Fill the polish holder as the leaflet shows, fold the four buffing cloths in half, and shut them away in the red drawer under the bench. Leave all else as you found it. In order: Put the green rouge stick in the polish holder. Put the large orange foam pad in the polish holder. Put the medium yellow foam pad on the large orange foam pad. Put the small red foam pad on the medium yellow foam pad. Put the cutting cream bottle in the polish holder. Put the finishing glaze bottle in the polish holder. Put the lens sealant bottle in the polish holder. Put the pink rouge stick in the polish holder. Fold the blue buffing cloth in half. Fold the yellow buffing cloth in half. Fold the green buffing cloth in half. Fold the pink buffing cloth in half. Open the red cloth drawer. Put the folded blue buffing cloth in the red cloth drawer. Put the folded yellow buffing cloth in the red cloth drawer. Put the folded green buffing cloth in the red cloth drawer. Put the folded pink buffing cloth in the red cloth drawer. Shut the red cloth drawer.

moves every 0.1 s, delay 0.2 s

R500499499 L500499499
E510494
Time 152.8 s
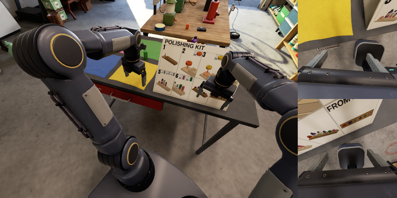C553 R576623340500600500580500439110e568543265 L483619372500600500580500440110e456534303 E538553

E536479
E568460
E595444
E603439
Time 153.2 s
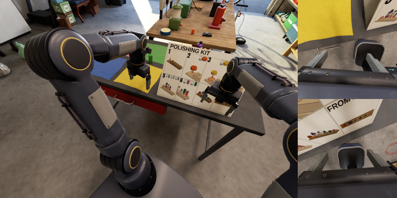C549 R589624330500600500572500431110e572544256 L500620373500600500572500431110e465535307 E544549

E589447
E558465
hold
hold
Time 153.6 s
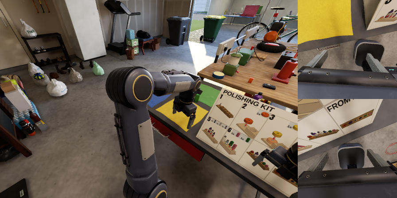C537 R618628291500600500543500410110e576549228 L550624362500600500543500410110e494540313 E565537

hold
hold
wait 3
R499496498e500497500 L499496498e500497500
R499490498e500491500 L499490498e500491500
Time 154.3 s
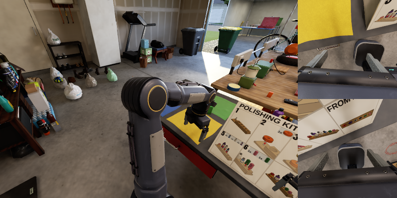C534 R622629283500600500537500407110e576549223 L558625359500600500537500407110e499541313 E569534

R500484499e501484500 L500483499e501484500
R500479499e501480500 L500478499e501480501
R500474499e500478500 L500474499e500478500
R499471499e499477499 L499471499e499478499
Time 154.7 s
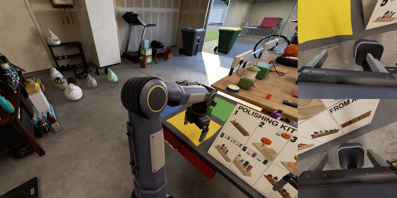C534 R622629283500600500537500407110e576549223 L558625358500600500537500407110e499541313 E569534

R499475499e500479500 L499475498e500479500
R499477498e500479500 L499477499e500479500
R499480498e500480501 L499480499e501479501
R499480499e500480501 L500479499e501479501
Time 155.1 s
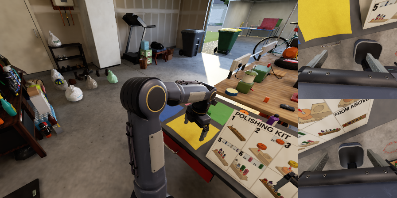C534 R622627283500600500537500407110e576549222 L558623358500600500537500407110e499541313 E569534

R500479499e501479501 L499478498e501479501
R500479499e501479500 L499478498e501478500
R500478498e501479500 L499477499e500478500
R499477498e500478500 L500477499e500479501
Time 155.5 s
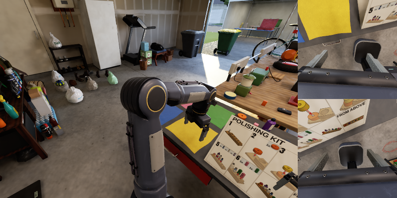C534 R622628283500600500537500407110e576549222 L558624358500600500537500407110e499541313 E569534

R499477498e500479500 L499478499e501479501
R499478499e500479501 L499478498e501479500
R499479499e501479501 L500478498e501479500
R499482499e501480501 L500482499e501479501
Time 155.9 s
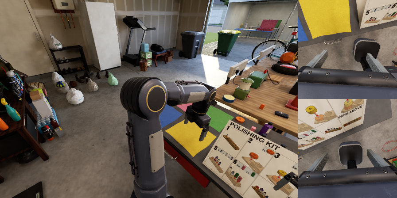C534 R622628283500600500537500407110e576549222 L558623358500600500537500407110e499541313 E569534

R500487498e501483501 L499488499e502482502
Re501491501 L499494498e501490502
Le501498501
R499499499 L500498499
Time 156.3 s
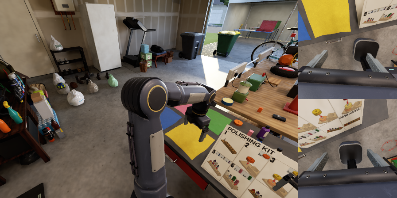C534 R622630283500600500537500407110e576549223 L558626358500600500537500407110e499541313 E569534

hold
hold
E499500
E485503
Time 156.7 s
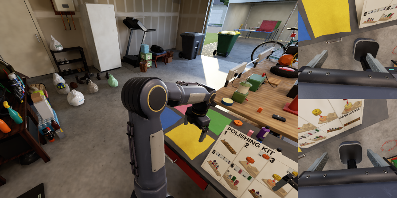C534 R622629283500600500537500407110e576549223 L558625358500600500537500407110e499541313 E569534

E456509
E421516
E392522
E378524
E382524
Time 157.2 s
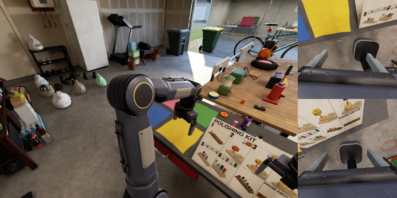C537 R608629306500600500555500417110e576548238 L531624367500600500555500417110e482540311 E557537

E403519
E437513
hold
hold
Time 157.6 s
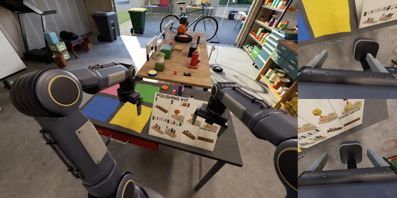C542 R561626346500600500587500451110e563546271 L464622365500600500587500451110e447538293 E530542

hold
hold
hold
hold
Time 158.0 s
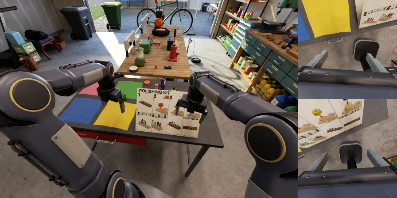C543 R552626350500600500590500457110e560546275 L454622362500600500591500457110e442537289 E526543

R509494496
R519487492
R530481488
R536477485
R539475485
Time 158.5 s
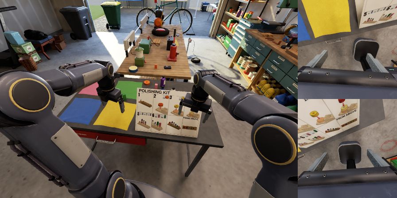C543 R559622348500600500591500457110e564544272 L454622362500600500591500457110e442537289 E526543

R539474485
R539475485
R539475485
R539475485
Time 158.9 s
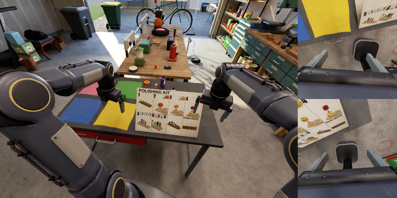C543 R575611342500600500591500457110e571541265 L454622362500600500591500457110e442537289 E526543

R538475485
R539475484
R538476485
R535478486
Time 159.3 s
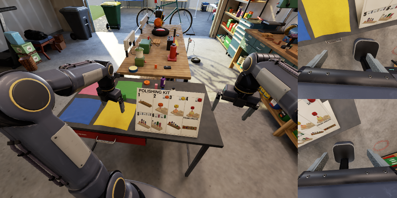C543 R592601337500600500590500457110e577540260 L454622363500600500591500457110e442537289 E526543

R531480488
R523484490
R517488493
R510494496
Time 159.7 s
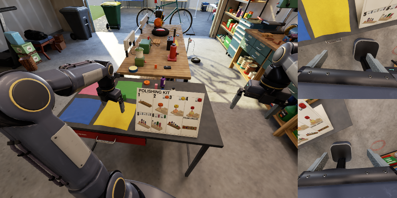C543 R604593332500600500590500457110e581540258 L454622363500600500591500457110e442537289 E526543

R503498497
hold
hold
hold
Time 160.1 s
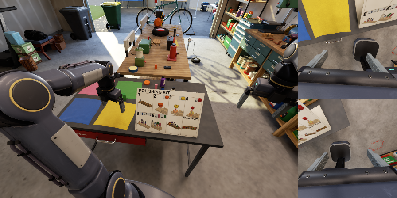C543 R607591331500600500590500457110e581540258 L454622363500600500591500457110e442537289 E526543

hold
hold
R500499498
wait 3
B502502502
B506510508
B513520516
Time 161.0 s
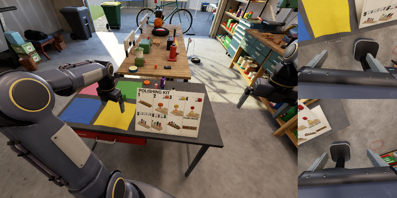C543 R607591331500600500590500457110e581540258 L454622363500600500591500457110e442537290 E526543

R497500502500500500500 B519531525
B525540533
B528547538
B531552542
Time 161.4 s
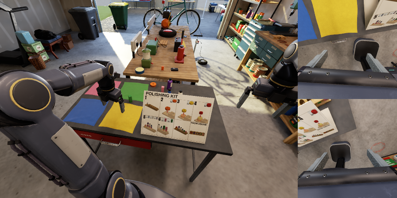C543 R607591332500600500590500457110e581540258 L454622363500600500591500457110e441537290 E526543

B533556545
B534557546
B533555545
B531551542
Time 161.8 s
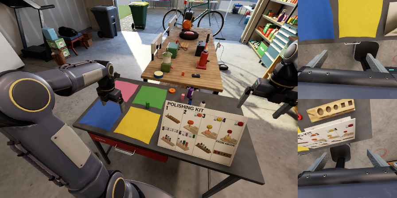C543 R607591331500600500590500457110e581540257 L454622362500600500591500457110e442537289 E526543

B527545537
B522536530
B517528522
R502499497 B511517514
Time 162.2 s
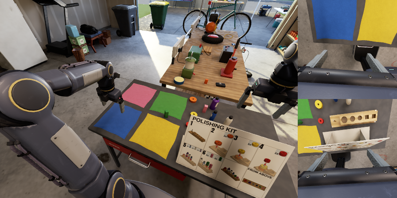C543 R607591331500600500590500457110e582540256 L454622362500600500591500458110e442537288 E526543

hold
hold
hold
hold
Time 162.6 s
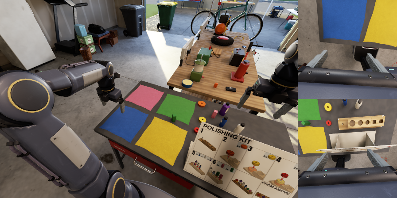C543 R607591331500600500590500457110e582540257 L455622362500600500590500457110e442537289 E526543

hold
hold
hold
L511501502500498500497
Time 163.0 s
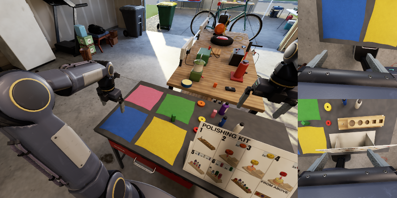C543 R607591331500600500590500457110e581540257 L454622363500600500591500458110e442537289 E526543

L523505507500496500492
L535508512500494500500
L543510514500492500487
L548510515500491500500
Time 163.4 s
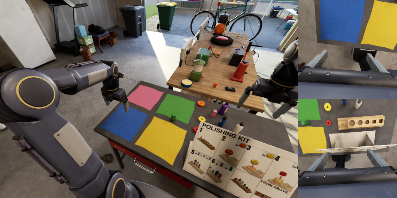C543 R607591331500600500590500457110e581540258 L460623365500600500592500461103e443538292 E526543

L548510515500491500495
L548510516501491500500
L547510516501491500494
L547511516501491500500
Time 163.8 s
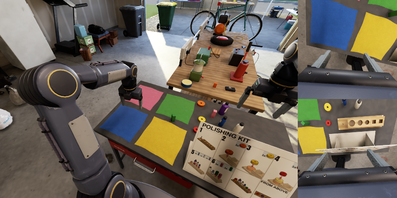C543 R607591331500600500590500457110e581540257 L483629373500600500597500475092e450542308 E526543

L547511515500491499495
L547510515500491499500
L548511515500491500495
L546513515501491500500
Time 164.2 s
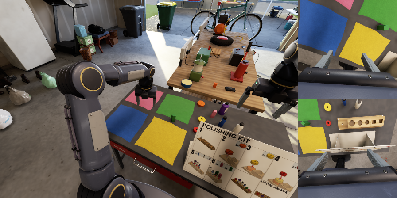C543 R607591331500600500590500457110e581540257 L503633380500600499599500488081e461547320 E526543

L545515514501491499495
L545518513501492499500
L543522511501493500495
L541526510500492500500
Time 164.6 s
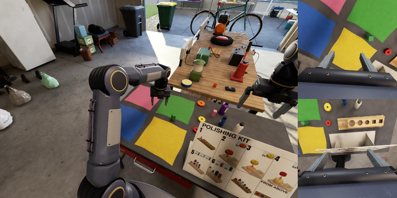C543 R607591331500600500590500457110e581540257 L522640387500600500600500501071e476556329 E526543

L539528509500492500496
L535527508501493499500
L530524506501495499500
L523519504501496499500
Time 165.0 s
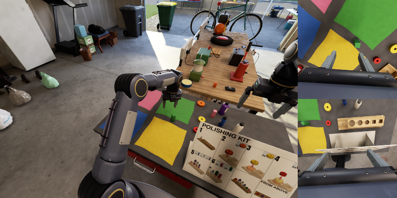C543 R607591331500600500590500457110e581540257 L539651391499600500599501512062e490567335 E526543

L518514503500497500500
L509507502
L502502500500499500497
L499499499501500499497
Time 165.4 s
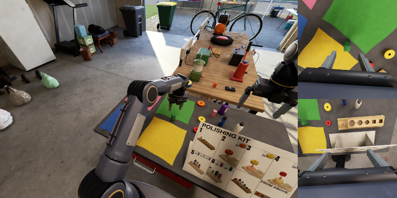C543 R607591331500600500590500457110e581540257 L546658393499600499599501517062e497575337 E526543

hold
L499499499500500500500
hold
hold
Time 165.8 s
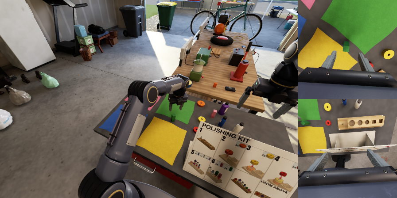C543 R607591331500600500590500457110e581540257 L547658393500600500599500517059e497574337 E526543

hold
hold
hold
L499499499
L498498498
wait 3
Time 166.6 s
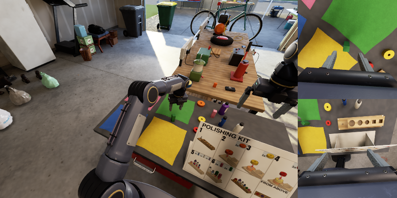C543 R607591331500600500590500457110e581540257 L546658393500600500599500517059e496574337 E526543

L499506499500500500497
L499514499500501500491
L499522498
L499527498501501500485
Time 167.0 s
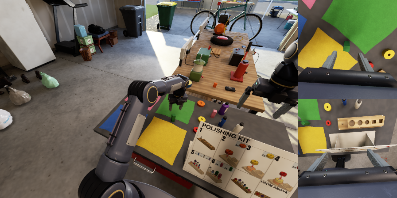C543 R607591331500600500590500457110e581540257 L546659393500600500599500517059e497575338 E526543

L499529498
L499527498500501500500
L499521498
L499514499
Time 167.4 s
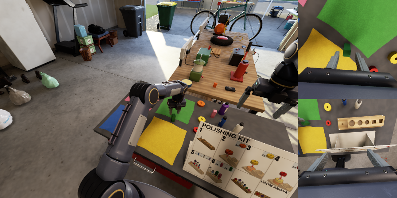C543 R607591331500600500590500457110e581540257 L546671392500600500599500515044e498580340 E526543

L499507499
L499501499500500500497
hold
L500499499
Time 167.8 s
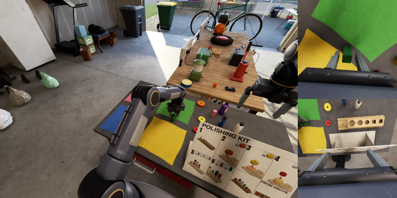C543 R607591331500600500590500457110e581540257 L546676392500600500599500515044e499582341 E526543

L500499499500500499497
L500499499500500499497
L499499499
hold
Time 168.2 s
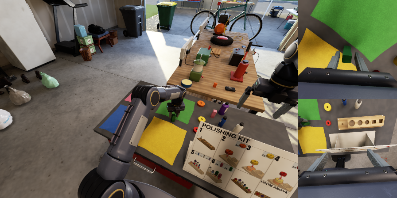C543 R607591331500600500590500457110e581540257 L546676392500600500599500515041e498582341 E526543

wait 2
L499499499501500500493
hold
L500499499500500500493
hold
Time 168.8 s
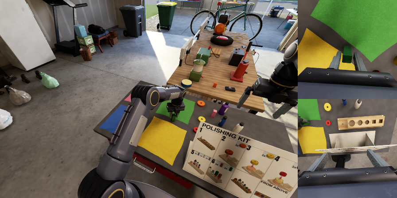C543 R607591331500600500590500457110e581540257 L546676392500600500599500515034e498581340 E526543

L499500499500500500493
hold
L499499499500500500493
hold
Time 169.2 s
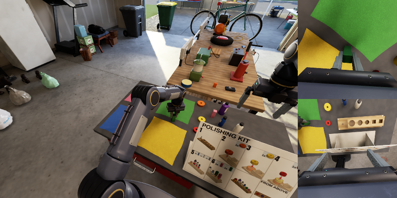C543 R607591331500600500590500457110e581540257 L546676392500600500599500515023e498581340 E526543

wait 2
L500487499
L499474499
L497460498
L494454494500501500500e488478493
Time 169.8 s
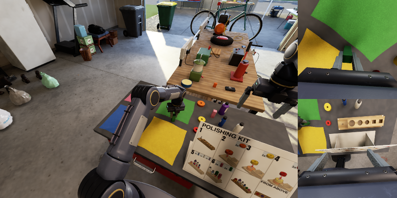C543 R607591331500600500590500457110e581540257 L546673392500600500599500515023e497579339 E526543

L488452488500507500500
L480457482500512500500
L474459477500514500500
L471460475500515501500
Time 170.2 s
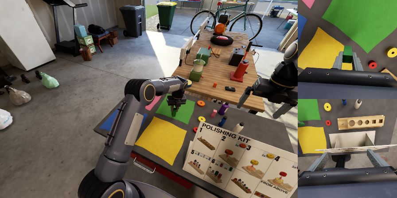C543 R607591331500600500590500457110e581540257 L542655389500600500600500509023e489566334 E526543

L471462475499515501500
L471462475499515500500
L471462475500515500500
L471462474500515500500
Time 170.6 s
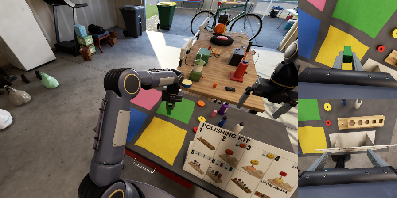C543 R607591331500600500590500457110e581540257 L531639379500600500599500487023e476552325 E526543

L471462474499515501500
L470461474499515501500
L470461474500515500500
L470462474500515500500
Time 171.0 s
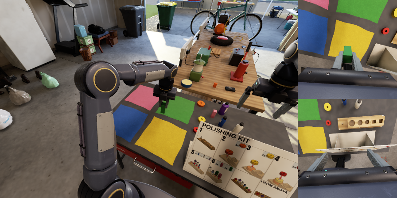C543 R607591331500600500590500457110e581540257 L519623368500600500594500466023e463543313 E526543

L471461474499515500500
L472462475499514501500
L474466477500513501500
L477469479500512500500
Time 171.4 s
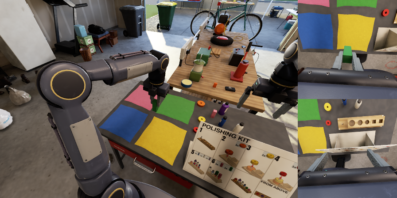C543 R607591331500600500590500457110e581540257 L507607358501600500584500447023e452538300 E526543

L482476484499509500500
L487483489499507500500
L493491494
L498496497
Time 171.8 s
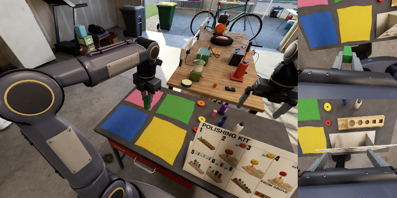C543 R607591331500600500590500457110e581540258 L499596351500600500575500434023e446537291 E526543

hold
hold
hold
hold
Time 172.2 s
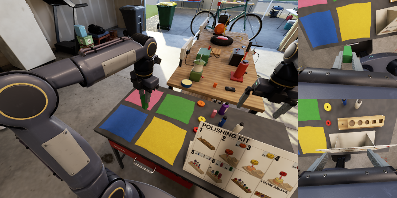C543 R607591331500600500590500457110e581540258 L498594350500600500574500432023e446537291 E526543

E494500
E474502
E445504
E411506
E381508
E359510
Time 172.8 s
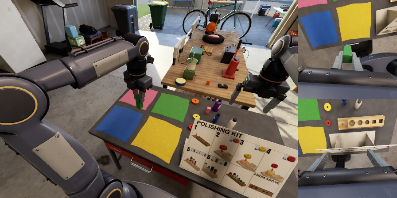C544 R593591344500600500595500469110e577540268 L482594348500600500582500443023e438536283 E518544

E346512
E344512
E351511
E369510
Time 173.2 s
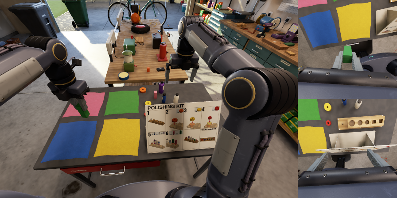C546 R514590375500600500596500527110e543539302 L420593317500600500600500498023e419535238 E485546

E395508
E430505
L501499499
hold
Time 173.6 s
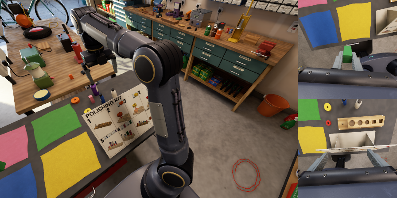C548 R438589360500600500568500573110e500538313 L387592262500600500587500550023e427535194 E454548

hold
hold
hold
hold
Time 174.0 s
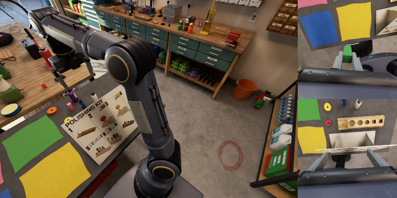C549 R426589354500600500562500579110e493538313 L385592251500600500582500557023e431535188 E448549

hold
B500498500
B499494501
B498486503
B497478504
B497471506
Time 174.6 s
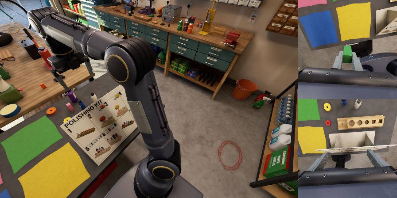C549 R427589354500600500562500579110e493538313 L385592251501600501582499557023e431535188 E448549

B496465507
B495458508
B493450509
B493445510
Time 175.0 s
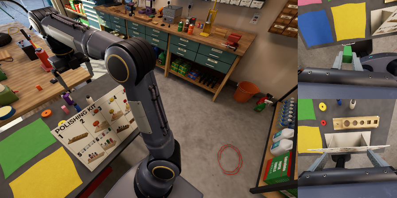C549 R427589354500600500562500579110e493538313 L385592251501600500582499557023e431535188 E448549

B493440511
B492436512
B492433512
B492431513
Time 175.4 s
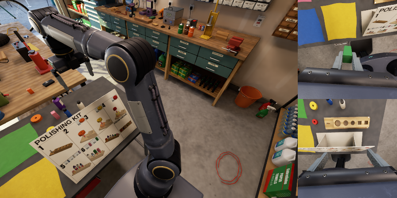C549 R427589354500600500562500579110e493538313 L385592251500600500582499557023e431535188 E448549

B492428513
B491426514
B491427513
B491426514
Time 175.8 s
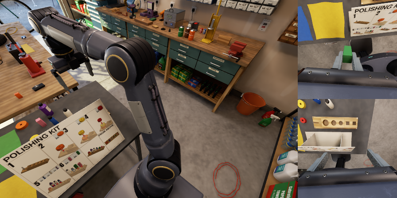C549 R426589354500600500562500579110e493538312 L385592251500600500582500557023e430535187 E448549

B491428514
B491429513
B492433512
B493435512
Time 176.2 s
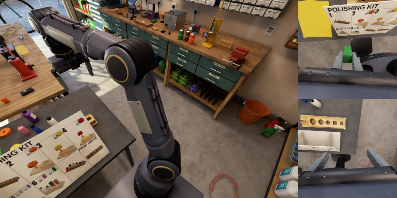C549 R426589354500600500562500579110e492538312 L384592251500600500582500557023e430535187 E448549

B493439512
B493444510
B494451509
B494456508
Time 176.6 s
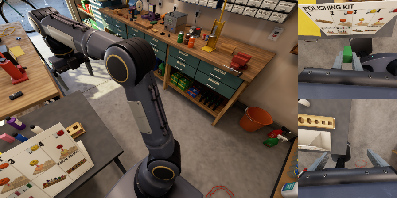C549 R426589354500600500562500579110e492538312 L384592251500600500582500557023e430535187 E448549

B495462507
B496471505
B497477504
B498484503
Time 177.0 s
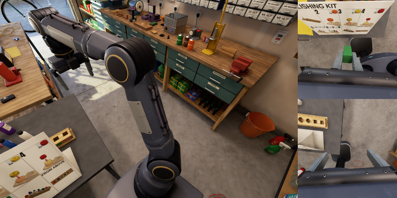C549 R426589354500600500562500579110e491538311 L384592251500600500582500557023e429535186 E448549

B499491502
B500497503
B500497507
B499493513
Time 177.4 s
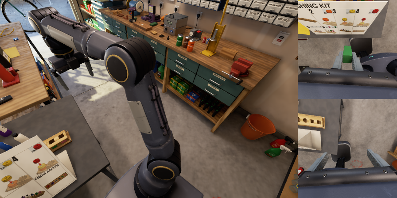C549 R426589354500600500562500579110e492538312 L384592251500600500582500557023e430535187 E448549

B498488520
B497485527
B497482533
B497478540
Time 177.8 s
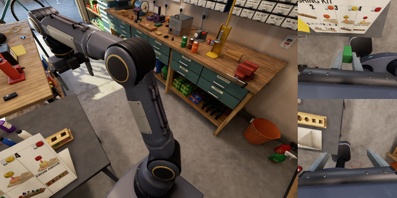C549 R426589354500600500562500579110e493538313 L385592251500600500582499557023e431535188 E448549

B497474547
B496471553
B496468558
B496465562
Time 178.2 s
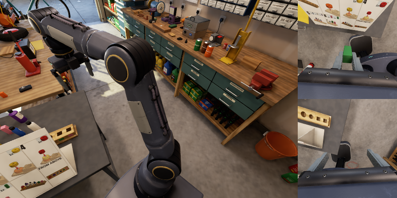C549 R426589354500600500562500579110e493538313 L385592251500600500582499557023e431535188 E448549

B496463567
B495460572
B495458577
B495456579
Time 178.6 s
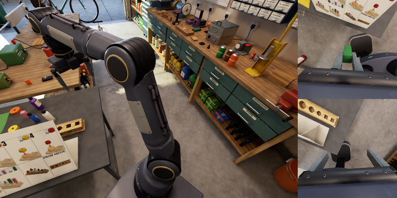C549 R426589354500600500562500579110e493538313 L385592251500600500582499557023e431535188 E448549

B496454583
B496453585
B495453584
B495451588
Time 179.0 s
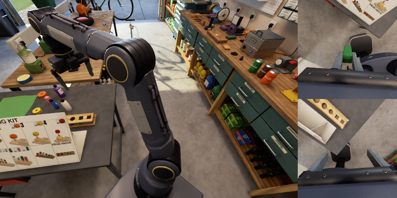C549 R426589354500600500562500579110e492538313 L384592251500600500582500557023e430535188 E448549

B495451588
B495451589
B495452586
B496453585
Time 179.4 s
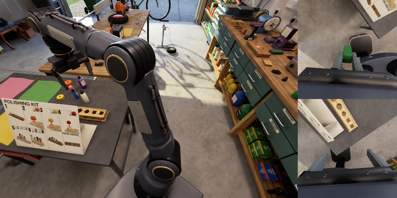C549 R426589354500600500562500579110e492538313 L384592251500600500582499557023e430535188 E448549

B496454583
B495454582
B495456579
B495457577
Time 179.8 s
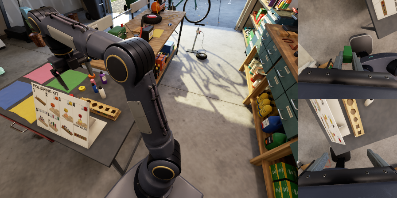C549 R426589354500600500562500579110e493538313 L384592251500600500582499557023e430535188 E448549

B496460572
B496461570
B496465564
B496468559
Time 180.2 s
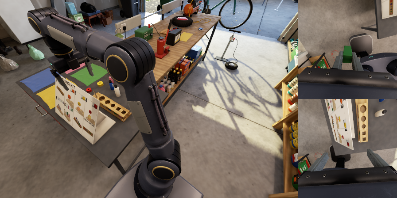C549 R426589354500600500562500579110e492538313 L384592251500600500582499557023e430535188 E448549

B496470554
B496473548
B497477542
B498481536
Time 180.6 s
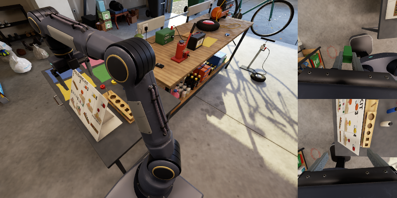C549 R426589354500600500562500579110e492538313 L384592251500600500582500557023e430535188 E448549

B498483530
B498487523
B498491516
B499495509
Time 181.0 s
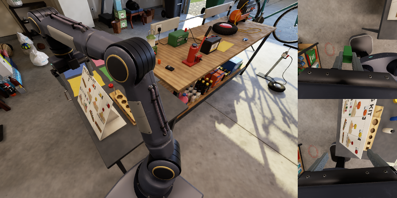C549 R426589354500600500562500579110e492538312 L384592251500600500582500557023e430535187 E448549

B499497505
B497494506
B493487513
B488477521
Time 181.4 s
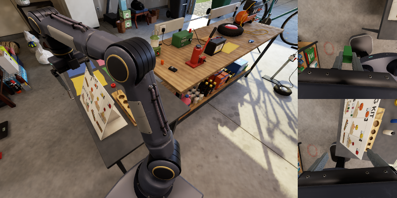C549 R426589354500600500562500579110e493538313 L385592251500600500582499557023e430535188 E448549

L504498500500500501500 B484469529
B480461537
B478455543
B475449549
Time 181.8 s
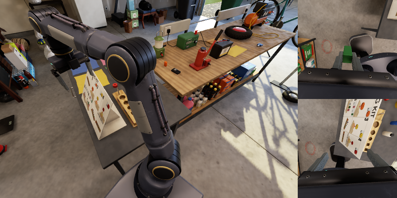C549 R427589354500600500562500579110e493538313 L385592251500600500582500557023e431535188 E448549

L502499501 B473445553
B471440557
B470437559
B470436560
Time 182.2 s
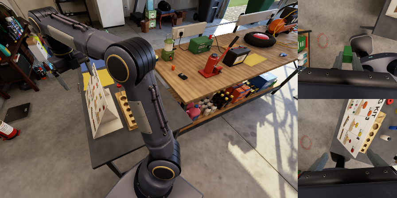C549 R427589354500600500562500579110e493538313 L385592251500600500582500557023e431535188 E448549

B469434562
B470437560
B471439558
B472440557
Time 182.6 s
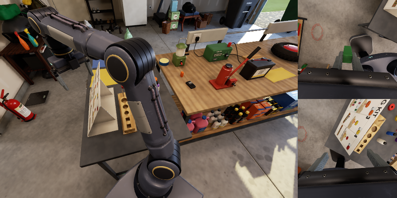C549 R426589354500600500562500579110e490538311 L384592251500600500582500557023e426535188 E448549

B474445552
B477452545
B479458540
B482465534
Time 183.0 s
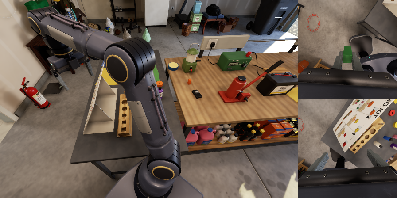C549 R426589354500600500562500579110e492538313 L384592251500600500582500557023e430535187 E448549

B486473526
B490482518
B495490510
hold
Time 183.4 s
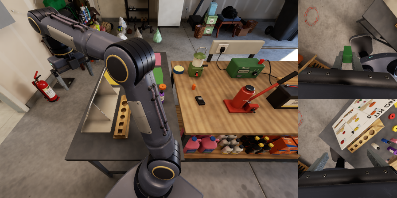C549 R426589354500600500562500579110e492538312 L384592251500600500582500557023e430535187 E448549

hold
hold
hold
hold
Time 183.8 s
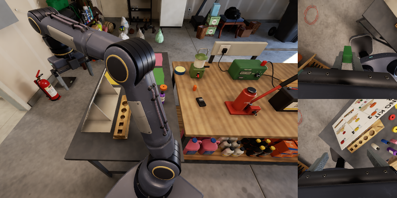C549 R426589354500600500562500579110e493538313 L385592251500600500582500557023e431535188 E448549

hold
hold
R510503505500502500500
R521506512501504501497
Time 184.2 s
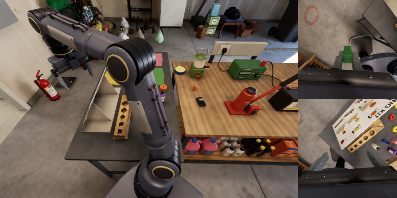C549 R426589354500600500562500579110e493538313 L385592251500600500582500557023e431535187 E448549

R533510519502506501500
R539513523502507501500
R542515525502508501500
R541514525502508502500
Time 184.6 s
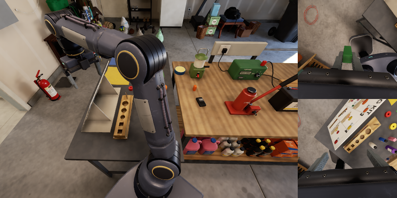C549 R438594361499600502568500574110e502536313 L385592251500600500582500557023e431535187 E448549

R541514525502508502496
R543514526502509501494
R542514525501508501500
R541514525501508501500
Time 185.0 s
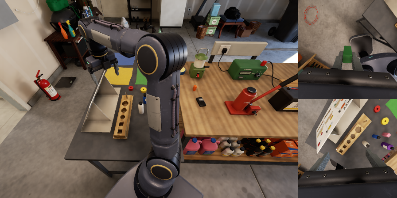C549 R455600373497600505576500565101e512535314 L385592251500600500582500557023e431535187 E448549

R541514525502508501500
R542514525503508501496
R542514525502508501500
R541515526502509501500
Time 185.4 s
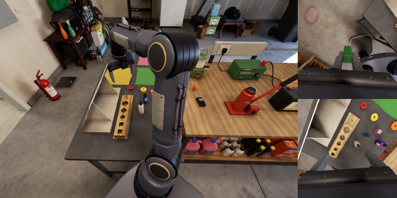C549 R472606384496600507583500556097e517535315 L385592251500600500582500557023e431535187 E448549

R539517527502509501500
R539518527502508501496
R538519528502506501500
R536520529503505501500
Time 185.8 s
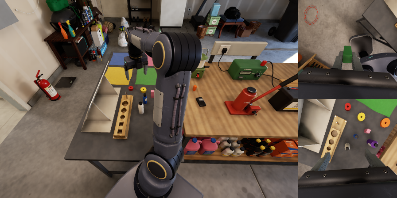C549 R488614395495599510589500545093e518537318 L384592251500600500582500557023e430535187 E448549

R534522530503505501500
R533522530503505501497
R532523530502504501500
R532524531502504500500
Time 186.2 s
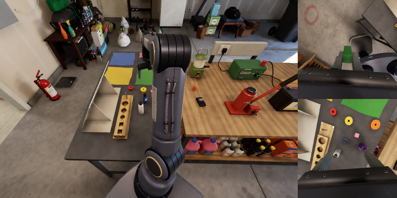C549 R503623408494599513592500538090e515541326 L384592251500600500582500557023e430535187 E448549

R531525531503504500500
R531525531503504501496
R531524531503504501500
R531524531503505501500
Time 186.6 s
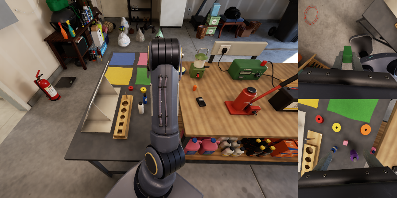C549 R516634422494598516594500533086e514550338 L384592251500600500582500557023e431535187 E448549

R530524530503505501500
R529526529502504501500
R523530527502503500500
R517534524502502500497
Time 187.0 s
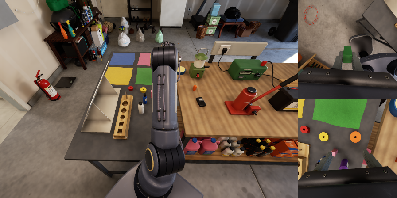C549 R528644435494598519596500527086e517562350 L384592251500600500582500557023e430535187 E448549

R508535519501501500497
R503533513501501500497
R500528509
R500519506
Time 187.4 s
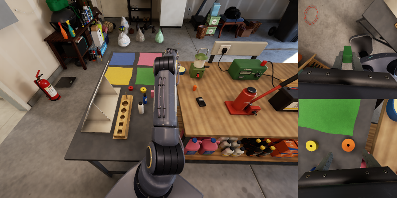C549 R533658443495598520597500525083e519574358 L384592251500600500582500557023e430535187 E448549

R500510503
hold
hold
hold
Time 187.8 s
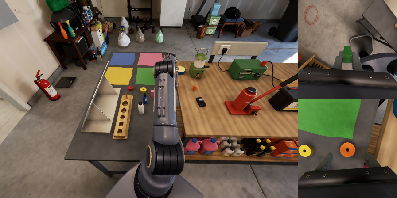C549 R533665446495598521597500525083e520581361 L384592251500600500582500557023e430535187 E448549

hold
hold
R499497498
hold
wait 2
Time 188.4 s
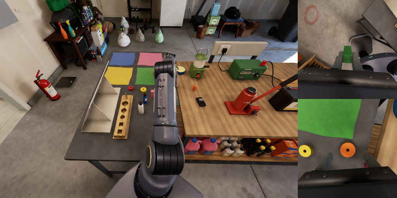C549 R532665446495598521597500525083e520581361 L384592251500600500582500557023e430535187 E448549

R501507498
R501515498500500500497e497509504
R500523499
R500527500
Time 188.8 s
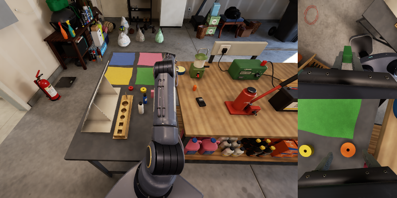C549 R532667445495598521597500525083e519582362 L384592251500600500582500557023e430535187 E448549

R501532499500499500500
R501530499
R501523498
R500514499
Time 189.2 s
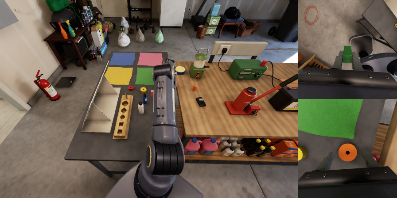C549 R532679446494598521597500526080e520590364 L384592251500600500582500557023e430535187 E448549

R500506499
R500501499500500500497
hold
hold
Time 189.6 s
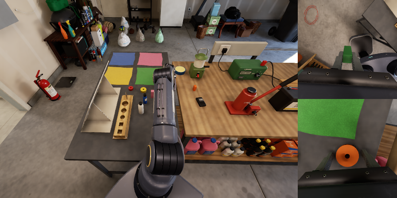C549 R533685446495598521597500526080e520593365 L384592251500600500582500557023e430535187 E448549

hold
hold
hold
R500498499501500500493
hold
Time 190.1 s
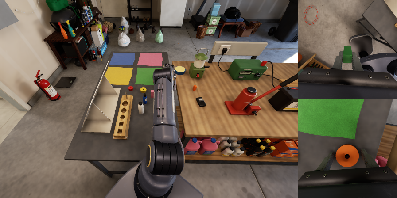C549 R533685446495598520597500526077e520593365 L384592251500600500582500557023e430535187 E448549

R500498499500500500493
hold
R500499499500500500493
hold
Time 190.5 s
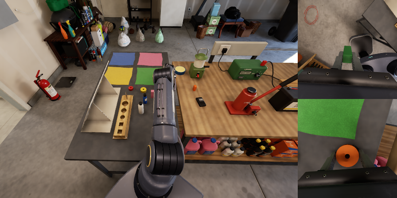C549 R533685446495598521597500526063e520593365 L384592251500600500582500557023e430535187 E448549

R500499498500500500493
hold
R500499498500500500493
R500499499500500500504
hold
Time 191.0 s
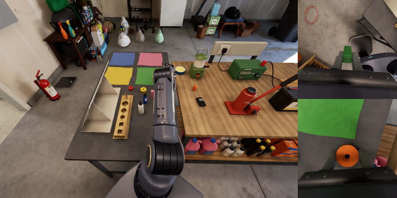C549 R532685446495598521597500525058e520593365 L384592251500600500582500557023e430535187 E448549

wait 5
R500488499
R500476499
R500462499
R500456497
R496454496
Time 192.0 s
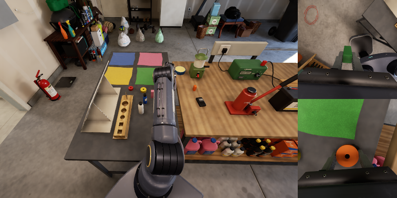C549 R532679446495598521597500526058e520588363 L384592251500600500582500557023e430535187 E448549

R490460494
R482467491500501500500
R475475487500502500500
R467482484500502500500
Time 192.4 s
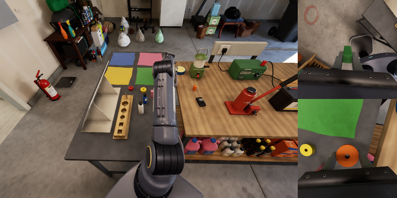C549 R530662444495598521597500525058e517576359 L384592251500600500582500557023e430535187 E448549

R461488481500502500500
R457491480500503500500e474480485
R456492479500503500500e473482484
R456492479500503500500
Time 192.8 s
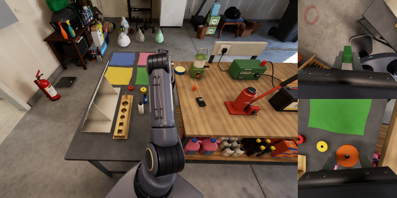C549 R515655438495598521598500522058e508566353 L384592251500600500582500557023e430535187 E448549

R458492479
R456492480500502500500
R456492480500503500500
R455493479499503500500
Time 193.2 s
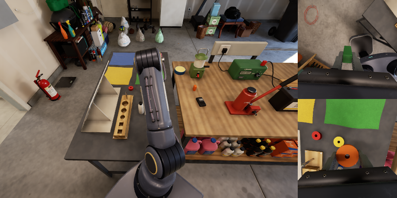C549 R497652429496598522598500518058e499559345 L385592251500600500582500557023e431535187 E448549

R457493479499503500500
R457493479
R458493480500502500500
R460493481500502500500
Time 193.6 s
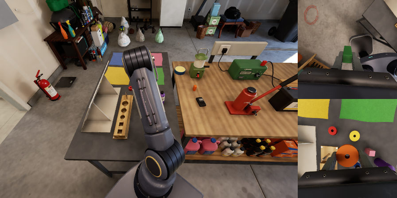C549 R478649421497598521599500514058e491556339 L385592251500600500582500557023e431535187 E448549

R466494484500502500500
R474495488500502500500
R481496491
R490498494
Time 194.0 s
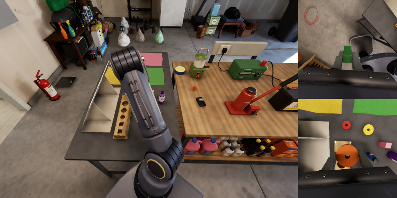C549 R463647414498598521599500511058e484555334 L385592251500600500582500557023e431535187 E448549

hold
hold
hold
hold
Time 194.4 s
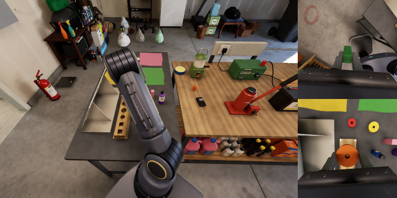C549 R459647412498598521599500510058e482555333 L385592251500600500582500557023e431535187 E448549

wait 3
R501505500
R501511500
R501517499
R501521499
R501523500501500501500
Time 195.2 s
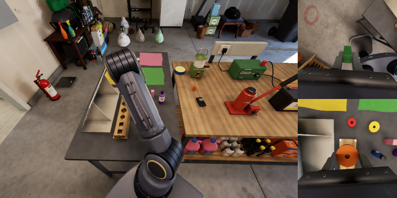C549 R459650412498598521599500510058e482556334 L385592251500600500582500557023e431535187 E448549

R501522500
R501518500
R501511500
hold
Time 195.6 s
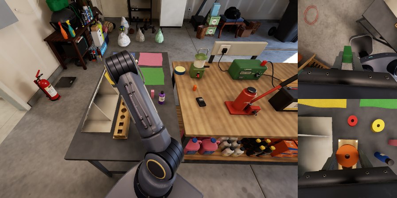C549 R459660412497598522599500510058e480560337 L385592251500600500582500557023e431535187 E448549

R500501499
hold
hold
R501499499
R501501499
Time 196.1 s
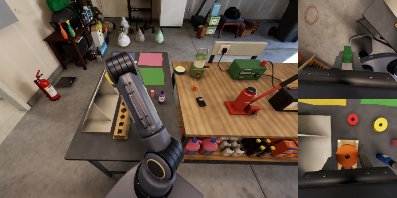C549 R459662413497598522599500510058e480561338 L385592251500600500582500557023e431535187 E448549

R501503499
R500505499
R500506499
R501505499
R501505499e494505501
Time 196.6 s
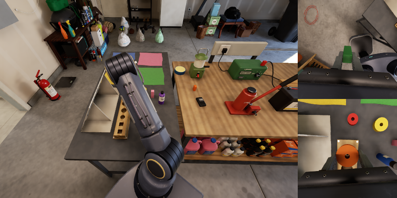C549 R459664413497598522599500511058e479562338 L385592251500600500582500557023e431535187 E448549

R501505499500501500500e494505501
R500505499
R501505499500500500500
R501505499
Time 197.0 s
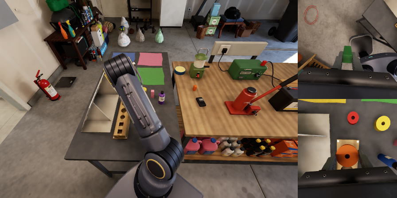C549 R459666413497598522599500510058e478563338 L385592251500600500582500557023e431535187 E448549

R501505499
R500505499
R500505499
R501505499
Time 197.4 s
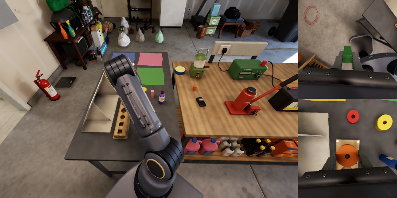C549 R459668412498598522599500510058e477564339 L385592251500600500582500557023e431535187 E448549

R501505499
R500505499
R500505499
R500504499
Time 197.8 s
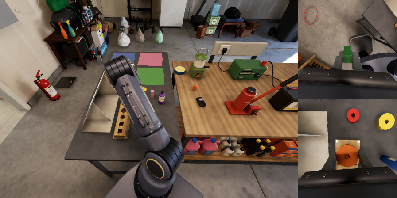C549 R459671412498598522600500510058e477566340 L385592251500600500582500557023e431535187 E448549

R501505499
R501505499
R501505500
R500505500
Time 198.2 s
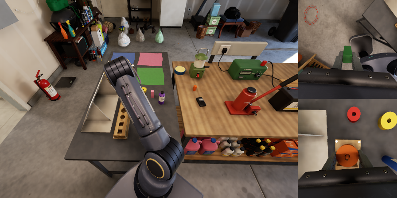C549 R459674412498598521599500510058e477567341 L385592251500600500582500557023e431535187 E448549

R500505499
R501505499
R501505499
R500505499
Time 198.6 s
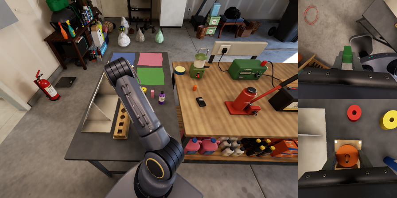C549 R459676412498598522599500510058e476569342 L385592251500600500582500557023e431535187 E448549

R500504499
R500505499
R501505499
R501505499500500499500
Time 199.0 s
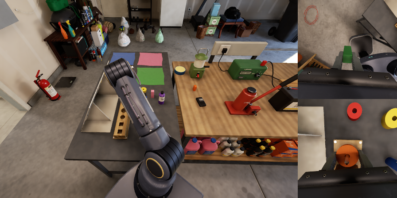C549 R459679412498598522600500510058e476570343 L385592251500600500582500557023e431535187 E448549

R501505499
R500505499
R500505499
R501503499
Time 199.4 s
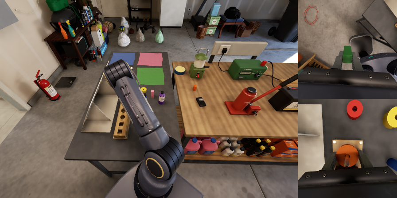C549 R459681412498598521599499510058e475571343 L385592251500600500582500557023e431535187 E448549

R501499499
hold
hold
hold
hold
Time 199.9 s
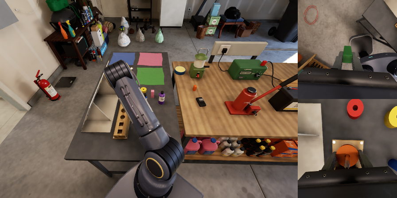C549 R459682412498598521600499510058e475572343 L385592251500600500582500557023e431535187 E448549

hold
R500500499500500500514
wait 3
R501500500
hold
hold
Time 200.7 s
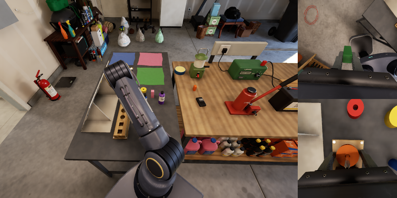C549 R459682412498598521599499510072e475572344 L385592251500600500582500557023e431535187 E448549

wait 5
R501488499
R501474499
R500460499
R501453500
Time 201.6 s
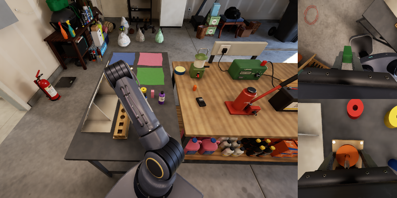C549 R459679412498598521599499510072e476569342 L385592251500600500582500557023e431535187 E448549

R505454503
R511461507499501500500
R522475515498502500500
R531487523497504500500
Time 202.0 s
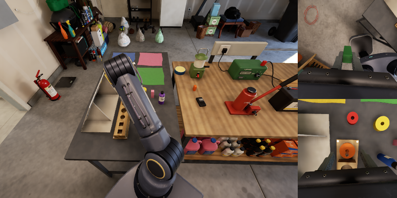C549 R460661413498598521600500510072e480560338 L385592251500600500582500557023e431535187 E448549

R538495528497504500500
R540499529497504501500
R541503529498504501500
R538508528498504500500
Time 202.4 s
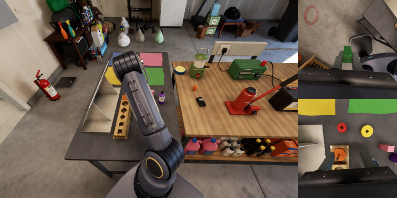C549 R473656423499598517600500505072e488564345 L385592251500600500582500557023e431535187 E448549

R528516522
R521522517
R514523512
R510517508
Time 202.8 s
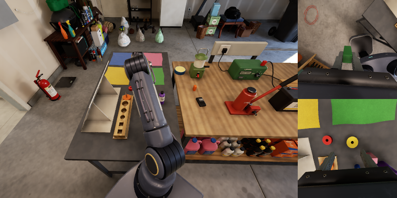C549 R486660433500599515600500501072e492572352 L385592251500600500582500557023e431535187 E448549

R505509503
hold
R500499499
R500499499500501500500
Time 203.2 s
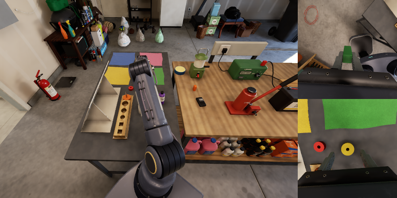C549 R490668438500599515600500501072e494578357 L385592251500600500582500557023e431535187 E448549

hold
hold
R500505499
R500512499500499500497
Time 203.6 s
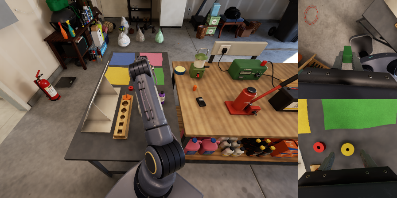C549 R490668438500599515600500500072e494579357 L385592251500600500582500557023e431535187 E448549

R500519498
R501523498
R501527498
R501526499501500500497
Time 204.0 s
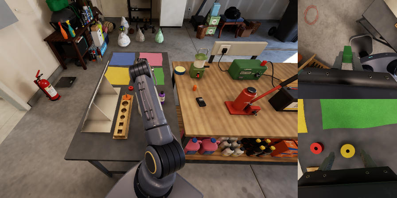C549 R490674437500599514600500501072e494581358 L385592251500600500582500557023e431535187 E448549

R500520499
R500512498
R500505499
hold
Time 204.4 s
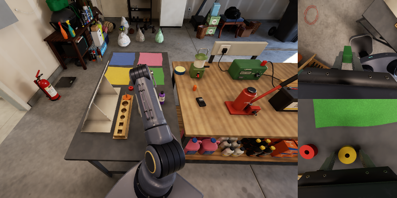C549 R490684437500599515600500501066e494588360 L385592251500600500582500557023e431535187 E448549

hold
hold
R500499499500500500493
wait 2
R501499498
R501499498500500500493
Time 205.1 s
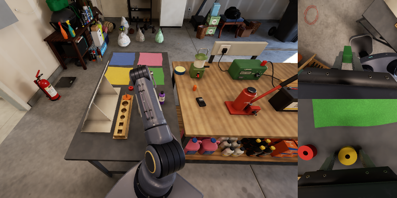C549 R490685438500599515600500501065e494588360 L385592251500600500582500557023e431535187 E448549

hold
R500499499500500500493
hold
R501499499500500500493
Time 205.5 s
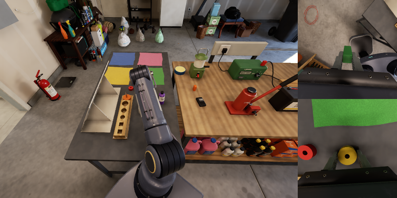C549 R490685437500599515600500501049e494588360 L385592251500600500582500557023e431535187 E448549

hold
hold
R500499499
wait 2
R500489499
R500478499
R500467499e498483493
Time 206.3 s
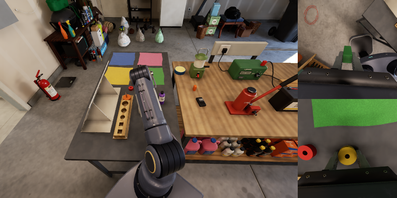C549 R490685437500599515600500501048e494588360 L385592251500600500582500557023e431535187 E448549

R500461499e498481492
R500457499e500480491
R500458498
R497461496
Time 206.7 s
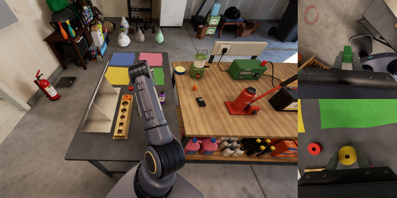C549 R490671437500599515600500501048e494579357 L385592251500600500582500557023e431535187 E448549

R491468492500499500500
R482480485500498500500
R475488479500498500500
R470494474500497500500
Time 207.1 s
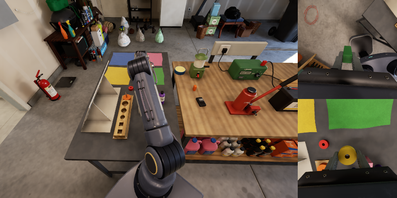C549 R488657436500599515600500502048e493571352 L385592251500600500582500557023e431535187 E448549

R468497473500497500500
R467498473500497500500
R468498474500497500500
R467499473499497500500
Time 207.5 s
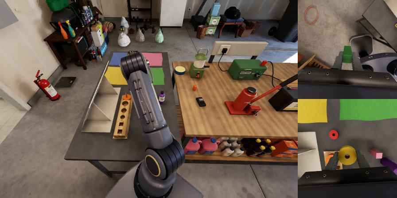C549 R475655425499599515600500506048e487564345 L385592251500600500582500557023e431535187 E448549

R469500474499497500500
R476505480
R484511486
R493516493
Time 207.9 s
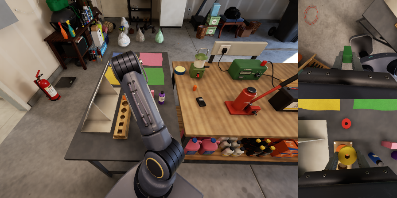C549 R462655415499599514600500510048e482561339 L385592251500600500582500557023e431535187 E448549

R498515497500499501500
R501509499
R501503499501500500500
hold
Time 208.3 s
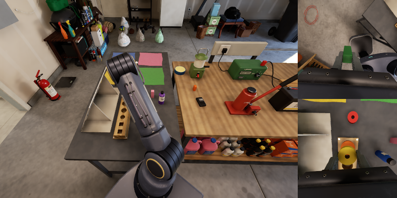C549 R459661412498599514599500511048e480562340 L385592251500600500582500557023e431535187 E448549

hold
hold
R501501500
R501503500
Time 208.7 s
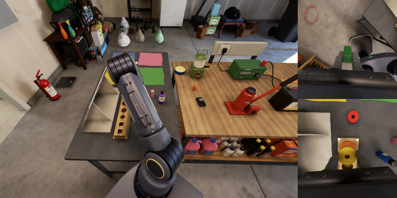C549 R459661412498599515599500510048e480562339 L385592251500600500582500557023e431535187 E448549

R501505499
R501505499
R501505499
R501505499
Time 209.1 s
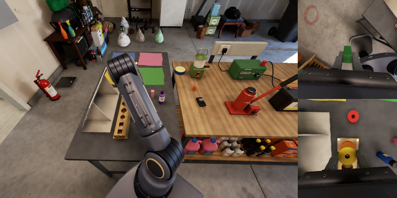C549 R459663412498599515599500510048e480563340 L385592251500600500582500557023e431535187 E448549

R501505499
R501505499
R500505499
R500505499
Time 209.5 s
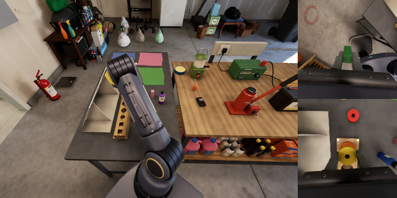C549 R459666412498599515599500510048e479565341 L385592251500600500582500557023e431535187 E448549

R500505499
R501505499
R501505499
R501505499
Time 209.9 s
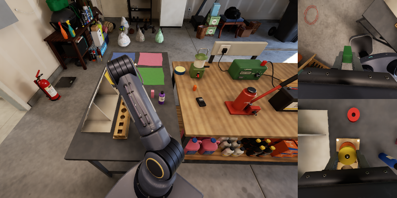C549 R459668412498599515599500510048e479566342 L385592251500600500582500557023e431535187 E448549

R500505499
R500505499e495505501
R501504500
R501504500
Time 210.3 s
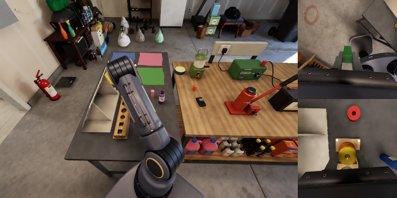C549 R459671412498599515599500510048e478567342 L385592251500600500582500557023e431535187 E448549

R501505499
R501505499
R501505499
R500505499
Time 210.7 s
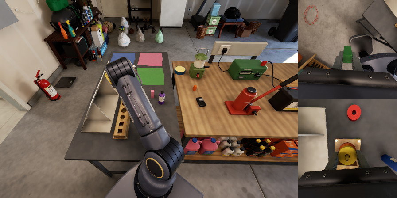C549 R459673412498599515599500510048e477569343 L385592251500600500582500557023e431535187 E448549

R500505499
R501505500
R501505500
R501505499
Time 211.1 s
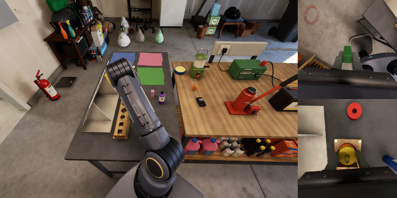C549 R459676412498599515599500510048e477570344 L385592251500600500582500557023e431535187 E448549

R501504499499500500500
R501499499500500500500
hold
hold
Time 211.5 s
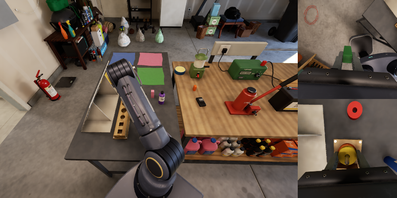C549 R459677413498599515599500510048e477571344 L385592251500600500582500557023e431535187 E448549

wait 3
R500499499500500500514
R500500499499500500500
hold
hold
R501500500
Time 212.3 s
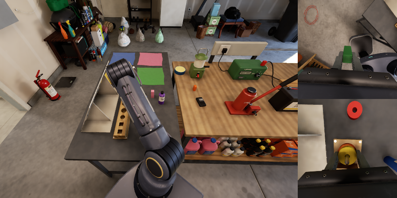C549 R459677412498599514599500510049e477571344 L385592251500600500582500557023e431535187 E448549

hold
hold
hold
R501489499
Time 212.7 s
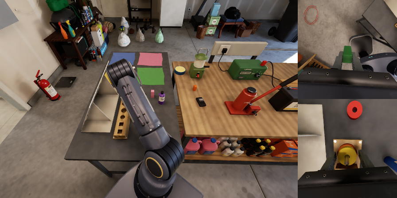C549 R459677412498599514599500510062e477571344 L385592251500600500582500557023e431535187 E448549

R501477499
R500465499
R500460500
R502464506501497500500
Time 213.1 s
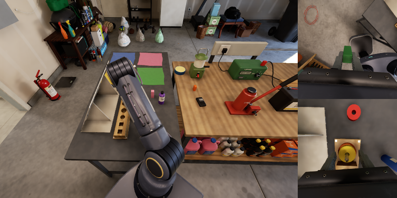C549 R459669412498599514599500510062e478567342 L385592251500600500582500557023e431535187 E448549

R504473514502494500500
R506486523503490501500
R506496529504487501500
R507500532504486501500
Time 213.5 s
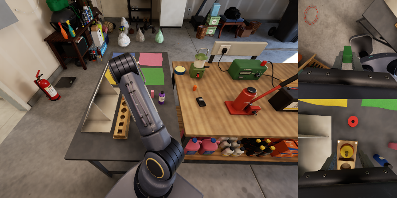C549 R460658418496599517598500519062e482564342 L385592251500600500582500557023e431535187 E448549

R507502532504486501497
R507505531505487502500
R505510529504488501500
R503517525503493501500
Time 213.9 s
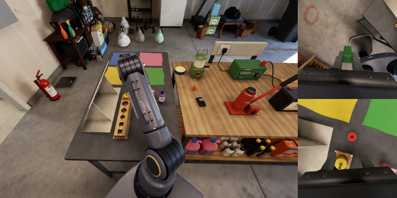C549 R463659432491597521593500538062e487571350 L385592251500600500582500557023e431535187 E448549

R501523519
R501522513
R500515508
R501507504
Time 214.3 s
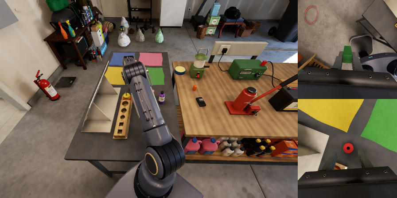C549 R463668441489597522590500544059e488583356 L385592251500600500582500557023e431535187 E448549

R501502501
hold
hold
R500513499
R499528499500499500496
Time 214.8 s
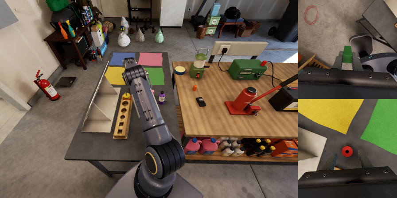C549 R463670442489597523590500544059e488586358 L385592251500600500582500557023e431535187 E448549

R499537498
R499532499500500500500
R500518499
R500506499
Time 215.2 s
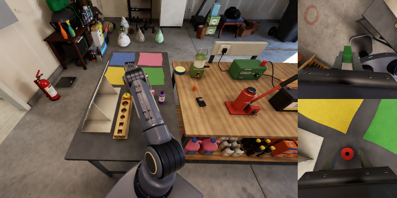C549 R463682442489597522590500544056e488594360 L385592251500600500582500557023e431535187 E448549

hold
hold
hold
hold
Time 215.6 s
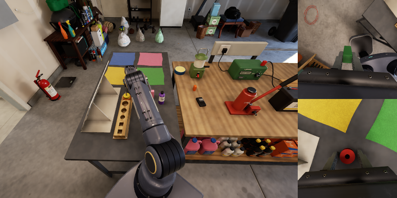C549 R463685442489597522590500544055e487595360 L385592251500600500582500557023e431535187 E448549

R501498498500500500493
hold
R500499499
hold
R500499499500500500493
hold
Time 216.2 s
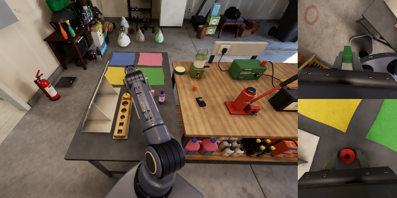C549 R463685442489597522590500544048e487595360 L385592251500600500582500557023e431535187 E448549

R501498499500500500493
R501499499
hold
hold
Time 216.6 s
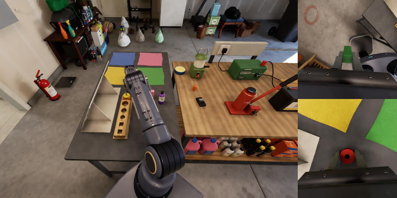C549 R463685442489597522590500544039e487595360 L385592251500600500582500557023e431535187 E448549

R500499499500500500493
R500499499500500500504
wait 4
R501488499
R501476499
R500463498
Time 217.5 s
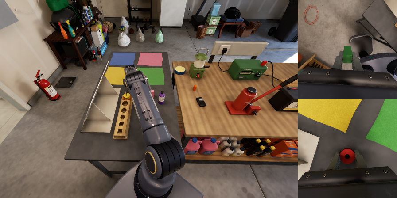C549 R463685442489597522590500544039e488594360 L385592251500600500582500557023e431535187 E448549

R500455498
R500451498
R500454497
R499462488500502500500
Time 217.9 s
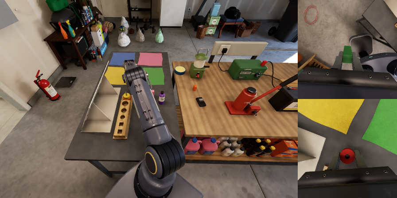C549 R463672442489597522590500544039e488587358 L385592251500600500582500557023e431535187 E448549

R498473477500505500500e492467480
R496485465500509499500e489463473
R494493457500511499500e489464471
R493497453500511500500e490466469
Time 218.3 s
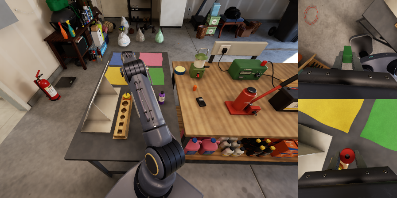C549 R462655436490597523592500539039e487570349 L385592251500600500582500557023e431535187 E448549

R494499454500511500500
R496504463499509500500
R497510474499506500500
R499515487
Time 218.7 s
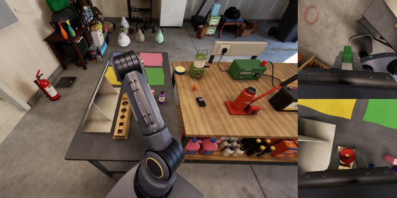C549 R460655419494597524597500526039e484560339 L385592251500600500582500557023e431535187 E448549

R500516495500501500500
R501511499
hold
hold
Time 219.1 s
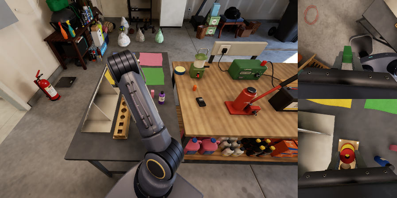C549 R459661412495597524598500520039e481559337 L385592251500600500582500557023e431535187 E448549

hold
R500500499
R500503499
R500505499
R501505499
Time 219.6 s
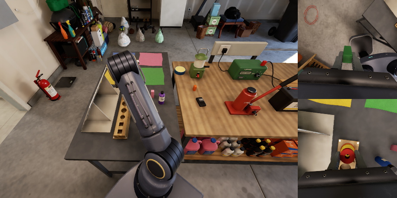C549 R459662413495597524598500520039e481560338 L385592251500600500582500557023e431535187 E448549

R501504499
R501505499
R501505499
R500505499
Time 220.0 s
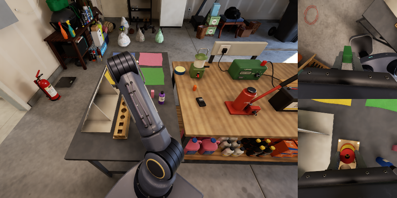C549 R459664413495597524598500520039e481561338 L385592251500600500582500557023e431535187 E448549

R500505499
R500505499
R500505499
R500505499
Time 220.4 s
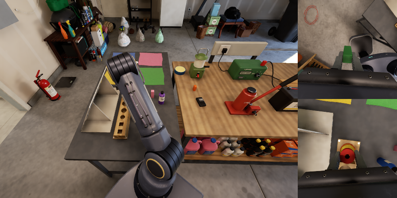C549 R459667413495597524598500520039e480562339 L385592251500600500582500557023e431535187 E448549

R501505500
R501505500
R501505499
R501505499
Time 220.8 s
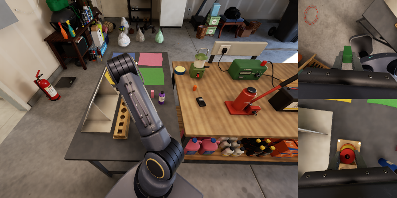C549 R459669413495597524598500520039e480563340 L385592251500600500582500557023e431535187 E448549

R501505499
R500505499
R500504499
hold
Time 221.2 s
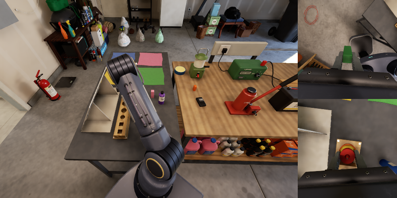C549 R459671413495597524598500520039e479564341 L385592251500600500582500557023e431535187 E448549

R501499499
hold
hold
hold
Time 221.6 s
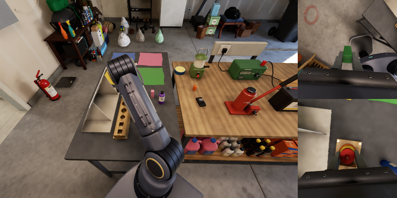C549 R459672413495597524598500520039e479565341 L385592251500600500582500557023e431535187 E448549

hold
hold
R500500500500500500517
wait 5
R501499499
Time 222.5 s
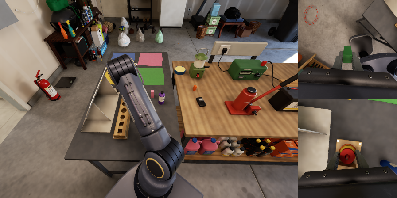C549 R459672413495597524598500520056e479565341 L385592251500600500582500557023e431535187 E448549

hold
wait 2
R503487499
R506475499
R510462499
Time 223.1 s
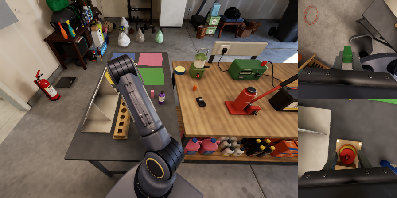C549 R459671413495597524598500520056e480564340 L385592251500600500582500557023e431535187 E448549

R516457498500500500503
R525461496497502500500
R535468494494505499505
R542476493492507499500
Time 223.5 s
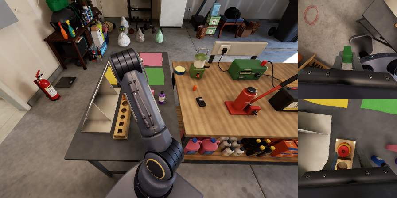C549 R465655412495597523598500519056e487554336 L385592251500600500582500557023e431535187 E448549

R547480492492507499503
R551482491491507499500
R551483491491507499500
R550485492491507499500
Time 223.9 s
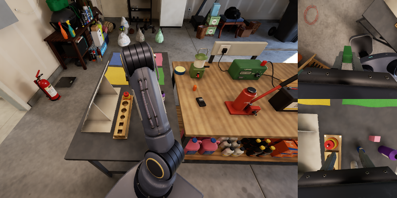C549 R484646409498599512600501509064e497550335 L385592251500600500582500557023e431535187 E448549

R550488492492507499504
R551494493495504499500
R550500494
R546504495
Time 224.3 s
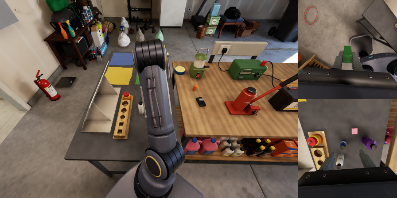C549 R503641407500600502600500501068e503548335 L385592251500600500582500557023e431535187 E448549

R540505496
R531505497
R523504498500501500503
R512501498
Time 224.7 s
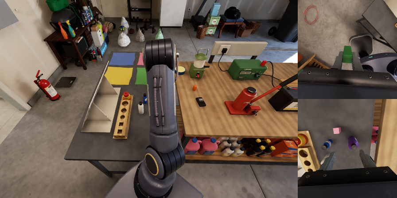C549 R522643405500600501600500501068e512548336 L384592251500600500582500557023e430535187 E448549

hold
hold
R500499499
hold
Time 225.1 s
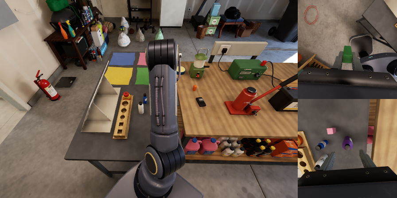C549 R525644405500600501600500500071e513548337 L384592251500600500582500557023e430535187 E448549

hold
R500507499
R500516499500499500496
R501525499e493511512
R501529499500500500494
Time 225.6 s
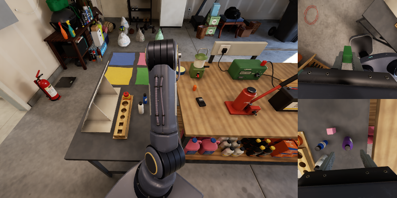C549 R525647405500600500600500501071e512550338 L384592251500600500582500557023e430535187 E448549

R500532499
R500532499
R501529499500500500500
R501525498500500500497
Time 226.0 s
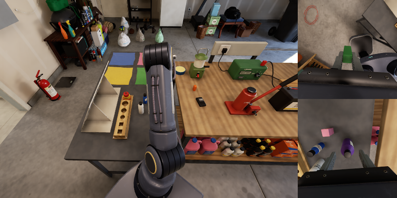C549 R526659405500600500600500500065e510554343 L384592251500600500582500557023e430535187 E448549

R501520498
R500514499
R500507499
hold
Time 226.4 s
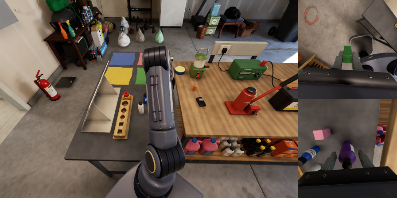C549 R526669405500600500600500500062e509559347 L384592251500600500582500557023e430535187 E448549

hold
hold
R500499499500500500494
hold
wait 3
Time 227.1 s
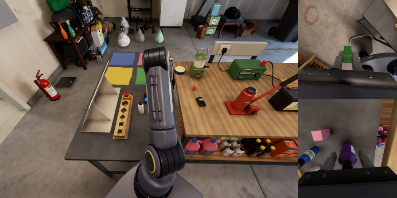C549 R525671405500600500600500501061e509560348 L384592251500600500582500557023e430535187 E448549

R501499499500500500494
hold
R500499499500500500494
hold
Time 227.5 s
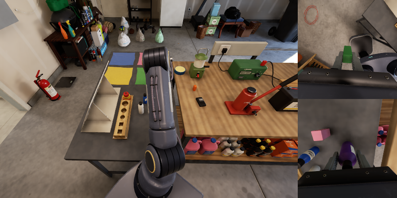C549 R526671405500600500600500501050e509560348 L384592251500600500582500557023e430535187 E448549

R500499499500500500494
hold
hold
hold
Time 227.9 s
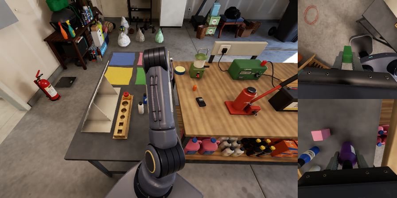C549 R525671405500600500600500500043e509560349 L384592251500600500582500557023e430535187 E448549

hold
R501487499
R501474499
R500461499
R500454498
R499449499
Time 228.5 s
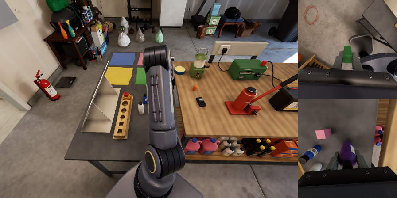C549 R526662405500600500600500501043e510556344 L385592251500600500582500557023e430535187 E448549

R498451498
R490459497
R481468496
R470480494
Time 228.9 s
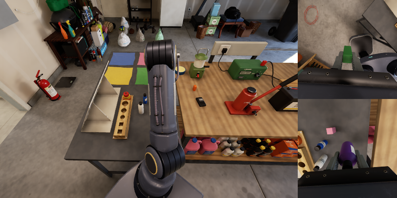C549 R524642405500600500600500500043e512548336 L384592251500600500582500557023e430535187 E448549

R461488493
R455494491
R452496491
R451497491
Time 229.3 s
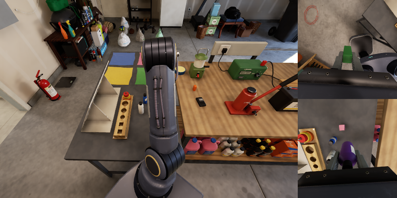C549 R508636402501600500600499500043e508545331 L384592251500600500582500557023e430535187 E448549

R449498491e479500495
R451498491e478501495
R451497491
R451497491
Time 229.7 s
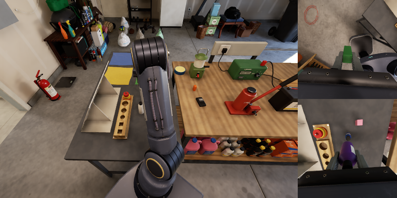C549 R490636399501600500600499500043e503544329 L385592251500600500582500557023e430535187 E448549

R453498491
R455502491
R461508492
R471519495
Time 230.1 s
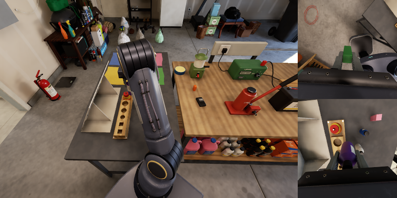C549 R470635396501600500600499500043e494545328 L385592251500600500582500557023e431535187 E448549

R482529497
R492535497
R498535498
R501529499
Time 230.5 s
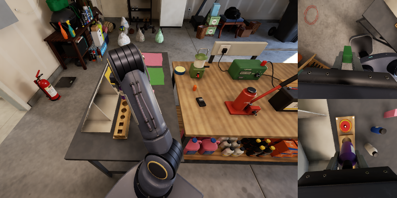C549 R459647394501600500600499500043e485551330 L385592251500600500582500557023e431535187 E448549

R501521499
R501510499
R501503499
hold
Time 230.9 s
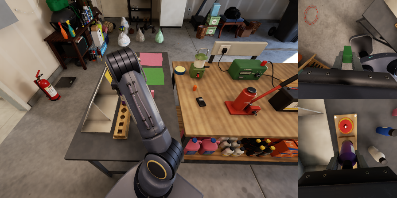C549 R459657394500600500600500500043e483554333 L385592251500600500582500557023e431535187 E448549

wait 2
R500500500
R500503500
R501505499
R501505499
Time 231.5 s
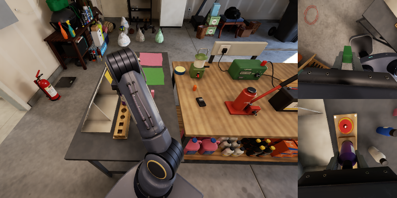C549 R459657394500600500600500500043e482555334 L385592251500600500582500557023e431535187 E448549

R501505499
R501505499
R501505499
R501504499
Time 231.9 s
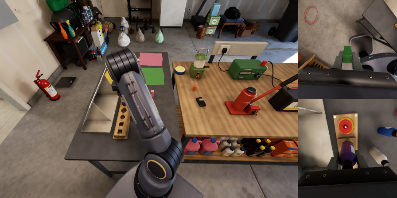C549 R459660394500600500600500500043e482556334 L385592251500600500582500557023e431535187 E448549

R500504499
R500505499
R500505499
R501505499
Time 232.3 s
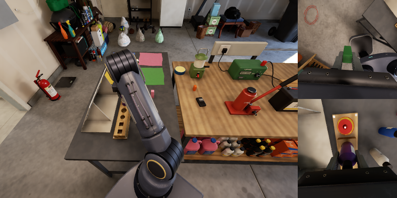C549 R459662394500600500600500500043e481557335 L385592251500600500582500557023e431535187 E448549

R501505499
R501505499
R501504499
R501504499
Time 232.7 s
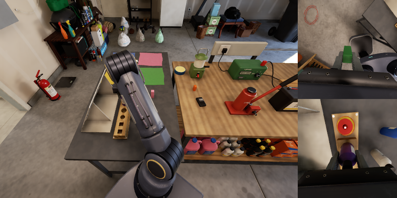C549 R459665394500600500600500501043e481559336 L385592251500600500582500557023e431535187 E448549

R501504499
R500505500
R500503500
R501499499
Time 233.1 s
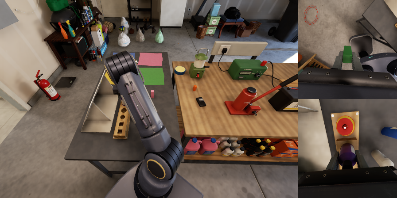C549 R459667394500600500600500500043e480559337 L385592251500600500582500557023e431535187 E448549

hold
hold
hold
hold
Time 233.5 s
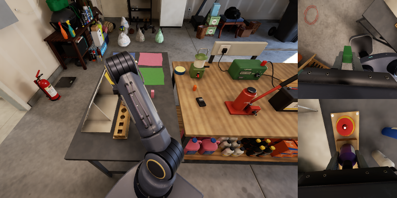C549 R459668394500600500600500500043e480560337 L385592251500600500582500557023e431535187 E448549

hold
R500499499500500500515
R500500499
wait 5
R501489500
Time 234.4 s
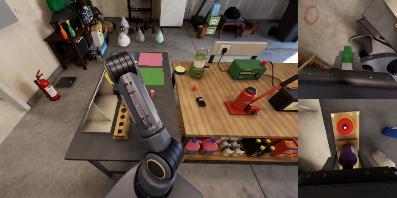C549 R459668394500600500600500500058e480560337 L385592251500600500582500557023e431535187 E448549

R501478500
R501466499
R502460498
R505461497
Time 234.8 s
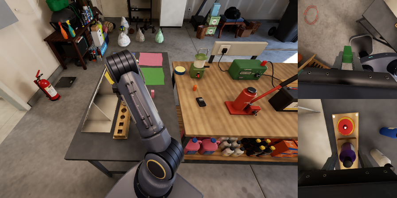C549 R459660394500600500600500500058e482556334 L385592251500600500582500557023e431535187 E448549

R512469495
R524481490
R534493485
R539499483
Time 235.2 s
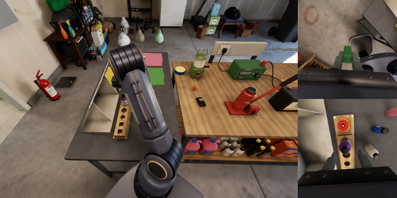C549 R462647393500600500600500500058e487550330 L385592251500600500582500557023e431535187 E448549

R540500483
R537500484
R533500485500500500500
R526500489
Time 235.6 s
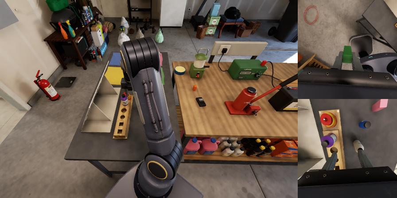C549 R480647385500600500600500501058e499542325 L385592251500600500582500557023e431535187 E448549

R519500492
R510500495
hold
hold
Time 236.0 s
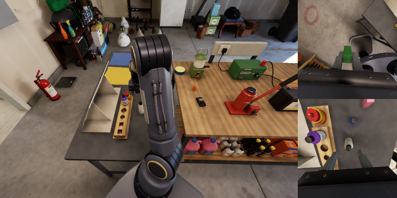C549 R488647382500600500600500500058e504540323 L384592251500600500582500557023e431535187 E448549

R501499499
R501500499
R501508499
R501518499
R501529499
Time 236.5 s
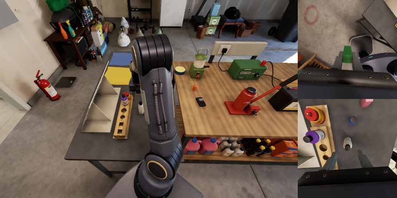C549 R488649382500600500600500500058e504540324 L384592251500600500582500557023e431535188 E448549

R501535499501500500496
R501538499
R501538499
R501529499
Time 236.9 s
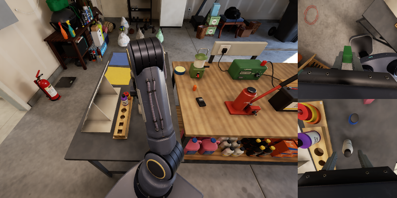C549 R488661382500600500600500500058e500544328 L385592251500600500582500557023e431535187 E448549

R501519499
R501508499
hold
hold
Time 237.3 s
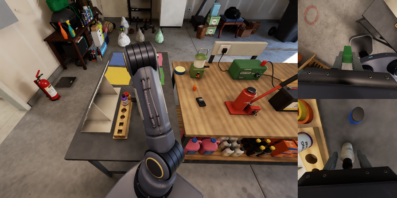C549 R488672382500600500600500500054e496551336 L385592251500600500582500557023e431535187 E448549

hold
hold
R500499499500500500494
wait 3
R501500499500500500494
hold
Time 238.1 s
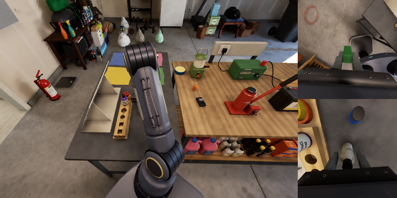C549 R488672382500600500600500500048e496550336 L385592251500600500582500557023e431535187 E448549

R501499499500500500494
hold
R500499499500500500494
hold
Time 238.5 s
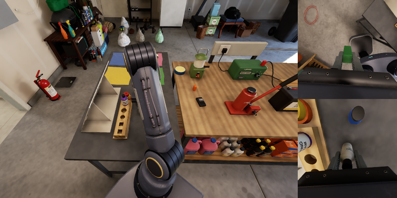C549 R488672382500600500600500500038e496551336 L385592251500600500582500557023e431535187 E448549

R501500500500500500494
hold
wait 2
R500490499
R500479499
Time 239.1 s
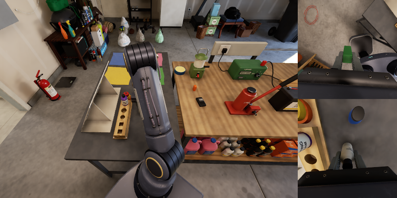C549 R488672382500600500600500500035e496551336 L385592251500600500582500557023e431535187 E448549

R500468499
R500461499
R496462499e507485480
R490468498
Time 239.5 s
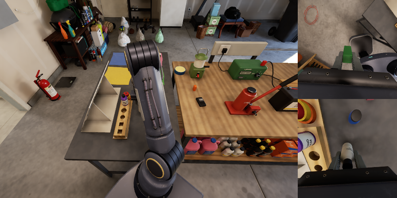C549 R488665382500600500600500500035e498547331 L385592251500600500582500557023e431535187 E448549

R478479497
R469489495
R462495494
R460498494
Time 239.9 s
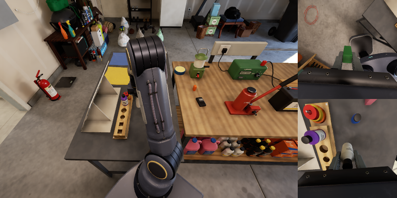C549 R482652381500600500600500500035e498542324 L384592251500600500582500557023e430535187 E448549

R458499494
R461501494
R473507496
R484514497
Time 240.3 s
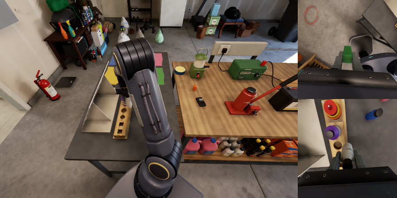C549 R465651379501600500600499500035e490544323 L385592251500600500582500557023e431535187 E448549

R494518499
R499516500
R501509499
R501502499
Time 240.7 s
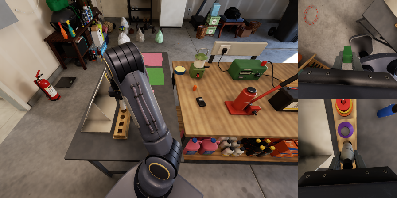C549 R459657378501600500600499500035e485548325 L385592251500600500582500557023e431535187 E448549

hold
hold
R501501499
R501503499
R501504499
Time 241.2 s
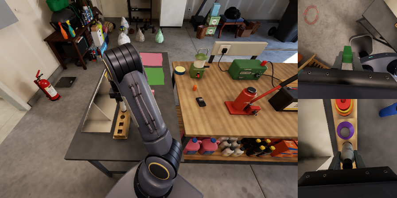C549 R459659378500600500600500500035e485548325 L385592251500600500582500557023e431535187 E448549

R500505499
R500505499
R501505499
R501505499
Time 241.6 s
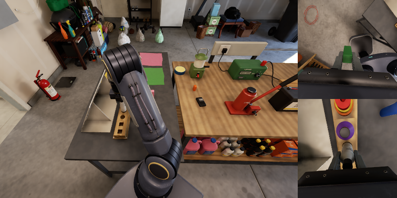C549 R458661378500600500600500500035e484549326 L385592251500600500582500557023e431535187 E448549

R501505499
R501505500
R501505500
R501505499
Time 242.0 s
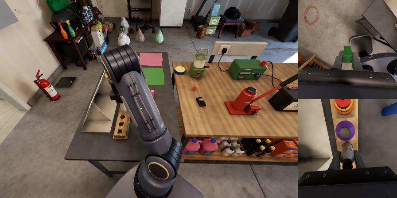C549 R459663378500600500600500500035e483550327 L385592251500600500582500557023e431535187 E448549

R500505499
R500504499
R500504500
R501505499
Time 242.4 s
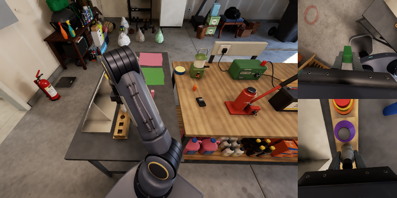C549 R459666378500600500600500500035e482551328 L385592251500600500582500557023e431535187 E448549

R501505499
R501505499
R501505500
R501504500
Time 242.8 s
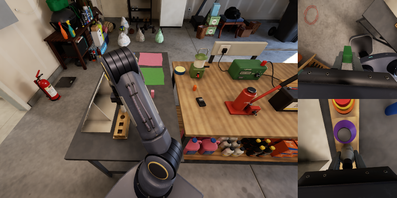C549 R459668378500600500600500500035e481552329 L385592251500600500582500557023e431535187 E448549

R501499499
hold
hold
hold
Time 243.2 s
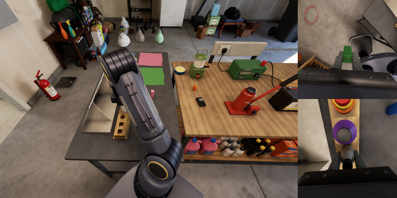C549 R459669378500600500600500501035e481553330 L385592251500600500582500557023e431535187 E448549

hold
hold
R500500500500500500515
hold
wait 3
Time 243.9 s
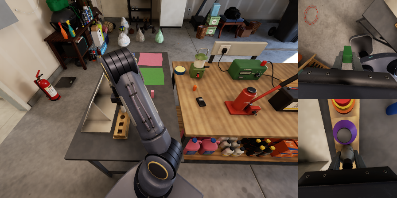C549 R458669378501600500600499500035e481553330 L385592251500600500582500557023e431535187 E448549

hold
hold
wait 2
R501490499
R501479499
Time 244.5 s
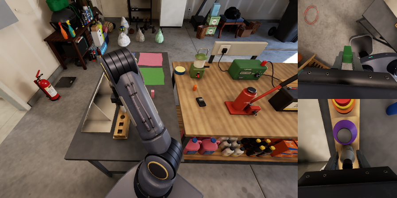C549 R458669378500600500600500500050e481553330 L385592251500600500582500557023e431535187 E448549

R501468499
R502462500
R507463502
R514470504
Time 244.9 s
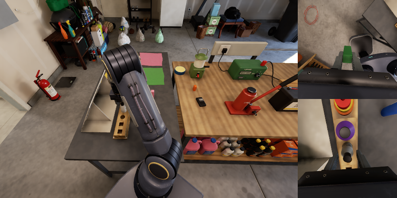C549 R459658378500600500600500500050e486547325 L385592251500600500582500557023e431535187 E448549

R525482508
R534491511
R539497512
R540498513
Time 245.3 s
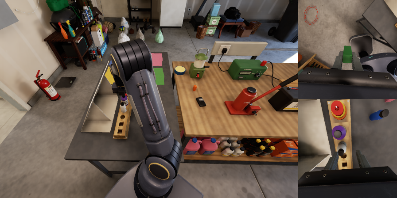C549 R468649381500600500600500500050e494543324 L385592251500600500582500557023e431535187 E448549

R540499515
R538500517
R531502523
R525504529
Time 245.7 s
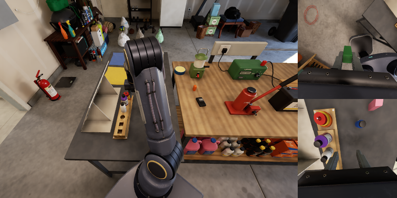C549 R482649387500600500600500500050e499543326 L385592251500600500582500557023e431535187 E448549

R519506530500500501500
R515506528
R512504522
R508503516
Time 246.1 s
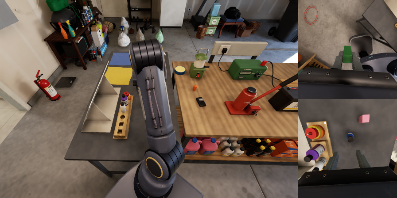C549 R492651399499600500600501500050e501547333 L385592251500600500582500557023e431535187 E448549

R505501508
hold
hold
R500499499
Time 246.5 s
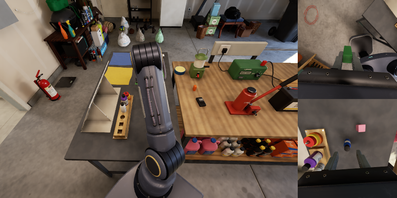C549 R495652405499600500600501500050e501552339 L385592251500600500582500557023e431535187 E448549

R500500499
R500508499
R500517499
R500526499
R500533499500501500497
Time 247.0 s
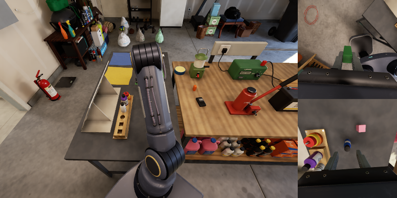C549 R495655405499600500600501500050e500553340 L385592251500600500582500557023e431535187 E448549

R501536499
R500536499
R500527499501500500500
R500518499
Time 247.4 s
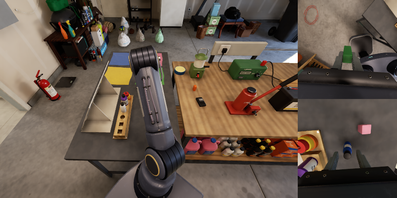C549 R495669405500600500600500499050e498560346 L385592251500600500582500557023e431535187 E448549

R500507499
hold
hold
R500499499
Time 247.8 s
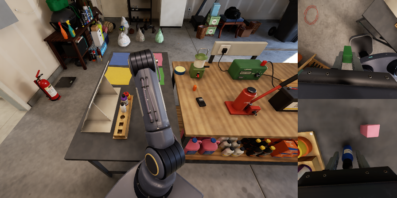C549 R495676405500600500600500500047e497563348 L385592251500600500582500557023e431535187 E448549

hold
hold
R500499499500500500494
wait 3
R501499499500500500494
R501499499500500500494
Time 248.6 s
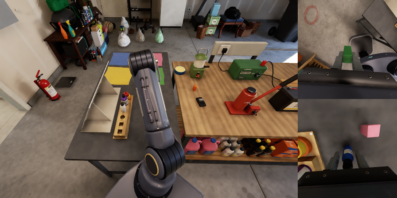C549 R494676405500600500600500500041e497563348 L385592251500600500582500557023e431535187 E448549

R501499499500500500494
R500499499500500500494
R500499499500500500494
R500499499500500500494
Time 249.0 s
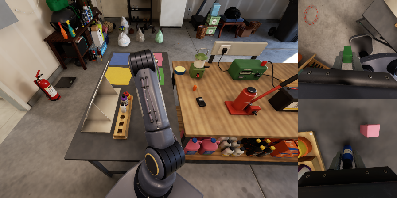C549 R495676405500600500600500500029e497563348 L385592251500600500582500557023e431535187 E448549

hold
R500499499500500500494
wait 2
R501489497
R501477495
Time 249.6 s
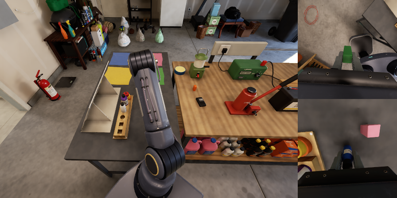C549 R494676405500600500600500500028e497563348 L385592251500600500582500557023e431535187 E448549

R500466492
R499462489e501477479
R495466481
R490475473
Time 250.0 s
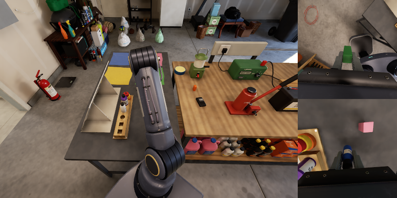C549 R494664402500600500600500500028e498555341 L385592251500600500582500557023e431535187 E448549

R487485464
R485491458
R485493456
R484494458
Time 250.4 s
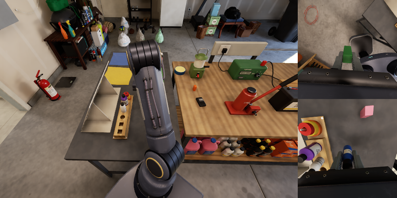C549 R489657388500600500600500499028e499546330 L385592251500600500582500557023e431535187 E448549

R481495461
R476496466
R469497473
R463498480500499500500
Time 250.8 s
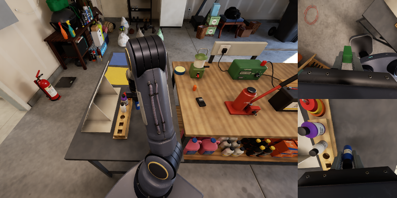C549 R481655372500600500600500499028e500540321 L385592251500600500582500557023e430535188 E448549

R459499486
R458501489
R467507492
R478513495
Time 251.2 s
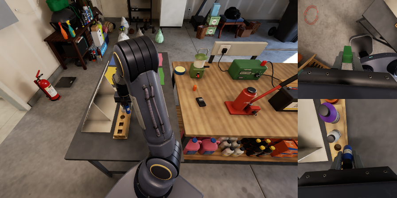C549 R464655366500600500600500500028e493540318 L385592251500600500582500557023e431535188 E448549

R490517498
R497517499
R501510499
hold
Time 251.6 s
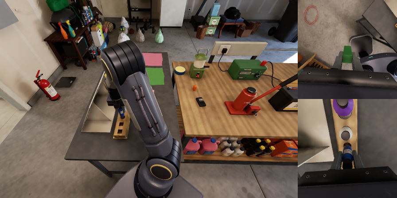C549 R458661364500600500600500500028e486544320 L385592251500600500582500557023e431535187 E448549

hold
hold
R500502500
R500504500
R501505500
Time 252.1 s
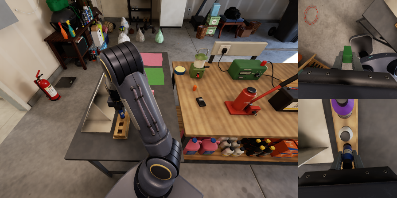C549 R458662364500600500600500500028e485545320 L385592251500600500582500557023e431535187 E448549

R501505499
R501506499
R501505499
R501505499
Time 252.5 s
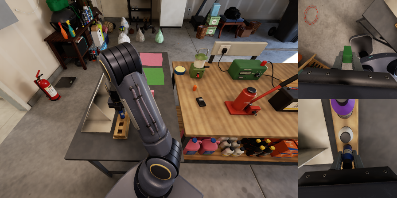C549 R458664364500600500600500500028e484545321 L385592251500600500582500557023e431535187 E448549

R501505500
R501505500
R501505500
R501505499
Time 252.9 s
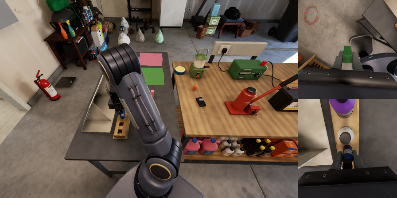C549 R458667364500600500600500500028e483547323 L385592251500600500582500557023e431535187 E448549

R501505499
R500505499
R500505499
R500505499
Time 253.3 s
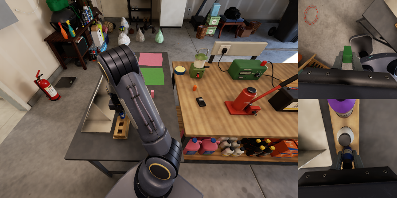C549 R458670364500600500600500500028e482548324 L385592251500600500582500557023e431535187 E448549

R501505499
R501505500
R501505500
R501504500
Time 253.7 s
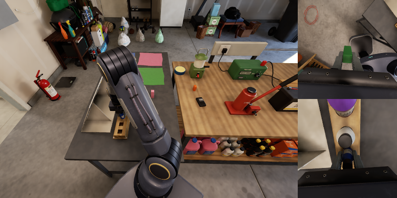C549 R458672364500600500600500500028e481549324 L385592251500600500582500557023e431535187 E448549

R501499499
hold
hold
hold
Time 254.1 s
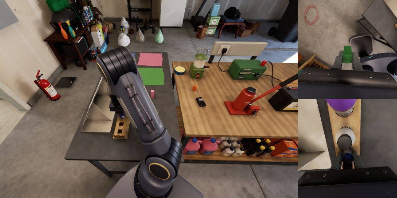C549 R458673364500600500600500500028e481550325 L385592251500600500582500557023e431535188 E448549

hold
hold
R501500500500500500516
hold
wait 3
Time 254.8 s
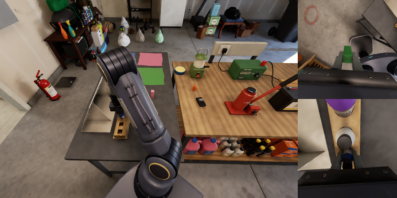C549 R458673364500600500600500500035e481550325 L385592251500600500582500557023e431535187 E448549

R500500499
hold
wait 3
R501488500
R501476500
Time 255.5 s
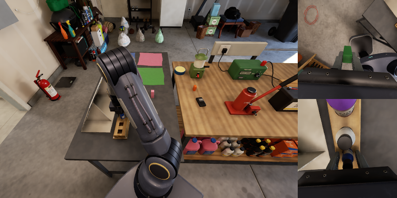C549 R458673364500600500600500500044e480550325 L385592251500600500582500557023e431535187 E448549

R502463500
R504457500
R512461504
R523472509500500500503
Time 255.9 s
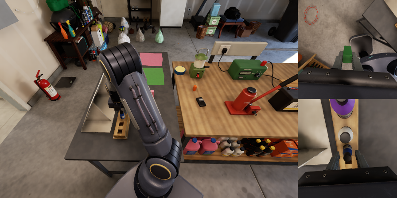C549 R459660365500600500600500500044e487543319 L385592251500600500582500557023e431535187 E448549

R534483514
R542490517500500500504
R544495518
R544496521
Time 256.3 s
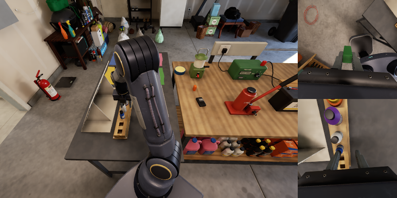C549 R469652369500600500600500500048e496540318 L385592251500600500582500557023e431535188 E448549

R539498527
R532501532500500499503
R528504538
R525506541
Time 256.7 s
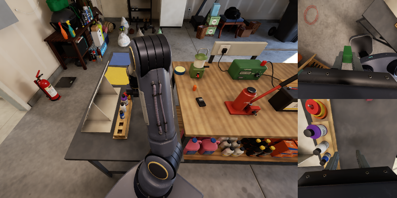C549 R487651381500600500600500500051e503541324 L384592251500600500582500557023e430535188 E448549

R524506541
R525506542
R524506542
R524506541501501501504
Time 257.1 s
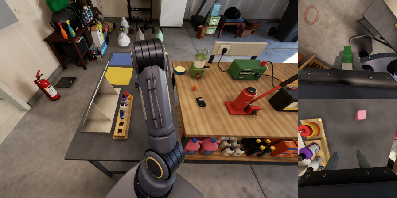C549 R497653399500600500600500500051e502549336 L385592251500600500582500557023e431535187 E448549

R521505537
R519504533
R514503524
R511502517
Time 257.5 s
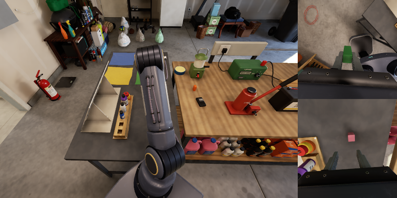C549 R506656415500600500600500500055e504559347 L385592251500600500582500557023e431535187 E448549

R505501509
hold
hold
hold
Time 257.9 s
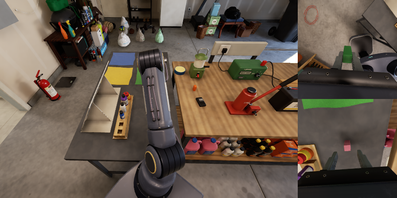C549 R509657420500600500600500500055e505563350 L385592251500600500582500557023e431535187 E448549

hold
R501505499500500500497
R501512499500500500494
R501520498
R500524498500501499500
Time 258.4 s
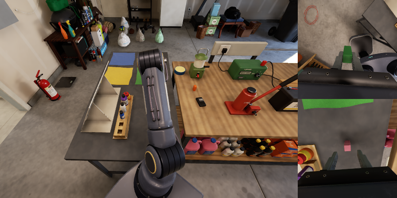C549 R509659420500600500600500500055e504564351 L385592251500600500582500557023e431535187 E448549

R500526498500501499494
R500525499
R501520498e495513508
R500513499
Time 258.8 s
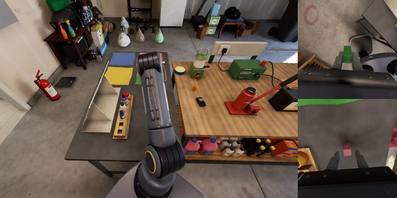C549 R509669420501600500600499499043e503570354 L385592251500600500582500557023e431535187 E448549

R500506499
hold
hold
hold
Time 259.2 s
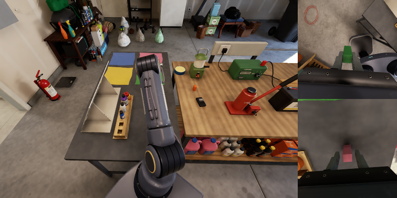C549 R509674420501600500600499499043e502572355 L385592251500600500582500557023e431535187 E448549

hold
R500498499500500500493
hold
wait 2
R500499499500500500493
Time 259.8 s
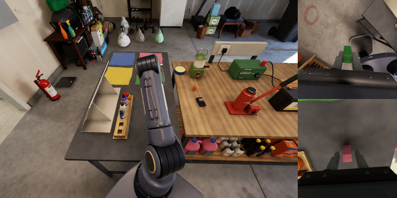C549 R509674420501600500600499499036e502572355 L385592251500600500582500557023e431535187 E448549

hold
R500499498500500500493
hold
R501499498500500500493
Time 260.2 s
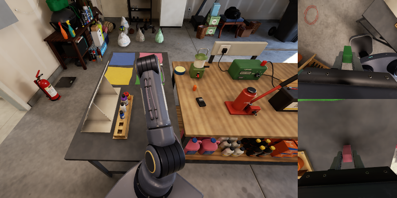C549 R509674420501600500600499499024e502572355 L385592251500600500582500557023e431535187 E448549

R501499499
hold
hold
L509504505500502500500
L519509512500504500500
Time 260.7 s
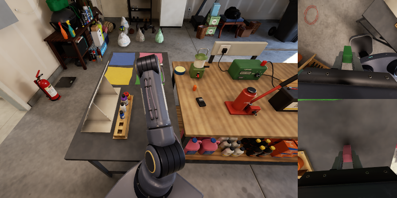C549 R509674420501600500600499499023e502572355 L385592251500600500582500557023e431535187 E448549

L530514520500506500500
L536517525500508500500
L540519528500509500500
L541520528501509500500
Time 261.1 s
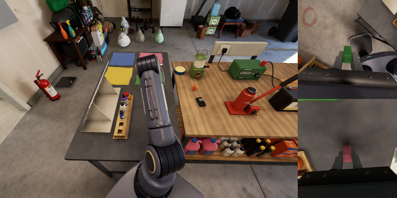C549 R509674420501600500600499499023e502572355 L395598259500600500587500550023e430534189 E448549

L540519527501509499500
L539519527500509499500
L539520527500508500500
L539519527501508500500
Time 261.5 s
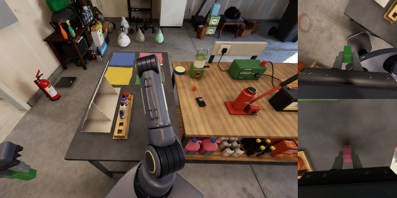C549 R509674420501600500600499499023e502572355 L410605270500600500592500540023e428534193 E448549

L540519527501509500500
L540519527500509499500
L540520528500509499500
L538519528501508500500
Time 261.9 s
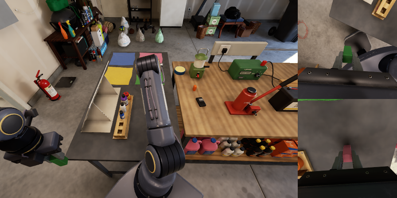C549 R509674420501600500600499499023e502572355 L429615284500600499596500526023e424535209 E448549

L536519528501508500500
L533519530501509500500
L529521534501508499500
L524521536500506500500
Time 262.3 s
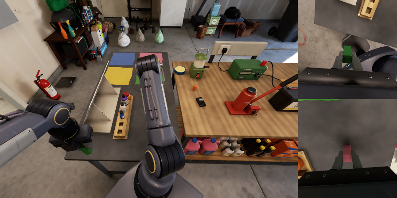C549 R509674420501600500600499499023e502572355 L444624297500600500599500514023e424538226 E448549

L518522539500504500500
L514521541501503500500
L511522544501503500500
L509522545501503500500
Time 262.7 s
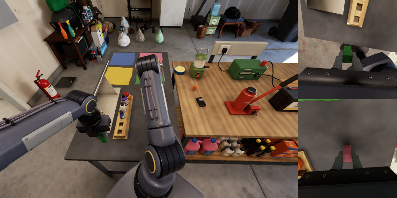C549 R509674420501600500600499499023e502572355 L452633314500600499600500507023e426546246 E448549

L508523545501503500500
L508522544501503500500
L508523545501504500500
L507524544501503500500
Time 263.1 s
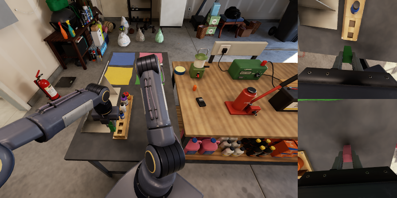C549 R509674420501600500600499499023e502572355 L456643333500600499600500502023e431559263 E448549

L504526533501502500500
L502528522
L500524512
L500520506
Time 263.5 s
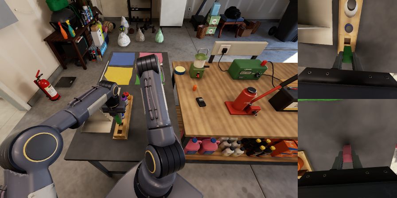C549 R509674420501600499600499499023e502571354 L458653347500600499600500499023e436571274 E448549

L500511502
hold
hold
hold
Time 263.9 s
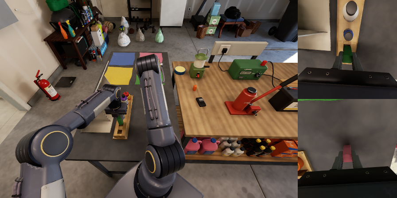C549 R509674420501600500600499499023e502571354 L458660350500600500600500499023e438577278 E448549

hold
L500499498
L499501498e496504501
L498503498
L498505497
L499505498
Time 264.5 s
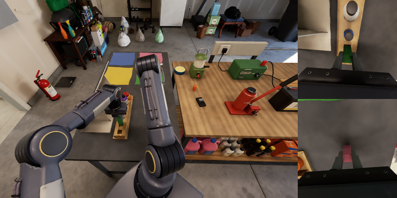C549 R509674420501600500600499499023e502572355 L458661350500600500600500499023e437578278 E448549

L500505498
L501504499
L500505499
L500505499
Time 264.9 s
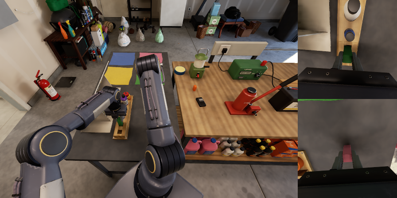C549 R509674420501600500600499499023e502572355 L457663350500600500600500499023e437579278 E448549

L500505498
L500504498
L500504498
L500505498
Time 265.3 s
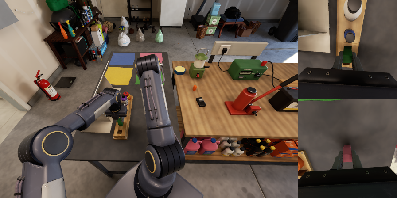C549 R509674420501600500600499499023e502572354 L457666350500600500600500499023e437580279 E448549

L501505498
L501505499
L500505499
L500505499
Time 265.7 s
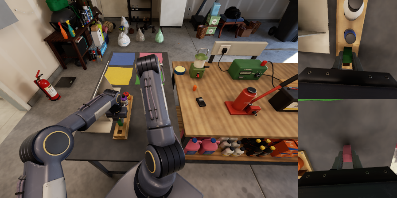C549 R509674420501600500600499499023e502572354 L457668350500600500600500499023e437581279 E448549

L500504498
L500504498
L500505498
L500504499
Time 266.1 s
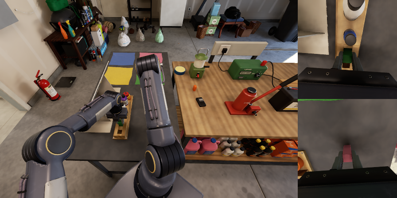C549 R509674420501600500600499499023e502572354 L457671350500600500600500499023e437582280 E448549

hold
hold
L500499499
hold
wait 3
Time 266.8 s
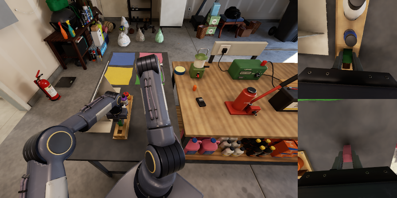C549 R509674420501600500600499499023e502572355 L457672350500600500600500499023e437583280 E448549

hold
L501500498500500500519
hold
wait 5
R500489499 L500488499
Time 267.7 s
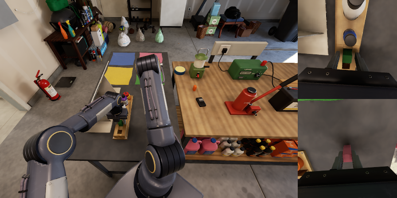C549 R509674420501600500600499499023e502572355 L457672350500600500600500499042e437583280 E448549

R500477498 L499475498
R500464497 L499462495
R499460494 L498458490500501500503
R496465486 L496462480
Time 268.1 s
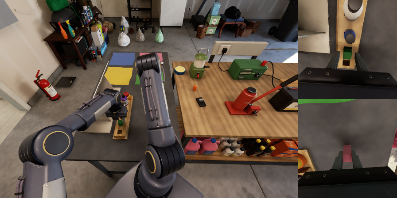C549 R509666419501600500600499499023e502567352 L457663349500600500600500499042e437578277 E448549

R493474477 L493469468500500500507
R490484466 L491476458
R487491459 L490480454500500500504
R487496456 L489482453
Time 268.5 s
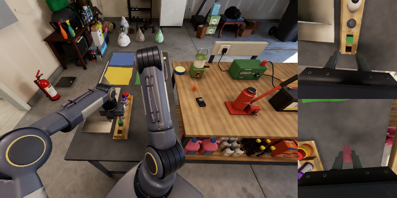C549 R506655411501600500600499499023e503556343 L455650338500600500600500498049e431564267 E448549

R487497456 L490482453500500500504
R487496455 L490481453e484475462
R487496454 L489481452499500500503
R486496454 L486482453499499500500
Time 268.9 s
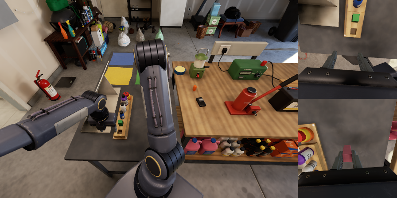C549 R501654395501600500600499499023e504548335 L451643321500600501600500498057e427553255 E448549

R486496455 L483482456499498500500
R486496455 L476481459500494500500
R487496456 L471482464500491500505
R487496455 L466482466499489500500
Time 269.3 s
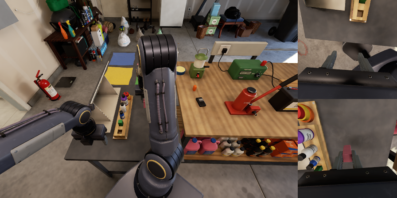C549 R495653374501600500600499499023e509538321 L443635300500600501600500503060e421542233 E448549

R486496455 L464482468499488500500
R484497456e512492480 L463482467500488500500
R482497460e508494484 L464483468500488500505
R475498465 L463483467499488500500
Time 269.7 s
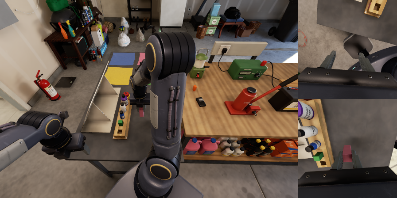C549 R489652356501600500600499499023e515534312 L429627287500600501598500519065e420537215 E448549

R469499472 L463482467499488500500
R462500479 L463482468500488500500
R458500483 L463482468500488500505
R456501484 L463482467500488500500
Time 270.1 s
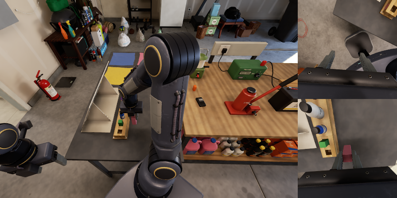C549 R477652345501600500600499499023e511533308 L413620274500600501593499536070e424535200 E448549

R459502485 L465483468500489501500
R469508488 L465483468499488501500
R481515493 L465483469499488500504
R492518498 L468484472500490500500
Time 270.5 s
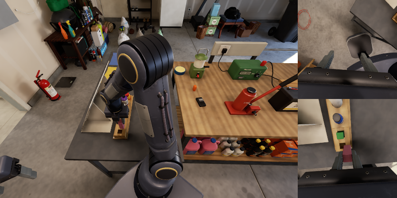C549 R460653339501600500600499499023e498535306 L398613260500600501586500552075e429535190 E448549

R498517499 L473486476500491501500
R502510499 L479489480499492501500
L484492485499495500500
R501499500 L492495492500497500500
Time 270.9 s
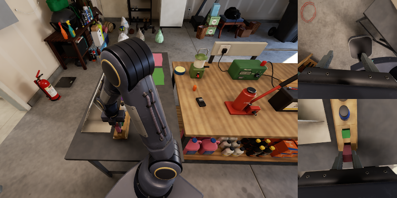C549 R458660338501600500600499499023e491537308 L386607250500600500578500563079e431535187 E448549

L498498497
hold
hold
hold
hold
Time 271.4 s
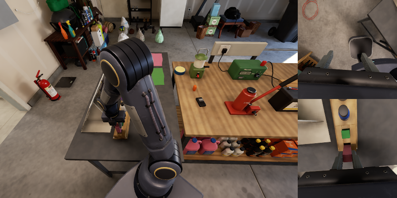C549 R458660338501600500600499499023e491537308 L384606247500600500576500565079e431535186 E448549

hold
L502500501
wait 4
R501502500
R501504501
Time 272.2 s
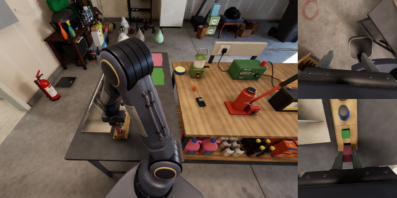C549 R458660338501600500600499499023e491537308 L384607248500600500576500565079e431535186 E448549

R501505501
R501505500
R501505499
R501505499 L501499499
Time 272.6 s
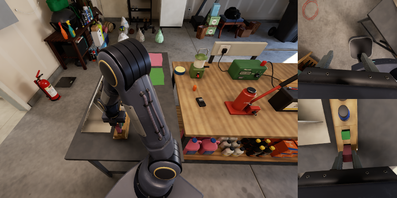C549 R458662338501600500600499499023e489538310 L384606248500600500576500565079e431535186 E448549

R501505500
R501505500
R501505499
R501505499
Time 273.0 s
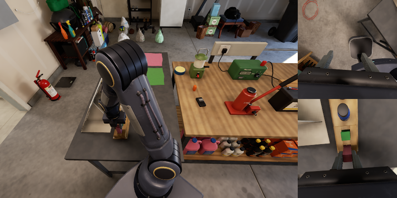C549 R458665338501600500600499499023e487539311 L384606248500600500576500565079e431535186 E448549

R501505499
R501505500
R501505500
R501505500
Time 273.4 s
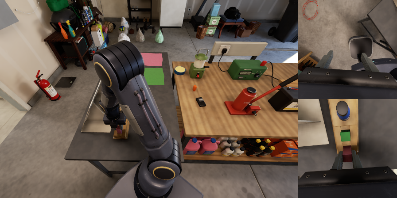C549 R458667338501600500600499499023e486540311 L384606248500600500576500565079e431535186 E448549

R501505499
R501505499
R501505499
R501505500
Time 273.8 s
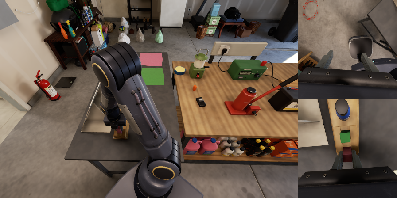C549 R458670338501600500600499499023e484542313 L384606248500600500576500565079e431535186 E448549

R501505500
R501504500
R501499500
hold
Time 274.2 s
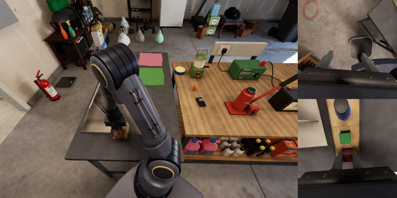C549 R458671339500600500600500499023e483543314 L384606248500600501576500565079e431535187 E448549

hold
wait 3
R500500499500500500519
hold
hold
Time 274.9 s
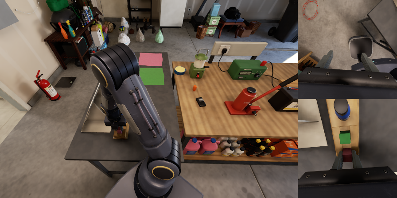C549 R458671338501600500600499499023e483543314 L384606248500600500576500565079e431535186 E448549

hold
hold
R501500500
hold
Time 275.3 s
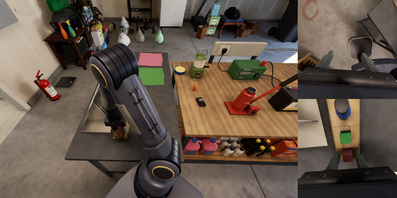C549 R458671338501600500600499499042e483543314 L384606248500600500576500565079e431535186 E448549

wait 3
R501488499
R501475499
R501463499
R501458500500499500500
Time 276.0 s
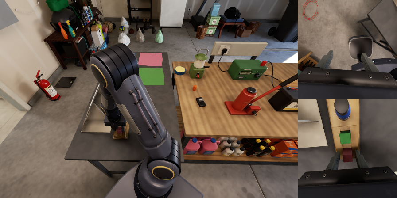C549 R458668338501600500600499499042e486540311 L384606248500600500576500565079e431535186 E448549

R502461499500494500500
R503471499500488500500
R503479499500483500500
R503484498500482500500
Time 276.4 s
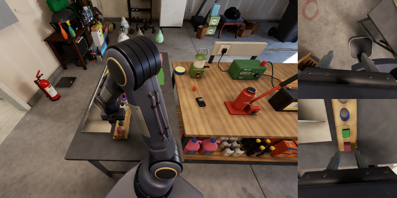C549 R458653338500600500600500505042e500534306 L384606248500600500576500565079e431535187 E448549

R503485498500481500500
R503485498500481500500
R503486498500481500500
R503486497500481500500
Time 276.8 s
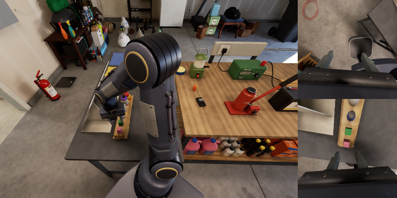C549 R459646338500600500595500531042e508533306 L384606248500600500576500565079e431535187 E448549

R503485497500481500500
R503485498500481500500
R504485498500481500500
R504486498500481500500
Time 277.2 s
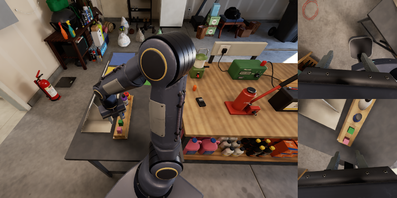C549 R460641337500600500585500552042e513533307 L384606248500600500576500565079e431535187 E448549

R503486497500481500500
R503486497500481500500
R503485498500481500500
R503486498500481500500
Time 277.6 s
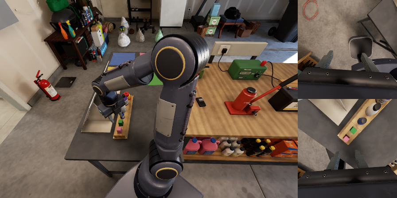C549 R461634336500600500565500576042e521533307 L384606248500600500576500565079e431535187 E448549

R501487498500481500500
R499488499500481500500
R496488499500481500500
R495489499500482500500
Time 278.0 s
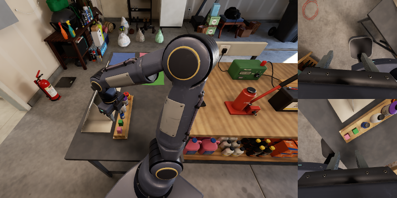C549 R462628335500600500541500591042e525533307 L384606248500600500576500565079e431535187 E448549

R495489499500481500500
R495490500500481500500
R495490500500482500500
R495490499500482500500
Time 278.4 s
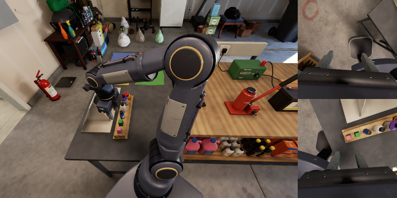C549 R459624335500600500514500599042e525533307 L384606248500600500576500565079e431535187 E448549

R495489499500481500500
R495489500500481500500
R495489500500481500500
R495489499500481500500
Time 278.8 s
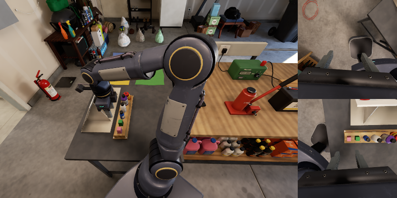C549 R457620336500600500487500599042e524533307 L384606248500600500576500565079e431535187 E448549

R495489499500481500500
R495490500500481501500
R495490500500481501500
R495490500500482500500
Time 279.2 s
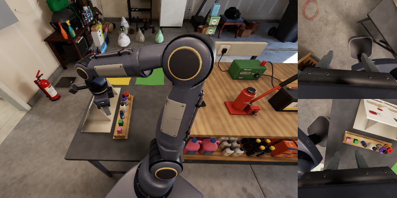C549 R454615336500600500460500592042e523533307 L384606248500600500576500565079e431535187 E448549

R495489499500481500500
R495490499500482500500
R495490500500484500500
R496491500500485500500
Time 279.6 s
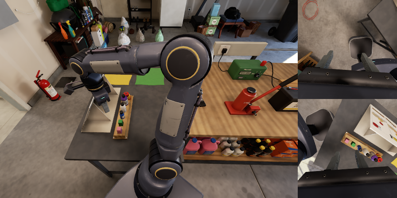C549 R452611336500600500437500577042e522533307 L384606248500600500576500565079e431535187 E448549

R497493499500488500500
R499495499500492500500
R499497500500496500500
hold
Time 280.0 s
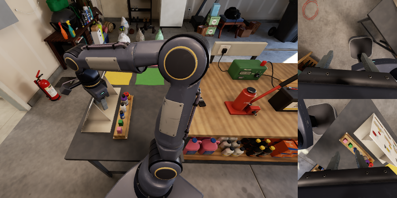C549 R450608336500600499423500563042e521533308 L384606248500600500576500565079e431535186 E448549

R501500499
hold
hold
hold
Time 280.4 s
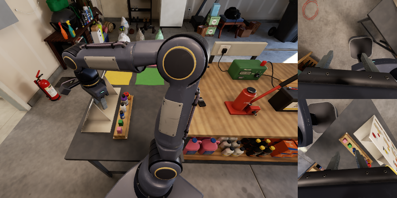C549 R450608336500600499421501562042e521533308 L384606248500600500576500565079e431535187 E448549

E507501
E530505
E563511
E597517
E623521
E635522
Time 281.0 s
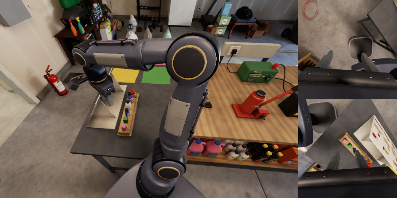C550 R465607343500600499431501573042e532532305 L388606265500600500585500553079e426534198 E457550

E631522
E611518
E578513
hold
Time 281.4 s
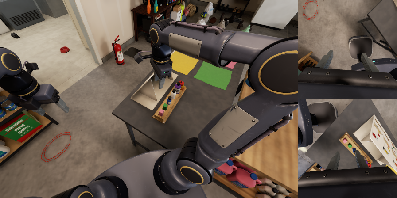C555 R529605347500600499479501598042e566531280 L423604322500600500600500501079e420532245 E488555

hold
hold
hold
hold
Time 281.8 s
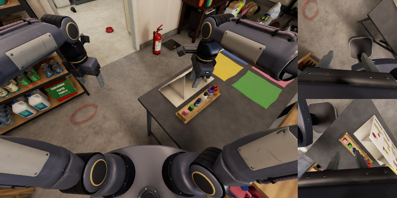C557 R552605340500600499499501600042e575530267 L442604337500600500598500481079e424532262 E500557

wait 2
B501502498
B503507493
B507515485
B511523477
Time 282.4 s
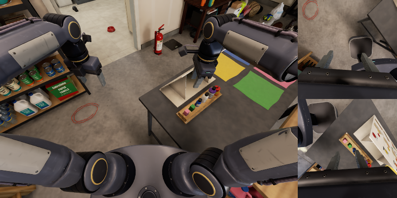C557 R552605340500600500500500600042e574530267 L443604337500600500598500481079e423532263 E500557

B515532469
B518538463
B521545456
B524549451
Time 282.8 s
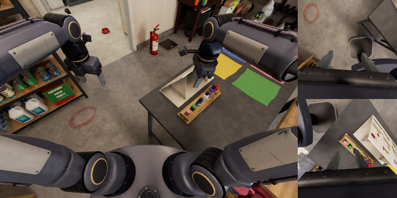C557 R552605340499600500500500600042e572530267 L443603337500600500598500481079e421532265 E500557

B528556444
B530559440
B531562437
B532564436
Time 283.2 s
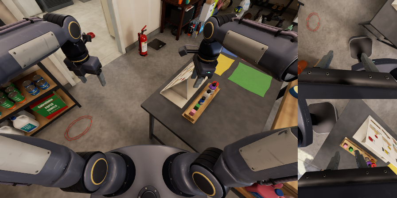C557 R552605340500600500500500600042e572530267 L443603337500600500598500481079e421532266 E500557

B532565436
B533565435
B533564436
B531560439
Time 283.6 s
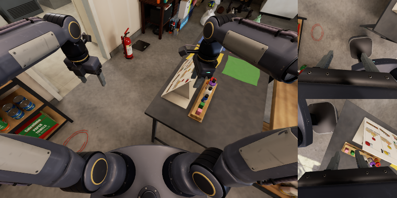C557 R553605340500600500500500600042e571530267 L443604337500600500598500481079e421532266 E500557

B529558441
B527554446
B524550450
B521543457
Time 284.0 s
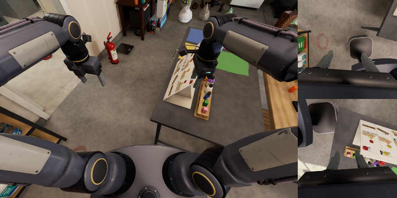C557 R553605340500600499500501600042e572530267 L443604337500600500598500481079e422532265 E500557

B518537463
B514531470
B510523477
B507514486
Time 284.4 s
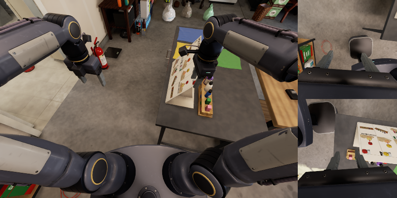C557 R553605340500600500500500600042e574530266 L443604337500600500598500481079e423532263 E500557

B504507493
B501503496
B500504492
B501509485
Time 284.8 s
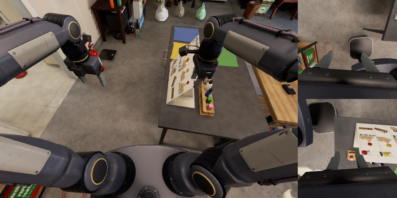C557 R553605340500600499500501600042e575530266 L443604337501600500598500481079e424532262 E500557

B502513477
B504517470
B505520464
B505524457
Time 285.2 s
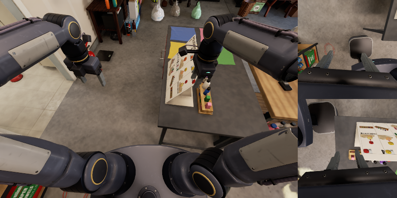C557 R552605340500600500500500600042e574530267 L443604337500600500598500481079e424532262 E500557

B506527452
B507530446
B508533440
B508536435
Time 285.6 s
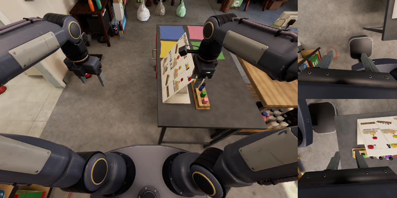C557 R553605340500600500500500600042e573530266 L443603337500600500598500481079e423532264 E500557

B509540430
B510542427
B511543424
B512544419
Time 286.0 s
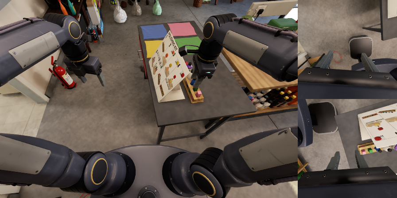C557 R553605340500600500500500600042e574530267 L443604337500600500598500481079e424532262 E500557

B512546416
B512547415
B512548414
B513549412
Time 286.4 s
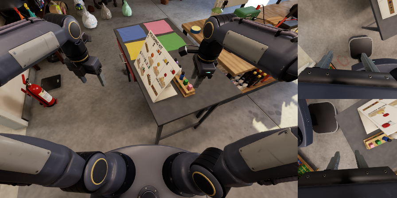C557 R553605340500600500500500600042e573530265 L443604337500600500598500481079e422532265 E500557

B513549413
B513548414
B513549412
B512547415
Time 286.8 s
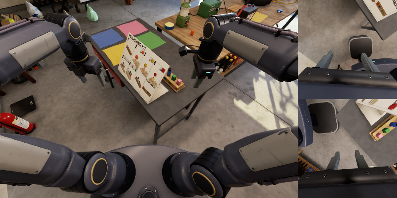C557 R553605340500600500500500600042e573530265 L443604337500600500598500481079e422532266 E500557

B512547415
B511545419
B511544422
B510541426
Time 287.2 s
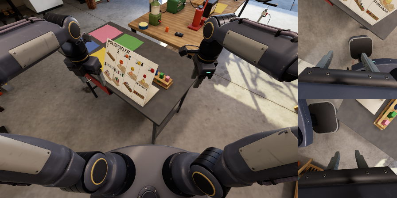C557 R553605340500600500500500600042e573530265 L443604337500600500598500481079e422532265 E500557

B510539430
B509537434
B508534440
B507531445
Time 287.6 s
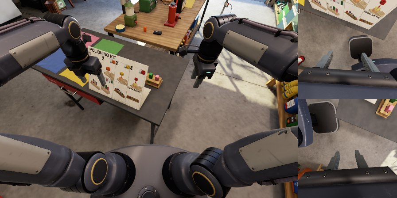C557 R553605340500600500500500600042e573530266 L443604337500600500598500481079e423532265 E500557

B507528449
B506525455
B505522462
B503517470
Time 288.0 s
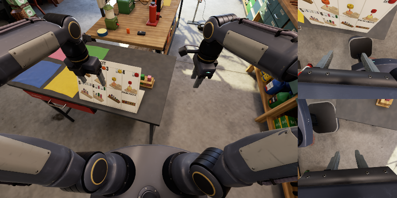C557 R553605340500600500500500600042e574530266 L443604337500600500598500481079e423532264 E500557

B502513476
B502510482
B501506489
B501503496
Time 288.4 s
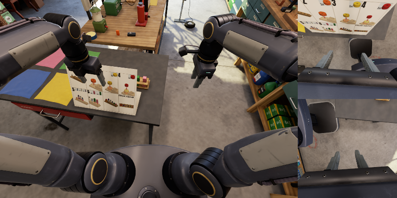C557 R553605340500600500500500600042e575530267 L443604337500600500598500481079e424532263 E500557

B501504499
B502508499
B503514498
B504520498
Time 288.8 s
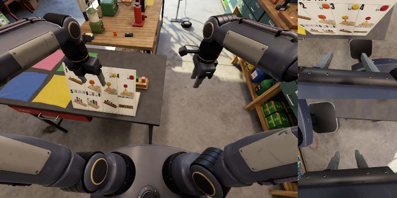C557 R552605340500600500500500600042e574530267 L443604337500600500598500481079e423532262 E500557

B505526497
B506531495
B507536494
B508541494
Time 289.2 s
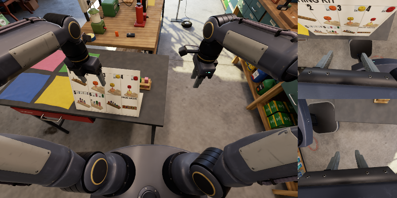C557 R552605340500600499500501600042e574530267 L443604337500600500598500481079e424532262 E500557

B509547493
B510551492
B511554492
B513559491
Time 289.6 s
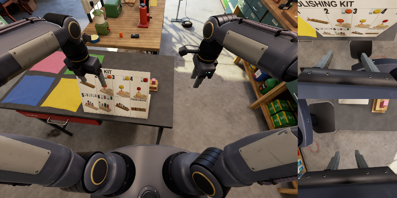C557 R553605340500600499500501600042e572530267 L443604337500600500598500481079e421532263 E500557

B513563491
B513565490
B514567490
B515571489
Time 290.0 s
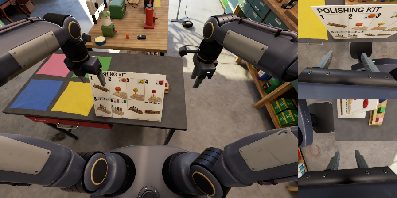C557 R553605340500600499500501600042e572530267 L443604337500600500598500481079e421532263 E500557

B515573489
B515574489
B515573489
B515574488
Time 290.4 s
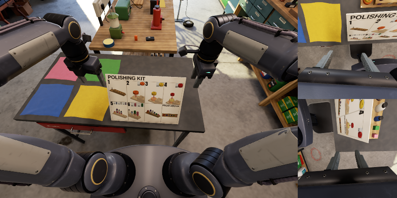C557 R553605340500600499500501600042e571530267 L443604337500600500598500481079e420532263 E500557

B516574488
B516575489
B515575489
B515573489
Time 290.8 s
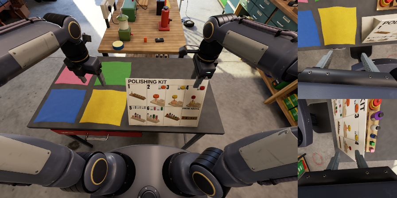C557 R553605340500600500500500600042e571530268 L443604337500600500598500481079e420532264 E500557

B515572489
B514569490
B514568490
B514566490
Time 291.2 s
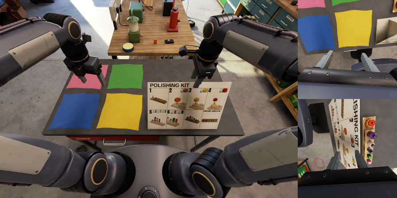C557 R553605340500600500500500600042e571530267 L443604337500600500598500481079e421532263 E500557

B513562490
B512558491
B511553492
B510549493
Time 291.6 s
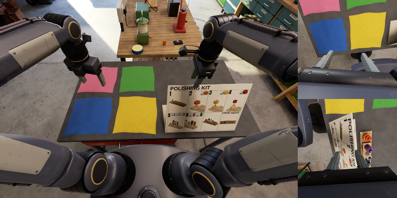C557 R553605340500600499500501600042e572530267 L443604337501600500598499481079e422532263 E500557

B509546493
B508541494
B507536494
B506531495
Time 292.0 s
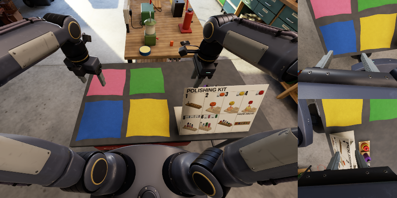C557 R553605340500600499500501600042e573530267 L443604337501600500598499481079e423532262 E500557

B505525496
B504519497
B503514498
B502508499
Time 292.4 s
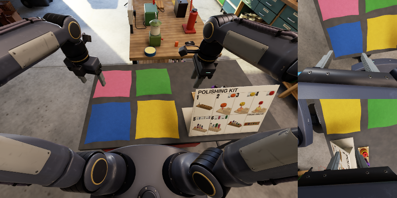C557 R553605340500600499500501600042e575530267 L443604337501600500598499481079e425532262 E500557

hold
hold
hold
hold
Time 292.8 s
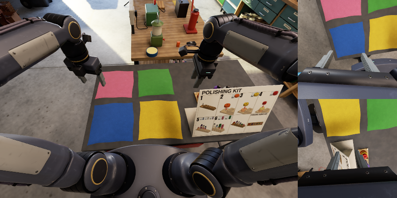C557 R553605340500600499500501600042e575530267 L443604337501600500598499481079e424532262 E500557

hold
B498501501
B488503507
B474506516
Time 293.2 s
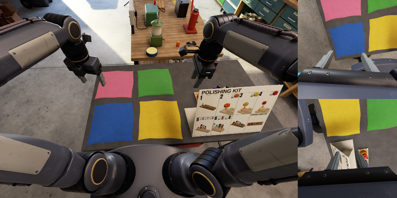C557 R553605340500600499500501600042e575530267 L443604337500600500598500481079e424532262 E500557

B464508522
B465508520
B477505514
hold
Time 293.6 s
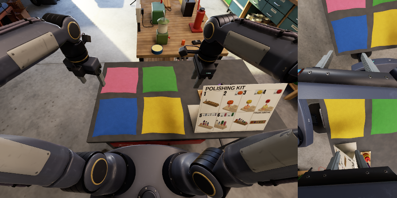C557 R553604340500600500500500600042e575530267 L443603337500600501598500481079e424532262 E500557

hold
hold
hold
hold
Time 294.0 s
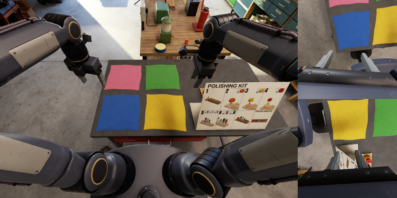C557 R553605340500600499500501600042e574530266 L443604337500600500598500481079e424532261 E500557

hold
hold
hold
R494504499500508500500 L499503499500503500500
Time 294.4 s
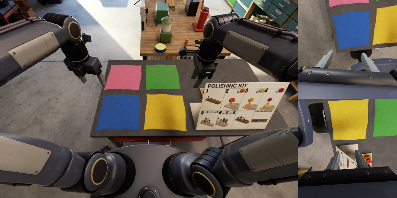C557 R553605340500600500500500600042e575530267 L443604337500600500598500481079e424532262 E500557

R487508499500516500503 L498508499500505500500
R483510500500519500500 L497513500500508500500
R483509500500520500504 L496516500500510500497
R483509500500520500500 L496517500500512500500
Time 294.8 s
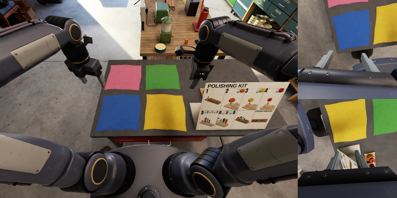C557 R548608340500600499518501598042e573530269 L442607338500600500597500474079e424532263 E500557

R484510500500520500500 L496517500500512500500
R484510500501519500500 L496517500500512500500
R484510500500519500500 L496517501501511500497
R484509500500520500500 L496517500501511500500
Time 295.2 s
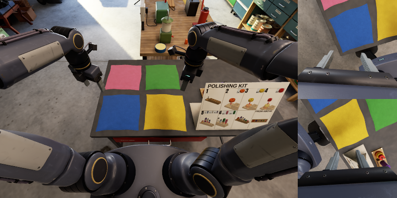C557 R541612341500600500545500589046e569530272 L440614338500600500591499458076e424532265 E500557

R484509500500519500504 L497517500500511500500
R483510500501519500500 L496517500500512500500
R484510500500520500505 L496517501500512500497
R484509500500520500500 L496517501501511500500
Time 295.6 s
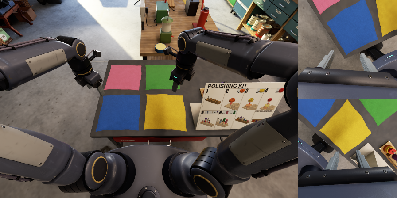C557 R534616341500600500569500573046e565530275 L439622339501600500582499443073e423533268 E500557

R484509500500520500506 L497518500500511500500
R484509500501519500500 L496516500500511500500
R484510500501519500500 L496516501500511500497
R484510499500519501500 L496517500501512501500
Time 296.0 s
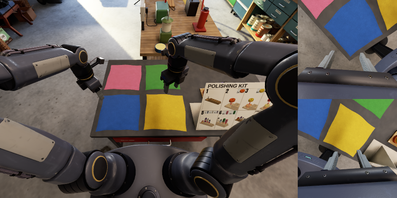C557 R527621342500600500586500550052e559530278 L437629339501600500572499430070e423534272 E500557

R484510500500519501503 L496517500501511501500
R484509500500520500500e480501505 L497517500500511500500
R484509500500520500500 L497517501500511500497
R484510500500519500500 L496517501500512500500
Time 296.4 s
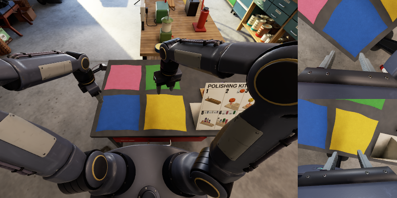C557 R520625342500600500597500523055e552530280 L435637340500600500559500419067e422535276 E500557

R485512500500519500500 L497517500500512500500
R485515500500519500500 L497517501501511500500
R486518500501519500500 L496516501501511500497
R486520500501520500500 L496516500500511500500
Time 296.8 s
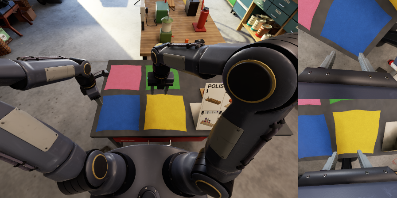C557 R514630342500600499600500495055e544532283 L434645341500600500545500410064e420538280 E500557

R486520499500520500500 L497517500500511500500
R486520499500519501500 L497517501500512500500
R485520500500519501500 L497517501500512500497
R486520500500519500500 L497517501501511501500
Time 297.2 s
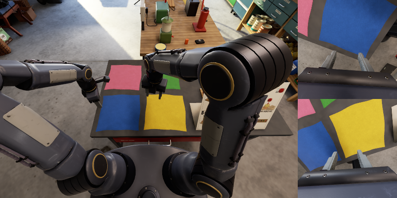C557 R508638343501600500595499470055e537534285 L432651341501600500531500405061e419539284 E500557

R486521500500520500500 L497517500501511501500
R486520500501519500500 L497517500500511500500
R486520500501519500500 L497518500500511500500
R485520499500519500500 L498521500500509500500
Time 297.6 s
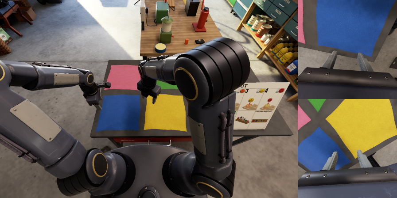C557 R501648343500600500581499441055e526539288 L430660342500600500513500401058e417544290 E500557

R485520499500520501500 L498523500500506500497
R486521500500520501500 L499526500500503500500
R486521500501520500500 L500527499
R486520500500519500500 L501525499
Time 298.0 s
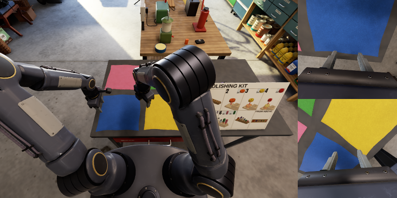C557 R495657343500600499561500421055e516544291 L429670342501600499503499400058e415549297 E500557

R486519499500519500500 L501522499
R486520500501519501500 L501518499
R486520500501519501500 L501513499
R486520500500519500500 L501506499
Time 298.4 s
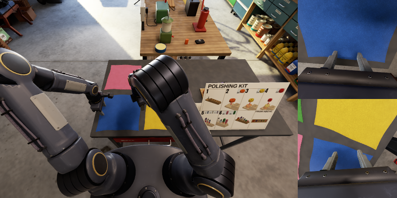C557 R488666343500600500536500407055e507551292 L429680342500600499503499400055e415554304 E500557

R486521500500519500500
R490527499500517500500
R493532499500514501500
R497522499500508501500
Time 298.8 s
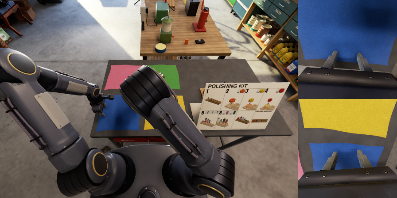C557 R483676344501600500510499400055e499559293 L429682342500600500503500400055e415555305 E500557

hold
R501500499
R501499499
hold
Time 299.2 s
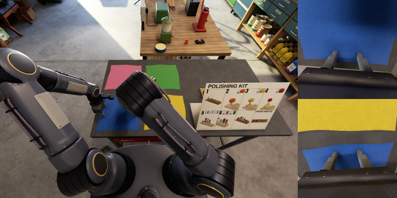C557 R482682344500600499502499400055e497563295 L429682342500600500503500400055e415555305 E500557

hold
R501500499 L501500499
R501501499 L501501499
R501502499 L501502499
R501502499 L501502500
R501502499 L501502500
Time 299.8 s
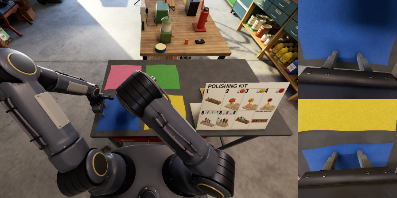C557 R482682344500600499503499400055e497564295 L429682342500600500503500400055e415556306 E500557

R501502499 L501502499
R501502499 L501502499
R501503499 L501502499
hold
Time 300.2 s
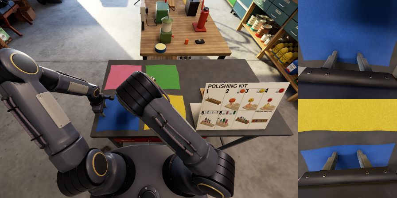C557 R482683344500600499503499400055e496564296 L429683342500600500503500400055e415556306 E500557

hold
R501502499
R501502499500500500500
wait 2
R501502499500500500493 L501502499500500500493
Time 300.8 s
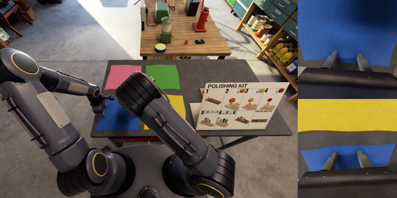C557 R481683344500600500503500400055e496564296 L429683343500600500503500400055e415556307 E500557

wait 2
R501501499500500500504 L501501499500500500504
L501501499500500500505
R501502499 L501502498500501500514
R501502499500500500493 L501502498500501500493
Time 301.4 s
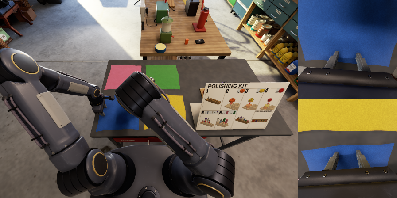C557 R481683344500600500503500400049e496564295 L429683342500600500503500400048e416556306 E500557

hold
hold
R501501499500500501504
R501501499500500501497 L501501499
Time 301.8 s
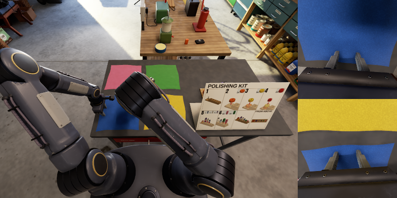C557 R481683344500600500503500400043e496565295 L429683342500600500502500400042e416556307 E500557

R501502499500500500500
R501502499500500500493 L501502499500500500493
hold
R501502499500500500497
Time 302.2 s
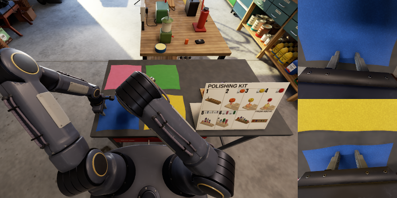C557 R481683344500600500503500400036e496564296 L429683342500600500502500400035e416556307 E500557

hold
R501502499500500500494 L501501499500500500493
hold
L501502499500500500497
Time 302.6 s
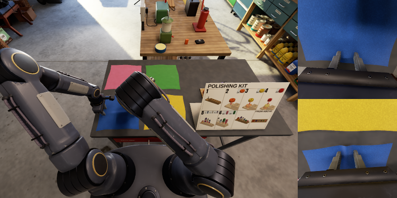C557 R481683344500600500503500400028e496564296 L429683342500600500502500400029e416556307 E500557

R501501499
R501501499500500500493 L501502499500500500494
R501502499
R501502499500500500497
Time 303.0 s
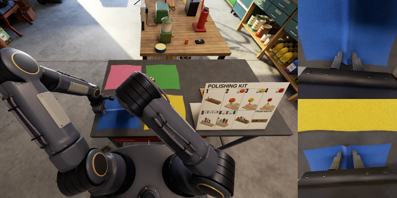C557 R481683344500600500503500400022e496564296 L429683342500600500503500400021e416556307 E500557

hold
R501502499500500500494 L501501499500500500493
hold
L501502499500500500497
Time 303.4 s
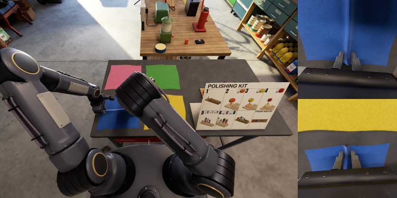C557 R481683344500600500503500400014e496565296 L429683342500600500503500400015e416556307 E500557

hold
R501502499500500500495 L501502498500500499496
hold
R501501499500500500497
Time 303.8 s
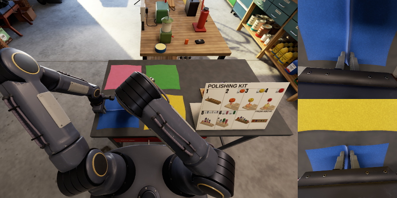C557 R481683344500600500503500400009e496565296 L429683343500600500503500400007e416556307 E500557

hold
R501502499500500501497 L501502499500500500497
hold
L501502499500501500497
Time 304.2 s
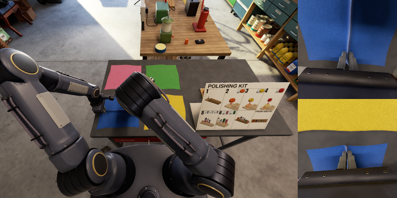C557 R481683344500600500503500400002e496565296 L429683342500600500503500400002e415556306 E500557

R501502499500500500504
L500502499500500500500
L500502499500500500504
hold
hold
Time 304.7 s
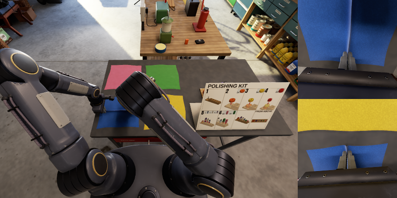C557 R481683344500600500503500400002e496564296 L429683342500600500502500400002e415556306 E500557

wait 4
R501495500 L501495499
R501488500 L501488500
R501479500 L501479500
R502474500 L501473500
R502472503 L501472502
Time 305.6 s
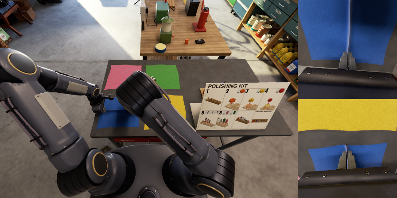C557 R481680344500600500503500400002e498562294 L429680342500600500502500400002e415553303 E500557

R501472505 L501472504
R501472507 L501472507
R501472508 L501472509
R501473509 L501473510
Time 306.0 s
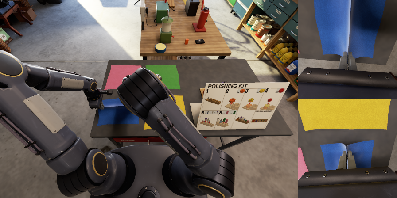C557 R481669346500600500503500400002e501556291 L429669344500600500502500400002e415548296 E500557

R501475509 L500474509
R501476509 L501476508
R501479508 L501479507
R501483506 L501484506
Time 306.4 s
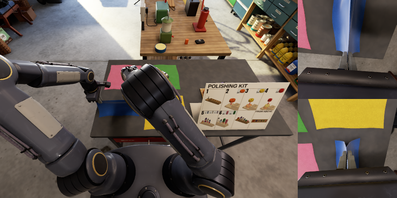C557 R481658350500600500503500400002e503553290 L429657348500600500502500400002e416545292 E500557

R501488504 L501488504
R501493501 L501493502
R501497500
L501499499
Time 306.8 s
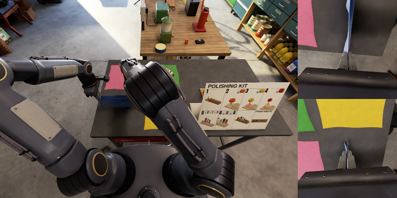C557 R481651352500600500503500400002e505552289 L429651351500600500502500400002e417544290 E500557

hold
hold
hold
hold
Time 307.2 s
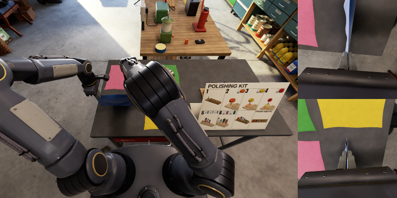C557 R481651352500600500503500400002e505552289 L429651351500600500502500400002e417544290 E500557

R502500499
hold
hold
hold
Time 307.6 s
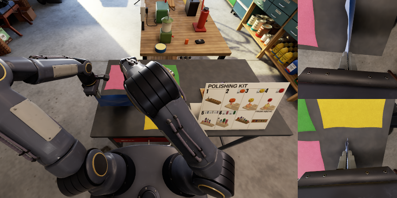C557 R482651352500600500503500400002e505552290 L429651351500600500502500400002e417544290 E500557

hold
hold
hold
hold
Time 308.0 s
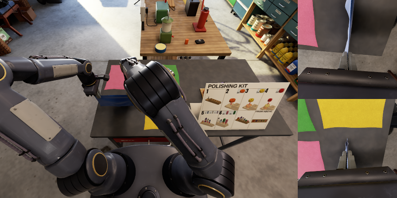C557 R482651352500600500503500400002e505552290 L429651351500600500502500400002e417544290 E500557

hold
hold
R502504496 L502504497
R504509494501500500500 L503508494
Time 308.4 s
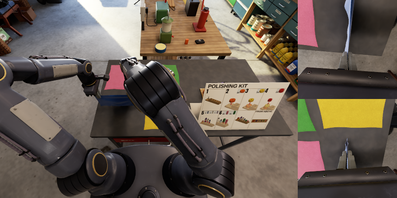C557 R482651352500600500503500400002e505552290 L429651351500600500502500400002e417544290 E500557

R505513491502500500500 L504512491
R505514488503500500500 L504513488502499501500
R504512484505501500500 L503513484505499501500
R502510482507501500500 L501510482507500500500
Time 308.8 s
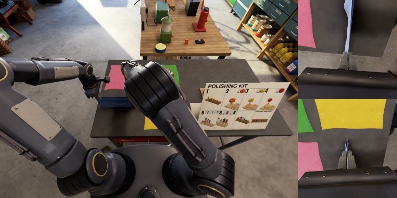C557 R483656350500600501503501400002e504551288 L430655348500600500503500400002e417544291 E500557

R501509481507500500500 L500509481507500500500
R501511482507500499500 L500511482507500500500
R502513483506500500500 L501513483506500501500
R502514483505500500500 L501513483505500501500
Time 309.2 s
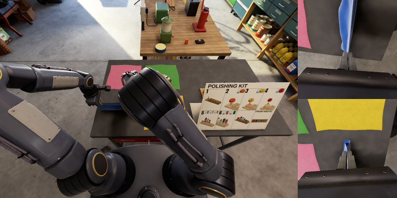C557 R483660343500599510502510401002e502550281 L431660341500600510503510401002e417542287 E500557

R502514483505500500500 L501513483505500500500
R501514483505500500500 L500514483505500500500
R501513483505500500500 L500514484505500500500
R501513484505500500500 L501514484505500501500
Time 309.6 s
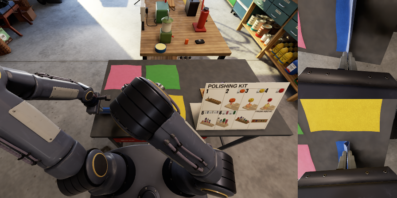C557 R483667336500598518502518402002e499550275 L431666335500598518503518402002e419541287 E500557

R502512486505500500500 L501512486505500501500
R502510487504500500500 L503511486503500500500
R502509488503500500500 L502509487502500499500
R500510488504500500500 L499508487504499500500
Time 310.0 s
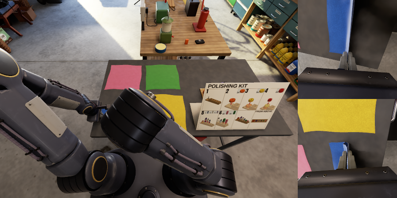C557 R484672330500597525502525403002e496552271 L431672329500597524502524403002e433540296 E500557

R500512485505500500500 L498510486505499501500e551519534
R500512484505500500500 L498511487506500502500e540523532
R501511486504500500500 L499511487505500501500e524524528
R501509489503500500500 L500508489504500500500e511519521
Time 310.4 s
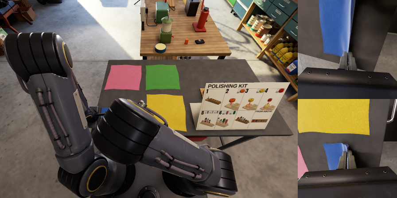C557 R483676326500595530502530405002e493554268 L431676324500596528503528404002e449544305 E500557

R501506492502500500500 L500506491e506515516
R501504495 L500503495501500500500e503510509
Le502504503
hold
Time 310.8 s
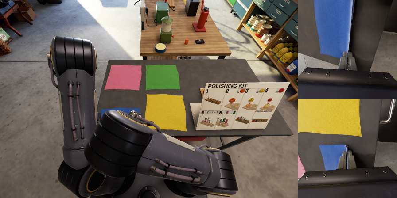C557 R483680321500594534502534406002e490557264 L431680319500594533503533406002e457553316 E500557

R502499499
R502499499500500500523 L501500499501500501524
L501499499
R501499499 L500498499500500500500
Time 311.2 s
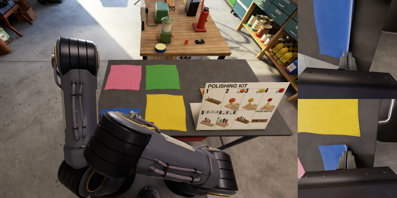C557 R483681321500594534502534406002e490557264 L431680319500594534503534406002e457553316 E500557

R501498499
R500497499 L501498499
R501491496 L502492496
R501484492501500500504 L501483492500500500503
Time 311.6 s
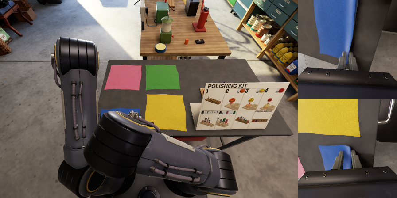C557 R484680321500594534502534406025e490556263 L431680319500594534503534406021e457553316 E500557

R501479490 L501478491
R500479492 L501479492
R501485496 L501486496
Re506494502 L501494498
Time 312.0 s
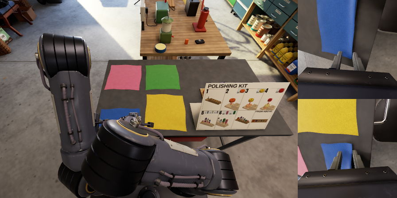C557 R483675318500594535502535406029e492553257 L431674317500594534503534406029e454545308 E500557

Re506494510
hold
R501494500500500500511e507494505 L501494500500500501511
R501485501e511490500 L501485501
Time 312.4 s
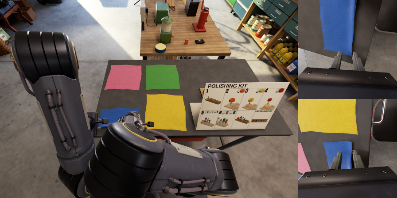C557 R483671318500594535502535406029e495550257 L431671316500594534503534406029e452541301 E500557

R501484501e510491496 L501483501
R500491500
hold
L501499500
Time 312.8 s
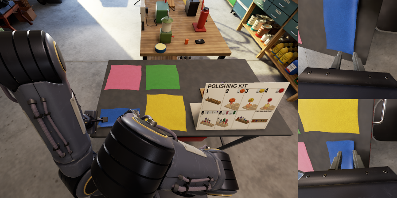C557 R483667318500594535502535406029e499547257 L431667317499594534503534406029e449535292 E500557

hold
L501499499
hold
hold
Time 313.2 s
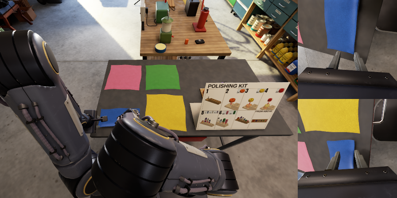C557 R483666318500594535502535406040e499547256 L431666317499594534503534406040e448535291 E500557

R501499499
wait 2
R510501502498500500500 L510500502499500500500
R521502506497500500503 L520502506497500500503
R532504510495501501500 L532504511495501500500
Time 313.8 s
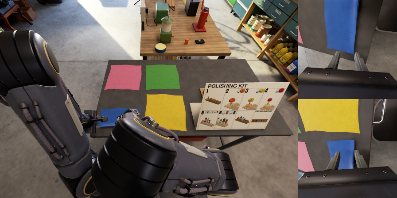C557 R484666318500594535503535406040e499546258 L431666317499594534503534406040e449535291 E500557

R538505511494501501505 L539505514494501500505
R541505512493502500500 L542505515494502500500
R542505512493502500500 L541505515494502500500
R541505512494501500500 L540505514494501500500
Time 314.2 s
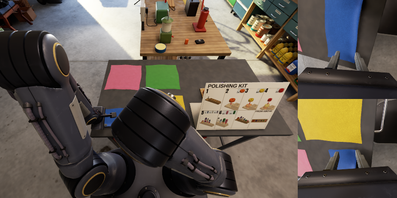C557 R497668323500596527501527404045e508542274 L444668322500596527502527404045e454535292 E500557

R540505512494501500505 L540505514494501500505
R541505512493501500500 L542505514494502500500
R542506512493501500500 L542505514493502500500
R541505512494502501500 L541505514493501499500
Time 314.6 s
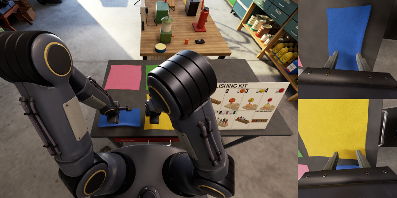C557 R512670328500598519499519402050e518541286 L459670328500598519500519402050e451538296 E500557

R541505512494502500504 L542505514493501499504
R541505513494501500500 L542505514494502500500
R540505512493501500500 L541506514494502500500
R541507512494502500500 L541507514495501499500
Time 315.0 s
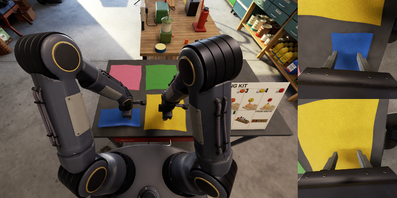C557 R531673334500600508497508400054e536542301 L478673335500600508498508400054e452546308 E500557

R539510512495501500500 L539509514496501499500
R534512511 L534512513497501500500
R528512510 L528513511
R522511507 L523511508
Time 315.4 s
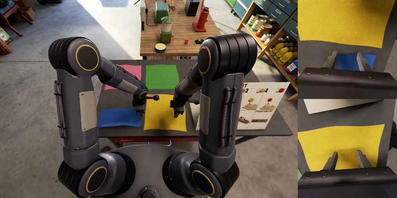C557 R547677340499600500496500400054e548547309 L494677341500600500496500400054e460554316 E500557

R516508505 L515508506
R508504502 L507504503
hold
L500500499
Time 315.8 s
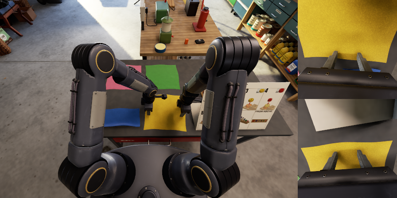C557 R555681342499600500496500400054e552550313 L502681345500600500495500400054e465559319 E500557

hold
hold
hold
L499499499
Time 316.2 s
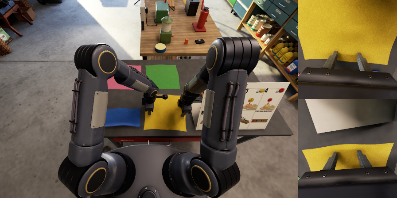C557 R556681343500600500496500400054e553550313 L503682345500600500495500400054e465559320 E500557

R498499500 L498499499
hold
R499499499 L499499500
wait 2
L500500499
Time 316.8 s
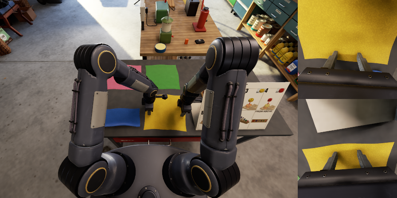C557 R555681343500600500496500400054e552550313 L503681345500600500495500400054e465559320 E500557

R500501499 L499501499
R500502499 L499502499
L499503499
R499501500 L500503499
R499502499 L500502499
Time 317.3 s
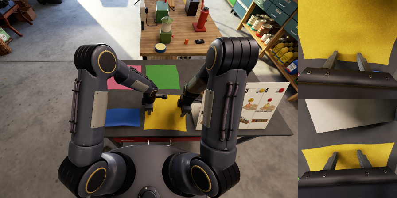C557 R556682343500600500496500400054e553550314 L503682345500600500495500400054e465560320 E500557

R499502499 L500502499
R500502499 L500502499
R500502499 L500503499
R500502499
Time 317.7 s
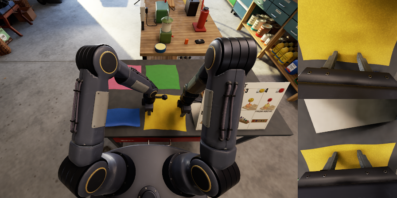C557 R555683343500600500496500400054e552551315 L503683345500600500496500400054e466560320 E500557

R500503499500500500494 L500502499500500500494
R500502499
hold
hold
R500501499
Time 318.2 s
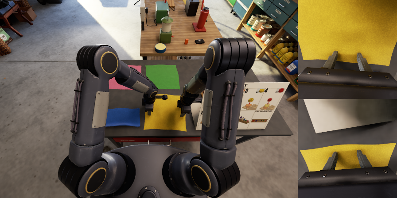C557 R556683343500600500496500400051e553551315 L503683346500600500496500400052e466560321 E500557

hold
R500501499500500500493 L500502499500500499493
hold
hold
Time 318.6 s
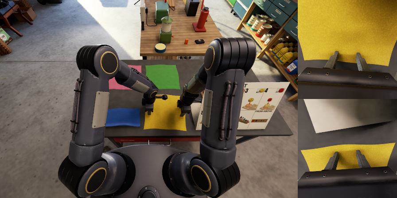C557 R556683343500600500496500400042e552551315 L503683346500600500496500400042e466560320 E500557

R500502499
R500502499500500500493 L499501499500500500493
hold
R500501499500500500497 L499502498500500500497
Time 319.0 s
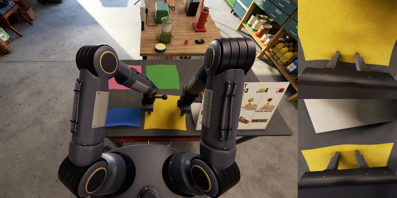C557 R556683343500600500496500400036e552551315 L503683346500600500496500400036e466560321 E500557

hold
hold
R500499499 L500499499
hold
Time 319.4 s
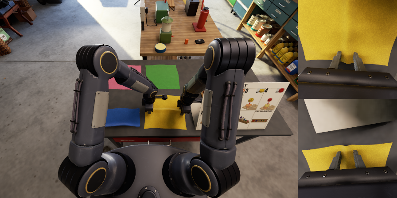C557 R556683343500600500496500400033e552551315 L503683346500600500496500400033e466560320 E500557

hold
R499500499500500500503 L499500499500500500503
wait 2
L500500499
R500501499 L500501499500500500497
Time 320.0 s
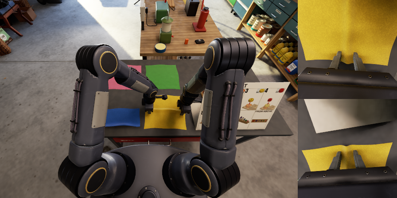C557 R555683343500600500496500400033e552551315 L503683345500600500496500400036e466560320 E500557

R500501499500500500497 L500502499
L500503499
R500502499
hold
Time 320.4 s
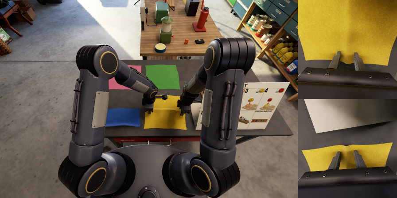C557 R556683343500600500496500400036e552551315 L503683346500600500496500400033e466560320 E500557

L500502499
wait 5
R500501499
hold
hold
R500501499500500500493 L500502499500500499493
R500502499
hold
L500502499500500500504
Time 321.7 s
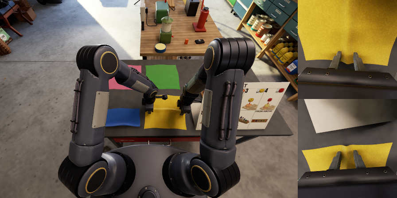C557 R556683343500600500496500400033e552551315 L503683346500600500496500400033e466560321 E500557

L499502498500500500508
L499502498500500500490
R500501499500500500493 L499502499500500500493
L499502499500500500504
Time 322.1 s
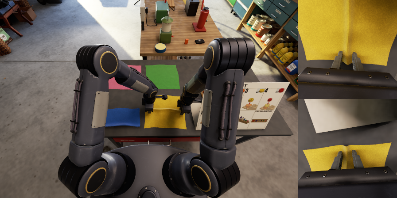C557 R556683343500600500496500400027e552551315 L503683346500600500496500400027e466560320 E500557

R500502499500500500497
hold
R500502499500500500495 L500502499500500500495
hold
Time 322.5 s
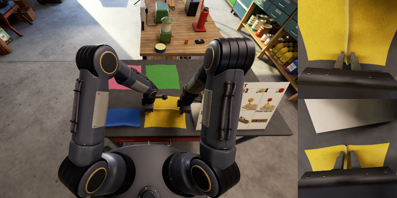C557 R556683343500600500496500400018e552551315 L503683346501600501496501400019e466560320 E500557

R500501499
hold
R500502499
hold
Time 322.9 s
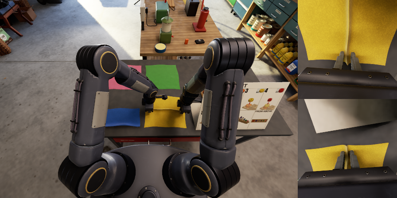C557 R556683343500600500496500400013e552551315 L503683346500600501496501400013e466560320 E500557

R500502499500500500495 L499502498500500500495
hold
R500501499500500500495
hold
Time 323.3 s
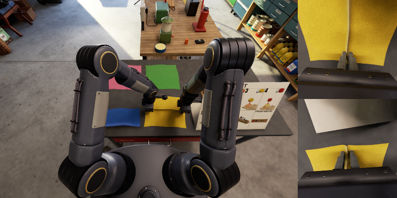C557 R556683343500600500496500400014e552552315 L503683346500600501496501400006e466560320 E500557

R500502499500500500497
hold
R500502498500500500497 L499503499500500500497
hold
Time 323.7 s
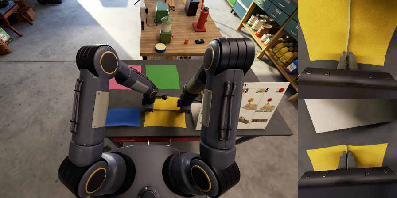C557 R556683343500600500496500400003e552551315 L503683346500600501496501400006e466560320 E500557

L499502499
R500501498500500500504 L499502499500500500504
L499502499500500500504
R500502498
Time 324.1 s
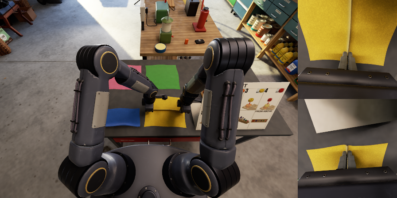C557 R556683343500600500496500400002e552551315 L503683346500600501496501400002e466560320 E500557

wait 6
R499495499 L499496499
R499488500 L499489499
R499480501500499500500 L499480499499500500500
R499475501 L499475499
R498472503500499500500 L498473501500499500500
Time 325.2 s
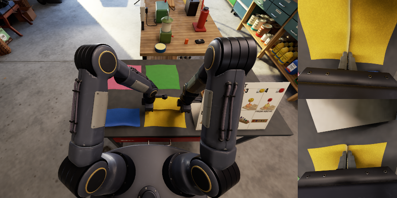C557 R555680343500600500496500400002e552548311 L503680345500600501496501400002e464557318 E500557

R499472505500499500500 L498472503
R499473507 L498473505500499500500
R499474509500499500500 L498474506499498500500
R498474510500498500500 L498474506
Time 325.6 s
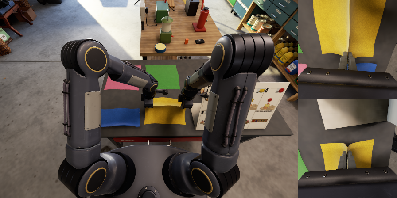C557 R555669345500600500498500400002e552542304 L502669347500600500497500400002e459552314 E500557

R498474510 L498474507500498501500
R499476509500499500500 L499476507
R499479507500499500500 L499479505500499500500
R499484505 L499484504
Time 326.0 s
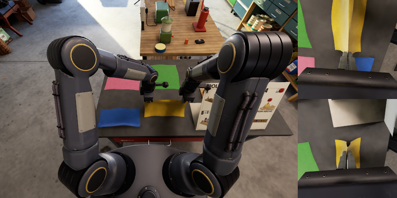C557 R554658350500600500499500400002e553539299 L502658350500600500500500400002e456548311 E500557

R499488504 L499488503500499500500
R499494502 L499494501
R500497500 L499497500
hold
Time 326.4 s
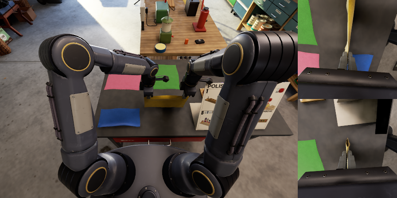C557 R554652352500600499500499400002e553538297 L502652352500600500501500400002e455547309 E500557

hold
hold
hold
R499504497501499500500 L500504497
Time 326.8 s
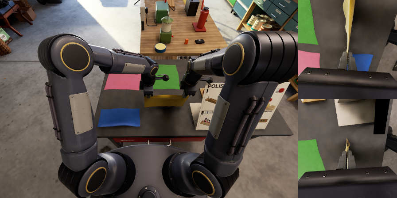C557 R554651352500600499500499400002e553537297 L501652352500600500501500400002e454547309 E500557

R500509494 L500508494
R500512490 L500512490501500500500
R500513487501500499500 L500513486
R499512484503499499500 L499513482502500500500
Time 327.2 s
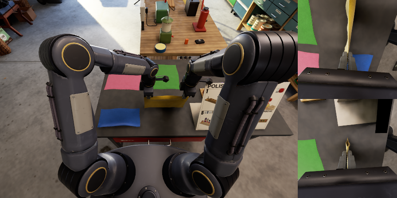C557 R554654351500600500501500400002e553538297 L502654351500600500501500400002e455547310 E500557

R499511482503499500500 L499511481503500500500
R500510481503500500500 L500510481503500500500
R500511482503500500500 L500511482503500500500
R500513483503500500500 L500513483503500500500
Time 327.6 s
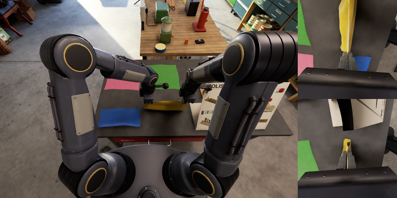C557 R554659345500600503502503400002e553537296 L502659345500600502501502400002e457546308 E500557

R500514483502500500500 L499514484
R500514483502500500500 L500514484502500500500
R500514484502500500500 L500514484502500500500
R500514484502500500500 L499514483502500500500
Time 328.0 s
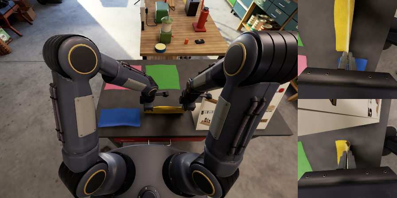C557 R554665338500600507502507400002e553537297 L502665337500600506501506400002e462545306 E500557

R499514484502500500500 L499514483503500500500
R499514483502500500500 L500513484
R500514483503500500500 L500513484502500500500
R500514484 L499514484502500500500
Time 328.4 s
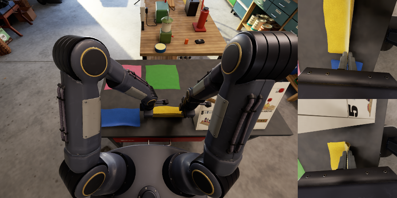C557 R554671332500600510502510400002e553539299 L502671331500600510501510400002e467545305 E500557

R500513484502500500500 L499514484503500500500
R499513485502500500500 L499513485
R500511487502500500500 L499511487502500500500
R500508490 L499509490
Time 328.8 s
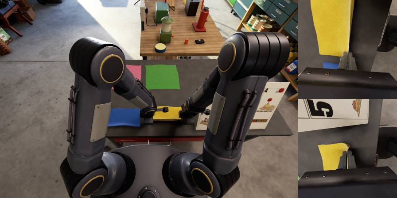C557 R554677325500599513502513401002e554543305 L502677324500599513501513401002e479546301 E500557

R500506492501500500500 L500506492501500500500
hold
L499501498
hold
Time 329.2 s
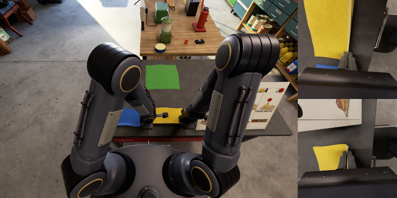C557 R554681321500599515502515401002e555545308 L502681321500599515501515401002e486547299 E500557

hold
R499499499501500500524 L499499499500500500523
hold
L500499499
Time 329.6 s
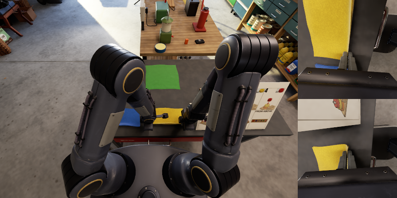C557 R554681321500599515502515401002e555545308 L502681321500599515501515401002e486547299 E500557

hold
hold
hold
hold
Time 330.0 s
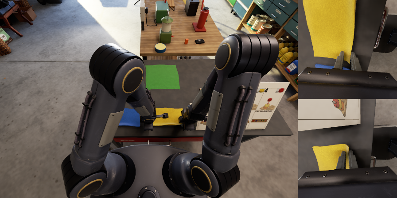C557 R554681321500599516502516401022e555545308 L502681321500599515501515401025e486547299 E500557

hold
R500498498 L499498498
R500491494 L499491494
R499483490500501500505 L499484490500499500506
R499478490498501500500 L499479490499499500500
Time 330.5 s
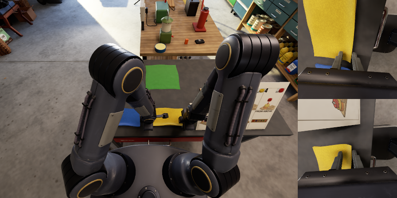C557 R554681321500599515502515401026e555545307 L502680320500599515501515401025e486547298 E500557

R499478495496501500514 L500478494497500500515
R500477500495500500500 L500477499495500500500
R499478501495500499500 L499478501495500500500
R499485500 L499485500497500500500
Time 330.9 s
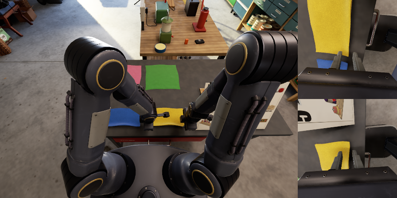C557 R554672318500599512500512401035e554538297 L502672318500599512501512401037e477542296 E500557

R499494499499500500500
hold
hold
hold
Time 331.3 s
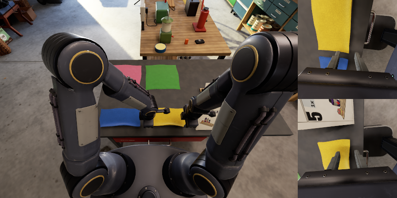C557 R554667318500600508501508400040e553534290 L502667318500600508501508400040e468540298 E500557

hold
B504500500
B516500500
R500500500 B532499500
R500501503499500500500 B545499500
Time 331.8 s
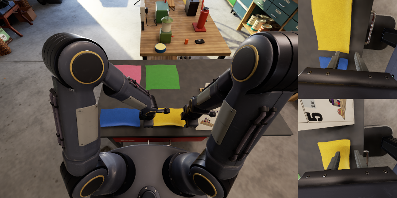C557 R554667319500600509501509400040e553534292 L502667318500600508501508400040e468540300 E500557

L500501503499500500500 B552499500
B552499500
B544499500
B530499499
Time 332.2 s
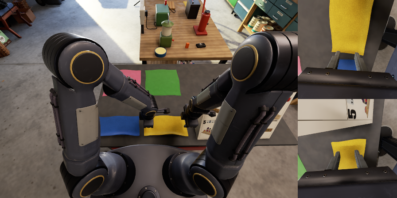C557 R554667318500600508501508400040e553534292 L502667318500600508501508400040e467540300 E500557

B514500499
hold
hold
hold
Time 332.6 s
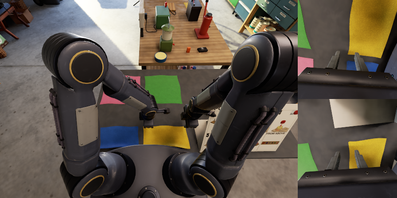C557 R554667317500600508501508400040e553534288 L502667317500600508501508400040e467540296 E500557

hold
hold
hold
hold
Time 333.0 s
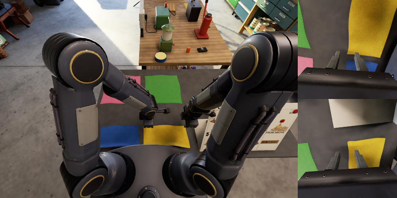C557 R554667318500600508501508400040e553534290 L502667318500600508501508400040e467540298 E500557

R500501509 L500501509
R500502521499500500503 L500503521499500500503
R500504534 L500504533
R499505542499499500506 L499505541498499500506
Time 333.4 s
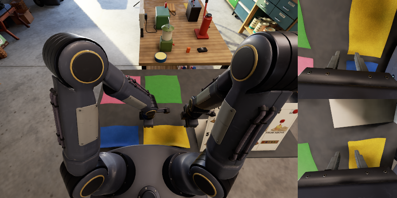C557 R554667320500600508501508400040e553534291 L502667319500600508501508400040e467541299 E500557

R499505545499499500500 L500505545
R500505545498500500500 L500506545499500500500
R500505544 L500505543499500500500
R500505545499499500505 L500505544499500500505
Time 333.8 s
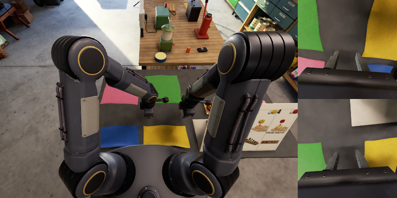C557 R554670336500600506502506400046e551540300 L502669336500600505502505400046e463547308 E500557

R500505545499499500500 L500505545499499500500
R500505545 L500506545499499499500
R500505545499500500500 L500506544499500499500
R500505544499499500505 L500505543499500500504
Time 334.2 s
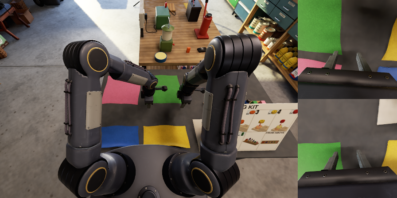C557 R554672358500600503502503400051e549550313 L502672357500600503503503400051e461559320 E500557

R500507543499499500500 L500506543499499500500
R500509543499500500500 L500509543499499500500
R500512539 L500512538
R500513531 L500513531
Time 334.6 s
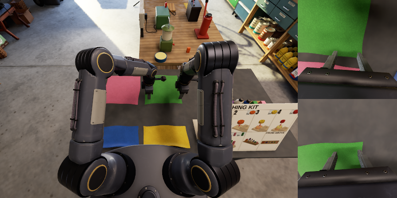C557 R554675377500600500503500400056e548562323 L502675376500600500503500400055e461572328 E500557

R500512524 L500512524
R500508517 L500509516
R500504509 L500505508
R500501502
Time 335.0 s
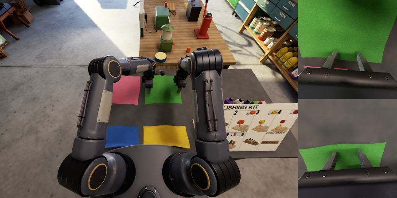C557 R554681389500600500503500400056e548572329 L502681388500600500503500400055e464583332 E500557

hold
hold
hold
R500500500 L500500500
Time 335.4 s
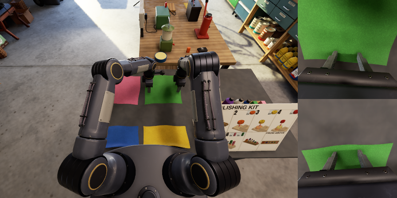C557 R554682391500600500503500400056e548573330 L502682389500600500503500400055e464583333 E500557

R500502500 L500502501
R499503500 L499503500
R499503500 L499503499
R499502499 L499502499
R500502499 L500503499
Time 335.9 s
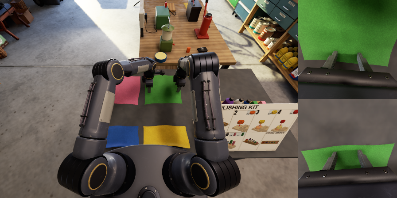C557 R554682391500600500503500400056e548574330 L502683390500600500503500400055e464584333 E500557

R500503498 L500503499
hold
hold
hold
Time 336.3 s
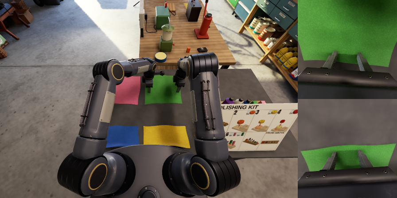C557 R554683392500600500503500400056e548575331 L502683390500600500503500400055e465585334 E500557

hold
R500503498500500500493 L500503499500500500493
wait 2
R500502498500500500504
hold
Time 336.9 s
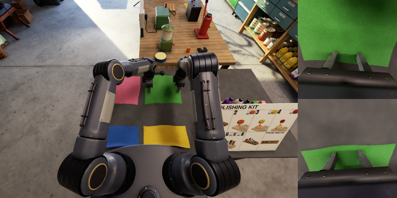C557 R554683392500600500503500400056e548575331 L502683391500600500503500400049e465585334 E500557

R500502499500500500497
L500502499
hold
R500503499500500500508
R500502499
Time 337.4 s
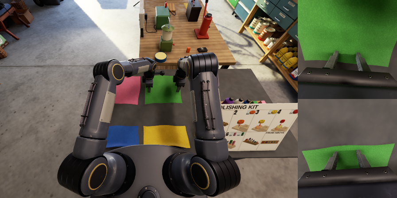C557 R554683392500600500503500400050e548575331 L502683391500600500503500400049e465585334 E500557

R500499499 L500499499
hold
hold
hold
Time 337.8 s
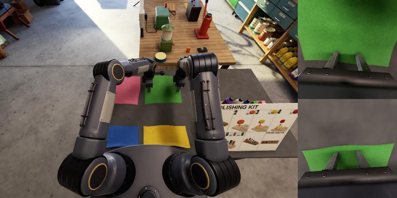C557 R554683392500600500503500400048e548575331 L502683390500600500503500400048e465585333 E500557

hold
R500500499 L500500499
R500501499 L500501499
R500502499 L500502499
L500503499
R500503499
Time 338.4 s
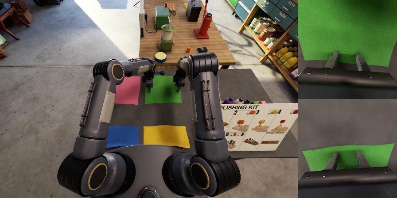C557 R554683392500600500503500400048e548575331 L502683390500600500503500400048e465585333 E500557

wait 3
R500503499500500500493 L500503499500500500493
R500502499
hold
R500502499500500500504 L500503499500500500504
hold
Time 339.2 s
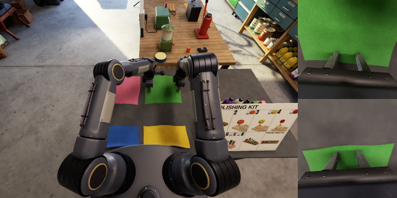C557 R554683392500600500502500400042e548575331 L502683391499600500503500400048e465585334 E500557

L499503499500500500497
R500502499500500500493 L500503498500500500493
hold
hold
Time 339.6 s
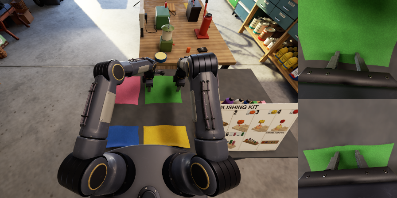C557 R554683392500600500502500400042e548575331 L502683391499600500503500400042e465585334 E500557

R500503499500500500504 L499503499500500500497
hold
R500502498500500500497
hold
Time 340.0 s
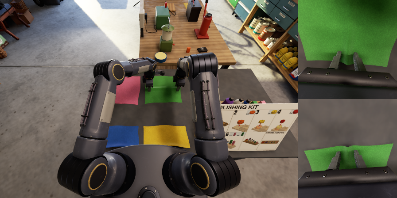C557 R554683392501600500502500400036e547575331 L502683391499600500503500400033e465585334 E500557

R500499499 L500499499
R500499499500500500508
L500500499
hold
hold
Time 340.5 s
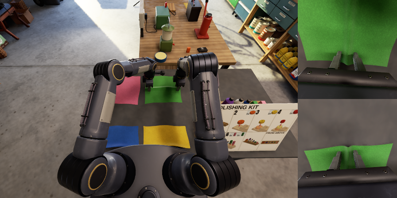C557 R554683392500600500502500400033e547575331 L502683390499600500503500400033e465585333 E500557

R500500499500500500497
R500501499 L500501499
R500502499 L500502499
R500503499500500500496
L499503499
hold
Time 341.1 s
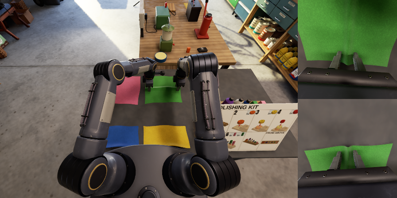C557 R554683392500600500503500400031e548575331 L502683391499600500504500400033e465585333 E500557

hold
hold
R500502499
R500502499500500500503
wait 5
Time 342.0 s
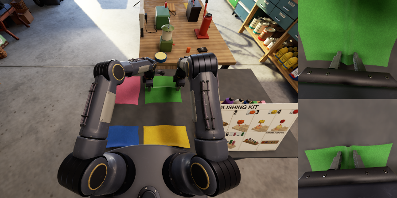C557 R554683392501600500503500400033e547575331 L502683391499600500504500400033e465585334 E500557

R500502499500500500493 L500503499500500500493
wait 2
R500502499500500500504 L500502499500500500504
L499503499500500500506
L499503498500500500515
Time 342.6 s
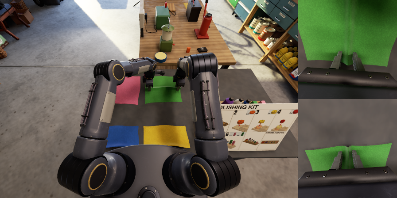C557 R554683392501600500502500400027e547575331 L502683391499600500504500400026e465585334 E500557

R500502499500500500493 L499503498500500500493
hold
L499502499500500500493
R500502499500500500504 L499503499500500500493
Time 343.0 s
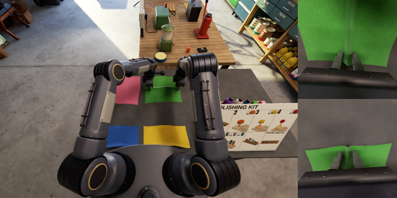C557 R554683392501600500502500400027e547575331 L502683391499600500504500400031e465585334 E500557

R500502499500500500497 L500503498500500500493
L500503498500500500493
hold
R500502499500500500508 L499503498500500500493
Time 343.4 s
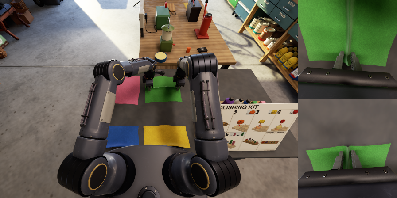C557 R554683392501600500502500400021e547575331 L502683391499600501504501400026e465585334 E500557

L499502498500500500493
L499503499500500500497
hold
hold
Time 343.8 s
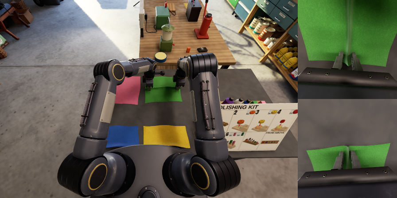C557 R554683392501600500502500400019e547575331 L502683391499600500504500400025e465585334 E500557

hold
L499502499
R500502498500500500494 L499502499500500500494
L499503499
R500502498500500500494
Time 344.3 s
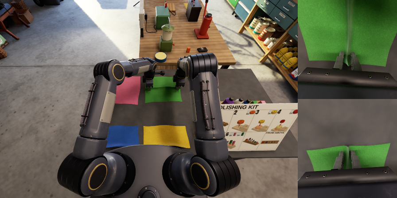C557 R554683392501600500502500400019e547575331 L502683391499600500504500400013e465585334 E500557

hold
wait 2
R499503499500500500495 L499502499500500500495
hold
R500502499 L499503499
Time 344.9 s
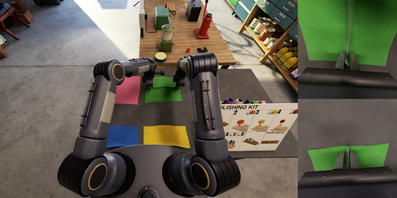C557 R554683392501600500502500400013e547575331 L502683391499600500504500400013e465585334 E500557

L499503499500500500497
R500502499500500500497
L499503499500500500506
R500502499500500500506
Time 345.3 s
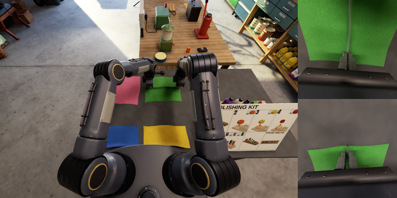C557 R554683392501600500502500400003e547575331 L502683391499600500504500400002e465585334 E500557

hold
hold
hold
R500502500500500500497 L499502498500500500497
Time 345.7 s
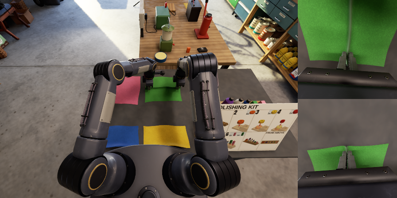C557 R554683392501600500502500400003e547575331 L502683391499600500504500400006e465585334 E500557

R500502499500500500497
L499503499
L499503499500500500504
hold
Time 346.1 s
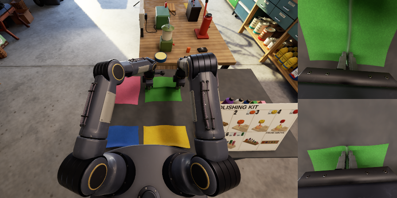C557 R554683392501600500502500400002e547575331 L502683391500600501504501400006e465585334 E500557

L499503498500500500504
R500502499500500500497
hold
hold
R500502499500500500504
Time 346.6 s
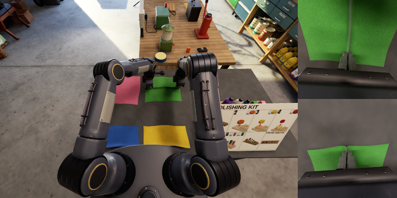C557 R554683392501600500502500400002e547575331 L502683391500600501504501400002e465585334 E500557

hold
hold
hold
hold
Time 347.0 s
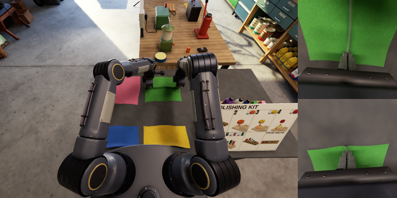C557 R554683392501600500502500400002e547575331 L502683391500600501504501400002e465585334 E500557

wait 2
R500496499 L499496498499501500500
R500488499 L499488498
R499478498500500501500 L500477499
R499471497 L500470498500501500500
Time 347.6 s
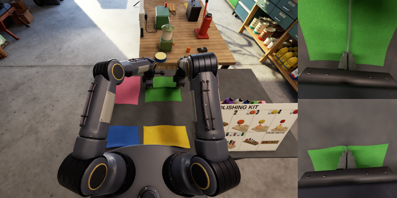C557 R554681392501600500502500400002e547574330 L502681390500600500503500400002e464584333 E500557

R500468497 L499469497
R499468496 L499470496
R498471493 L499471493499501500500
R498473489500501500500 L498472490
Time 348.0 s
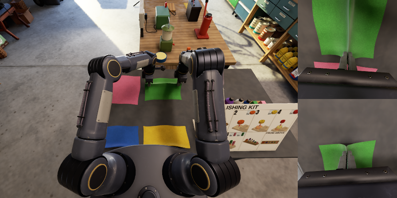C557 R554669391500600500502500400002e548566326 L502669390500600500502500400002e463576330 E500557

R497473486 L497473487500501500500
R497475483 L497475484
R497478481 L497477481
R498481478 L497481478
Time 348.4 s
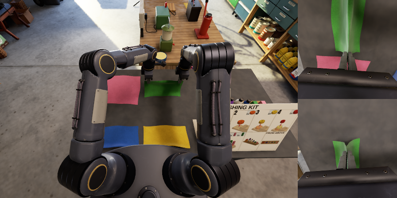C557 R553658386500600500501500400002e548557319 L501658385500600500501500400002e460567326 E500557

R498486475 L498487475
R499491473 L499492473
R499496471 L499496471
R500498470 L499498470
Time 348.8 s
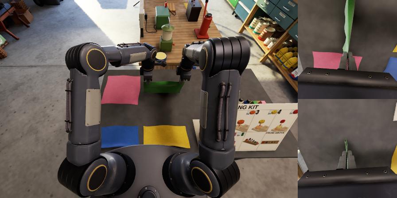C557 R553652376500600500501500400002e548548311 L500652375500600500501500400002e457559320 E500557

R500499472 L499499472
R500499475 L500499475
R500500480 L500500481
R500500485 L500500486
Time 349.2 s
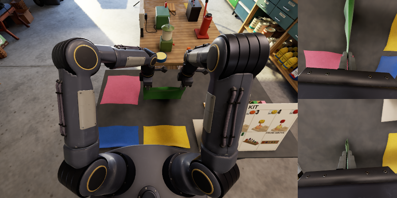C557 R553652365500600500501500400002e549543304 L500652364500600500501500400002e455552315 E500557

R500499492 L499500492
hold
hold
R499500499 L500499499
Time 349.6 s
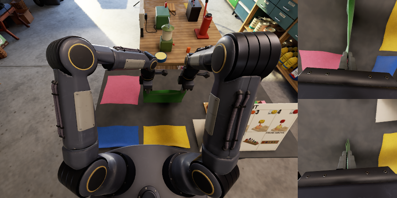C557 R553652361500600500501500400002e550541302 L500652361500600499501499400002e454551314 E500557

hold
hold
hold
L500499499
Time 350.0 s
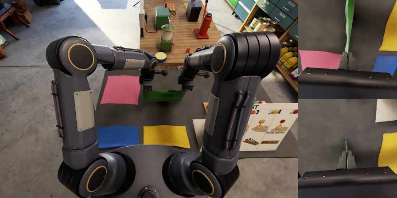C557 R553652361500600500501500400002e550541302 L500652361500600499501499400002e454551313 E500557

hold
hold
R500503497 L500504496
R500508493 L500508493
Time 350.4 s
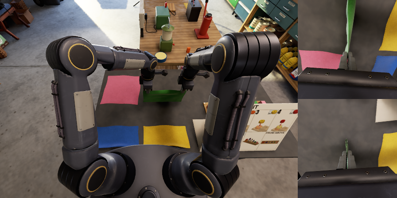C557 R553652361500600500501500400002e550541302 L501652361500600499501499400002e454551313 E500557

R500512489501501500500 L500512489501500500500
R500512487 L500512487502500500500
R500511483502500500500 L500512483503500500500
R500510481503500500500 L500510482503500500500
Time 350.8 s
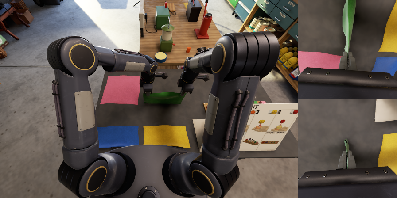C557 R553656358500600501501501400002e550541302 L501656357500600501501501400002e455551313 E500557

R500510481503500500500 L500510481503500500500
R500511483503500500500 L500511482503500500500
R500513483 L499513483
R500514483502500500500 L499514484502500500500
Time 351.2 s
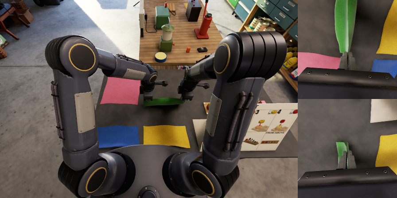C557 R553661351500600505501505400002e550540300 L501661350500600505501505400002e457548311 E500557

R499514484502500500500 L500514484502500500500
R499514484503500500500 L500514483502500500500
R500513484503500500500 L500514483502500500500
R500514483502500500500 L499514484503500500500
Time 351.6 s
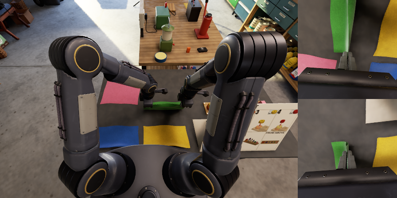C557 R553667344500600508501508400002e551540301 L501667343500600508501508400002e461548310 E500557

R500514484502500500500 L500514485
R500514484502500500500 L500514484502500500500
R500514484503500500500 L500514484503500500500
R500514483 L499513484
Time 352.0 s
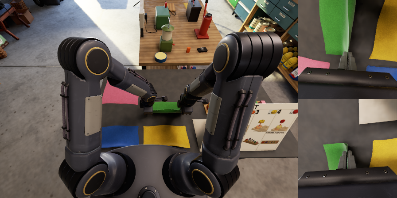C557 R553673338500599511501511401002e551541303 L501673338500599510501510401002e465548309 E500557

R500512485502500500500 L499512485502500500500
R500510488502500500500 L499511487502500500500
R499508490 L500509490
R499506492501500500500 L499506492501500500500
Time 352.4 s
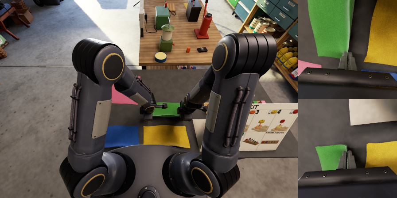C557 R553679332500599514501514401002e553544307 L501679331500599514501514401002e476549306 E500557

R499503496 L499503496
hold
hold
R500499499 L500499499
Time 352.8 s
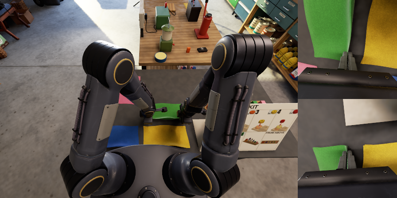C557 R553681330500599515501515401002e553546309 L501681329500599515501515401002e480549305 E500557

R500499499500500500523 L500499499500500500524
hold
hold
hold
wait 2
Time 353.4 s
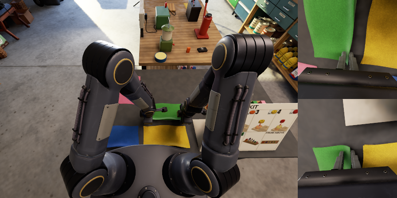C557 R553681330500599515501515401025e554546308 L501681329500599515501515401022e480549305 E500557

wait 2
R500497498 L500497498
R500490494 L500491493
R499483490500500500506 L500483489500500500505
R499479490498500500500 L499479491499500500500
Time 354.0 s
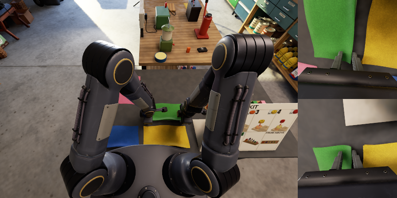C557 R553680329500599515501515401025e554544306 L501680329500599515501515401026e479548304 E500557

R499478494496500500515 L499477495497500500514
R499477499495500499500 L499478499495500500500
R499477501495500499500 L499478500494500499500
R500485500 L499486500
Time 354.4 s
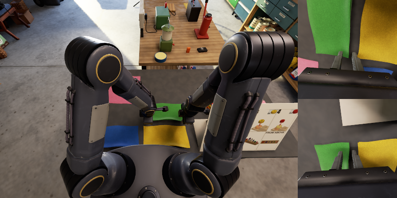C557 R553673327499599512501512401025e553539300 L501673326500599513501513401029e472544302 E500557

R500495499499500500500 L500494499
hold
hold
hold
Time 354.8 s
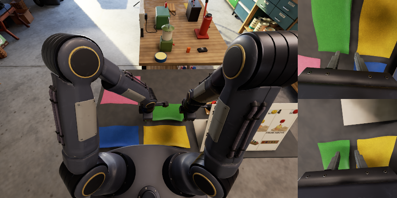C557 R553667327500600508501508400040e551536293 L501667326501600508501508400040e463542302 E500557

hold
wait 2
L499501500
hold
hold
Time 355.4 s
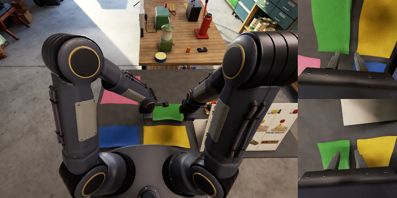C557 R553667327500600508501508400040e551536293 L501667326500600508501508400040e464542302 E500557

hold
R492500506499500500500 L492500506
R483502514 L482502514499500500500
R472503523 L472503523
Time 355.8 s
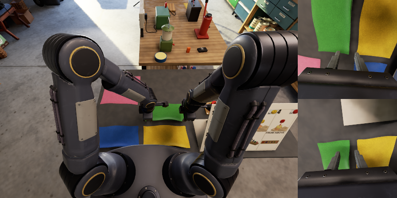C557 R552667328500600507501507400040e550536294 L500667328500600508501508400040e462543303 E500557

R466504528499501500500 L466504529499501500500
R464504529 L464504530499501501500
R463504530499500500503 L463504531499500501503
R463504530499500500500 L463504531499500500500
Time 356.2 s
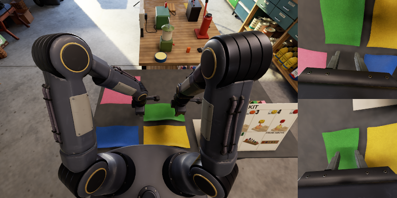C557 R541669337500600506500506400040e542539298 L489669337500600506500506400040e455545307 E500557

R463504530 L463504531
R463504530499501501500 L463504531499501500500
R464504530 L464504531499501501504
R464505530499501500500 L464505531499500501500
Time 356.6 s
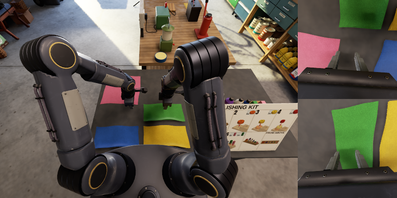C557 R524671352500600504500504400043e528548305 L472671352500600504499504400043e441551312 E500557

R465504529499500500500 L465504530499500500500
R464504530499500500500 L464504531499500500500
R464504531499501501503 L463504531
R465505530499501501500 L465504531499501500500
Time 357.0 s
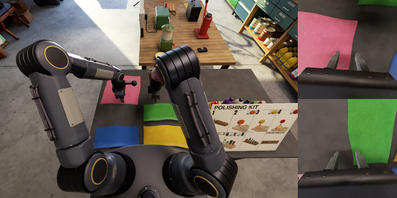C557 R509673365501600502499502400043e518558310 L456673365500600502499502400044e431558316 E500557

R465505530 L464504531
R465507530499500500500 L465507530
R466509529 L466509529500500501500
R470511525 L470511526
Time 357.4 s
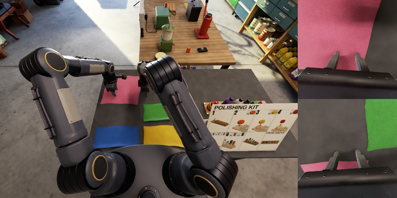C557 R493675377500600499498499400046e512571316 L441676378500600500498500400044e424566320 E500557

R475512522 L474511523500500500500
R480510517 L480510517
R486508512 L486508512
R493503506 L493504506
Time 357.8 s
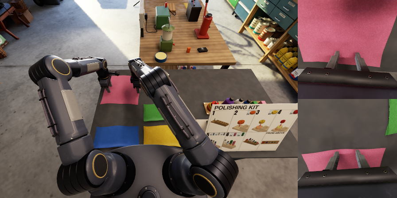C557 R482680387501600499498499400046e508587321 L429680388500600499498499400044e421577324 E500557

hold
hold
R501499499
hold
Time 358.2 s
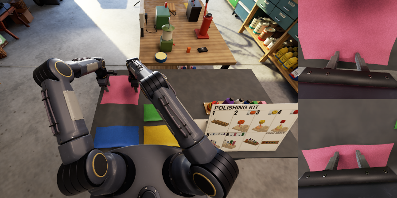C557 R480682389500600499498499400046e508591323 L427682390500600500498500400044e420579325 E500557

hold
R502499499 L502498499
R503499499
L502498499
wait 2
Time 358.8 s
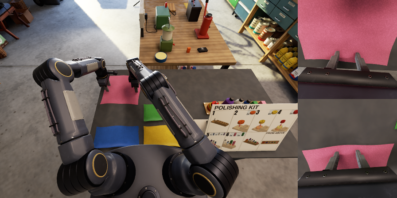C557 R480682389500600499498500400046e508591323 L427682390500600500498500400044e421579325 E500557

hold
R501500499
R501501498 L501501499
R501502498 L501502499
R501502498 L501503499
R501503499 L501502499
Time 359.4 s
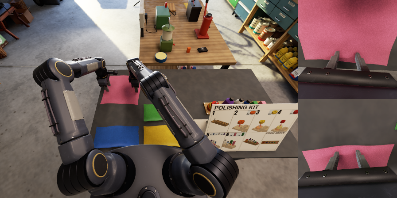C557 R480682389500600499498499400046e508591323 L427682390500600500498500400044e421579325 E500557

R501503499 L501503499
R501503499 L500503499
R501503499500500500497 L500503499
L500504499
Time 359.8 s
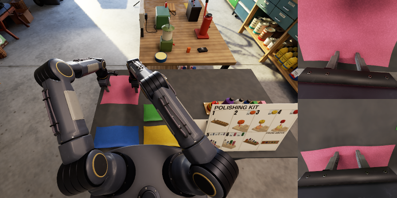C557 R480683389500600500498500400046e508591323 L428683390500600500498500400044e421580325 E500557

L500503499
R501503499500500500509
hold
hold
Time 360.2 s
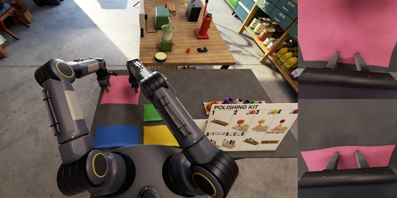C557 R480683389500600500498500400044e508592323 L427683390500600500498500400044e421580326 E500557

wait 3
R501503499500500500493 L500503499500500500493
hold
R501502499 L500502499
R501502499499500501504 L500502499500500500504
L500502498500500500504
R501502498500500500493 L501502498500500500504
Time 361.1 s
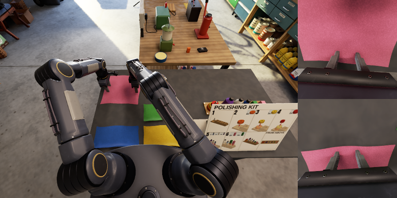C557 R480683389501600500498500400041e508592323 L427683390500600500498500400038e421580326 E500557

hold
R501503498 L501502499500500500505
hold
R501502498500500500497 L501502498500500500515
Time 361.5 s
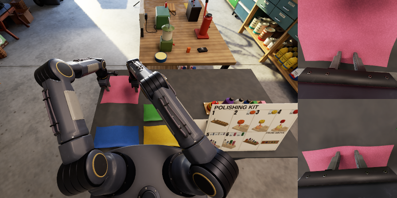C557 R480683389500600500498500400032e508592323 L427683390500600500498500400030e421580326 E500557

hold
hold
R501503499499500500493 L501502499500500500493
L501503498500500500493
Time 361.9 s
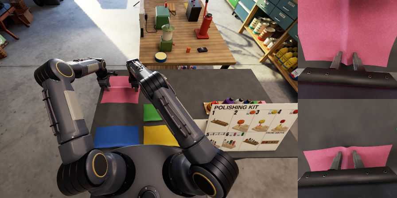C557 R480683389501600500498500400029e508592323 L427683390500600500498500400032e421580326 E500557

R501502499500500501493 L501503498499500500493
hold
R501503497500500500497 L501502498500500500500
L501502497500500500493
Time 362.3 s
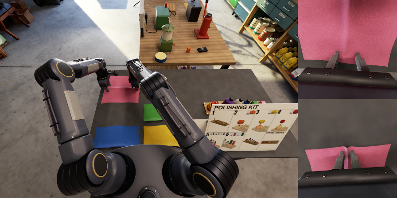C557 R480683389500600500498500400016e508592323 L427683390500600500498500400039e421580326 E500557

hold
R502502498 L501503498
hold
R501503498
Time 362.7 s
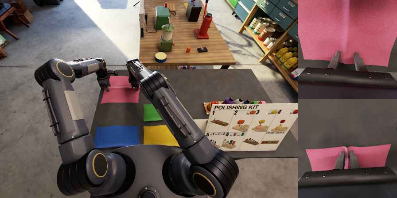C557 R480683389500600500498500400013e508592323 L427683390500600500498500400037e421580326 E500557

R501503498499500500503 L500502498500500500493
hold
L501503498500500500493
hold
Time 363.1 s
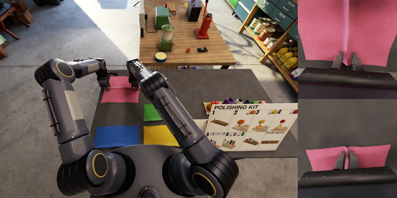C557 R480683389500600500498500400016e508592323 L427683390500600500498500400026e421580326 E500557

R502503498500500500497 L501502498500500500495
hold
L501503499
R501502498500500500496
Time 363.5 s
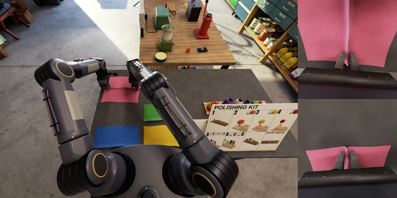C557 R480683389500600500498500400016e508592323 L427683390500600500498500400015e421580326 E500557

R501499499 L501499499
hold
hold
hold
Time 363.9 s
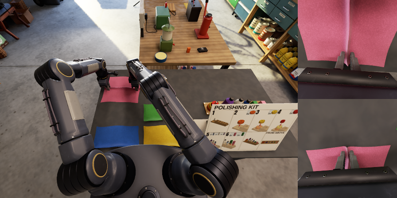C557 R480683389501600500498500400012e508592323 L427683390500600500498500400014e421580325 E500557

hold
R501500499500500500503
R501501499 L501501499
L501502499
R501502499 L501503499
hold
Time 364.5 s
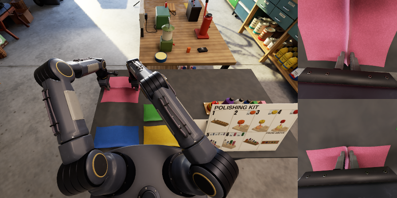C557 R480683389501600500498500400015e508592323 L427683390500600500498500400014e421580325 E500557

R501503499
hold
hold
R501503499500500500494 L501503499500500500494
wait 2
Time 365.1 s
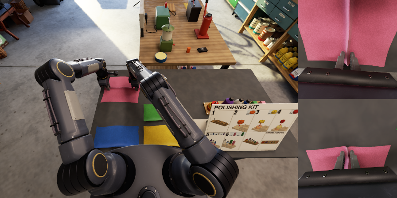C557 R480683389501600500498500400015e508592323 L427683390499600500498500400014e421580326 E500557

L501502499500500500504
hold
L501502499500500500497
R501502499500500501497
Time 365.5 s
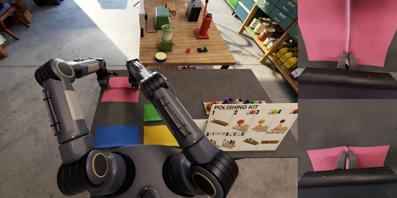C557 R480683389501600500499500400008e508592323 L427683390499600500498500400008e421580326 E500557

L501503499
R501503499500500500497 L501503499500500500504
L501502499
L501502498500500500497
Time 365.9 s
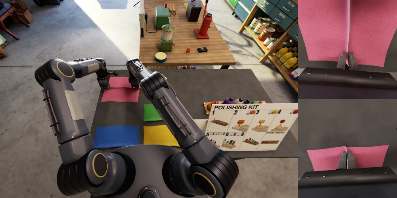C557 R480683389500600500498500400002e508592323 L427683390499600500499500400002e421580326 E500557

R501502499500500500504
hold
L501503499500500500504
R501503499 L501503499500500500504
hold
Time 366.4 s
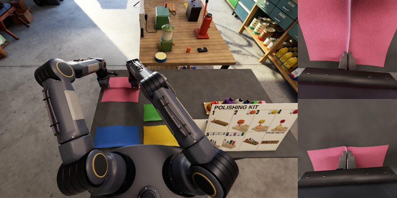C557 R480683389501600500499500400002e508592323 L427683390499600501499501400002e421580326 E500557

L501502498
hold
hold
hold
L501503499
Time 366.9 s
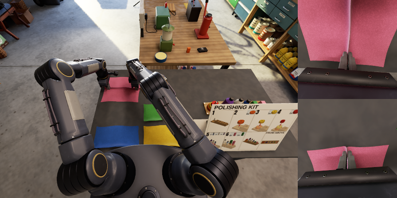C557 R480683389501600500499500400002e508592323 L427683390499600501499501400002e421580326 E500557

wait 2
R501496499 L501496498
R501488498 L501488498
R501478498500500501500 L501477498500500499500
R501470498 L501470497
R502469497 L501468496
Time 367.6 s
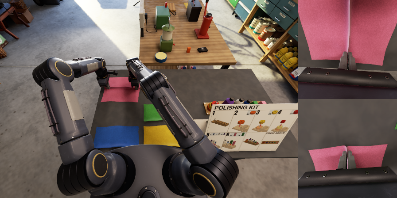C557 R480679389500600500499500400002e508589322 L428679389500600500499500400002e421577324 E500557

R502470496500499500500 L502470495499500500500
R502470494 L502470493499499500500
R503471491 L502472490
R504473488500499500500 L503473487500499500500
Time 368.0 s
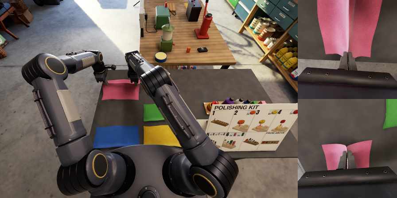C557 R480668388500600500499500400002e509582320 L428668388500600500499500400002e421571321 E500557

R504474485 L504474484
R504478483 L504477481500499500500
R504482480500499500500 L503482479
R503487477 L502487476
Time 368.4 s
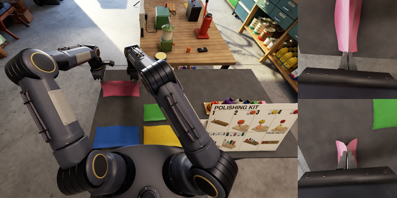C557 R481656382500600500500500400002e510569314 L429656382500600500500500400002e420560313 E500557

R502491473 L502491473
R502495471 L501495471
R502498470 L501498470
R501499473 L501499472
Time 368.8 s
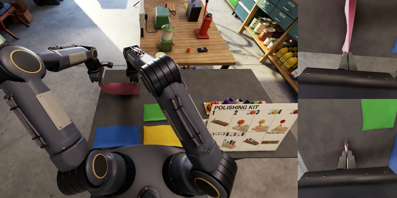C557 R482652372499600500501500400002e511559306 L430652371500600500501500400002e419553305 E500557

R501500476 L501499476
R501499481 L501499481
R501500485 L501500485
R501499491 L500500491
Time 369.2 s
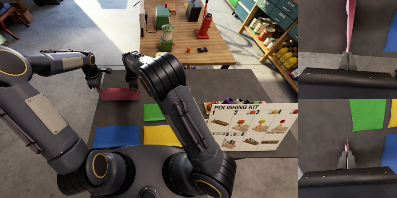C557 R482652362500600500501500400002e511554300 L430652362500600500501500400002e418548298 E500557

L500499497
hold
hold
R501504497 L501503497
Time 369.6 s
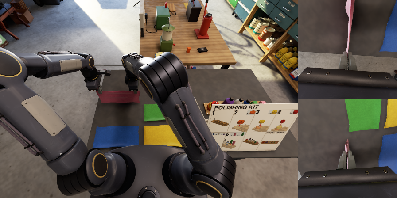C557 R482652360500600500501500400002e511553299 L430652360501600500501500400002e418547297 E500557

R501508494 L501508494
R501512490 L501512489501499501500
R501513486501500499500 L501512486502499501500
R502512483502500499500 L501510483503500500500
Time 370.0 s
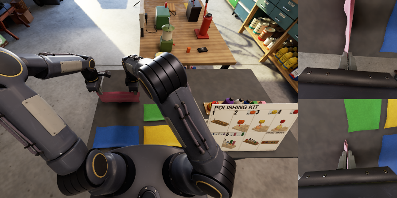C557 R482655358500600500501500400002e510553298 L430655357500600500501500400002e418547297 E500557

R502510481503500500500 L501510481503500500500
R501510481503500500500 L501510482503500500500
R501511483503500500500 L501511483503500500500
R501513483 L501513483502500500500
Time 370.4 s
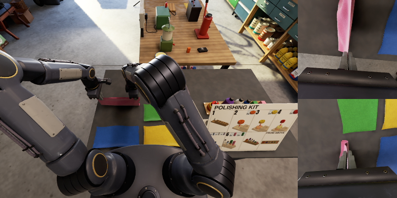C557 R483660351500600504501504400002e508552294 L430660351500600504501504400002e417546294 E500557

R501513484502500500500 L501513483502500500500
R501514484503500500500 L501513484502500500500
R501514484 L500513484502500500500
R501514483502500500500 L501514483502500501500
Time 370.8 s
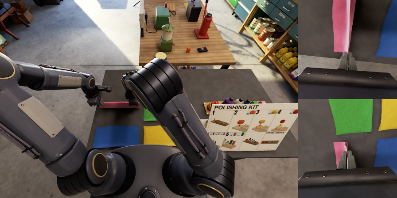C557 R483666345500600507501507400002e506551291 L430666344500600507501507400002e417545293 E500557

R501514484502500500500 L501514484503500501500
R502514484503500500500 L501514484
R501514483 L501514484502500500500
R501513484502500500500 L500514484502500500500
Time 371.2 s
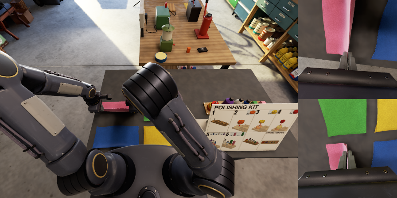C557 R483672338500599510501510401002e503552288 L430672338500599510501510401002e418546295 E500557

R501513485502500500500 L500513485503500500500
R501513485502500500500 L501512485
R502511487502500500500 L501510487502500500500
R501509490 L501508490
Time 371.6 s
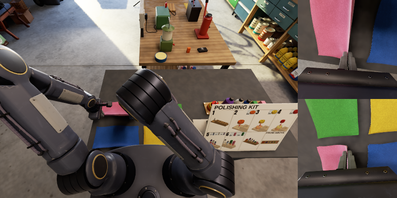C557 R483678332500599513501513401002e500554286 L430678332500599514501514401002e422546298 E500557

R501506492501500501500 L501506493501500501500
L500503495
hold
hold
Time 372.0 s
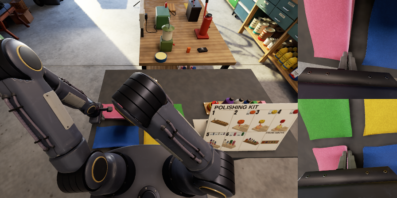C557 R483681329500599515501515401002e498555285 L430681329500599515501515401002e427547302 E500557

hold
R501500499500500500523 L501499499500500500524
hold
R501499499
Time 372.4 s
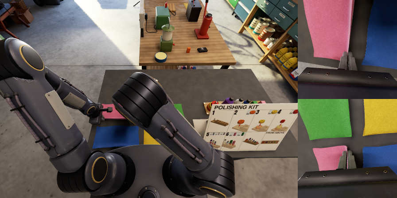C557 R483681329500599515501515401002e498555285 L430681329500599515501515401002e427547302 E500557

hold
hold
hold
hold
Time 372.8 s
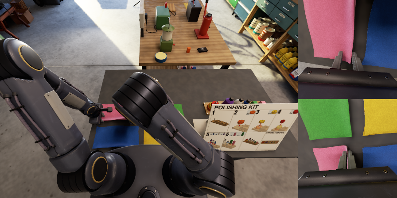C557 R483681329500599514501514401002e499555285 L430681328500599515501515401026e427547302 E500557

hold
hold
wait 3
R501495496 L501494497
R501487491501500499500 L501486492
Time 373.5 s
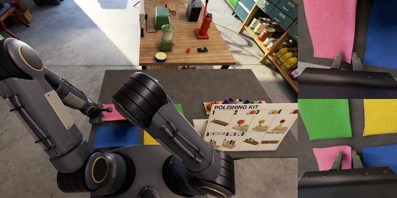C557 R483681329500599514501514401025e498555285 L430681328500599515501515401026e427547302 E500557

R501480489500500499504 L501480489500499500503
R501477491499499500500 L501478491499499500500
R501477497498500500509 L501477496498500500508
R501477500497500500500 L501477499496500500500
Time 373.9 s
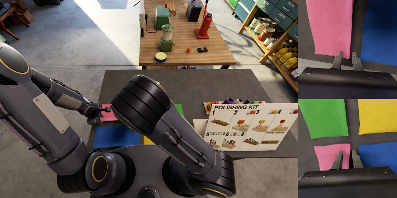C557 R483674326500599514502514401025e501550280 L430674326500599514502514401026e423542293 E500557

R500477500496500500506 L501477501496500500507
R501476501496500500500 L501476501496500500500
R501481501497500500500 L501481500
R501491499 L501491499
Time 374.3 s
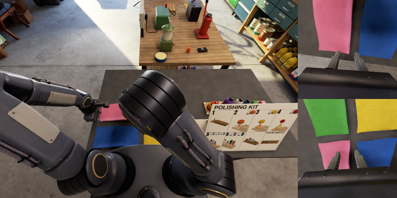C557 R483666326500600510501510400040e505546278 L430665326500600510502510401040e419539284 E500557

hold
L501499500499500500500
hold
L501499499
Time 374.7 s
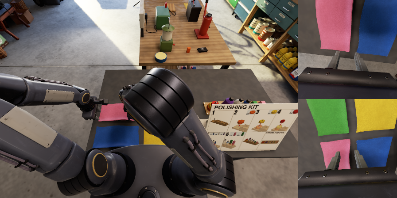C557 R483662327500600508501508400040e507544277 L430662326500600508502508400040e419538280 E500557

R501499499
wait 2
B495500500
B486501500
B476501500
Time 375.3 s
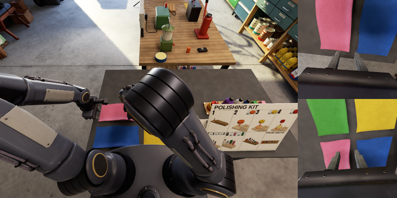C557 R483662327500600508501508400040e507544277 L430662326500600507502507400040e419538280 E500557

B466501501
B457502501
B449502500
B442502500
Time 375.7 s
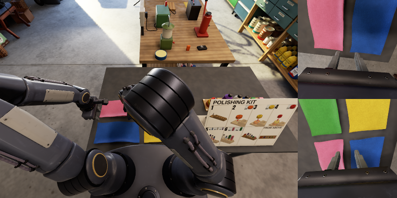C557 R483662326500600508501508400040e507544273 L430662325500600507502507400040e419538276 E500557

B437502501
B432503501
B431503501
B430503501
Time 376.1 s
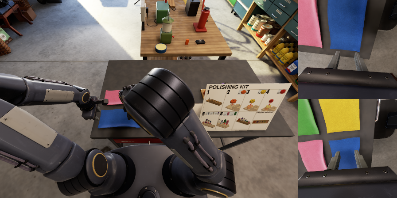C557 R483662326500600508501508400040e507544273 L430662326500600507502507400040e419538276 E500557

B428503501
B431503501
B435503501
B441503500
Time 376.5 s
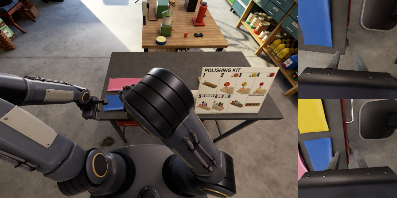C557 R483662326500600508501508400040e507544273 L430662326500600507502507400040e419538276 E500557

B448502500
B456502501
B462501501
B472501500
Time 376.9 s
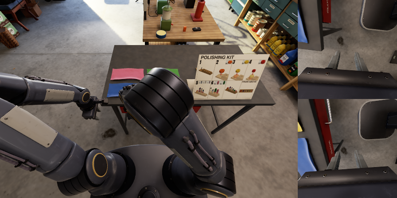C557 R483662327500600508501508400040e507544275 L430662326500600507502507400040e419538278 E500557

B483501500
hold
hold
hold
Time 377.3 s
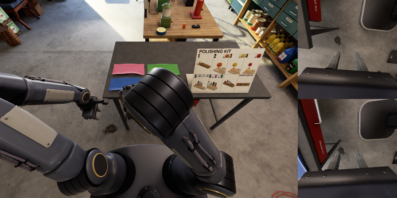C557 R483662327500600508501508400040e507544278 L430662326500600508502508400040e419538281 E500557

hold
hold
R509504503504500500500
R518511509507500500500
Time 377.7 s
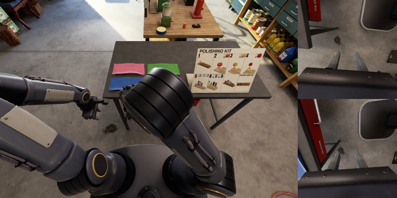C557 R483662327500600508501508400040e507544277 L430662326500600507502507400040e419538280 E500557

R528517515511500500500
R533520519513500500497
R537522520515500500500
R537523520516501501500
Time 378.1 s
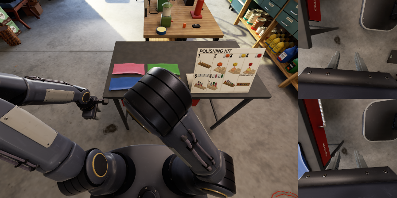C557 R491667331500598519502519402040e506545279 L430662326500600507502507400040e419538280 E500557

R536522520515501501500
R537522520515500500500
R537521520515500500500
R536522520515500500500e496530536
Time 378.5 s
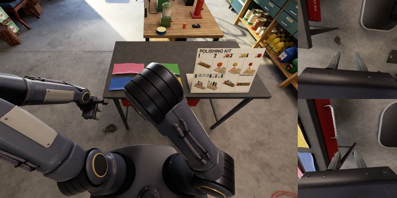C557 R506677341500592540500540408037e505551290 L430662326500600507502507400040e419538280 E500557

R531525521512500500500
R526528522509500500500
R519528522
R514526519
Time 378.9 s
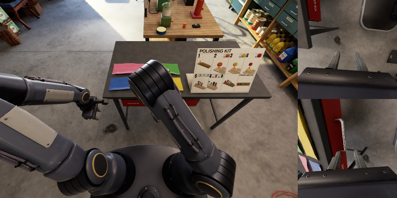C557 R520687350500583556501556417037e505565306 L430662326500600507502507400040e419538280 E500557

R509520514
R507515510
R504507505
R502502501
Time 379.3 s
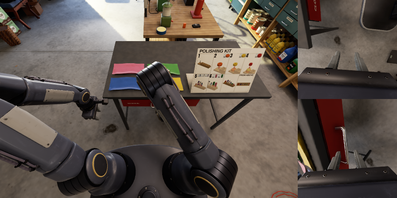C557 R525698357500581558500558419037e508575316 L430662326500600507502507400040e419538279 E500557

hold
hold
hold
R501503502
R501506505500500500497
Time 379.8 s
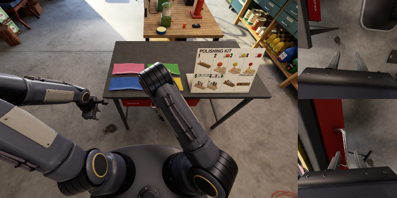C557 R525699358500581558501558419037e508575316 L430662326500600507502507400040e419538280 E500557

R501510508
R500512510e498515506
R501514510
R501513510
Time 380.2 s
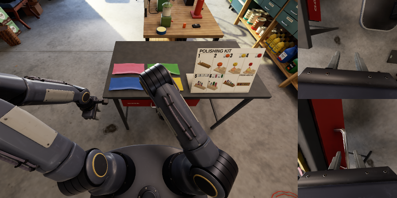C557 R525703362500582558501558418034e508579319 L430662326500600507502507400040e419538280 E500557

R501510508
R500506505
R500503502501501500497
R500501500501501500497
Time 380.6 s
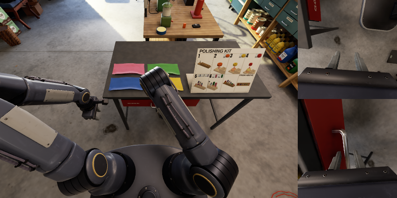C557 R525708365500582558501558418034e508584321 L430662326500600507502507400040e419538280 E500557

hold
R501499499
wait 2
R501499499500500501497
hold
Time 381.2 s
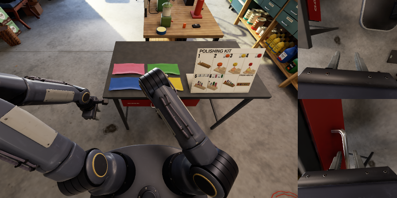C557 R525708365500581559500559419031e508585321 L430662326500600507502507400040e419538280 E500557

R501499500500500500497
hold
R500500499500500500497
R501500499
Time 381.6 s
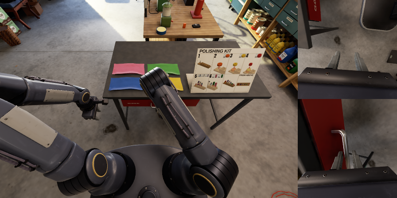C557 R525708365500581558500558419025e508585321 L430662326500600507502507400040e419538280 E500557

R501499499500500500497
R501499499
R501499499500500500497
hold
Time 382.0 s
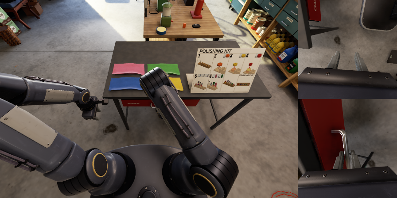C557 R525708365500581558500558419019e508585321 L430662326500600507502507400040e419538280 E500557

R501500499500500500497
R500500499
R500500498500500500497
hold
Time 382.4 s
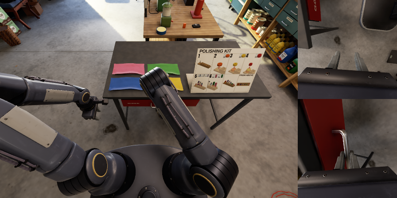C557 R525708366500581559500559419013e508585321 L430662326500600507502507400040e419538280 E500557

R500501498500500501497
hold
hold
R500501498499500500500
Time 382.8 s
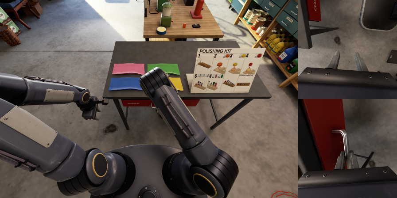C557 R525708366500581559500559419012e508585321 L430662326500600507502507400040e419538280 E500557

hold
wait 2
R500501495
R500501493
R500501491
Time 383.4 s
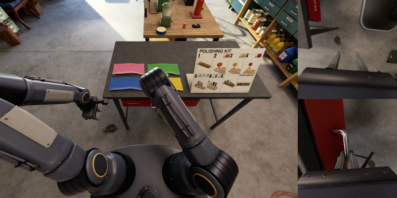C557 R525708366500581559501559419012e508585321 L430662326500600507502507400040e419538280 E500557

R500501490
R500501490
R500501491
R500501493
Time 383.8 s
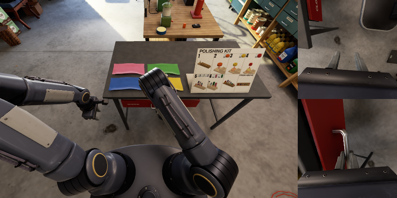C557 R525708363500581559501559419012e507585320 L430662326500600507502507400040e419538280 E500557

hold
hold
hold
R500501491497501501500
R500501484495501501500
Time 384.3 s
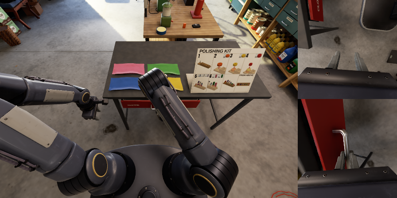C557 R525708362500581559501559419012e507585320 L430662326500600507502507400040e419538280 E500557

R500501476493501502500e503492499
R500501471491501502500e505491499
R500501470491501501500e507490500
R500501470491501501500e508491501
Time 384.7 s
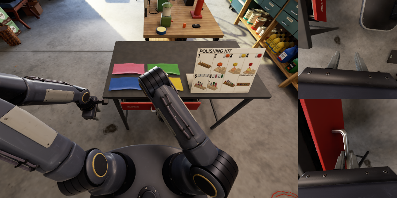C557 R525708355500586552500552414012e508581319 L430662326500600507502507400040e419538279 E500557

R500502469490501501500e507492501
R500502469490501501500
R500502468490501501500
R500502469491501501500
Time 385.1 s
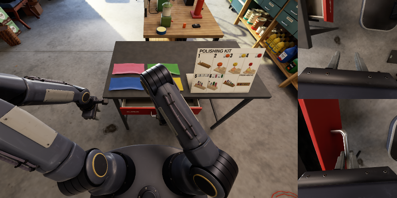C557 R526708344500591541500541409012e509578319 L430662326500600507502507400040e419538280 E500557

R500502469491501501500
R500502469490501501500
R500502468490501501500
R500502469491501502500
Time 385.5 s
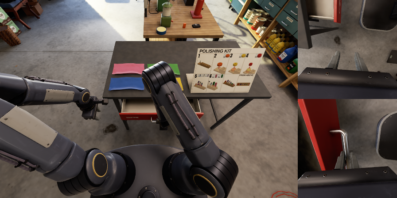C557 R526708332501595530500530405012e511575319 L430662326500600507502507400040e419538280 E500557

R500502468490501501500
R500502469490501501500
R500501470491501501500
R500501469491501501500e505501503
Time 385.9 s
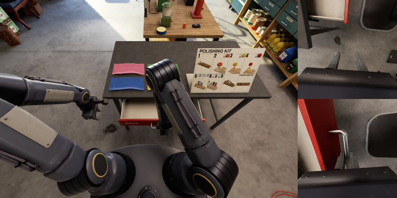C557 R526708321501598519500519402012e514574320 L430662326500600507502507400040e419538280 E500557

R500501472491501501500e504501503
R500501474492501501500e505502504
R500501480494501501500e506502505
R500501485495501501500
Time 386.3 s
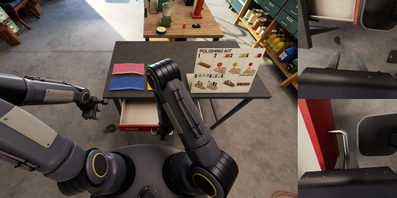C557 R526708312500600509500509400012e514574320 L430662326500600507502507400040e419538280 E500557

R500501490
hold
hold
hold
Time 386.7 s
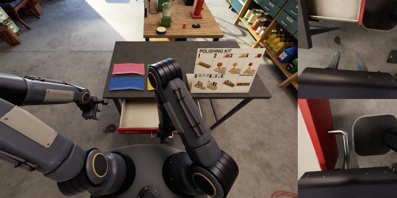C557 R526708308500600504500504400012e516574321 L430662326500600507502507400040e419538280 E500557

R500501497499502500514
R500501497499502500512
hold
R500501498
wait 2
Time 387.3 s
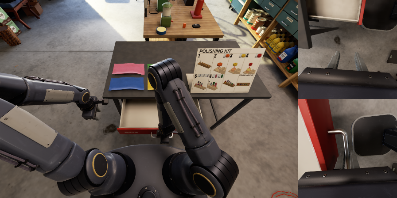C557 R526709307500600503500503400024e516574321 L430662326500600507502507400040e419538280 E500557

hold
hold
hold
R501489499 L501501505
R500476499 L502502511
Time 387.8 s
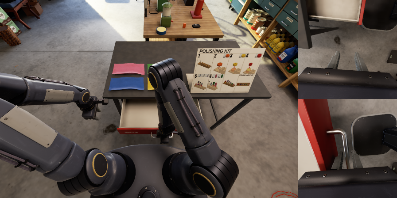C557 R526709307500600503499503400024e516574321 L430662326500600507502507400040e419538280 E500557

R500464500 L503503518
R500458502500500500503 L503504522
R498455508 L504505524
R497458514500500500505 L504505524500500500500
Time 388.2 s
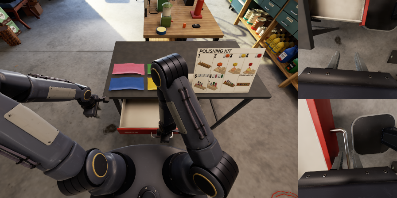C557 R526698308500600503499503400024e521559313 L430663332500600507502507400040e419541286 E500557

R494461520 L503505524
R492463526 L503505525500500500500
R489471530 L503505524
R487479534500499500500 L503505525500500500497
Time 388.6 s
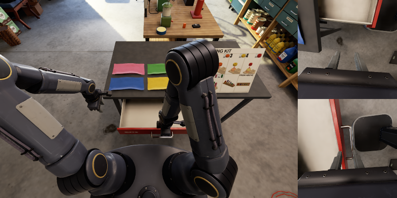C557 R523680314500600503499503400029e529543299 L431666342500600507502507400040e418545294 E500557

R484489538e501503505 L503505524
R482496541501499500503e497510513 L503505524
R480500541 L503505524
R479500541501500500504 L503505524500500500500
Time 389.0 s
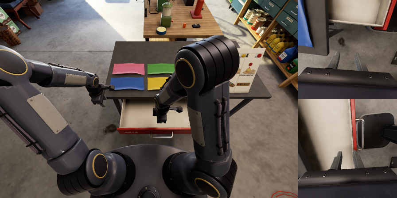C557 R517673330500600503499503400029e529543299 L432668353500600506502506400040e419550302 E500557

R480501541501500500500 L503505524
R479501543501499500500 L503505525
R479501542 L503505524
R479500541501499501500 L503505524500500500500
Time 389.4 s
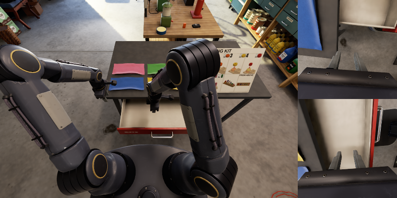C557 R509673345500600504500504400033e526548304 L433670362500600506502506400037e419554307 E500557

R480500542 L503505523
R480501542501499500503 L503506523
R480502541 L503508523
R480504540 L503509522
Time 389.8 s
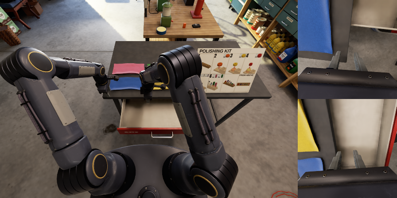C557 R500673363500600504501504400033e522557311 L434673373500600505502505400037e420561314 E500557

R483508536501500501500 L503509520500500501500
R486511530 L502509516
R489510523 L502507512
R492508516 L501504509
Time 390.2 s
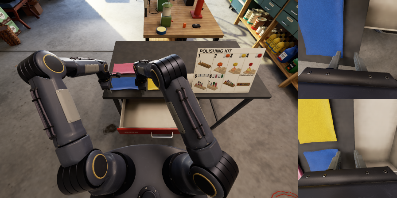C557 R491676380500600505502505400036e517570319 L435677382500600505502505400037e422568320 E500557

R496504508 L502502505
hold
L501499499
hold
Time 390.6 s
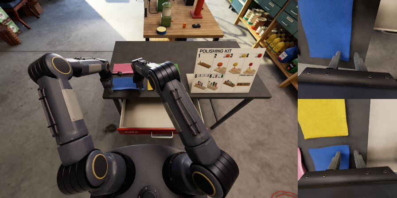C557 R487679387500600505502505400036e516580323 L435680386500600505502505400037e424572323 E500557

hold
hold
R501501499 L501500499
R501504499 L501503499
R501505499 L501505499
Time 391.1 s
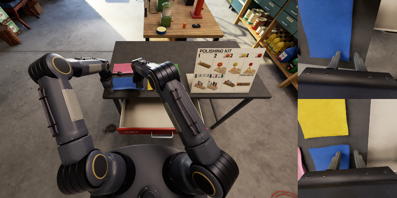C557 R487679387500600505502505400036e516580323 L435680387500600505502505400037e423572323 E500557

R501504499 L501504499
R501503499 L501503499
R501502499 L501502499
R501502499 L500502499
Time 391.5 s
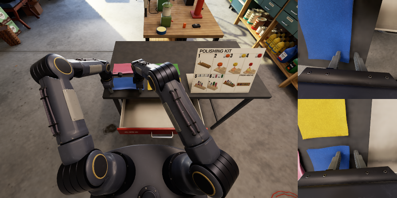C557 R487682387500600505502505400036e515581324 L435682387500600505502505400037e424574324 E500557

R501502499 L500502499
R501502499 L501502499
R501502500 L501502499
R501502499 L501502499
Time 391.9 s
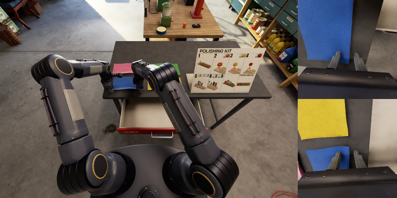C557 R487683388500600505502505400036e515582324 L435683387500600505502505400037e424574324 E500557

R501503499
hold
hold
R501502499
hold
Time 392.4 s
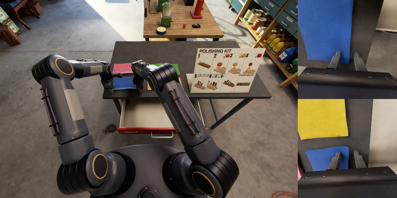C557 R487683388500600505502505400036e515582324 L435683387499600505502505400037e424575324 E500557

hold
R501502500500500500493 L501502500500500500493
hold
R501502502 L501502502
R501501503 L501502502500500500493
R501501504 L501502503
R501501503 L501502502500500500493
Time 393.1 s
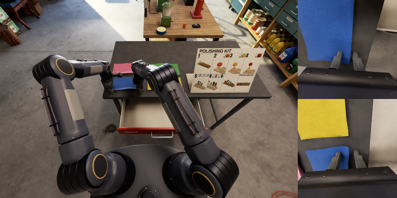C557 R487683389500600505502505400036e515583325 L435683388499600505502505400024e424575325 E500557

R502501503 L501501503
R502501503500500500493 L501501502500500500493
R501501503500500500493 L501502503
R501501502500500500493 L501501503500500500497
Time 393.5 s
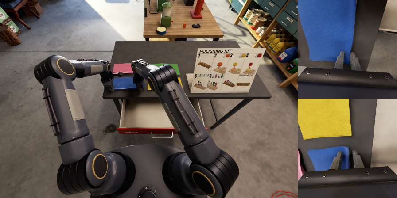C557 R487683390500600506502506400025e515584325 L435683389499600506502506400011e424576325 E500557

R501502502500500500493 L501501503
R501502502499500500493 L501502503500500499497
R501502501499500500494
R501502500500500500496 L501501501
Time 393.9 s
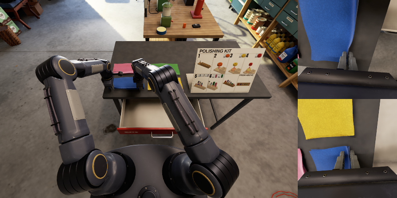C557 R487683392500600506502506400011e515586326 L435683390499600505502505400002e424577326 E500557

R502502500500500500497
hold
R502502500501500501497 L501502500500501500504
hold
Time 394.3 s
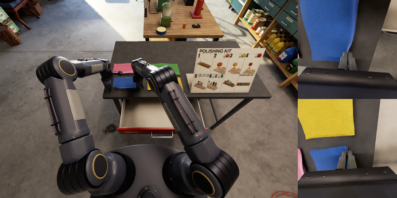C557 R487683392500600505502505400004e515587326 L435683391500600505503505400002e424577326 E500557

hold
hold
hold
R502494501499500499504 L501494501
R502486501 L501486502500500500500
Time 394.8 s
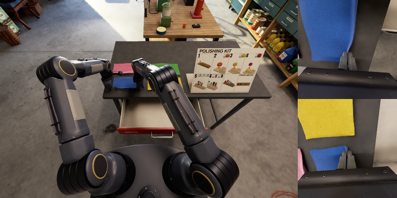C557 R487683392499600506502506400002e516586326 L435683391500600505502505400002e424577326 E500557

R501475501499500500500 L501475501499500500500
R501469499499500500500 L501468500
R501466498498500500500 L502465499499500500500
R502467496498500499500 L502468498498500500500
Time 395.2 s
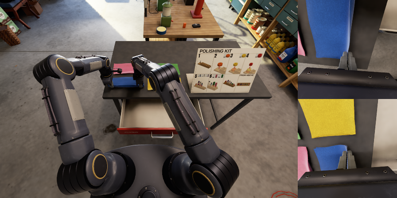C557 R487674392500600504502504400002e517582324 L435674391500600504502504400002e424573323 E500557

R503468494498500500500 L503468495
R504468491498501500500 L504468492499501500500
R505470488 L506469489499501501500
R507471486 L507471487498501501500
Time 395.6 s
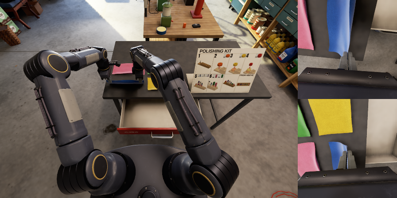C557 R488661390500600501501501400002e518575322 L436661390500600502501502400002e424566319 E500557

R510477483499500500500 L510477484
R514482482 L513483482
R518489480 L518489480
R522494478 L522494478
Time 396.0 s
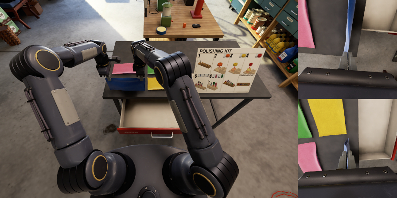C557 R492651384500600500501500400002e521564317 L439651384500600501501501400002e426558314 E500557

R524499477 L523498477
R524500477 L524499477
R525500477 L525500477
R524501477 L524501478
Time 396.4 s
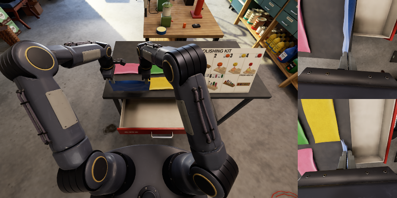C557 R501650375500600500501500400002e527554311 L449650375499600501501501400002e428552309 E500557

R524504479 L523505479
R521508483 L521508483
R519515488 L519515487
R517521492 L517521491
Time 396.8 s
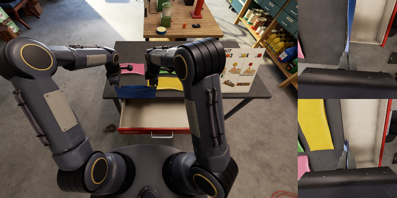C557 R510652367500600500501500400002e532548307 L458652367499600501501501400002e431549308 E500557

R515526495 L514525495
R512529496 L512529497
R508530498 L508530498
R505530498 L505530498
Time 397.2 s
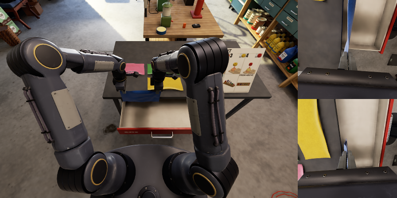C557 R517663365500600500501500400002e533550310 L464663365500600500501500400002e434553313 E500557

R503527499 L503527498
R501524499 L501525498
R500519499 L500519499
R500514499 L500514499
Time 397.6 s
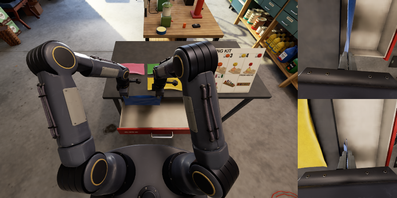C557 R518675365500600500501500400002e532556315 L466675364499600500500500400002e437559318 E500557

R500507499
L500501499
hold
hold
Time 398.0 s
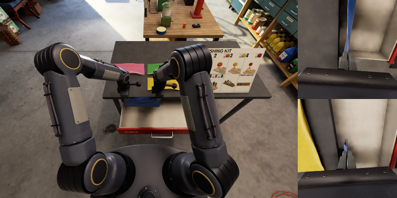C557 R518679365500600500501500400002e531559317 L466678364500600501501501400002e438561320 E500557

hold
hold
L500500499
R500499499
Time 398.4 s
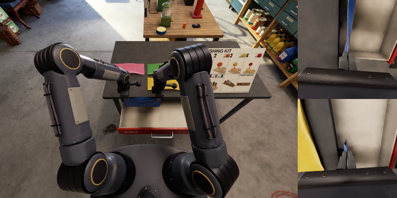C557 R518678365500600500501500400002e531558317 L466678364500600501501501400002e437561320 E500557

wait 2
L500499499
hold
R500501499 L500501499
R501506498500501500500 L501505498
R502512496 L501511496499500499500
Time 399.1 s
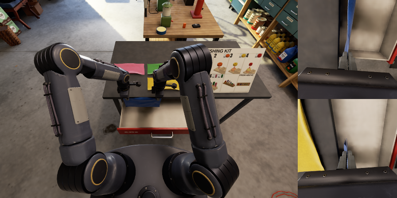C557 R518679365500600500501500400002e531559317 L465679364500600501500501400002e437561320 E500557

R502517494 L502516494
R501518491 L501518491
R501516486 L501516486
R501513483 L501513483
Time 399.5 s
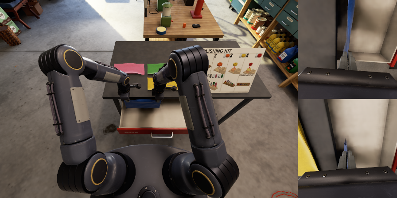C557 R518684363500600500500500400002e530561319 L466684363501600499500499400002e438564322 E500557

R500512481 L500511481
R500512480 L500512480
R500512481 L500513481
R501514482 L500514482
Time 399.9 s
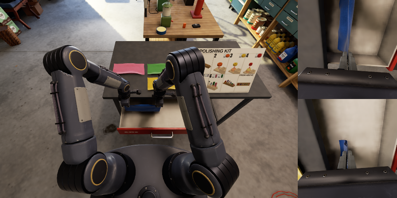C557 R518691355500600500500500400002e528563319 L466691355501600500500500400002e440565324 E500557

R501515482 L500514483
R500515482 L500515483
R500515482 L501515483
R500515483 L500515482
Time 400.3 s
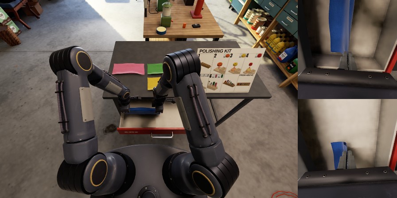C557 R518697348500600500500500400002e526565320 L466697348501600500500500400002e444567325 E500557

R500515483 L500515482
R501515482 L500515483
R501515483 L500515483
R500515484 L500514483
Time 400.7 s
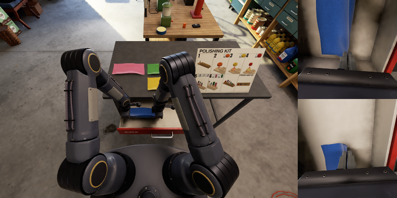C557 R518703342500600500500500400002e524568321 L466703342501600500500500400002e448569327 E500557

R500513485 L500512485
R500511486 L500511487
R500508490 L500508490
R501505493 L500506492
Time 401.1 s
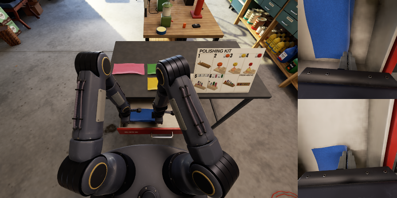C557 R518709336500600500500500400002e522573323 L466709336501600500500500400002e456572329 E500557

R501502496
hold
hold
hold
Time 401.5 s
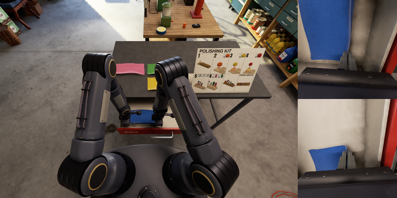C557 R518711333500600500500500400002e521575324 L466711333501600500500500400002e460574330 E500557

R500499500500500500523 L500499499500500501524
hold
L501499499
hold
hold
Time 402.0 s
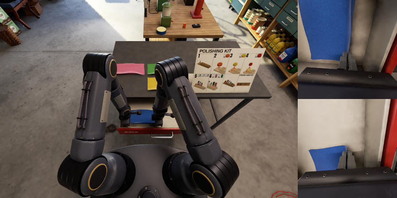C557 R518711334500600500500500400011e521575324 L466711333500600500501500400016e461574330 E500557

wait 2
R500499499
R500495497 L500495497
R500485491 L500486491
R500476488 L500477488501501500500
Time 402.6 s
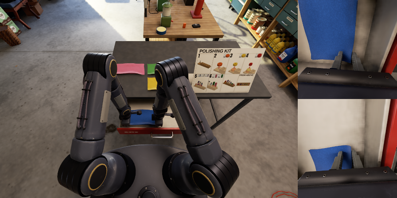C557 R518711333500600500500500400025e521574323 L466711333500600500500500400026e461574329 E500557

R501472493 L500472492
R501471499 L500470499
R500469504 L500469503
R500469505500500500503 L500470504
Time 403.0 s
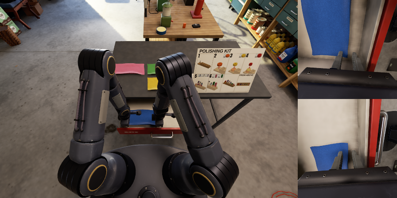C557 R518701331500600500500500400025e522564318 L466701331500600501500501400026e458563324 E500557

R500470506e512477486 L500471505
R500471507e512479486 L501470507500500500503
R500471508 L501471508
R500471508 L500471509500500500504
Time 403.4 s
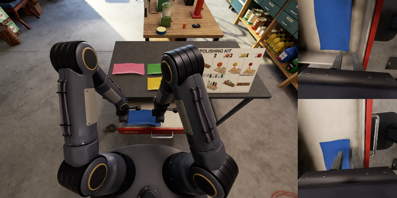C557 R518689333500600500500500400028e527554311 L466689333500600500500500400026e448554316 E500557

R501471508 L500471508
R501475507 L501474507
R500486504 L501486503
hold
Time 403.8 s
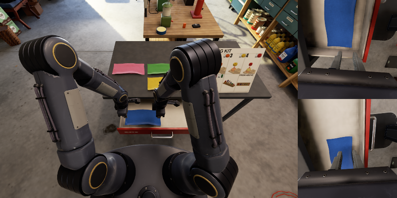C557 R518676337500600500500500400028e530546304 L466676337500600501500501400030e440548309 E500557

R500500499
hold
hold
R508499507500500500503 L507499507
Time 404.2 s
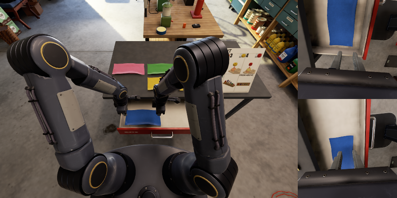C557 R518674338500600500500500400028e530546304 L466674337500600500500500400030e440548308 E500557

R516498516 L515498517
R523498527501500500500 L524498526501500500500
R528498532 L529498532501500500503
R531497535502501500500 L531497535501500500500
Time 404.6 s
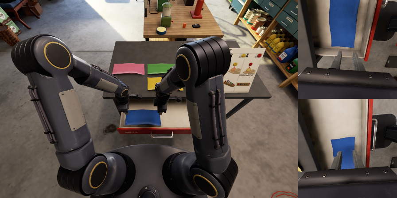C557 R522674342500600500500500400031e534547307 L470674342500600500500500400030e443550312 E500557

R532497536 L531497537502500500500
R531497535 L531497535
R532497535501500500504 L531497536
R531498535502500500500 L531497536502500500500
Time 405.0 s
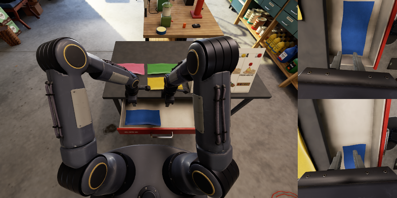C557 R535673357500600502499502400031e543550313 L482673357500600502500502400033e450556318 E500557

R531498535502500500500 L531498536502500500503
R529500534502500500500 L529500534
R528502534 L529503534
R524509529 L525509529502500499500
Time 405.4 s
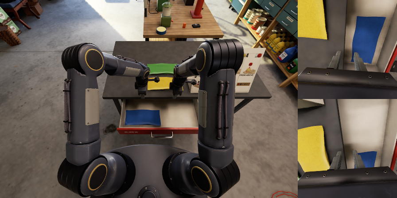C557 R548673372500600504499504400031e550556319 L495673373499600504500504400036e458565325 E500557

R520514523 L520514523
R515514516 L515514517501500500500
R511511511 L510511512
R505506506 L505506506
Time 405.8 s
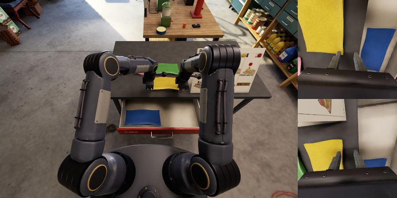C557 R557677384500600504499504400035e555565325 L505677384500600505500505400036e465577330 E500557

hold
R499499499
hold
hold
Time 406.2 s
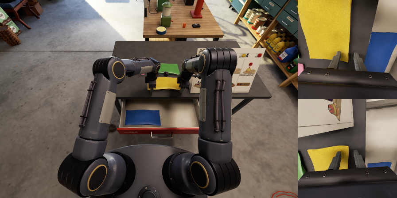C557 R559680387500600504499504400035e556567327 L507679387500600505500505400036e467579331 E500557

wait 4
R500501500 L499501500
R500504501 L499504501
R500505502 L499506502
R499504501 L499504501
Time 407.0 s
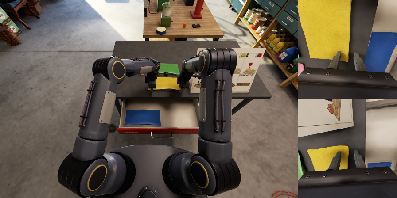C557 R559680387500600505499505400035e556567327 L507680387500600505500505400036e467579331 E500557

R499502499 L499502500
R499501499 L500502499
R500501499 L500503499
R500502499 L500503499
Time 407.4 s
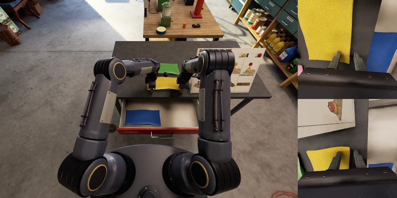C557 R559682387500600504499504400035e556569328 L507682388500600505500505400036e467581331 E500557

R499502499 L499502499
R499502499 L499502499
R499502499 L499503499
R499502499
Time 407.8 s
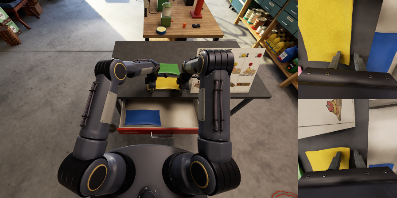C557 R559683387500600505499505400035e556570328 L507683388500600505500505400036e467582332 E500557

hold
L499502499
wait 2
R499502499500500500494 L499502499500500500493
R499502500 L499502500
R499502501500500501493 L499502501
R499501503 L499502503
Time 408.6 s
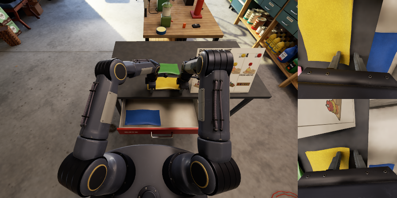C557 R559683388500600505499505400035e555570329 L507683389500600505500505400036e468582332 E500557

R500501504 L499502504
R500501502499500500493 L499501504
R500502503 L499501504
R500502502500500500493 L499501502500500500493
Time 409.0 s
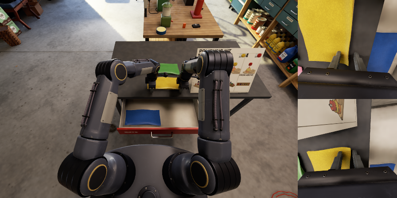C557 R559683390499600505499505400022e556571329 L507683390500600505500505400031e468584333 E500557

R500501503 L499501503
R499501502500500500495 L499502503500500500493
R500501503 L500502503
R500502501500500500497 L500502501500500500494
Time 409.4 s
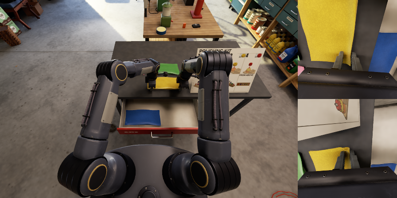C557 R559683391499600505499505400009e556572330 L507683391500600505500505400016e468585333 E500557

R500502501 L500502502
R500502501500500500497 L499502501500500500497
hold
L499502501500500499497
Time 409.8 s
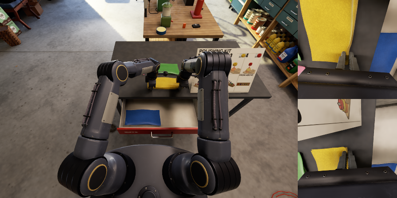C557 R559683392499600505499505400002e556572330 L507683392499600505500505400006e469586333 E500557

R500501500
hold
R500501500500500500504
L499502501501500500497
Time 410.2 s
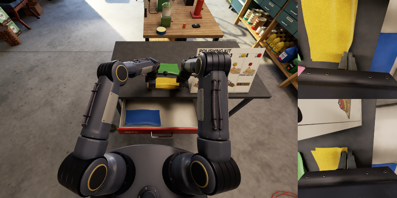C557 R559683392499600505499505400002e556572330 L507683392500600504500504400002e468586333 E500557

hold
hold
L499502501500500500504
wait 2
R501494500 L499494501
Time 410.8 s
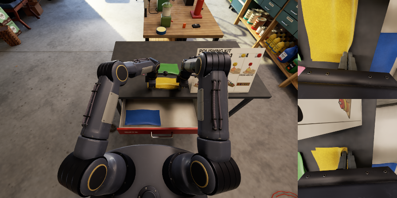C557 R559683392499600505499505400002e555572330 L507683392499600504499504400002e468586333 E500557

R501486501 L499486501
R500476501499499499500 L500476501500500499500
R500469500 L500469499
R499467499 L499466499499500500500
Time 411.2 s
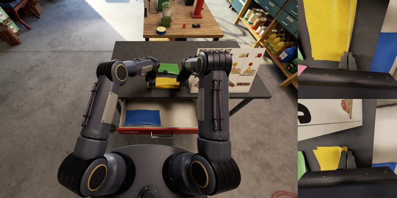C557 R559679392499600504499504400002e555569328 L507679392500600504499504400002e467583332 E500557

R500467497498500500500 L499468497498500500500
R500468494 L500469494
R500469492 L499469491499500500500
R500470488499499500500 L499470488
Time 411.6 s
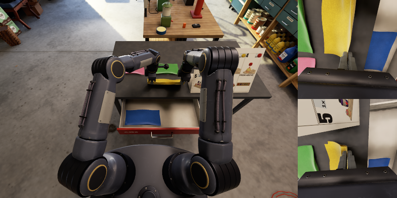C557 R559666391500600502500502400002e555562324 L507666392500600503500503400002e466576329 E500557

R500472486 L500472485499499500500
R502477483499500499500 L502476482498499500500
R504482479499500499500 L504481479
R506488475499500500500 L506489475
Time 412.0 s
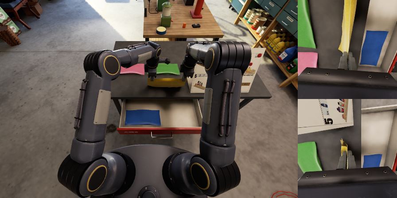C557 R560654387500600502500502400002e556554317 L507654387501600502500502400002e464567325 E500557

R508494472 L508494472
R510498471 L509498470
R511500470 L510500470
R512503473 L512504473
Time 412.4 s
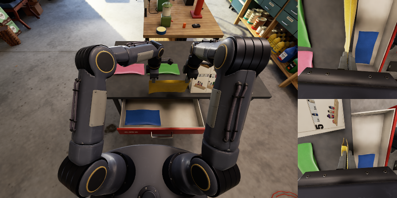C557 R563650377500600501500501400002e559547309 L510650377500600501500501400002e463560320 E500557

R515507477 L514506478
R518511484 L518511484
R521515490 L521515490
R523517495 L523518495
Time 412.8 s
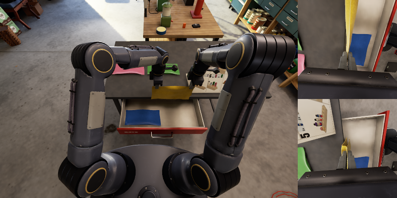C557 R569652367500600501500501400002e563544305 L516652367500600501500501400002e466557318 E500557

R524519498 L524520497
R522521499 L522521498
R519523499 L519522499
R513524498 L512524499
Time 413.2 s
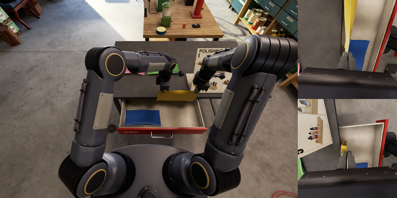C557 R577659365500600500500500400002e566547308 L524659365500600500500500400002e472562320 E500557

R508526498 L508527499
R503526499 L503526499
R500523499 L500523499
R499518499 L499519499
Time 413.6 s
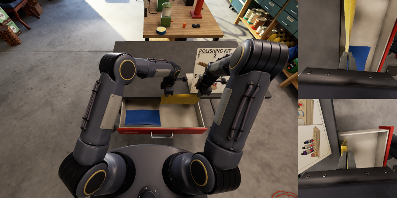C557 R584671365500600500500500400002e570554315 L531671365500600501500501400002e480571323 E500557

R499513499 L499514499
R499507499 L499506499
R499502499
hold
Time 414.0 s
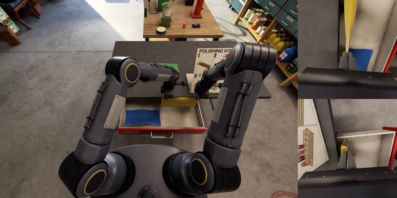C557 R584678365500600500500500400002e570558318 L531678365500600501500501400002e481574324 E500557

hold
L499500499
hold
hold
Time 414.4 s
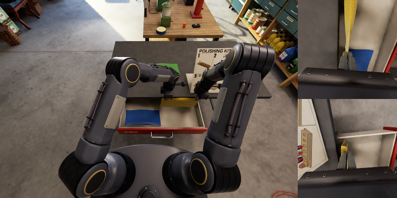C557 R584679365500600500500500400002e570558318 L531678365500600501500501400002e481574324 E500557

R498498499
hold
hold
hold
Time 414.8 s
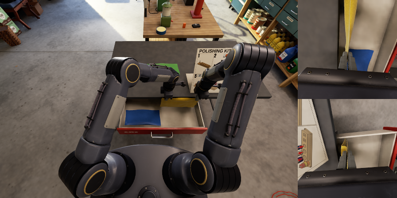C557 R583678365500600500500500400002e570558318 L531679365500600501500501400002e481574324 E500557

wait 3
R496503498 L496503498
R493508497 L493507496
R492513495 L491513495
R493517493499500500500 L493516493500500501500
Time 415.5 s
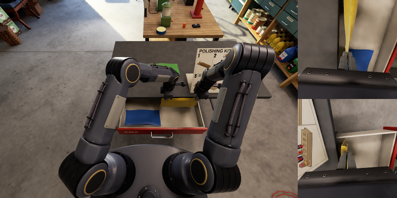C557 R583680365500600500500500400002e569558319 L530680365500600501500501400002e480574325 E500557

R496518489 L496517489
R498515486 L498515485
R499512483 L499513482
R499511480 L499511480
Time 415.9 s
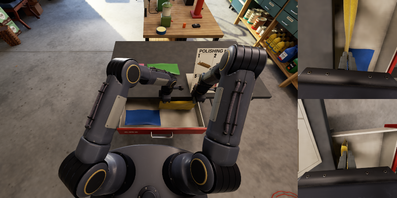C557 R581687361500600499500499400002e569561321 L528686361499600500500500400002e482576325 E500557

R499512480 L499512480
R499513481 L499513482
R499514483 L499515483
R499514483 L499515483
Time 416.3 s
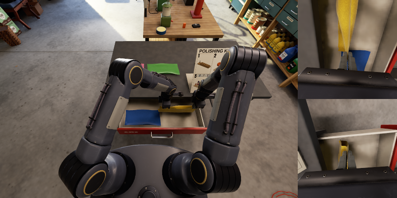C557 R581691355500600500500500400002e570562322 L528691354499600501500501400002e484576324 E500557

R499515482 L499515483
R499515483 L499515483
R499516484 L499515483
R499516483 L499515483
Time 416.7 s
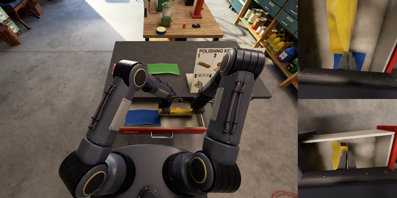C557 R581698348500600499500499400002e572565323 L528698348499600501500501400002e487577323 E500557

R499515483 L499515483
R499515483 L499516483
R499513485 L499514485
R499512487 L499512486
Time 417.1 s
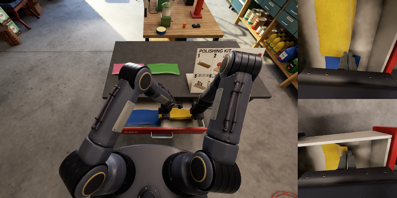C557 R580706340500600499500499400002e575571326 L528706340499600501500501400002e492580322 E500557

R499509489 L499509489
R499506491 L499506492
L499503495
R500500498
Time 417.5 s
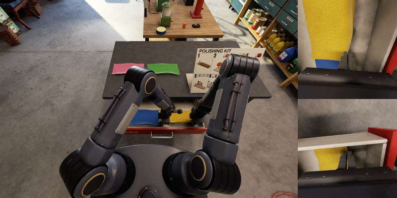C557 R580710336500600499500499400002e577574327 L528710335499600501500501400002e495582321 E500557

hold
hold
R499499500500500500523 L499499500500500500524
hold
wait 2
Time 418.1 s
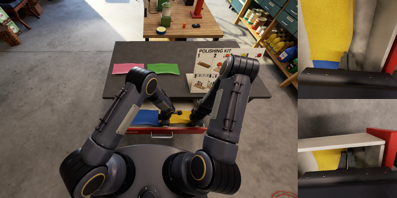C557 R580711335500600499500499400002e577575327 L528711335499600501500501400002e496582321 E500557

hold
hold
hold
hold
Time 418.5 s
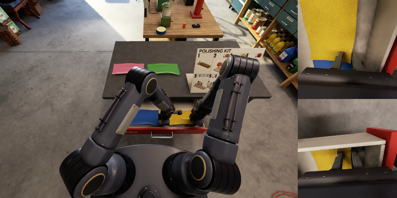C557 R580711335500600499500499400025e577575327 L528711335499600500500500400026e496582321 E500557

R499498498501500500493 L500498498500500499494
R499491494 L499491494
R499484490 L499484490
R499479491500500499514 L500479491499500500514
R500477495500500499508 L499478495499500500500
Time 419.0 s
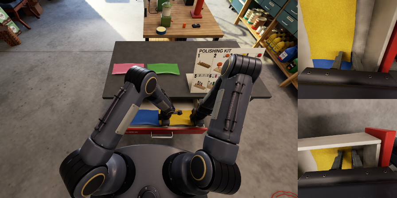C557 R580708333500600500500500400018e578571325 L528708333500600501500501400026e495579319 E500557

R499477500500500500500 L499477500500500500506
R500478502 L500477503
R499485501500500500493 L500485502500500500493
hold
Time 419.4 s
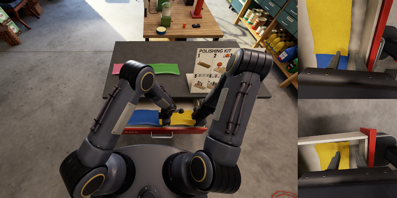C557 R581699332500600500500500400039e576563320 L528698332500600500500500400040e492572318 E500557

R499498500
hold
R499499500500500500494 L499499499
L499499499500500500494
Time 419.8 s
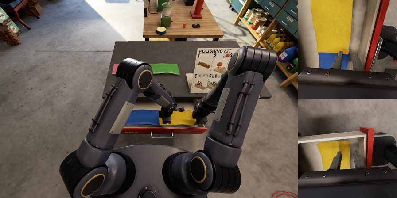C557 R580697333500600500500500400032e575561319 L528697333500600500500500400030e491571318 E500557

hold
hold
hold
R499490500 L498490500
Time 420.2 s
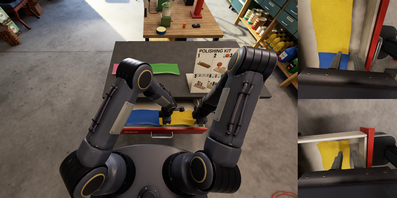C557 R580697333500600500500500400026e575561319 L528697333500600500500500400026e491571318 E500557

R497480501500500500503 L497480501500501500504
R495469502 L495469503
R494464503500500500506 L494465504500500500506
R492463504e489474477 L491464505
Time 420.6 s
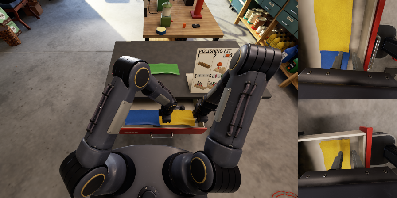C557 R579690333500600500500500400026e573555315 L527690333500600500499500400030e487566316 E500557

R487467505e487478479 L487467505
R479475506e482484486 L479475505
R471483507e477490493 L470483506
R464489507e474494499 L463489508
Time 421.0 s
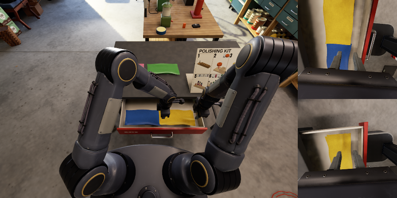C557 R574677336500600500500500400032e567546307 L522677336500600500500500400032e478557314 E500557

R461493507500500500503e473497501 L461493508500500500503
R460494508e472498501 L461494508
R461494508e473499500 L461494507
R460493507e474499499 L460493507
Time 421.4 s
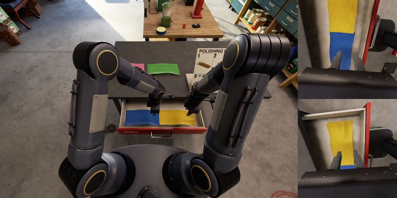C557 R559673339500600500500500400032e556544306 L507673339500600500500500400035e466553314 E500557

R461494507e476500498 L461494507
R464494507e477501499 L465495508
R470495506e481502499 L470496506
R477496504500500500500e485501499 L476496504
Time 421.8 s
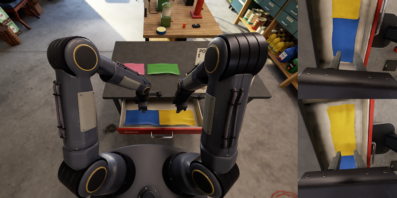C557 R543671343500600500500500400035e545543305 L491671342500600500500500400035e454550313 E500557

R482497503 L482497503
R490498501 L491498501
hold
L500499499
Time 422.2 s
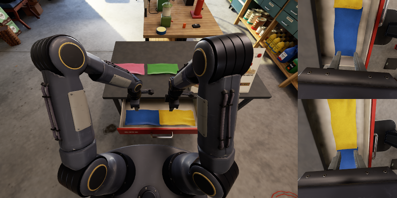C557 R536670344500600500500500400035e540544304 L483670344500600500500500400035e449549311 E500557

R500499499
hold
B506494500
B517483499
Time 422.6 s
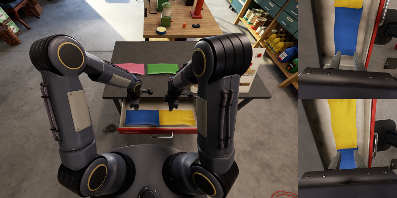C557 R535670344500600500500500400035e540544304 L483670344500600500500500400035e448549311 E500557

B528471499
B535464499
L502499500500500500500 B538461499
L500499499 B536464498
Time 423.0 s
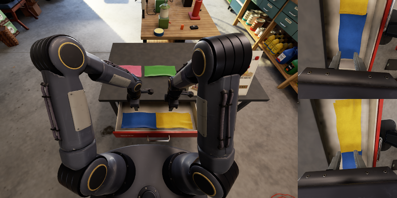C557 R536670345500600500500500400035e541544305 L483670344500600500500500400035e449549312 E500557

B530470499
B520480499
hold
hold
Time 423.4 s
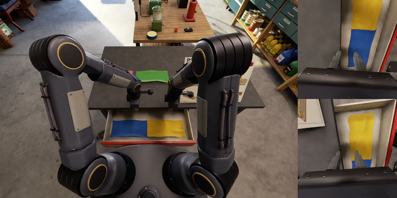C557 R535670344500600500500500400035e538544302 L483670344500600500500500400035e446549309 E500557

hold
hold
hold
hold
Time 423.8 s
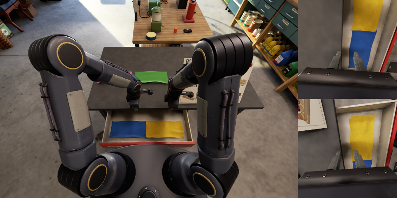C557 R535670344500600500500500400035e540544304 L483670344500600500500500400035e449549312 E500557

hold
R500499500 L500499500
R500500509 L500500509
R500501520 L500501520501500500500
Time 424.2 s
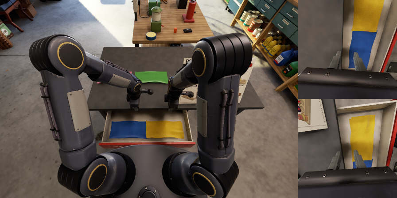C557 R535670344500600500500500400035e540544304 L483670344500600500500500400035e448549311 E500557

R500501531501500500500 L499501532
R499501539 L500501539501500500500
R499501543502501500500 L500501543502500500500
R500501544 L500501544
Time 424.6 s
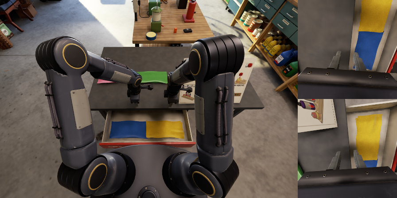C557 R535670356500600501500501400035e540548310 L483670357500600501500501400035e448554316 E500557

R500501543502500500500 L499501543
R499501542 L500501542502500500500
R499501542502500500500 L500501543
R500502542 L500502543502501500500
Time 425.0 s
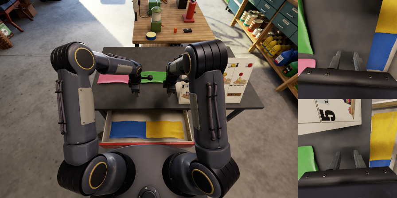C557 R535671375500600503500503400035e539557318 L483671375500600502500502400035e449563323 E500557

R500504543502500500500 L500504543
R500507540 L500507540502500500500
R500511534 L500511534
R500514527 L500514527
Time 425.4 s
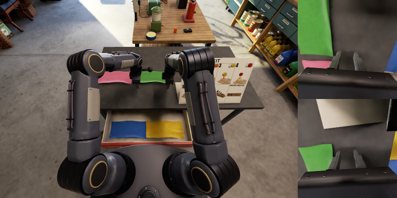C557 R534673393500600504500504400035e538569326 L482673393500600504499504400035e451575330 E500557

R499514520 L500514520
R499511514 L500511514
R500506507 L500506507
hold
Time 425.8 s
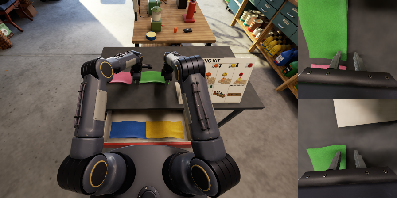C557 R534678402500600504500504400035e538578331 L482678402500600505499505400035e454584334 E500557

hold
hold
hold
hold
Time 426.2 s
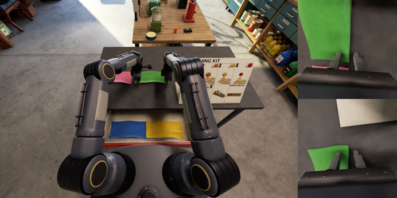C557 R534680403500600505500505400035e539581332 L482680404500600505499505400035e455587335 E500557

hold
R501500498 L501499499
hold
R501499499
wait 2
R500501500 L500501499
R500504501 L500504499
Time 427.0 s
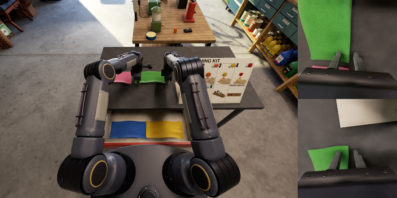C557 R534680403500600505500505400035e539581332 L482680404500600505499505400035e455587335 E500557

R500505501 L499505499
R500504500 L499504499
R500502499 L500502499
R500502499 L500502499
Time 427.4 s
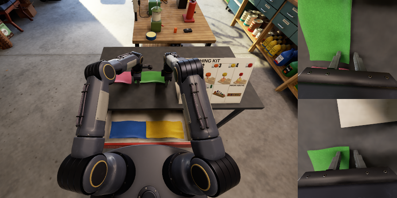C557 R534681404500600505500505400035e539583333 L482681404500600505499505400035e455589335 E500557

R500502499 L500502499
R500502499 L500503498
R500502499 L500502498
R500502499 L500502499
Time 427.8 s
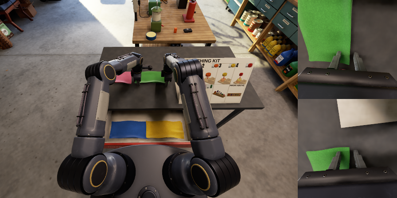C557 R534683404500600505500505400035e539584333 L482682404500600505499505400035e455589335 E500557

R500502499 L500502499
L500503499
R500503499
hold
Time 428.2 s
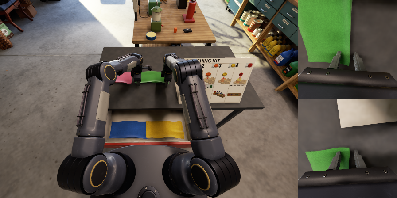C557 R534683404500600505500505400035e539585334 L482683404500600505499505400034e455590336 E500557

R500502499
hold
hold
R500502499500500501494 L500502499500500500494
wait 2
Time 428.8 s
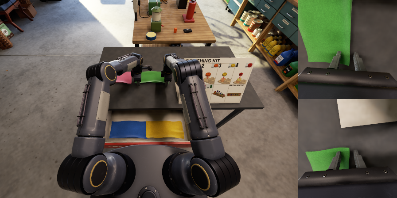C557 R534683405500600505500505400035e539585334 L482683404500600505499505400034e456590336 E500557

L500502498
hold
hold
R500502498499500500493 L500501498500500500493
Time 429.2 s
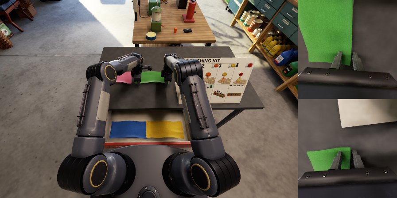C557 R534683405500600506500506400029e539584334 L482683404500600506499506400029e456590336 E500557

L500501499
R500502499499500500493 L500502499499500500493
R500502500 L500502501
R500503502500500500493 L500502501499500500494
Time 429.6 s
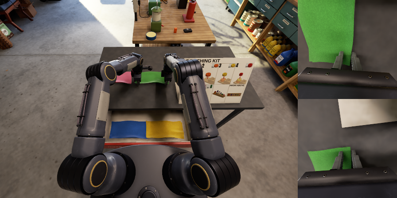C557 R534683405500600505500505400017e539585334 L482683405500600506499506400015e456590336 E500557

R500502503 L500502502
R501502504500500500496 L500502502500500500497
R501502504 L500502503
R502503505500500500497 L500503504500500500497
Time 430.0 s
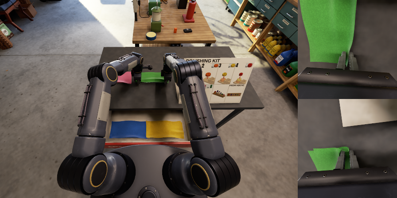C557 R534683406500600505500505400010e539587335 L482683406500600505499505400004e457592337 E500557

R502503504 L500502505
R502503504 L500502505
R502503501500500500497
R501501500 L499502501
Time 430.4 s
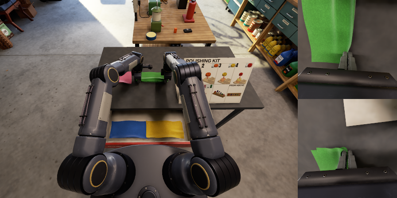C557 R534683408500600505500505400004e540589335 L482683408500600505499505400002e457594337 E500557

L499501501501500500504
hold
hold
R501501500500501499504
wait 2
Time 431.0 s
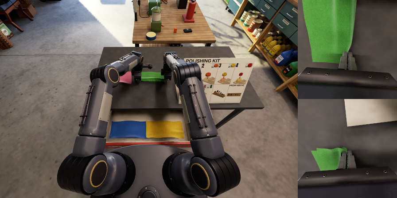C557 R534683408499600505500505400002e539589335 L482683408500600505500505400002e457594337 E500557

hold
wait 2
R501495500 L500495501500500500500
R501488500500499500500 L500487502
R501478500 L500478501
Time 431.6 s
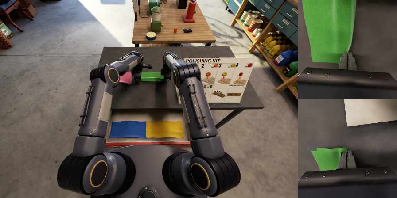C557 R534682408500600505499505400002e539589335 L482683408500600505500505400002e458594337 E500557

R500472500499499500500 L499472500499500500500
R500470500 L499470500498499500500
R501471499499499500500 L500471499
R501472497499499500500 L500472497
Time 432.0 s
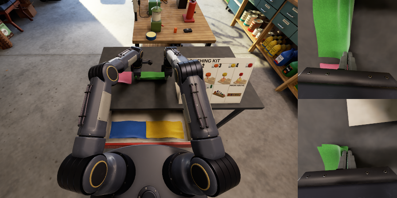C557 R534672409500600504500504400002e540584333 L482672409500600503500503400002e458590335 E500557

R500472494 L500471494499500500500
R500473491499500500500 L499472491
R500472489498500500500 L499472489499500500500
R500475486 L500475486499500500500
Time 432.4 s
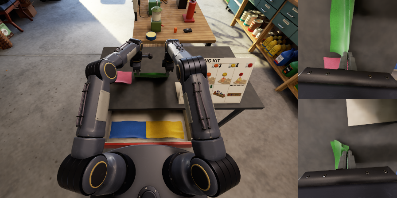C557 R534661407500600503501503400002e540577331 L482661407500600502500502400002e457583333 E500557

R500477484 L500477483499500500500
R500482480 L500482480499500500500
R500487477499500500500 L500487478
R501492475 L500492475
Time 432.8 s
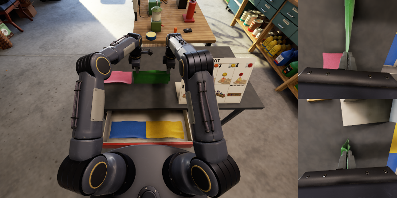C557 R534651401500600501501501400002e541567326 L482651401500600501500501400002e454573329 E500557

R501496473 L500495473
R500497470 L499498470
R500498470 L499499469
R500498472 L499499472
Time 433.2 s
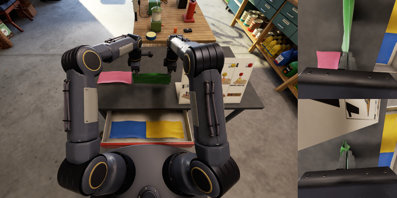C557 R534649390499600500501500400002e541557318 L483649390500600501500501400002e450563323 E500557

R500499477 L500498477
R500499482 L500499482
R501499486 L500499487
L500499492
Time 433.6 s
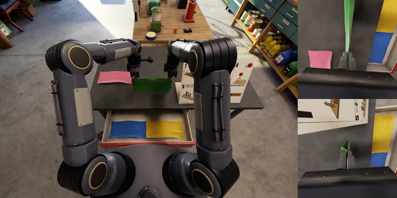C557 R534649381499600500501500400002e542551313 L483649380500600501500501400002e447557318 E500557

R500499497
hold
hold
hold
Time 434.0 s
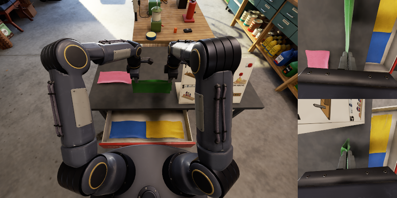C557 R534649379500600500501500400002e542549311 L483649379500600500500500400002e447556317 E500557

hold
hold
hold
hold
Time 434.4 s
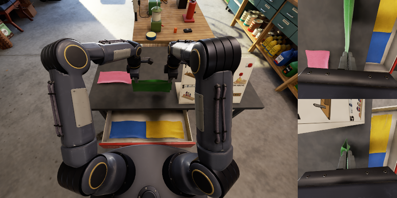C557 R534649379500600500501500400002e542549311 L483649379500600500500500400002e447556317 E500557

hold
hold
hold
hold
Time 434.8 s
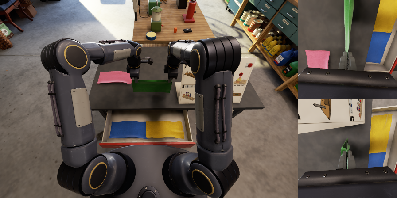C557 R534649379500600500501500400002e542549311 L483649379500600500500500400002e447556317 E500557

hold
hold
hold
hold
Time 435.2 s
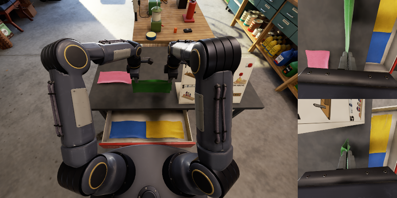C557 R534649379500600500501500400002e542549311 L483649379500600500500500400002e447556317 E500557

hold
R500500492 L500500492
R500500484 L500500485
R501499477 L500499476
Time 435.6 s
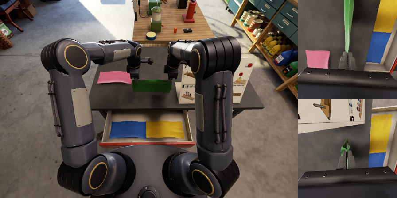C557 R534649378500600500501500400002e542549311 L483649378500600500500500400002e446555317 E500557

R501499472500500499500 L500499471
R501499470 L500499469499500501500
R501499469 L501500470
R503500470 L503500470
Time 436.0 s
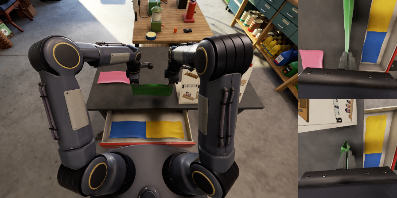C557 R535649367500600500501500400002e543543304 L483649367500600500500500400002e445550312 E500557

R505500470 L505500470
R507500470 L507500470
R509500471 L508500471
R510501472 L509501472
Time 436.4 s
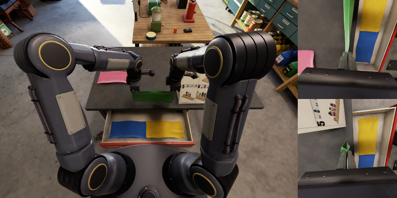C557 R537649355500600500501500400002e545538297 L485649355499600500500500400002e444545306 E500557

R511502474 L510502474
R513505478 L513505478
R516508484 L515508483
R520512490 L519512489
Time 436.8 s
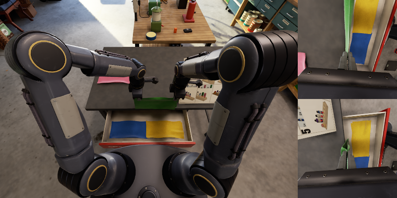C557 R541651345500600500501500400002e549535291 L489651345500600500501500400002e446542303 E500557

R522515495 L521515495
R522517497 L522517498
R522518498 L522518498
R520520499 L519520498
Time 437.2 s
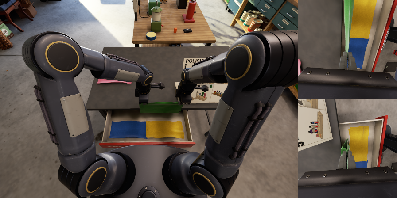C557 R550657342500600500501500400002e553536294 L498657342499600500500500400002e453545307 E500557

R516522499 L516522499
R510524499 L510524499
R505525499 L505525499
R502525499 L501525499
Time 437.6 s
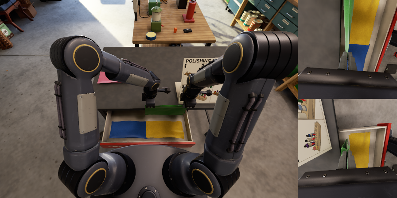C557 R557666342500600500501500400002e555540301 L505666342499600500500500400002e461550312 E500557

R500522499 L500522499
R500517499 L499517499
R500512499 L499512499
R499506499 L499507499
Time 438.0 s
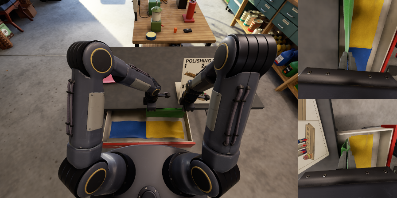C557 R557676342500600500501500400002e554546309 L505676342500600500500500400002e465555316 E500557

hold
hold
hold
hold
R500504498500501500500 L499504498500499500500
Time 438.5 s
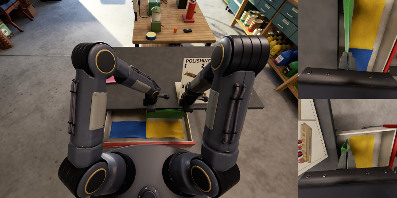C557 R557678342500600500501500400002e554547310 L505678342500600500500500400002e466556317 E500557

R499509497 L499509496
R499515495 L499515494
R499518492 L499518492
R500516487 L499516488501500499500
R500513484 L499514484
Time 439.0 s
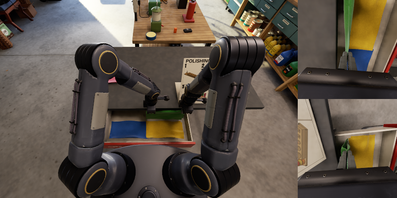C557 R557681341500600500500500400002e554550313 L505681341500600500501500400002e468558318 E500557

R499511481 L499512481
R499511481 L499511480
R500512482 L499512481
R500514482 L499513482
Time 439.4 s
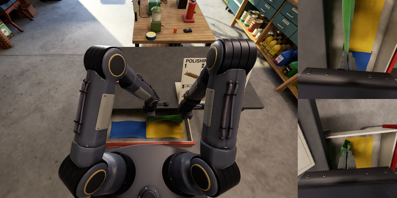C557 R557688334500600500500500400002e555554317 L505689334501600500501500400002e474560318 E500557

R500514483 L500514483
R500515483 L499515484
R500515484 L499515483
R500515484 L499515484
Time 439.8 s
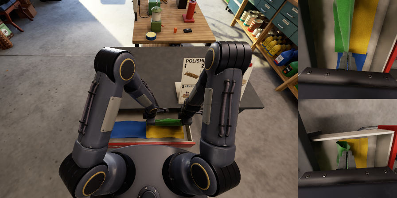C557 R557695327500600500500500400002e556559321 L505694327501600500501500400002e482562317 E500557

R500514484 L499515483
R499514483 L499515483
R499515483 L499515483
R500515484 L499515483
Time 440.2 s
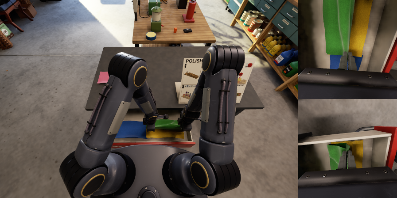C557 R557701321500600500500500400002e558565326 L505701320501600500501500400002e491566315 E500557

R500514485 L499514485
R500511487 L499512487
R500509489 L499509490
R499506492 L499506492
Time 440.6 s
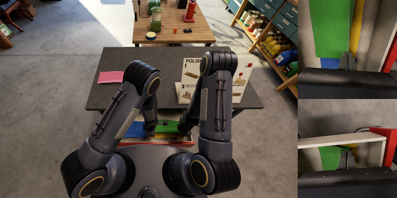C557 R557707314500600500500500400002e559573330 L505707314500600500501500400002e500571311 E500557

R499503495 L499503495
hold
hold
hold
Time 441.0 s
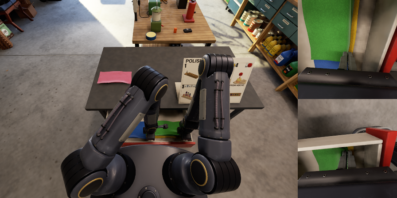C557 R557710312500600500500500400002e560576331 L505710311500600500501500400002e503573310 E500557

hold
hold
hold
R499500500
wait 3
R500499499500500500523 L499499499500500500524
hold
hold
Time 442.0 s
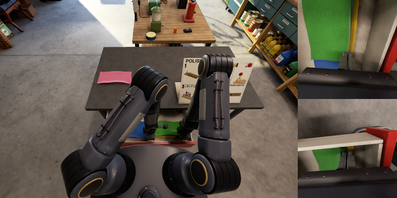C557 R557710312500600500500500400002e560576331 L505710311500600500501500400002e503573310 E500557

hold
hold
hold
R499499499
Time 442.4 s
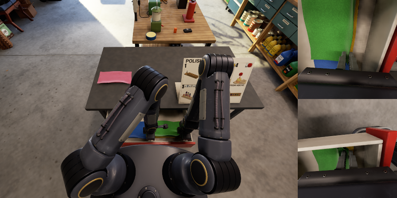C557 R557710312500600500500500400023e560576331 L505710311500600500501500400022e503573310 E500557

hold
hold
L500499499
R499493496500500500497 L500494496
R499484490 L500484490
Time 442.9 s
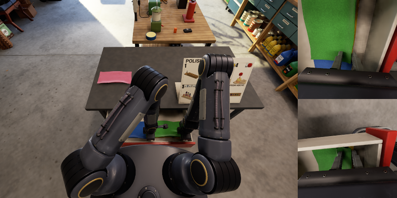C557 R557710312500600500500500400025e560576331 L505710311500600500501500400026e503573310 E500557

R500476489 L499476489500500501500
R500473494500499500514 L499473495
R499471501 L499472502
R499471506 L499471505
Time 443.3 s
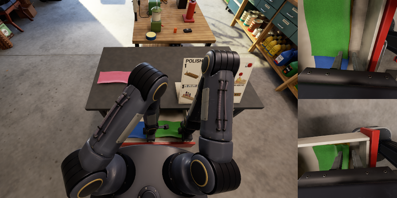C557 R557701309500600500501500400025e560567327 L505701309500600500501500400026e500565307 E500557

R499471507500500500505 L499472506
R500471507 L500471507
R500471506500500500493 L500471507499500500503
R499472506 L499472507
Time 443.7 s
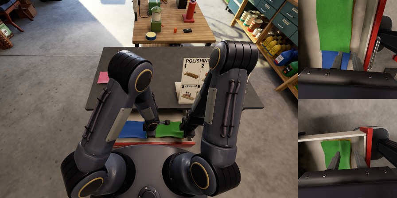C557 R557689312500600500501500400039e558552316 L505689311499600500501500400026e488554306 E500557

R499472507 L499472507500500500504
R499471507 L500472506
R499478505 L500478504
R500489502 L499489502
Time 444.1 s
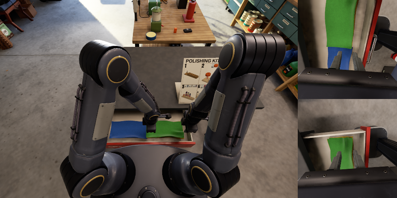C557 R557679315499600500501500400032e556544306 L505679314500600500501500400030e478549305 E500557

hold
L500500500
R499499499500500500497
R499499499
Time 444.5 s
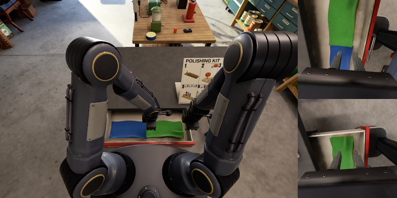C557 R557675316500600500501500400032e555539300 L505675315499600500501500400030e473546304 E500557

hold
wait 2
L499500499
hold
hold
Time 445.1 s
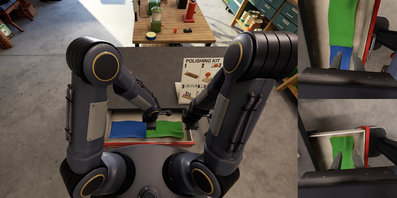C557 R557674316500600500501500400029e555539300 L505675315499600500501500400030e473546304 E500557

hold
B500503500
B500513500
B500527500
B500541501
B500552502
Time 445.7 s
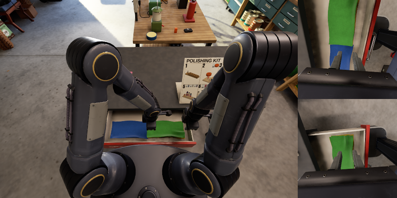C557 R556675316499600500501500400029e553539300 L504675315499600500501500400030e471546304 E500557

B500559501
B500563501
L501500499 B500563501
B500558502
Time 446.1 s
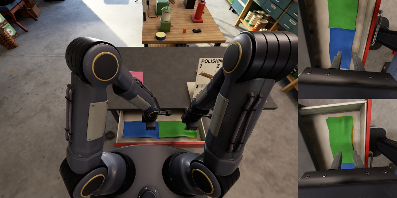C557 R557674316500600500501500400029e558539300 L505675315499600500501500400030e476546304 E500557

B500549501
B500539501
B500525500
B500511500
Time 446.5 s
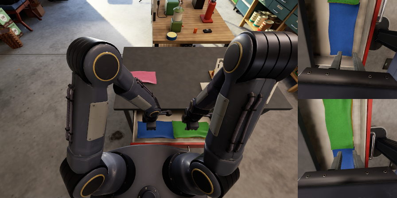C557 R558674316500600500501500400029e556539300 L506675315500600500501500400030e474546304 E500557

hold
hold
hold
hold
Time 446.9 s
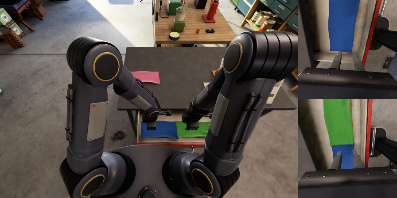C557 R557675316499600500501500400029e554539300 L505675315499600500501500400030e473546304 E500557

R494499509 L494499509
R490499520 L490499520
R484498532501500500500 L485499533501500500500
R481498539501500500503 L482498539
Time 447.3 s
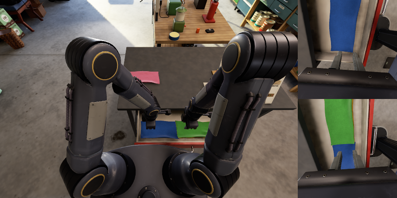C557 R555674320500600500501500400029e552540301 L503675320499600500501500400030e470547306 E500557

R479498542501500500500 L480497543
R479498543501501500500 L479498544501501500503
R479498542 L479498543502501500500
R479498544501500500500 L479498544
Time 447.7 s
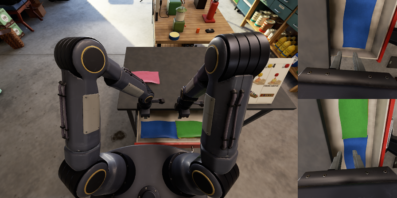C557 R547674337500600501500501400033e545543305 L495674337500600500501500400030e460550312 E500557

R479498544502500500500 L480498543
R480498543 L480498542501500500500
R480498542 L480498543502500500500
R480498542501500500503 L480498543
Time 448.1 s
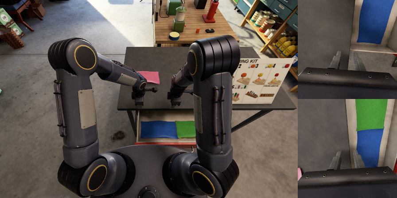C557 R539673353500600502500502400032e539548309 L488673353500600502500502400033e453554316 E500557

R480498542 L481498543
R480498543502500500500 L481498543501500500503
R479498543 L480498543502500500500
R479499543502501500500 L479499544
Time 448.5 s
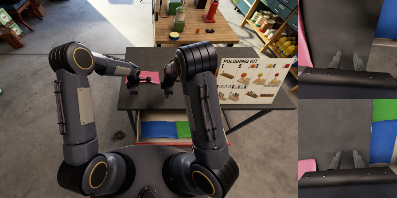C557 R529673374500600503500503400036e532558317 L478673374500600503500503400033e446562323 E500557

R480502542 L480502543
R481507541 L481507541501500500500
R483512537 L484511536
R486514531 L486513531
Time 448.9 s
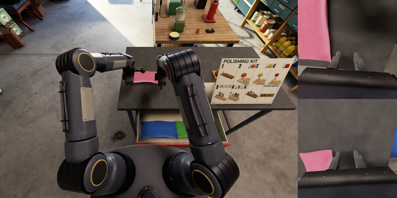C557 R521674392500600504499504400035e527571324 L470674392500600504500504400036e443573329 E500557

R490511522 L490512523
R492508515 L492509516
R496505508 L496504508
R499501502
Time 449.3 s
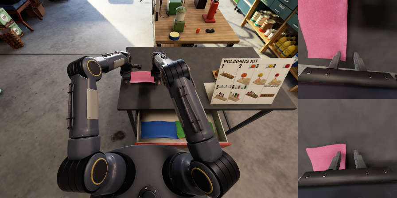C557 R515679402500600504499504400035e526585330 L464679403500600504500504400036e444584333 E500557

hold
hold
hold
hold
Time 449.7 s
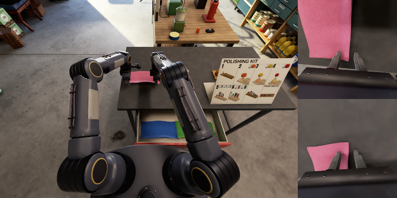C557 R515680403500600505499505400035e526586330 L464680403500600505500505400036e444585333 E500557

R502499499 L501499499
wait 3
R500500499
R500503500 L501502499
R501505501 L501505499
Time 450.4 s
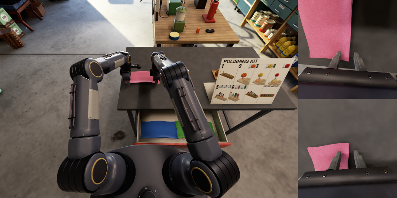C557 R515680403500600505499505400035e526586330 L464680403500600505500505400036e444585333 E500557

R501505500 L500506499
R500503499 L500503499
R500502499 L500501499
R500501499 L500502499
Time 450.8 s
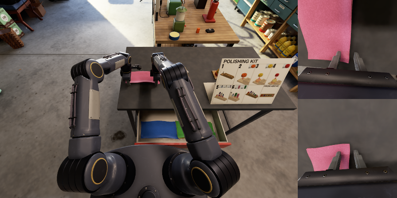C557 R515682404500600505499505400035e526588331 L464682403500600505500505400036e444586334 E500557

R501502499 L500503499
R501502499 L500502499
R500502499 L500502500
R500502499 L500502499
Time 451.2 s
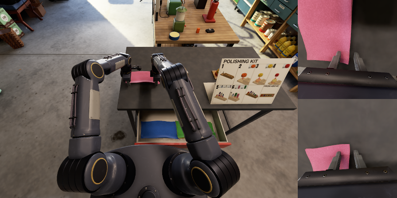C557 R515683404500600505499505400035e526588331 L464683404500600505500505400036e444587334 E500557

R500503499 L501503499
hold
hold
hold
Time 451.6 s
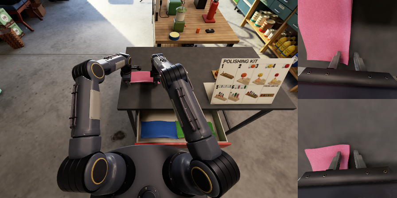C557 R515683404500600505499505400035e526589332 L464683404500600505500505400036e444587335 E500557

hold
R500502499500500500493 L500502499500500499493
R500502500 L500502500
R500502501 L500502501
R500502503 L501502501500500500493
R501501503 L501502502
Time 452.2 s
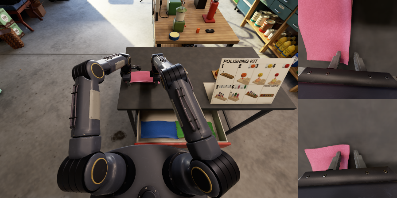C557 R515683404501600505499505400036e526589332 L464683405500600505500505400031e444588335 E500557

R501501502500500500493 L501502502500501500493
R501501503 L501502503
R501501503500500500493 L501502502499500500494
R501502503 L500502503
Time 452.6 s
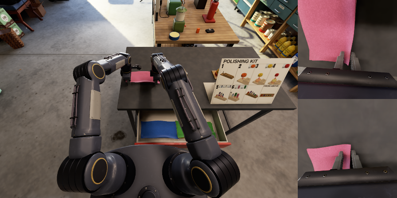C557 R515683406501600505499505400021e527591332 L464683406500600506499506400016e445589335 E500557

R501502502500500501495 L500502502500500500497
R501502503 L500502502
R501502502500500500497 L501502502500500500497
L501502502
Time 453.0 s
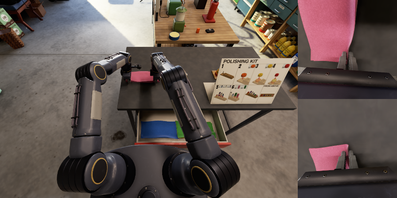C557 R515683407500600505499505400008e528593333 L464683407500600505500505400006e446591336 E500557

R501501501500500500497
hold
R501502500 L500502500501500500497
hold
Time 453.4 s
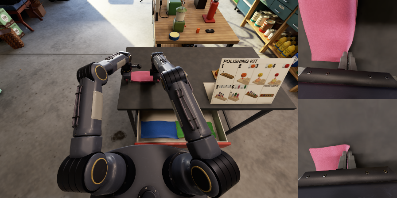C557 R515683408500600505500505400002e528594334 L464683408500600505500505400002e446592336 E500557

hold
R501495500500500500504 L500495500500500500504
R501486501499500500500 L500486501499500500500
R501475501 L501476501
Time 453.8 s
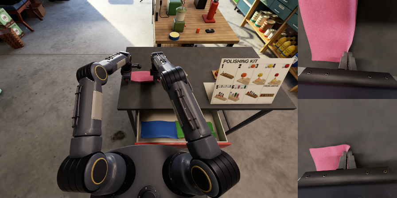C557 R515683408500600505500505400002e528594334 L464683408500600505500505400002e446591336 E500557

R501469500499500500500 L501469500499500500500
R501467498498500500500 L501467498498500500500
R501468496 L501467497
R502469492 L502469492498500500500
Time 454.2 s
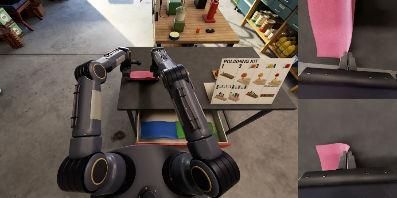C557 R515673408500600504500504400002e529589332 L464673408500600504500504400002e446586334 E500557

R503470487499499500500 L503470487
R504472483 L504472483
R504474480498500500500 L505474480499500500500
R506476478 L506476478
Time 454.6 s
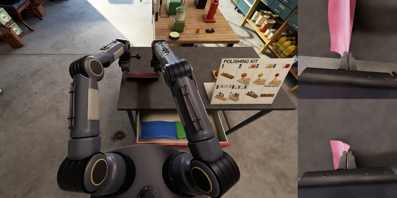C557 R516660405500600502500502400002e529578328 L465660405500600502500502400002e445577330 E500557

R507480477 L507480477
R510486475 L510486476499500500500
R513491474 L513491474
R515495472 L515495472
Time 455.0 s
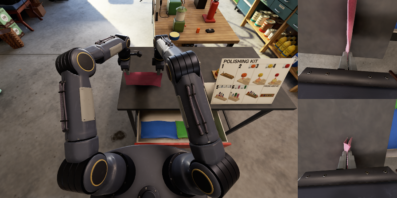C557 R519651396500600501500501400002e530565321 L468651396500600501500501400002e443566325 E500557

R516498471 L516498471
R516499471 L516499471
R517499471 L516500471
R517499470 L517499471
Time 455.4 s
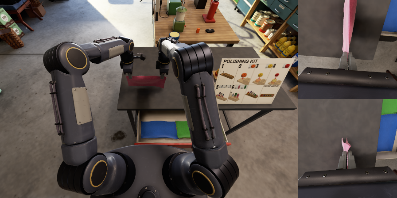C557 R525650385500600501500501400002e533554314 L474650385500600500500500400002e443558319 E500557

R517499471 L517499471
R517499471 L516499471
R517500471 L516499471
R516500471 L516499471
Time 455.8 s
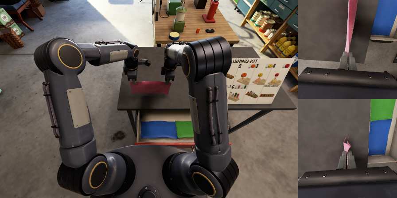C557 R532650373500600501500501400002e538546306 L481650373500600500500500400002e445552314 E500557

R515499470 L516500470
R514499469 L514500469
R514500469 L513500469
R512501470 L512500470
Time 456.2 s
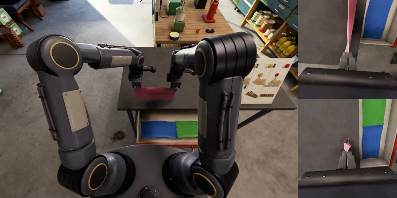C557 R539650361500600501500501400002e542540299 L488650361500600500500500400002e446548309 E500557

R512501470 L511501469
R511503471 L510503471
R509506473 L510506474
R507513480499500500500 L507513480
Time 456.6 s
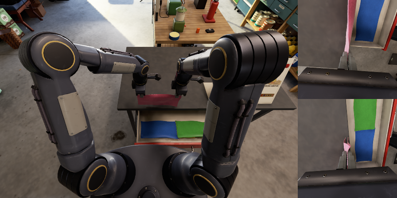C557 R544650349500600501500501400002e547536292 L493650349500600500500500400002e448544305 E500557

R504519487 L504519487
R502526493 L502527493
R500530496 L500531496
R500532498 L500532498
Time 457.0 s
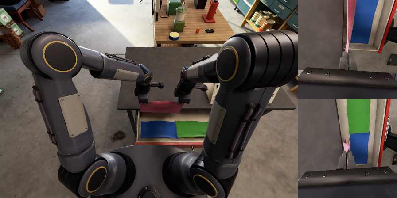C557 R547657342500600500500500400002e547537295 L496657342500600500500500400002e452545307 E500557

R500532498 L500531498
R500528498 L500528499
R500525498 L500525499
R500518499 L499519499
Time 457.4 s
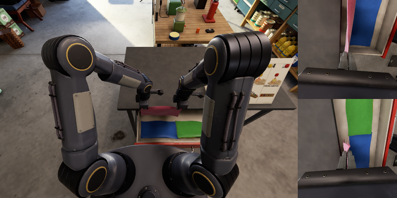C557 R547669341500600499500499400002e545542303 L496669341500600500500500400002e455550312 E500557

R500514499 L499514498
R499507499 L500507499
hold
R500499499
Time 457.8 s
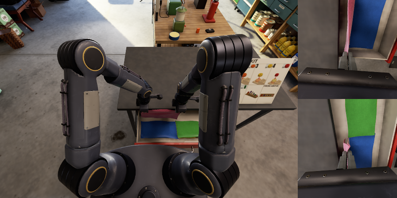C557 R547678341500600500500500400002e545548310 L496678341500600500500500400002e459554316 E500557

hold
hold
hold
hold
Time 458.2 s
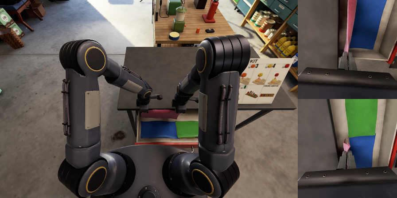C557 R547678341500600500500500400002e545548310 L496678341500600500500500400002e459555317 E500557

hold
hold
hold
hold
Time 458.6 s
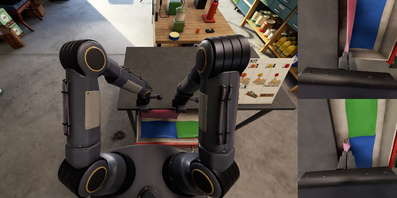C557 R547678341500600500500500400002e545548310 L496678341500600500500500400002e459555317 E500557

hold
hold
R499504499 L499504498
R499510498 L498510497
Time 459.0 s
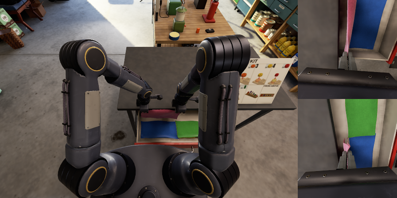C557 R547678341500600500500500400002e545548310 L496678341500600500500500400002e459555317 E500557

R499515496 L499515494
R499517492 L499516491
R499516486 L500516487
R500512483 L500513484
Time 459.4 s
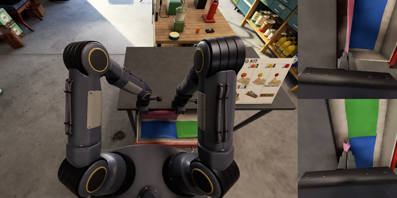C557 R546683340500600499500499400002e544551314 L495683340500600500500500400002e462557318 E500557

R500511481 L500511481
R499511481 L499511481
R500512482 L499512482
R500514482 L499514481
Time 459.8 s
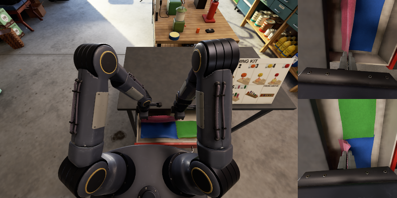C557 R546689333500600500500500400002e545554317 L495689333500600500500500400002e468558318 E500557

R500514483 L500514483
R499514483 L500515483
R499515483 L499515484
R500515483 L499515483
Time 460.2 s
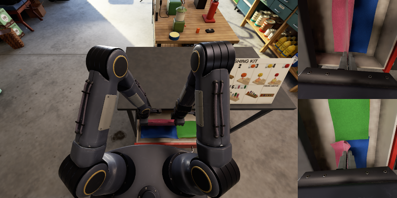C557 R546694327500600500500500400002e546557320 L495694327500600500500500400002e475560318 E500557

R500515484 L500514483
R500515483 L500515483
R499515484 L499515483
R499514484 L499514484
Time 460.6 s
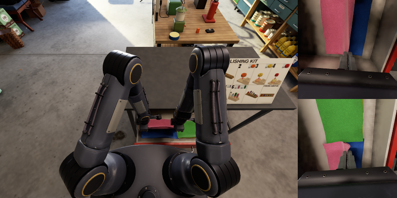C557 R546702320500600500500500400002e547566326 L495701320500600500500500400002e488566316 E500557

R500513484 L499513485
R500511487 L499511487
R499509490 L500509489
R499506492 L500507492
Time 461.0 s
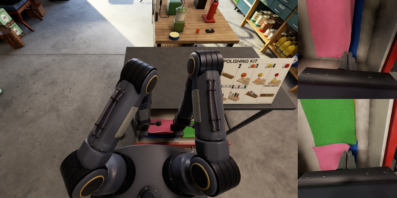C557 R546707313500600500500500400002e549573330 L495707313500600500500500400002e499571313 E500557

R500502495 L499503495
hold
hold
hold
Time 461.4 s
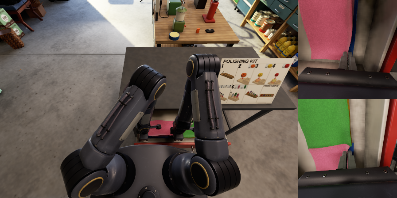C557 R546710311500600500500500400002e549576332 L495710311500600500500500400002e502573311 E500557

hold
hold
R499500500
L499500499
R499500499
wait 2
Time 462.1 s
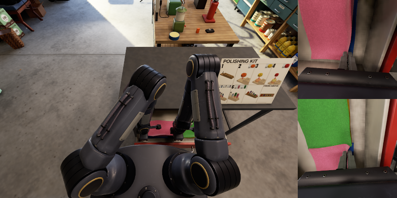C557 R546710311500600500500500400002e549576332 L495710311500600500500500400002e502573311 E500557

R500499499500500500524 L500500499500500500524
hold
L500499499
hold
hold
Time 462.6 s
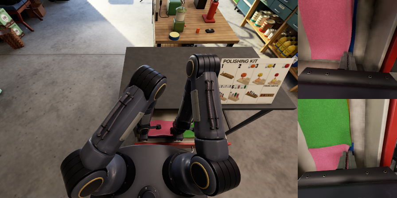C557 R546710311500600500500500400018e549576332 L495710311500600500500500400015e502573311 E500557

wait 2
R499499499 L499499500
R499494496501500500497 L499495497
R499485490 L499485491
R499477488 L500476489
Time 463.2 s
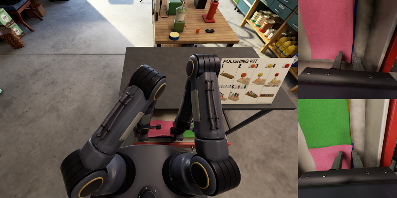C557 R546710311500600500500500400026e549575331 L495710311500600500500500400026e502573311 E500557

R499473494 L500473495
R500472501500500499503 L499472501
R500472505 L498472505
R499471506500500500504 L500471506
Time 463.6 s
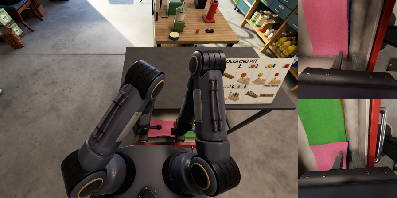C557 R546702308500600501500501400023e549567327 L495701308500600500500500400026e498565308 E500557

R500471506 L500472506
R500471507 L500472507500500500503
R500472507 L499472507
R500472507500500499503 L500472507500500500504
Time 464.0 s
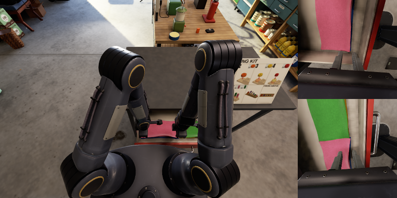C557 R546688311500600501500501400027e547550313 L495688311500600500500500400026e480551307 E500557

R500472507 L500472506
R499476506 L500476505
R499487503 L500487502
L500497500
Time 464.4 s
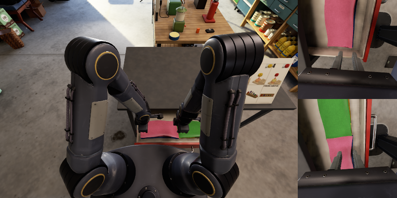C557 R546676314500600501500501400030e544540299 L495676314500600500500500400026e467544304 E500557

hold
hold
hold
hold
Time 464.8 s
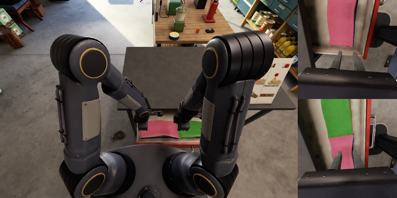C557 R546674315501600500500500400030e543539298 L495674315500600500500500400030e467544303 E500557

B497499500
B486496500
B471492499
B457489499
B449487499
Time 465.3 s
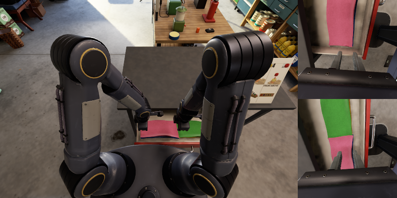C558 R546675314501600500500500400030e543539297 L495675314500600500500500400030e467544302 E500557

B449487499
B454488499
B467491499
B483495500
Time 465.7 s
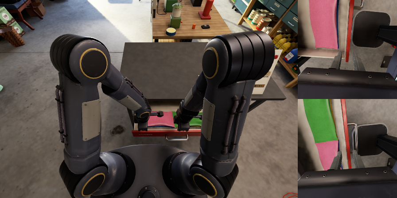C557 R546674315501600501500501400030e543539297 L495674315500600500500500400030e467544302 E500557

hold
hold
hold
hold
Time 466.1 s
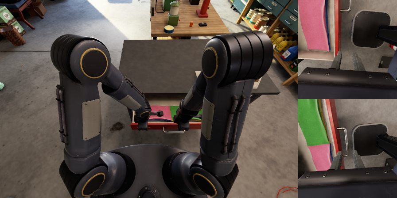C557 R546675315501600501500501400030e543539299 L495675315500600500500500400030e467544304 E500557

R500505497501500500497
R500513498501500500495
R499521498501500500500
R499525498502500501494
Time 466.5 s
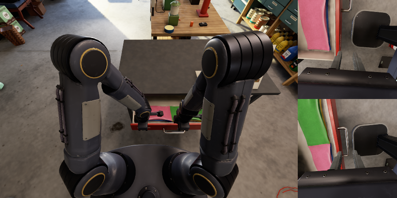C557 R546676315501600501500501400030e543541302 L495674315500600500500500400030e467544304 E500557

R499527497502500501500
R500527497502500500500
R499527499
R499527500
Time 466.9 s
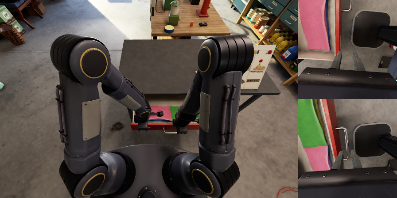C557 R546687314500600503500503400022e546552315 L495675315500600500500500400030e467544303 E500557

R500527500
R500527499
R500524500
R500521500
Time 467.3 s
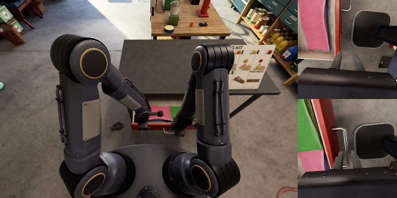C557 R546699314500600504500504400022e548565326 L495675315500600500500500400030e467544303 E500557

R500516500
R499512500
R499506500
hold
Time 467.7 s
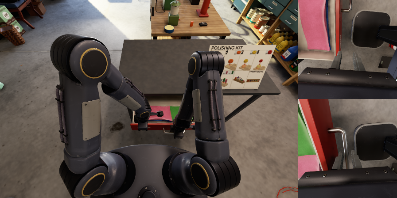C557 R546707314500600504500504400022e549573330 L495675315500600500500500400030e467544303 E500557

hold
R500499499500500501497
hold
hold
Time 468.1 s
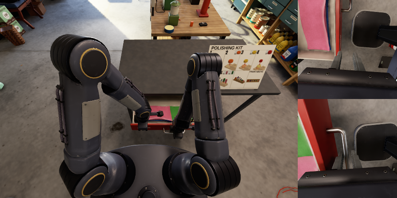C557 R546708315500600504500504400022e550574331 L495675315500600500500500400030e467544303 E500557

hold
R500500499500500500497
R500500499500500500497
hold
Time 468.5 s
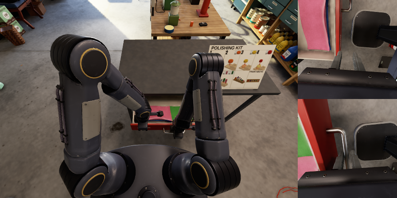C557 R546708315499600504500504400018e551574331 L495675315500600500500500400030e467544303 E500557

R500499498500500499497
hold
R500499497500500500497
hold
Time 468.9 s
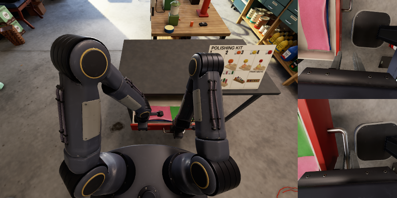C557 R546708315500600504500504400013e550574331 L495675315500600500500500400030e467544303 E500557

R500499497500500500497
hold
hold
hold
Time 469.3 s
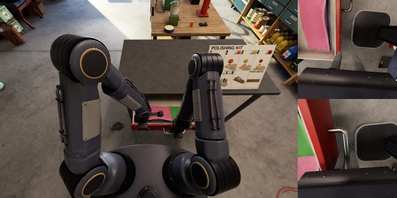C557 R546708315500600505501505400012e550574331 L495675315500600500500500400030e467544303 E500557

hold
R500499502500501500500
R500499508502502500500
R499500517504502500500
R499500525505502500500
R499500528506502500500
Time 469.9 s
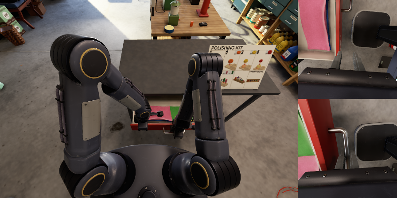C557 R546708316500600506501506400012e550574331 L495674315500600500500500400030e467544304 E500557

R499500528507502500500
R500499527508501500500
R500499527508501500500
R500499527509501499500e496502501
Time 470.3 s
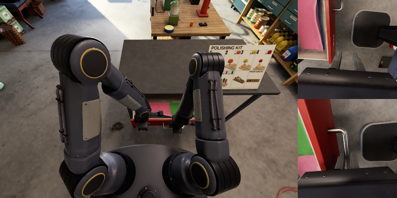C557 R546709325499599512500512401012e551573331 L495675315500600500500500400030e467544304 E500557

R500499528510501499500e496503501
R500499528511501500500e499505502
R500499528511502500500e501505502
R500499527510502500500
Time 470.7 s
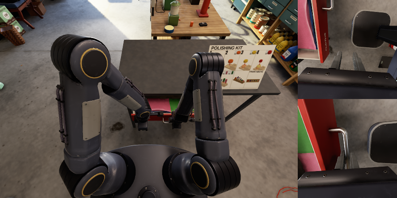C557 R546708335500598522501522402012e551574331 L495675315500600500500500400030e467544304 E500557

R500499528510502500500
R500499528510501500500
R500499528511501500500
R500499527511502500500
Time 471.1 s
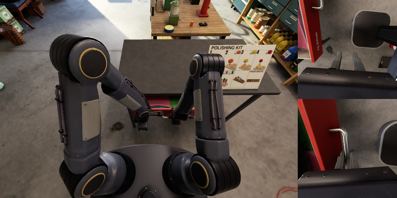C557 R545708347499593536500536407012e552576332 L495674315500600500500500400030e466544303 E500557

R500498527511502500500
R500498527510501500500
R500498527510501500500
R500498525509502500500
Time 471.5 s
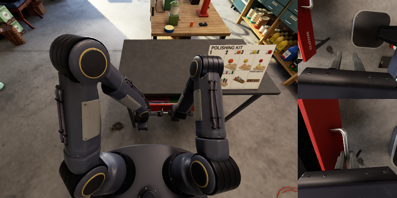C557 R545708357499588548500548412012e554579333 L495674315500600500500500400030e466544303 E500557

R500498522507502500500
R500498517e495504502
R500498513503501500500
R500498508
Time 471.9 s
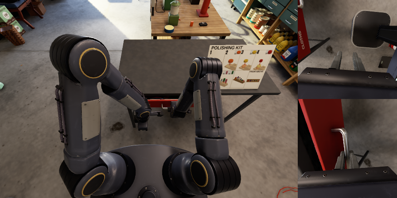C557 R545708365499583556500556417012e554581334 L495674315500600500500500400030e466544303 E500557

hold
hold
hold
R500498503
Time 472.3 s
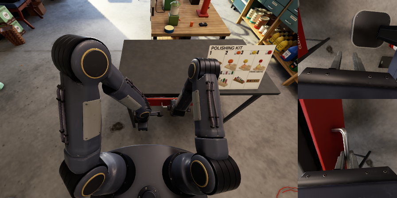C557 R545708367499582557500557418012e553582334 L495675315500600500500500400030e467544304 E500557

R500498506
R500498508
R500498508
R500498508
R500498508
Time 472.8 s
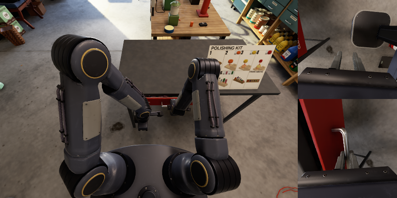C557 R545708369499582557500557418012e553582334 L495675315500600500500500400030e467544304 E500557

R500498507
R500498507
R500498507
R500499507
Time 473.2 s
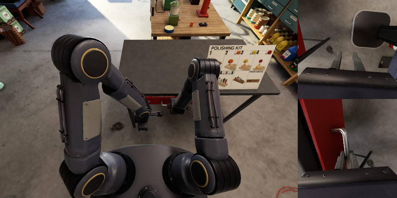C557 R545708371499582557500557418012e553582334 L495675315500600500500500400030e467544304 E500557

R500499506
R500499505
R500499505
R500499505
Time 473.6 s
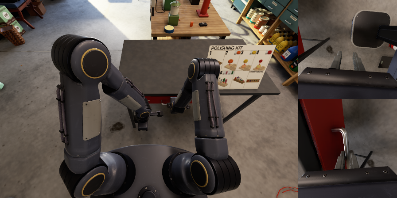C557 R545708373499582557500557418012e553582335 L495675315500600500500500400030e467544304 E500557

R500499506
R500499506
R500498507
R500498508
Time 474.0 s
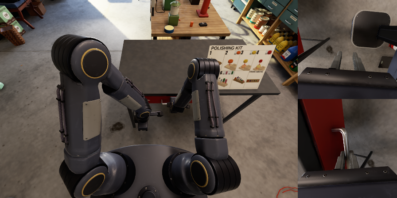C557 R545708374499582557500557418012e553583335 L495675315500600500500500400030e467544304 E500557

R500498509
R500499500501500500500
hold
hold
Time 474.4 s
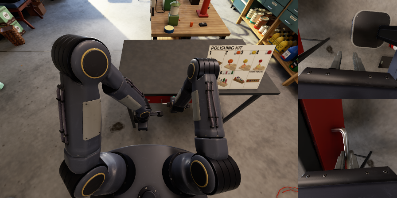C557 R545708374499583556500556417012e552582335 L495675315500600500500500400030e467544304 E500557

hold
hold
hold
R500499500501502501515
hold
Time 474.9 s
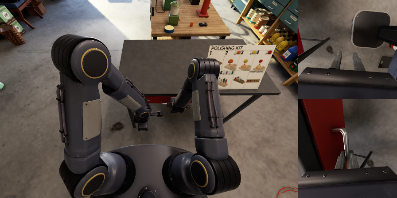C557 R545708374499582557501557418012e553582334 L495675315500600500500500400030e467544304 E500557

hold
hold
hold
hold
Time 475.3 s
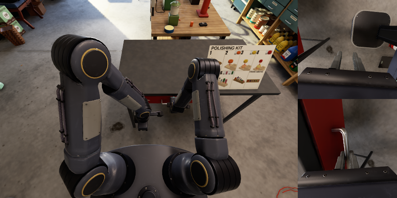C557 R545708374499582557500557418026e553582334 L495675315500600500500500400030e467544303 E500557

hold
hold
R500496498
R500491494
R499485489
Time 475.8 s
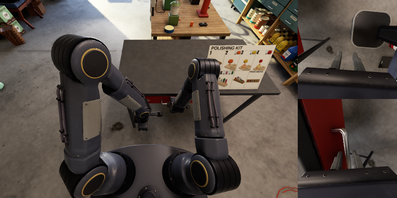C557 R545708373499582557499557418027e553582334 L495675315500600500500500400030e467544303 E500557

R499479484
R500476480500500500509 L500500499500500500511
R501478476499501500500
R500481473497501500520 L500499499500500500523
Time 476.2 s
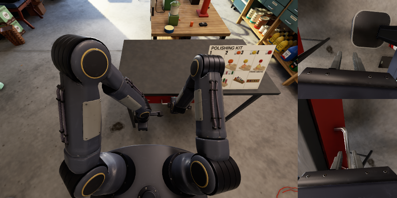C557 R545701369499582557499557418027e553577332 L495675315500600500500500400030e467544303 E500557

R500483472496501499500
R501484471495501499518 L499499499500500500524
R502483470493500500500
R504483470491500500516e500474482 L500500499500500500512
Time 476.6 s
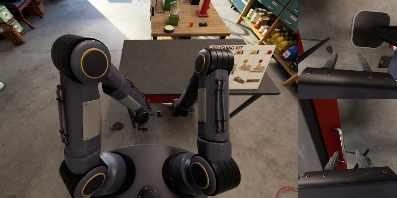C557 R545693356501585553498553415061e553565326 L495675315500600500500500400064e467544304 E500557

R504484470490500500500e498474480 L500500499
R503484470490500500516e498476479 L499500499501500500511
R504483469490500500500e498475478
R504484471490500500513 L500499499500500500511
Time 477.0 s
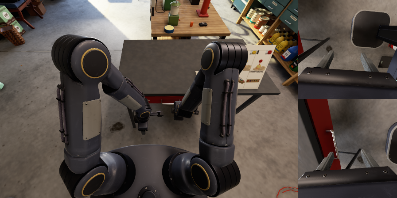C557 R547687345501590543498543410084e554557320 L495675315500600500500500400083e467544304 E500557

R503486474491500500500
R503488478492500500506 L500500500500500500512
R502490482494500500500
R501493487496500500500 L500499499
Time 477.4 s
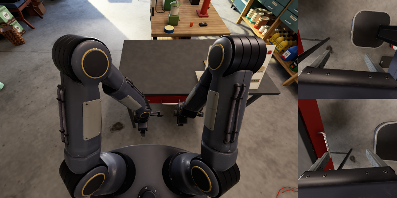C557 R549680333500596529499529404110e553546309 L495675315500600500500500400110e467544304 E500557

hold
hold
hold
hold
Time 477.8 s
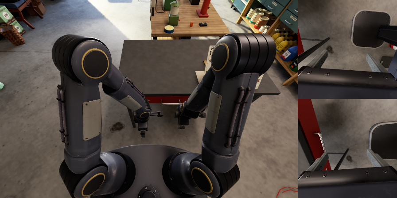C557 R549678330500597526498526403110e552544307 L495675315500600500500500400110e467544304 E500557

hold
hold
hold
hold
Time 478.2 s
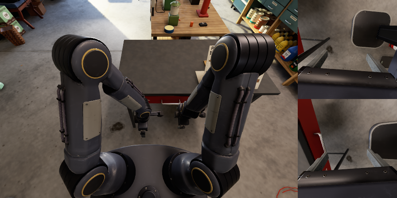C557 R549679330500597526498526403110e552544307 L495675315500600500500500400110e467544304 E500557

hold
hold
hold
hold
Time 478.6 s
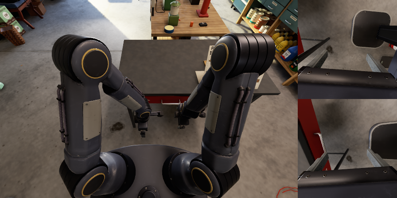C557 R549679330500597526499526403110e552544307 L495675315500600500500500400110e467544304 E500557

done
